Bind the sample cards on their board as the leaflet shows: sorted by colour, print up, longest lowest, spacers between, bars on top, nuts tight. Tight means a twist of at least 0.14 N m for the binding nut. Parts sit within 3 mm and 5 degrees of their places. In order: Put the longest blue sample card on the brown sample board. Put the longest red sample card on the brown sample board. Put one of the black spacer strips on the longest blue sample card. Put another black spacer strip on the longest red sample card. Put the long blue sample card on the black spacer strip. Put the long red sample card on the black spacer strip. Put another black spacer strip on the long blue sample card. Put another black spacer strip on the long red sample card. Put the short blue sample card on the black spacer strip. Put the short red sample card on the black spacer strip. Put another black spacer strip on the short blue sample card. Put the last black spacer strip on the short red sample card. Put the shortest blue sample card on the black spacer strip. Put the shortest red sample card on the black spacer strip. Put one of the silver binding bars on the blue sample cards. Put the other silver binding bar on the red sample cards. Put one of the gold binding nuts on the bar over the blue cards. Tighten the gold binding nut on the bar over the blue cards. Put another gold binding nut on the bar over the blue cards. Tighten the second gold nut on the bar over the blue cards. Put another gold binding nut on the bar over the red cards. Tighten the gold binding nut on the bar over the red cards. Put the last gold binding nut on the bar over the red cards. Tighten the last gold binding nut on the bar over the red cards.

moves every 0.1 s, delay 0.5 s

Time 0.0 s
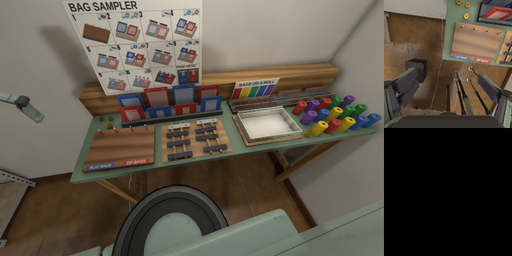C552 R401558296500600500596500529120e419539218

hold
B495500501
B482499503
B466497506
B453496508
B448496509
B452497509
B464498507
B480499504
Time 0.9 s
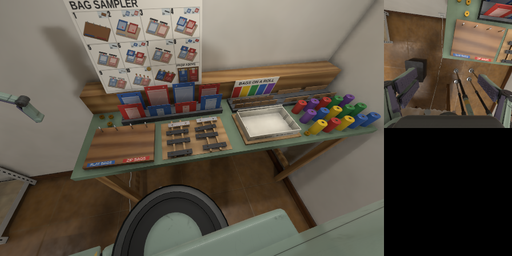C552 R401558296500600500596500529120e420539218

hold
hold
hold
hold
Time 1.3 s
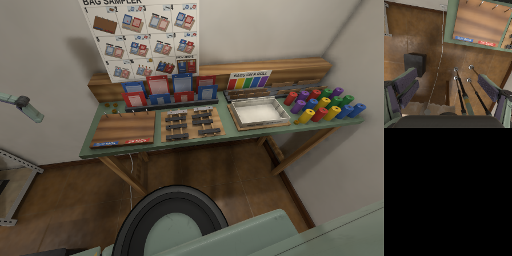C552 R401558296500600500596500529120e419539219

hold
hold
R505502504502500501484
R511504509505500502500
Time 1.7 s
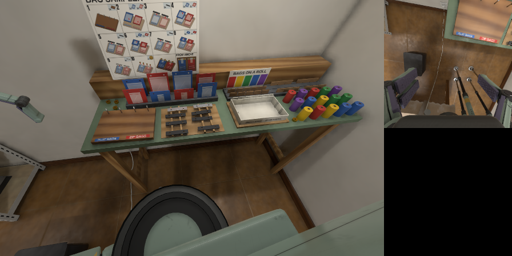C552 R401558296500600500596500529120e419539218

R521508518509500503500
R530511525513499504500e499511490
R538514531517499504500e499513489
R541514533519500505500e498515490
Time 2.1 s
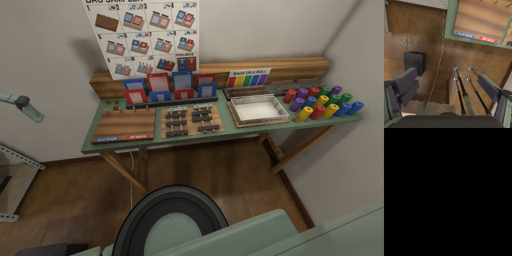C552 R401558297500600501596500529119e419539218

R541515534519500505500e496516494
R542515535519500505500e496514497
R543515535519500505500e495513500
R542515535519500505500e494511505
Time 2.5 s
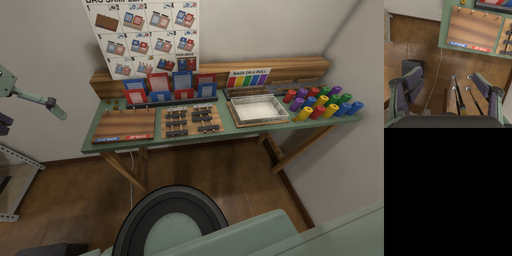C552 R413563306494598518595501530104e419543215

R540514533518500504500e495506508
R535512529516500504500
R527509522513500503500
R517506514509500502500
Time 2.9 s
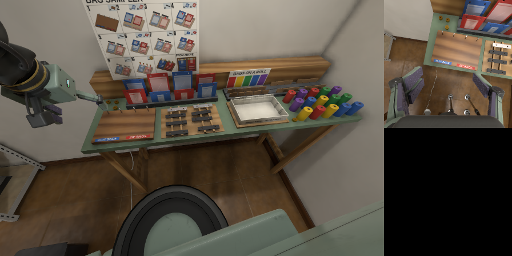C552 R430569321485589542595501530104e417548214

R508503507
R503501502
hold
hold
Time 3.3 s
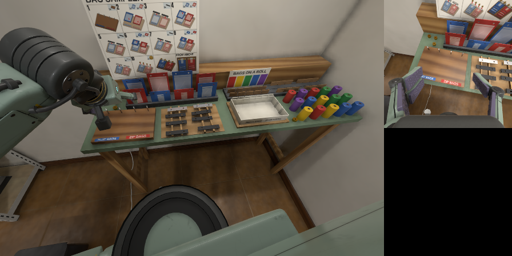C552 R444574333480577561595501531104e415549218

R502497500503501500500
R506494502505501501500
R514495512507502502500e498496506
R522498525509503503500
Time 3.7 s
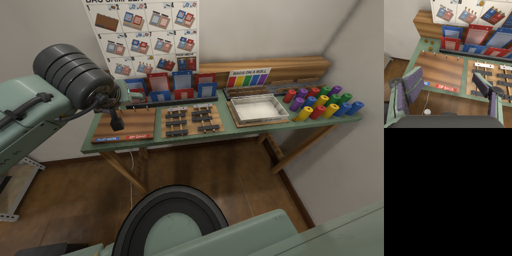C552 R446575334479574564595500531104e415549219

R530503536510503503500
R533505540511503502500
R535506543511503502500e497486554
R535506543511503502500e496498562
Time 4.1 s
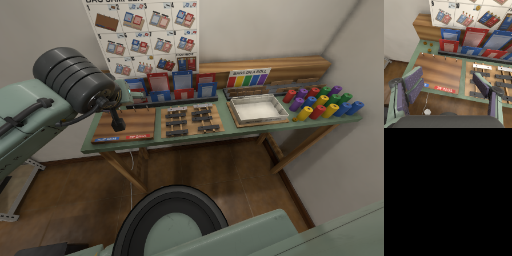C552 R449573336479570568596500530104e415549219

R536505544511503503500e496510571
R535506544511503503500e501511569
R536506545512503503500e508506566
R536506545512503502500e513505562
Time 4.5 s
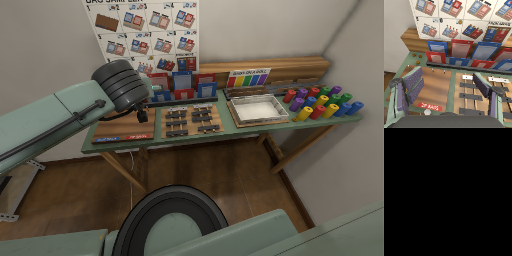C552 R462575352480559578597499525104e412544238

R535506543512503502500e515509558
R531507542511503502500e517513553
R523510537510503502500e514517541
R515513532510503502500e511519531
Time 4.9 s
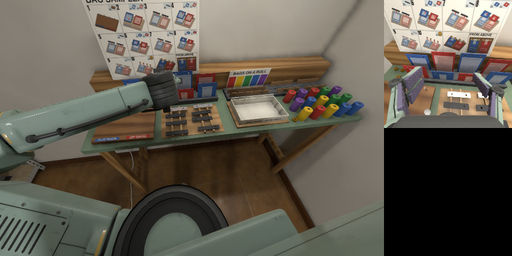C552 R476577370481545587598500521104e413547266

R506513523508502502500
R501510515506502501500
R499505506
R499502502
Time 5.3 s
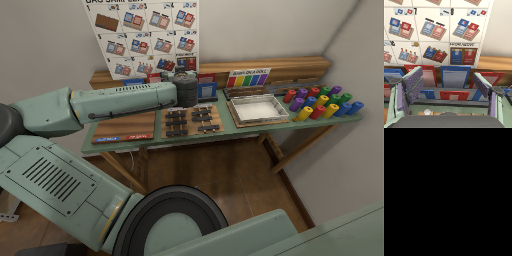C552 R489580388484531594599500517104e419551288

hold
hold
hold
R499501502
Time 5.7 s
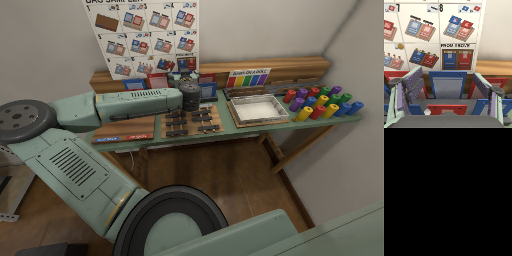C552 R490585394486522596599500514104e420557292

R499503506500499500500
R499505510
R499506511
R499506510
R499504507e502500503
R500502504
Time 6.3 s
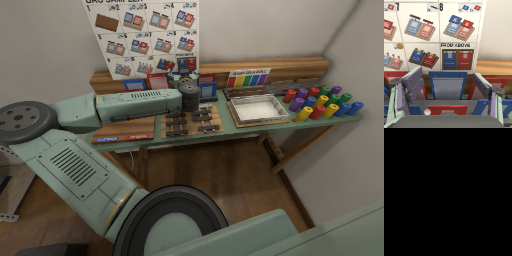C552 R490585395486522596599500514104e421558293

hold
hold
R499500500500500500481
hold
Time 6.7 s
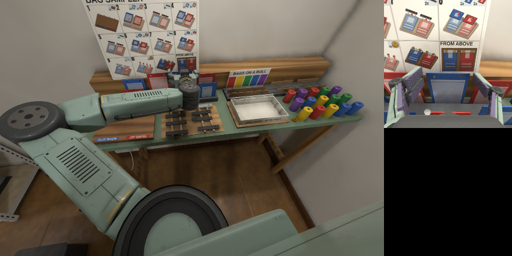C552 R490587399485522596599500515104e422560295

R500500500
hold
hold
hold
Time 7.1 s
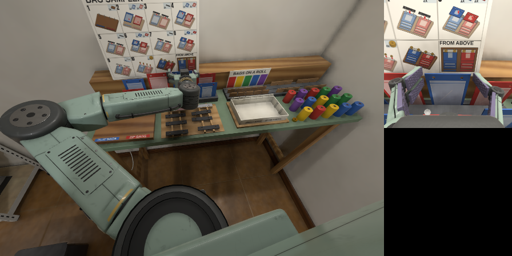C552 R490587400485522596599500515104e422559295

hold
hold
hold
hold
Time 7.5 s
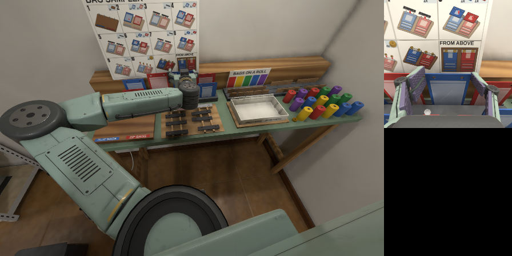C552 R490587400485522596599500515095e422559295

R500494500
R500485500
R500470500e502481495
R499459499499500500500e503472491
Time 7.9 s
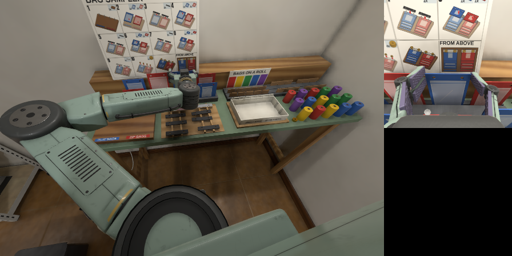C552 R490587400485522596599500515095e422559295

R495450496496500500500e501467484
R489449492491500499500e496479481
R479465484483500498500e491488476
R471485477476500496500e488500477
R466497472472501496500e489500477
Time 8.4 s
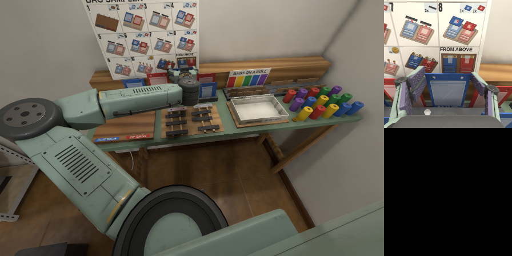C552 R490579400485522596599500515095e422552293

R466504472471501496500
R462509472470501496500
R458514471470500496500
R454521473472500496500e495503488
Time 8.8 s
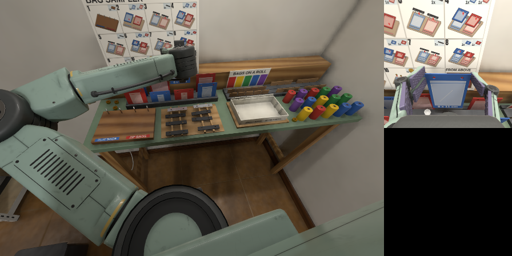C552 R483562395486539591599501515095e419546284

R452526475475501497500e495506490
R450531477477500498500e494509491
R450533478478500498500e494510493
R451534480480500498500e496506494
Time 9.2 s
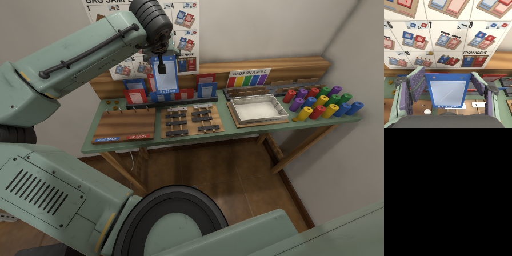C552 R469564383491573568599500513095e416546277

R451533480481500498500e498502496
R450533480480500499500e499503499
R451532480481500499500e499507504
R453533481481500499500e500509510
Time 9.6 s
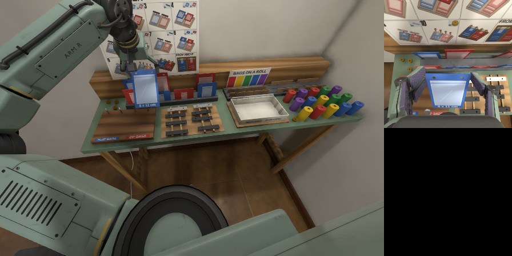C552 R449574373495592539599500512095e414549272

R457532483482500499500e502504511
R467529490484500499500e506497516
R478525497487500499500e507500520
R488520503491500500500e507503521
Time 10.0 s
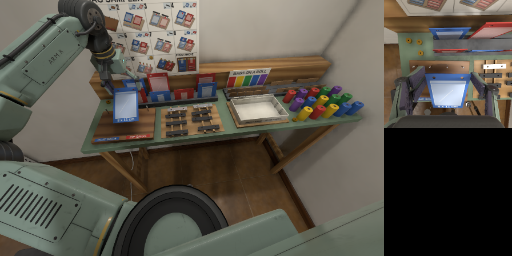C552 R429588365499599513599500512095e413552272

R494516505493501501500e506506518
R498508504
hold
R500500500
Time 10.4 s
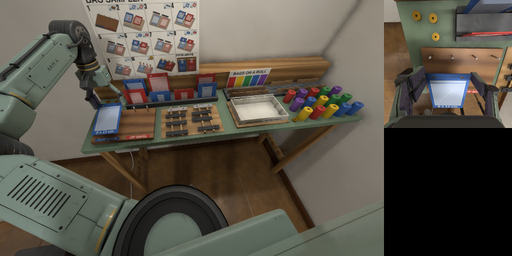C552 R413600359502599488599499512095e414553278

hold
R500500501
R500500502
R500500504
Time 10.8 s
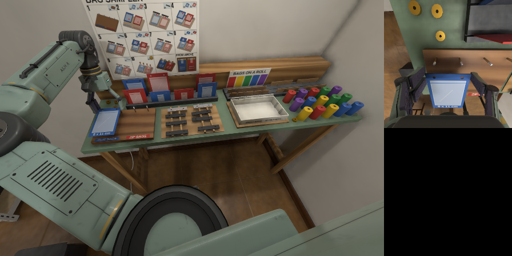C552 R410606360502598480599500511095e416555283

R499500505
R499500506
R500500506
R500500506
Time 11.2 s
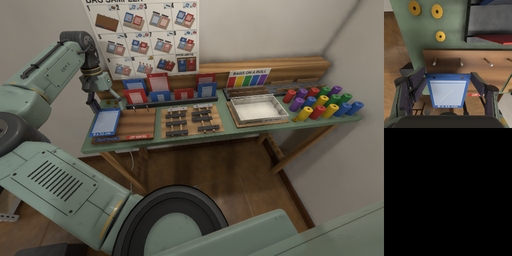C552 R411606360502598480599500511095e416555283

R499500506
R499500506
R500501505
R500501505499499500500
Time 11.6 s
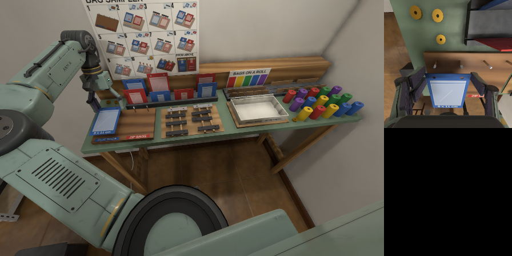C552 R410606363502598480599500511095e417555285

R500503503
R500505502500500500500
R500506500
R500506500
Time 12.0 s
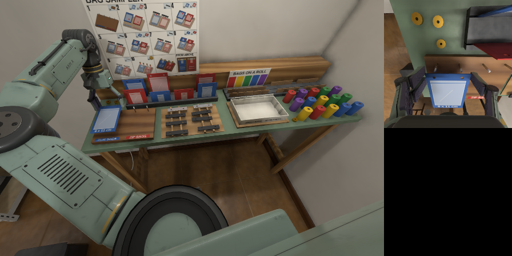C552 R410606365502598480599500511095e418556288

R500506500
R500506500
R500506500
R500505500
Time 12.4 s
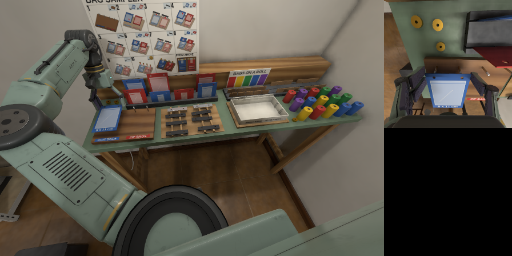C552 R410607366502598480599500511095e419557289

R500505500
R500506499
R500506499
R500506500e500499500
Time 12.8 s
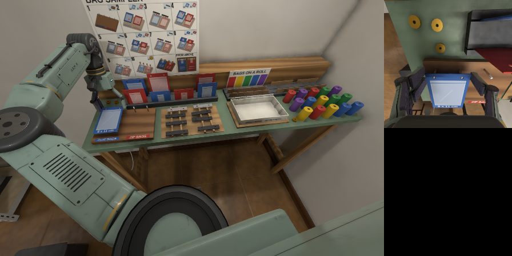C552 R410610366502598480599500511095e418558289

R500506500
R500506500
R500505500
R500505500
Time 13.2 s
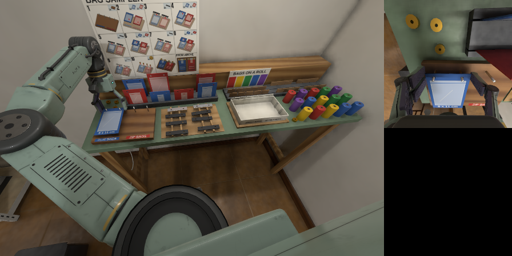C552 R410612366502598480599500511095e418559288

R500503500
hold
hold
hold
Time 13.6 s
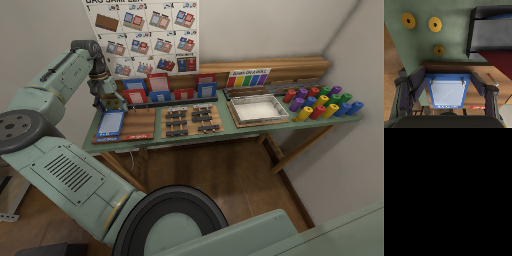C552 R410615366502598480599500511095e418560288

R500501500500500499510
R500501500500500499509
hold
hold
hold
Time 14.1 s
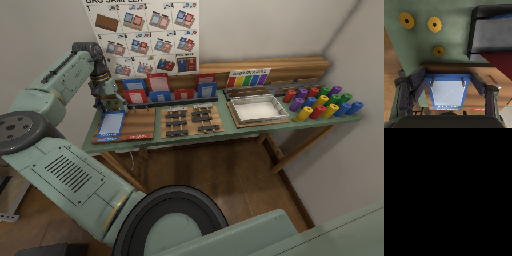C552 R410615366502598480599501511095e417560288

hold
R500494499502500501500
R501487498505500501500
R506477499511500501500
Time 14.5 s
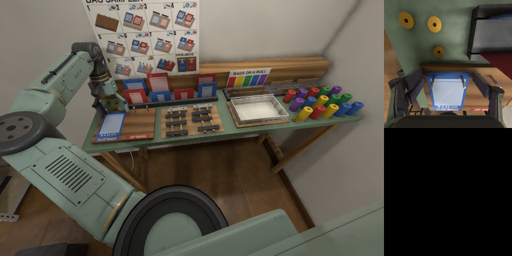C552 R410616366503598480599500511104e417560288

R513471501516500502500
R523470506522499503500e488488461
R532473511525499503500e489492460
R538478514527500502500e491496465
R539480516527500502500
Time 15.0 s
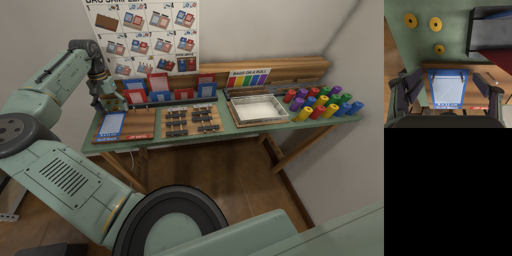C552 R411611366501599487599500511104e416558283

R540481516528500503500
R540481516528500503500
R540481516527500502500e496506484
R539480516527500502500
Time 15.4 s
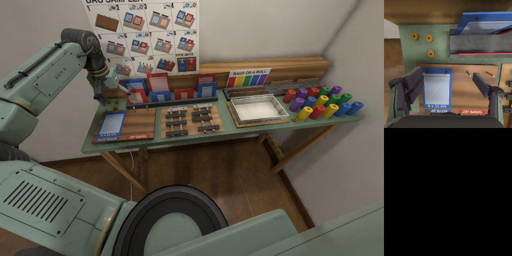C552 R423600369496598521599501512104e411554268

R539480516527500503500
R540481516528500503500
R537484517528500503500
R533488517528500503500
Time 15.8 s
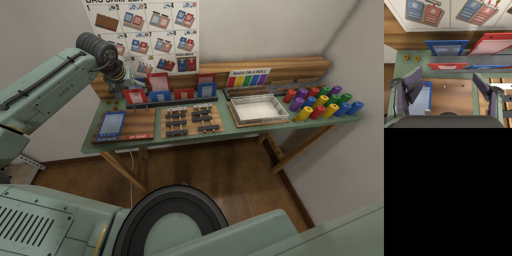C552 R439592376492582557599501513104e409556259

R522496518525500503500e499540516
R512503517521500502500e500543513
R504506513515500502500
R501506509510500501500
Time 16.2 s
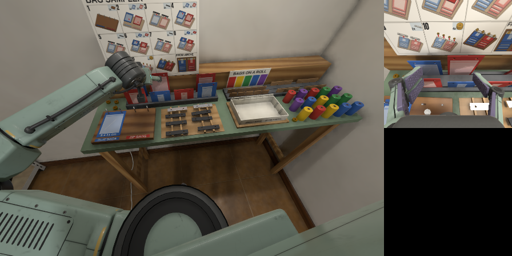C552 R455584383488554583599501514104e408562260

hold
R499503502
hold
R499501500
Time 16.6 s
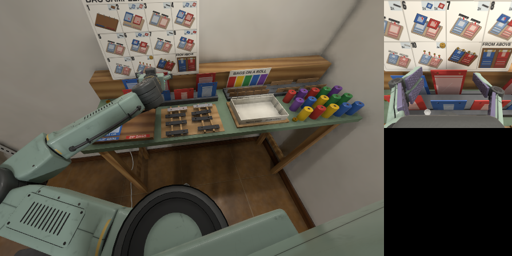C552 R462583389487527595599500514104e408577266

hold
R499501503
R499503506
R499506509
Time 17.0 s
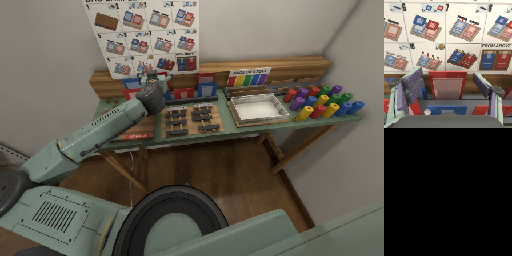C552 R462584390487523596599500514104e408581266

R499506511
R498505510e502502506
R499504508e501500504
hold
R500502502500499500500
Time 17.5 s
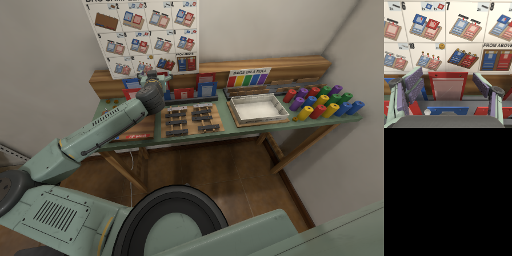C552 R461585392486523596599500514104e409582268

hold
R499500500500500500481
hold
hold
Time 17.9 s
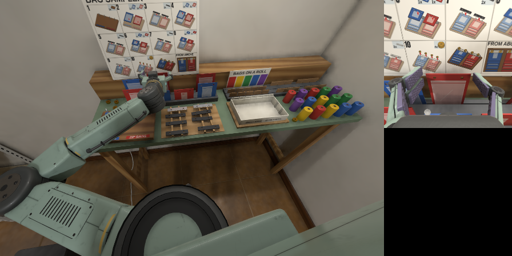C552 R461588396487523596599500514104e409584270

hold
hold
hold
hold
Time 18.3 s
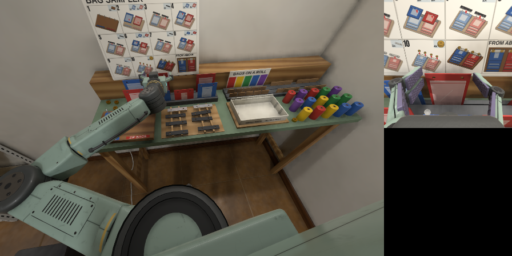C552 R461588396486523596599500514103e409584270

hold
hold
hold
hold
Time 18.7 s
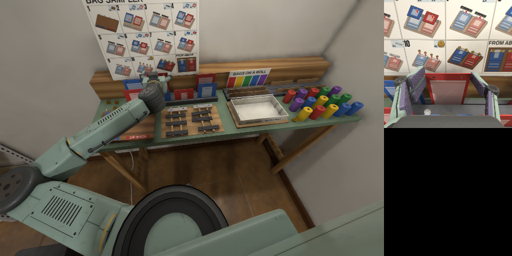C552 R461588396486523596599500514095e409584270

hold
R500494500
R501486500
R501472500e499478502
R500461500
R499450499498500500500
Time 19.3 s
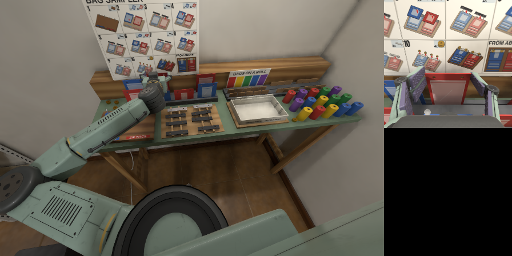C552 R461588396486523596599500514095e409584270

R498447497495500500500e503451499
R496456490487500498500e506439492
R494471483478500497500
R493484479473501496500
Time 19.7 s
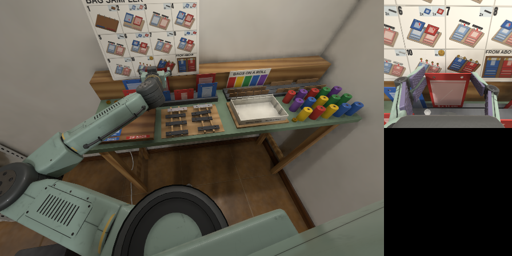C552 R461578396486523596599500514095e409577270

R494497478472501496500
R493507479471501496500
R492513479471501496500e508489514
R490521479471501496500e505502520
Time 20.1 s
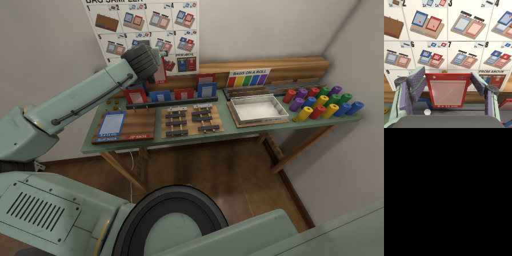C552 R459560392486540591599500515095e411554268

R487530480471501496500
R484540481470501497500
R483548481471500497500
R482554481471500497500e503510519
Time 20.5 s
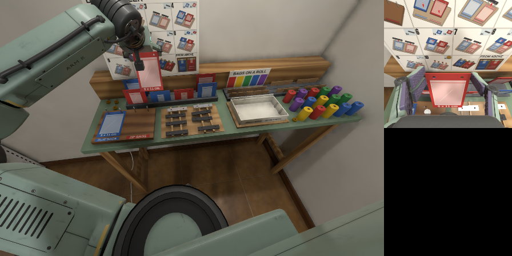C552 R456560383491572569599500513095e415544269

R481555482471500497500e505506519
R482551485473501497500e507507522
R485546487476501498500e507512524
R489540493480500499500e507515523
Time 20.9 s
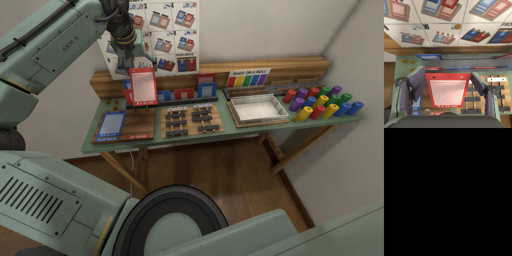C552 R450575375496594535599500512095e416547276

R492532499485500499500e508513523
R496523503490500499500e509507521
R498516505494500500500e508502515
R499508504497500501500e505499507
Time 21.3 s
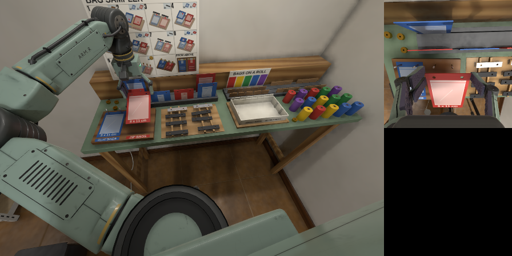C552 R443596368501600497599499511095e418551285

hold
hold
hold
hold
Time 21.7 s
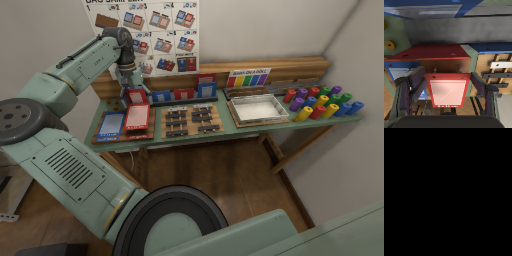C552 R441607369503598480599499511095e421554293

hold
R500500501
hold
hold
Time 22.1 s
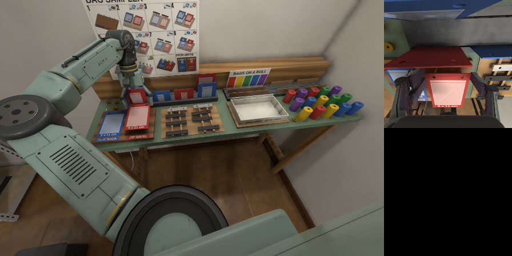C552 R441608369502598480599500511095e422554293

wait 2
R500502499501500499500
R500504499
R500506500
R500506501
R500506500
R500505500
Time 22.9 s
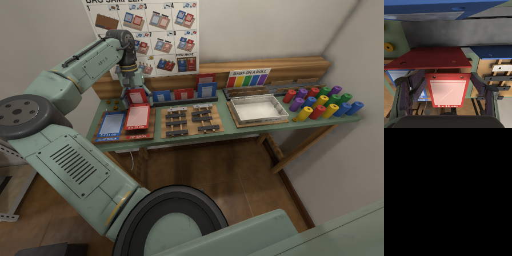C552 R441608370502598480599500511095e422554293

R500505500
R500506500
R500506500
R500506500
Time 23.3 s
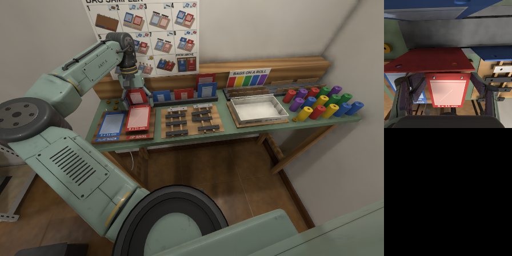C552 R441610369503598480599499511095e421556293

R500505500
R500505500
R500505500
R500504500
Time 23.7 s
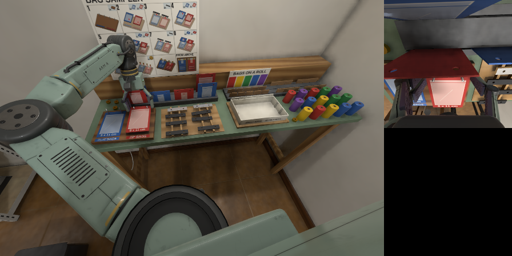C552 R441612369503598480599499511095e421557293

hold
hold
hold
R500500500500500500510
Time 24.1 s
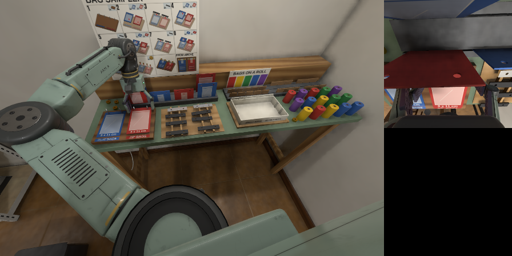C552 R441614369503598480599499511095e420558293

R500500500500500500509
hold
hold
hold
hold
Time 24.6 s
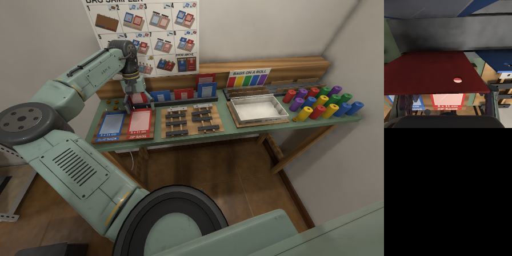C552 R441615369503598480599499511095e420559293

R500495500
R500488500501500501500
R503477500502500501500e502485497
R510471498503500500500e503480497
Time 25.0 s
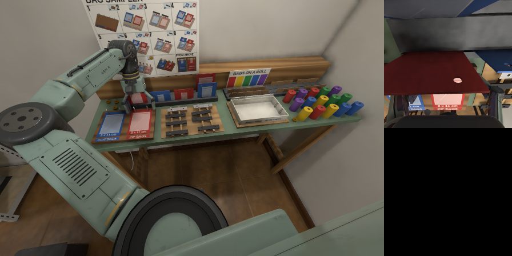C552 R441615369503598480599499511104e420559293

R526476496504499500500
R542487493505499501500
R552496492506499501500
R554501491506499501500e502495500
R554504491506499500500e503494502
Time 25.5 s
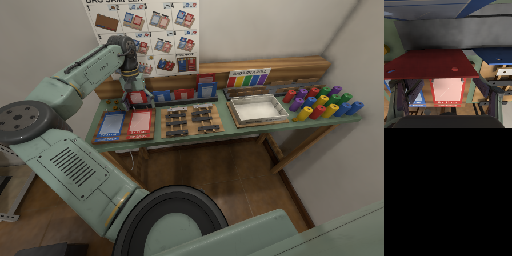C552 R442609369502598482599500511104e421554292

R551507492506499500500e504496505
R543511493506499500500e504500507
R532516495504499500500e502505506
R518516497503499499500e501505504
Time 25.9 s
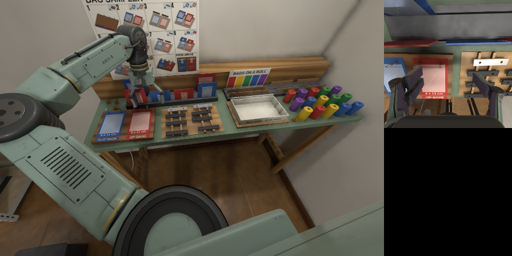C552 R459604367501599490599501512104e421550291

R508514499
R501507500
R500503500
hold
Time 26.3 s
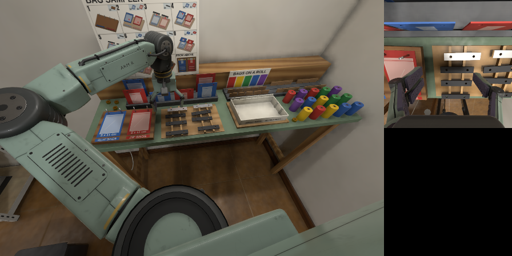C552 R478607363499600498599501514104e423550293

hold
R500506500
R500512500
R500516500
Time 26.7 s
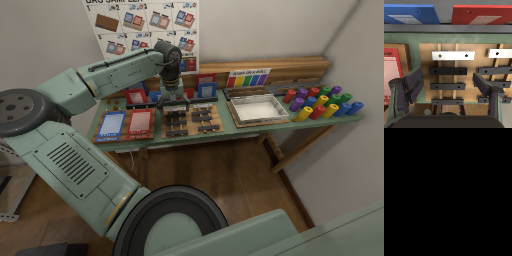C552 R482612363500600500599500515104e423551294

R500514500
hold
R500503500
R500500500
R500500500500501500481
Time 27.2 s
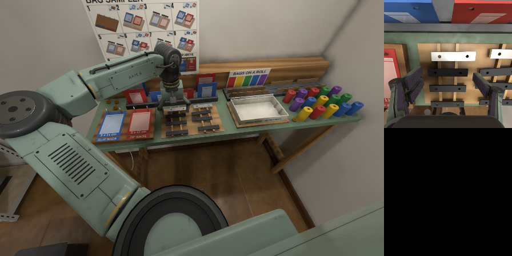C552 R482615363500600500599500515104e423553294

hold
R500500500500500500500
hold
hold
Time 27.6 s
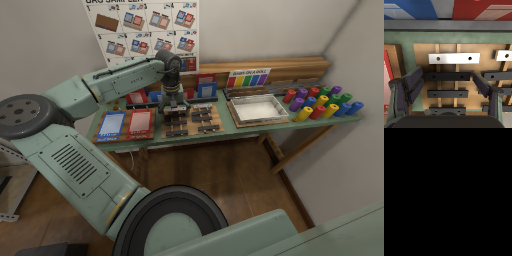C552 R482618363500600500599500515104e422555294

hold
hold
hold
hold
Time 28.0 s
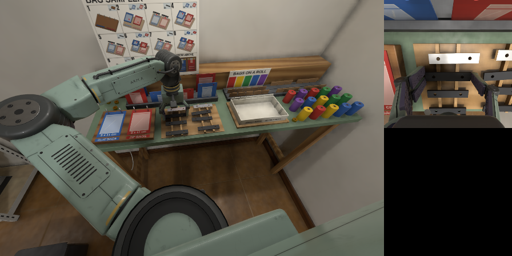C552 R482618363500600500599500514096e422555294

hold
hold
hold
R500494500
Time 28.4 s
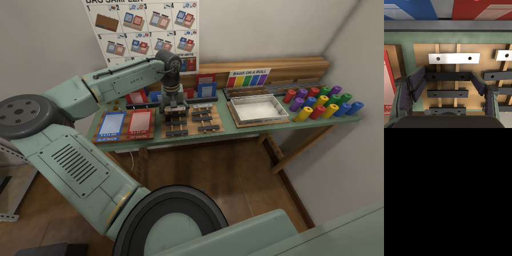C552 R482618363500600500599500514095e422555294

R499487500
R495475500e501487495
R488468501e500483491
R472471501e495488485
R455481501500501500500e489497479
R444492502500501500500e486503476
R442498503e488505478
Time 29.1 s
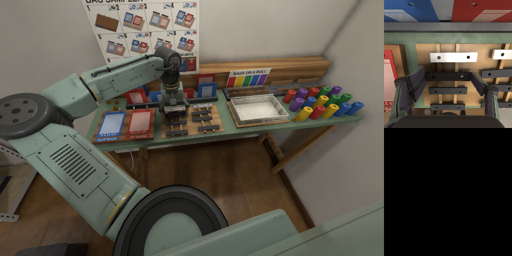C552 R481613363500600500599500514095e422552293

R443501503500501501500e490505481
R441501502e491506483
R442500501e492506485
R443500502e494505488
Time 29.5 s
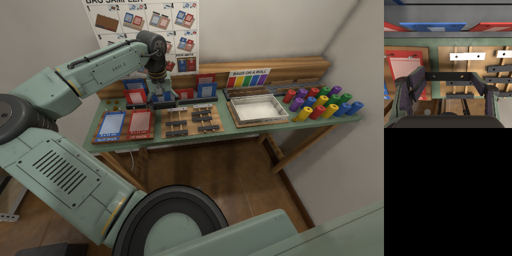C552 R465604363501600500599499513095e419550285

R444500502500501501500e496504493
R445501502e497504495
R448502502e498504498
R456503502
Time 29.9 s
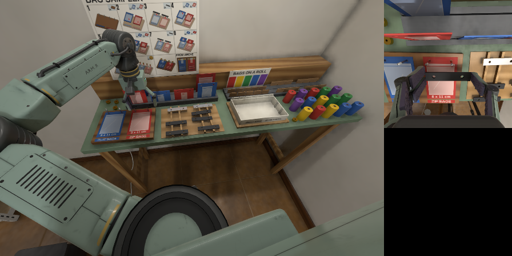C552 R441604364500600500599499512095e415552278

R473506501
R486509501500501501500
R495507501
R499503501500500500500
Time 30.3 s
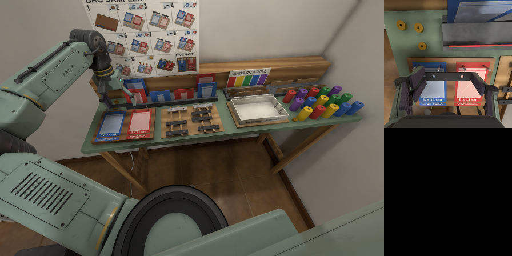C552 R418604365500600500599500511095e413554275

hold
hold
hold
hold
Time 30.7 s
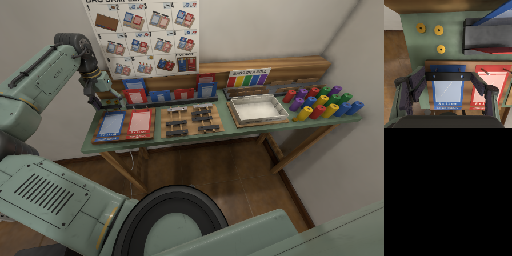C552 R410607365500600500599500510095e413556276

R501501500500501500500
R501503500
R500505500
R499506500
R500506500
R500505500
R500505500
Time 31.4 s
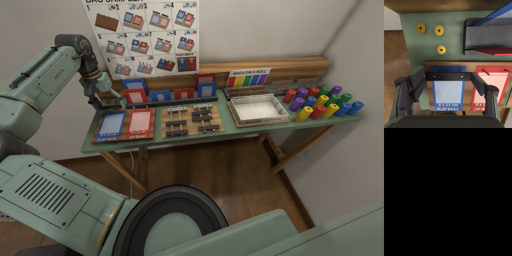C552 R410607365500600500600500510095e413557276

R500506500
R500506500
R500500500500500500500
hold
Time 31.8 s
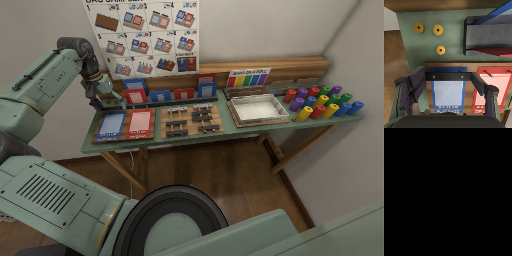C552 R410610365500600500600500510095e412558275

R500500500500500499500
hold
hold
hold
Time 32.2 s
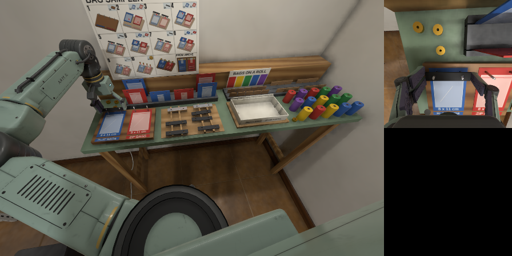C552 R410611366499600500599501510095e412559276

hold
hold
R500500500499500499500
R500501500
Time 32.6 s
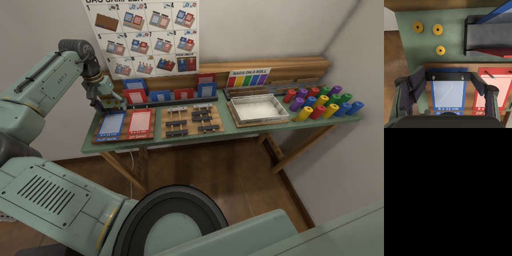C552 R410610365500600500600500510095e412559275

R500503500
R500505500
R500506500
R500506500
R500505500
R500505500
R500505500
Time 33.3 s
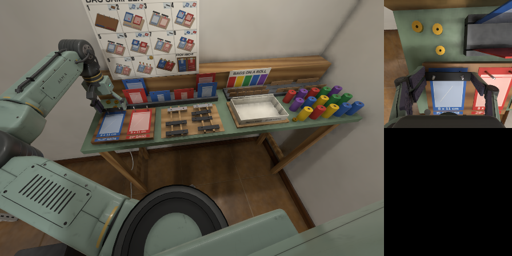C552 R410611365501600499600499510095e412559276

R500506500
R500505500
R499504500
hold
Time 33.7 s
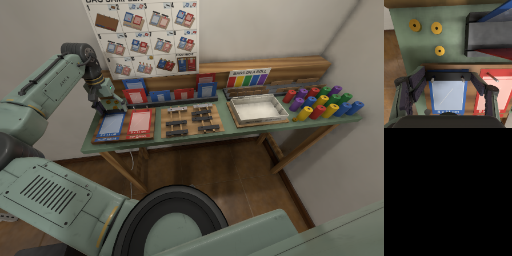C552 R410613365501600499600500510095e412561276

hold
hold
R500500500500500500510
R500500500500500500509
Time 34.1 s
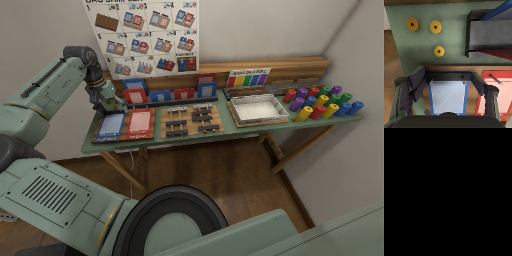C552 R410616365501600499600500510095e412562276

hold
hold
hold
hold
hold
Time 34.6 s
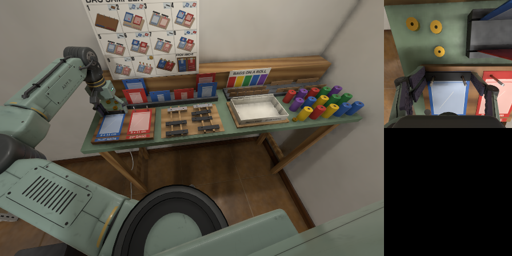C552 R410616365500600499600500510097e412562276

hold
R501501499
hold
R500500499
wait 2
R500499500
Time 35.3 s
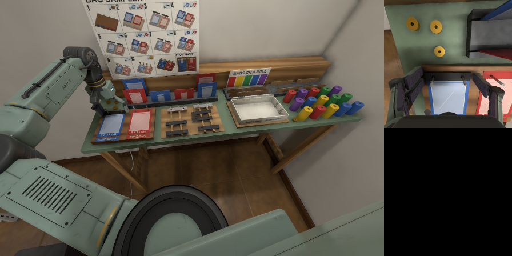C552 R410616365500600499600500510104e412562276

R500494500
R501486500
R506474499e503484500
R515467497e504479498
R533474494500499500500
R549487491500499500500
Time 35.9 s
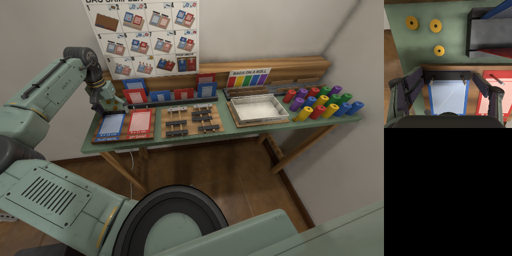C552 R410615365500600499600500510104e412562275

R557498489500499500500e500494496
R561501489e501494498
R561502488500499500500e503494504
R560503489e504495507
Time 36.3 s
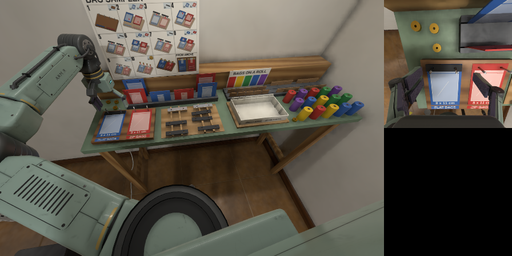C552 R417604364500600500599500511104e413555275

R561503489e505495511
R559503489500499499500e507495515
R560503489e509494518
R558504489e510494520
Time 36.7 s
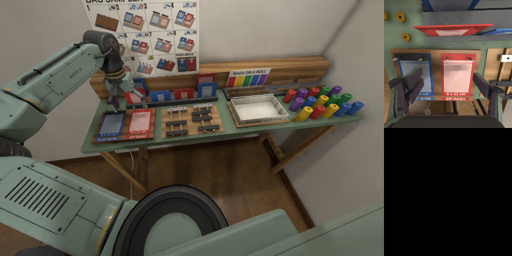C552 R441604359499600500599501512104e413552274

R551509490500499499500e510497520
R541514492e509501519
R524516495e504506512
R510515499e501506506
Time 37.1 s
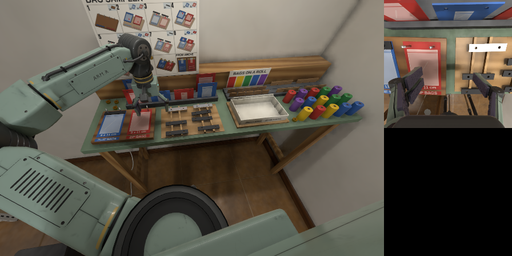C552 R466605355499600500599501513104e416550279

R502509500
R501503500
hold
hold
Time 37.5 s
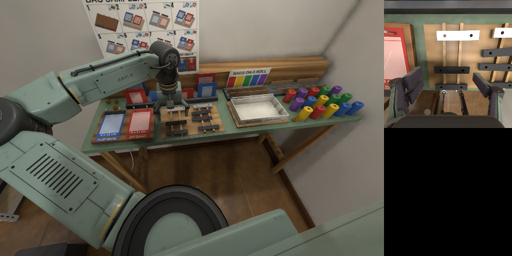C552 R483610351499600500599501514104e420549287

R499506500
R499512500
R500515500
R500513500
R500509500
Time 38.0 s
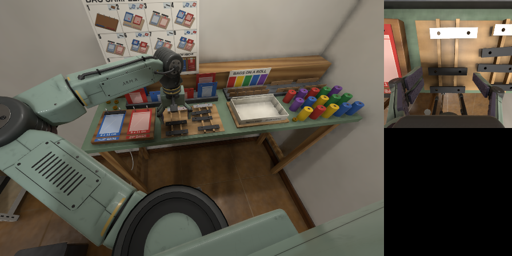C552 R483612351500600500599500514104e420550287

R500503500
hold
R500499500500499500481
R500500500
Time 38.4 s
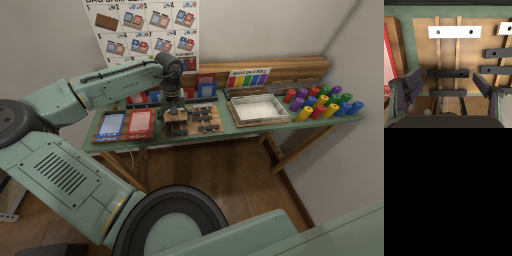C552 R483616351500600500599500514104e419553288

hold
hold
hold
hold
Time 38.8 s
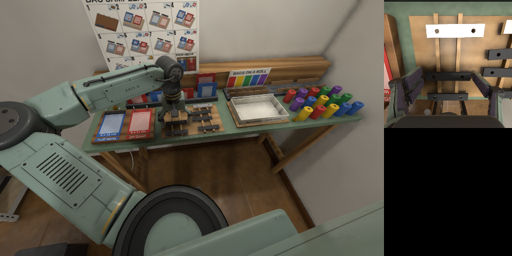C552 R483618351500600500599500514104e419553288

hold
hold
hold
hold
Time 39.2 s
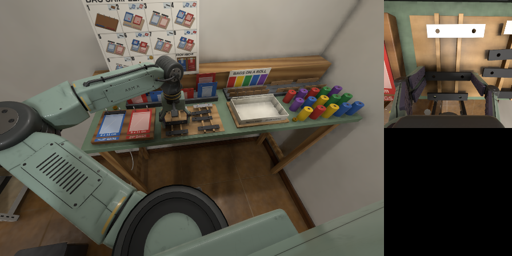C552 R483618351500600500599500515096e419553288

hold
hold
R500495500
R500488500
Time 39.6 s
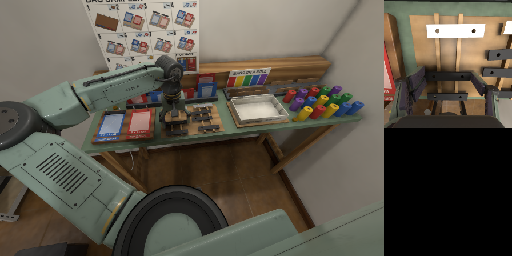C552 R483618351500600500599500515095e419553288

R496476502500501500500e502487496
R490468504
R475471510
R461481516
R451491520500501500500e494503489
R448497521e494504490
R448500521500501501500e495506494
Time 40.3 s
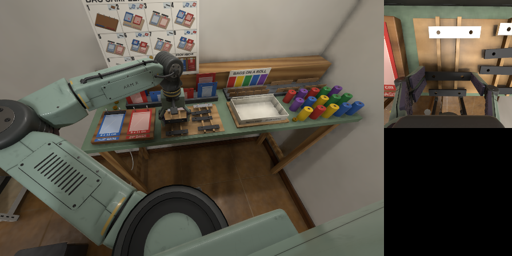C552 R482611352500600501599500514095e419549286

R448501521500501501500e496507496
R454503518e498506499
R462504515501501501500e499504500
R474507510e499505501
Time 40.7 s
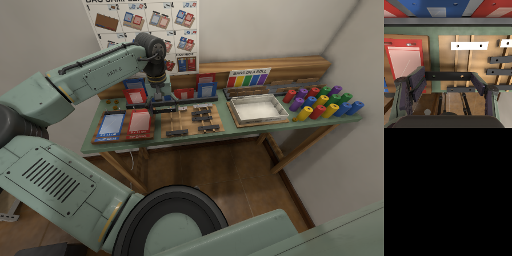C552 R466604358500600500599500513095e417550282

R488509505
R497507502
hold
hold
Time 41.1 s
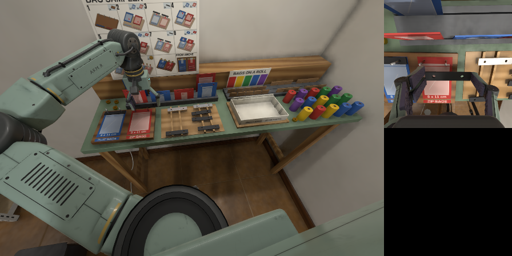C552 R446604366500600500599500512095e416553281

R500500500
R500502500
R500504500
R500505500
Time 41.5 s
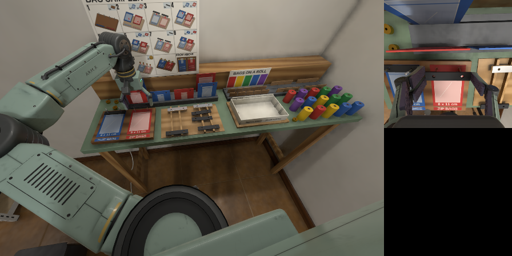C552 R441607368500600501599500511095e416554281

R500505500
R500505500
R500506500
R500506500
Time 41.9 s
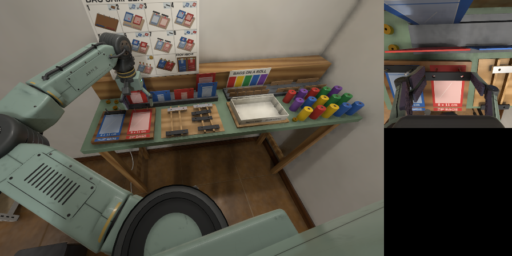C552 R441608368500600501599500511095e415555281

R500506500
R500505500
R500505500
R500505500
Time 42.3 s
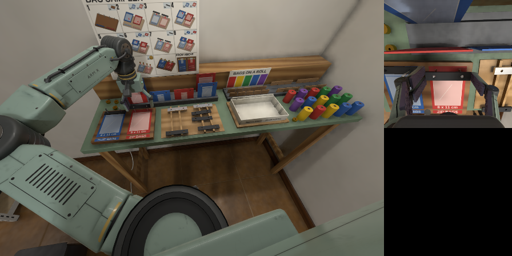C552 R441610368500600501599500511095e415556281

R500505500
R500505500
R500505500
R500505500
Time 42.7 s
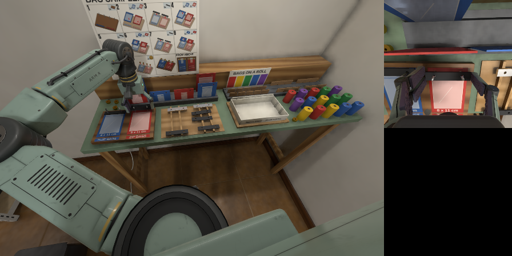C552 R441612368500600501599500511095e415557282

R500505500
hold
hold
hold
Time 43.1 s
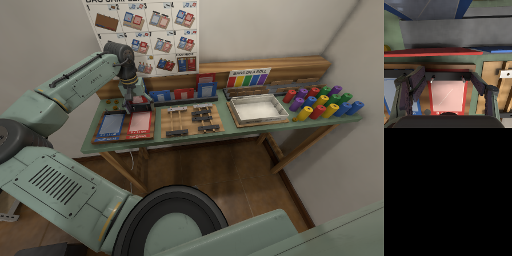C552 R441614368500600501599500511095e415559282

R500500500500500500510
R500500500500500500509
hold
hold
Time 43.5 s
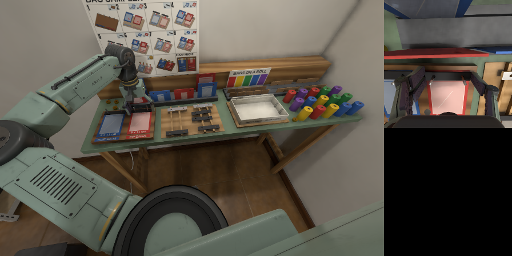C552 R441616368500600501599500511095e414559282

hold
hold
hold
hold
R500494499502500500500
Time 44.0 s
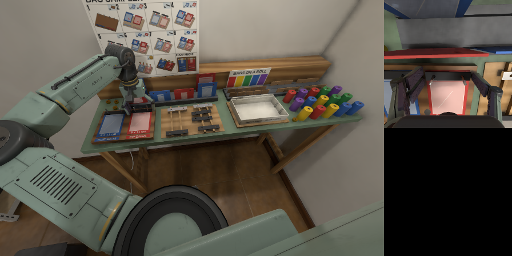C552 R441616368500600501599500511104e414559282

R500486499505500501500e497492488
R498475500512500502500e494488477
R497469503520499502500e491491467
R495469507526499502500e489498461
R494473510528500503500e489505460
R493476513529500503500e490512462
R492478514530500503500e491518463
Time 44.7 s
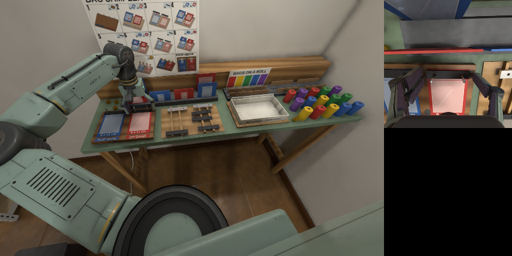C552 R441612368499600506599501511104e413557277

R492480515530499503500
R492481515531499504500
R493483516531500504500
R493486516530500503500
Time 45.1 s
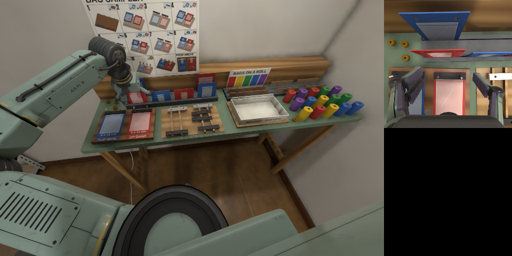C552 R439600371494591541599501512104e409558261

R494492517527500503500
R495498517524499503500e504557496
R496504515518499502500e506549501
R498507512513500501500e506537501
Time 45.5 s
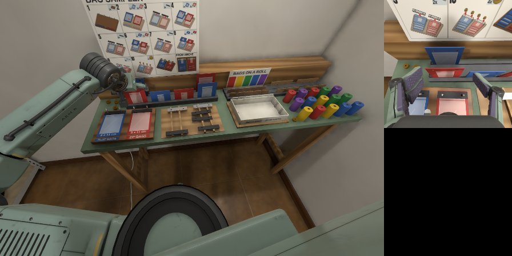C552 R436591377489565575599501513104e406570249

Re504522501
R500502502
hold
hold
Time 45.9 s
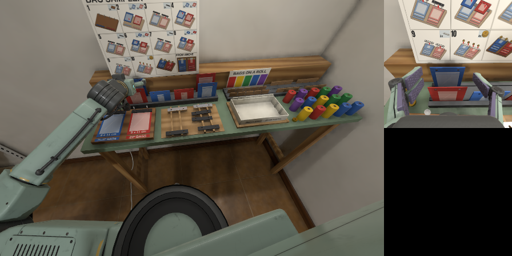C552 R433588384487534593599500514104e407591246

R499503503
R499504506
R499506510
R499506511
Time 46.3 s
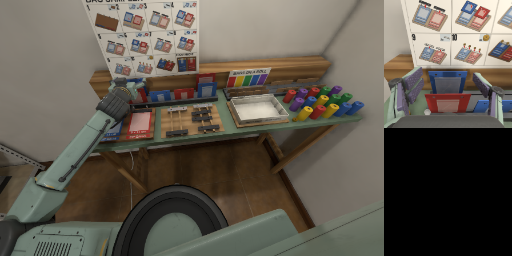C552 R433590386487526596599500513104e408596246

R499506510
R499504507500499500500
R499502504
hold
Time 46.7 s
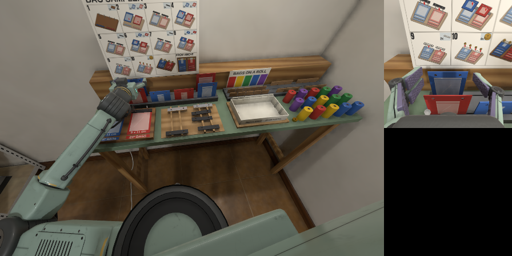C552 R433591389487526596599500514104e408597248

hold
R500500500500500500481
hold
hold
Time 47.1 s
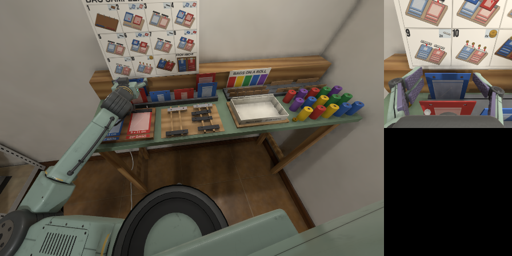C552 R432593392486526596599500514104e409599251

hold
hold
hold
hold
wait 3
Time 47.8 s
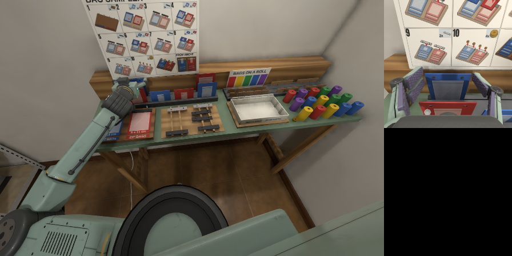C552 R432593392486526596599500514096e409599251

hold
hold
hold
hold
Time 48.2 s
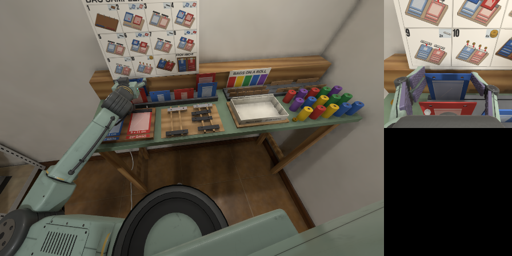C552 R432593392486526596599500514095e409599251

R500494500
R500486500e497487501
R500473500e495476503
R500461499e494467503
R500451498499500500500e494457503
R498447497496500500500
R495457491487500499500
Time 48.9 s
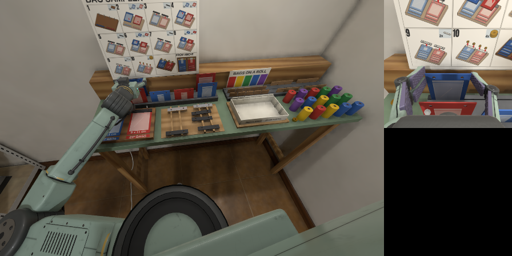C552 R432591392486526596599500514095e408596252

R493470484478501497500
R493485479473501496500
R493496478471501496500
R492506479471501497500e510462511
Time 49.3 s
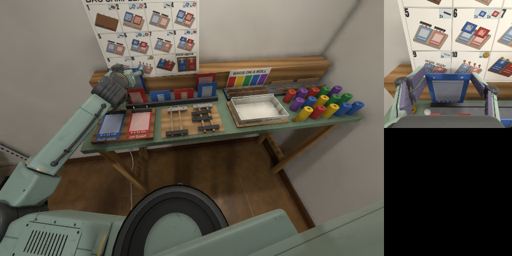C552 R432574391486527595599500514095e406579253

R490511480472501497500
R488518480472500496500
R486526480471500496500
R483535481471500497500
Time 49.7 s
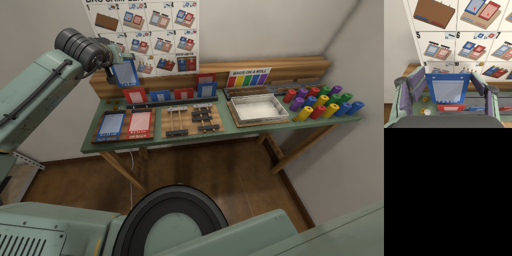C552 R429563385489555583599500514095e409555253

R481541482471500497500e507496528
R480545482471500497500e507501531
R480546483472501497500e507506533
R481546485473501498500e507511535
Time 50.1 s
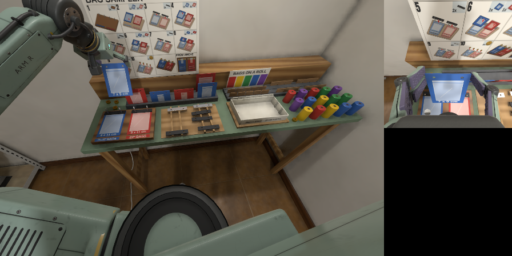C552 R425569376493583555599500513095e412546260

R482544488475500498500e508514536
R487538493479500499500e509515535
R491532499484500499500e510515532
R495523503489500500500
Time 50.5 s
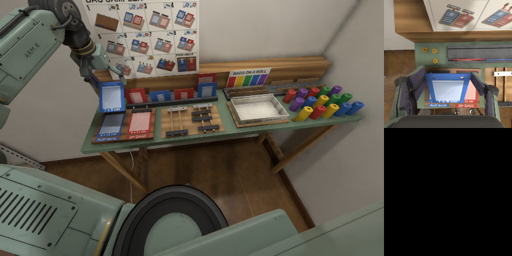C552 R417585369498598517599500512095e414547272

R497516505493500500500
R499508503
hold
R500500500
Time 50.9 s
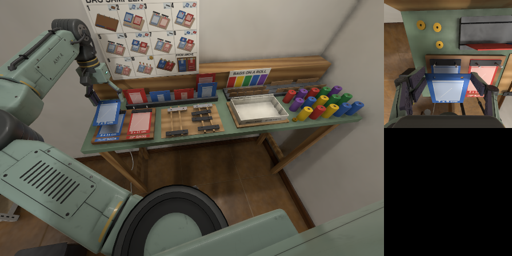C552 R411602364502599485599500511095e418553286

hold
hold
hold
R500501500
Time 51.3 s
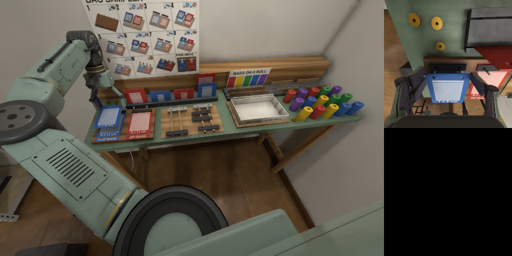C552 R410608366503597476599500511095e420555291

R500503501499500500500
R500504501
R500505500
R500505499
R500505500
R500505501
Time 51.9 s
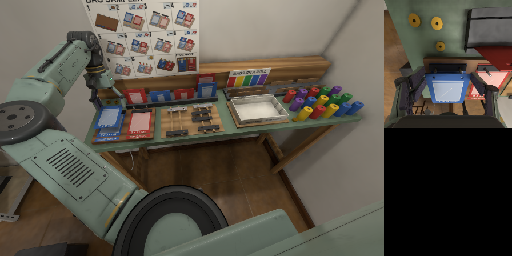C552 R410608366502597476599500511095e420556291

R500506500
R500506500
R500505500
R500505500
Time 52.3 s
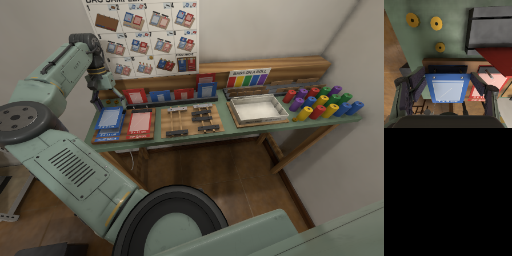C552 R410610366502597475599500511095e420557292

R500505500
R500505500
R500505500
R500504500
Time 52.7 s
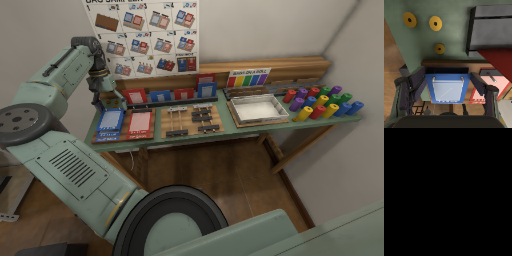C552 R410612366502597475599500511095e420558291

hold
hold
R500502500500500500510
R500502500500500500509
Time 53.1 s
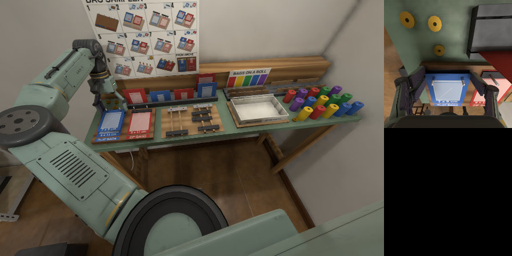C552 R410614366502597475599500511095e419559291

hold
hold
hold
hold
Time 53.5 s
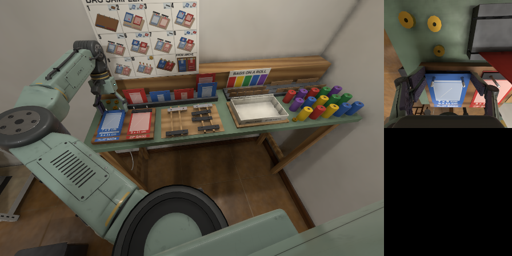C552 R410615366502597476599500511096e419560291

R500494499502500500500
R501487498504500501500e497488490
R506475498508500501500
R514467500513500501500
R530469504517500502500
R545478509519499502500e492488473
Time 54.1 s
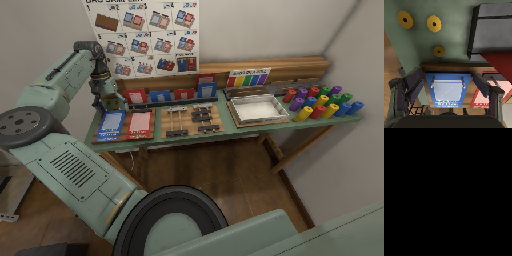C552 R410615366502597476599500511104e419559291

R553487513519499502500e495491481
R555490515518500501500e497495487
R557492515518500501500e498497492
R556492515518500501500e500497497
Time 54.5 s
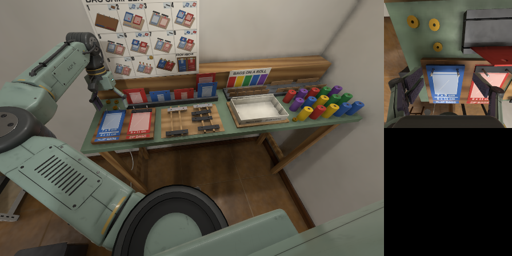C552 R414604366500599490599501511104e416552280

R555492515518500501500e502494500
R557492515519500501500
R556491515519499502500
R557491515519500502500
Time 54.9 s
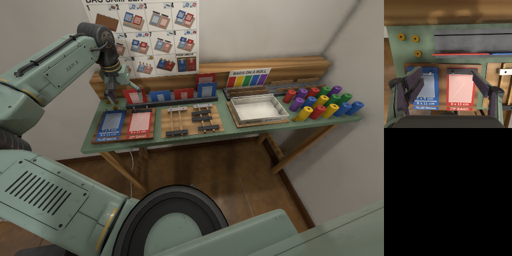C552 R436598371497599516599502512104e414549274

R557491515518500502500e508506525
R556491515518500501500e510508529
R556491515518500501500
R556491515519500502500
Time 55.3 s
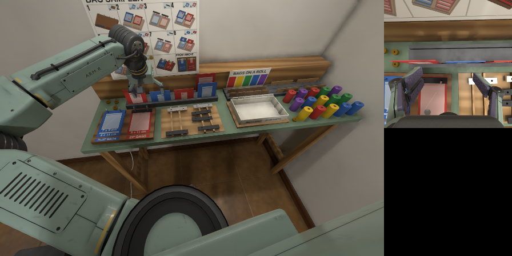C552 R459595377493591541599501513104e416547276

R556491514519500502500e526493537
R555492514518500502500e528504542
R555492515519500502500e532516547
R551495517520500502500e535515544
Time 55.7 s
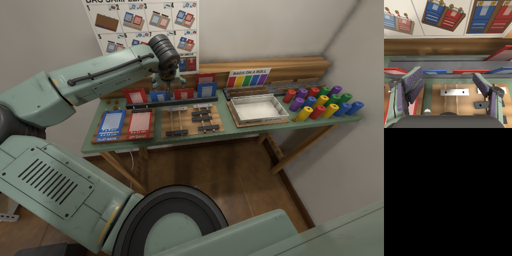C552 R482591384490577563599501514104e421548287

R537501519521499503500
R521506518521499503500
R508508514516500502500
R501507510510500502500
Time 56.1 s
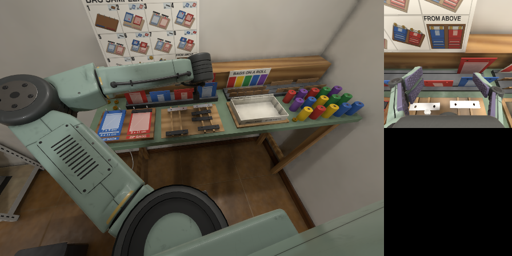C552 R505588390488558581599501514104e432549305

R499504505505500501500
hold
R499500500
hold
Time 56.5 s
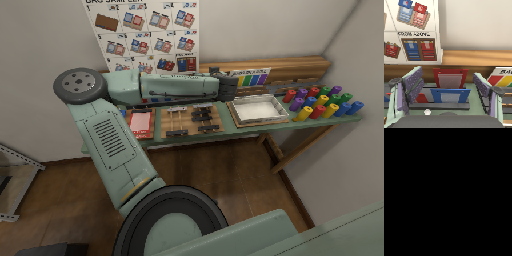C552 R519589397485532594599500516104e442555316

hold
hold
R499502503
R499503506e500499500
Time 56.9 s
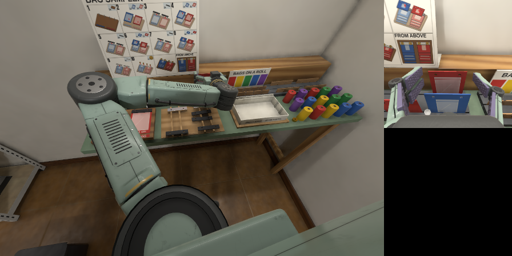C552 R519590399485526596599500515104e443556317

R498505509500501500500
R498506510
R498506510
R499504508
R500502504
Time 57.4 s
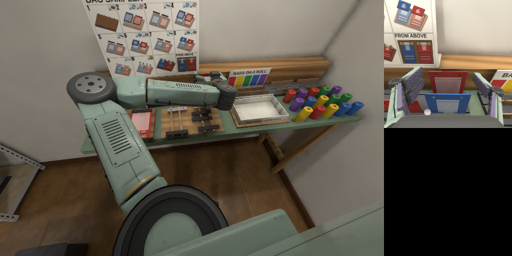C552 R519590400485526595599500515104e443556317

hold
hold
R500500500500500500481
hold
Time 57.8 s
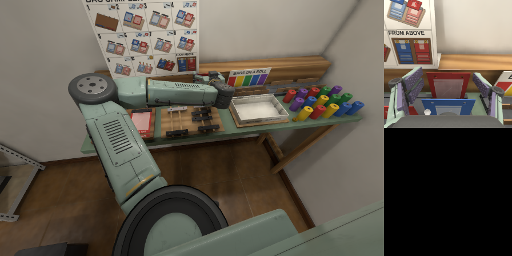C552 R518592404486526596599500515104e443557318

hold
hold
hold
hold
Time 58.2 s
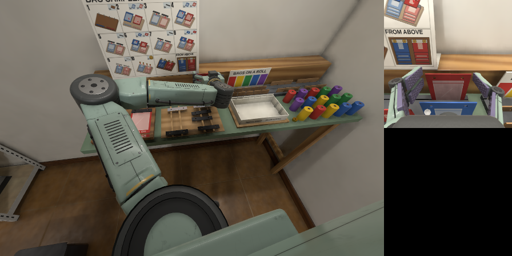C552 R518592404486526596599500514103e443558318

hold
hold
hold
hold
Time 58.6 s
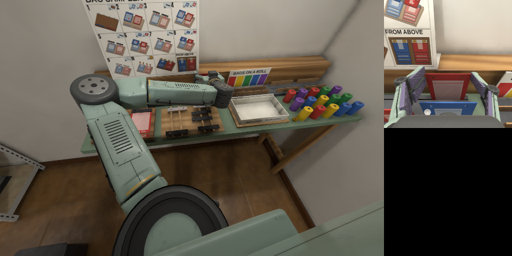C552 R518592404486526596599500514095e443558318

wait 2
R500494500
R500485500e500489497
R500471500e499481494
R500458500499500500500e500476492
R498448498497500500500
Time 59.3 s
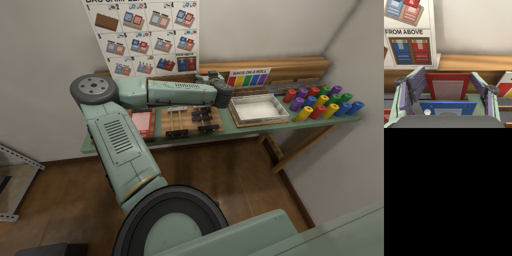C552 R518592404486526596599500514095e443558318

R494445495494500499500e491487488
R483456487486500498500e484491483
R472474480478500497500e480490477
R467489476473501496500e481490476
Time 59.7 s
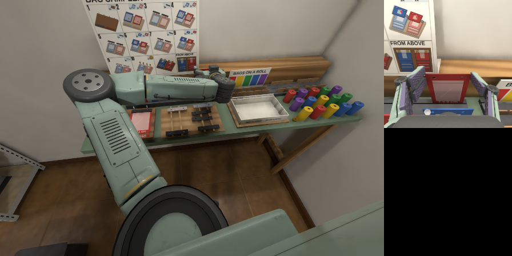C552 R518582404486526596599500514095e443551316

R465499474470501496500e483495479
R463507474470501496500e485499483
R460513473470500497500
R456519475472500497500
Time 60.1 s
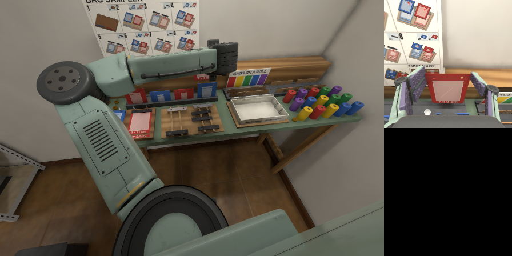C552 R512564399487544589599500514095e437546309

R451526477473500497500
R449531480476500497500e484509482
R450534481479500498500e485507481
R451534482480500499500e487511486
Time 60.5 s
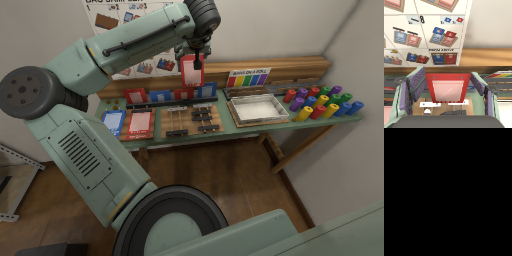C552 R497566388492576564599500512095e430545301

R451534482480500499500e489516491
R451534483480500498500e491511491
R451534483480500498500e494504491
R453533484481500498500e497495492
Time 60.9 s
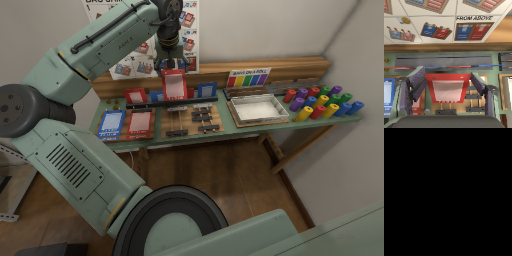C552 R477577379496594535599500512095e423550293

R456532485482500499500e500496498
R467528491484501499500e505493506
R478525498487501499500e508498514
R488520504491500500500e508502515
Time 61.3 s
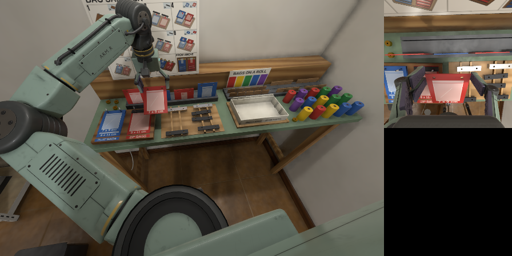C552 R457591372500600507599500511095e419555289

R494516505494500500500
R498509504
hold
R500500500500500501500
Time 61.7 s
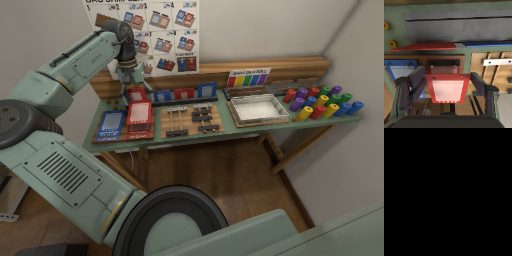C552 R442603368502599484599499510095e420553291

hold
hold
R500501500499500500500e502497502
R500502500498500500500e504494504
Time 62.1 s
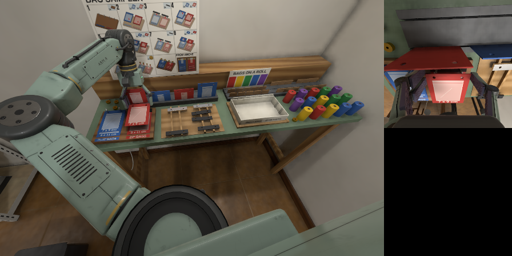C552 R441608370503598478599500510095e422555294

R501503501498500500500e504494503
R500505501e503495502
R500506500e501497501
R500506499
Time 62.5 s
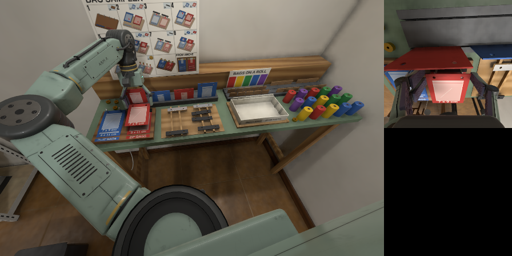C552 R441608369502597478599500510095e422554295

R500505500
R500506500
R500506500
R500506500
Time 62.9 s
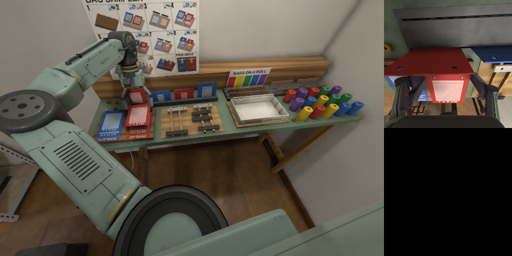C552 R440610370502597476599500510095e424552295

R500505500
R500505500
R500505500
R500505500
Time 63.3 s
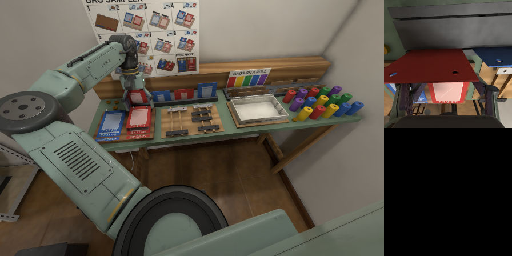C552 R441612370502597476599500510095e423554295

hold
R500501500
hold
hold
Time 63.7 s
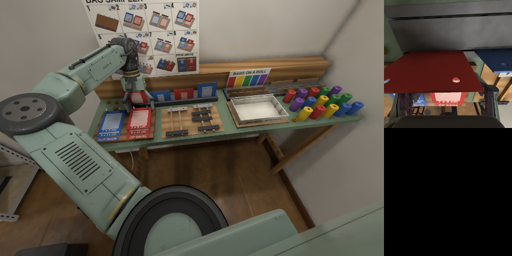C552 R441614370502597476599500510095e423555295

R500501500500500500510
R500501500500500500509
hold
hold
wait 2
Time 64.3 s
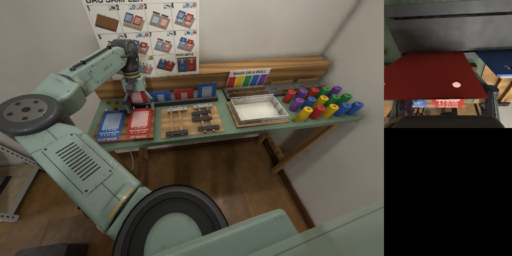C552 R441615370502597476599500510095e423555296

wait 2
R500494500
R502486499501499500500
R509476493503499500500e498486490
R519472486504499500500e496480482
R532476477505499501500e493481476
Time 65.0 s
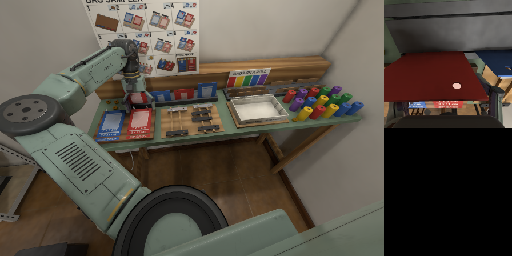C552 R441615370502597476599500510104e423555295

R543484469506499501500e492483474
R546490466506499500500e492487474
R547491466506499500500e495486477
R549492465506499500500e494496483
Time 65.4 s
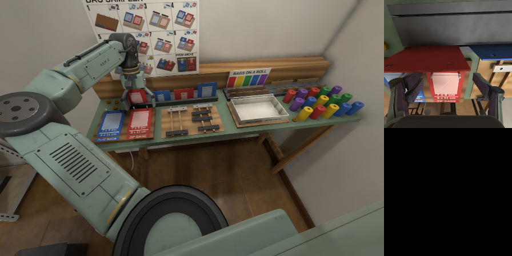C552 R444607367502598479599500511104e422550292

R547493466506499500500e494504490
R543499469505499499500
R539508472505500499500
R528521480503500499500
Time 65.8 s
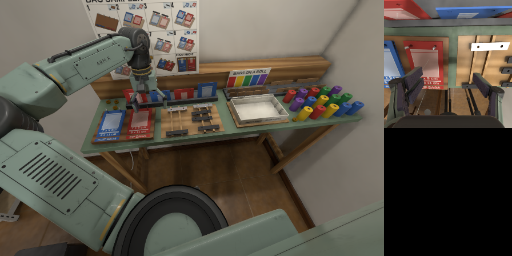C552 R463601354500599489599501513104e419543281

R516529489502500499500
R506527496e498508502
R502519499e499504501
R500510500e499503500
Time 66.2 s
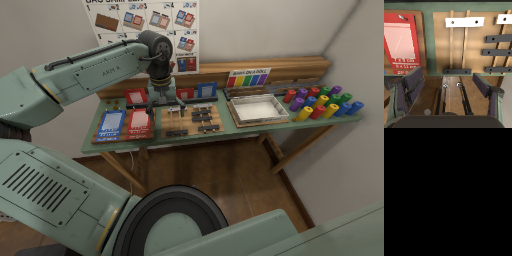C552 R481601341499600498599501514104e418544278

R500503500501500500500e499503500
hold
hold
R500506500
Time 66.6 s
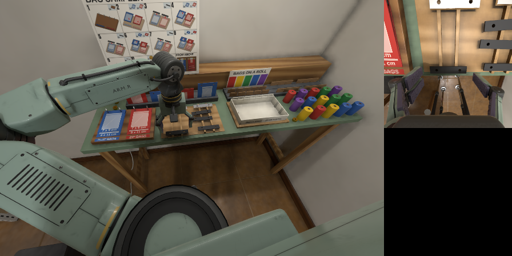C552 R485611338500600499599500514104e417546279

R500512500
R500515500
R500513500500499500500
R500508500
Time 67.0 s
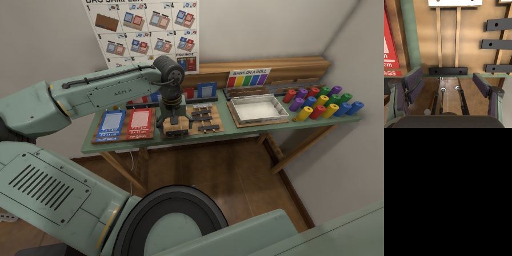C552 R485612338500600500599500514104e417547279

hold
hold
R500500500500500500481
hold
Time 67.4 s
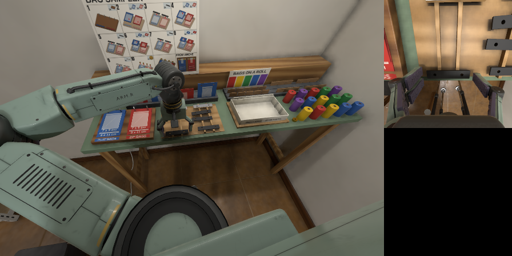C552 R485617338500600500599500514104e416550279

hold
hold
hold
hold
hold
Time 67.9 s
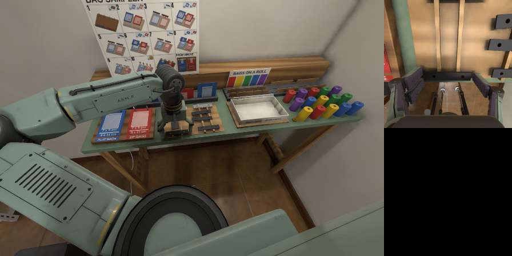C552 R485618338500600500599500515103e416550280

hold
hold
hold
hold
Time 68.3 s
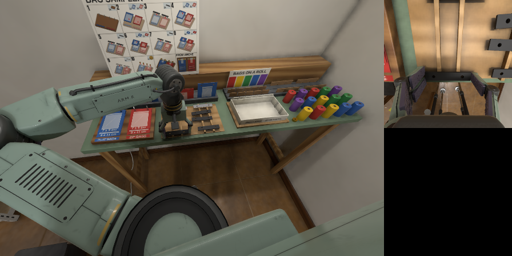C552 R485618338500600500599500515095e416550280

hold
R500493500
R499485501
R493472503e501488492
R484465506500501500500e500486487
R467472512e496494483
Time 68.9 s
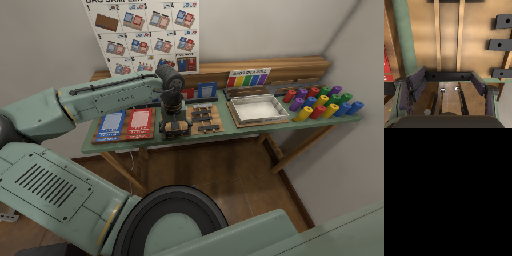C552 R485618338500600500599500515095e416550280

R452486517e493504483
R443496521e491510483
R441499521500501500500e493510487
R442500521500501501500e495508491
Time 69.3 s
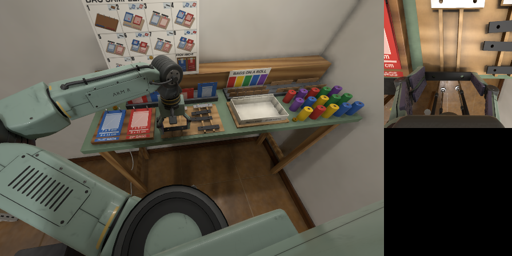C552 R482608339500600501599500514095e416546276

R441501522e496508495
R441501522e498507500
R442500521e499506502
R442501521500501501500e500506506
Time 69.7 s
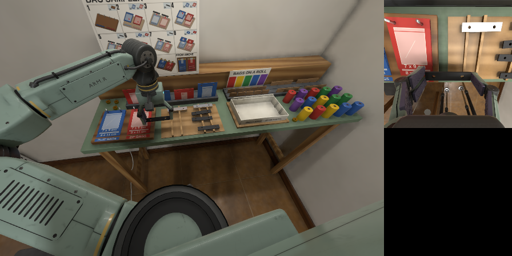C552 R460604347501600500599499513095e413549270

R442501521e501506510
R447502520e502506512
R454503517e503505513
R468507512501501502500
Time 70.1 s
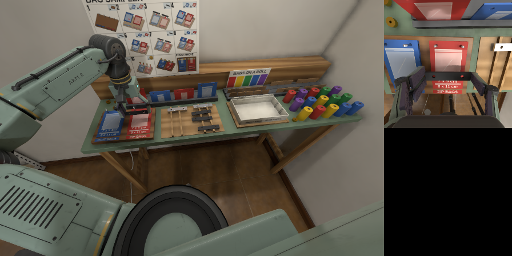C552 R436604355501600500599499513095e412552269

R483510507
hold
R499503501
hold
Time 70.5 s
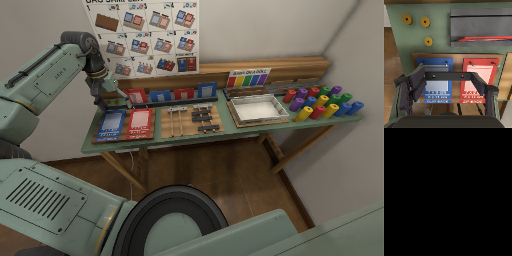C552 R414604363501600499599499512095e413555274

R500500500
R500500500
R500502500
R500504500
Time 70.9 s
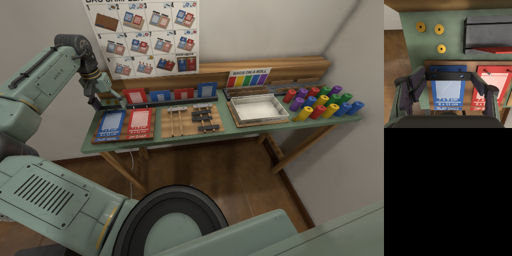C552 R410607365500600500599500511095e413556275

R500506501
R500506501
R500506500
R500506500
R500506500
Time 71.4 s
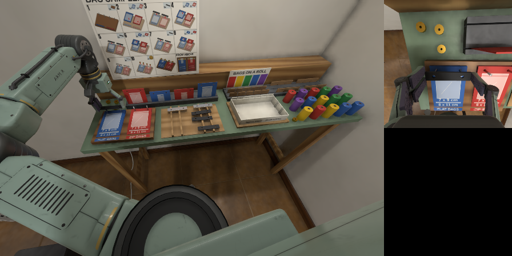C552 R410608365500600500599500511095e412557275

R501506500
R501506499
R500506499
R499506500
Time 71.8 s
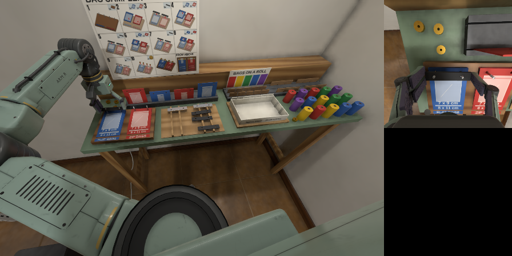C552 R410610365499600500599501511095e412558275

R500505500
R500503500
hold
hold
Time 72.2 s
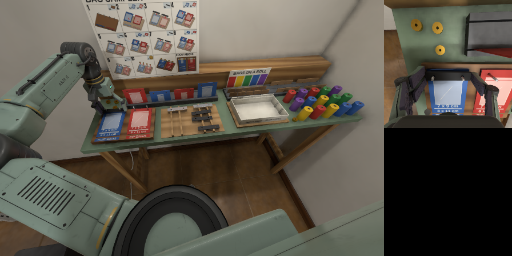C552 R410613365500600500599500511095e412560275

hold
hold
R500500500500500500510
R500500500500500500509
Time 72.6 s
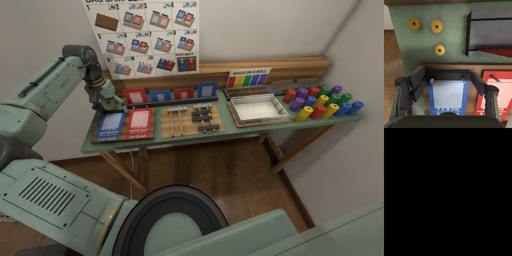C552 R410614365500600500599500511095e412561275

hold
hold
hold
hold
hold
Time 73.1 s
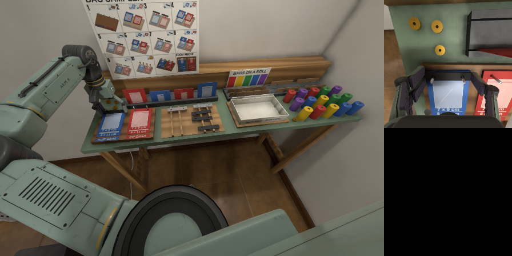C552 R410614365500600500599500511099e412561275

hold
R500494500
R501486500e502490501
R509474500e504483502
R521469499e504483500
R539478497e503487500
R553491496e503490502
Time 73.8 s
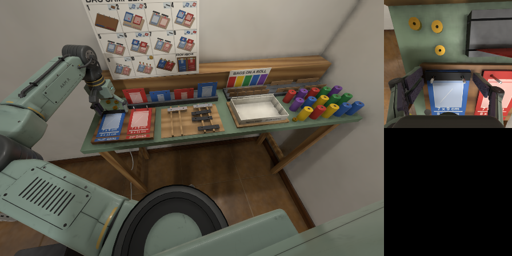C552 R410614365500600500599500511104e412560275

R559500496e503494504
R561501496e504496508
R562502496e505496511
R563502496e507495515
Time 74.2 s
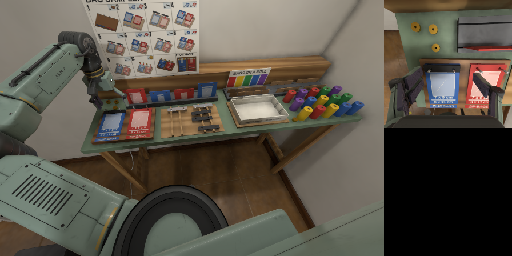C552 R419603364499600500599500511104e413554275

R563502495e509495518
R561502496500499499500e511494520
R561502496e513495523
R560502496e515495526
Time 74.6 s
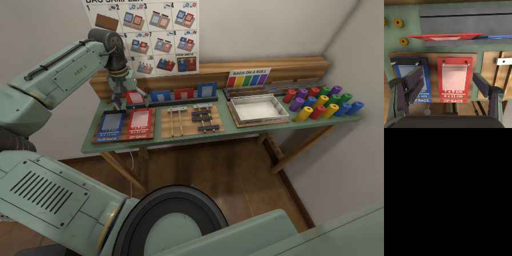C552 R443603363499600500599501511104e415552278

R561502496e518494528
R561502496e521494530
R561502495e524495531
R559503495e526495531
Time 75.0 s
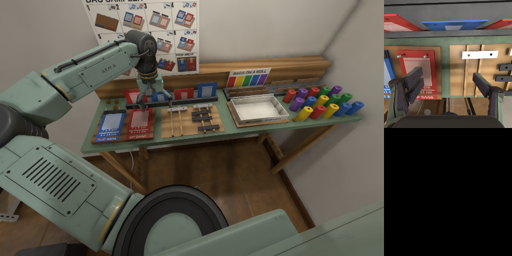C552 R469604361499600500599501512104e419549286

R552507496500500499500e524498528
R542513497e521502524
R526516499e512505515
R510515500
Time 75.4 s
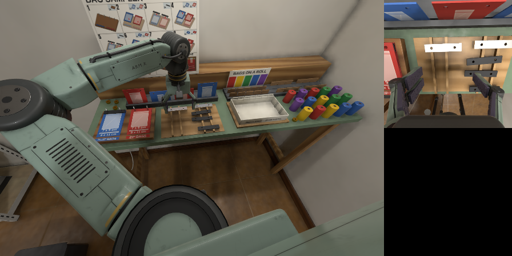C552 R495605359499600500599501512104e428546298

R502509500
hold
R500500500
hold
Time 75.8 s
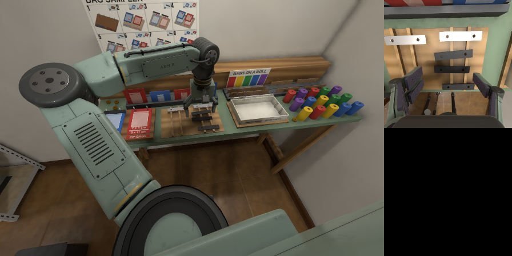C552 R512610358499600500599501512104e437546308

R499501500
R499506500
R500512500
R500514500
R500513500
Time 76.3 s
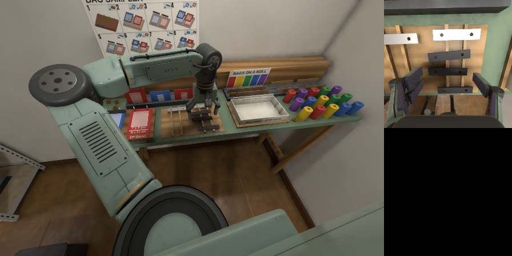C552 R513612358500600500599500512104e437547309

R500508500
hold
hold
R500500500500500500481
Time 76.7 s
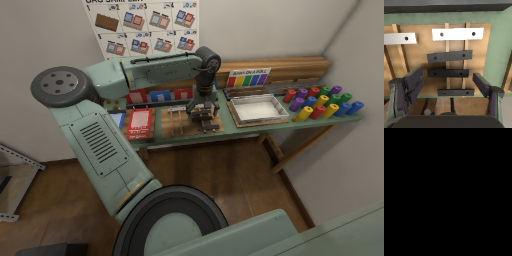C552 R513616358500600500599500512104e436550309

hold
hold
hold
hold
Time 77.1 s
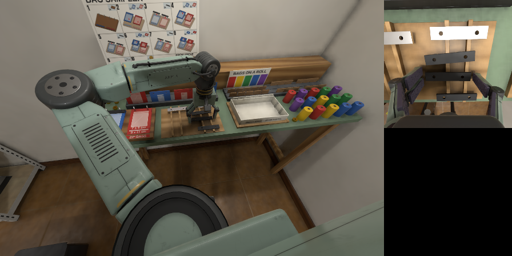C552 R513618358500600500599500512104e436551310

hold
hold
hold
hold
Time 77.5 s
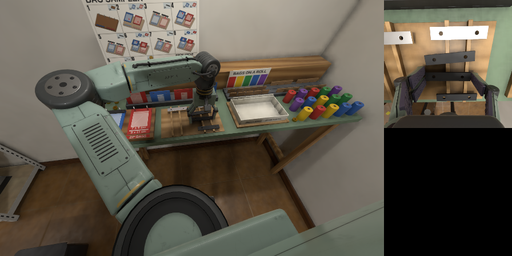C552 R513618358500600500599500512096e436551310

hold
hold
hold
R500494500
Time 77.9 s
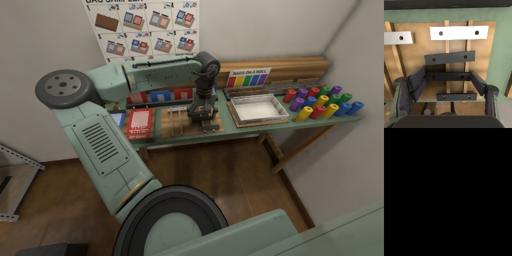C552 R513618358500600500599500512095e436551310

R499487500
R495475501e499487493
R488467502e496484489
R471471504e488489482
R455482507e479498476
R444493509e476504473
R442498509e477506473
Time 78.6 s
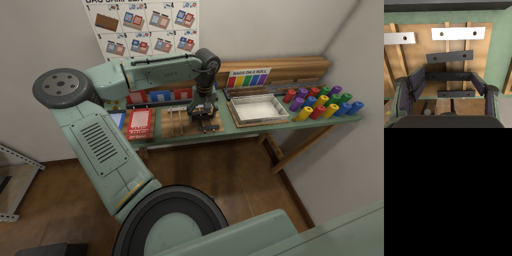C552 R512613358500600500599500512095e436548309

R442500508e479507474
R444500509e482507477
R443500509e485506479
R443500508500501501500e487507481
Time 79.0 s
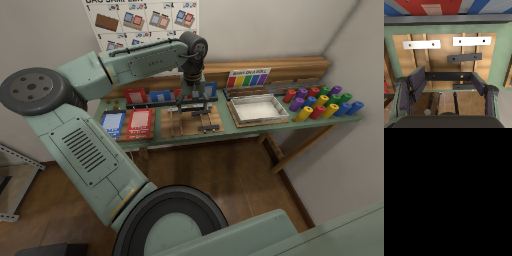C552 R496604360501600500599499512095e429546299

R442500508e489506482
R445501508e491505485
R450502508e493505489
R456503507e495505493
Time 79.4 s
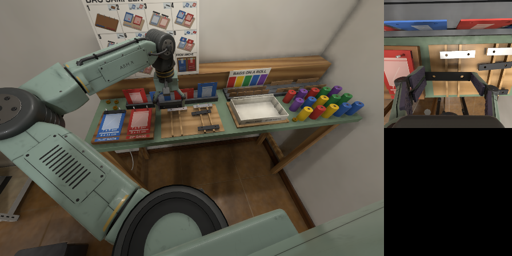C552 R472604364501600500599499512095e421549289

R472506505e497505496
R485509502
R496507501
R499503500500500500500
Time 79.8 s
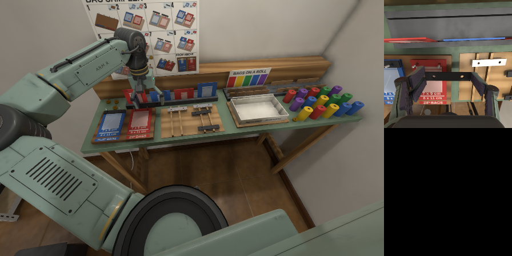C552 R449604367500600500599500511095e417552283

hold
hold
R500501500
R500503500
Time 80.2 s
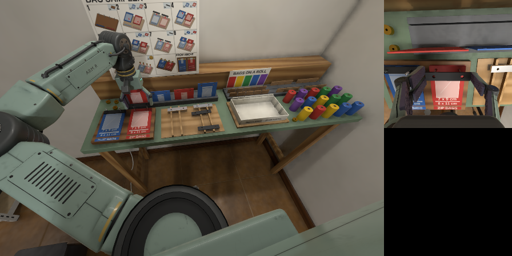C552 R441607368500600500599500511095e416554282

R500505500
R500505500
R500506500
R500506500
R501506500
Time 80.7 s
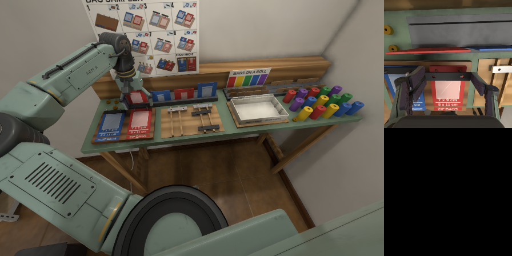C552 R441608368500600500599500511095e416554282

R501506500
R500506500
R500506500
R500505500
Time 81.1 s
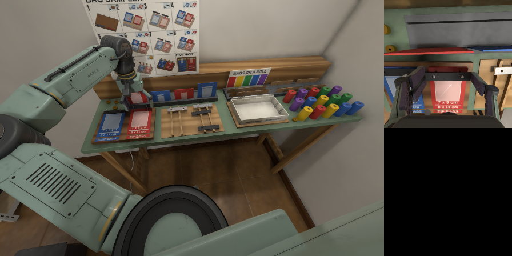C552 R441610368500600500599500511095e415556282

R500505500
R500504500
hold
hold
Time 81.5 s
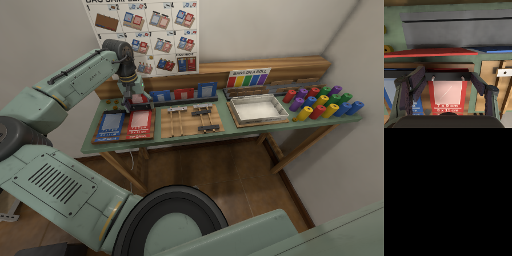C552 R441612368500600500599500511095e415557282

hold
R500500500500500500510
R500500500500500500509
hold
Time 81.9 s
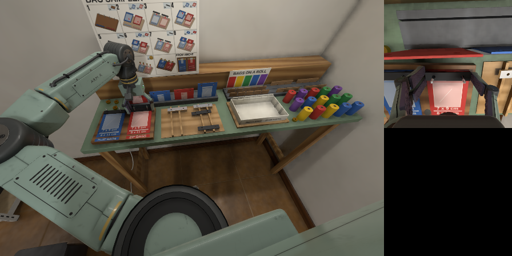C552 R441614368500600500599500511095e415558282

hold
hold
hold
R500494499502500500500
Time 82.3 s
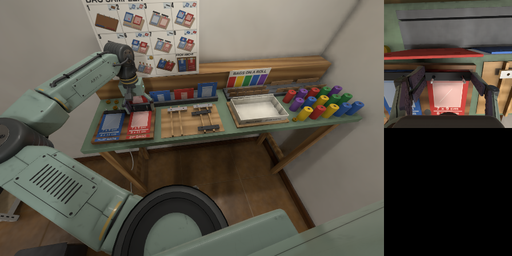C552 R441614368500600500599500511101e415558282

R503487498505500500500e497492488
R512478498511499501500e496487482
R524472500516499502500
R539475503519500502500
R551481507520500502500e500491493
R556486509520500502500e504490502
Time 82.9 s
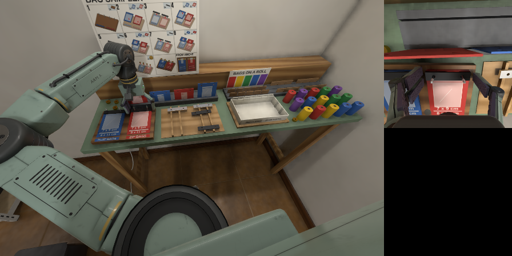C552 R441613368500600502599500511104e414557280

R557487510520500502500e506490508
R558487510521500502500e508490513
R558486510521500502500e512488520
R557487509520500502500e514491526
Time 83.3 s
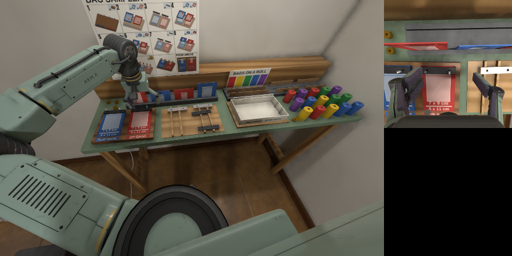C552 R453603369497597525599500512104e413552274

R558487509520500502500e516505537
R558487509521499502500e520507543
R557487510521499502500e529499546
R555488511521500502500e536493545
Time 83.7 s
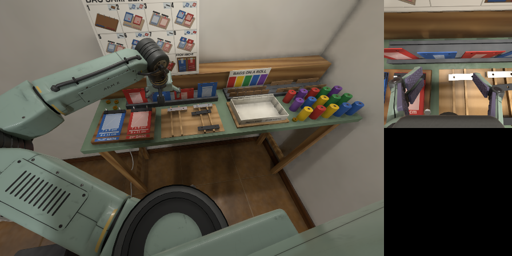C552 R477597373493586551599501512104e417547279

R553491513522500503500e538510550
R539503518521500503500e534522544
R523514521519499502500e525521532
R509516518515500501500e514514517
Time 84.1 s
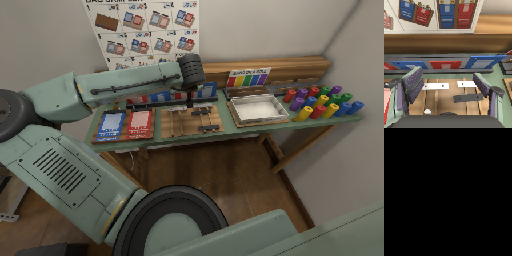C552 R500592377490567574599500513104e426547296

R502513512509500501500
R498507506504500501500
hold
hold
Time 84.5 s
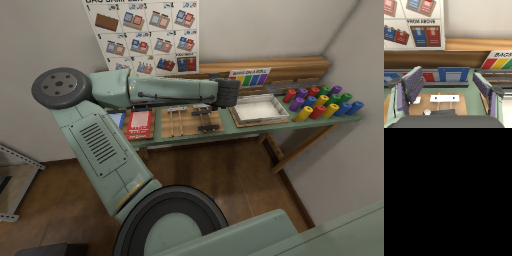C552 R519590383487542590599500514104e440552314

hold
hold
R499502503
R499504506
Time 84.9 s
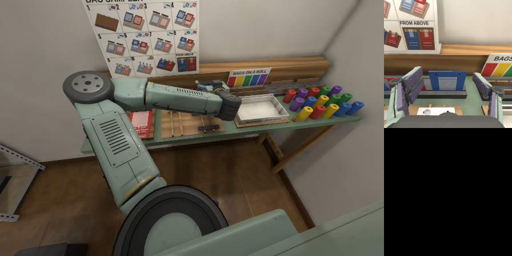C552 R521595388487531594599500514104e442555316

R499506510500499500500
R499507511
R498506510
R498505507
R499502504
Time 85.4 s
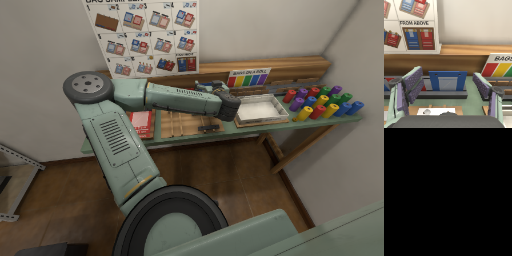C552 R520595388487531594599500514104e442556316

hold
R500500500
R500500500500500500481
Re501497500
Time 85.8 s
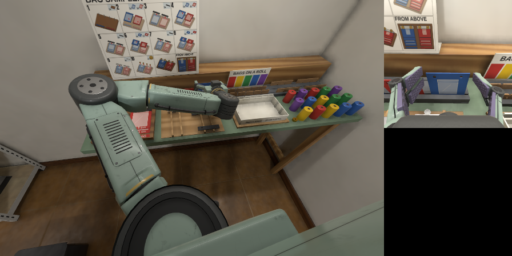C552 R520598392486531594599500515104e442558317

R500500500
hold
hold
hold
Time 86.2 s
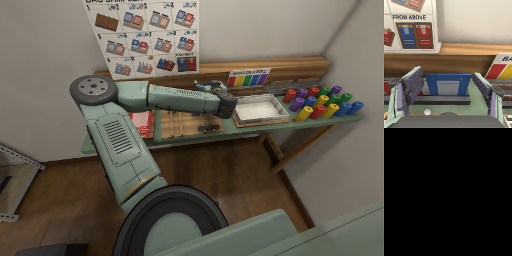C552 R520598393486531594599500515104e442558318

hold
hold
hold
hold
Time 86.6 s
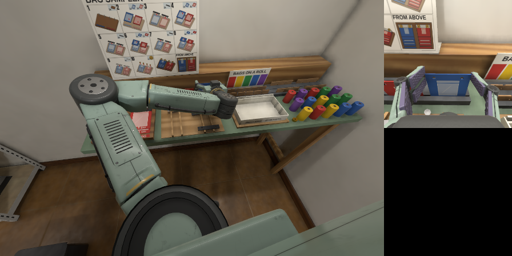C552 R520598393486531594599500515095e443557317

hold
hold
R500494500
R500485500
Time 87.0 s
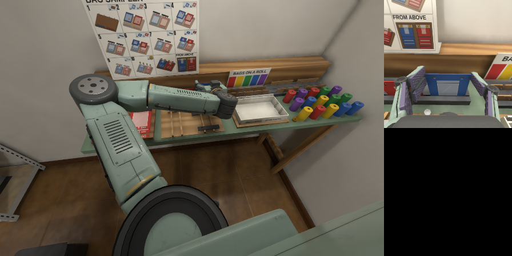C552 R520598393486531594599500515095e443557317

R500469500e500483494
R497460499498500500500e496477489
R482468492489500498500e482478476
R465481484480500497500e467484463
R453493478474501496500e461491455
R451500477471501496500e465496457
R448504477470501496500e470502461
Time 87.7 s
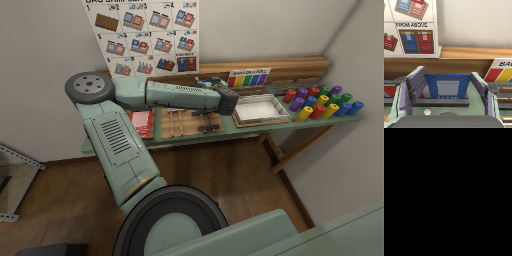C552 R520590393486531594599500515095e442552315

R445505477471501496500e474505464
R442507479473501496500e478509469
R441510482476500497500e482510473
R439513485479500497500e485512477
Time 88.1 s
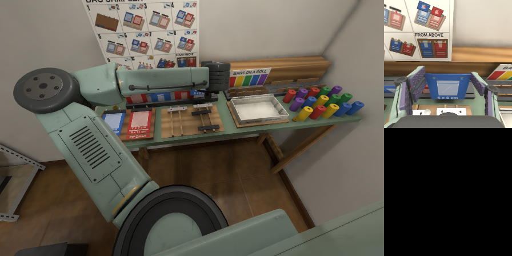C552 R505582386488557581599500514095e428547299

R439515488481500498500e488512481
R440516489482500498500e491510485
R440516489483500499500e493508488
R440514489484501499500e495507492
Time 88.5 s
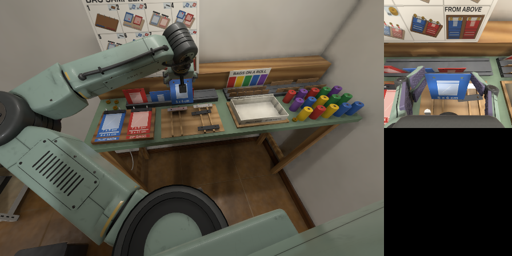C552 R483584377494584554599500513095e418550285

R439514489484501499500e497505496
R441514490484500499500e500503502
R441514489483500499500e502502506
R442515489483500499500e505495509
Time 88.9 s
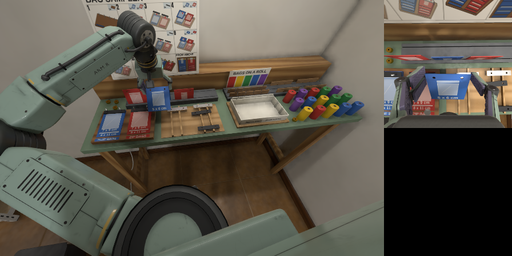C552 R458590372497595530599499512095e414554278

R446515491485500500500e507490512
R457516496487500500500e509494520
R469518501488500500500e511498524
R483518505490501500500e512499524
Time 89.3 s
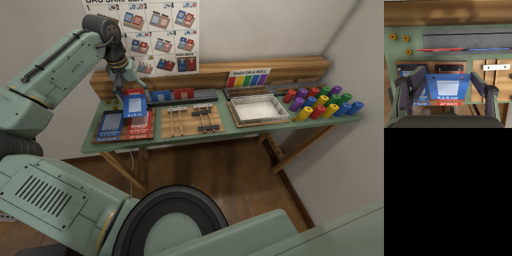C552 R433596367500600507599499511095e413557278

R493514507494501501500e510499519
R498509505e505501511
R500503502499500501500e502501504
R500501500e501499501
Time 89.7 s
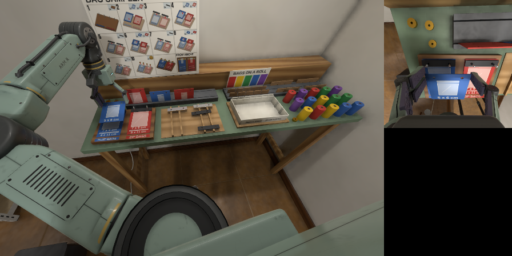C552 R413602364504599486599498511095e417555285

hold
hold
hold
R500502500
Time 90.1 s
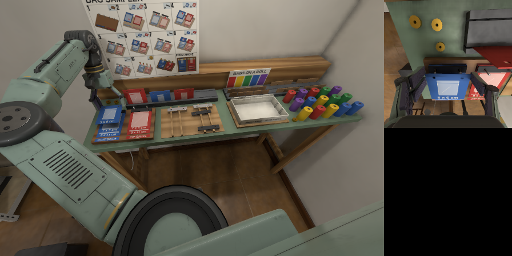C552 R410608366503598479599499510095e419555290

R500504500
R500505500
R500506500
R500506500
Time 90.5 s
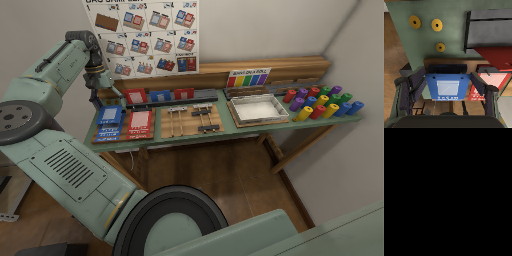C552 R410607366503598478599499511095e420555290

R500506500
R500505500
R500506500
R500506500
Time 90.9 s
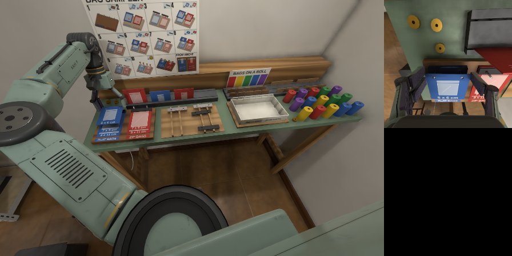C552 R410609366503598478599499511095e419556290

R500505500
R500503500
hold
hold
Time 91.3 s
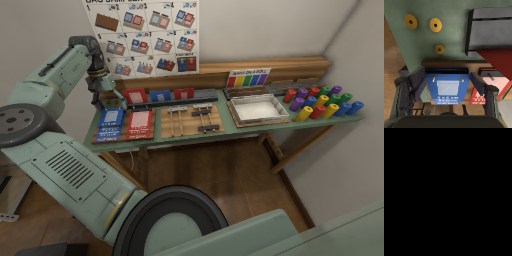C552 R410612366503598478599499510095e419557290

R500500500500499500510
R500500500500499500509
hold
hold
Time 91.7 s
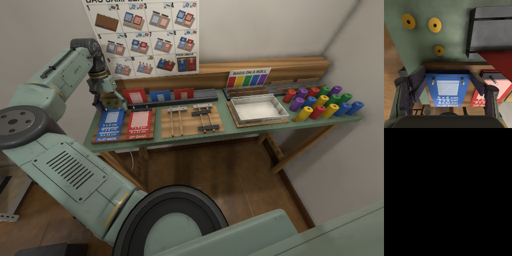C552 R410613366503598478599500511095e419558290

hold
hold
R500495499503500501500
R501488498507500501500
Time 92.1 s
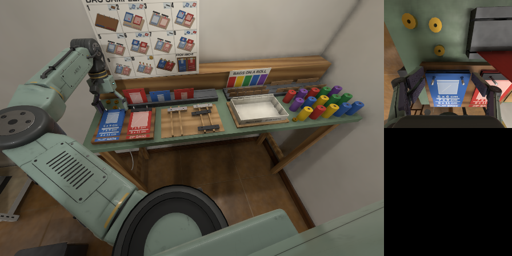C552 R410613366503598478599500511104e419558290

R505481497513500502500
R510479498519500502500e485488457
R515479500525500503500e484489449
R518481502528499503500
R520485504529499503500
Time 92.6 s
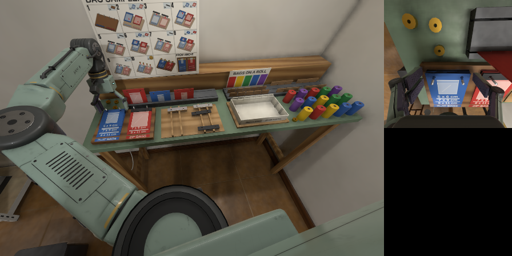C552 R410612366502598481599500511104e417557286

R521487505529500502500
R522487505529500503500e492513454
R522486504529499503500e494516456
R522487505530499503500e495522459
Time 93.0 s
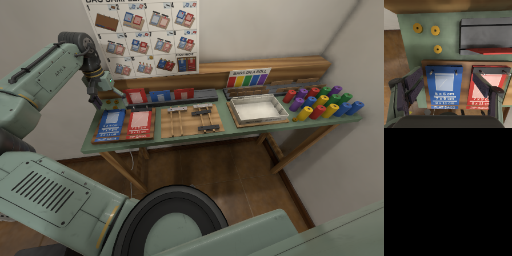C552 R415604366498599510599501512104e411553267

R520488505529500502500e496529464
R519491507529500503500e497537472
R518494508529500503500e498549479
R514498511527500503500
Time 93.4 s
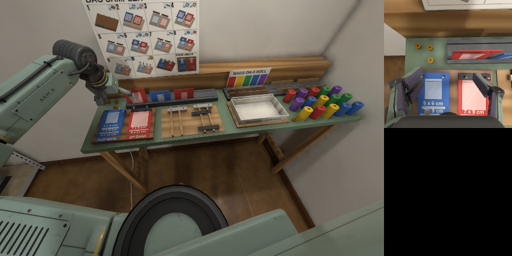C552 R423598368492587548599502513104e408558248

R508502513523500503500
R504506512517500502500
R501507509511500501500
R499504504505500501500e503518500
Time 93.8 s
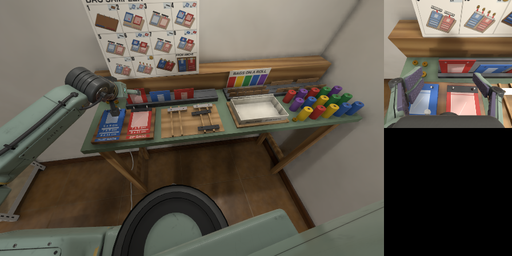C552 R431593370488560579599501514104e407572237

Re501505500
hold
hold
R499502503
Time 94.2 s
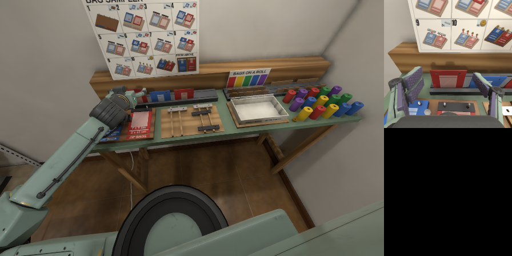C552 R435594375487534593599500514104e408594236

R499504506
R499506510
R499507511e500504510
R499506510e499501507
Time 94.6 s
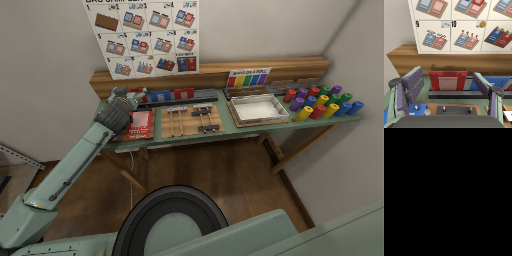C552 R434595375486531594599500514104e409595236

R499504507
R499502504501500500500
hold
hold
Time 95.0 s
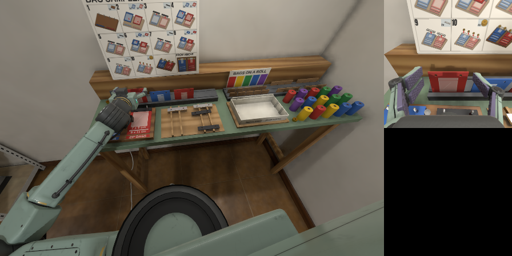C552 R434596378486531594599500514104e409596239

R500500500500500500481
hold
hold
hold
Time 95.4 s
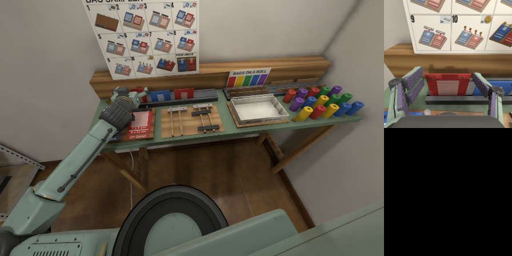C552 R434598381487531594599500514104e409597241

hold
hold
hold
hold
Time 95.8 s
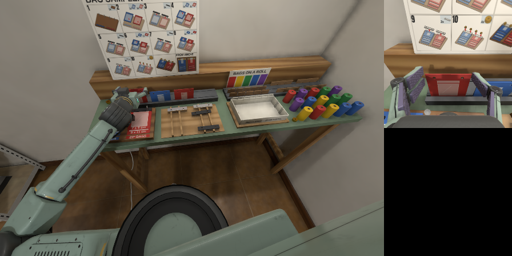C552 R434598381487531594599500514096e409597241

hold
hold
hold
hold
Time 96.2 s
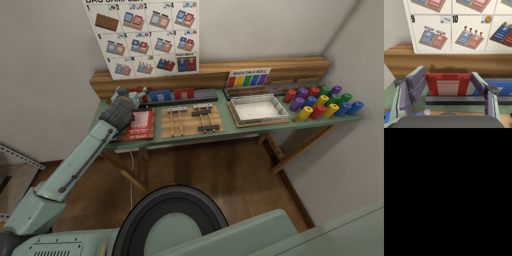C552 R434598381487531594599500514095e409597241

R500494500
R500485500
R500470500
R500460499498500500500e493460503
R502467494488500498500
R503481488478501497500
R505493484473501497500
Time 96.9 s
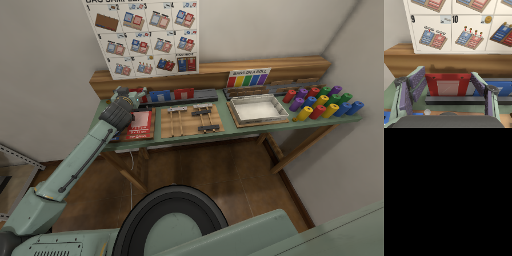C552 R434597381487531594599500514095e408595241

R505500484471501497500
R506505485470501496500
R506508486469501496500
R506512488470501496500e510470534
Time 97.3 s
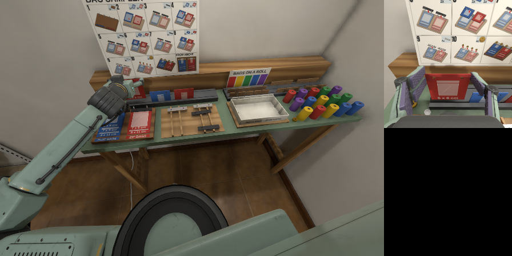C552 R434584379487541590599500514095e406572243

R506516490470500496500e511476538
R506519492470500497500e512483543
R506522494471501497500e513490547
R505525495470501497500
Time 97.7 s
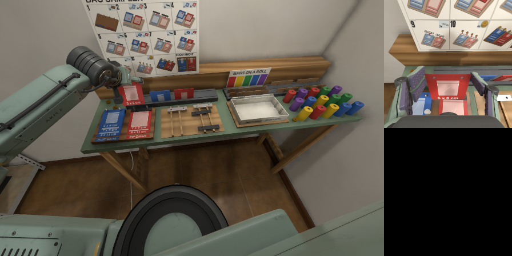C552 R436584373491574567599500513095e409553250

R504527497471501497500
R505529500472500497500
R504529503476500498500
R501523505484501499500
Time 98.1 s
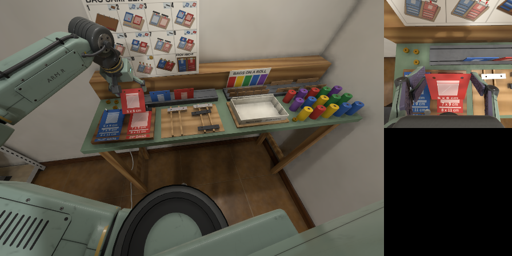C552 R439590369496595530599500512095e414545267

R500517505491501500500e510507522
R499509504496500501500
hold
hold
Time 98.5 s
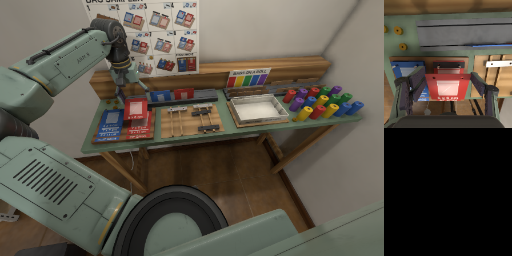C552 R441601368502600491599499511095e420549288

hold
R500500500
R500502500
R500504500
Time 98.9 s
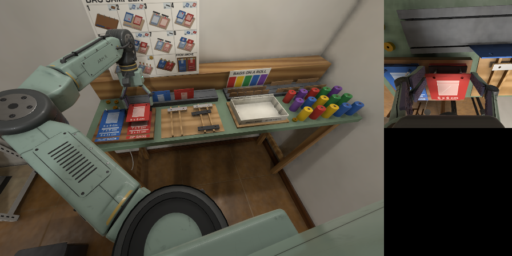C552 R441608370502598478599500511095e423551294

R500506500
R500506500
R500506500
R500506500501500499500
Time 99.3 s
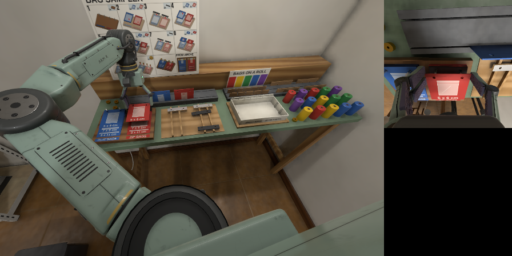C552 R441608370502598478599501511095e423551294

R500506500
R500505500
R500505500
R500505500
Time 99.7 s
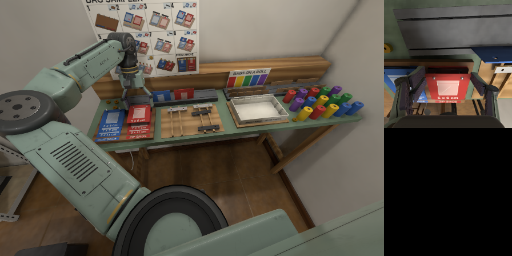C552 R441610370502598478599501511095e423552294

hold
hold
hold
R500501500500500500510
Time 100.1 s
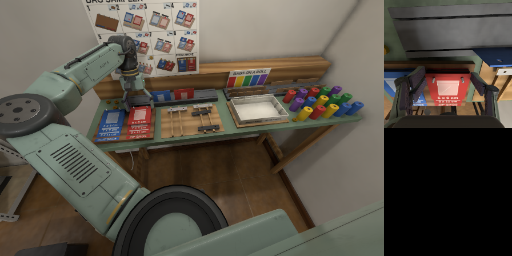C552 R441613370503598479599500511095e422554294

R500501500500500500509
hold
hold
hold
hold
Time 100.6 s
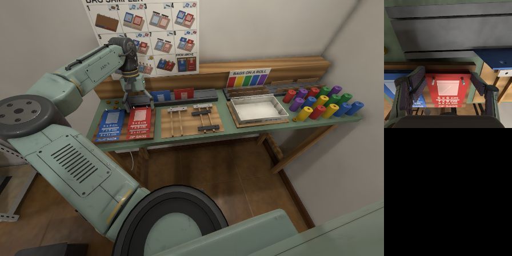C552 R441613370503598479599500511095e422554294

R500494500
R502487499
R508477498502499501500e502486496
R517472495503499501500e502481493
R533479489503500500500e501483491
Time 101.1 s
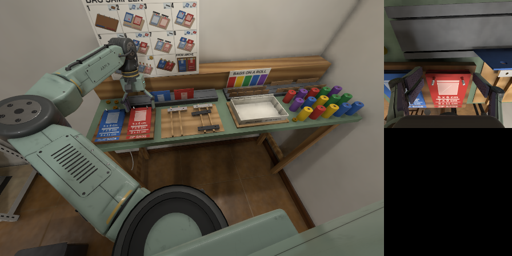C552 R441614370503598479599500511104e422554294

R546491485503500500500e500488492
R553500483503499500500e500492494
R554501483504499500500e502493498
R555502482503499500500e504494502
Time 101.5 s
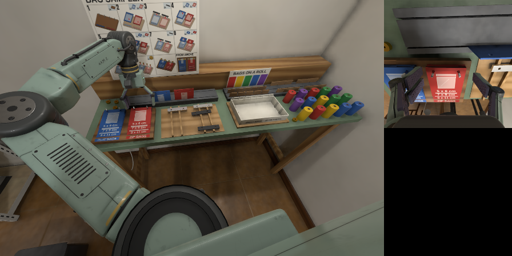C552 R444605369502598481599500511104e422549292

R556502482503499500500
R555502483503499500500e504507512
R555502483504500499500e506509515
R553503483503500499500
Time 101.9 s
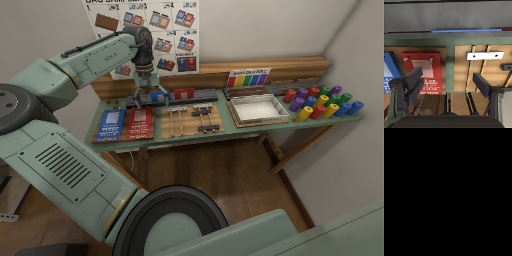C552 R464603362501599486599501512104e423545290

R555503482503499500500e513504521
R555502483503499500500e515509526
R554504483504500500500
R545509486503500500500
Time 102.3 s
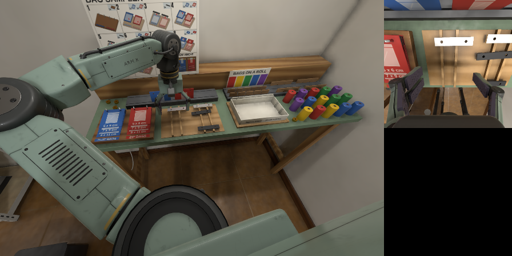C552 R487604355500600492599501513104e425545294

R534514488503500500500
R520516494
R509514497501500499500
R502508500
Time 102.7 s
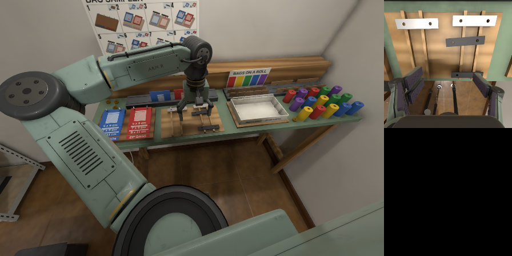C552 R510605348500600497599501514104e432547304

hold
hold
R499500500
R499501500
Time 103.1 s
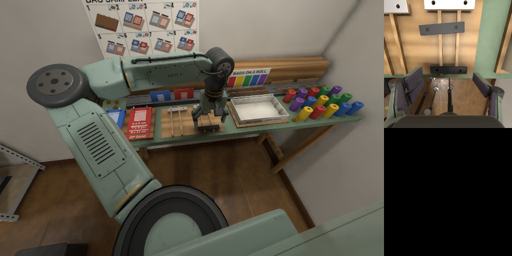C552 R519611345499600500599501514104e437548309

R500506500
R500512500
R500515500e499504501
R500513500e500503501
R500508500e500502501
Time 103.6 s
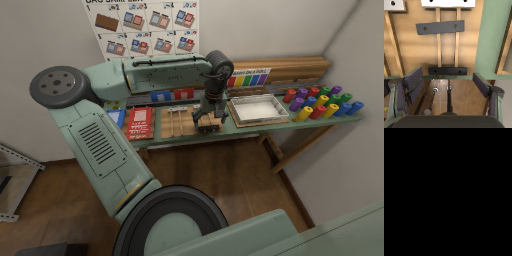C552 R519612345500600500599500514104e436548309

hold
hold
R500500500500500500481
hold
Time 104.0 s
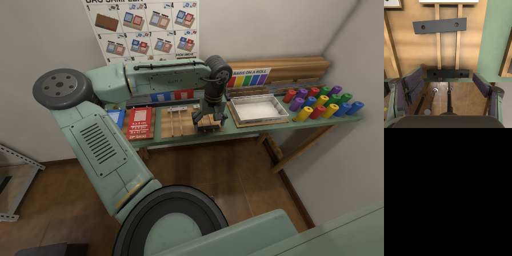C552 R519616345500600500599500514104e436550310

hold
hold
hold
hold
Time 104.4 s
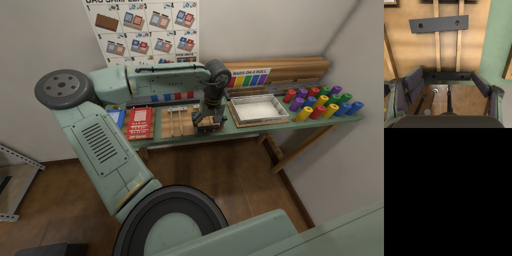C552 R519618345500600500599500514104e436551310

hold
hold
hold
hold
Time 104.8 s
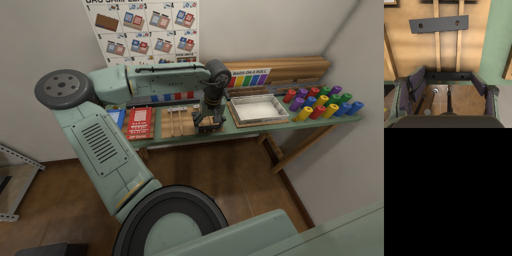C552 R519618345500600500599500514095e436551310

hold
hold
R500494500
R499486500
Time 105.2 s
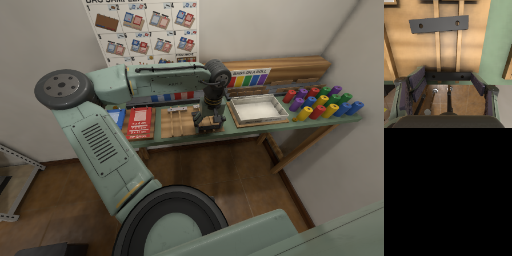C552 R519618345500600500599500514095e436551310

R495474501
R487467502
R470472506e483491478
R453483509e475498470
R444494511500501500500e471506467
R442499511e473510468
R442500511e477509469
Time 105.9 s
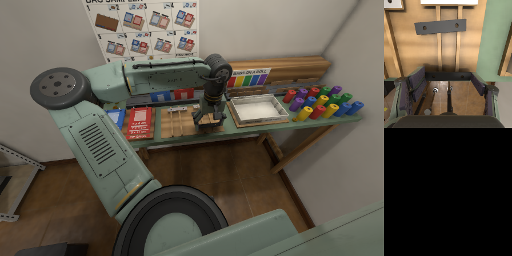C552 R518610345500600500599500514095e435547307

R442500511e480510471
R441500511e483509473
R443500511e486507476
R441501511500501501500e489507479
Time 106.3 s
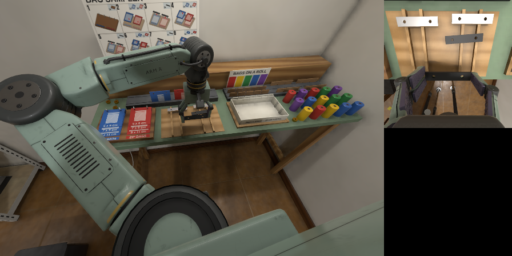C552 R499604349501600500599499513095e424549294

R443501511e491507482
R442500511e493506485
R441499511e494505487
R442500511e495505489
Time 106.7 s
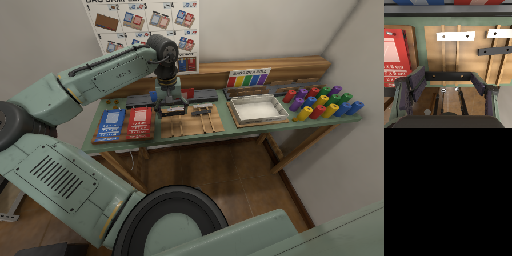C552 R475604353501600500599499513095e416553282

R443501511e497504494
R441501511500501501500e499502499
R443500511
R449501510
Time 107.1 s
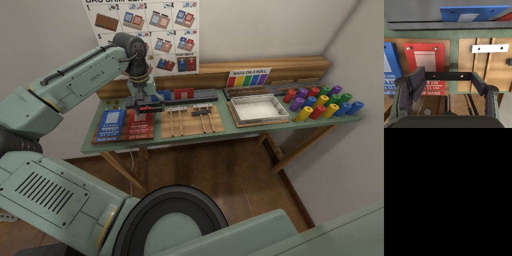C552 R450604357501600500599500512095e413556275

R456503509
R471507507
R485509504
R496506502
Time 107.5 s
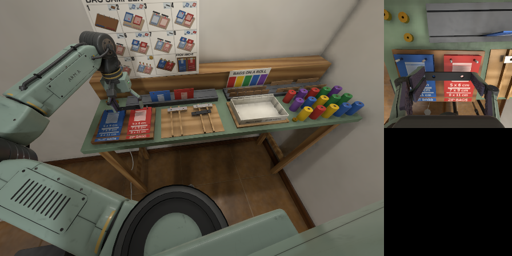C552 R426604362501600499599499511095e412557274

R500502501
hold
hold
hold
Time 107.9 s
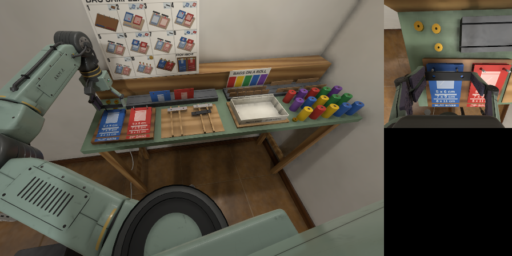C552 R411606365501600500599499511095e412560276

R500502500
R500504500
R500505500e500499500
R500505500
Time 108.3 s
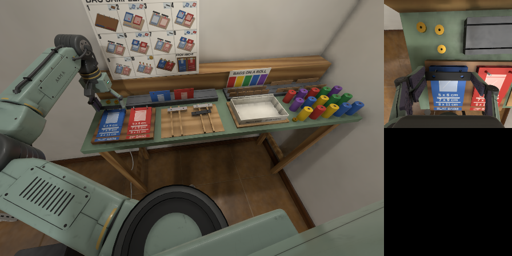C552 R410607365500600500599500511095e412560276

R500505500
R500506500
R500506500
R500505500
R500505500
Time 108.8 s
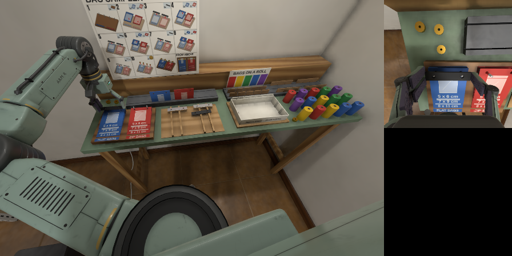C552 R410609365500600500599500511095e412560276

R500505500
hold
R500501500
hold
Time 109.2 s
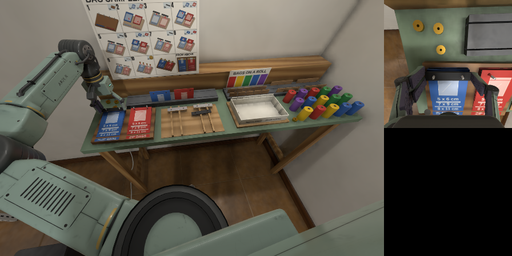C552 R410611365500600500599500511095e412562275

hold
R500500500500500500510
R500500500500500500509
hold
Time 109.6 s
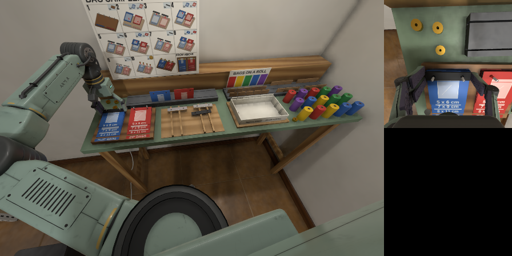C552 R410612365500600500599500511095e412562275

hold
hold
hold
hold
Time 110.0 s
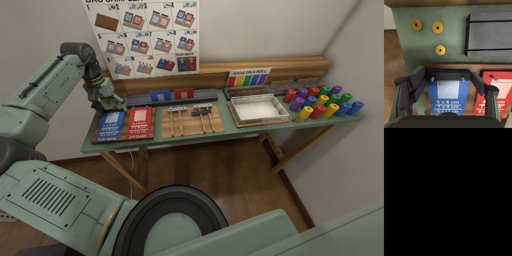C552 R410612365500600500599500511099e412563275

hold
R500494500
R502486500
R512477500500499500500
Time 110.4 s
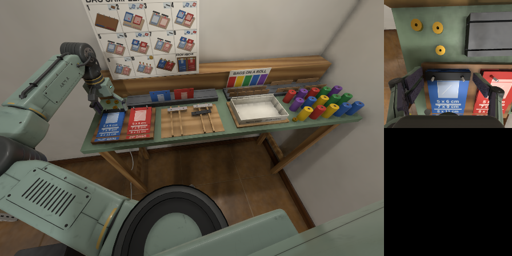C552 R410612365500600500599500511104e412563275

R525474501e504484503
R542483501499498500500e505485505
R553494501e504493506
R561501502500499499500e504498509
R560502502500498499500e506497514
R560502501e508495517
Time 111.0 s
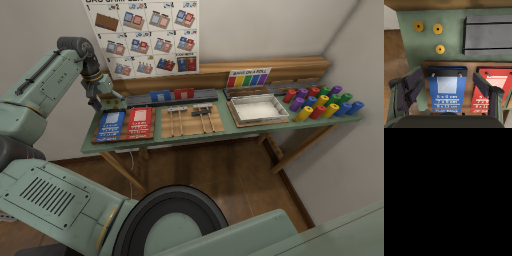C552 R413606365500600500599500512104e413558276

R560502502500499500500
R561502502500499499500
R561502501500498499500e513497524
R560502501e515496525
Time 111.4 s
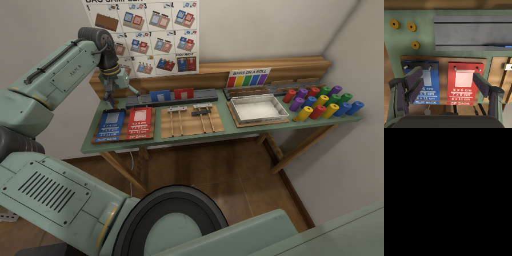C552 R435603366500600500599500514104e414556280

R559501502500499500500e518494527
R561502502500499499500e521496530
R560502501500498499500e523494529
R559502501
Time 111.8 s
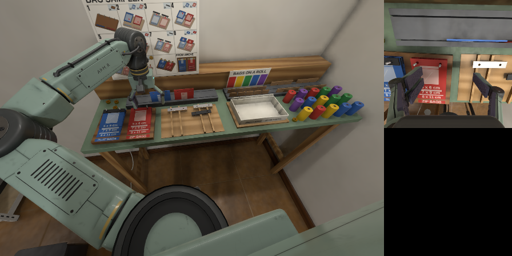C552 R460604366500600500599500517104e419554289

R558503502500499500500
R551508502500499500500
R542513501e522502522
R525516501500499499500e512503512
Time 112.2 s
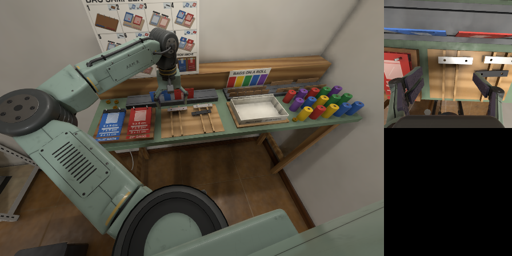C552 R485605367500600500598500519104e428552301

R510514501
R502509500
R500503500
hold
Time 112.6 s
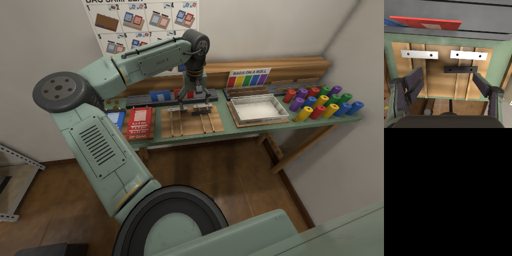C552 R508607368499600500598501521104e439552313

hold
R500506500
R500512500
R500515500500499500500
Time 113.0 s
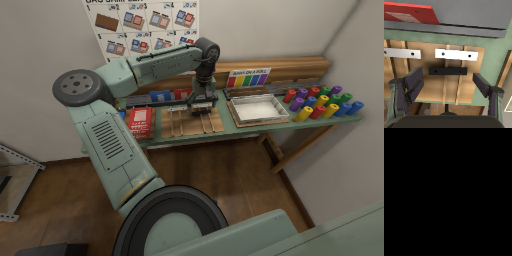C552 R512612368500600499598500521104e440553314

R500514499
R500509499
hold
hold
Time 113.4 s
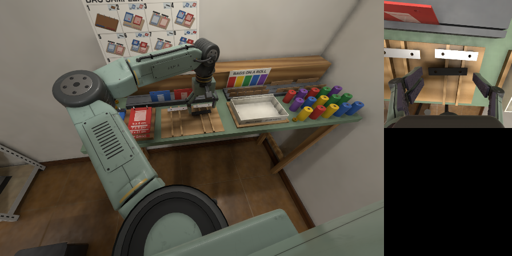C552 R512613368500600499598500521104e440555314

R500499500501500500481
hold
hold
hold
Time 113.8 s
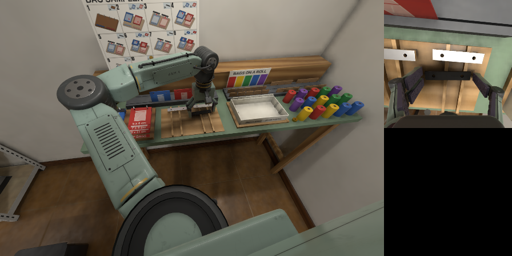C552 R512618368500600499598500522104e439557315

hold
hold
hold
hold
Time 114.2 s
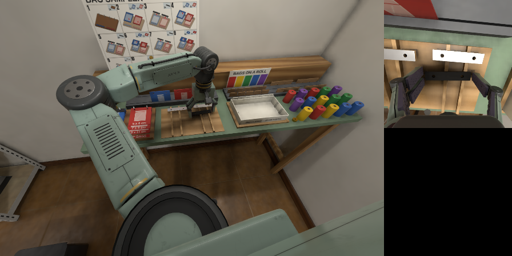C552 R512618368500600500598500522096e439556314

hold
hold
hold
hold
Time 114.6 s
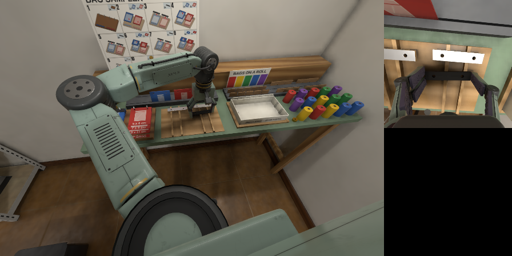C552 R512618368500600500598500522095e439556314

R500495500
R499487500
R495475500500501500500e500487496
R488468500e496484491
R472472501500502500500e487489484
R455482500499502500500e477496476
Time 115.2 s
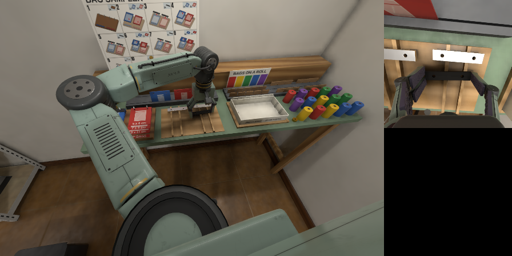C552 R512617368500600500598500522095e439556314

R445491501499502500500e473501472
R443497500500502500500e473505471
R443500500500503500500e476505472
R443501500e479505473
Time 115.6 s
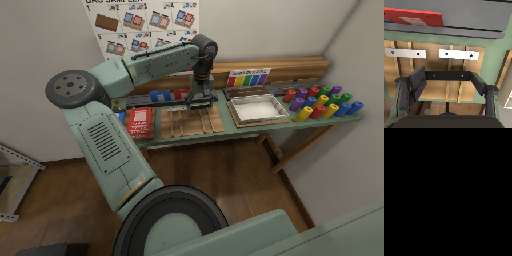C552 R507606368500600501598500520095e437551311

R442501501500502501500e481506474
R442500500500502501500e483506475
R443499500500502501500e486504477
R444500501500502501500e488504479
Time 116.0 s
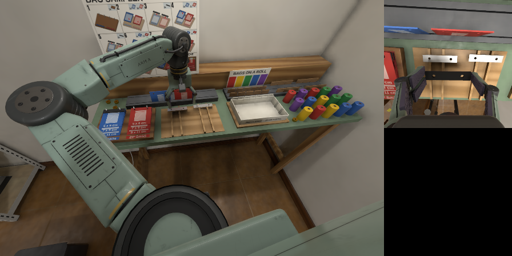C552 R484604368501600500599499517095e426553299

R450502501500502501500e491504484
R458504500e493505488
R471507500500501500500e495505491
R487509500
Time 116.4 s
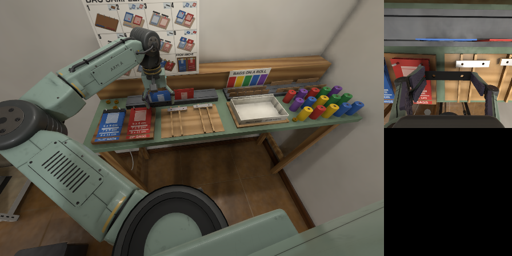C552 R459604368501600500599499514095e418555288

R496506500
R499502500
hold
hold
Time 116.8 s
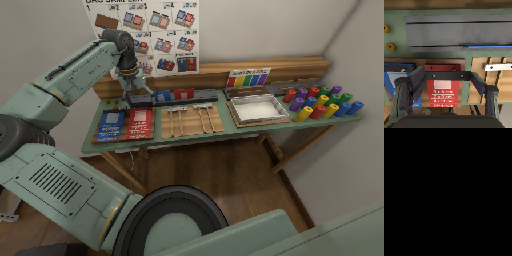C552 R442605368501600500599499512095e415557282

hold
R501502500
R501504500
R500505500
R500505500
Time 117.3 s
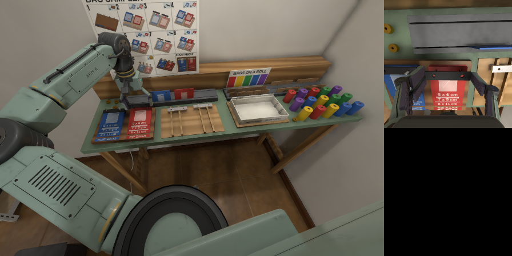C552 R441607368501600500599499511095e415558282

R500506500
R500506500
R500506500
R500505500
R500505500
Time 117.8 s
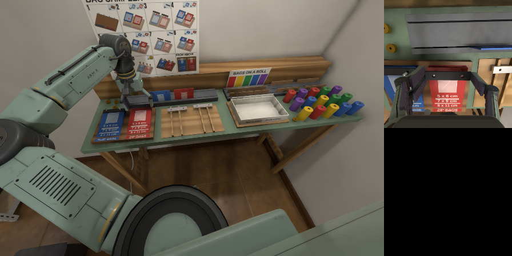C552 R441609368501600500599499511095e415559282

R500505500
hold
hold
hold
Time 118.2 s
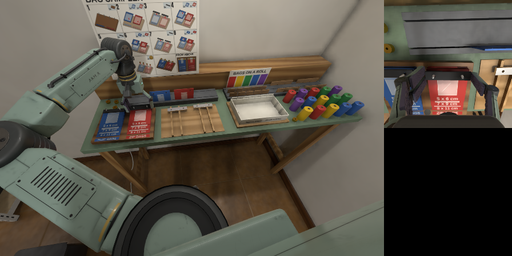C552 R441611368501600500599499511095e414560282

R500500500500500500510
R500500500500500500509
hold
hold
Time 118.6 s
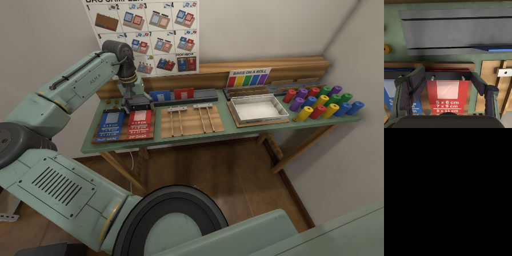C552 R441612368501600500599499511095e414561282

hold
hold
R500495499503500501500
R502489498506500501500
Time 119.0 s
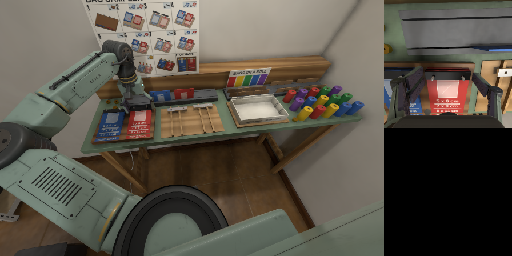C552 R441612368501600500599499511104e414561282

R506483498512500502500
R511481500518500502500e491495472
R516482502524499503500e490499467
R519485505527499503500e490505467
R522488506528500503500e491511470
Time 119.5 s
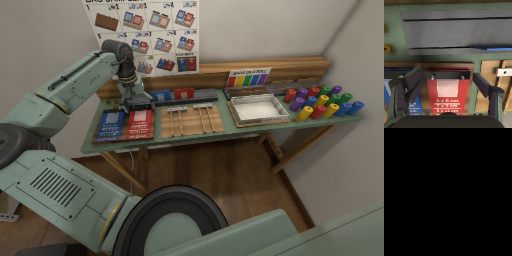C552 R441610367500600504599500511104e413560280

R523489507528500503500e493513475
R523490507528500503500e494518479
R523491508529500503500e495523483
R520493509528500503500e497529490
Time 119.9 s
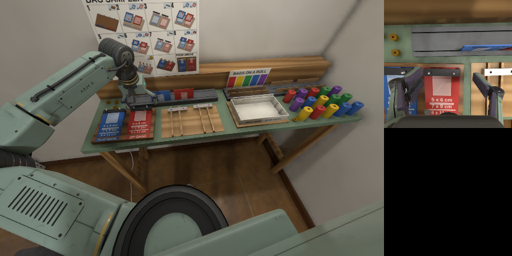C552 R447603368495594535599501513104e410560268

R519495510527500503500e497537495
R515499512526500502500
R510503514523499502500e502544502
R504506513516499502500e502537501
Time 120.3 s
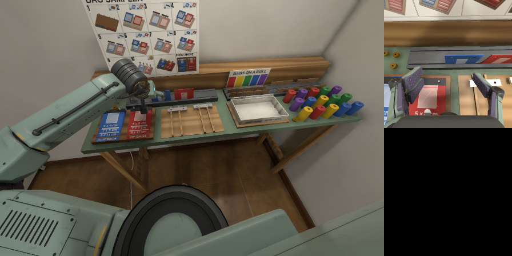C552 R457599371490572569599501513104e407567259

R501506510510500502500e504527502
R499504505505500501500e502515499
R499502502
hold
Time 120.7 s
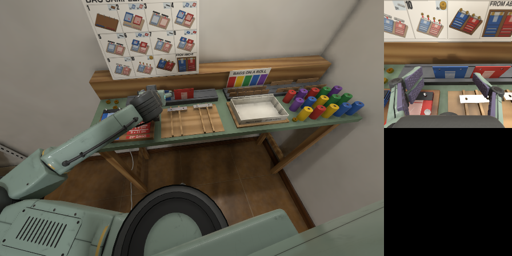C552 R463598376488543589599500514104e407583258

hold
R499502503
R499504506
R499506509
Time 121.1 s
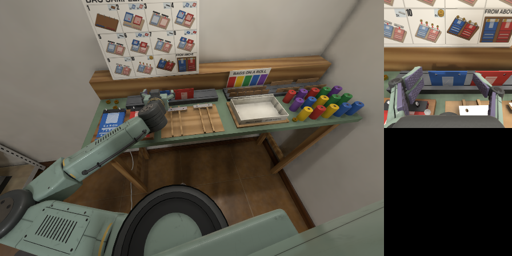C552 R463600379487534593599500514104e408590258

R499507510
R499506510
R500505507
R499502504
R499501501
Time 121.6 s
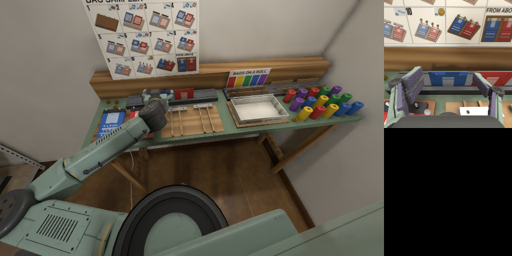C552 R463601381487534593599500514104e408591260

hold
R500500499500500500481
R500500500
hold
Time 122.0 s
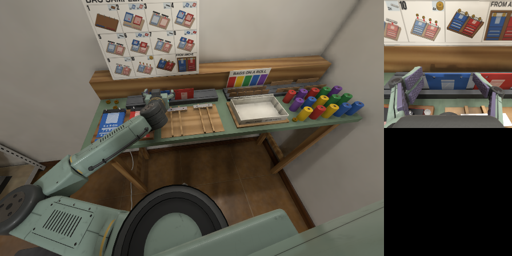C552 R463604384487534593599500514104e409593262

hold
hold
hold
hold
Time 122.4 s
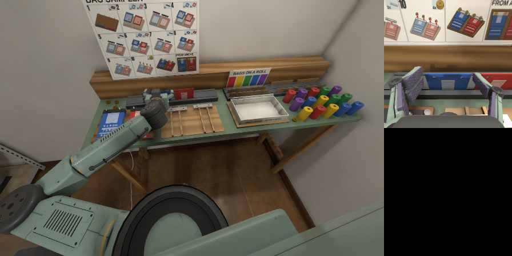C552 R462604384487534593599500514101e409593262

hold
hold
hold
hold
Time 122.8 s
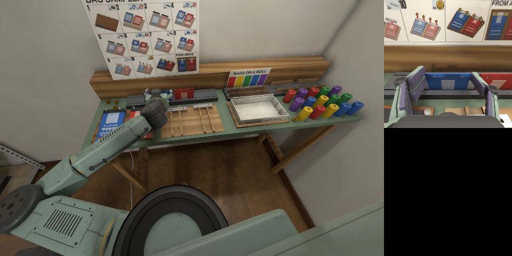C552 R462604384487534593599500514095e409593262

hold
R500494500e499493501
R500487500e498488502
R500474500e497480503
R499465499499500500500e497473503
R493467495492500499500e496456498
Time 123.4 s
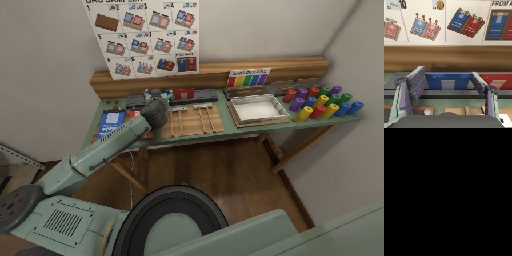C552 R462604384487534593599500514095e409593262

R487476490483500498500
R482488485477501497500
R479496482474501497500
R476503481472500496500
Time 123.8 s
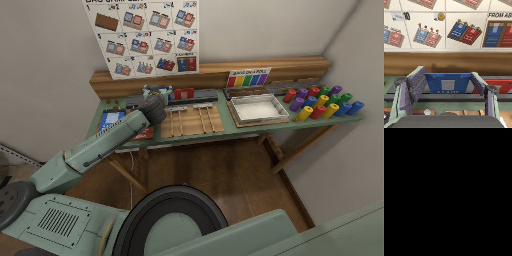C552 R462594384487535593599500514095e408585263

R475504482472500496500
R472506484472501496500
R468509485472501497500
R463512487472501497500e506486516
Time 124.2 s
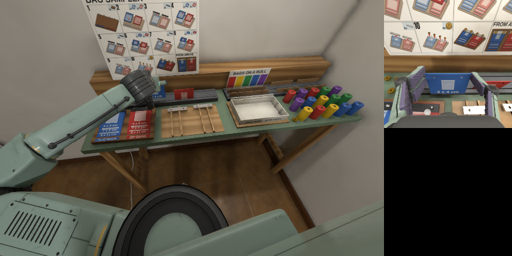C552 R455588378489560579599501513095e407565259

R458514487472500497500e507488520
R454515488472500497500e508491525
R453517489473500498500e509496531
R454518490473500498500e511499536
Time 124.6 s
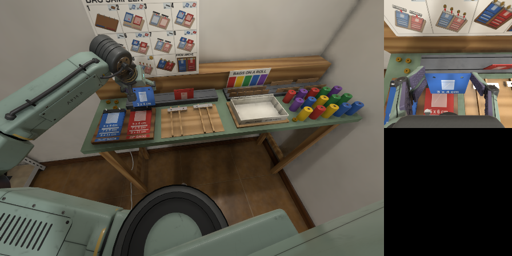C552 R444590371494586550599500512095e409556261

R456519492474500498500e513502540
R465520497478501499500
R476521502483501500500
R487520504488500500500e513506529
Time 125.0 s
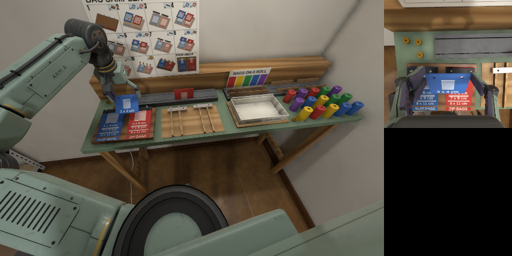C552 R426596366499599514599499511095e412552270

R494516505493500501500e510502519
hold
R499503501
R500501500
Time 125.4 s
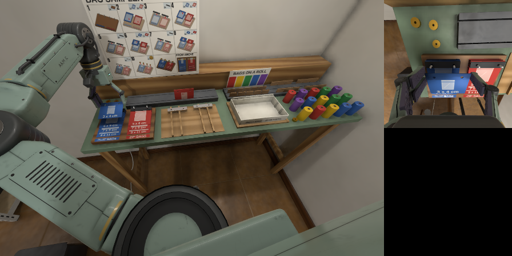C552 R411603365503598482599498510095e418555286

hold
hold
hold
R500501500
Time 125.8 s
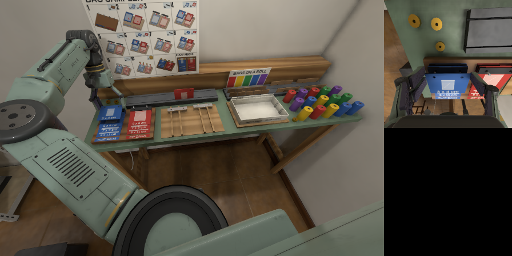C552 R410607366503597476599500510095e420555291

R500503500
R499504500
R499505500
R500505500
R500506500
R500505501
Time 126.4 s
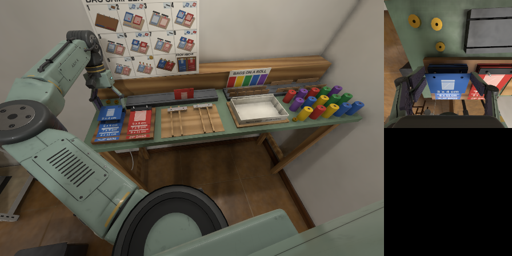C552 R410608366503597476599500510095e420556291

R500505501
R501504500
hold
hold
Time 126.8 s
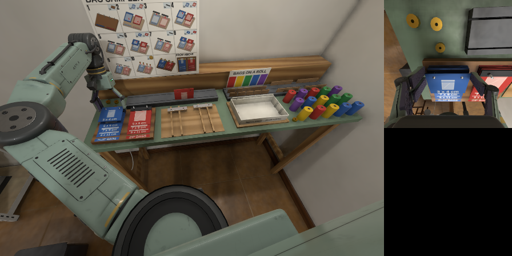C552 R410610366502597476599500510095e420557291

hold
R500500500500500499510
R500500500500500499509
hold
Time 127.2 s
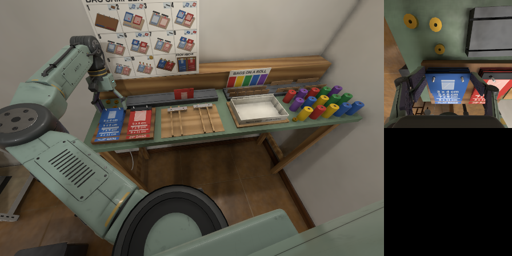C552 R410611366502597476599500510095e419558291

hold
hold
hold
R500495499503500501500
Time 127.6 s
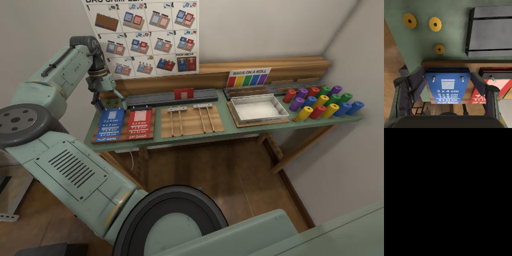C552 R410611366503597476599499510103e419558291

R503490498507499501500
R513484498513499501500
R526483500518500502500e486487461
R541486504522500503500e486490458
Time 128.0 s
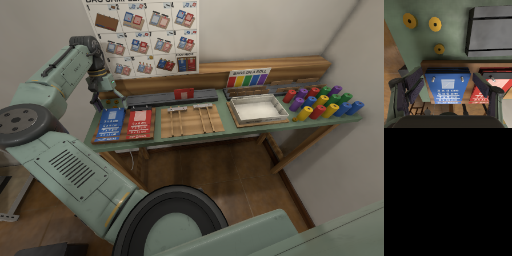C552 R410611366503597476599499510104e419558291

R553490507524499503500e489494464
R559493509524499502500e491500470
R559493509524500501500e494501477
R560493509524500502500e495502483
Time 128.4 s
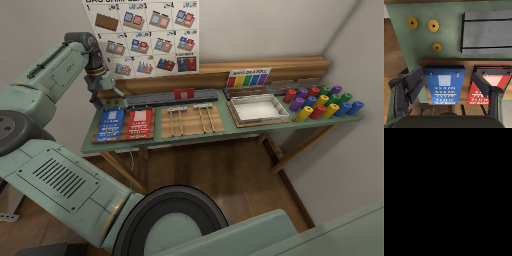C552 R415606366501600493599500511104e415554280

R559493509524500502500e498500491
R560493510524500502500e500499499
R559493509524500502500e502499506
R558493509524500502500e504502516
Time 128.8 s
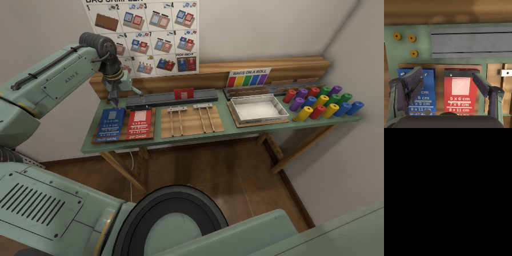C552 R438602369496596526599501512104e412552268

R559494509524500502500e506504526
R558495510524500502500e509507536
R553496511525500502500e513512543
R540501514525500502500
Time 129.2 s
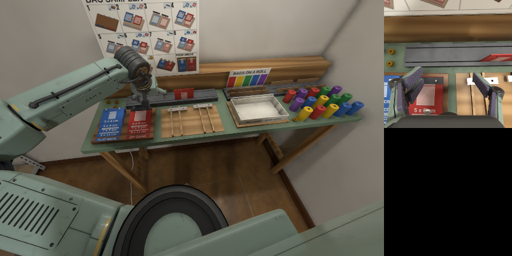C552 R462599373492582557599501513104e412552267

R523506516522500502500
R511508514517500502500
R503506510511500501500e504515510
R499503505505500501500
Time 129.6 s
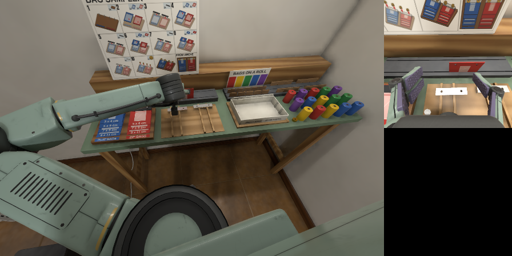C552 R486598377489557581599501513104e415554281

hold
hold
hold
R499502503500499500500
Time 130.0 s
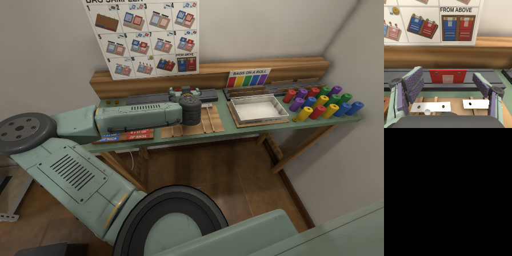C552 R492600382487535593599500514104e418563290

R499504506
R499506509
R499507511
R499506510
R499505507
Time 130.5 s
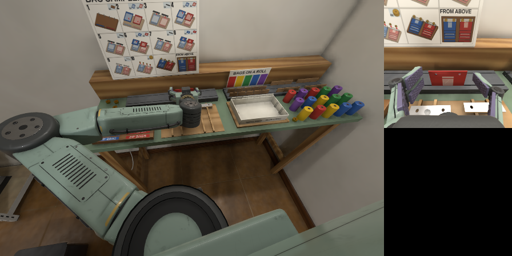C552 R492600383487534593599500514104e418563291

hold
hold
R500500500
R500500500500500500481
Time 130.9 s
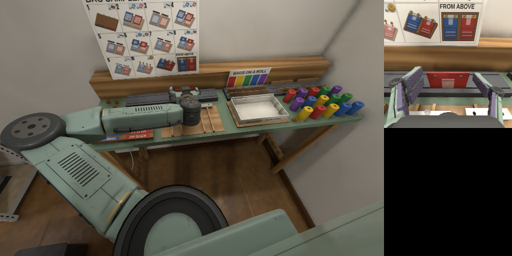C552 R491603387486534593599500514104e419566293

hold
hold
hold
hold
hold
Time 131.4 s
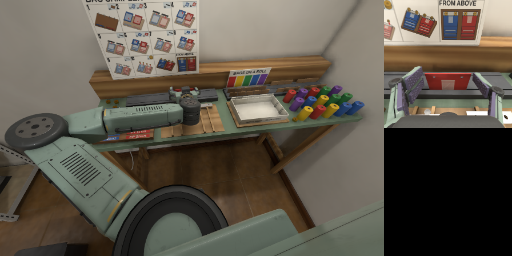C552 R491603388486534593599500514103e419566293

hold
hold
hold
hold
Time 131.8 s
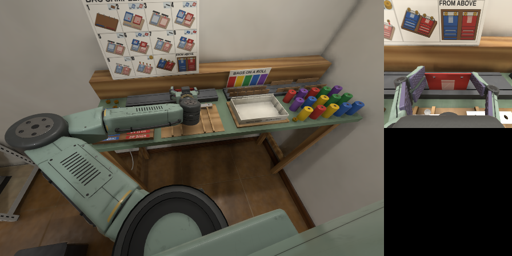C552 R491603388487534593599500514095e419566293

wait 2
R500493501e501493500
R500484501e500488498
R500469500e500479495
R498461498498500500500e501472491
R491468492488500499500
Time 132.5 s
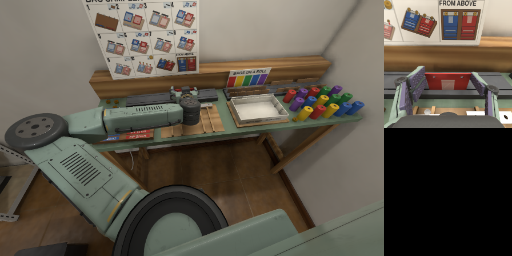C552 R491603388487534593599500514095e419566293

R482483485478500497500
R478493481472501496500
R477500480470501496500
R474504480469501496500e499483483
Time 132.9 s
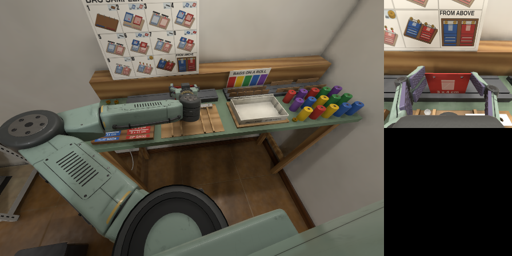C552 R491595388487534593599500514095e419559291

R470507481470500496500e499490489
R465509483470500496500e499498496
R461512484469501496500e500502502
R455515486469501496500e501506508
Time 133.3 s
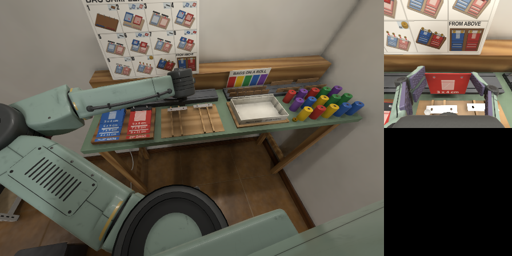C552 R484588382489561578599501514095e417547281

R451518487469501497500e503506513
R449520487469501497500e505507518
R452520489471500497500e507510523
R460522494474500498500e510511528
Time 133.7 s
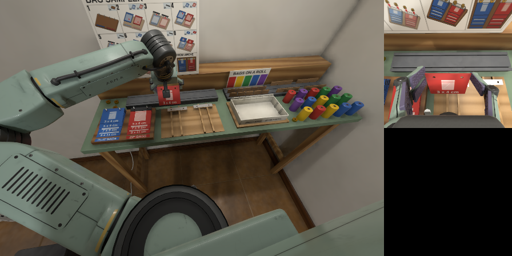C552 R471591374494589546599500513095e417545278

R470523499479500499500
R482521503485501500500
R491517505491501501500
R497511504
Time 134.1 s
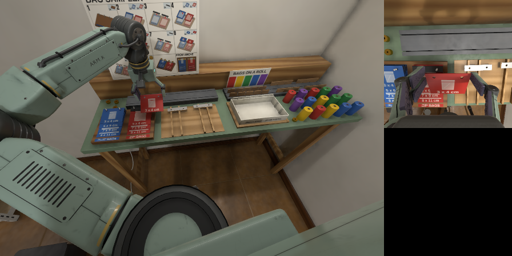C552 R452597369501600505599499511095e418549284

R499505501
hold
hold
hold
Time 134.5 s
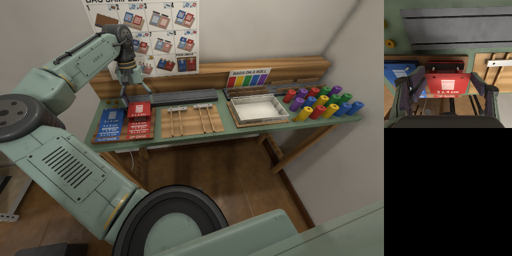C552 R441605369504598479599498511095e423553294

R500502500
R500504500
R500506500
R500506500
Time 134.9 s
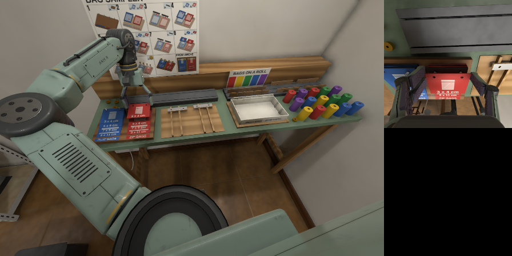C552 R441607369503597477599500510095e423554295

R500505500
R500505500
R500505500
R500505500
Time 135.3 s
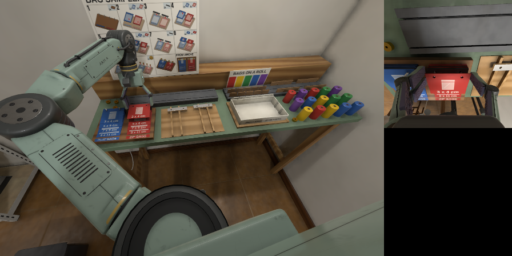C552 R441609369503597477599500511095e423555295

hold
hold
hold
R500500500500499499510
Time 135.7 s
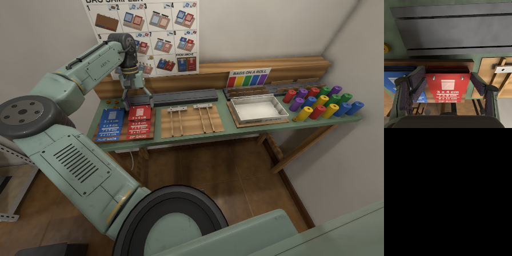C552 R441611369503597477599500511095e422556295

R500500500500499499509
R499500500500500500500
R500500500
hold
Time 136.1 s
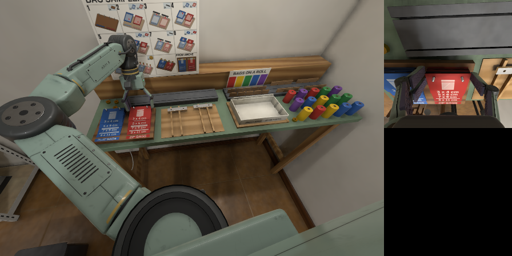C552 R441611369502597477599500511095e422556295

hold
hold
R501494500501500500500
R505488501502499500500e501491497
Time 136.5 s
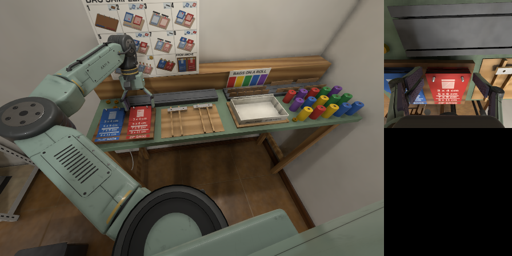C552 R441611369503597477599499511104e422557295

R519484502504499501500e502488497
R535485503506499501500e503488499
R549490505507498501500e505491503
R557494505508498501500e507493507
R560497506508498501500e509493509
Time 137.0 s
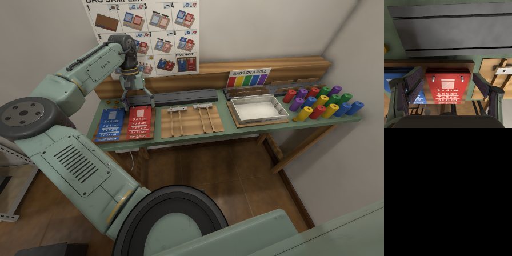C552 R441610369503597478599499511104e422555294

R561499506508498501500e512493513
R551507505507498500500e510498513
R538515503506499500500e506504510
R522519502e502507506
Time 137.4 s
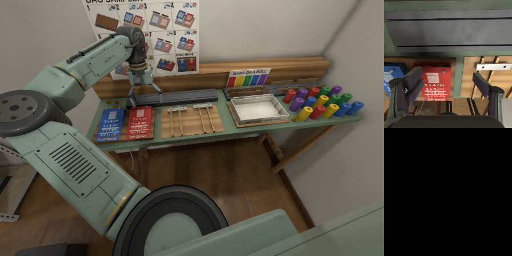C552 R457605371502599486599500514104e424551295

R508517501502500500500
R501510500
R500504500
hold
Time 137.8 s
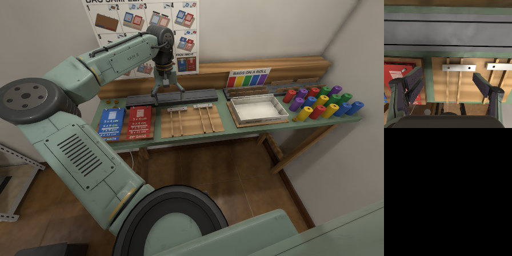C552 R479606373500600497599500516104e428550301

R500500500
R499501500
R500506499
R500511499
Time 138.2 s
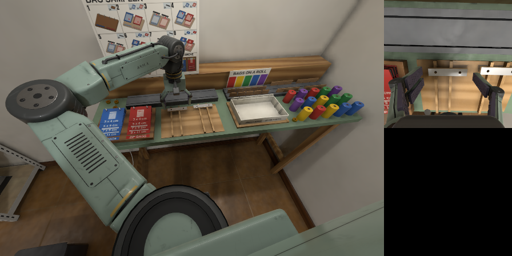C552 R483612373500600500599500516104e428551301

R500514499
R500513499
R500509500
R500503500
hold
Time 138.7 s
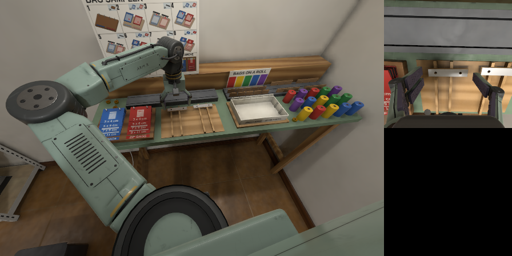C552 R483614373500600500599500516104e428553302

R500499500500501500481
R500500500
hold
hold
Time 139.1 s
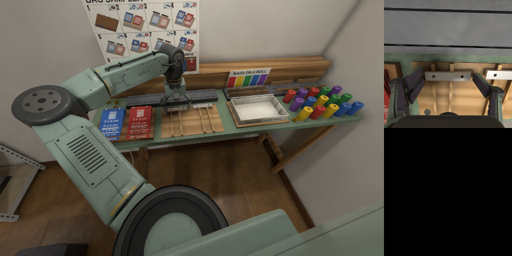C552 R483618373500600500599500516104e428555302

hold
hold
hold
hold
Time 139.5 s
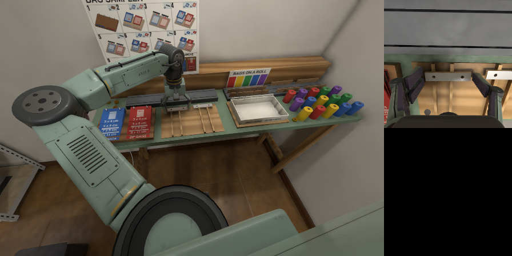C552 R483618373500600500599500515098e427555302

hold
hold
hold
hold
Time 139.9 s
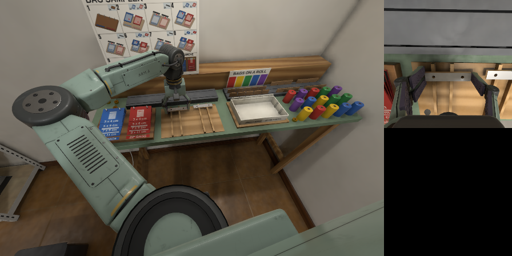C552 R483618373500600500599500515095e427555302

R500494500
R499486500e501491497
R495474499e501486495
R487467499e498486491
R470472497e491489483
R453483495500501500500e485495476
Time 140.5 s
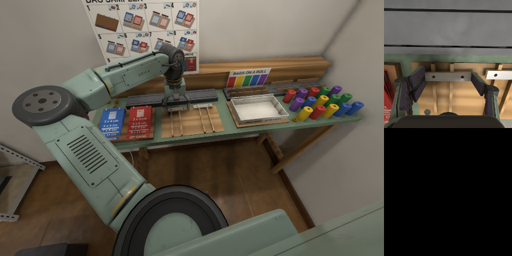C552 R483617373500600500599500515095e428555302

R445493494e482501473
R441497494500501500500e482504472
R441500494e484505474
R442501493500501500500e487505478
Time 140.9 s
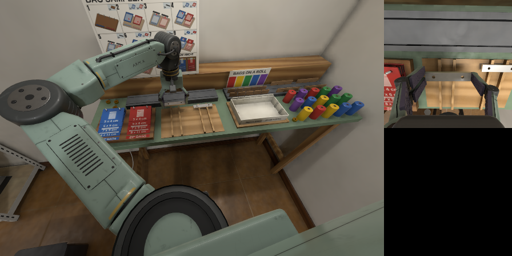C552 R477606372500600500599500515095e426549298

R442501493e489504480
R443500494500501501500e491504482
R442500494500501501500e493503486
R443500494500501501500
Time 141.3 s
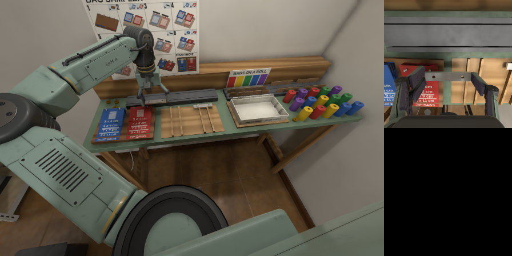C552 R454604370501600500599499514095e419550286

R447501494
R456503495500501501500
R471507497
R486509499
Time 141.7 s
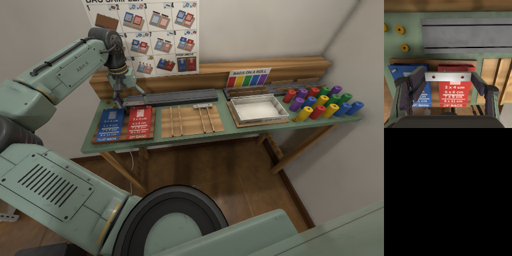C552 R430604367501600500599499512095e415552278

R496506500e500499499
hold
hold
hold
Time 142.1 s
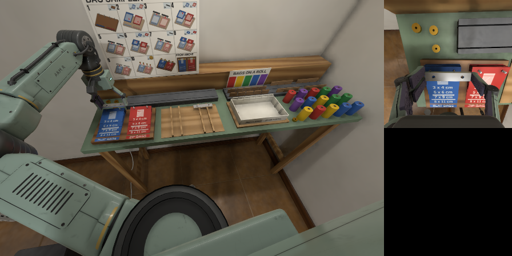C552 R411605365501600500599499511095e413556275

hold
R500502500
R500504500
R500505500
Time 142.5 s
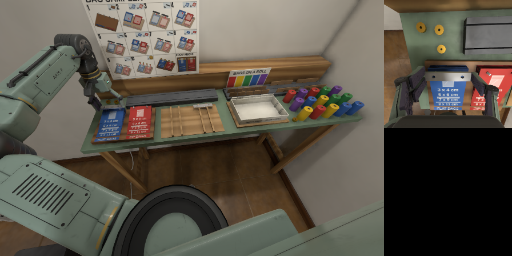C552 R410607365500600500599500511095e413555275

R500504500
R500504500
R500505500
R500505500
R500504500
R500502500
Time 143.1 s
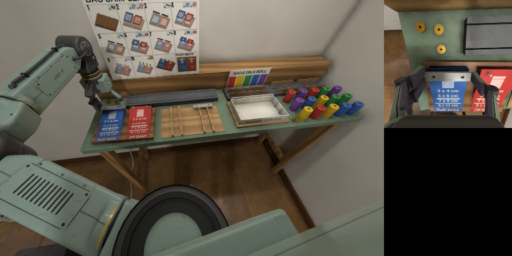C552 R410608365500600500599500511095e413556275

hold
hold
hold
R500500501500500500510
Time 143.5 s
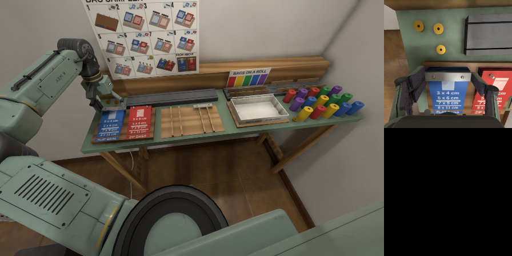C552 R410610365500600500599500511095e412557275

R500500501500500500509
hold
hold
hold
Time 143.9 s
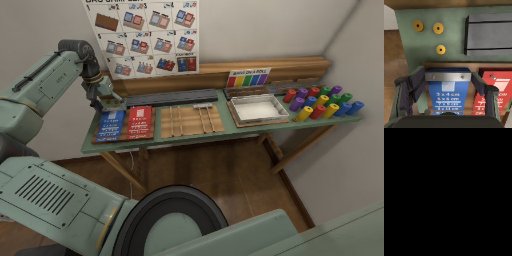C552 R410610365500600500599500511095e412557275

hold
R502494500
R506489500
R519487502
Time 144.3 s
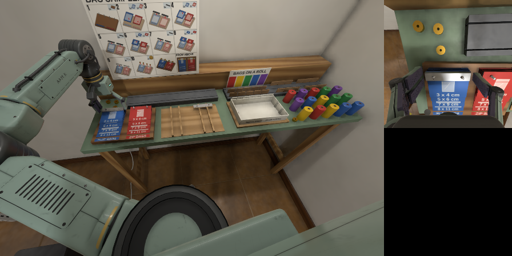C552 R410610365500600500599500511104e412557275

R534490504499499500500e505490507
R548495507e506491510
R555498508e506495512
R558500507e507497515
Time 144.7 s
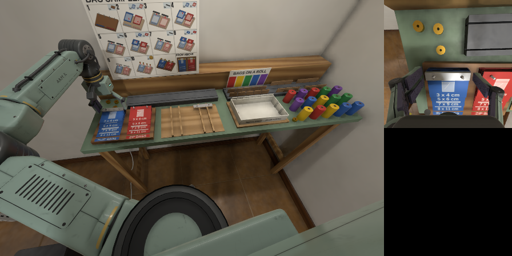C552 R410609365500600500599500511104e413556275

R560501508500500499500e509496518
R559501508e511496521
R557501508e513496524
R559501508500499499500e515496525
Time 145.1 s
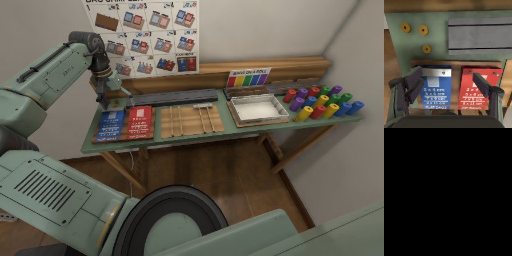C552 R426606367499600499599501512104e415553279

R559501508e517496527
R557501507e518497527
R558501508e521497529
R558501508e524497529
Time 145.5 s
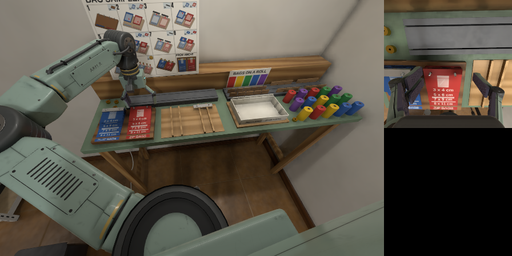C552 R450606370500600500599500512104e419551288

R558501507
R557501507500499500500
R558501508e532499530
R552505507e530500526
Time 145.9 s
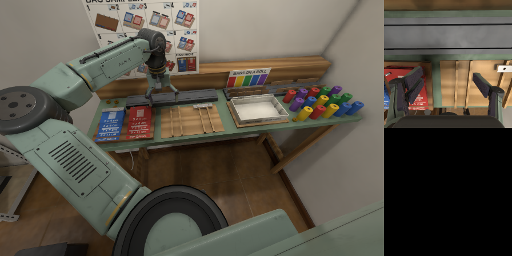C552 R474607374500600499599500513104e427550299

R544508505e526501521
R528511504
R513511502
R504507501
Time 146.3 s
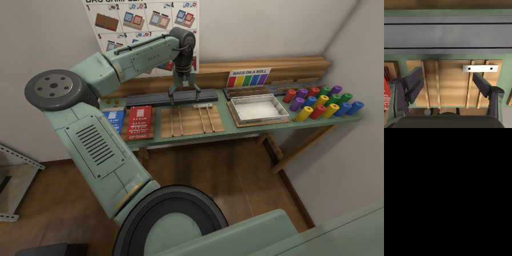C552 R499607377500600499599500514104e440549312

hold
hold
R499506500
R499513500
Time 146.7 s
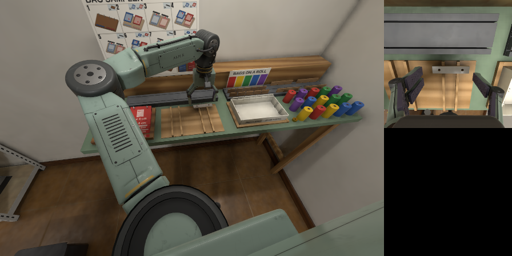C552 R514610379500600499599501514104e447550319

R500516500501499500500
R500514500
R500508500500500500500
hold
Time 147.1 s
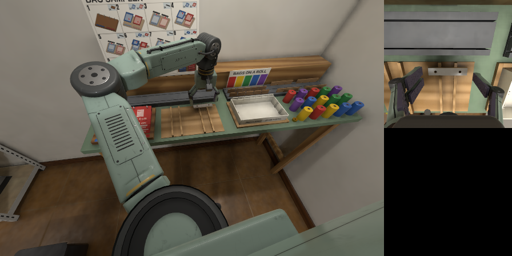C552 R515612379500600499599500514104e447551319

hold
R500499500500500500481
hold
hold
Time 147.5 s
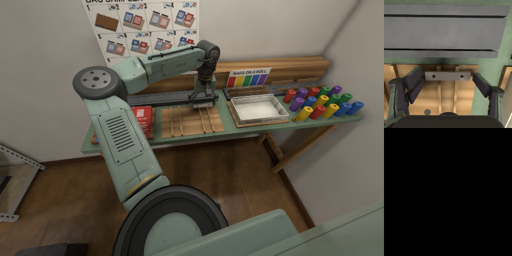C552 R514618379500600500599500515104e447554319

hold
hold
hold
hold
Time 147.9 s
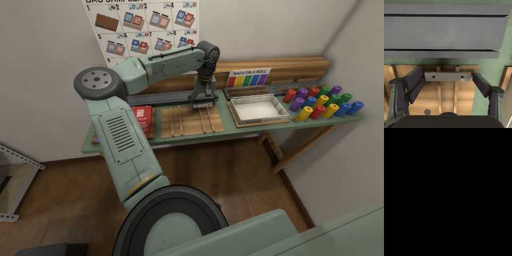C552 R515618379500600500599500515101e447554320

hold
hold
hold
hold
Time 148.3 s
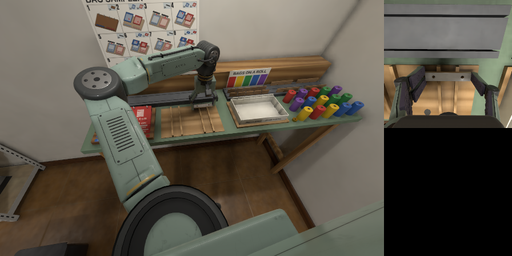C552 R515618379500600500599500515095e447554320

hold
R500495500
R499487499
R495474499e498484493
R487466498
R470470496500501500500
R453482493
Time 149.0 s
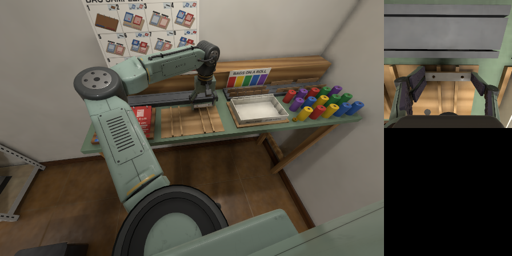C552 R515617379500600500599500515095e447554320

R444494492e467500471
R441498492e469500470
R442499492500501500500e471501469
R442500492e474503470
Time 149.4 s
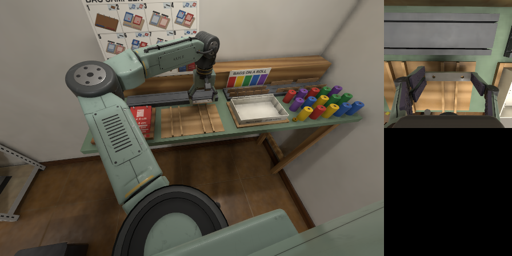C552 R511606379500600500599500514095e443548315

R441501491e476504470
R442500491499501501500e479504471
R443500492e482504473
R442500492e484504474
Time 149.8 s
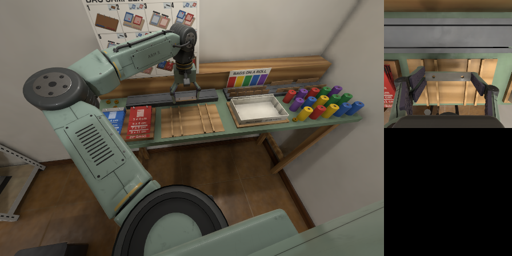C552 R488604375501600500599499514095e430549303

R448502493e487504477
R455503494e489505481
R470506496500501500500e493505488
R485508498
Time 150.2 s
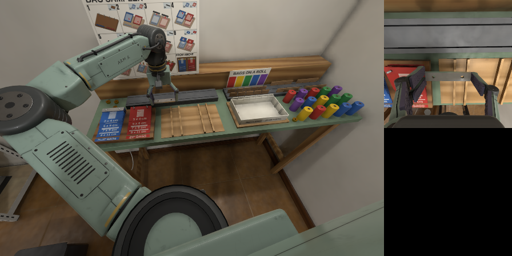C552 R463604372500600500599500512095e421550290

R495507499
hold
hold
hold
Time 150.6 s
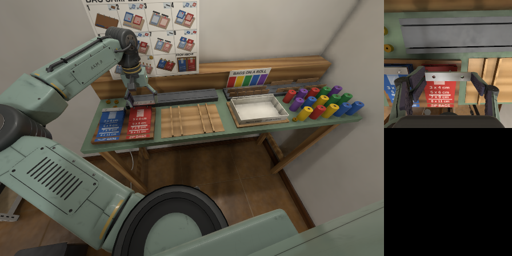C552 R443605369501600500599499512095e416553282

R500501500
R500503500
R500504500
R500504500
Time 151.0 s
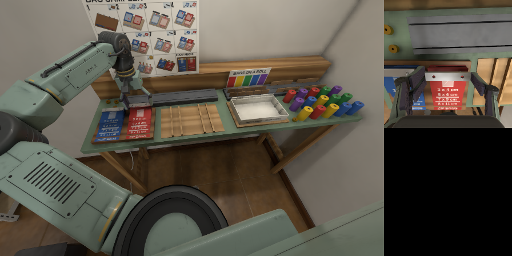C552 R441607368501600500599499511095e416553282

R500504500
R500505500
R500505500
R500504500
R500503500
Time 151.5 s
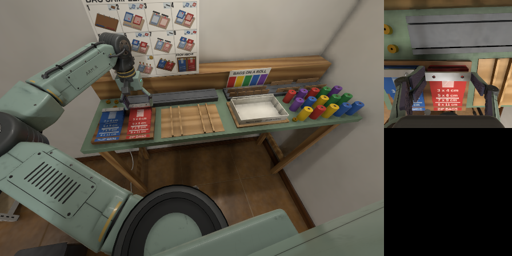C552 R441608368501600500599499511095e416554282

hold
hold
hold
R500500500499500500510
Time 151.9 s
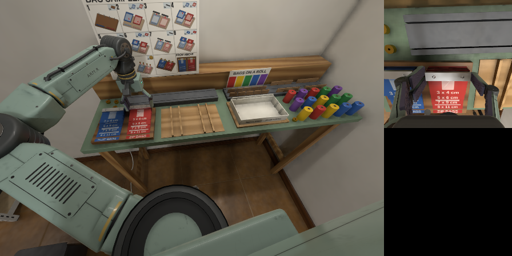C552 R441610368501600500599499511095e416555282

R500500500499500500509
hold
hold
hold
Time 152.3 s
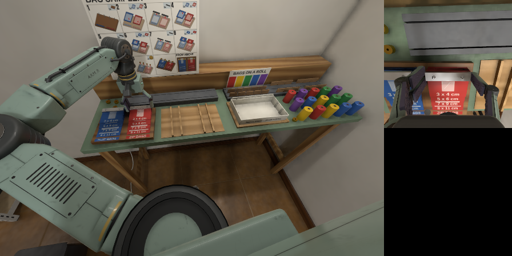C552 R441610368501600500599500511095e415555282

hold
R500495500
R498489500500499500460
R488482502501497500460
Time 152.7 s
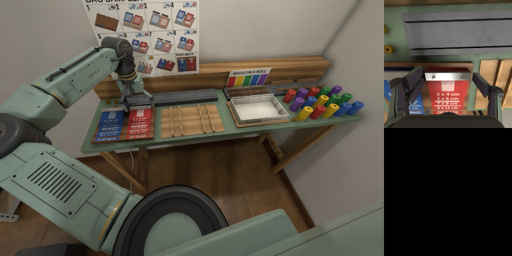C552 R441610368501600499599500511104e416555282

R476479504501495500460
R462482506500494500460e502491499
R453489508500493501460e502494501
R447493509500492501460e502498503
R447495508500492500460e502503506
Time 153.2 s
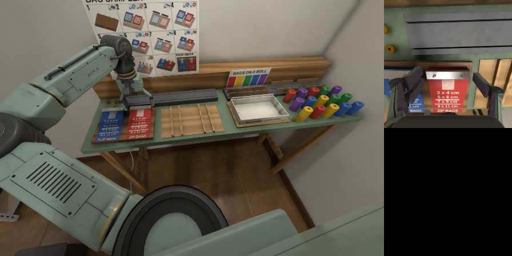C552 R440607368501600499599500512103e416554282

R455503509500493501463e503506509
R463513510501494501500e502510511
R478524510e501512509
R488529509500498501500
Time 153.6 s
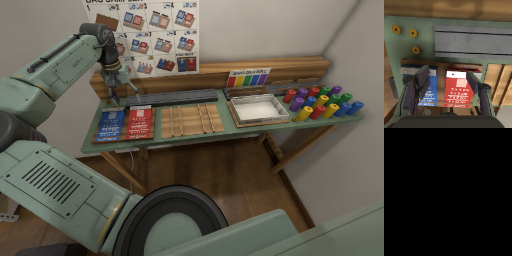C552 R424601371500600500598500521071e417552282

R497524507500499501500
R499517505
R499508502
hold
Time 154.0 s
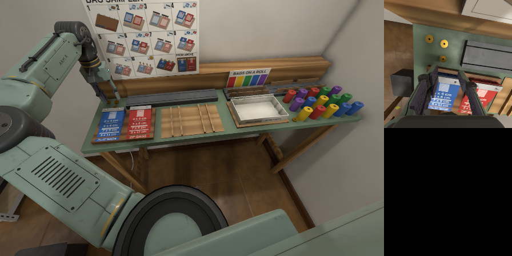C552 R406603375501600500595499530035e417556286

hold
hold
R500502500500501500500
R500504500500503500500
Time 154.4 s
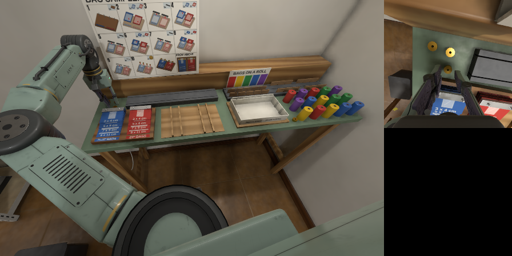C552 R404612377500600500595500531029e418559288

R501508500500505500500
R500511500500506500500
R500511500500505500500
R500510500
R500506500
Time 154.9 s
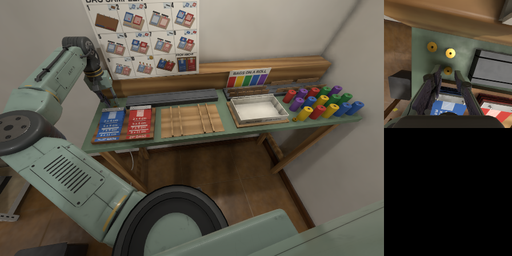C552 R404613377500600500595500530029e417560288

hold
hold
R500500500500500500483
hold
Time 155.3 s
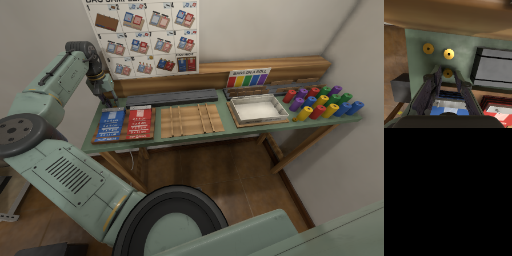C552 R404617377500600500597500523029e417562288

hold
hold
hold
hold
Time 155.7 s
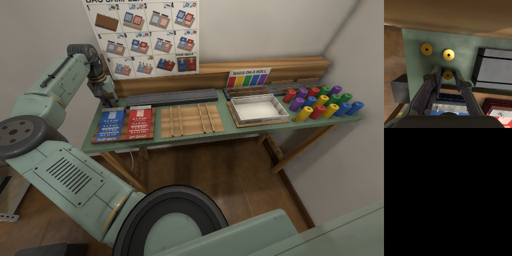C552 R404618377500600500597500523029e417563288

hold
hold
R500500500500500500504
hold
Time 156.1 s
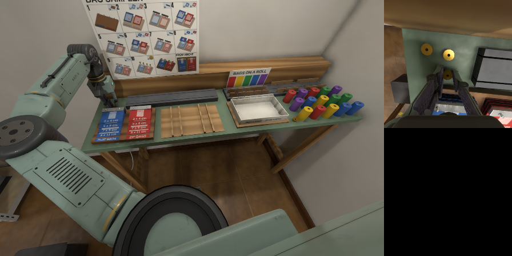C552 R404618377500600500597500523020e417563288

hold
hold
hold
R500494500500498500500
R500486500500494500500e502490499
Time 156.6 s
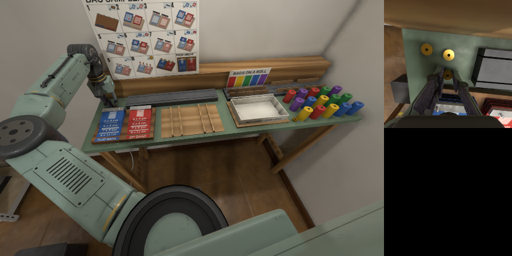C552 R404618377500600500597500523019e417563288

R500473499500485500500e504482500
R500465498500476500500
R500467495500464500500
R499476492500455500500
R498487491500451500500e499488491
R498492490500449500500e498488490
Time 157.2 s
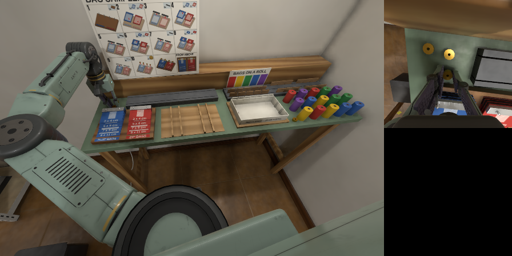C552 R404614377500600500596500529019e418559288

R499496489500448500500e497491489
R498498489500449500500e497492488
R498500489500449499500e498492489
R498499489500450499500e498492489
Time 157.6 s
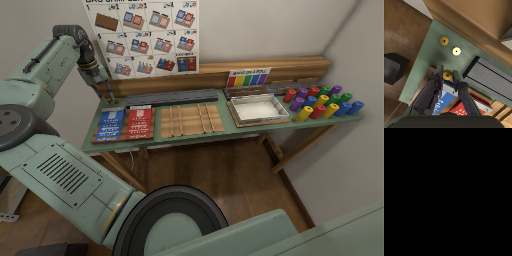C552 R404602375500600500567500574019e418553286

R498500489500449500500e498492489
R498501490500450500500e498493489
R499503491500454500500e499493490
R499504492500460500500e499494492
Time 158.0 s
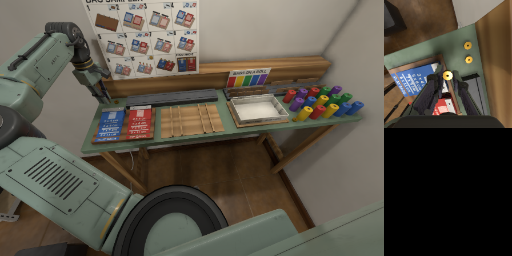C552 R403601370500600500500500600019e417549281

R499506495500472500500e499497495
R500507497500482499500
R500505499500491500500
R500502500500497500500
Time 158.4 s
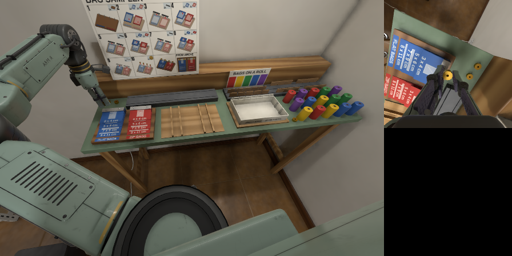C552 R403601366500600500434500575019e416546276

hold
hold
hold
R500502500
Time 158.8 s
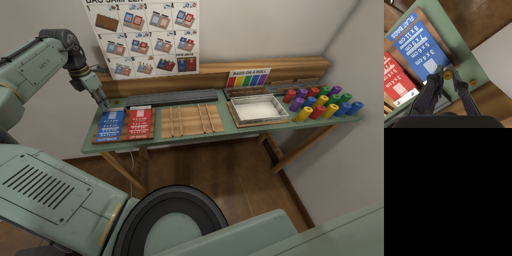C552 R403604364500600500411500546019e416546275

R500504499
R500505499
R500504500
R500504500
R500503500
hold
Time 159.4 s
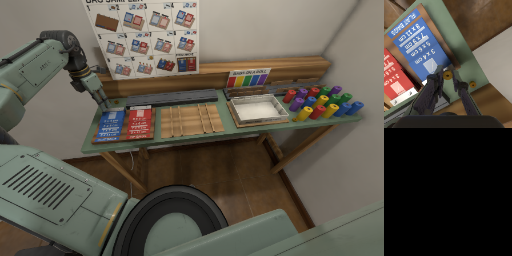C552 R403605364500600500411500545019e416546275

R500500500
hold
hold
hold
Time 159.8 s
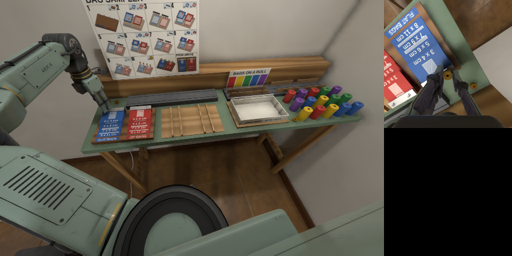C552 R402606364500600500411500545019e415547275

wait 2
R500500500500506500500
R500500500500514500500
R500500500500531500500
R500500500500547500500e498506500
R500500500500555500500
R500500500500556500500
R500500500500557500500e498507500
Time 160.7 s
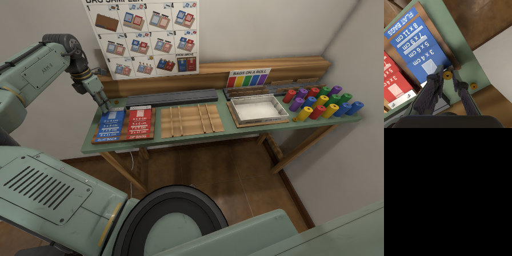C552 R402606364500600500414500550019e415548275

R500500499500556500500
R500500499500556500500e498506500
R500500499500556500500
R500500500500557500500e499505500
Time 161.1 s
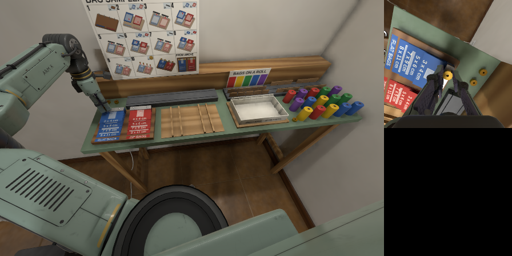C552 R402606364500600500463500593019e414551275

R500500500500558500500
R500500500500557500500
R500500500500557500500e499505500
R500500500500558500500
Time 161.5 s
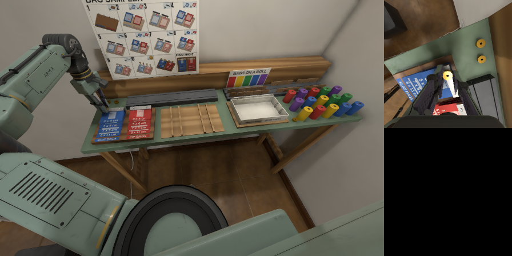C552 R403606364500600500541500591019e413554275

R500500500500557500500e499504500
R500500500500557500500
R500500500500556500500e499505500
R500500500500558500500
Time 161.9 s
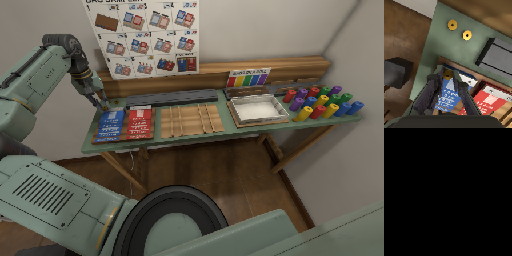C552 R403606364500600500595500532019e413556275

R500500500500557500500e500502500
R500500500500557500500
R500500500500557500500e500502500
R500500500500558500500
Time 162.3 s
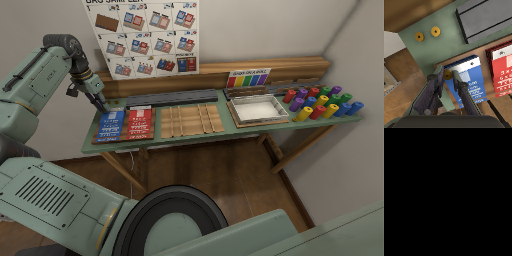C552 R403607364500600500588500453019e412559275

R500500500500557500500e499505501
R500500500500557500500e499504501
R500500500500558500500
R500500500500558500500e500501501
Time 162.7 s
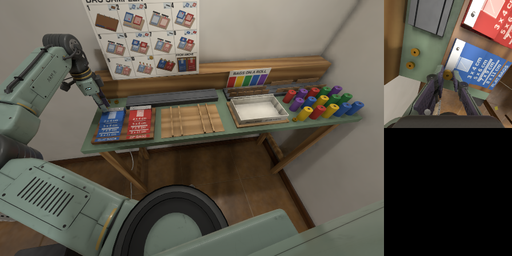C552 R403606364500600500526500403019e412560275

R500500500500553500500
R500500500500535500500
R500500500500514500500
hold
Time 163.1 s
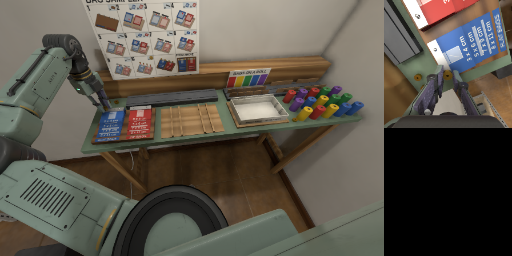C552 R402607364500600500447500415019e412563275

hold
R500501500500494500510
R500501500500486500508
R500500500500468500500e500498500
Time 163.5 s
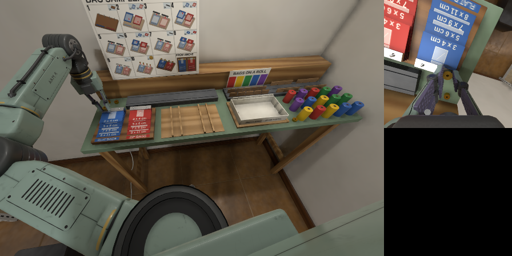C552 R402606364500600500408500460019e412563275

R501499500500452500500e501494500
R501500500500444500500
R500500499500442500500e500497499
R500500500500442499500
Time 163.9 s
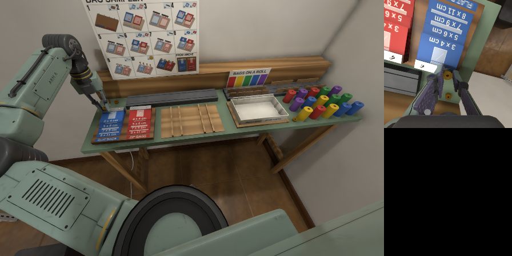C552 R402607364500600500410500456023e411563276

R500500500500441500500e501494499
R500501500500441500500
R500499500500441500500e501493499
R500499500500442500500
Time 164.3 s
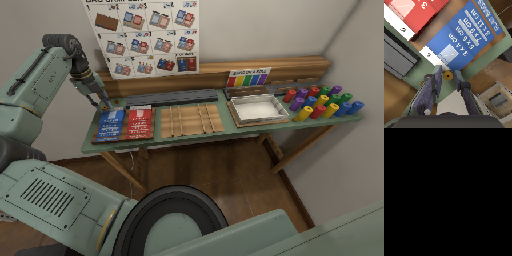C552 R403606364500600500457500410027e412561275

R500500500500441500500e501494499
R500501500500442500500
R500500500500442500500e501494499
R500500500500442500500
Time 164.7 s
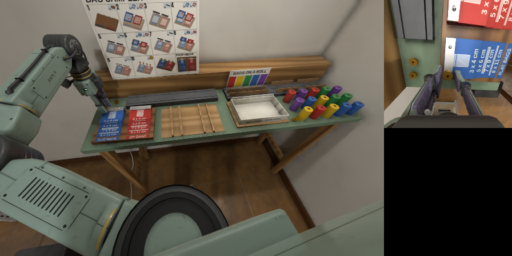C552 R403606364500600500538500407028e412560275

R500500500500442500500e501494499
R500500500500442500500
R500499501500441500500e502492499
R500500501500441500500
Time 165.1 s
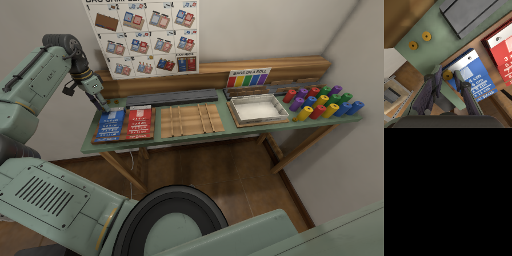C552 R403606364500600500594500467028e412557275

R500500500500443500500
R499500500500441500500e502493498
R499500500501441500500
R500499500500441500500e502492499
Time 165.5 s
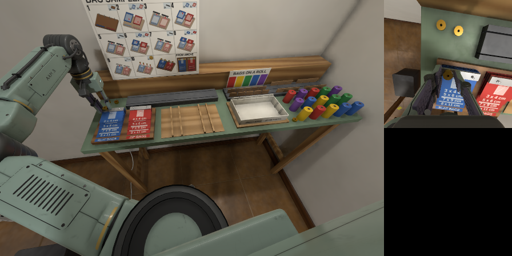C552 R403607364500600500588500548028e413555275

R500500500500442500500
R500500500500442500500e503490500
R500500500500442500500
R500500499500442500500e503490499
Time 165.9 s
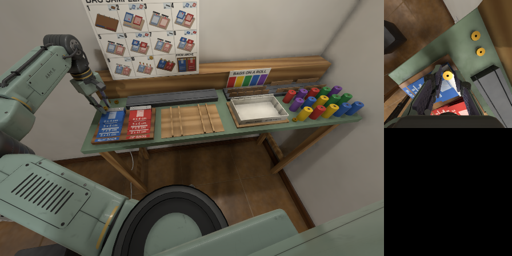C552 R402607364500600500524500597028e413553275

R500500500500445500500
R499500500500465500500
hold
hold
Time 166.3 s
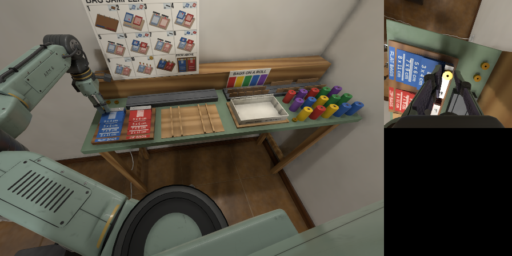C552 R402607364500600500445500583028e414549275

hold
R500500500500506500487
R500500500500514500500
R500500500500532500500e499503499
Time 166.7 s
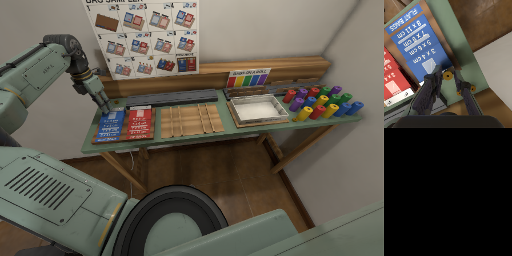C552 R402607364500600500406500534028e415548275

R501500500500548500500
R501500500500557500500e498506499
R501500500500558500500
R500500500500559500494
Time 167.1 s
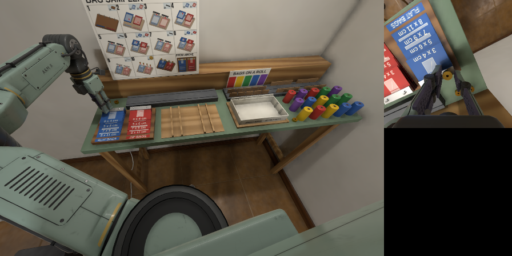C552 R402607364500600500408500539026e415548275

R500500500500558500500e498507500
R500500500500559500500
R501500500500557500500e498506500
R500500499500559500500
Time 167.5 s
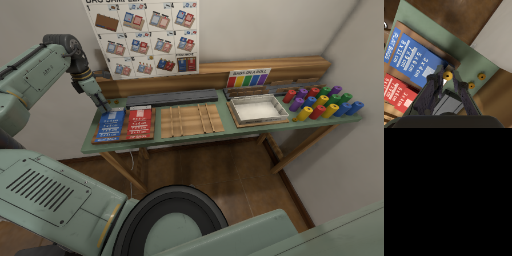C552 R402607364500600500453500588020e414551275

R500500499500559500500e498507500
R500500499500559500500
R500500499500558500500e499504501
R500500500500558500500
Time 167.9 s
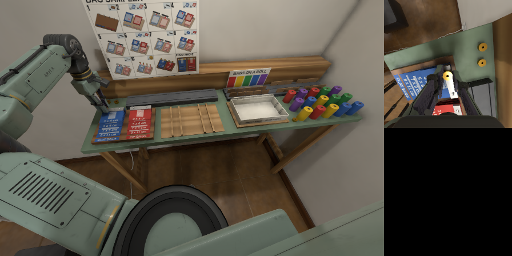C552 R402607364500600500534500594019e413554275

R500500500500558500500e499505501
R500500500500558500500
R500500500500558500500e500502501
R499500500500558500500
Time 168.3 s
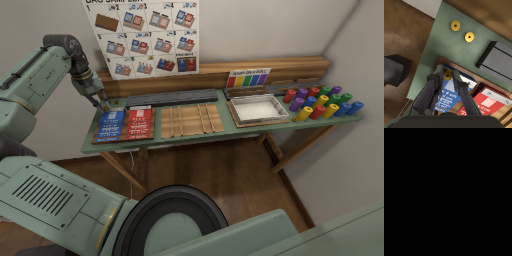C552 R403607364500600500593500538019e412557274

R499500500500559500500
R499501500500558500500e499505501
R499501500500559500500
R499501500500559500500e500502500
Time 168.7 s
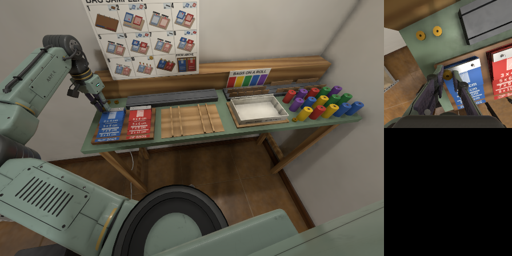C552 R403607364500600500591500458019e412559275

R499501500500559500500
R499501500500559500500e500502500
R500501501500558500500
R500501501500559500500e500502500
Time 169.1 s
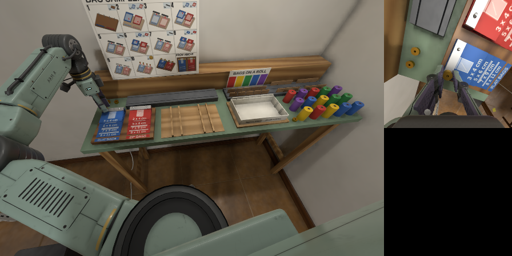C552 R403607364500600500530500404019e412561275

R500501501500555500500
R500501501500536500500
hold
hold
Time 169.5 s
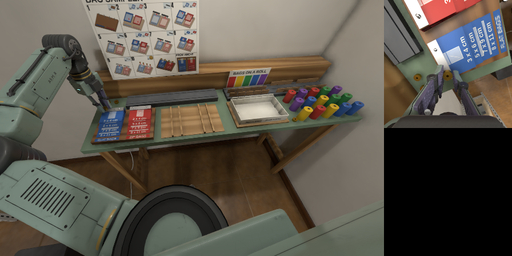C552 R402607364500600500449500414019e412562276

hold
R500501500501494500510
R500501500501486500507
R500500500500469500500e500497499
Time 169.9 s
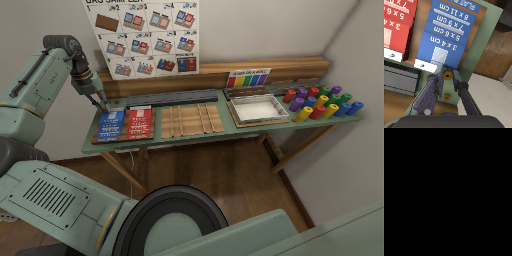C552 R402607364500600499408500461019e412563276

R500499500500452500500
R500499500500443500500e501493499
R500501499500442500500
R500500499500442500500
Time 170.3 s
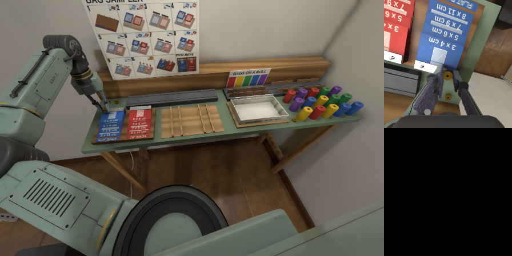C552 R402607364500600500410500456024e411564275

R501500500500442500500e500497500
R500500500500441500500
R500499500500441500500e501494500
R500500500500441499500
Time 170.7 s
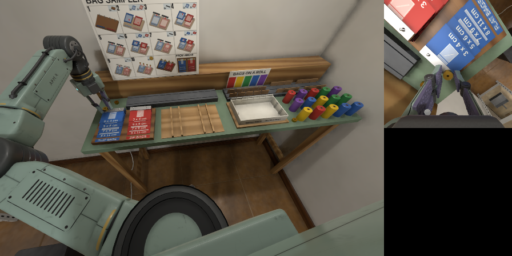C552 R402607364500600500458500409027e412562275

R500500500500441500500e501494500
R500500500500443500500
R500500500500442500500e501493499
R500500501500441500500
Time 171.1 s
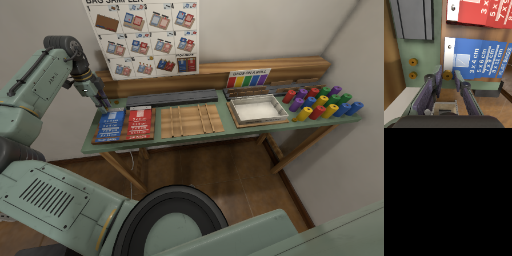C552 R402607364500600500538500408027e412561275

R500500501500442500500e502493500
R500500500500441500500
R500499500500442500500e501495499
R500500500500442500500e501494499
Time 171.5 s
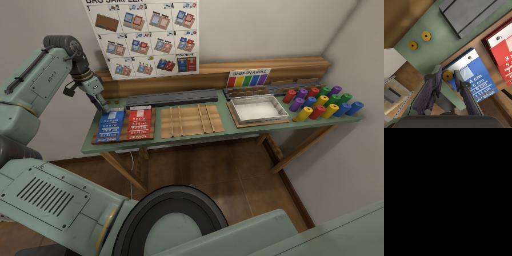C552 R403607364500600500594500467027e412559275

R500500500500441500500
R500500500500441500500e502493499
R499500500500441500500
R499500500500442500500e502492499
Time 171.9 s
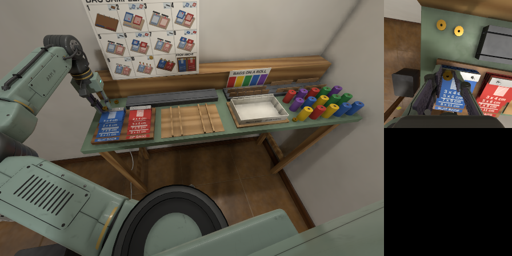C552 R403607364500600500588500547027e413556275

R500500500501441500500
R500500500500441500500e503490499
R500500500500441500500
R500499500500441500500e503490500
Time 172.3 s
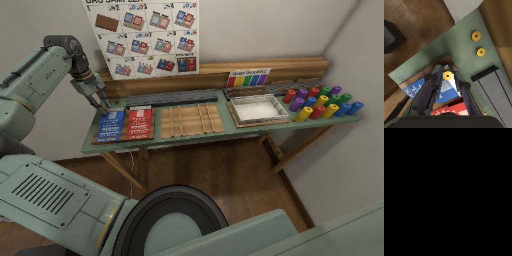C552 R402607364500600500525501597027e413553275

R500499500500446500500
R499500499500465500500
R500501500500486500500
hold
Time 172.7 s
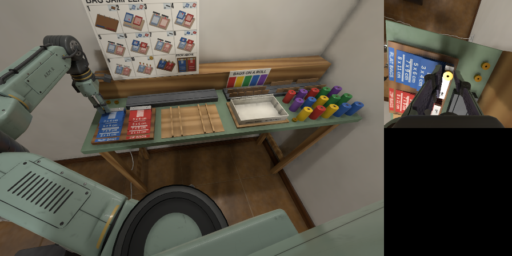C552 R402607364500600500444500583027e414550275

hold
R500500500500506500487
R500500500500515500500
R500500500500532500500e499503499
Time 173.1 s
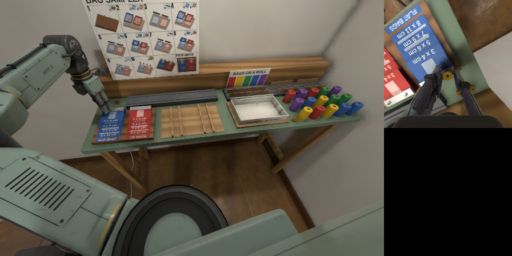C552 R402607364500600500406500534027e415548274

R500500500500548500500
R500500500500556500500e498507500
R500500500500558500500
R500500500500559500500e498507500
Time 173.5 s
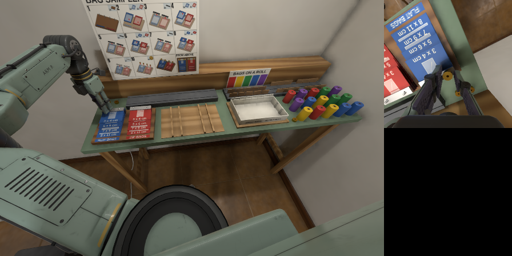C552 R402607364500600500408500539022e415549274

R500500500500559500500
R501500500500558500500e498507500
R500500500500559500500
R500500500500560500500e499505500
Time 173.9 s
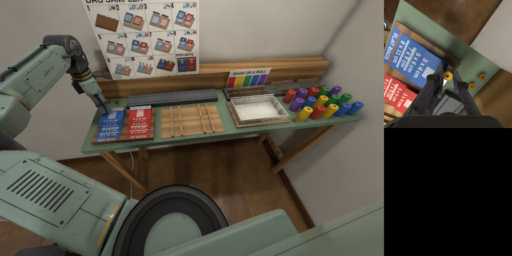C552 R402607364500600500452500588020e414552274

R500500499500559500500
R500500499500558500500e499504500
R500500499500558500500
R500500500500559500500e499505501
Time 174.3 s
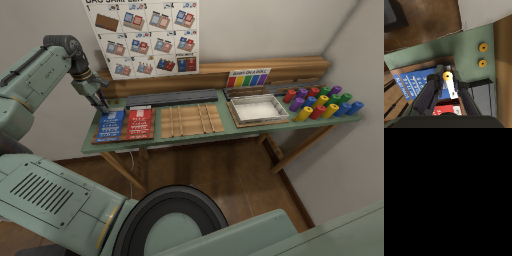C552 R402607364500600500533500594019e413555275

R500500500500558500500
R500500500500559500500e499505501
R500500500500558500500
R499500500500559500500e500502501
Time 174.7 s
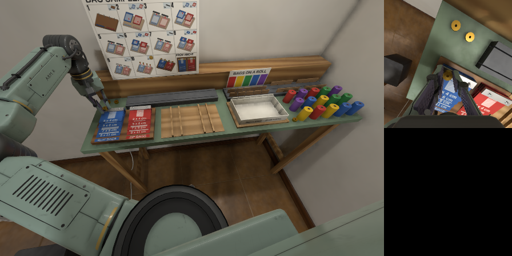C552 R403607364500600500592500538019e412557274

R499500500500559500500
R499500500500559500500
R499500500500557500500e500502500
R499500500500559500500
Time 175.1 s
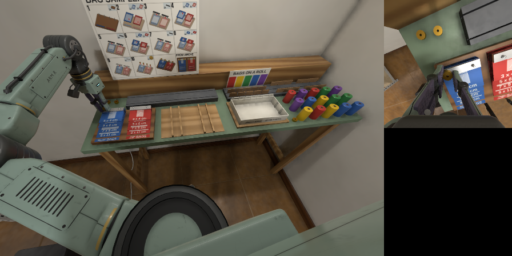C552 R403607364500600500590500457019e412560275

R499501500500559500500
R499501501500559500500e500502500
R499501501500558500500
R499501501500558500500
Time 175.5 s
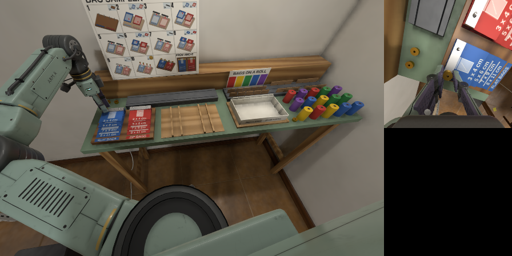C552 R403607364500600500530500404019e412561275

R499501501500555500500e500502500
R500501501501536500500
R500501501501515500500
hold
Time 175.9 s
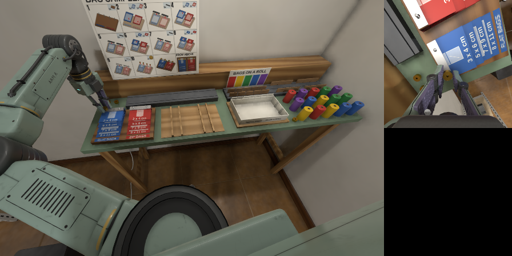C552 R402607364500600500449500414019e412562276

hold
R500500500500500500500
hold
hold
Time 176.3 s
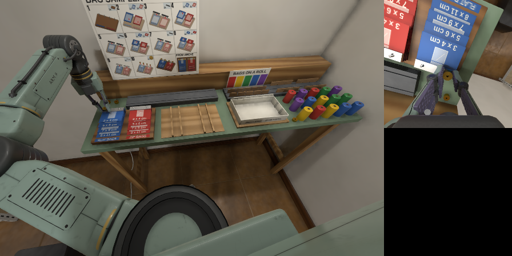C552 R402607364500600500408500460019e411563276

hold
R500500500500494500510
R500501501500485500507
R500500501500468500500
R500500500500452500500e500497499
R500500499500444500500
R500500499500443500500e500496499
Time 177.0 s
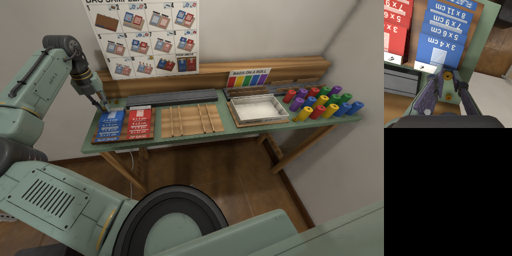C552 R402607364500600500408500461019e412563275

R501500500500442500500
R501500500500441500500e501494499
R501500500500442500500
R500499500500442500500e501494499
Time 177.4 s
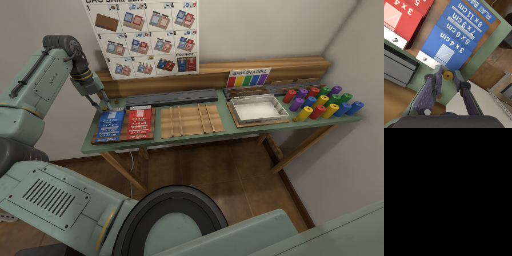C552 R402607364500600500440500420027e412563275

R500499500500442500500
R500500500500441500500e501493499
R500500500500442500500
R500500500500441500500
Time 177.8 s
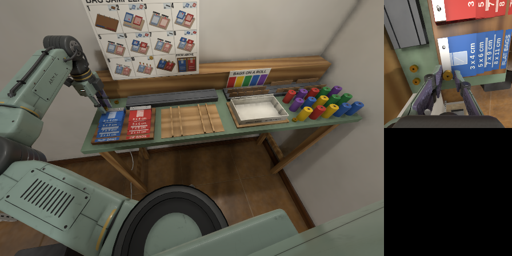C552 R403607364500600500518500402027e412561275

R500500500500441500500e501495500
R500500501500442500500
R500499501500441500500e502492500
R500500500500441500500
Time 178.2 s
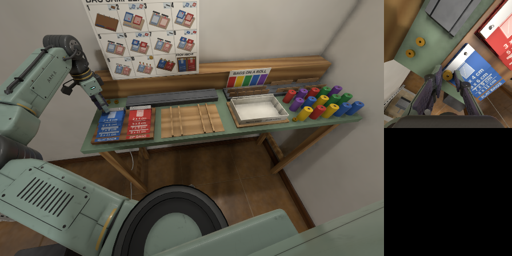C552 R403607364500600500585500447027e412558275

R499500500500440500500e501494499
R499500500501441500500
R500500500500442500500e502492499
R500500500500442500500
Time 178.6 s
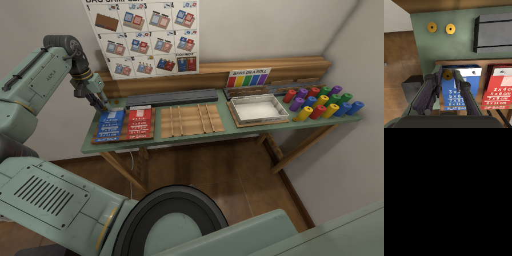C552 R403607364500600500596500527027e413556275

R500499500500441500500e503490500
R499500500500442500500
R499500500500441500500e503490499
R500500500500441500500
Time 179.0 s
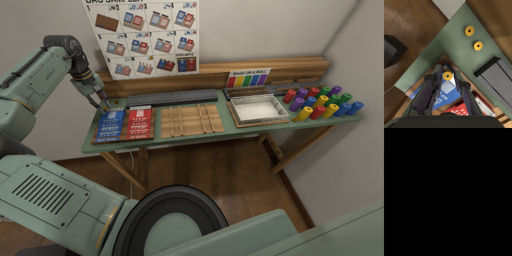C552 R402607364500600500544500590027e413554274

R500499500500442500500
R500500500500446500500e503491499
R500500500500465500500
hold
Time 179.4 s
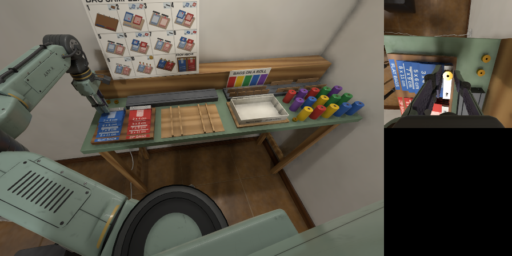C552 R402607364500600500463500593027e414550275

R500500500500498500500
hold
hold
R500500499500506500473
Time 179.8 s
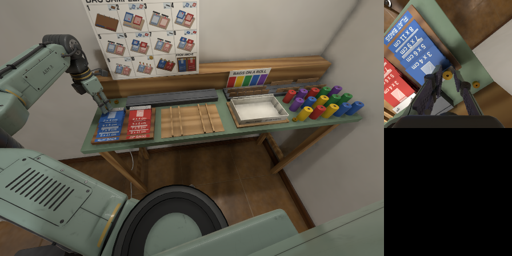C552 R402607364500600500408500539027e415547275

R500500500500514500500
R500500500500530500500
R500500500500544500500e498507499
R500500500500552500500
R500500500500554500500e498507500
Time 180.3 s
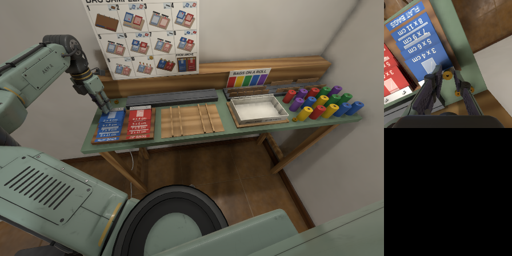C552 R402607364500600500406500535027e415547275

R500500500500555500500
R500500500500554500500e498506500
R500500500500553500500
R500500500500554500500e498506500
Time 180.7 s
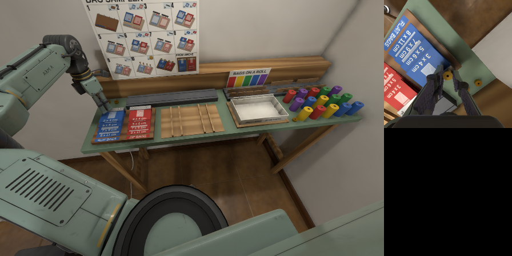C552 R402607364500600500433500574020e414550274

R500500500500554500500
R500500500500554500500e499505500
R500500500500553500500
R500500500500553500500e499505501
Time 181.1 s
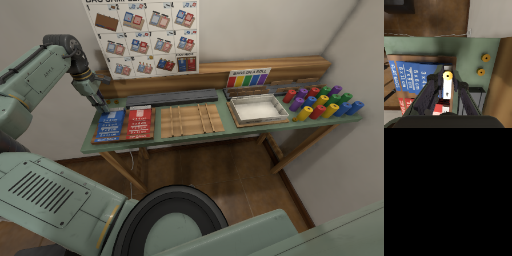C552 R402607364500600500504500600019e413553274

R500500500500554500500
R500500500500553500500e499504501
R500500500500545500500
R500499500500535500500
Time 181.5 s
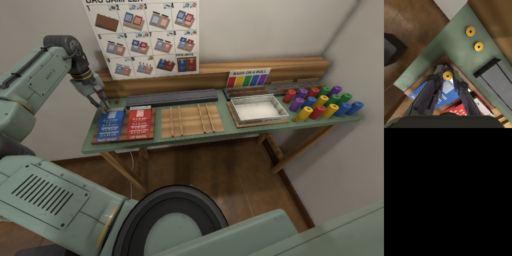C552 R402607364500600500573500568019e413556274

R500499500500530500500
R500499500500529500500e500500501
R500499500500529500500
R500499500500529500500
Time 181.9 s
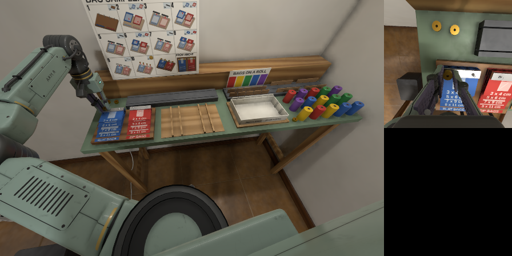C552 R403607364500600500600500500019e412558275

R500499500500529500500
R500499500500529500500e500501501
R500499500500522500500
R500499500500515500500
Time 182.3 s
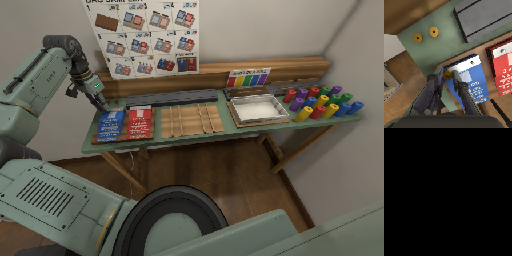C552 R403607364500600500591500458019e412559275

R500499500500511500500
R500499500500510500500
R500499500500510500500
R500499500500511500500
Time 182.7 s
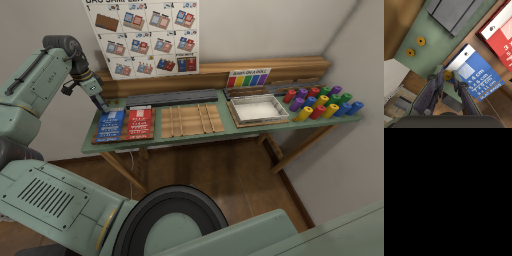C552 R403607364500600500567500426019e412560275

R500499500500511500500
R500500500500499500500
hold
R500500500500496500500
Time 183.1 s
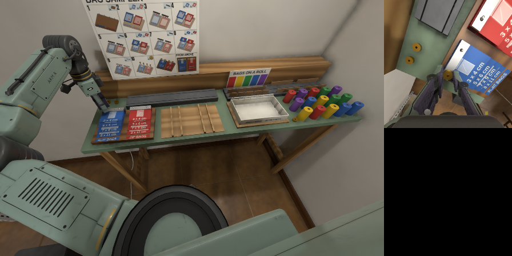C552 R402607364500600500555500417019e412561275

hold
hold
R500500500500499500510
hold
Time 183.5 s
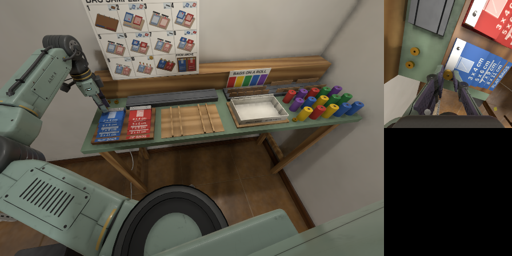C552 R402607364500600500550500414019e412561275

hold
hold
hold
hold
R500496500500497500500
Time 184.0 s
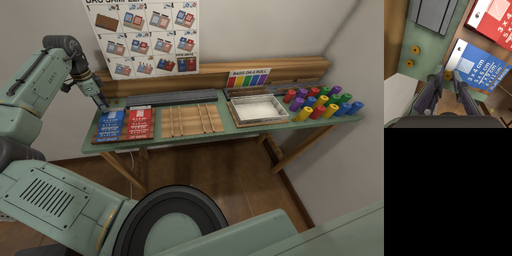C552 R402607364500600500551500414022e412561275

R500490500500493500500
R500481500500487500500
R499475501500482500500e505483504
R497475505500477500500
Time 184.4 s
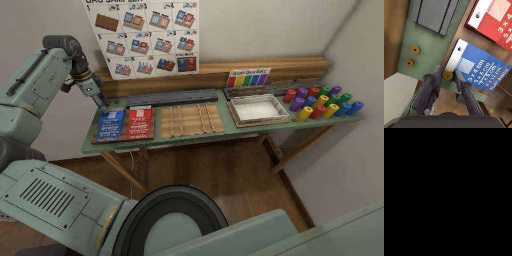C552 R402607364500600500552500414029e412561275

R496479510500474500500
R493490516500473500500
R491497519500472500500
R489502522500471500500
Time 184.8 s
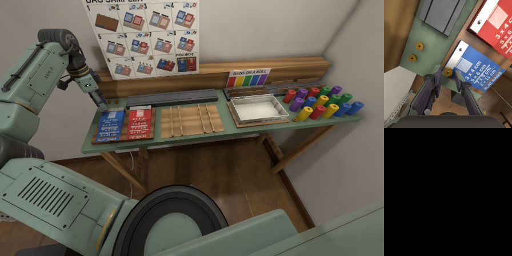C552 R402600364500600500565500424029e413557276

R489505523500472501500e514498526
R489507524500472501500
R489509523500473501500
R489515524501473501500
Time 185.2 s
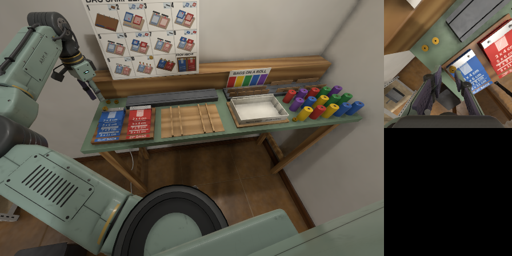C552 R399594370501600500589499455029e416554283

R490521523501476501500
R493528519500482501500
R496531514500488500500
R497527509500493501500
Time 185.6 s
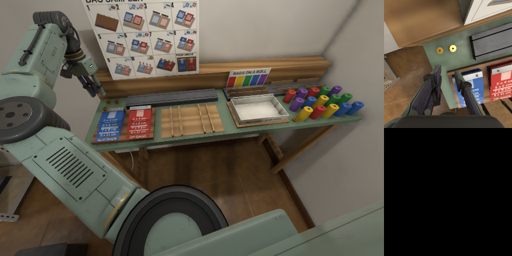C552 R395597379501600499600499493029e423555296

R498518505501497501500
R500509503
R500503501
R500500500500500500500
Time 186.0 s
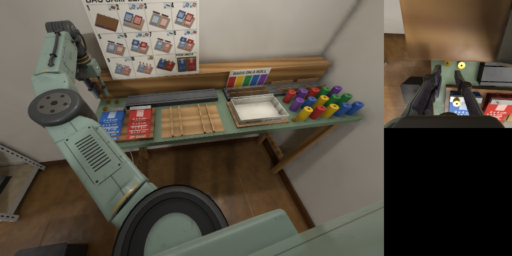C552 R392608387501600499598499521029e430561307

R499500500
hold
hold
R501506500
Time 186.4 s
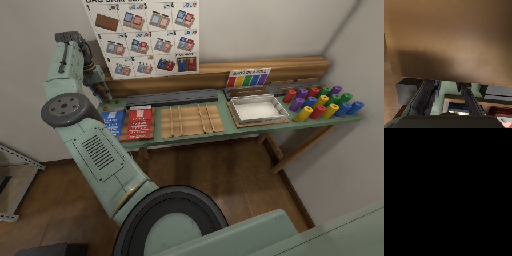C552 R392613388500600500597500524029e430563307

R501511500
R500514500
R500512500
R500507500
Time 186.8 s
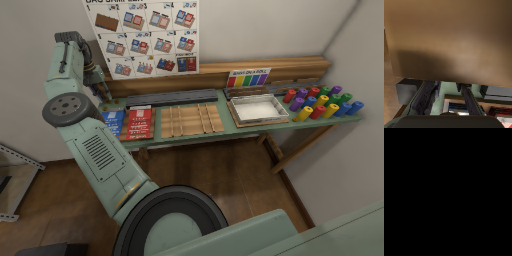C552 R391613388500600500597500524029e430563308

R499502500
hold
R500500500500500500483
hold
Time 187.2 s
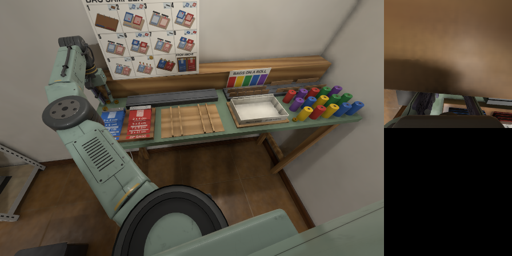C552 R392617388500600500597500524029e429566307

hold
hold
hold
hold
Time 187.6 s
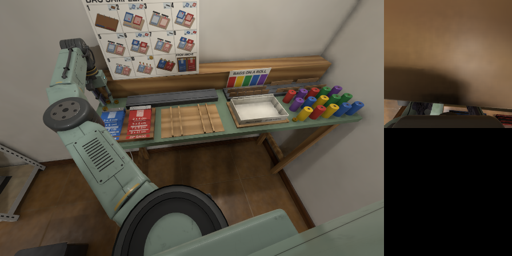C552 R391618388500600500597500524029e429566307

hold
hold
hold
hold
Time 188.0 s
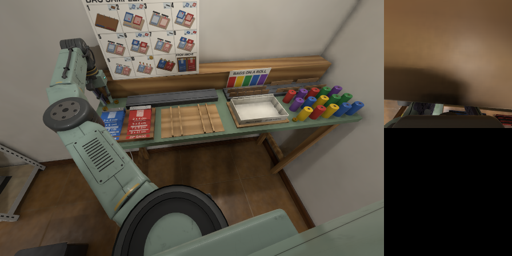C552 R392618388500600500597500524020e429566307

R500494500500498500500
R500487500500495500500e503491501
R501474499500488500500e505482501
R503465497500481500500e504480500
R509465492500469500500
R514473487500458500500
R518484483500452500500
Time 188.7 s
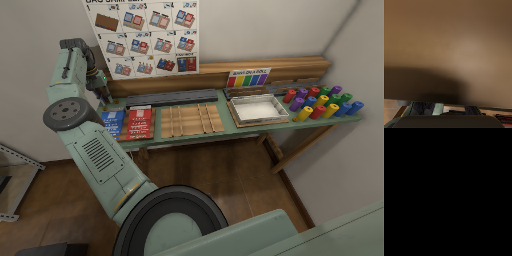C552 R391617388500600500597500526019e429565307

R521493482500451499500e481492470
R523498481500451499500e483492470
R522500480500451499500e485493472
R522500480500452499500e487496475
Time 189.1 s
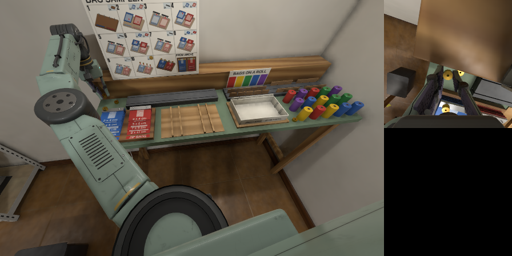C552 R394604386499600500582500557019e427558302

R522500480500451498500e489495477
R522501481500451499500e492492478
R521501482500452499500e494491480
R519503483500456499500e495492482
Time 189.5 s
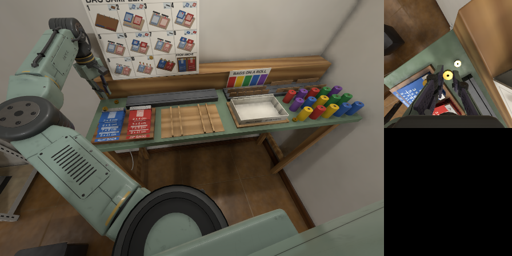C552 R402601379499600500526500597019e420554290

R516504486500462499500e496494485
R510507491499473499500e498498491
R505508496500484499500
R502506499500492499500
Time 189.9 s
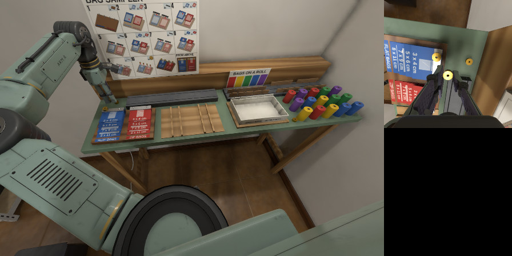C552 R411601371499600500458499591019e416551280

hold
hold
hold
R500501499
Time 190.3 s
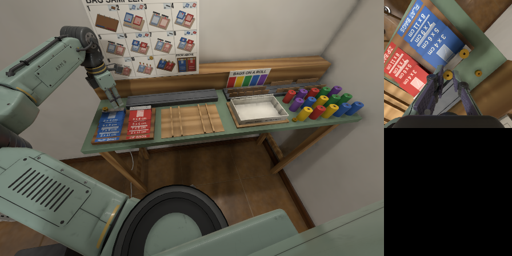C552 R417603366500600500421500561019e415550276

R500503499
R500504499
R499505500
R499504500
R500504500
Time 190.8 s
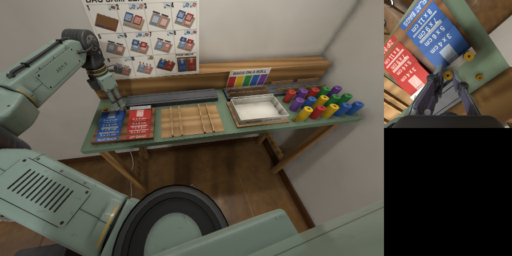C552 R417604366500600500418500558019e414550275

hold
hold
R500501500500506500504
R500501500500515500500
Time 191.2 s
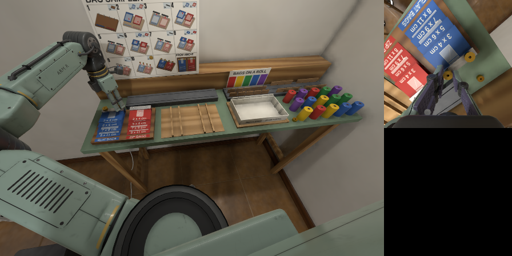C552 R417606365500600500418500558019e414551275

R500501500500532500500e499503500
R500501500500547500500
R501501500500556500500
R501501500500558500500e498508500
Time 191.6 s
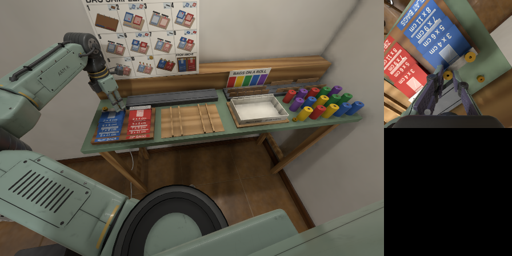C552 R417606366500600500420500560019e414552275

R501501500500559500500
R501501500500558500500e499506500
R501501500500558500500
R501501500500558500500e499506500
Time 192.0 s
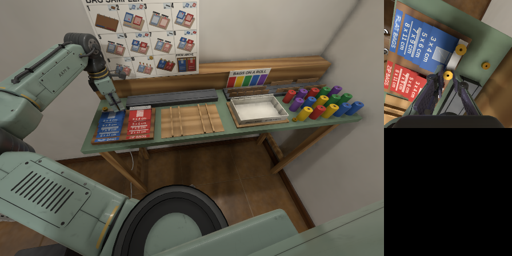C552 R417606365500600500466500594020e413555276

R501501500500558500500
R501501500500558500500e499506500
R501501500500558500500
R501501500500558500500e499505501
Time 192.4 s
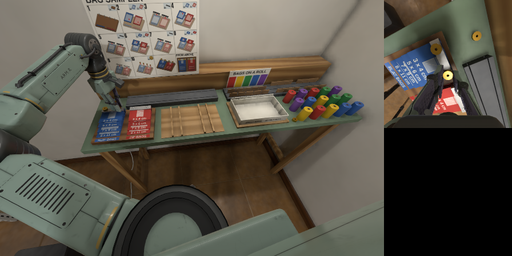C552 R417606365500600500546500589020e413557276

R501501500500556500500
R501501500500558500500e499505500
R501501500500558500500
R501501499500558500500e499505500
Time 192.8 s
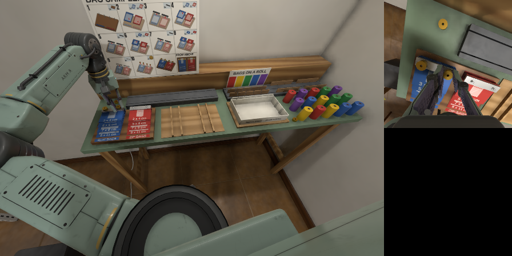C552 R417606365500600500597500525020e412559276

R501501499500558500500
R501502499500558500500e499504500
R501502499500558500500
R501502499499558500500e500504500
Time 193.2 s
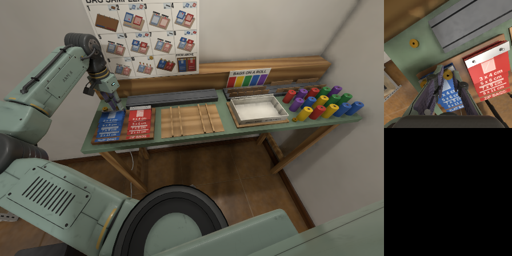C552 R417606365500600500585500448020e412562277

R501502499499559500500
R501502499499558500500e500504500
R501502499499557500500
R500502499499557500500e500502501
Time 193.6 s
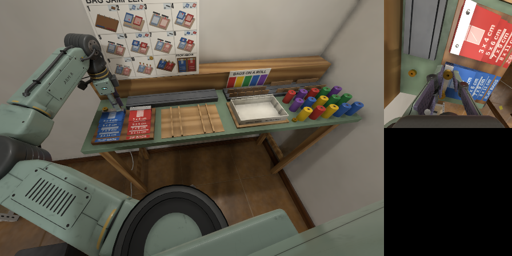C552 R417607365500600501520501402020e412564277

R500502499499556500500
R500502499499553500500e500501500
R501502499499535500500
hold
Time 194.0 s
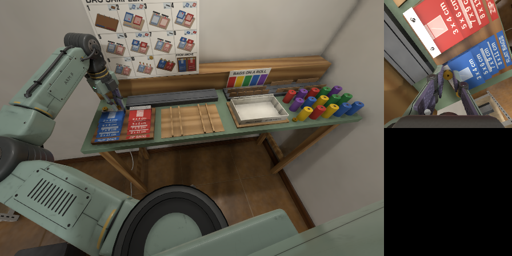C552 R417606365500600500440500420020e412566277

hold
hold
R500500500500500500500
hold
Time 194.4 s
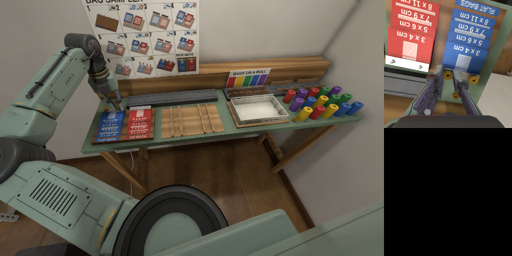C552 R417606365500600500403500476020e412566277

hold
hold
R500500500500500500500
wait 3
R500501500500494500510e500494498
R500501499500485500507e501485498
R500501499499468500500
R500500500500452500500e501491498
R501500500500444499500
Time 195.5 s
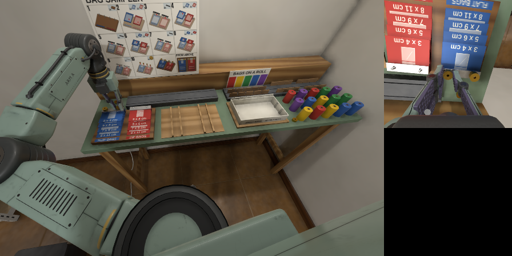C552 R417606365500600500402500479020e412566277

R500500499500442500500e500495497
R501501500500441500500
R500500500500441500500e501492499
R501500500500442500500
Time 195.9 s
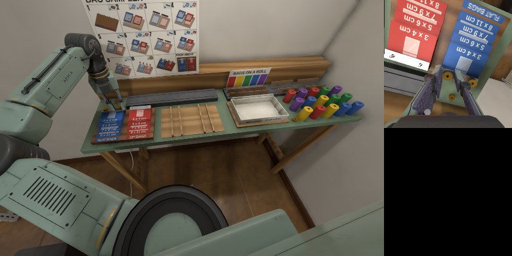C552 R417607365500600500420500440027e412562277

R500499500500442500500e501493498
R501500500500442500500
R500500500500442500500e501493499
R500500500500441500500
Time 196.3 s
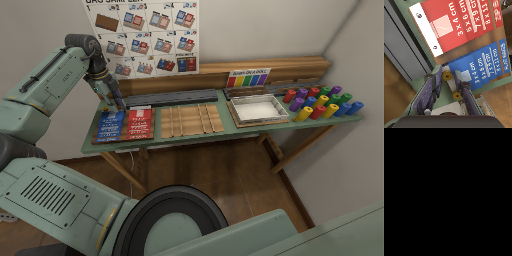C552 R418607365500600500490500400027e412560276

R500500500500441500500e502490500
R500500501500442500500
R500500501500442500500e502491498
R500500500500442500500
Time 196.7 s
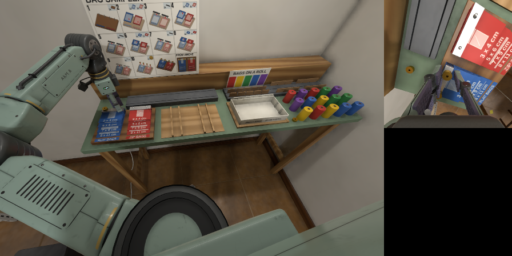C552 R418607365500600500567500425027e413557276

R500500500500441500500
R500500500500441500500
R500500500500442500500
R499500500500441500500e502492498
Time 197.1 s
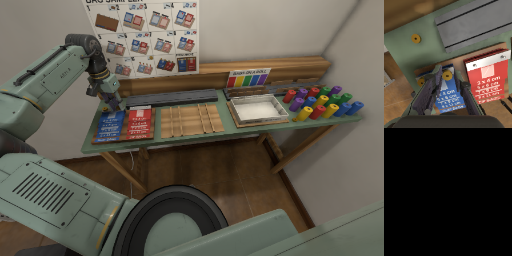C552 R418607365500600500600500500027e413554275

R499500500500442500500
R500499500500442500500e504488499
R500500500500442500500
R500500500500442500500e504488499
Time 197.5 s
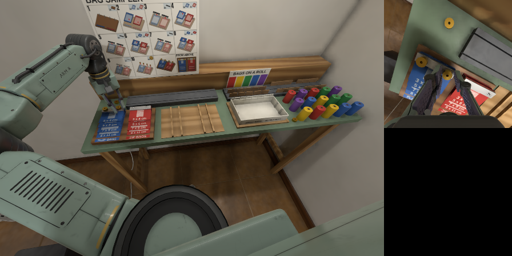C552 R418607365500600500567500574027e414552275

R500500500500441500500
R500499500500441500500
R500500500500446500500
R499500500500464500500
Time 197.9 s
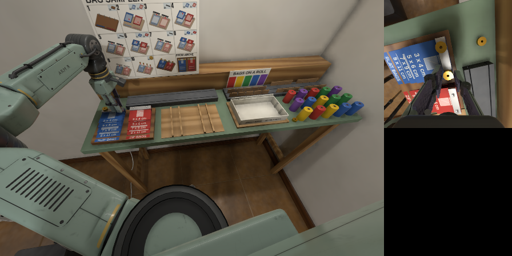C552 R417607365500600500491500600027e415548275

R500500500500486500500
hold
hold
R500500500500506500487
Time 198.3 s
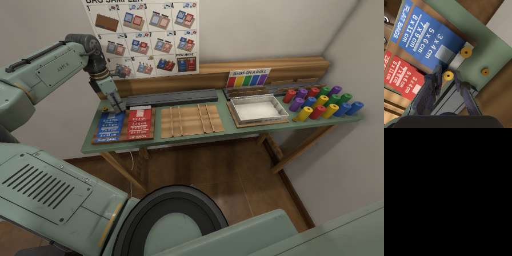C552 R417607365500600500421500561027e416544275

R500500500500514500500
R500500500500532500500
R500500500500548500500e497508500
R500500500500556500500
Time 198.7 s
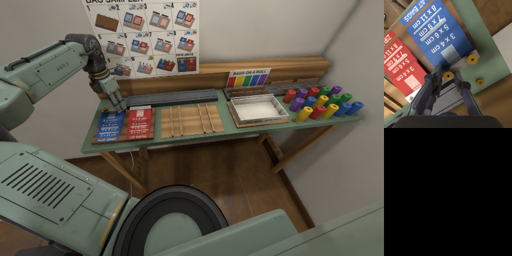C552 R417607365500600500414500551027e417544275

R501500500500557500500
R501500500500558500500e496512500
R501500500500557499500e498507501
R501500500500558499500
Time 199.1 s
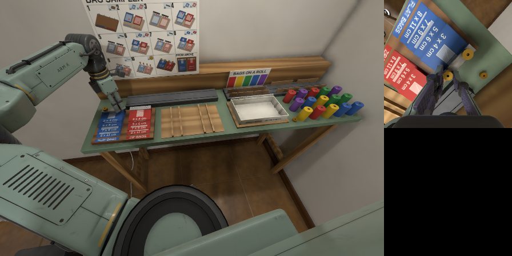C552 R417607365500600500442500582020e416547275

R501500500500559500500e497510499
R501500500500559500500
R501500500500558500500e498508500
R501500500500559500500
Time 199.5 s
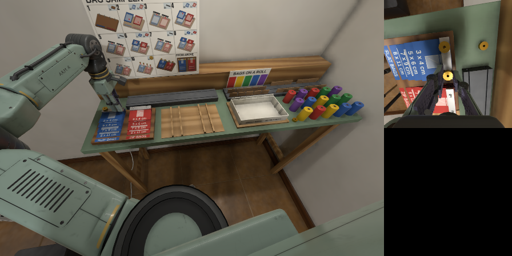C552 R417607365500600500520500598020e414551275

R501500500500559500500e499506502
R501500500500558500500
R501500499500559500500e499505501
R501500499500559500500
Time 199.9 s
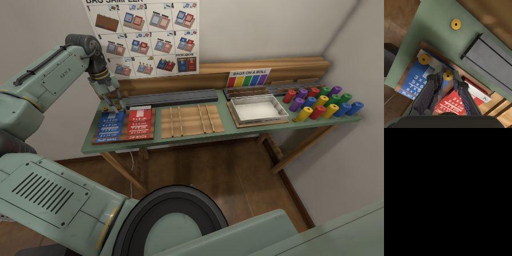C552 R417607365500600500586500552020e413555275

R501500499500558500500e499506501
R501500499500558500500
R501500499500558500500e499505501
R501500499500558500500
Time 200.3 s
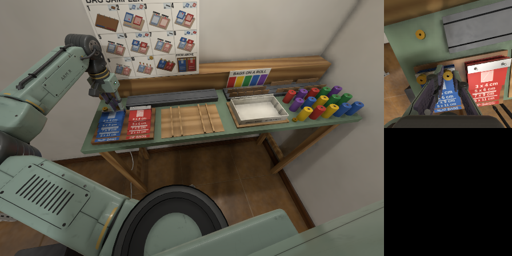C552 R417607365500600500596500471020e413558276

R501500499500558500500e500503502
R501500499500558500500
R501501499500559500500e500503502
R500501500500558500500
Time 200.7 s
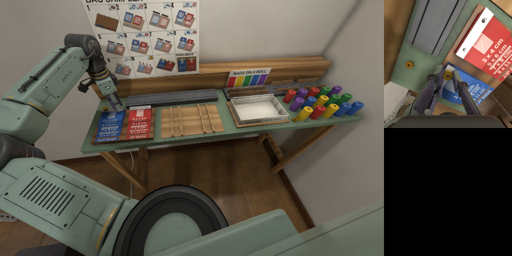C552 R417607365500600500543500410020e412561276

R500501500500559500500e500503502
R500501500500559500500
R500501500500554500500
R500501500500534500500e500500502
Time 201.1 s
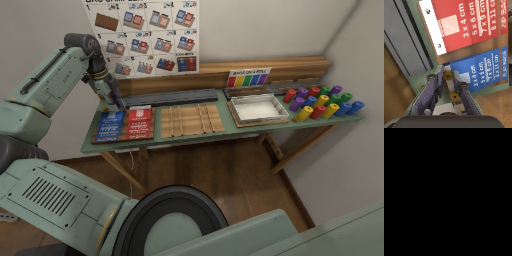C552 R417607365500600500463500407020e412562276

R500501500500514500500
hold
hold
R500501500500494500510
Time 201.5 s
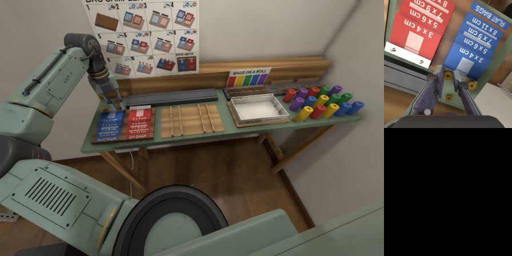C552 R417607365500600500407500463020e412564277

R500501500500485500507
R501500500500468500500
R500499500500452500500e500496499
R500499500500443500500
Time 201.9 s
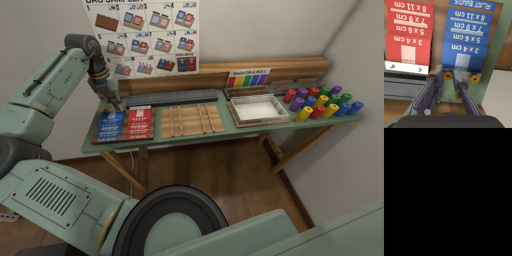C552 R417607365500600500403500475020e412564277

R500500499500441500500e500495498
R501501499499441500500
R500500500499443500500e501495499
R501499501500443500500
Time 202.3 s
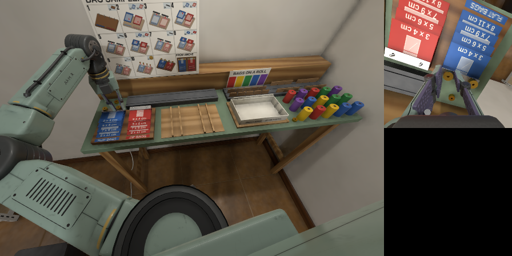C552 R417607365500600500421500438027e412564277

R500499500500442500500e501492499
R500500500500441500500
R500500500500441500500e501492499
R500500500500442500500
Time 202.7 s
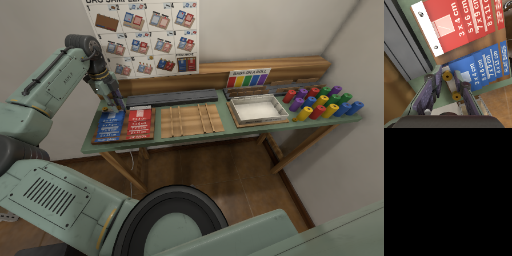C552 R418607365500600500493500400027e412562277

R500499500500442500500e501493499
R500500500500442500500
R500500500500441500500e501493498
R500500500500441500500
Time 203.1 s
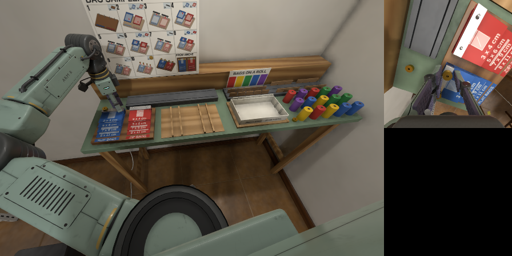C552 R418607365500600500569500428027e412560276

R500500501500441500500e502491499
R500500501500441500500
R500500500500441500500e502490499
R500500500500442500500
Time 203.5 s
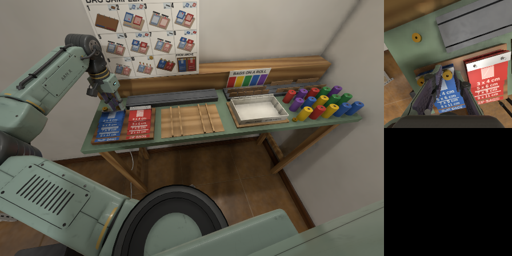C552 R418607365500600500600500502027e413557276

R500499500500442500500e503489499
R500500500500441500500
R499499500500441500500e503489499
R500500500500442500500
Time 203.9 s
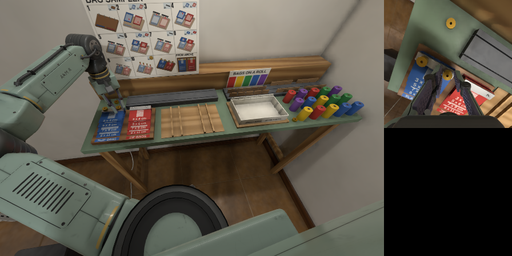C552 R418607365500600500565500576027e413554275

R500500500500442500500e504488499
R500500500500441500500
R499499500500446500500
R500499500500466500500e503492500
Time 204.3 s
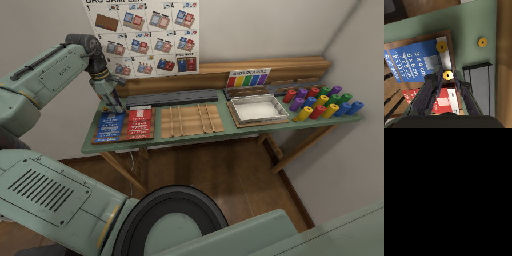C552 R417607365500600500487500599027e415550275

R500500500500486500500
R500500500
hold
R500500500500501500487
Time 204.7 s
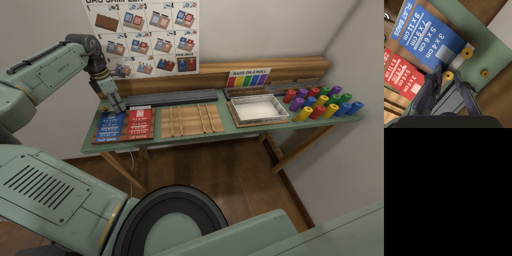C552 R417607365500600500419500559027e416546275

R500500500500506500500
R500500500500514500500
R500500500500532500500
R501500500500548500500e497508499
R501500500501557500500
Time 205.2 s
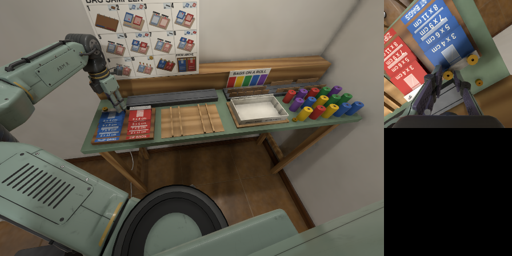C552 R417607365500600500412500548027e417544275

R501500500500558500500e497509500
R501500500500559500500
R501500500500558500500e497510501
R501500500500558499500
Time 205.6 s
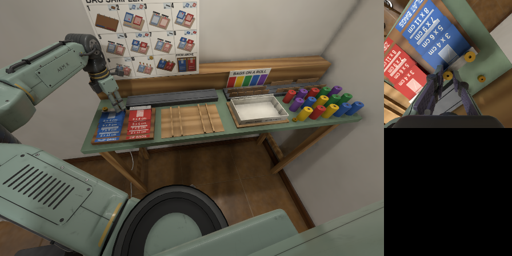C552 R417607365500600500432500574020e416547275

R501500500500558499500e498508502
R501500500500558500500
R501500500500559500500
R501500500500558500500e498509501
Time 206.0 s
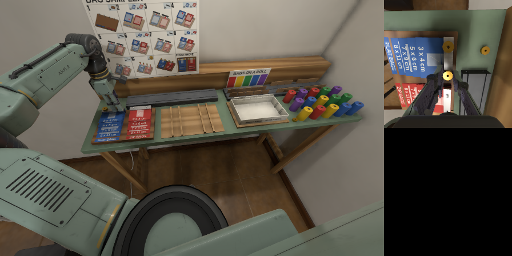C552 R417607365499600500508500600019e414551275

R501500500500558500500
R501500500500558500500e499505501
R501501500500558500500
R501501500500558500500e499506501
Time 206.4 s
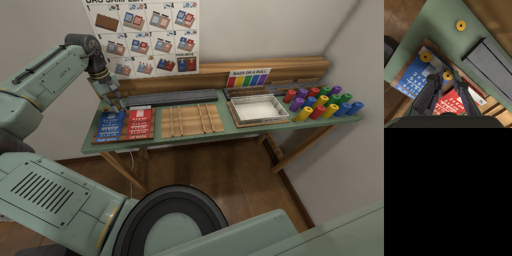C552 R417607365500600500580500561019e413556275

R501501500500559500500
R501501500500559500500e500504502
R501501500500559500500
R501501500500558500500e499506500
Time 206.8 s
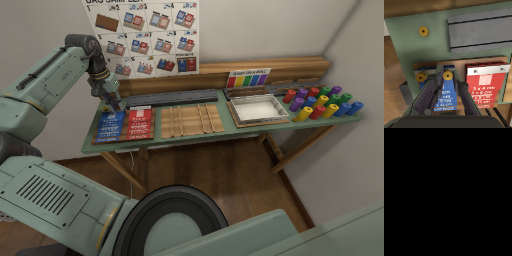C552 R417607365500600500598500482019e412559276

R501501500500559500500
R501501500500558500500e500503502
R501501500500559500500
R501501500500559500500e500503502
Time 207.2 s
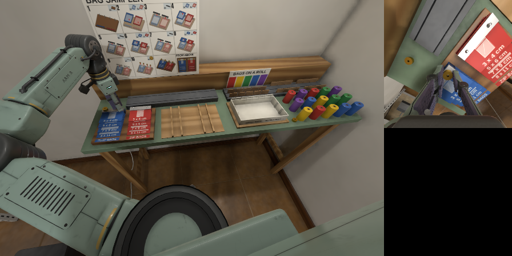C552 R417607365500600500553500415019e412560276

R501501500500559500500
R501501500500558500500e500503502
R501501500499554500500
R501501500499535500500
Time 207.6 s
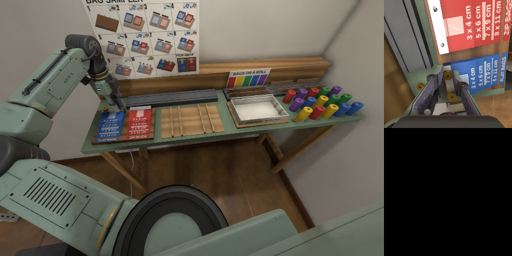C552 R417607365500600500473500404019e412563277

R501501500500515500500
hold
hold
R501501500500494499510
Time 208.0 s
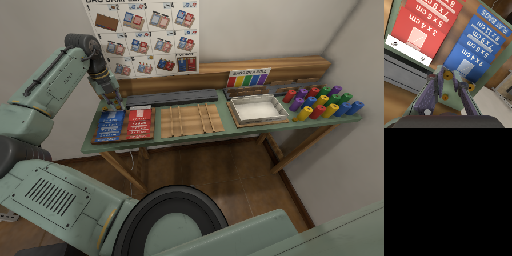C552 R417606365500600500411500455019e412564277

R501501500500485499507
R501501500500468500500e500495500
R500500499499451500500
R500499499500443500500e500494498
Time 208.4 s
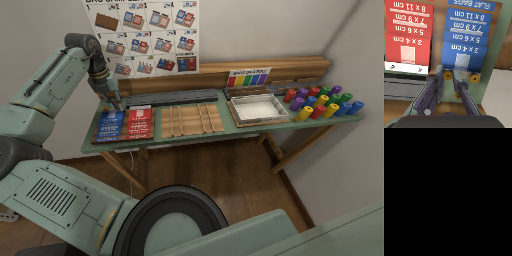C552 R417606365500600500403500476019e412565277

R500501500500441500500
R500500500500442500500e501494500
R500500500500441500500
R500499500500441500500e500495498
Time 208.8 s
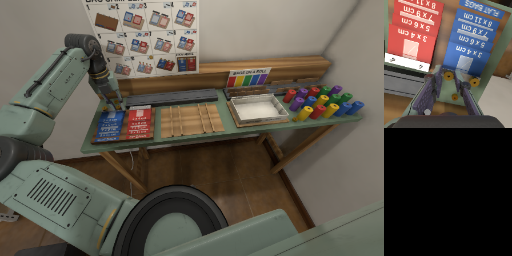C552 R418607365500600500415500448027e412564277

R500499500500441500500
R500500500500443500500e501492499
R500501500500442500500
R500500500500442500500e501493499
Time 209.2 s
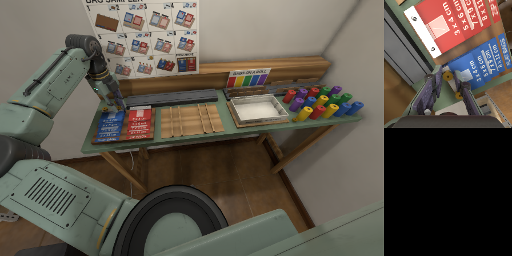C552 R418607365500600500482500402027e412562276

R501500500500442500500
R500500500500442500500e501493499
R500500501500442500500
R500499501500442500500e502492499
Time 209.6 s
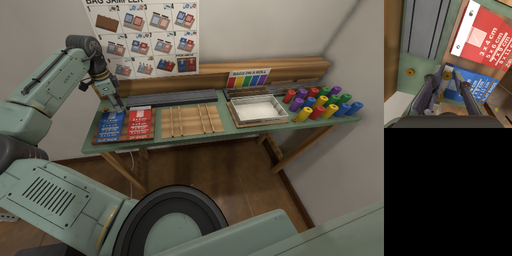C552 R418607365500600500561500421027e412560276

R501500500500441500500
R500500500500443500500e502491498
R500500500500442500500
R499500500500441500500e502490499
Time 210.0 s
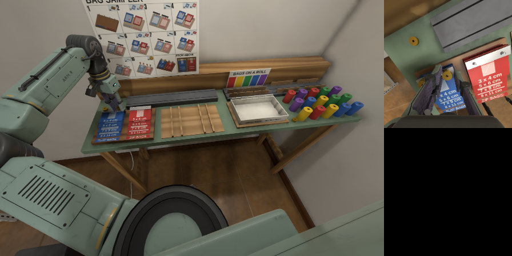C552 R418607365500600500600500492027e413558276

R500500500501441500500
R499500500501441500500e502490498
R500500500500441500500
R500500500500442500500e503490500
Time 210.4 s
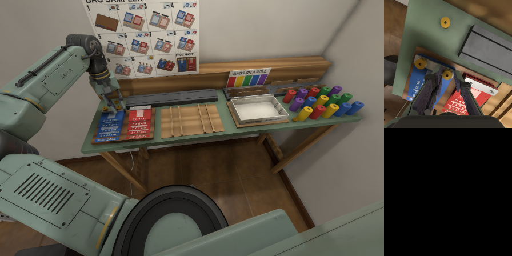C552 R418607365500600500573500568027e413554276

R500500500500442500500
R499499500500443500500e504488499
R499500500500446500500
R500500500500464500500
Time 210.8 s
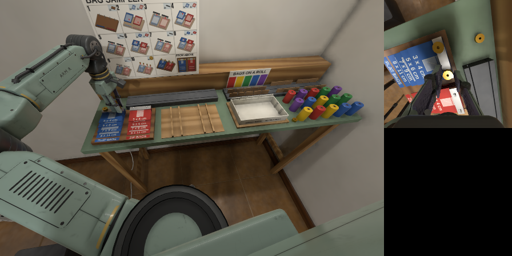C552 R417607365500600500497500600027e414550275

hold
hold
hold
R500500500500506500473
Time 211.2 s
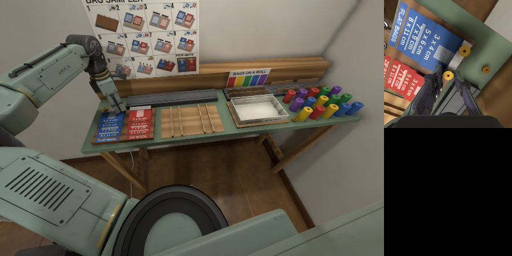C552 R417607365500600500425500566027e416546275

R500500500500514500500e500500499
R500500500500530500500
R500500500500545500500
R501500500500553499500e497509501
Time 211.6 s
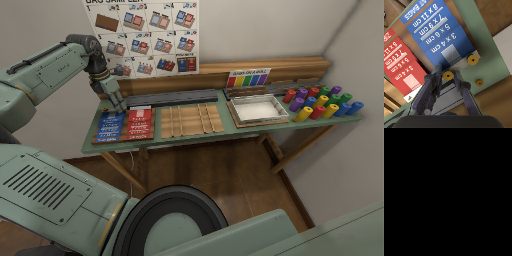C552 R417607365500600500413500549027e416546275

R501500500500554499500
R501500500500555500500
R501500500500554500500e497510499
R501500500500555500500
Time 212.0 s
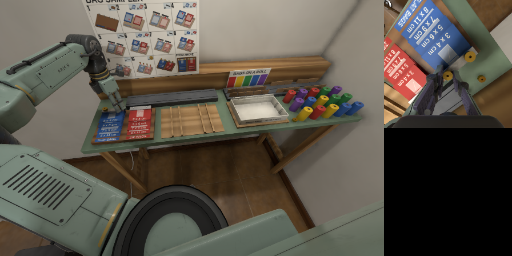C552 R417607365500600500430500572020e415548275

R501500500500555500500e498507501
R501500500500554500500
R501500499500554500500e498508501
R501500499500554500500
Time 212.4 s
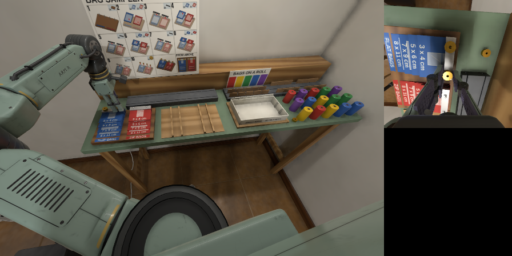C552 R417607366500600500500500600019e414552275

R501499499500554500500e499506501
R501499500500554500500
R501499500500552500500e499505500
R501499500500545500500
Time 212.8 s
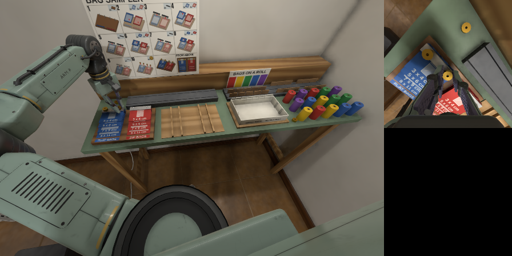C552 R417608365500600500570500571019e413555275

R501499500500535500500
R501499500500530500500e500502501
R501499500500529500500
R501499500500529500500
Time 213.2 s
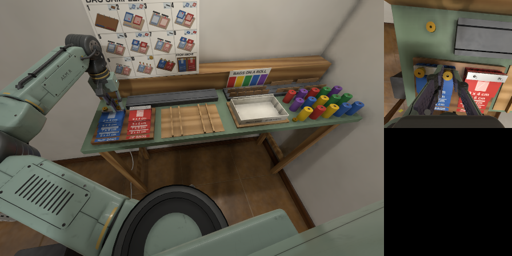C552 R418607365500600500600500502019e413558276

R501499500500530500500e500501501
R501499500500530500500
R501499500500529500500
R501499500500529500500
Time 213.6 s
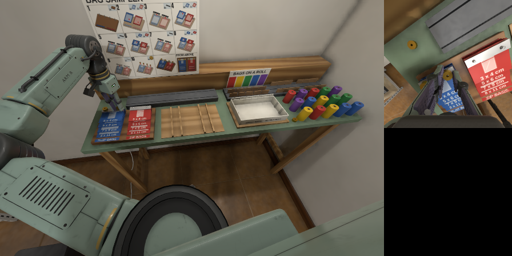C552 R418607365500600500588500453019e412560276

R501499500500529500500e500501501
R501499500500523500500
R501499500500515500500
R501499500500511500500
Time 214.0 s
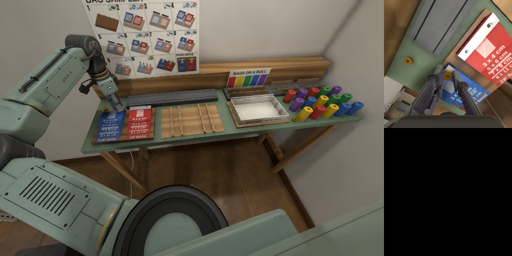C552 R417607365500600500562500422019e412561276

R500500500500500500500
hold
hold
hold
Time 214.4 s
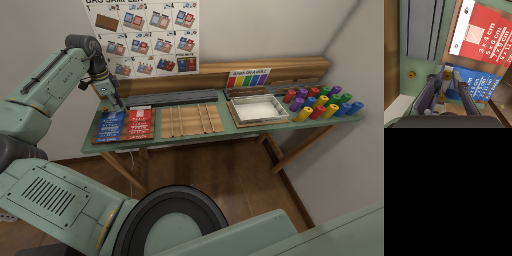C552 R417607365500600500532500405019e412562276

hold
R500500500500499500510
hold
hold
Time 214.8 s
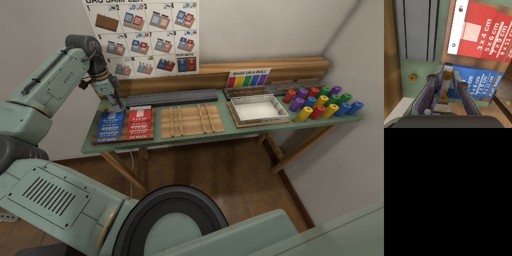C552 R417607365500600500529500404019e412562276

hold
hold
hold
R500497500500497500500
R500494500500493499500
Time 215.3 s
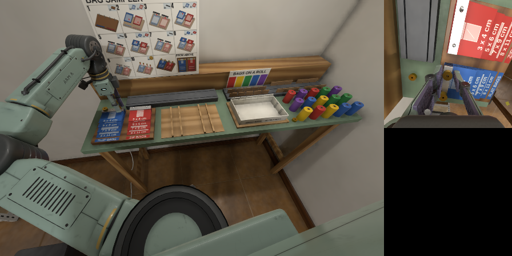C552 R417607365500600500530500405029e412562276

R500488501501487499500
R499485502501481499500e502490500
R497484504501475499500e503489502
R494487507501473498500e503492503
R492492511502472498500e503495506
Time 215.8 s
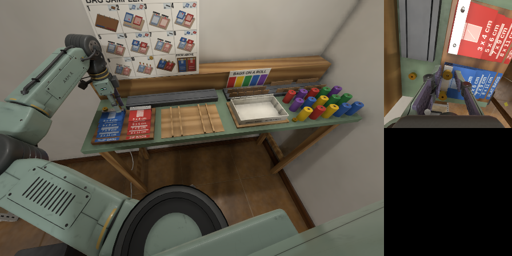C552 R417606365500600500534500406029e412562276

R489496513502471499500e504495509
R488501516502472499500
R486503518502472499500
R485506518502472499500
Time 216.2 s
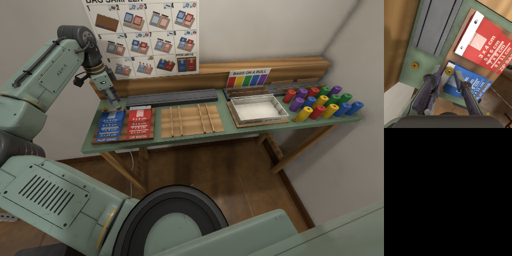C552 R416600367502600502562500422029e413558277

R486507519502471500500
R486509520502471500500e507500514
R487512520502472500500
R487518519503475500500
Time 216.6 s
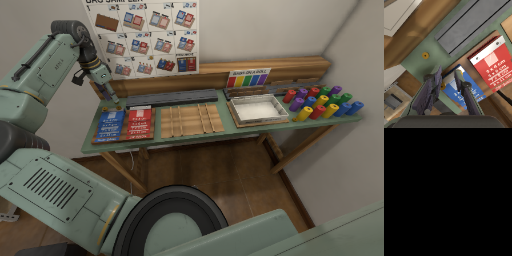C552 R411600373502600505589500454029e415557282

R490523518502479500500
R494522514502486500500
R497517509501493500500
R499509504
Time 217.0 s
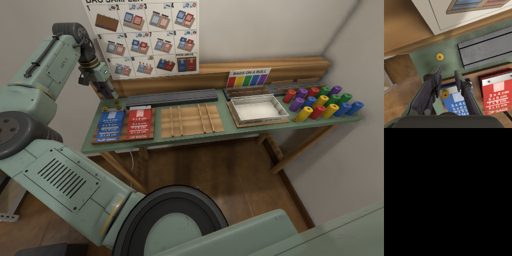C552 R405603381500600508600500493029e418558288

hold
hold
R500500499500499500500
hold
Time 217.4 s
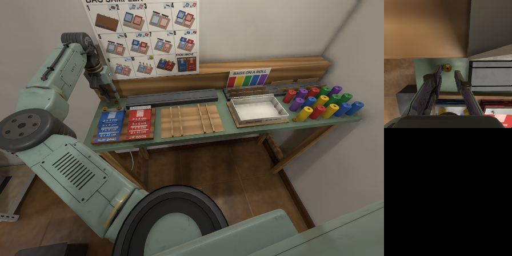C552 R402612387499599510599500515029e419563293

R500500500500500500500
R500500500
R500505500
R500510501
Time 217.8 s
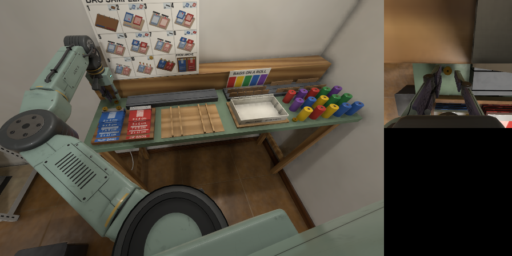C552 R402613387499599510599500516029e419563293

R500514501
R500513501
hold
R499502500
hold
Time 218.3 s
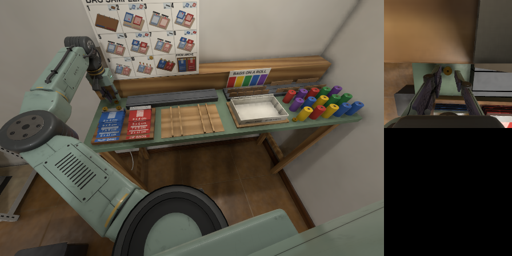C552 R402614387499599510599500516029e419564293

R500500500500500500483
hold
hold
hold
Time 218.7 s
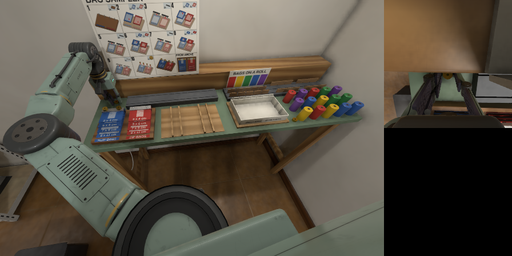C552 R402618388499599510599500516029e419566293

hold
hold
hold
hold
hold
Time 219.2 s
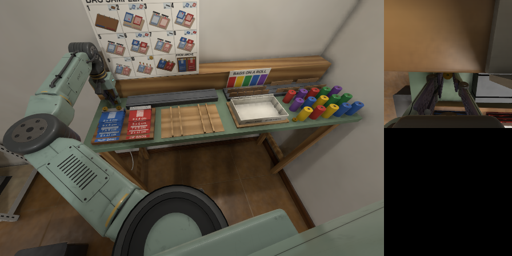C552 R402618388499599510599500516020e419566293

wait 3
R500493500500498500500e501493500
R500485500500494500500e502488500
R502470499500485500500e503483500
R506461497500476500500e504478499
R514463491500463500500e501476493
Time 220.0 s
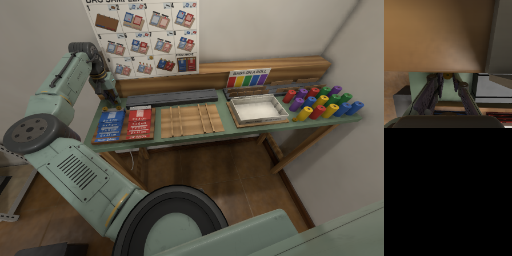C552 R402618388499599510599500516020e419566293

R522476485500453500500e498480489
R527488482500447500500e497484488
R530496481499446499500e498488489
R531500480499446499500e499489491
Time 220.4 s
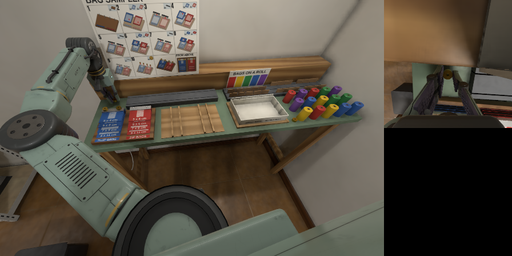C552 R403610387497599510595500530019e420560293

R531501480500446499500e500488494
R531500479500446499500e500490494
R531500480500446499500e501490495
R528502482499450499500e502491497
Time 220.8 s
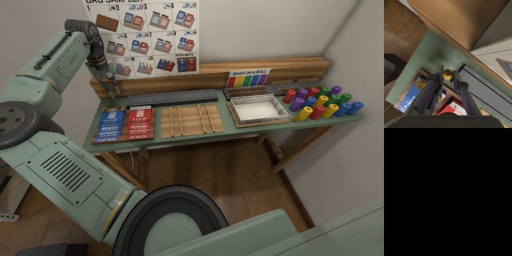C552 R412600381491599507556500583019e419552288

R524504484499456499500e502492498
R516507490499469499500
R508508495500480500500
R503507498500490500500
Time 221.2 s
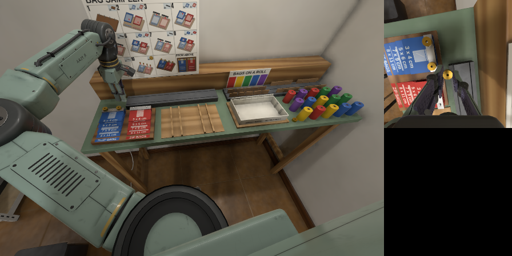C552 R425601373489599499484499599019e419548284

hold
R500500500
hold
hold
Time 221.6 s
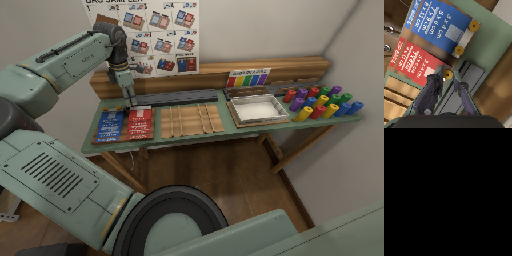C552 R433602368492599493435500576019e419546284

R500501500
R500503500
R500505500
R500505500
R500504500
R500503500
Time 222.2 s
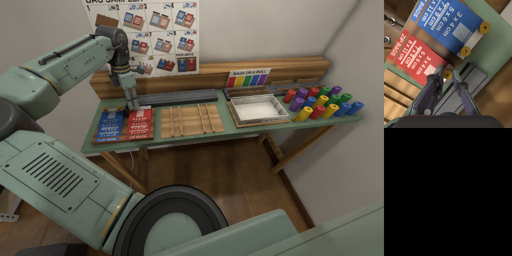C552 R433604367492599493431500572019e419546284

R500502499
R500500500
hold
R500500500500500500504
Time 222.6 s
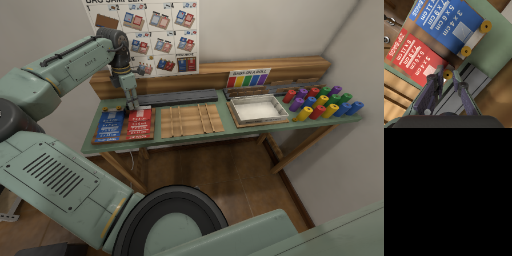C552 R433605368492599493431500572019e419547284

hold
hold
hold
R500500499500500500510
hold
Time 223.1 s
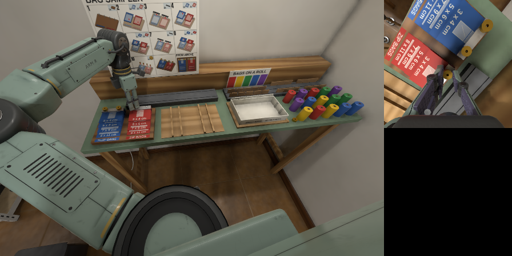C552 R433606368492599493431500572019e419548284

hold
hold
hold
R500500500500500499500
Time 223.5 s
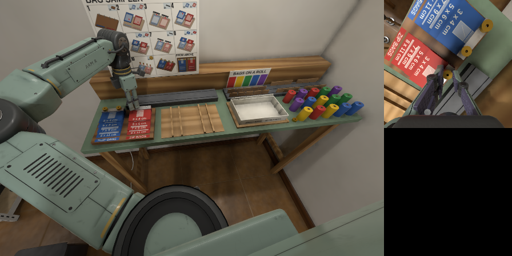C552 R433606368492599493431500572021e419548284

R500500500501500498500
R499501500503500497500
R499501499505500495500
R499501499504500495500
R499500499503500496500
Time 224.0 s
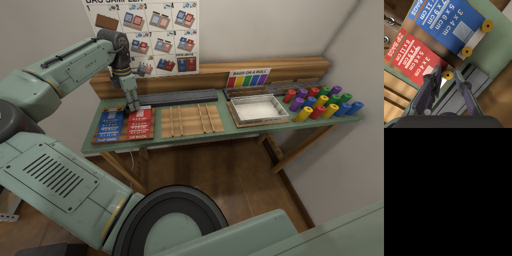C552 R433606367492599493431500572030e419548283

R500500500502500498500
hold
hold
R500500500500500500483
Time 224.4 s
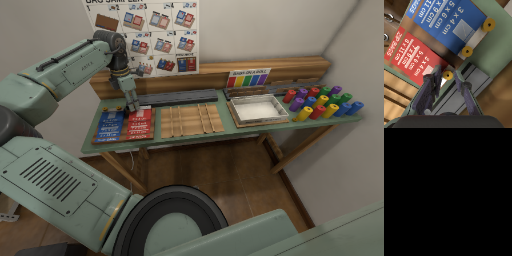C552 R433606367498600498431500572030e416550280

hold
hold
hold
hold
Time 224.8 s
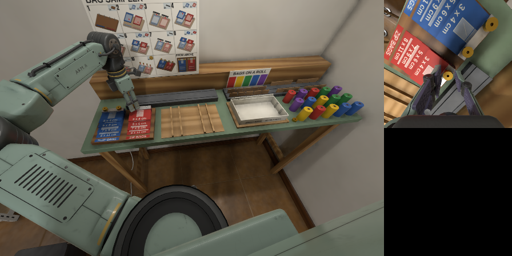C552 R433606367500600500431500572030e415551279

hold
hold
hold
R500500500500506500504
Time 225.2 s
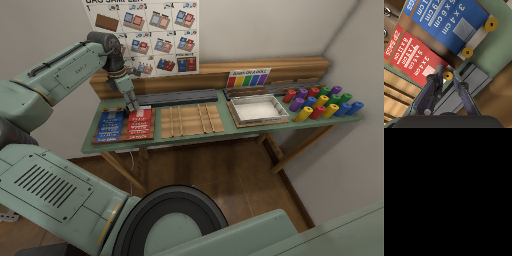C552 R433606367500600500431500572020e415551279

R500500500500514500500
R501500500500531500500e499505501
R501500500500547500500
R501501500500555500500e498509501
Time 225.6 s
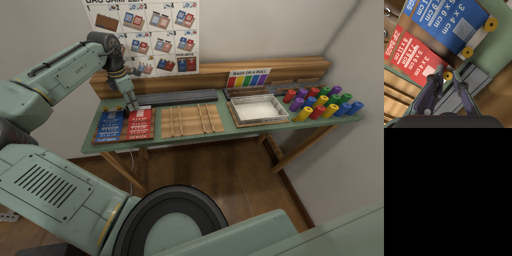C552 R433606367500600500431500572019e415551279

R501501500500557500500
R501501499500557500500e498508501
R501501499500557500500
R501501499500558500500e498509500
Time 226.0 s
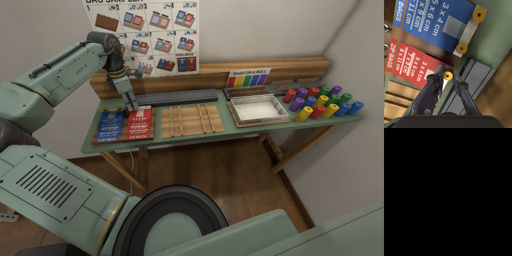C552 R433606367500600500465500594020e415553279

R501501499499558500500
R500501499499558500500e499507501
R500501498499556500500
R500501498500557500500e499506501
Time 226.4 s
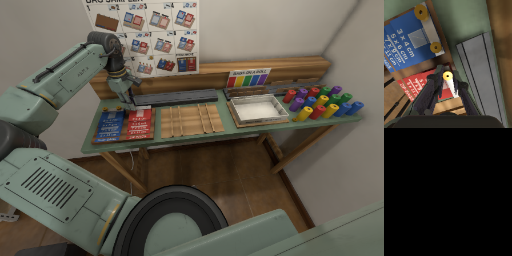C552 R433606367500600500544500590020e414557279

R500501498500558500500
R499501498499558500500e499506500
R499501498499557500500
R499501498499557500500e500505502
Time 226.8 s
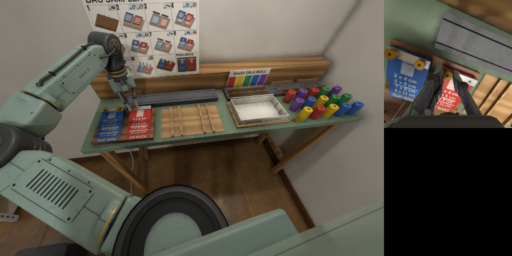C552 R433606367500600500595500530020e414560280

R499501499500556500500
R499501499500557500500e499505499
R498501499500556500500e500492498
R498501499500557501500e500489496
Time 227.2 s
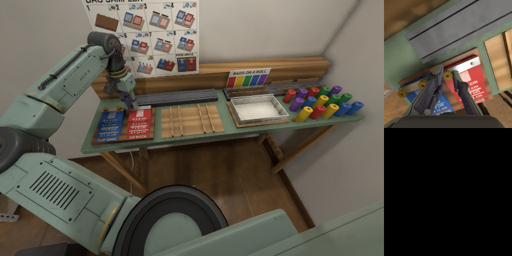C552 R433606367500600500586500449020e413563280

R498501499500557501500
R498501500500557501500e500503501
R498501500500556500500
R498501500500557500500e500504502
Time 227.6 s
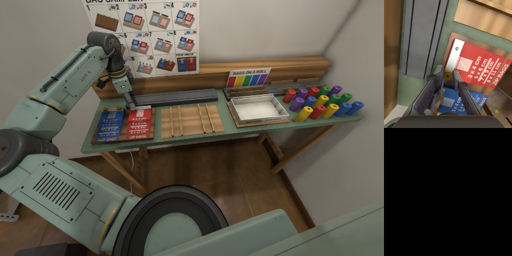C552 R433606367501600500523500403019e413563280

R499501500500557500500
R499501500500557500500e500505502
R499501501500553500500
R499501500500534500500
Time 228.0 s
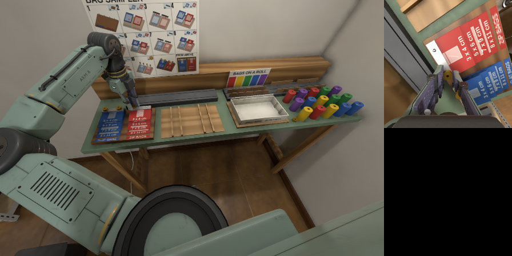C552 R433606367500600500444500417019e413563281

hold
R499501500500502500500
hold
hold
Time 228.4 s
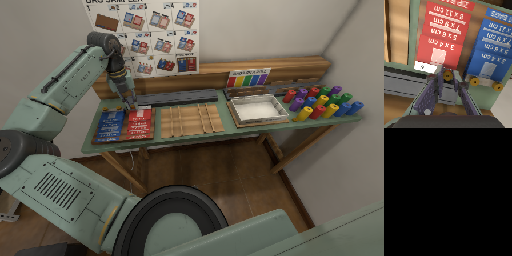C552 R433606367500600500402500483019e413566281

R500501500500494500510e500496499
R500501500500486500507
R500501500500468500500
R500500500500452500500e500496499
R500500500500443500500
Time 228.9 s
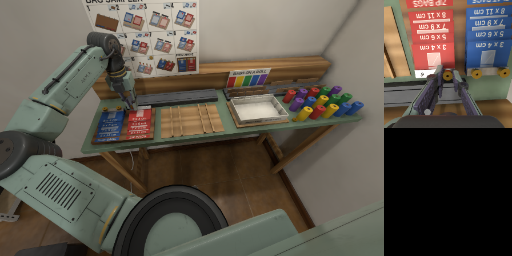C552 R433606367500600500400500494019e413566281

R500500500500442500500e500493497
R500500500500441500500
R500499500500442500500e501492500
R500499500500442500500
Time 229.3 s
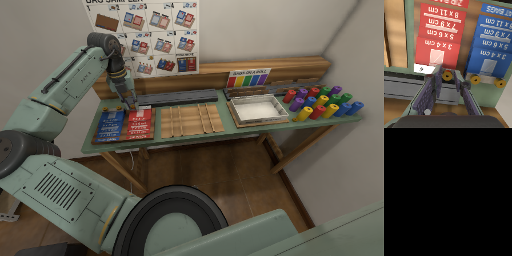C552 R433607367500600500411500454027e413565281

R500500500500441500500e501493500
R500500500500441500500
R500500500500441500500e501492498
R500500500500442500500
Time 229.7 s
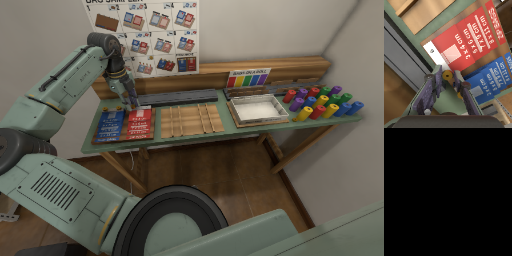C552 R433607367500600500474500404027e413562280

R500500500500441500500e501491498
R501500500500441500500
R500500500500441500500e502490499
R500500500500442500500
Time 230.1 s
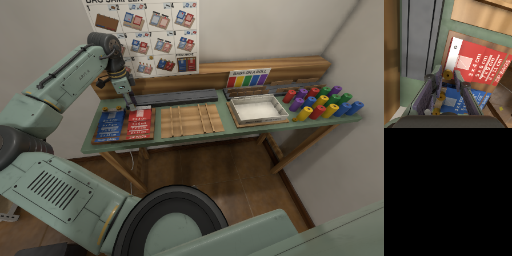C552 R433607367500600500554500416027e414560280

R500500500500442500500e502490498
R500500501500443499500
R500500500500441500500e502489498
R500500500500441500500
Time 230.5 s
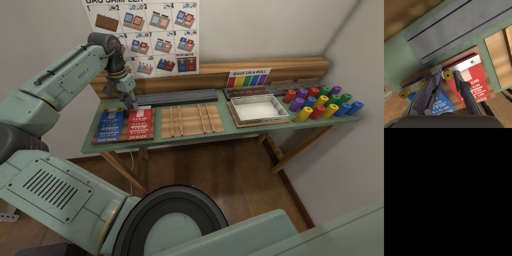C552 R433607367500600500599500485027e414556279

R500499500500442500500e503488498
R499500500500442500500
R499500501500442500500e504487498
R500500500500442500500
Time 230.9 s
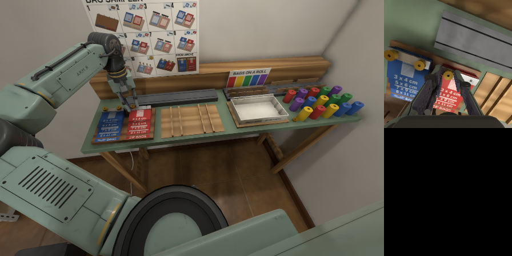C552 R433607367500600500578500563027e415553279

R500499500501442500500e500499499
R500500500500443500500
R500501500500446500500
R500500500500464500500
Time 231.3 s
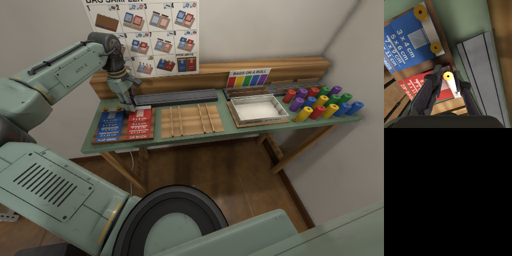C552 R433607367500600499506501600027e416548279

hold
R500500500500498500500
hold
hold
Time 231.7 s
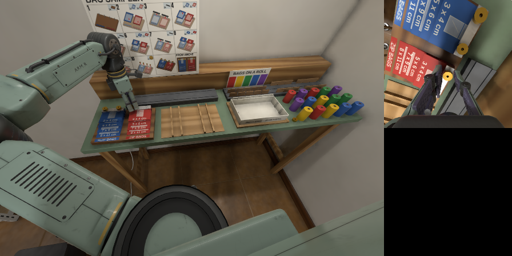C552 R433607367500600500431500573027e417547278

R500500500500506500487
R500500500500515500500
R500500500500532500500e498505500
R500500500500548500500
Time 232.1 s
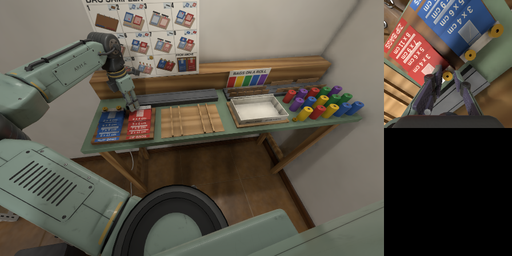C552 R433607367500600500423500563027e417546278

R500500500500556500500e497510501
R500500500500558500500
R500500499500557500500e497510501
R500500499500559500500
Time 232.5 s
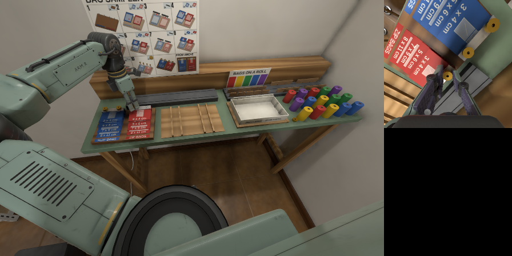C552 R433607367500600500439500579020e416547278

R500500499500558500500e498509501
R500500499500559500500
R500500499500558500500e498508500
R500500499500559500500
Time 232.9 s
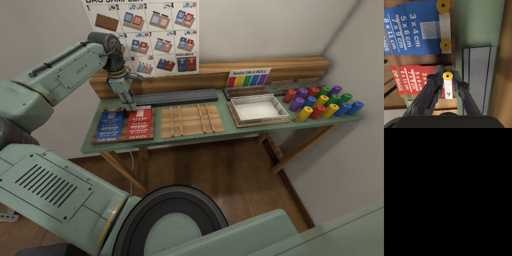C552 R433607367500600500516500599020e415552279

R500500499500557500500e499506502
R499500499500557500500
R499500499500558500500e499507501
R499500499500558500500
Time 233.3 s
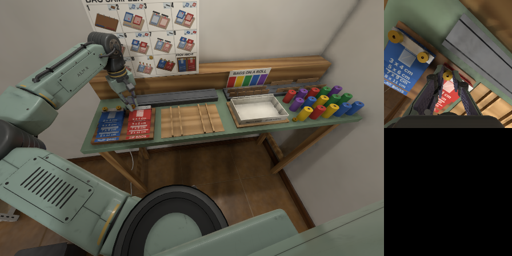C552 R433607367500600500584500554019e414556279

R499500499500557500500e499506501
R499500499500558500500
R499500499500559500500e499506500
R499500500500559501500
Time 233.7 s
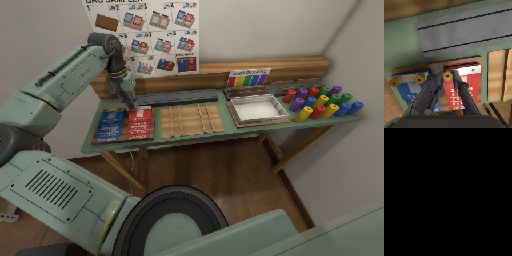C552 R433607367500600500597500474019e414560280

R499500500500558501500e500504501
R499501500500558500500
R499501500500558500500e500502501
R499501500500559500500e500493497
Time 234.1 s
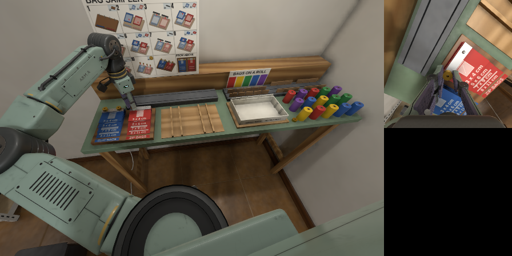C552 R433607367501600500546500411019e413563280

R499501500500559500500e501489499
R499501501500558500500
R499501501500559500500e500503501
R499501501500554500500
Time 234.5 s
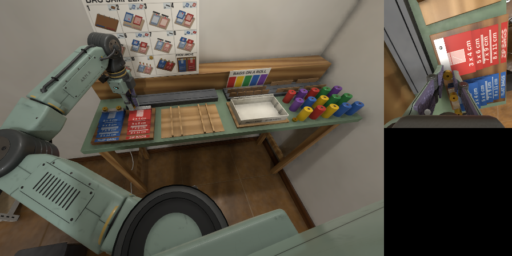C552 R433607367500600500467500406019e413565281

R499501501501534500500
R500501501501513500500
hold
R500501501500500500500
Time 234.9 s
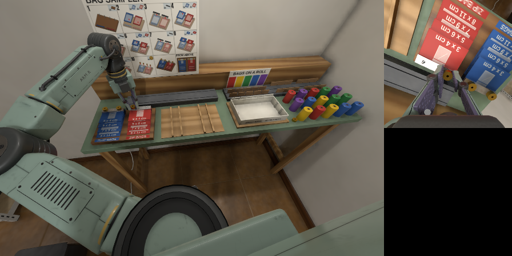C552 R433607367500600499407500463019e413563281

hold
R500501501500499500510
R500501500500494500507
R500501500500486500500e500496499
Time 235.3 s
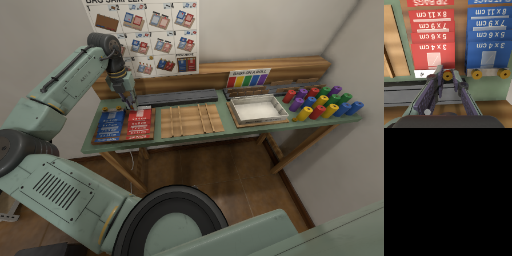C552 R433607367500600500400500492019e413564281

R500500500500468500500
R500499500500451500500e500494497
R500500500500444500500
R500500500500442500500e501492499
R501500500500442500500
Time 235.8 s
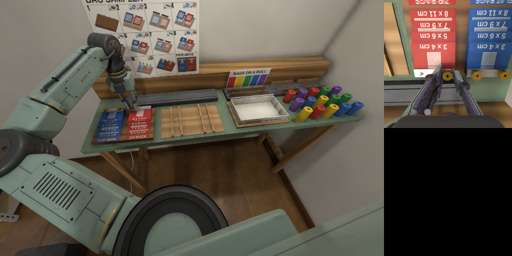C552 R433607367500600500401500484027e413564281

R500499500500440500500e501491499
R500500500500441500500
R500500500500442500500e501492498
R501500500500442500500
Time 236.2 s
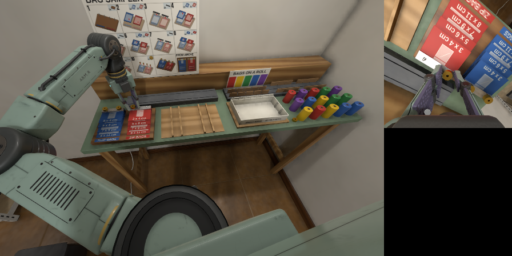C552 R433607367500600500438500422027e413562280

R500499500500441500500e502490500
R500500500500441500500
R500500500500441500500e502489498
R500500500500442500500
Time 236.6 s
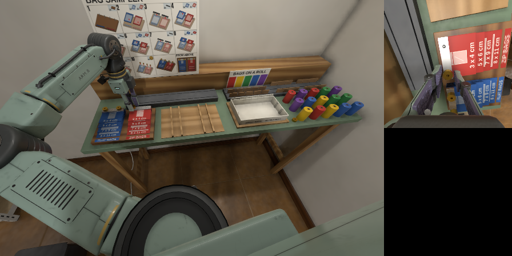C552 R433607367500600500517500401027e414559280

R500500500500441500500e502490498
R500500500500442500500e503488499
R500500500500442500500
R500500501500443500500e503489499
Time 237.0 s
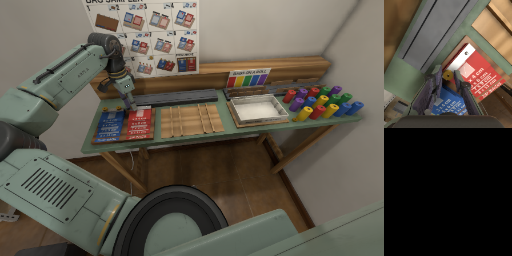C552 R433607367500600500585500447027e414555279

R500500501500442500500
R500500500500441500500e504487499
R500500500501441500500e500499499
R499500500500442500500
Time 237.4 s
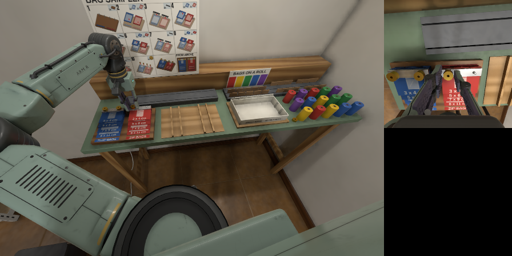C552 R433607367500600500596501527027e415551279

R500500500500443500500
R500500500500441500500e500501500
R500500500500441500500
R499500500500441500500
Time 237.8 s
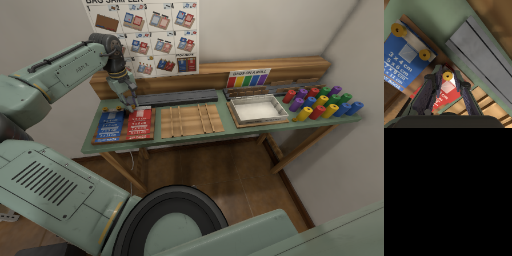C552 R433607367499600500544500590027e416547279

R500499500500446500500
R500500499500465500500
R500500500500486500500
hold
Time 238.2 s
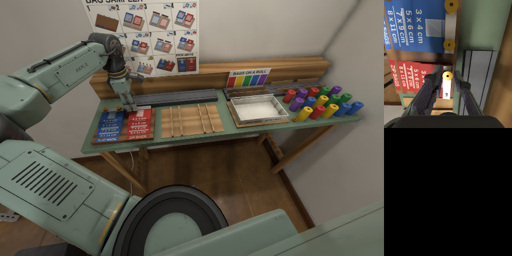C552 R433607367500600500463500593027e416548279

hold
R500500500501506500487
R500500500501514500500e499500499
R500500500500532500500
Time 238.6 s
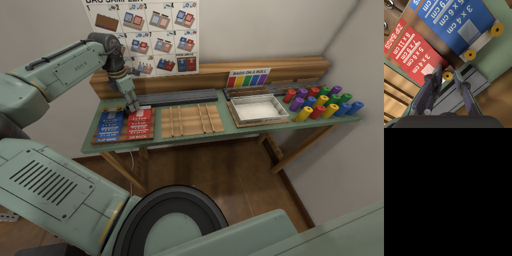C552 R433607367500600499422500562027e417546278

R500500500500548500500e497510502
R500500500500557500500
R500500500500558500500e497510501
R500500500500558500500
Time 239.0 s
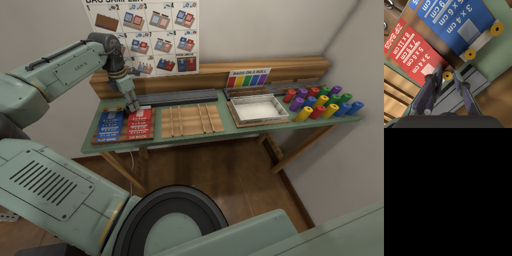C552 R433607367500600500428500569020e417546278

R500500500500558500500e498509502
R500500500500558500500
R500500500500559500500e498510501
R500500500500558500500
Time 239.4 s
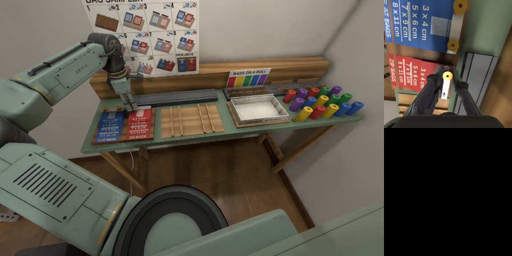C552 R433607367500600500494500600019e415551279

R500500499500558500500e498508500
R500500499500559500500
R499500499500559500500e499507502
R499500500500559500500
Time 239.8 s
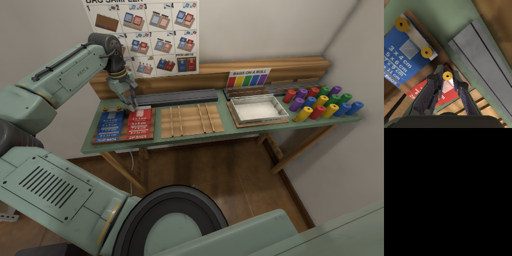C552 R433607367500600500570500572019e414555279

R499500500500559500500e499506500
R499500500500558500500
R499500500500558500500e499506500
R499500500500558500500
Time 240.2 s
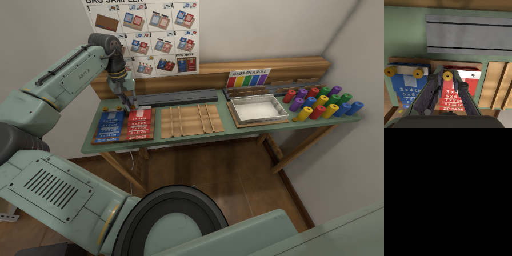C552 R433607367500600500600500497019e414559280

R499500500500558500500e499506499
R499500500500559500500
R499500500500558500500e500503501
R499500500500559500500
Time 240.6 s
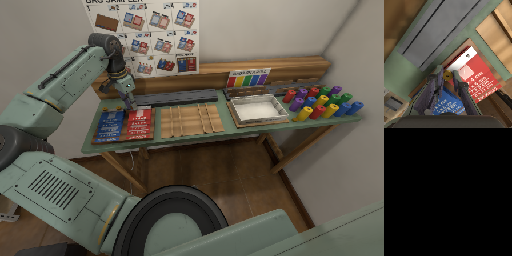C552 R433607367500600500564500423019e413562280

R499500501500559500500e500503501
R499500501500558500500e500493497
R500500501500558500500e501488498
R500501500500559500500
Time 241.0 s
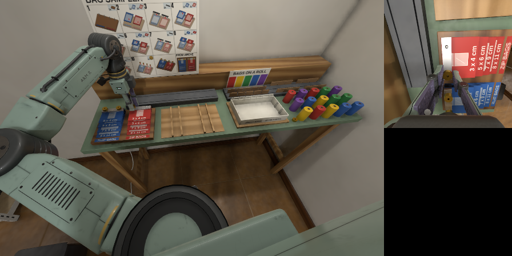C552 R433607367500600500487500401019e413564281

R500501500500555500500e500502501
R500500500500536500500
R500500500500514500500
hold
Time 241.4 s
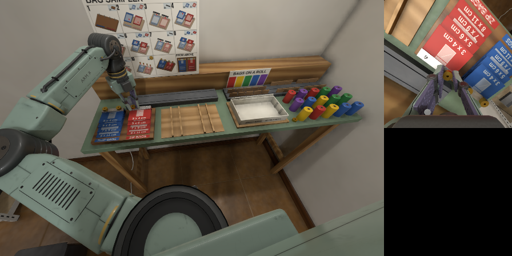C552 R433607367500600500418500443019e413563281

hold
R500500500500494500510
R500500500500485500507
R500500500500468500500
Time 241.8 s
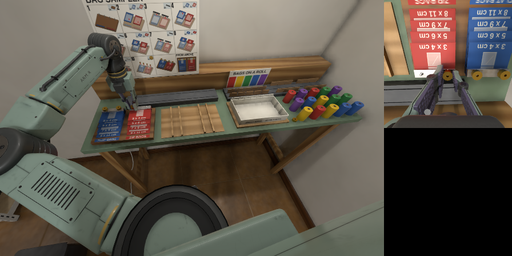C552 R433607367500600500400500492019e413563281

R500500500500452500500e500496498
R500500500500444500500e501491499
R500500500500442500500
R500500500500442500500e500494497
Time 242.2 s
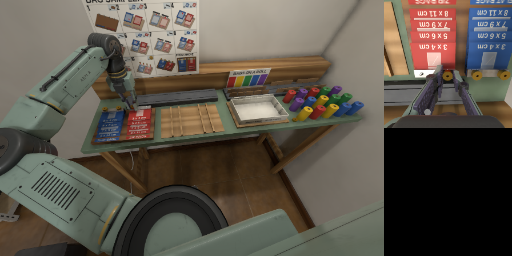C552 R433607367500600500402500483027e413563281

R500500500500441500500
R500500500500442500500e501491498
R501500500500441500500
R501499500500442500500e502490499
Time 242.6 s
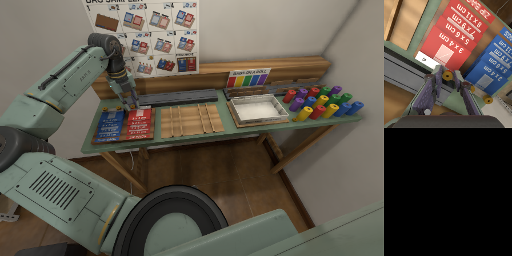C552 R433607367500600500439500421027e414561280

R501500500500442500500
R500500500500441500500e502490499
R500500500500442500500
R500499500500443500500e502489498
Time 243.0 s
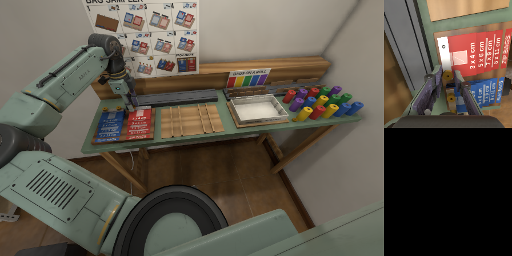C552 R433607367500600500519500402027e414558280

R500500500500442500500
R500499501500441500500e503488498
R500500500500441500500
R500499500500442500500e504487498
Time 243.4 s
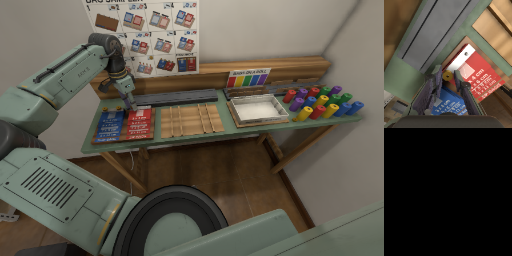C552 R433607367500600500585500447027e415555279

R500500500500442500500
R499500501500442500500
R500500500500442500500e499501500
R500500500500442500500
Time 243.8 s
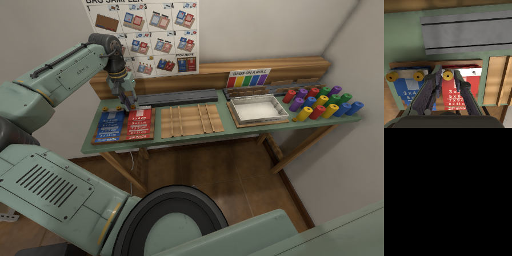C552 R433607367500600500596500528027e416550279

R500500500500441500500e499501499
R499500500500442500500e500501500
R500500500500441500500
R500500500500442500500
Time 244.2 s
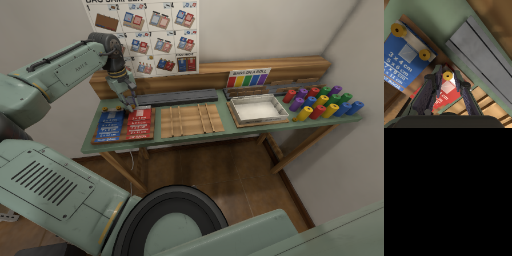C552 R433607367500600500544500590027e417547279

R500499500500446500500e504488499
R500500500500465500500
hold
R500500500500498500500
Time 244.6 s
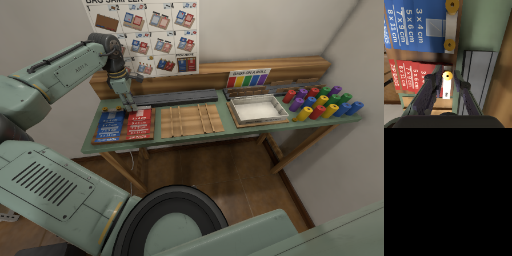C552 R433607367500600500462500593027e417547278

hold
R500500500500501500473
R500500500500506500500
R500500500500514500500
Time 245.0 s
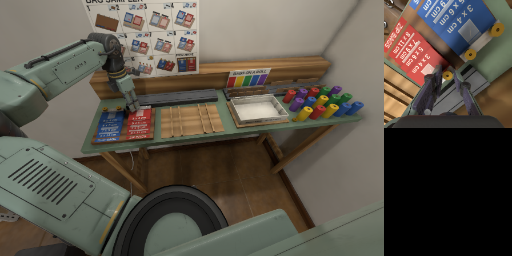C552 R433607367500600500421500562027e418544278

R500500500500530500500
R500500500500545500500e497509500
R500500500500552500500
R500500500500555500500e497510501
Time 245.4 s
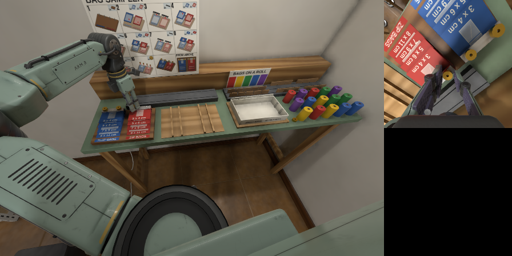C552 R433607367500600500423500564021e418544278

R500500500500554500500
R500500500500555500500e497510501
R500500500500555500500
R500500500500553500500e498508500
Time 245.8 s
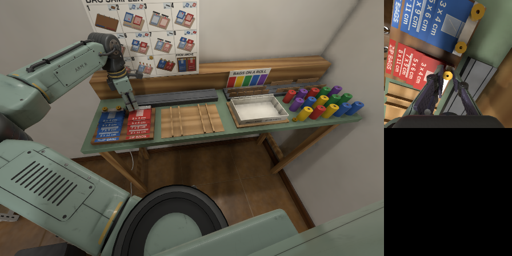C552 R433607367500600500469500595019e416548279

R500500500500554500500
R500500500500554500500e498508500
R500500500500555500500
R500500500500554500500e498507499
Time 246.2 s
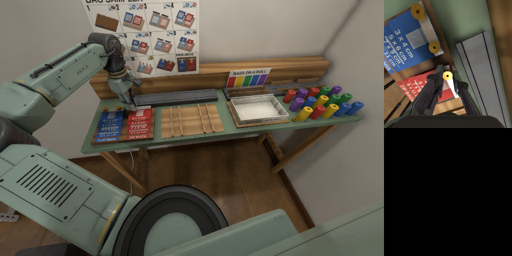C552 R433607367500600500545500589019e415553279

R500500500500554500500
R500500500500554500500e499506500
R500500500500545500500
R499500500500535500500
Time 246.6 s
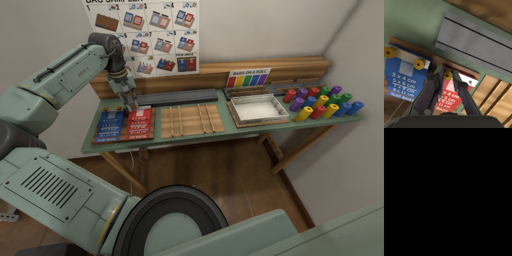C552 R433607367500600500595500532019e414556280

R500499500500525500500
R500499500500516500500
R500499500500511500500
R500499500500511500500e500498499
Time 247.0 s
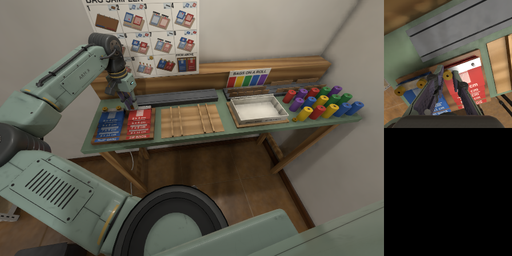C552 R433607367500600500592500462019e414559280

R500500500500511500500
R500500500500511500500
R500500500500511500500
R500500500500511500500
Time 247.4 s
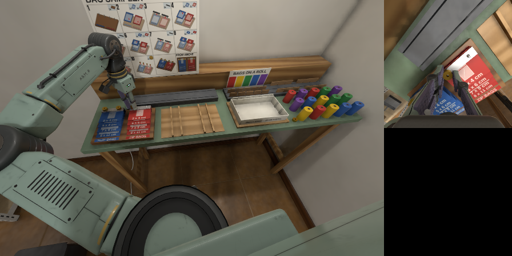C552 R433607367500600500579500438019e414561280

R500500500500511500500
R500500500500511500500
R500500500500512500500
R500500500500513500500
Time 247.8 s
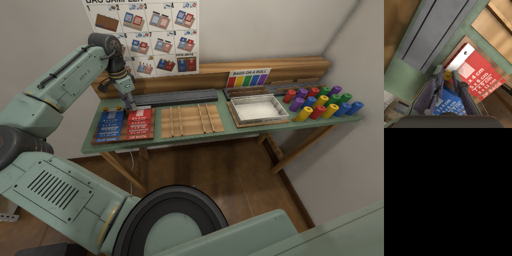C552 R433607367500600500569500427019e414561280

R500500500500520500500e500499500
R500500500500500500500
hold
hold
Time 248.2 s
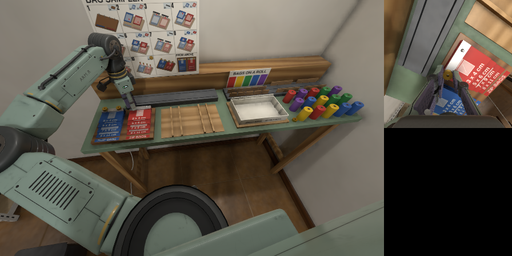C552 R433607367500600500557500418019e413562280

hold
hold
R500500500500499500510
hold
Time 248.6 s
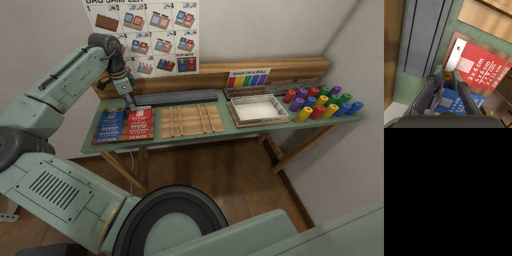C552 R433607367500600500552500415019e413562280

hold
hold
hold
hold
R500493500500499500500
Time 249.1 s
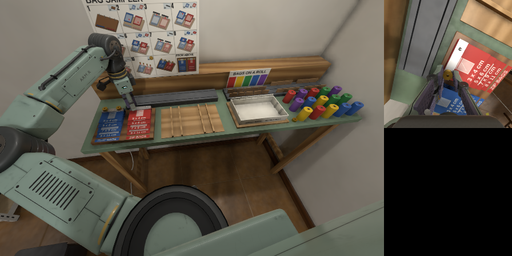C552 R433607367500600500553500415025e413562280

R502486500500496500503
R510477500500491500500
R521474499500486500500
R540482498500481500500
R556492497500477500500e509488513
R564500496500476500500e511488516
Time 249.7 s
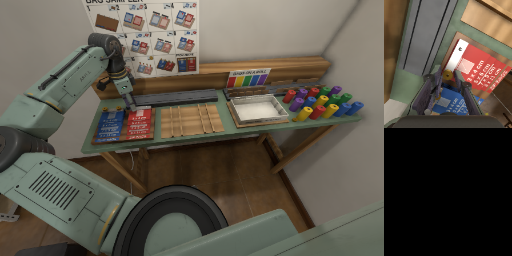C552 R433605367500600500554500416029e414560280

R564500496500476500500e513488519
R564500496500476499500e515488521
R564500496500475499500e518487524
R566501496500475499500e522487527
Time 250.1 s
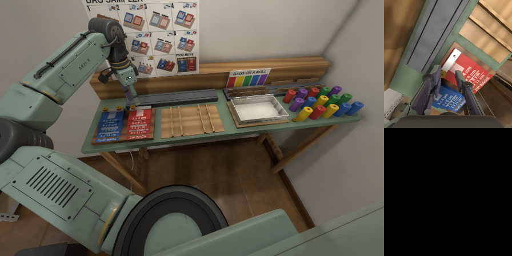C552 R445597367500600500572501430032e416555284

R565500496500475499500e524486527
R564500496500475499500e528486528
R564500497500475499500e531486528
R564501497500476499500e532499533
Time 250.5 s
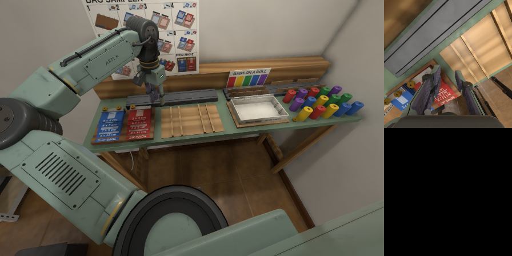C552 R472597365499600500591501459032e423550293

R565500497500476499500e535502534
R565500496500475499500e539499532
R565500496500475499500e542503532
R565500496500475499500e545504530
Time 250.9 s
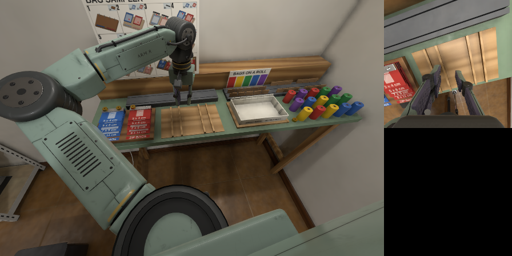C552 R498597363499600500600501494032e434544304

R565501497501475500500
R564500497501475500500
R565499496501475499500e554505522
R564500496500475499500e554508519
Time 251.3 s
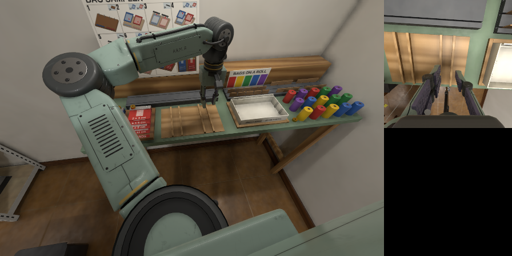C552 R525597362499600500596501528032e450544318

R563501497500476499500e556503513
R564500497501476500500e558497506
R565500496501475500500e561497502
R563500496501475499500
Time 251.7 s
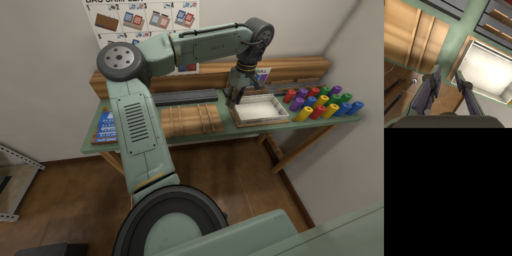C552 R552597361499600500580501560032e472544328

R565500497501475499500
R564501497501476499500
R560503498501477499500e562506486
R551506500501480499500e554506484
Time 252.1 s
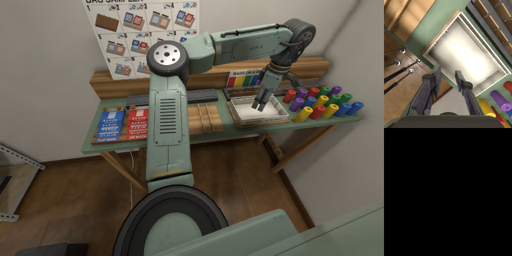C552 R579597359499600499555501584032e497545332

R541507502501484499500
R528509503501488500500
R518508503501492500500
R508504503
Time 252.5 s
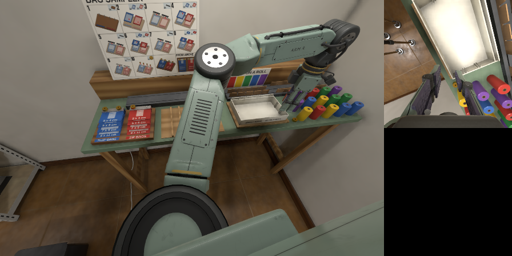C552 R605598357499600499522501598032e524547328

R502501502
R499500502501500499500
hold
hold
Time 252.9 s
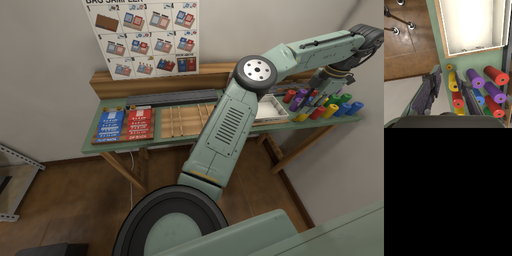C552 R621601358499600499501501600032e540551323

R499505500500499500500
R498511499500498500500
R498519500500498500500
R498525500500498500500
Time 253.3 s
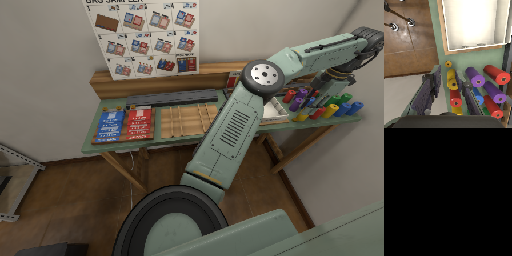C552 R622602358500600500499500600032e540551323

R499525500
R499521500
R500517500e499504502
R500513500
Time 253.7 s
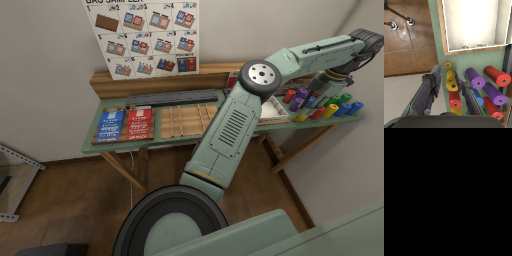C552 R622604358500600500497500600032e538553324

R500510500
R500509500
hold
R500502500
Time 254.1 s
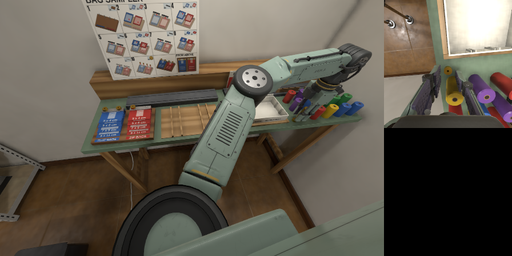C552 R621614358500600500496500600032e537557326

hold
R500500500500500500480
hold
hold
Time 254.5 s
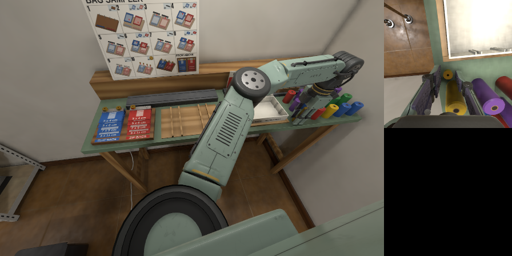C552 R621618358500600500496500600032e537558326

hold
hold
hold
hold
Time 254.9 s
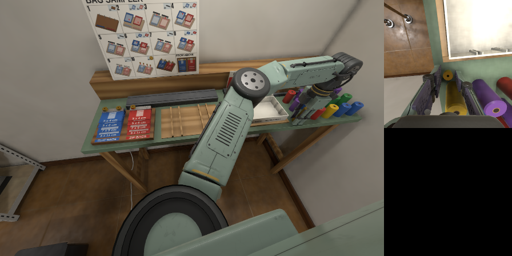C552 R621619358500600500496500600024e537558326

hold
hold
R500500500500500500504
hold
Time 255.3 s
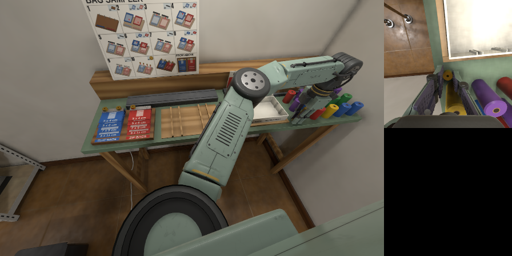C552 R621619358500600500496500600020e537558326

hold
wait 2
R500494500
R500485500
R500471500
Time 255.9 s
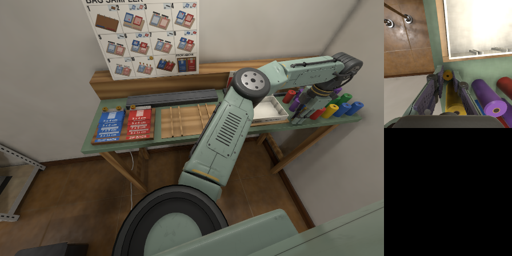C552 R621619358500600500496500600019e537558326

R498460500500501500500
R486455501500505500500e489476498
R471460502500509500500
R453475504500511500500
R442492504499512501500e439487516
R436501504499511501500e434491514
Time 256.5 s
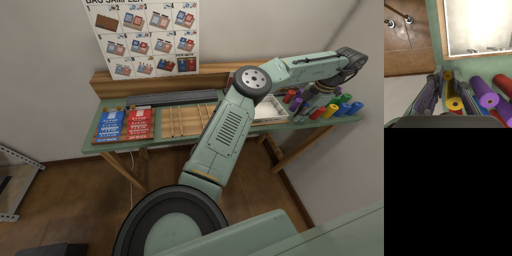C552 R621610358500600500496500600019e537554325

R435501504499510501500e435493509
R434501504e435494504
R435501504498503501500e437495498
R436501504498500500500e441497495
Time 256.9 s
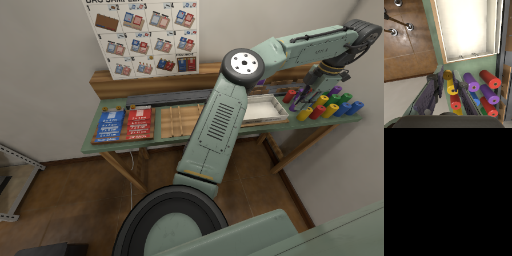C552 R607597359501600501508499600019e519545329

R436501505499498500500e442498491
R434501505500497501500e443498487
R435501504499496501500e446498483
R436501504499493501500e449498480
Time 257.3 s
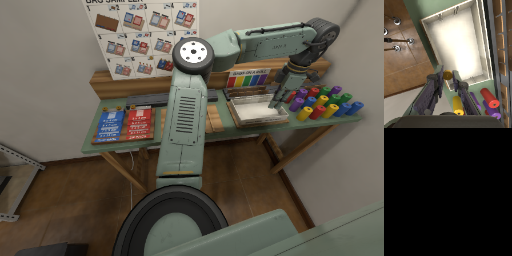C552 R581597361500600501519499598019e492542331

R435501504499490500500e449500477
R436501504499489500500e453501475
R435501504499488501500e456501473
R435500504500487501500e459500471
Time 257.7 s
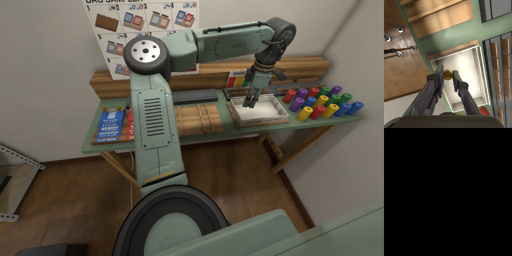C552 R554597362500600501517499598019e468541326

R435500505500486501500e461501469
R436501504500485500500e466502469
R436501504499484500500e470502469
R436501504500484501500e473502470
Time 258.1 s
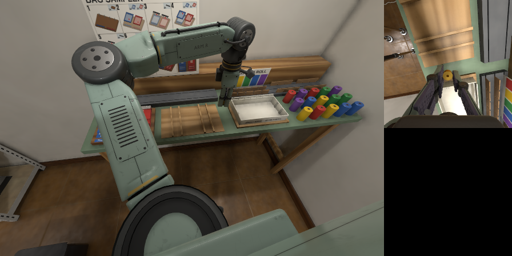C552 R528597364501600500504500600019e448541315

R436501505500483501500e477501471
R437501505500483501500e479501472
R437500504500483500500e482502474
R437500504500482500500e485502476
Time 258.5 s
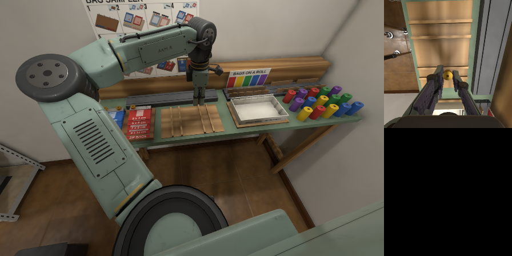C552 R501598366501600500483500599019e433542302

R441501504500483501500e488503480
R450506503500487501500e491504486
R463511502500491501500
R479514502
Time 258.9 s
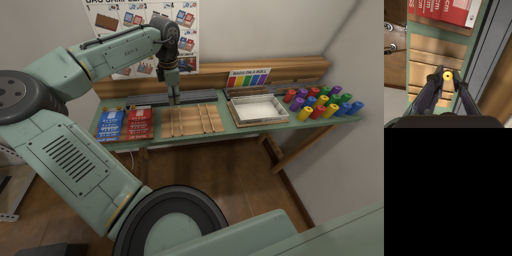C552 R474598367500600500460500592019e424543290

R492513501
R499509500
R500504500
hold
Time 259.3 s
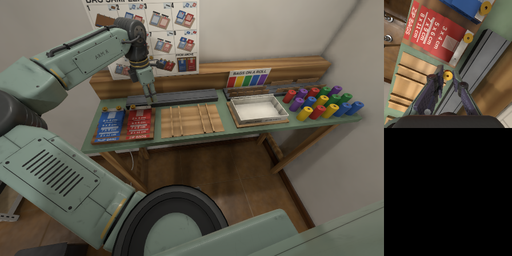C552 R451600369500600500441500581019e420545284

hold
hold
R500501499
R500503499
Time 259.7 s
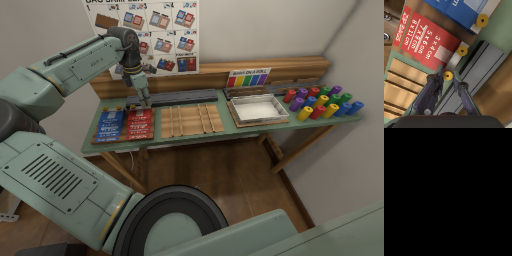C552 R448604369500600500439500579019e419547283

R500504499
R500504500
R500504500
R500504500
hold
R500500500
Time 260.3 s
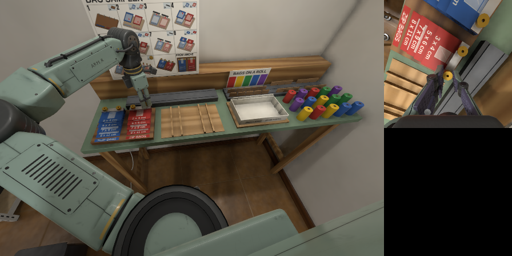C552 R448605369500600500439500579019e419548283

hold
hold
hold
hold
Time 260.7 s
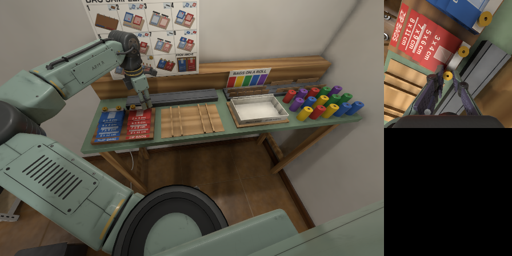C552 R448606369500600500439500579019e418548283

hold
R500500500500506500500
R500500500500514500500
R500500500500531500500
R500500500500547500500e497510501
R500500500500555500500
R500500500500557500500e498510502
R500500500500557500500
R500500499500557500500e498510501
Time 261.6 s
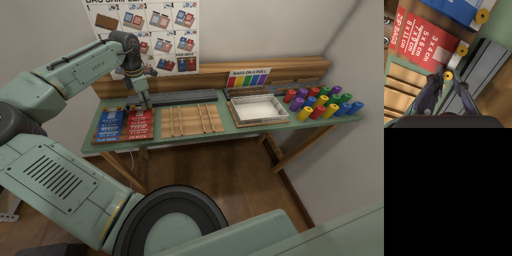C552 R448606369500600500451500587019e418550284

R500500499500556500500
R500500499500557500500e499508502
R500500499500558500500
R500500499500558500500e499508502
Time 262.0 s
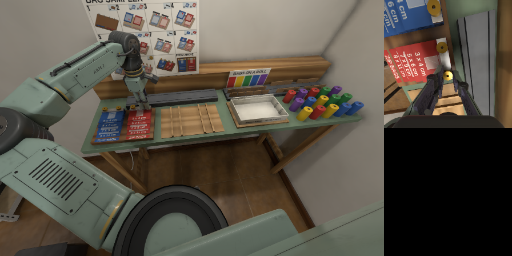C552 R448606369500600500527500596019e417555284

R500500499500558500500
R499500499500557500500e499505500
R499500499500558500500
R499500499500556500500
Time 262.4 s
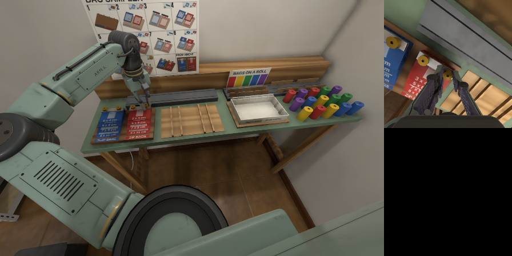C552 R448606369500600500588500547019e416559285

R499500499500558500500e500506502
R499500499500557500500e500492497
R499500500500558501500e501491499
R499500500500556501500e500498499
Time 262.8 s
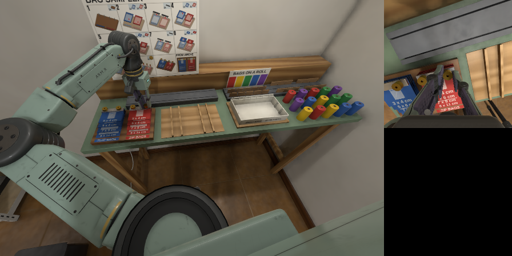C552 R448606369500600500594500467019e416562286

R499500500500557500500
R499500500500557500500e500505502
R499500500500556500500
R499500500500557500500e500492497
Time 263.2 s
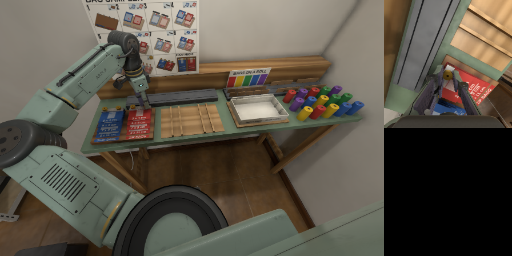C552 R448606369501600500539500408019e416562286

R499500500500558500500e500489496
R499500500500557500500
R499500500500558500500e500505502
R499500500500553500500
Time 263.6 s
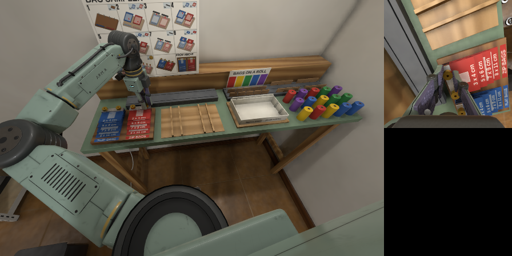C552 R448606369500600500460500408019e416564286

R499500500500535500500
R499500500500514500500
hold
hold
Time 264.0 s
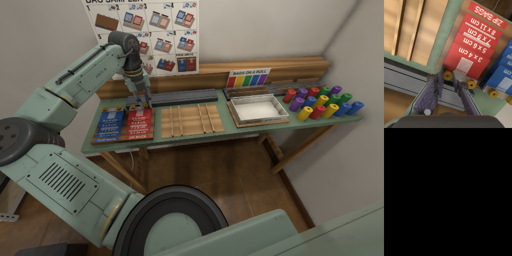C552 R448606369500600500406500466019e416563286

R500501500500494500510
R500501500500485500507e500495498
R500500500500468500500
R500499500500452500500e500493497
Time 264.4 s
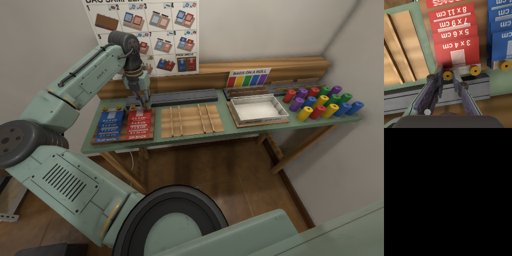C552 R448606369500600500400500508019e416564286

R500500500500443500500
R500500500500442500500e500492497
R500500500500442500500
R500500499500442500500e501489498
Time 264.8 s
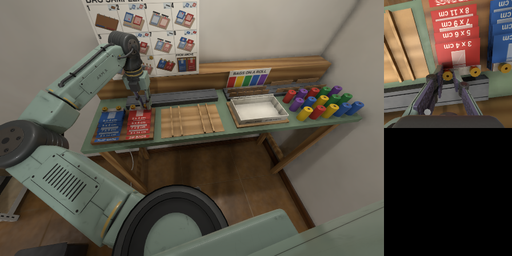C552 R448607369500600500400500494027e416563286

R500500499500442500500
R500500500500442500500e501490497
R501500500500442500500
R500500500500441500500e502489498
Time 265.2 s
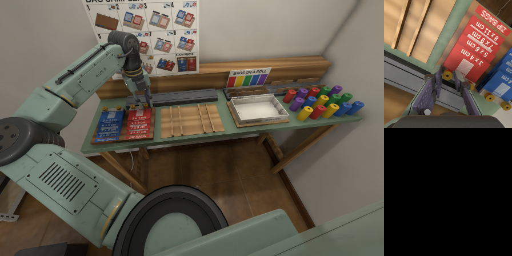C552 R448606369500600500435500424027e416560285

R501500500500441500500
R500500500500442500500e502488497
R501500501500443500500
R500500500500442500500e503487498
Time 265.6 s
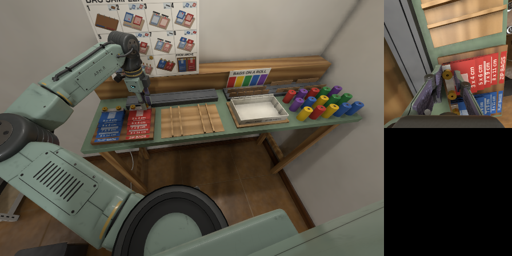C552 R448607368500600500512500401027e416556284

R500500500500441500500
R500499500500442500500e504486498
R501500501500441500500e502494499
R500500501500441500500
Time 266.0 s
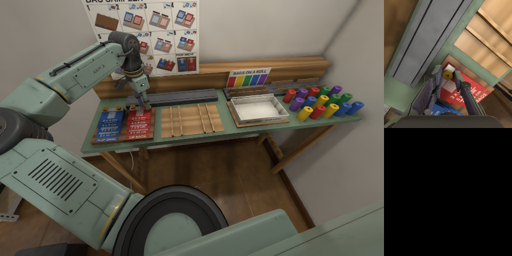C552 R448607369500600500582500442027e417552284

R500500500500441500500
R499499500500442500500e499501499
R500499500501442500500
R500501500500442500500
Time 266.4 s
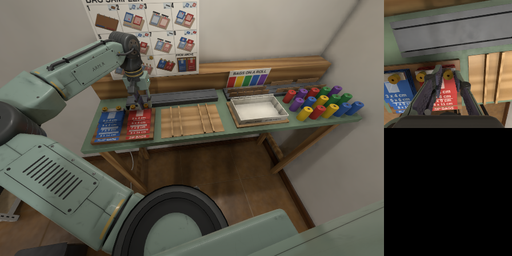C552 R448607369500600500598500522027e419547283

R500501500500441500500e500501500
R500500500500442500500e498505499
R499500500500441500500
R499499500500446500500
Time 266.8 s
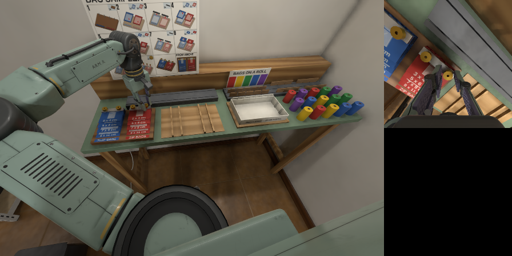C552 R448606369500600500549500587027e419547283

R500500500500464500500
R500500500
hold
hold
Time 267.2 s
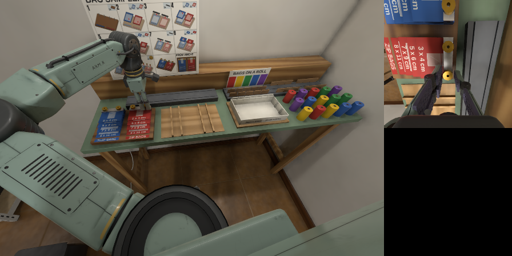C552 R448607369500600500468500595027e419547283

R500500500500506500487e500499499
R500500500500514500500
R500500500500532500500
R501500500500548500500e496511500
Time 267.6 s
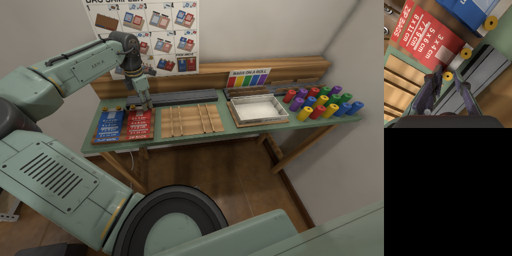C552 R448607369500600500432500573027e419545283

R500500500500557500500
R501500500500558500500e497512502
R501500500500559500500
R501500500500559500500e498511503
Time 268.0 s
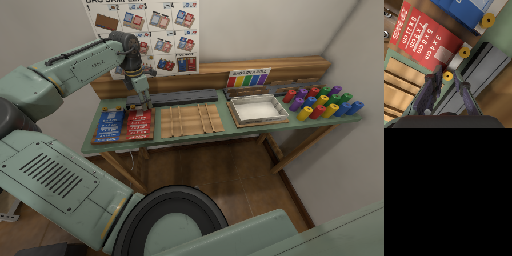C552 R448607369500600500443500582021e419547283

R501500499500558500500
R501500499500559500500e498510502
R501501499499558500500
R500501499499558500500e499508502
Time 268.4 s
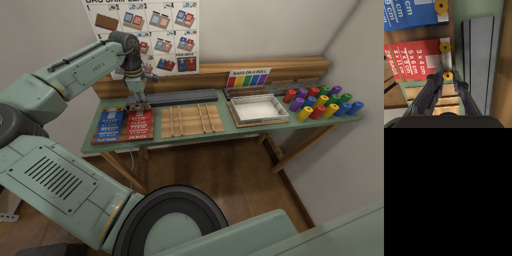C552 R448606369500600500519500598020e417552284

R500501499499559500500
R500501499499558500500e499508501
R500501499499559500500
R500501499500558500500e499509502
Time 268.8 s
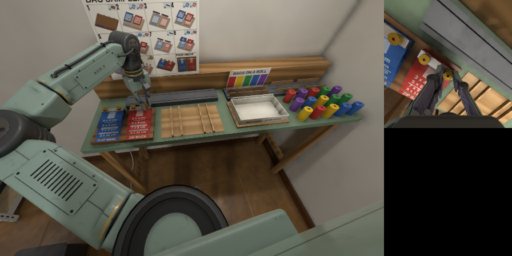C552 R448607369500600501585500552020e416557285

R499501499500558500500
R499501499500559500500e499505500
R499501499499559500500
R499501499499559500500e500503501
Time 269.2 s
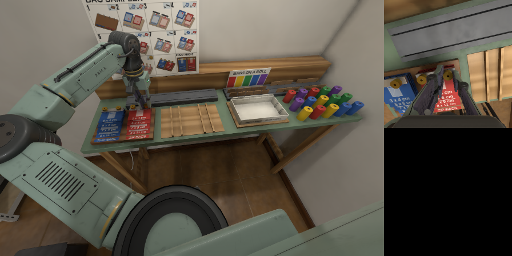C552 R448606369500600500596500471020e416560285

R499501499500559500500e500493498
R499501499500558500500e500492497
R499501499500558500500
R498501500500558500500e499507500
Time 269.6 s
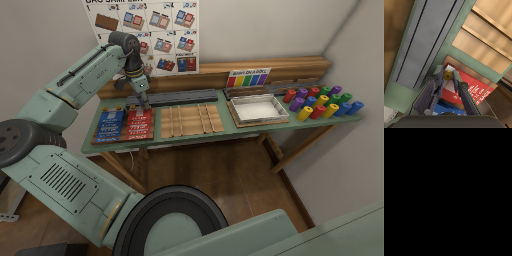C552 R448607369500600500544500410020e416563286

R498501500500559500500
R498501500500559500500e500505502
R499501500500558500500
R499501500500555500500e500504501
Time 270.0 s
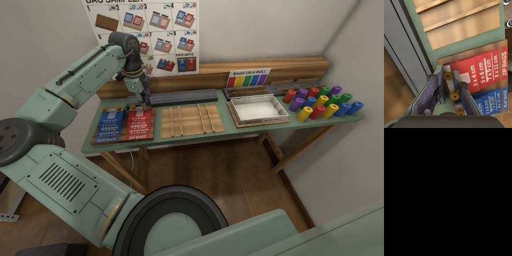C552 R448607369500600500463500407020e416562286

R499501500500536500500
hold
hold
hold
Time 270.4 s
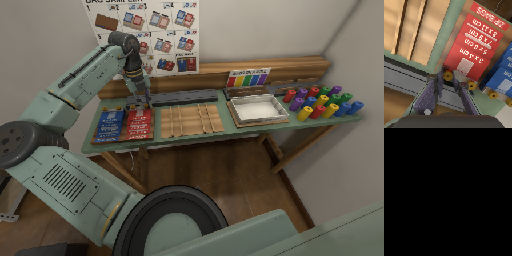C552 R448607369500600500406500465020e416565286

R499501500500494500510
R499501500500485500507
R499501500500468500500e501483497
R500500500500452500500e501476494
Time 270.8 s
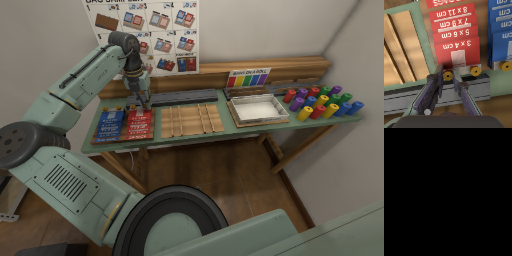C552 R448607369500600500400500507020e416566287

R500499500500443501500
R501500500500441500500e501489497
R500500500500441500500
R500499499500442500500e501489497
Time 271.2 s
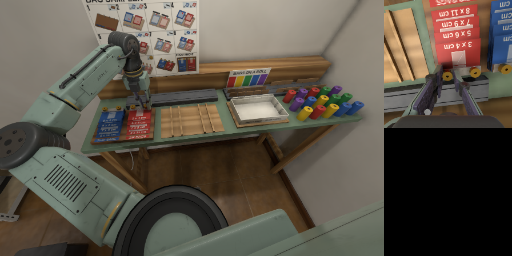C552 R448607368500600500400500493027e416564286

R500499500500441500500
R500500500500442500500e502489498
R501501500500442500500
R501500500500442500500
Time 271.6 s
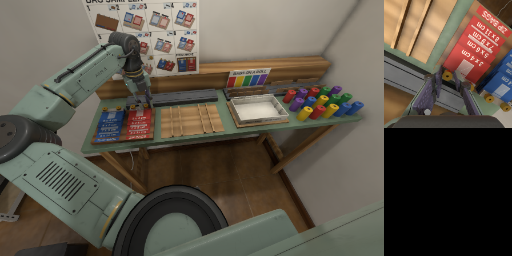C552 R448607369500600500435500424027e416557285

R501499500500443500500
R500500500500442500500
R500500500500441500500e503489499
R500500500500441500500
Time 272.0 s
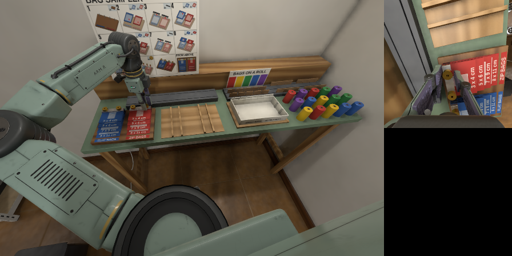C552 R448607368500600499514499401027e417553284

R500499501500441500500e504485498
R500500500500441500500
R500500501500442500500
R500500500500442500500e498506500
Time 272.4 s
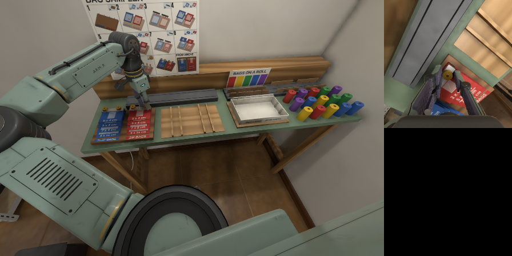C552 R448607368500600500582500443027e418551283

R500500501500441500500
R500501500500442500500
R500500500500442500500e499503500
R500499500500441500500
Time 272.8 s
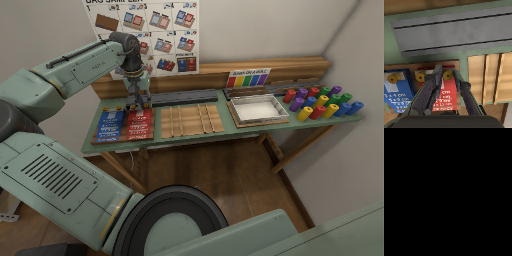C552 R448607368500600500597500523027e419546283

R499500500500441500500
R499500500500442500500e500501500
R500500500500441500500
R500500500500446500500
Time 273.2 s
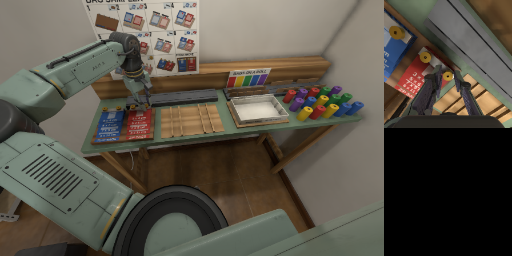C552 R448607369500600500548500588027e419547283

R500500500500466500500
R500500500500486500500
R500500500
hold
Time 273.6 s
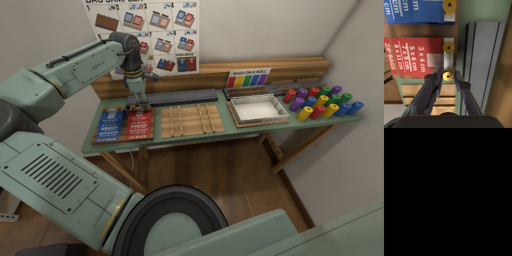C552 R448607369500600500466500594027e418547283

R500500500500502500487
R500500500500506500500
R500500500500514500500
R500500500500531500500e498505500
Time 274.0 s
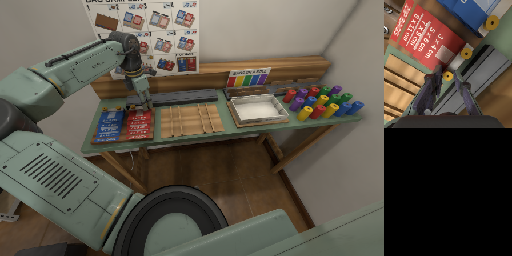C552 R448607369500600500431500573027e419546283

R500500500500548500500
R500500500500556500500e497511502
R501500500500558500500
R501500500500558500500e497511501
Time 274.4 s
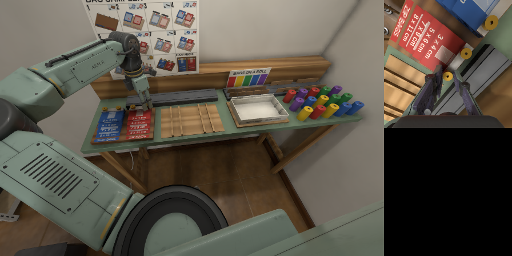C552 R448607369500600500436500577020e419547283

R501500500500559500500
R501500499500558500500e498510502
R501500499500558499500
R500500499500558499500e498509501
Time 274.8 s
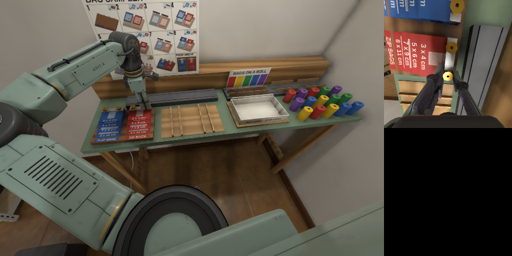C552 R448607369500600500497500600020e418551284

R500500499500559500500
R500500499500558500500e499507501
R500500499500557500500
R500500499500559500500e499508501
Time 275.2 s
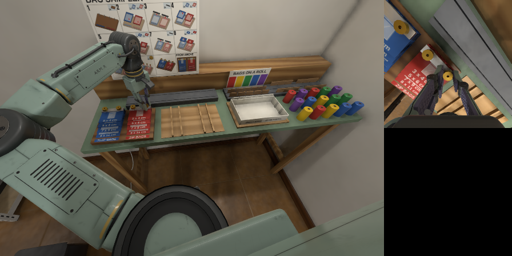C552 R448607369500600500572500569020e417556285

R500500499500559500500
R499500499500559500500e499507501
R499500499500559500500
R499500499500559500500e500505502
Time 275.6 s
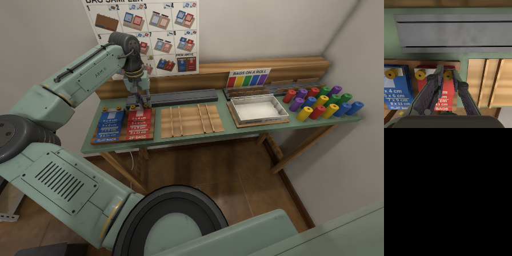C552 R448607369500600500600500493020e416560285

R499500499500558500500e500501500
R499500499500558500500e501491499
R499500499500559500500e500494498
R498500500500558501500e500500500
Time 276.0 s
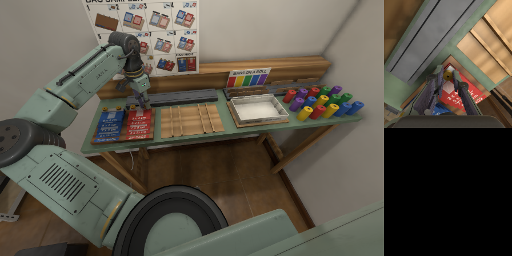C552 R448607368500600500561500421020e416563286

R498500500500558501500
R498501500500558500500e500506502
R499501500500558500500
R499501500500558500500e500503501
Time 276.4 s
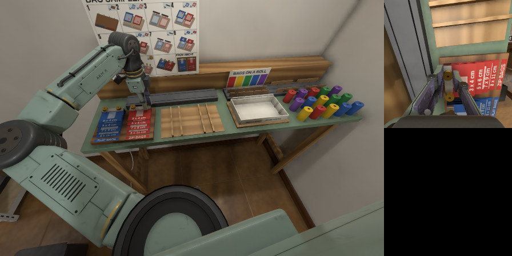C552 R448607368500600500483500401020e416562286

R499501500500555500500
R499501500500534500500
R499501500500513500500
hold
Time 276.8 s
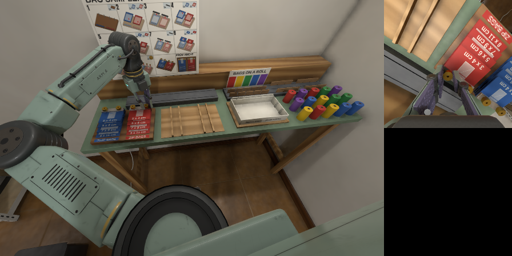C552 R448607368500600500415500447020e416565286

hold
R499501500500494500510
R499500500500485500507e500493498
R499500500500467500500e501480496
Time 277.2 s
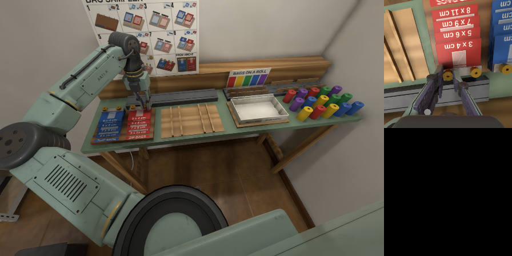C552 R448607368500600500400500506019e416566287

R500499500500452500500e501478495
R500500500500444500500
R500500500500443500500e501490497
R500500500500441500500
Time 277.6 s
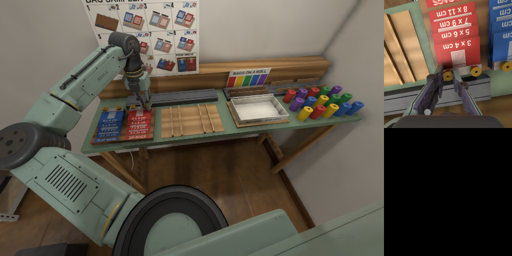C552 R448607368500600500400500502023e416565286

R500499500500441500500e501490497
R501500500500440500500
R500500500500442500500e502488498
R501500500500443500500
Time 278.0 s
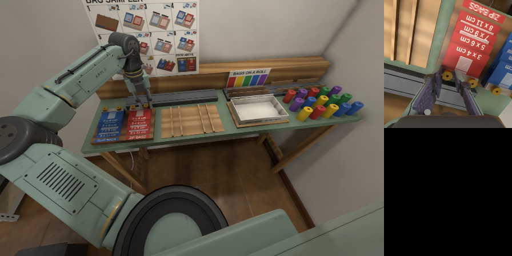C552 R448608368500600500421500439027e416559285

R500499500500442500500
R501500500500442500500
R500500500500442500500
R500500500500442500500e503489499
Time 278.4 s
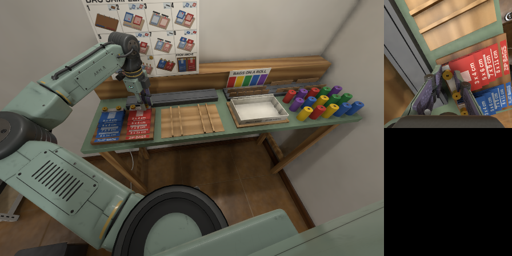C552 R448607368500600500493500400027e417555284

R500500500500442500500
R500500500500441500500e504485498
R501500500500442500500
R500499501500442500500
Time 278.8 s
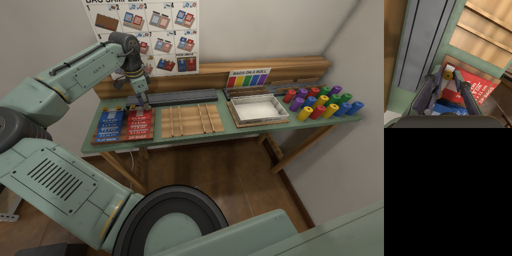C552 R448607368500600500569500428027e417552284

R500500501500442500500e499506502
R500500500500442500500
R500500500500443500500
R500499500500442500500e499501499
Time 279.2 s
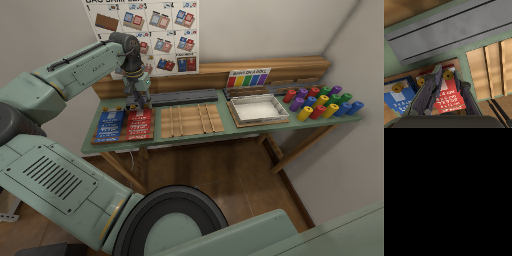C552 R448607368500600500600500503027e419547283

R500499500500442500500
R499501500500442500500
R499500500500442500500e499502499
R500499500500442500500
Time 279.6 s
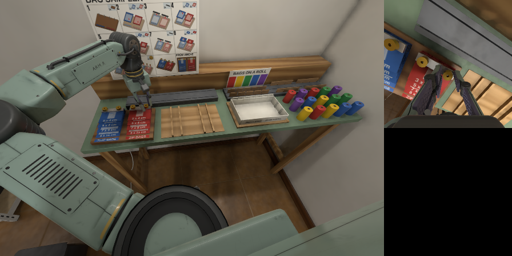C552 R448607368500600500565500576027e419547283

R500500500500447500500
R500500500500464500500
hold
R500500500500498500500
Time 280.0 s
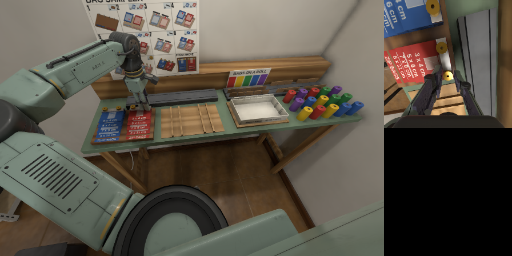C552 R448607369500600500487500599027e419547283

hold
R500500500500501500473
R500500500500506500500
R500500500500514500500
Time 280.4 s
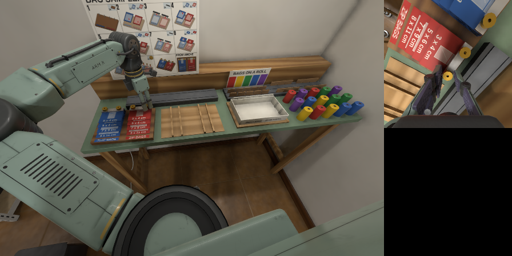C552 R448607369500600500432500573027e419546283

R500500500500530500500
R500500500500544500500e497509501
R500500500500552500500
R501500500500554500500e497510500
R501500500500553500500
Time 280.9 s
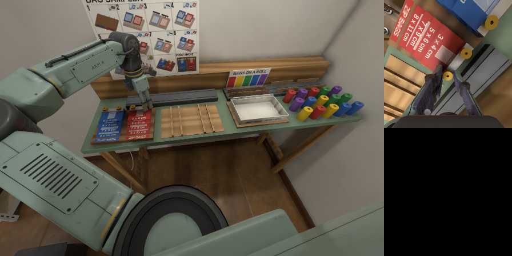C552 R448607368500600500436500577020e419547283

R501500500500553500500e498510501
R501500500500554500500
R501500499500553499500e498509501
R501500499500554499500
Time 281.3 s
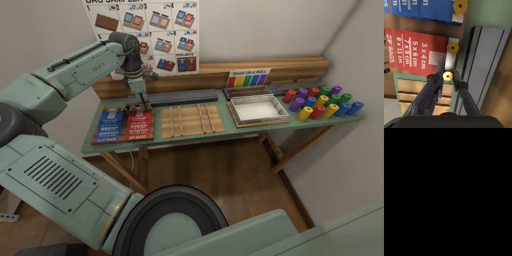C552 R448607369500600500494500600019e417551284

R500500499500553500500e498509501
R500500499500553500500
R500500499500554500500e499507501
R500500499500553500500
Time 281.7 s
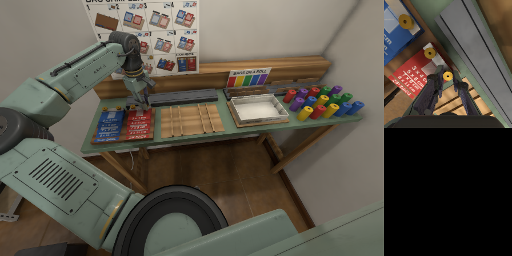C552 R448607369500600500564500577019e417555284

R500500499500553500500e499505500
R500500499500545500500
R499500499500535500500
R499500499500530500500
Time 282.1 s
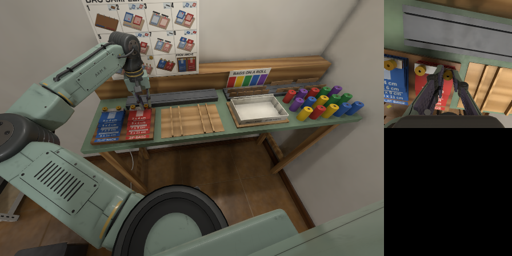C552 R448607369500600500599500512019e416559285

R499500499499530500500
R499500499499530500500e500503501
R499500499500528500500
R499500500500522500500
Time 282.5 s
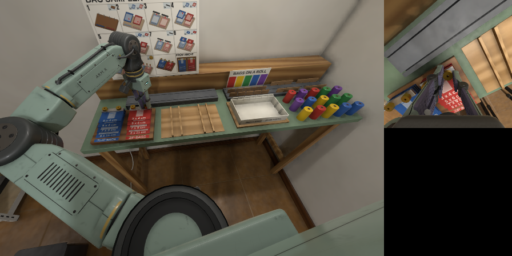C552 R448607368500600500584500446019e416562285

R499500500500515500500
R499500500500511500500e500497499
R499500500500511500500
R499500500500511501500
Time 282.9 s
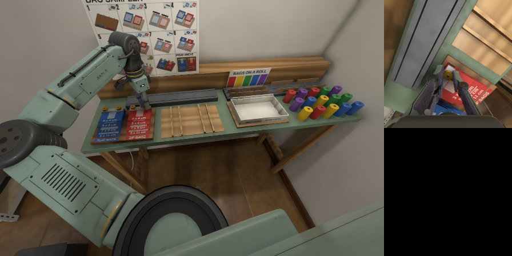C552 R448607368500600500555500417019e416564286

R499500500500510501500
R499500500500510500500
R499500500500510500500
R499500500500510500500
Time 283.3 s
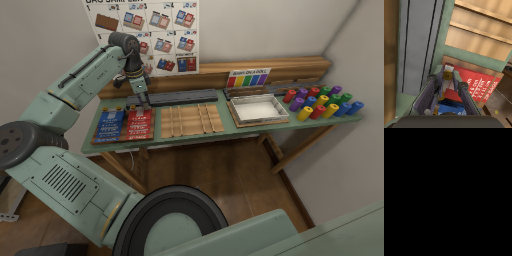C552 R448607368501600500537500407019e416564286

R499500500500510500500e500494498
R500500500500511500500e501490499
R500500500500512501500e501488498
R500500500500518500500
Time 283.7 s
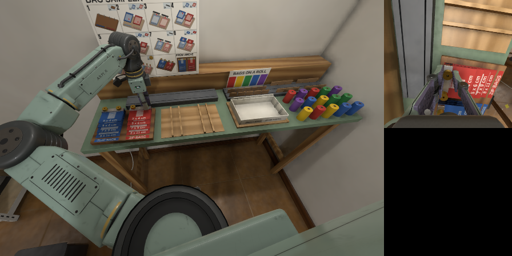C552 R448607368500600500523500403019e415564286

R499500500500525500500
R500500500500530500500e500503501
R500500500500530500500
R500500500500495500500
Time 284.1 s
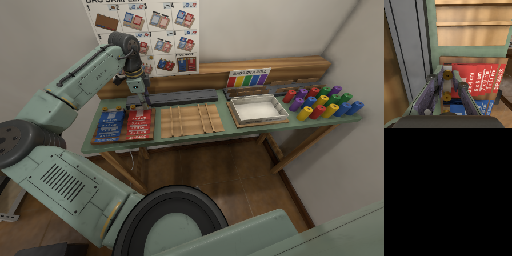C552 R448607368500600500509500400019e416561285

hold
hold
hold
hold
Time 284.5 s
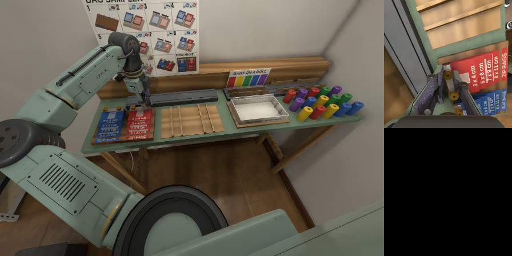C552 R448607368500600500475500403019e416562286

R500500500500499500510
hold
hold
hold
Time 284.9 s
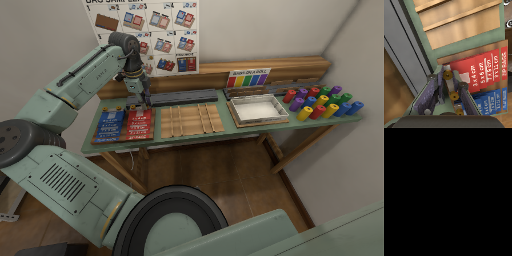C552 R448607368500600500483500401019e416563286

hold
hold
R500494500
R500487500500500500540
R500475497e502481496
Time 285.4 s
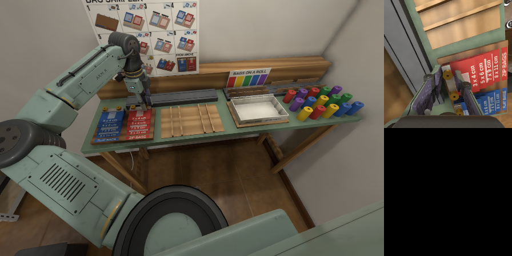C552 R448607368500600500484500401029e416563286

R501465492e504466492
R503459481e501465482
R504461472e498475478
R504465468e496483476
R504470469e497485477
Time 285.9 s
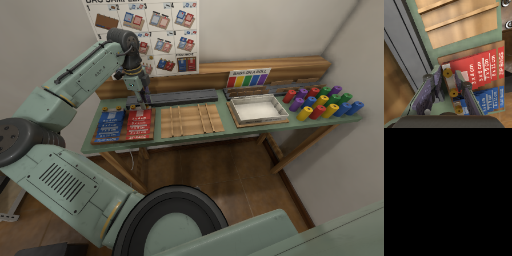C552 R448602368500600500484500401037e416559285

R504480477
R502487486
R501495494
hold
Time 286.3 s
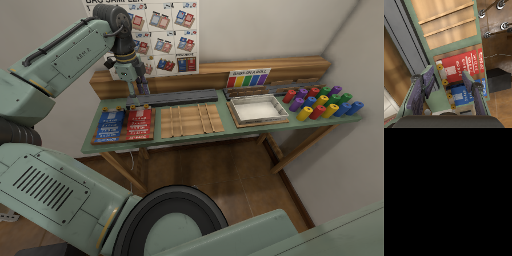C552 R449586358500600501484500401070e416548277

hold
R500500500
hold
hold
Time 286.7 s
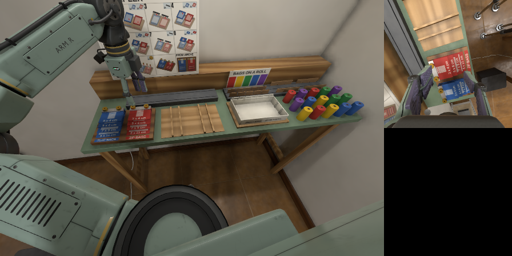C552 R450579351500600500484500401069e415545272

hold
hold
hold
hold
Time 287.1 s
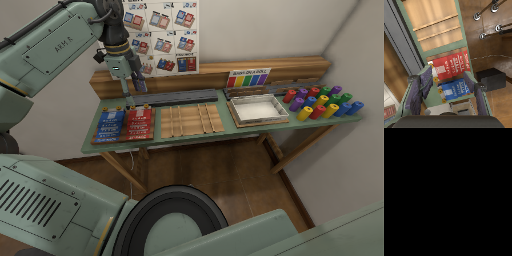C552 R450579351500600500484500401069e415545272

hold
hold
hold
hold
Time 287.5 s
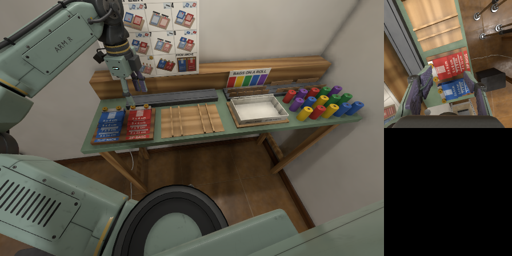C552 R450579351500600500484500401069e415545272

done
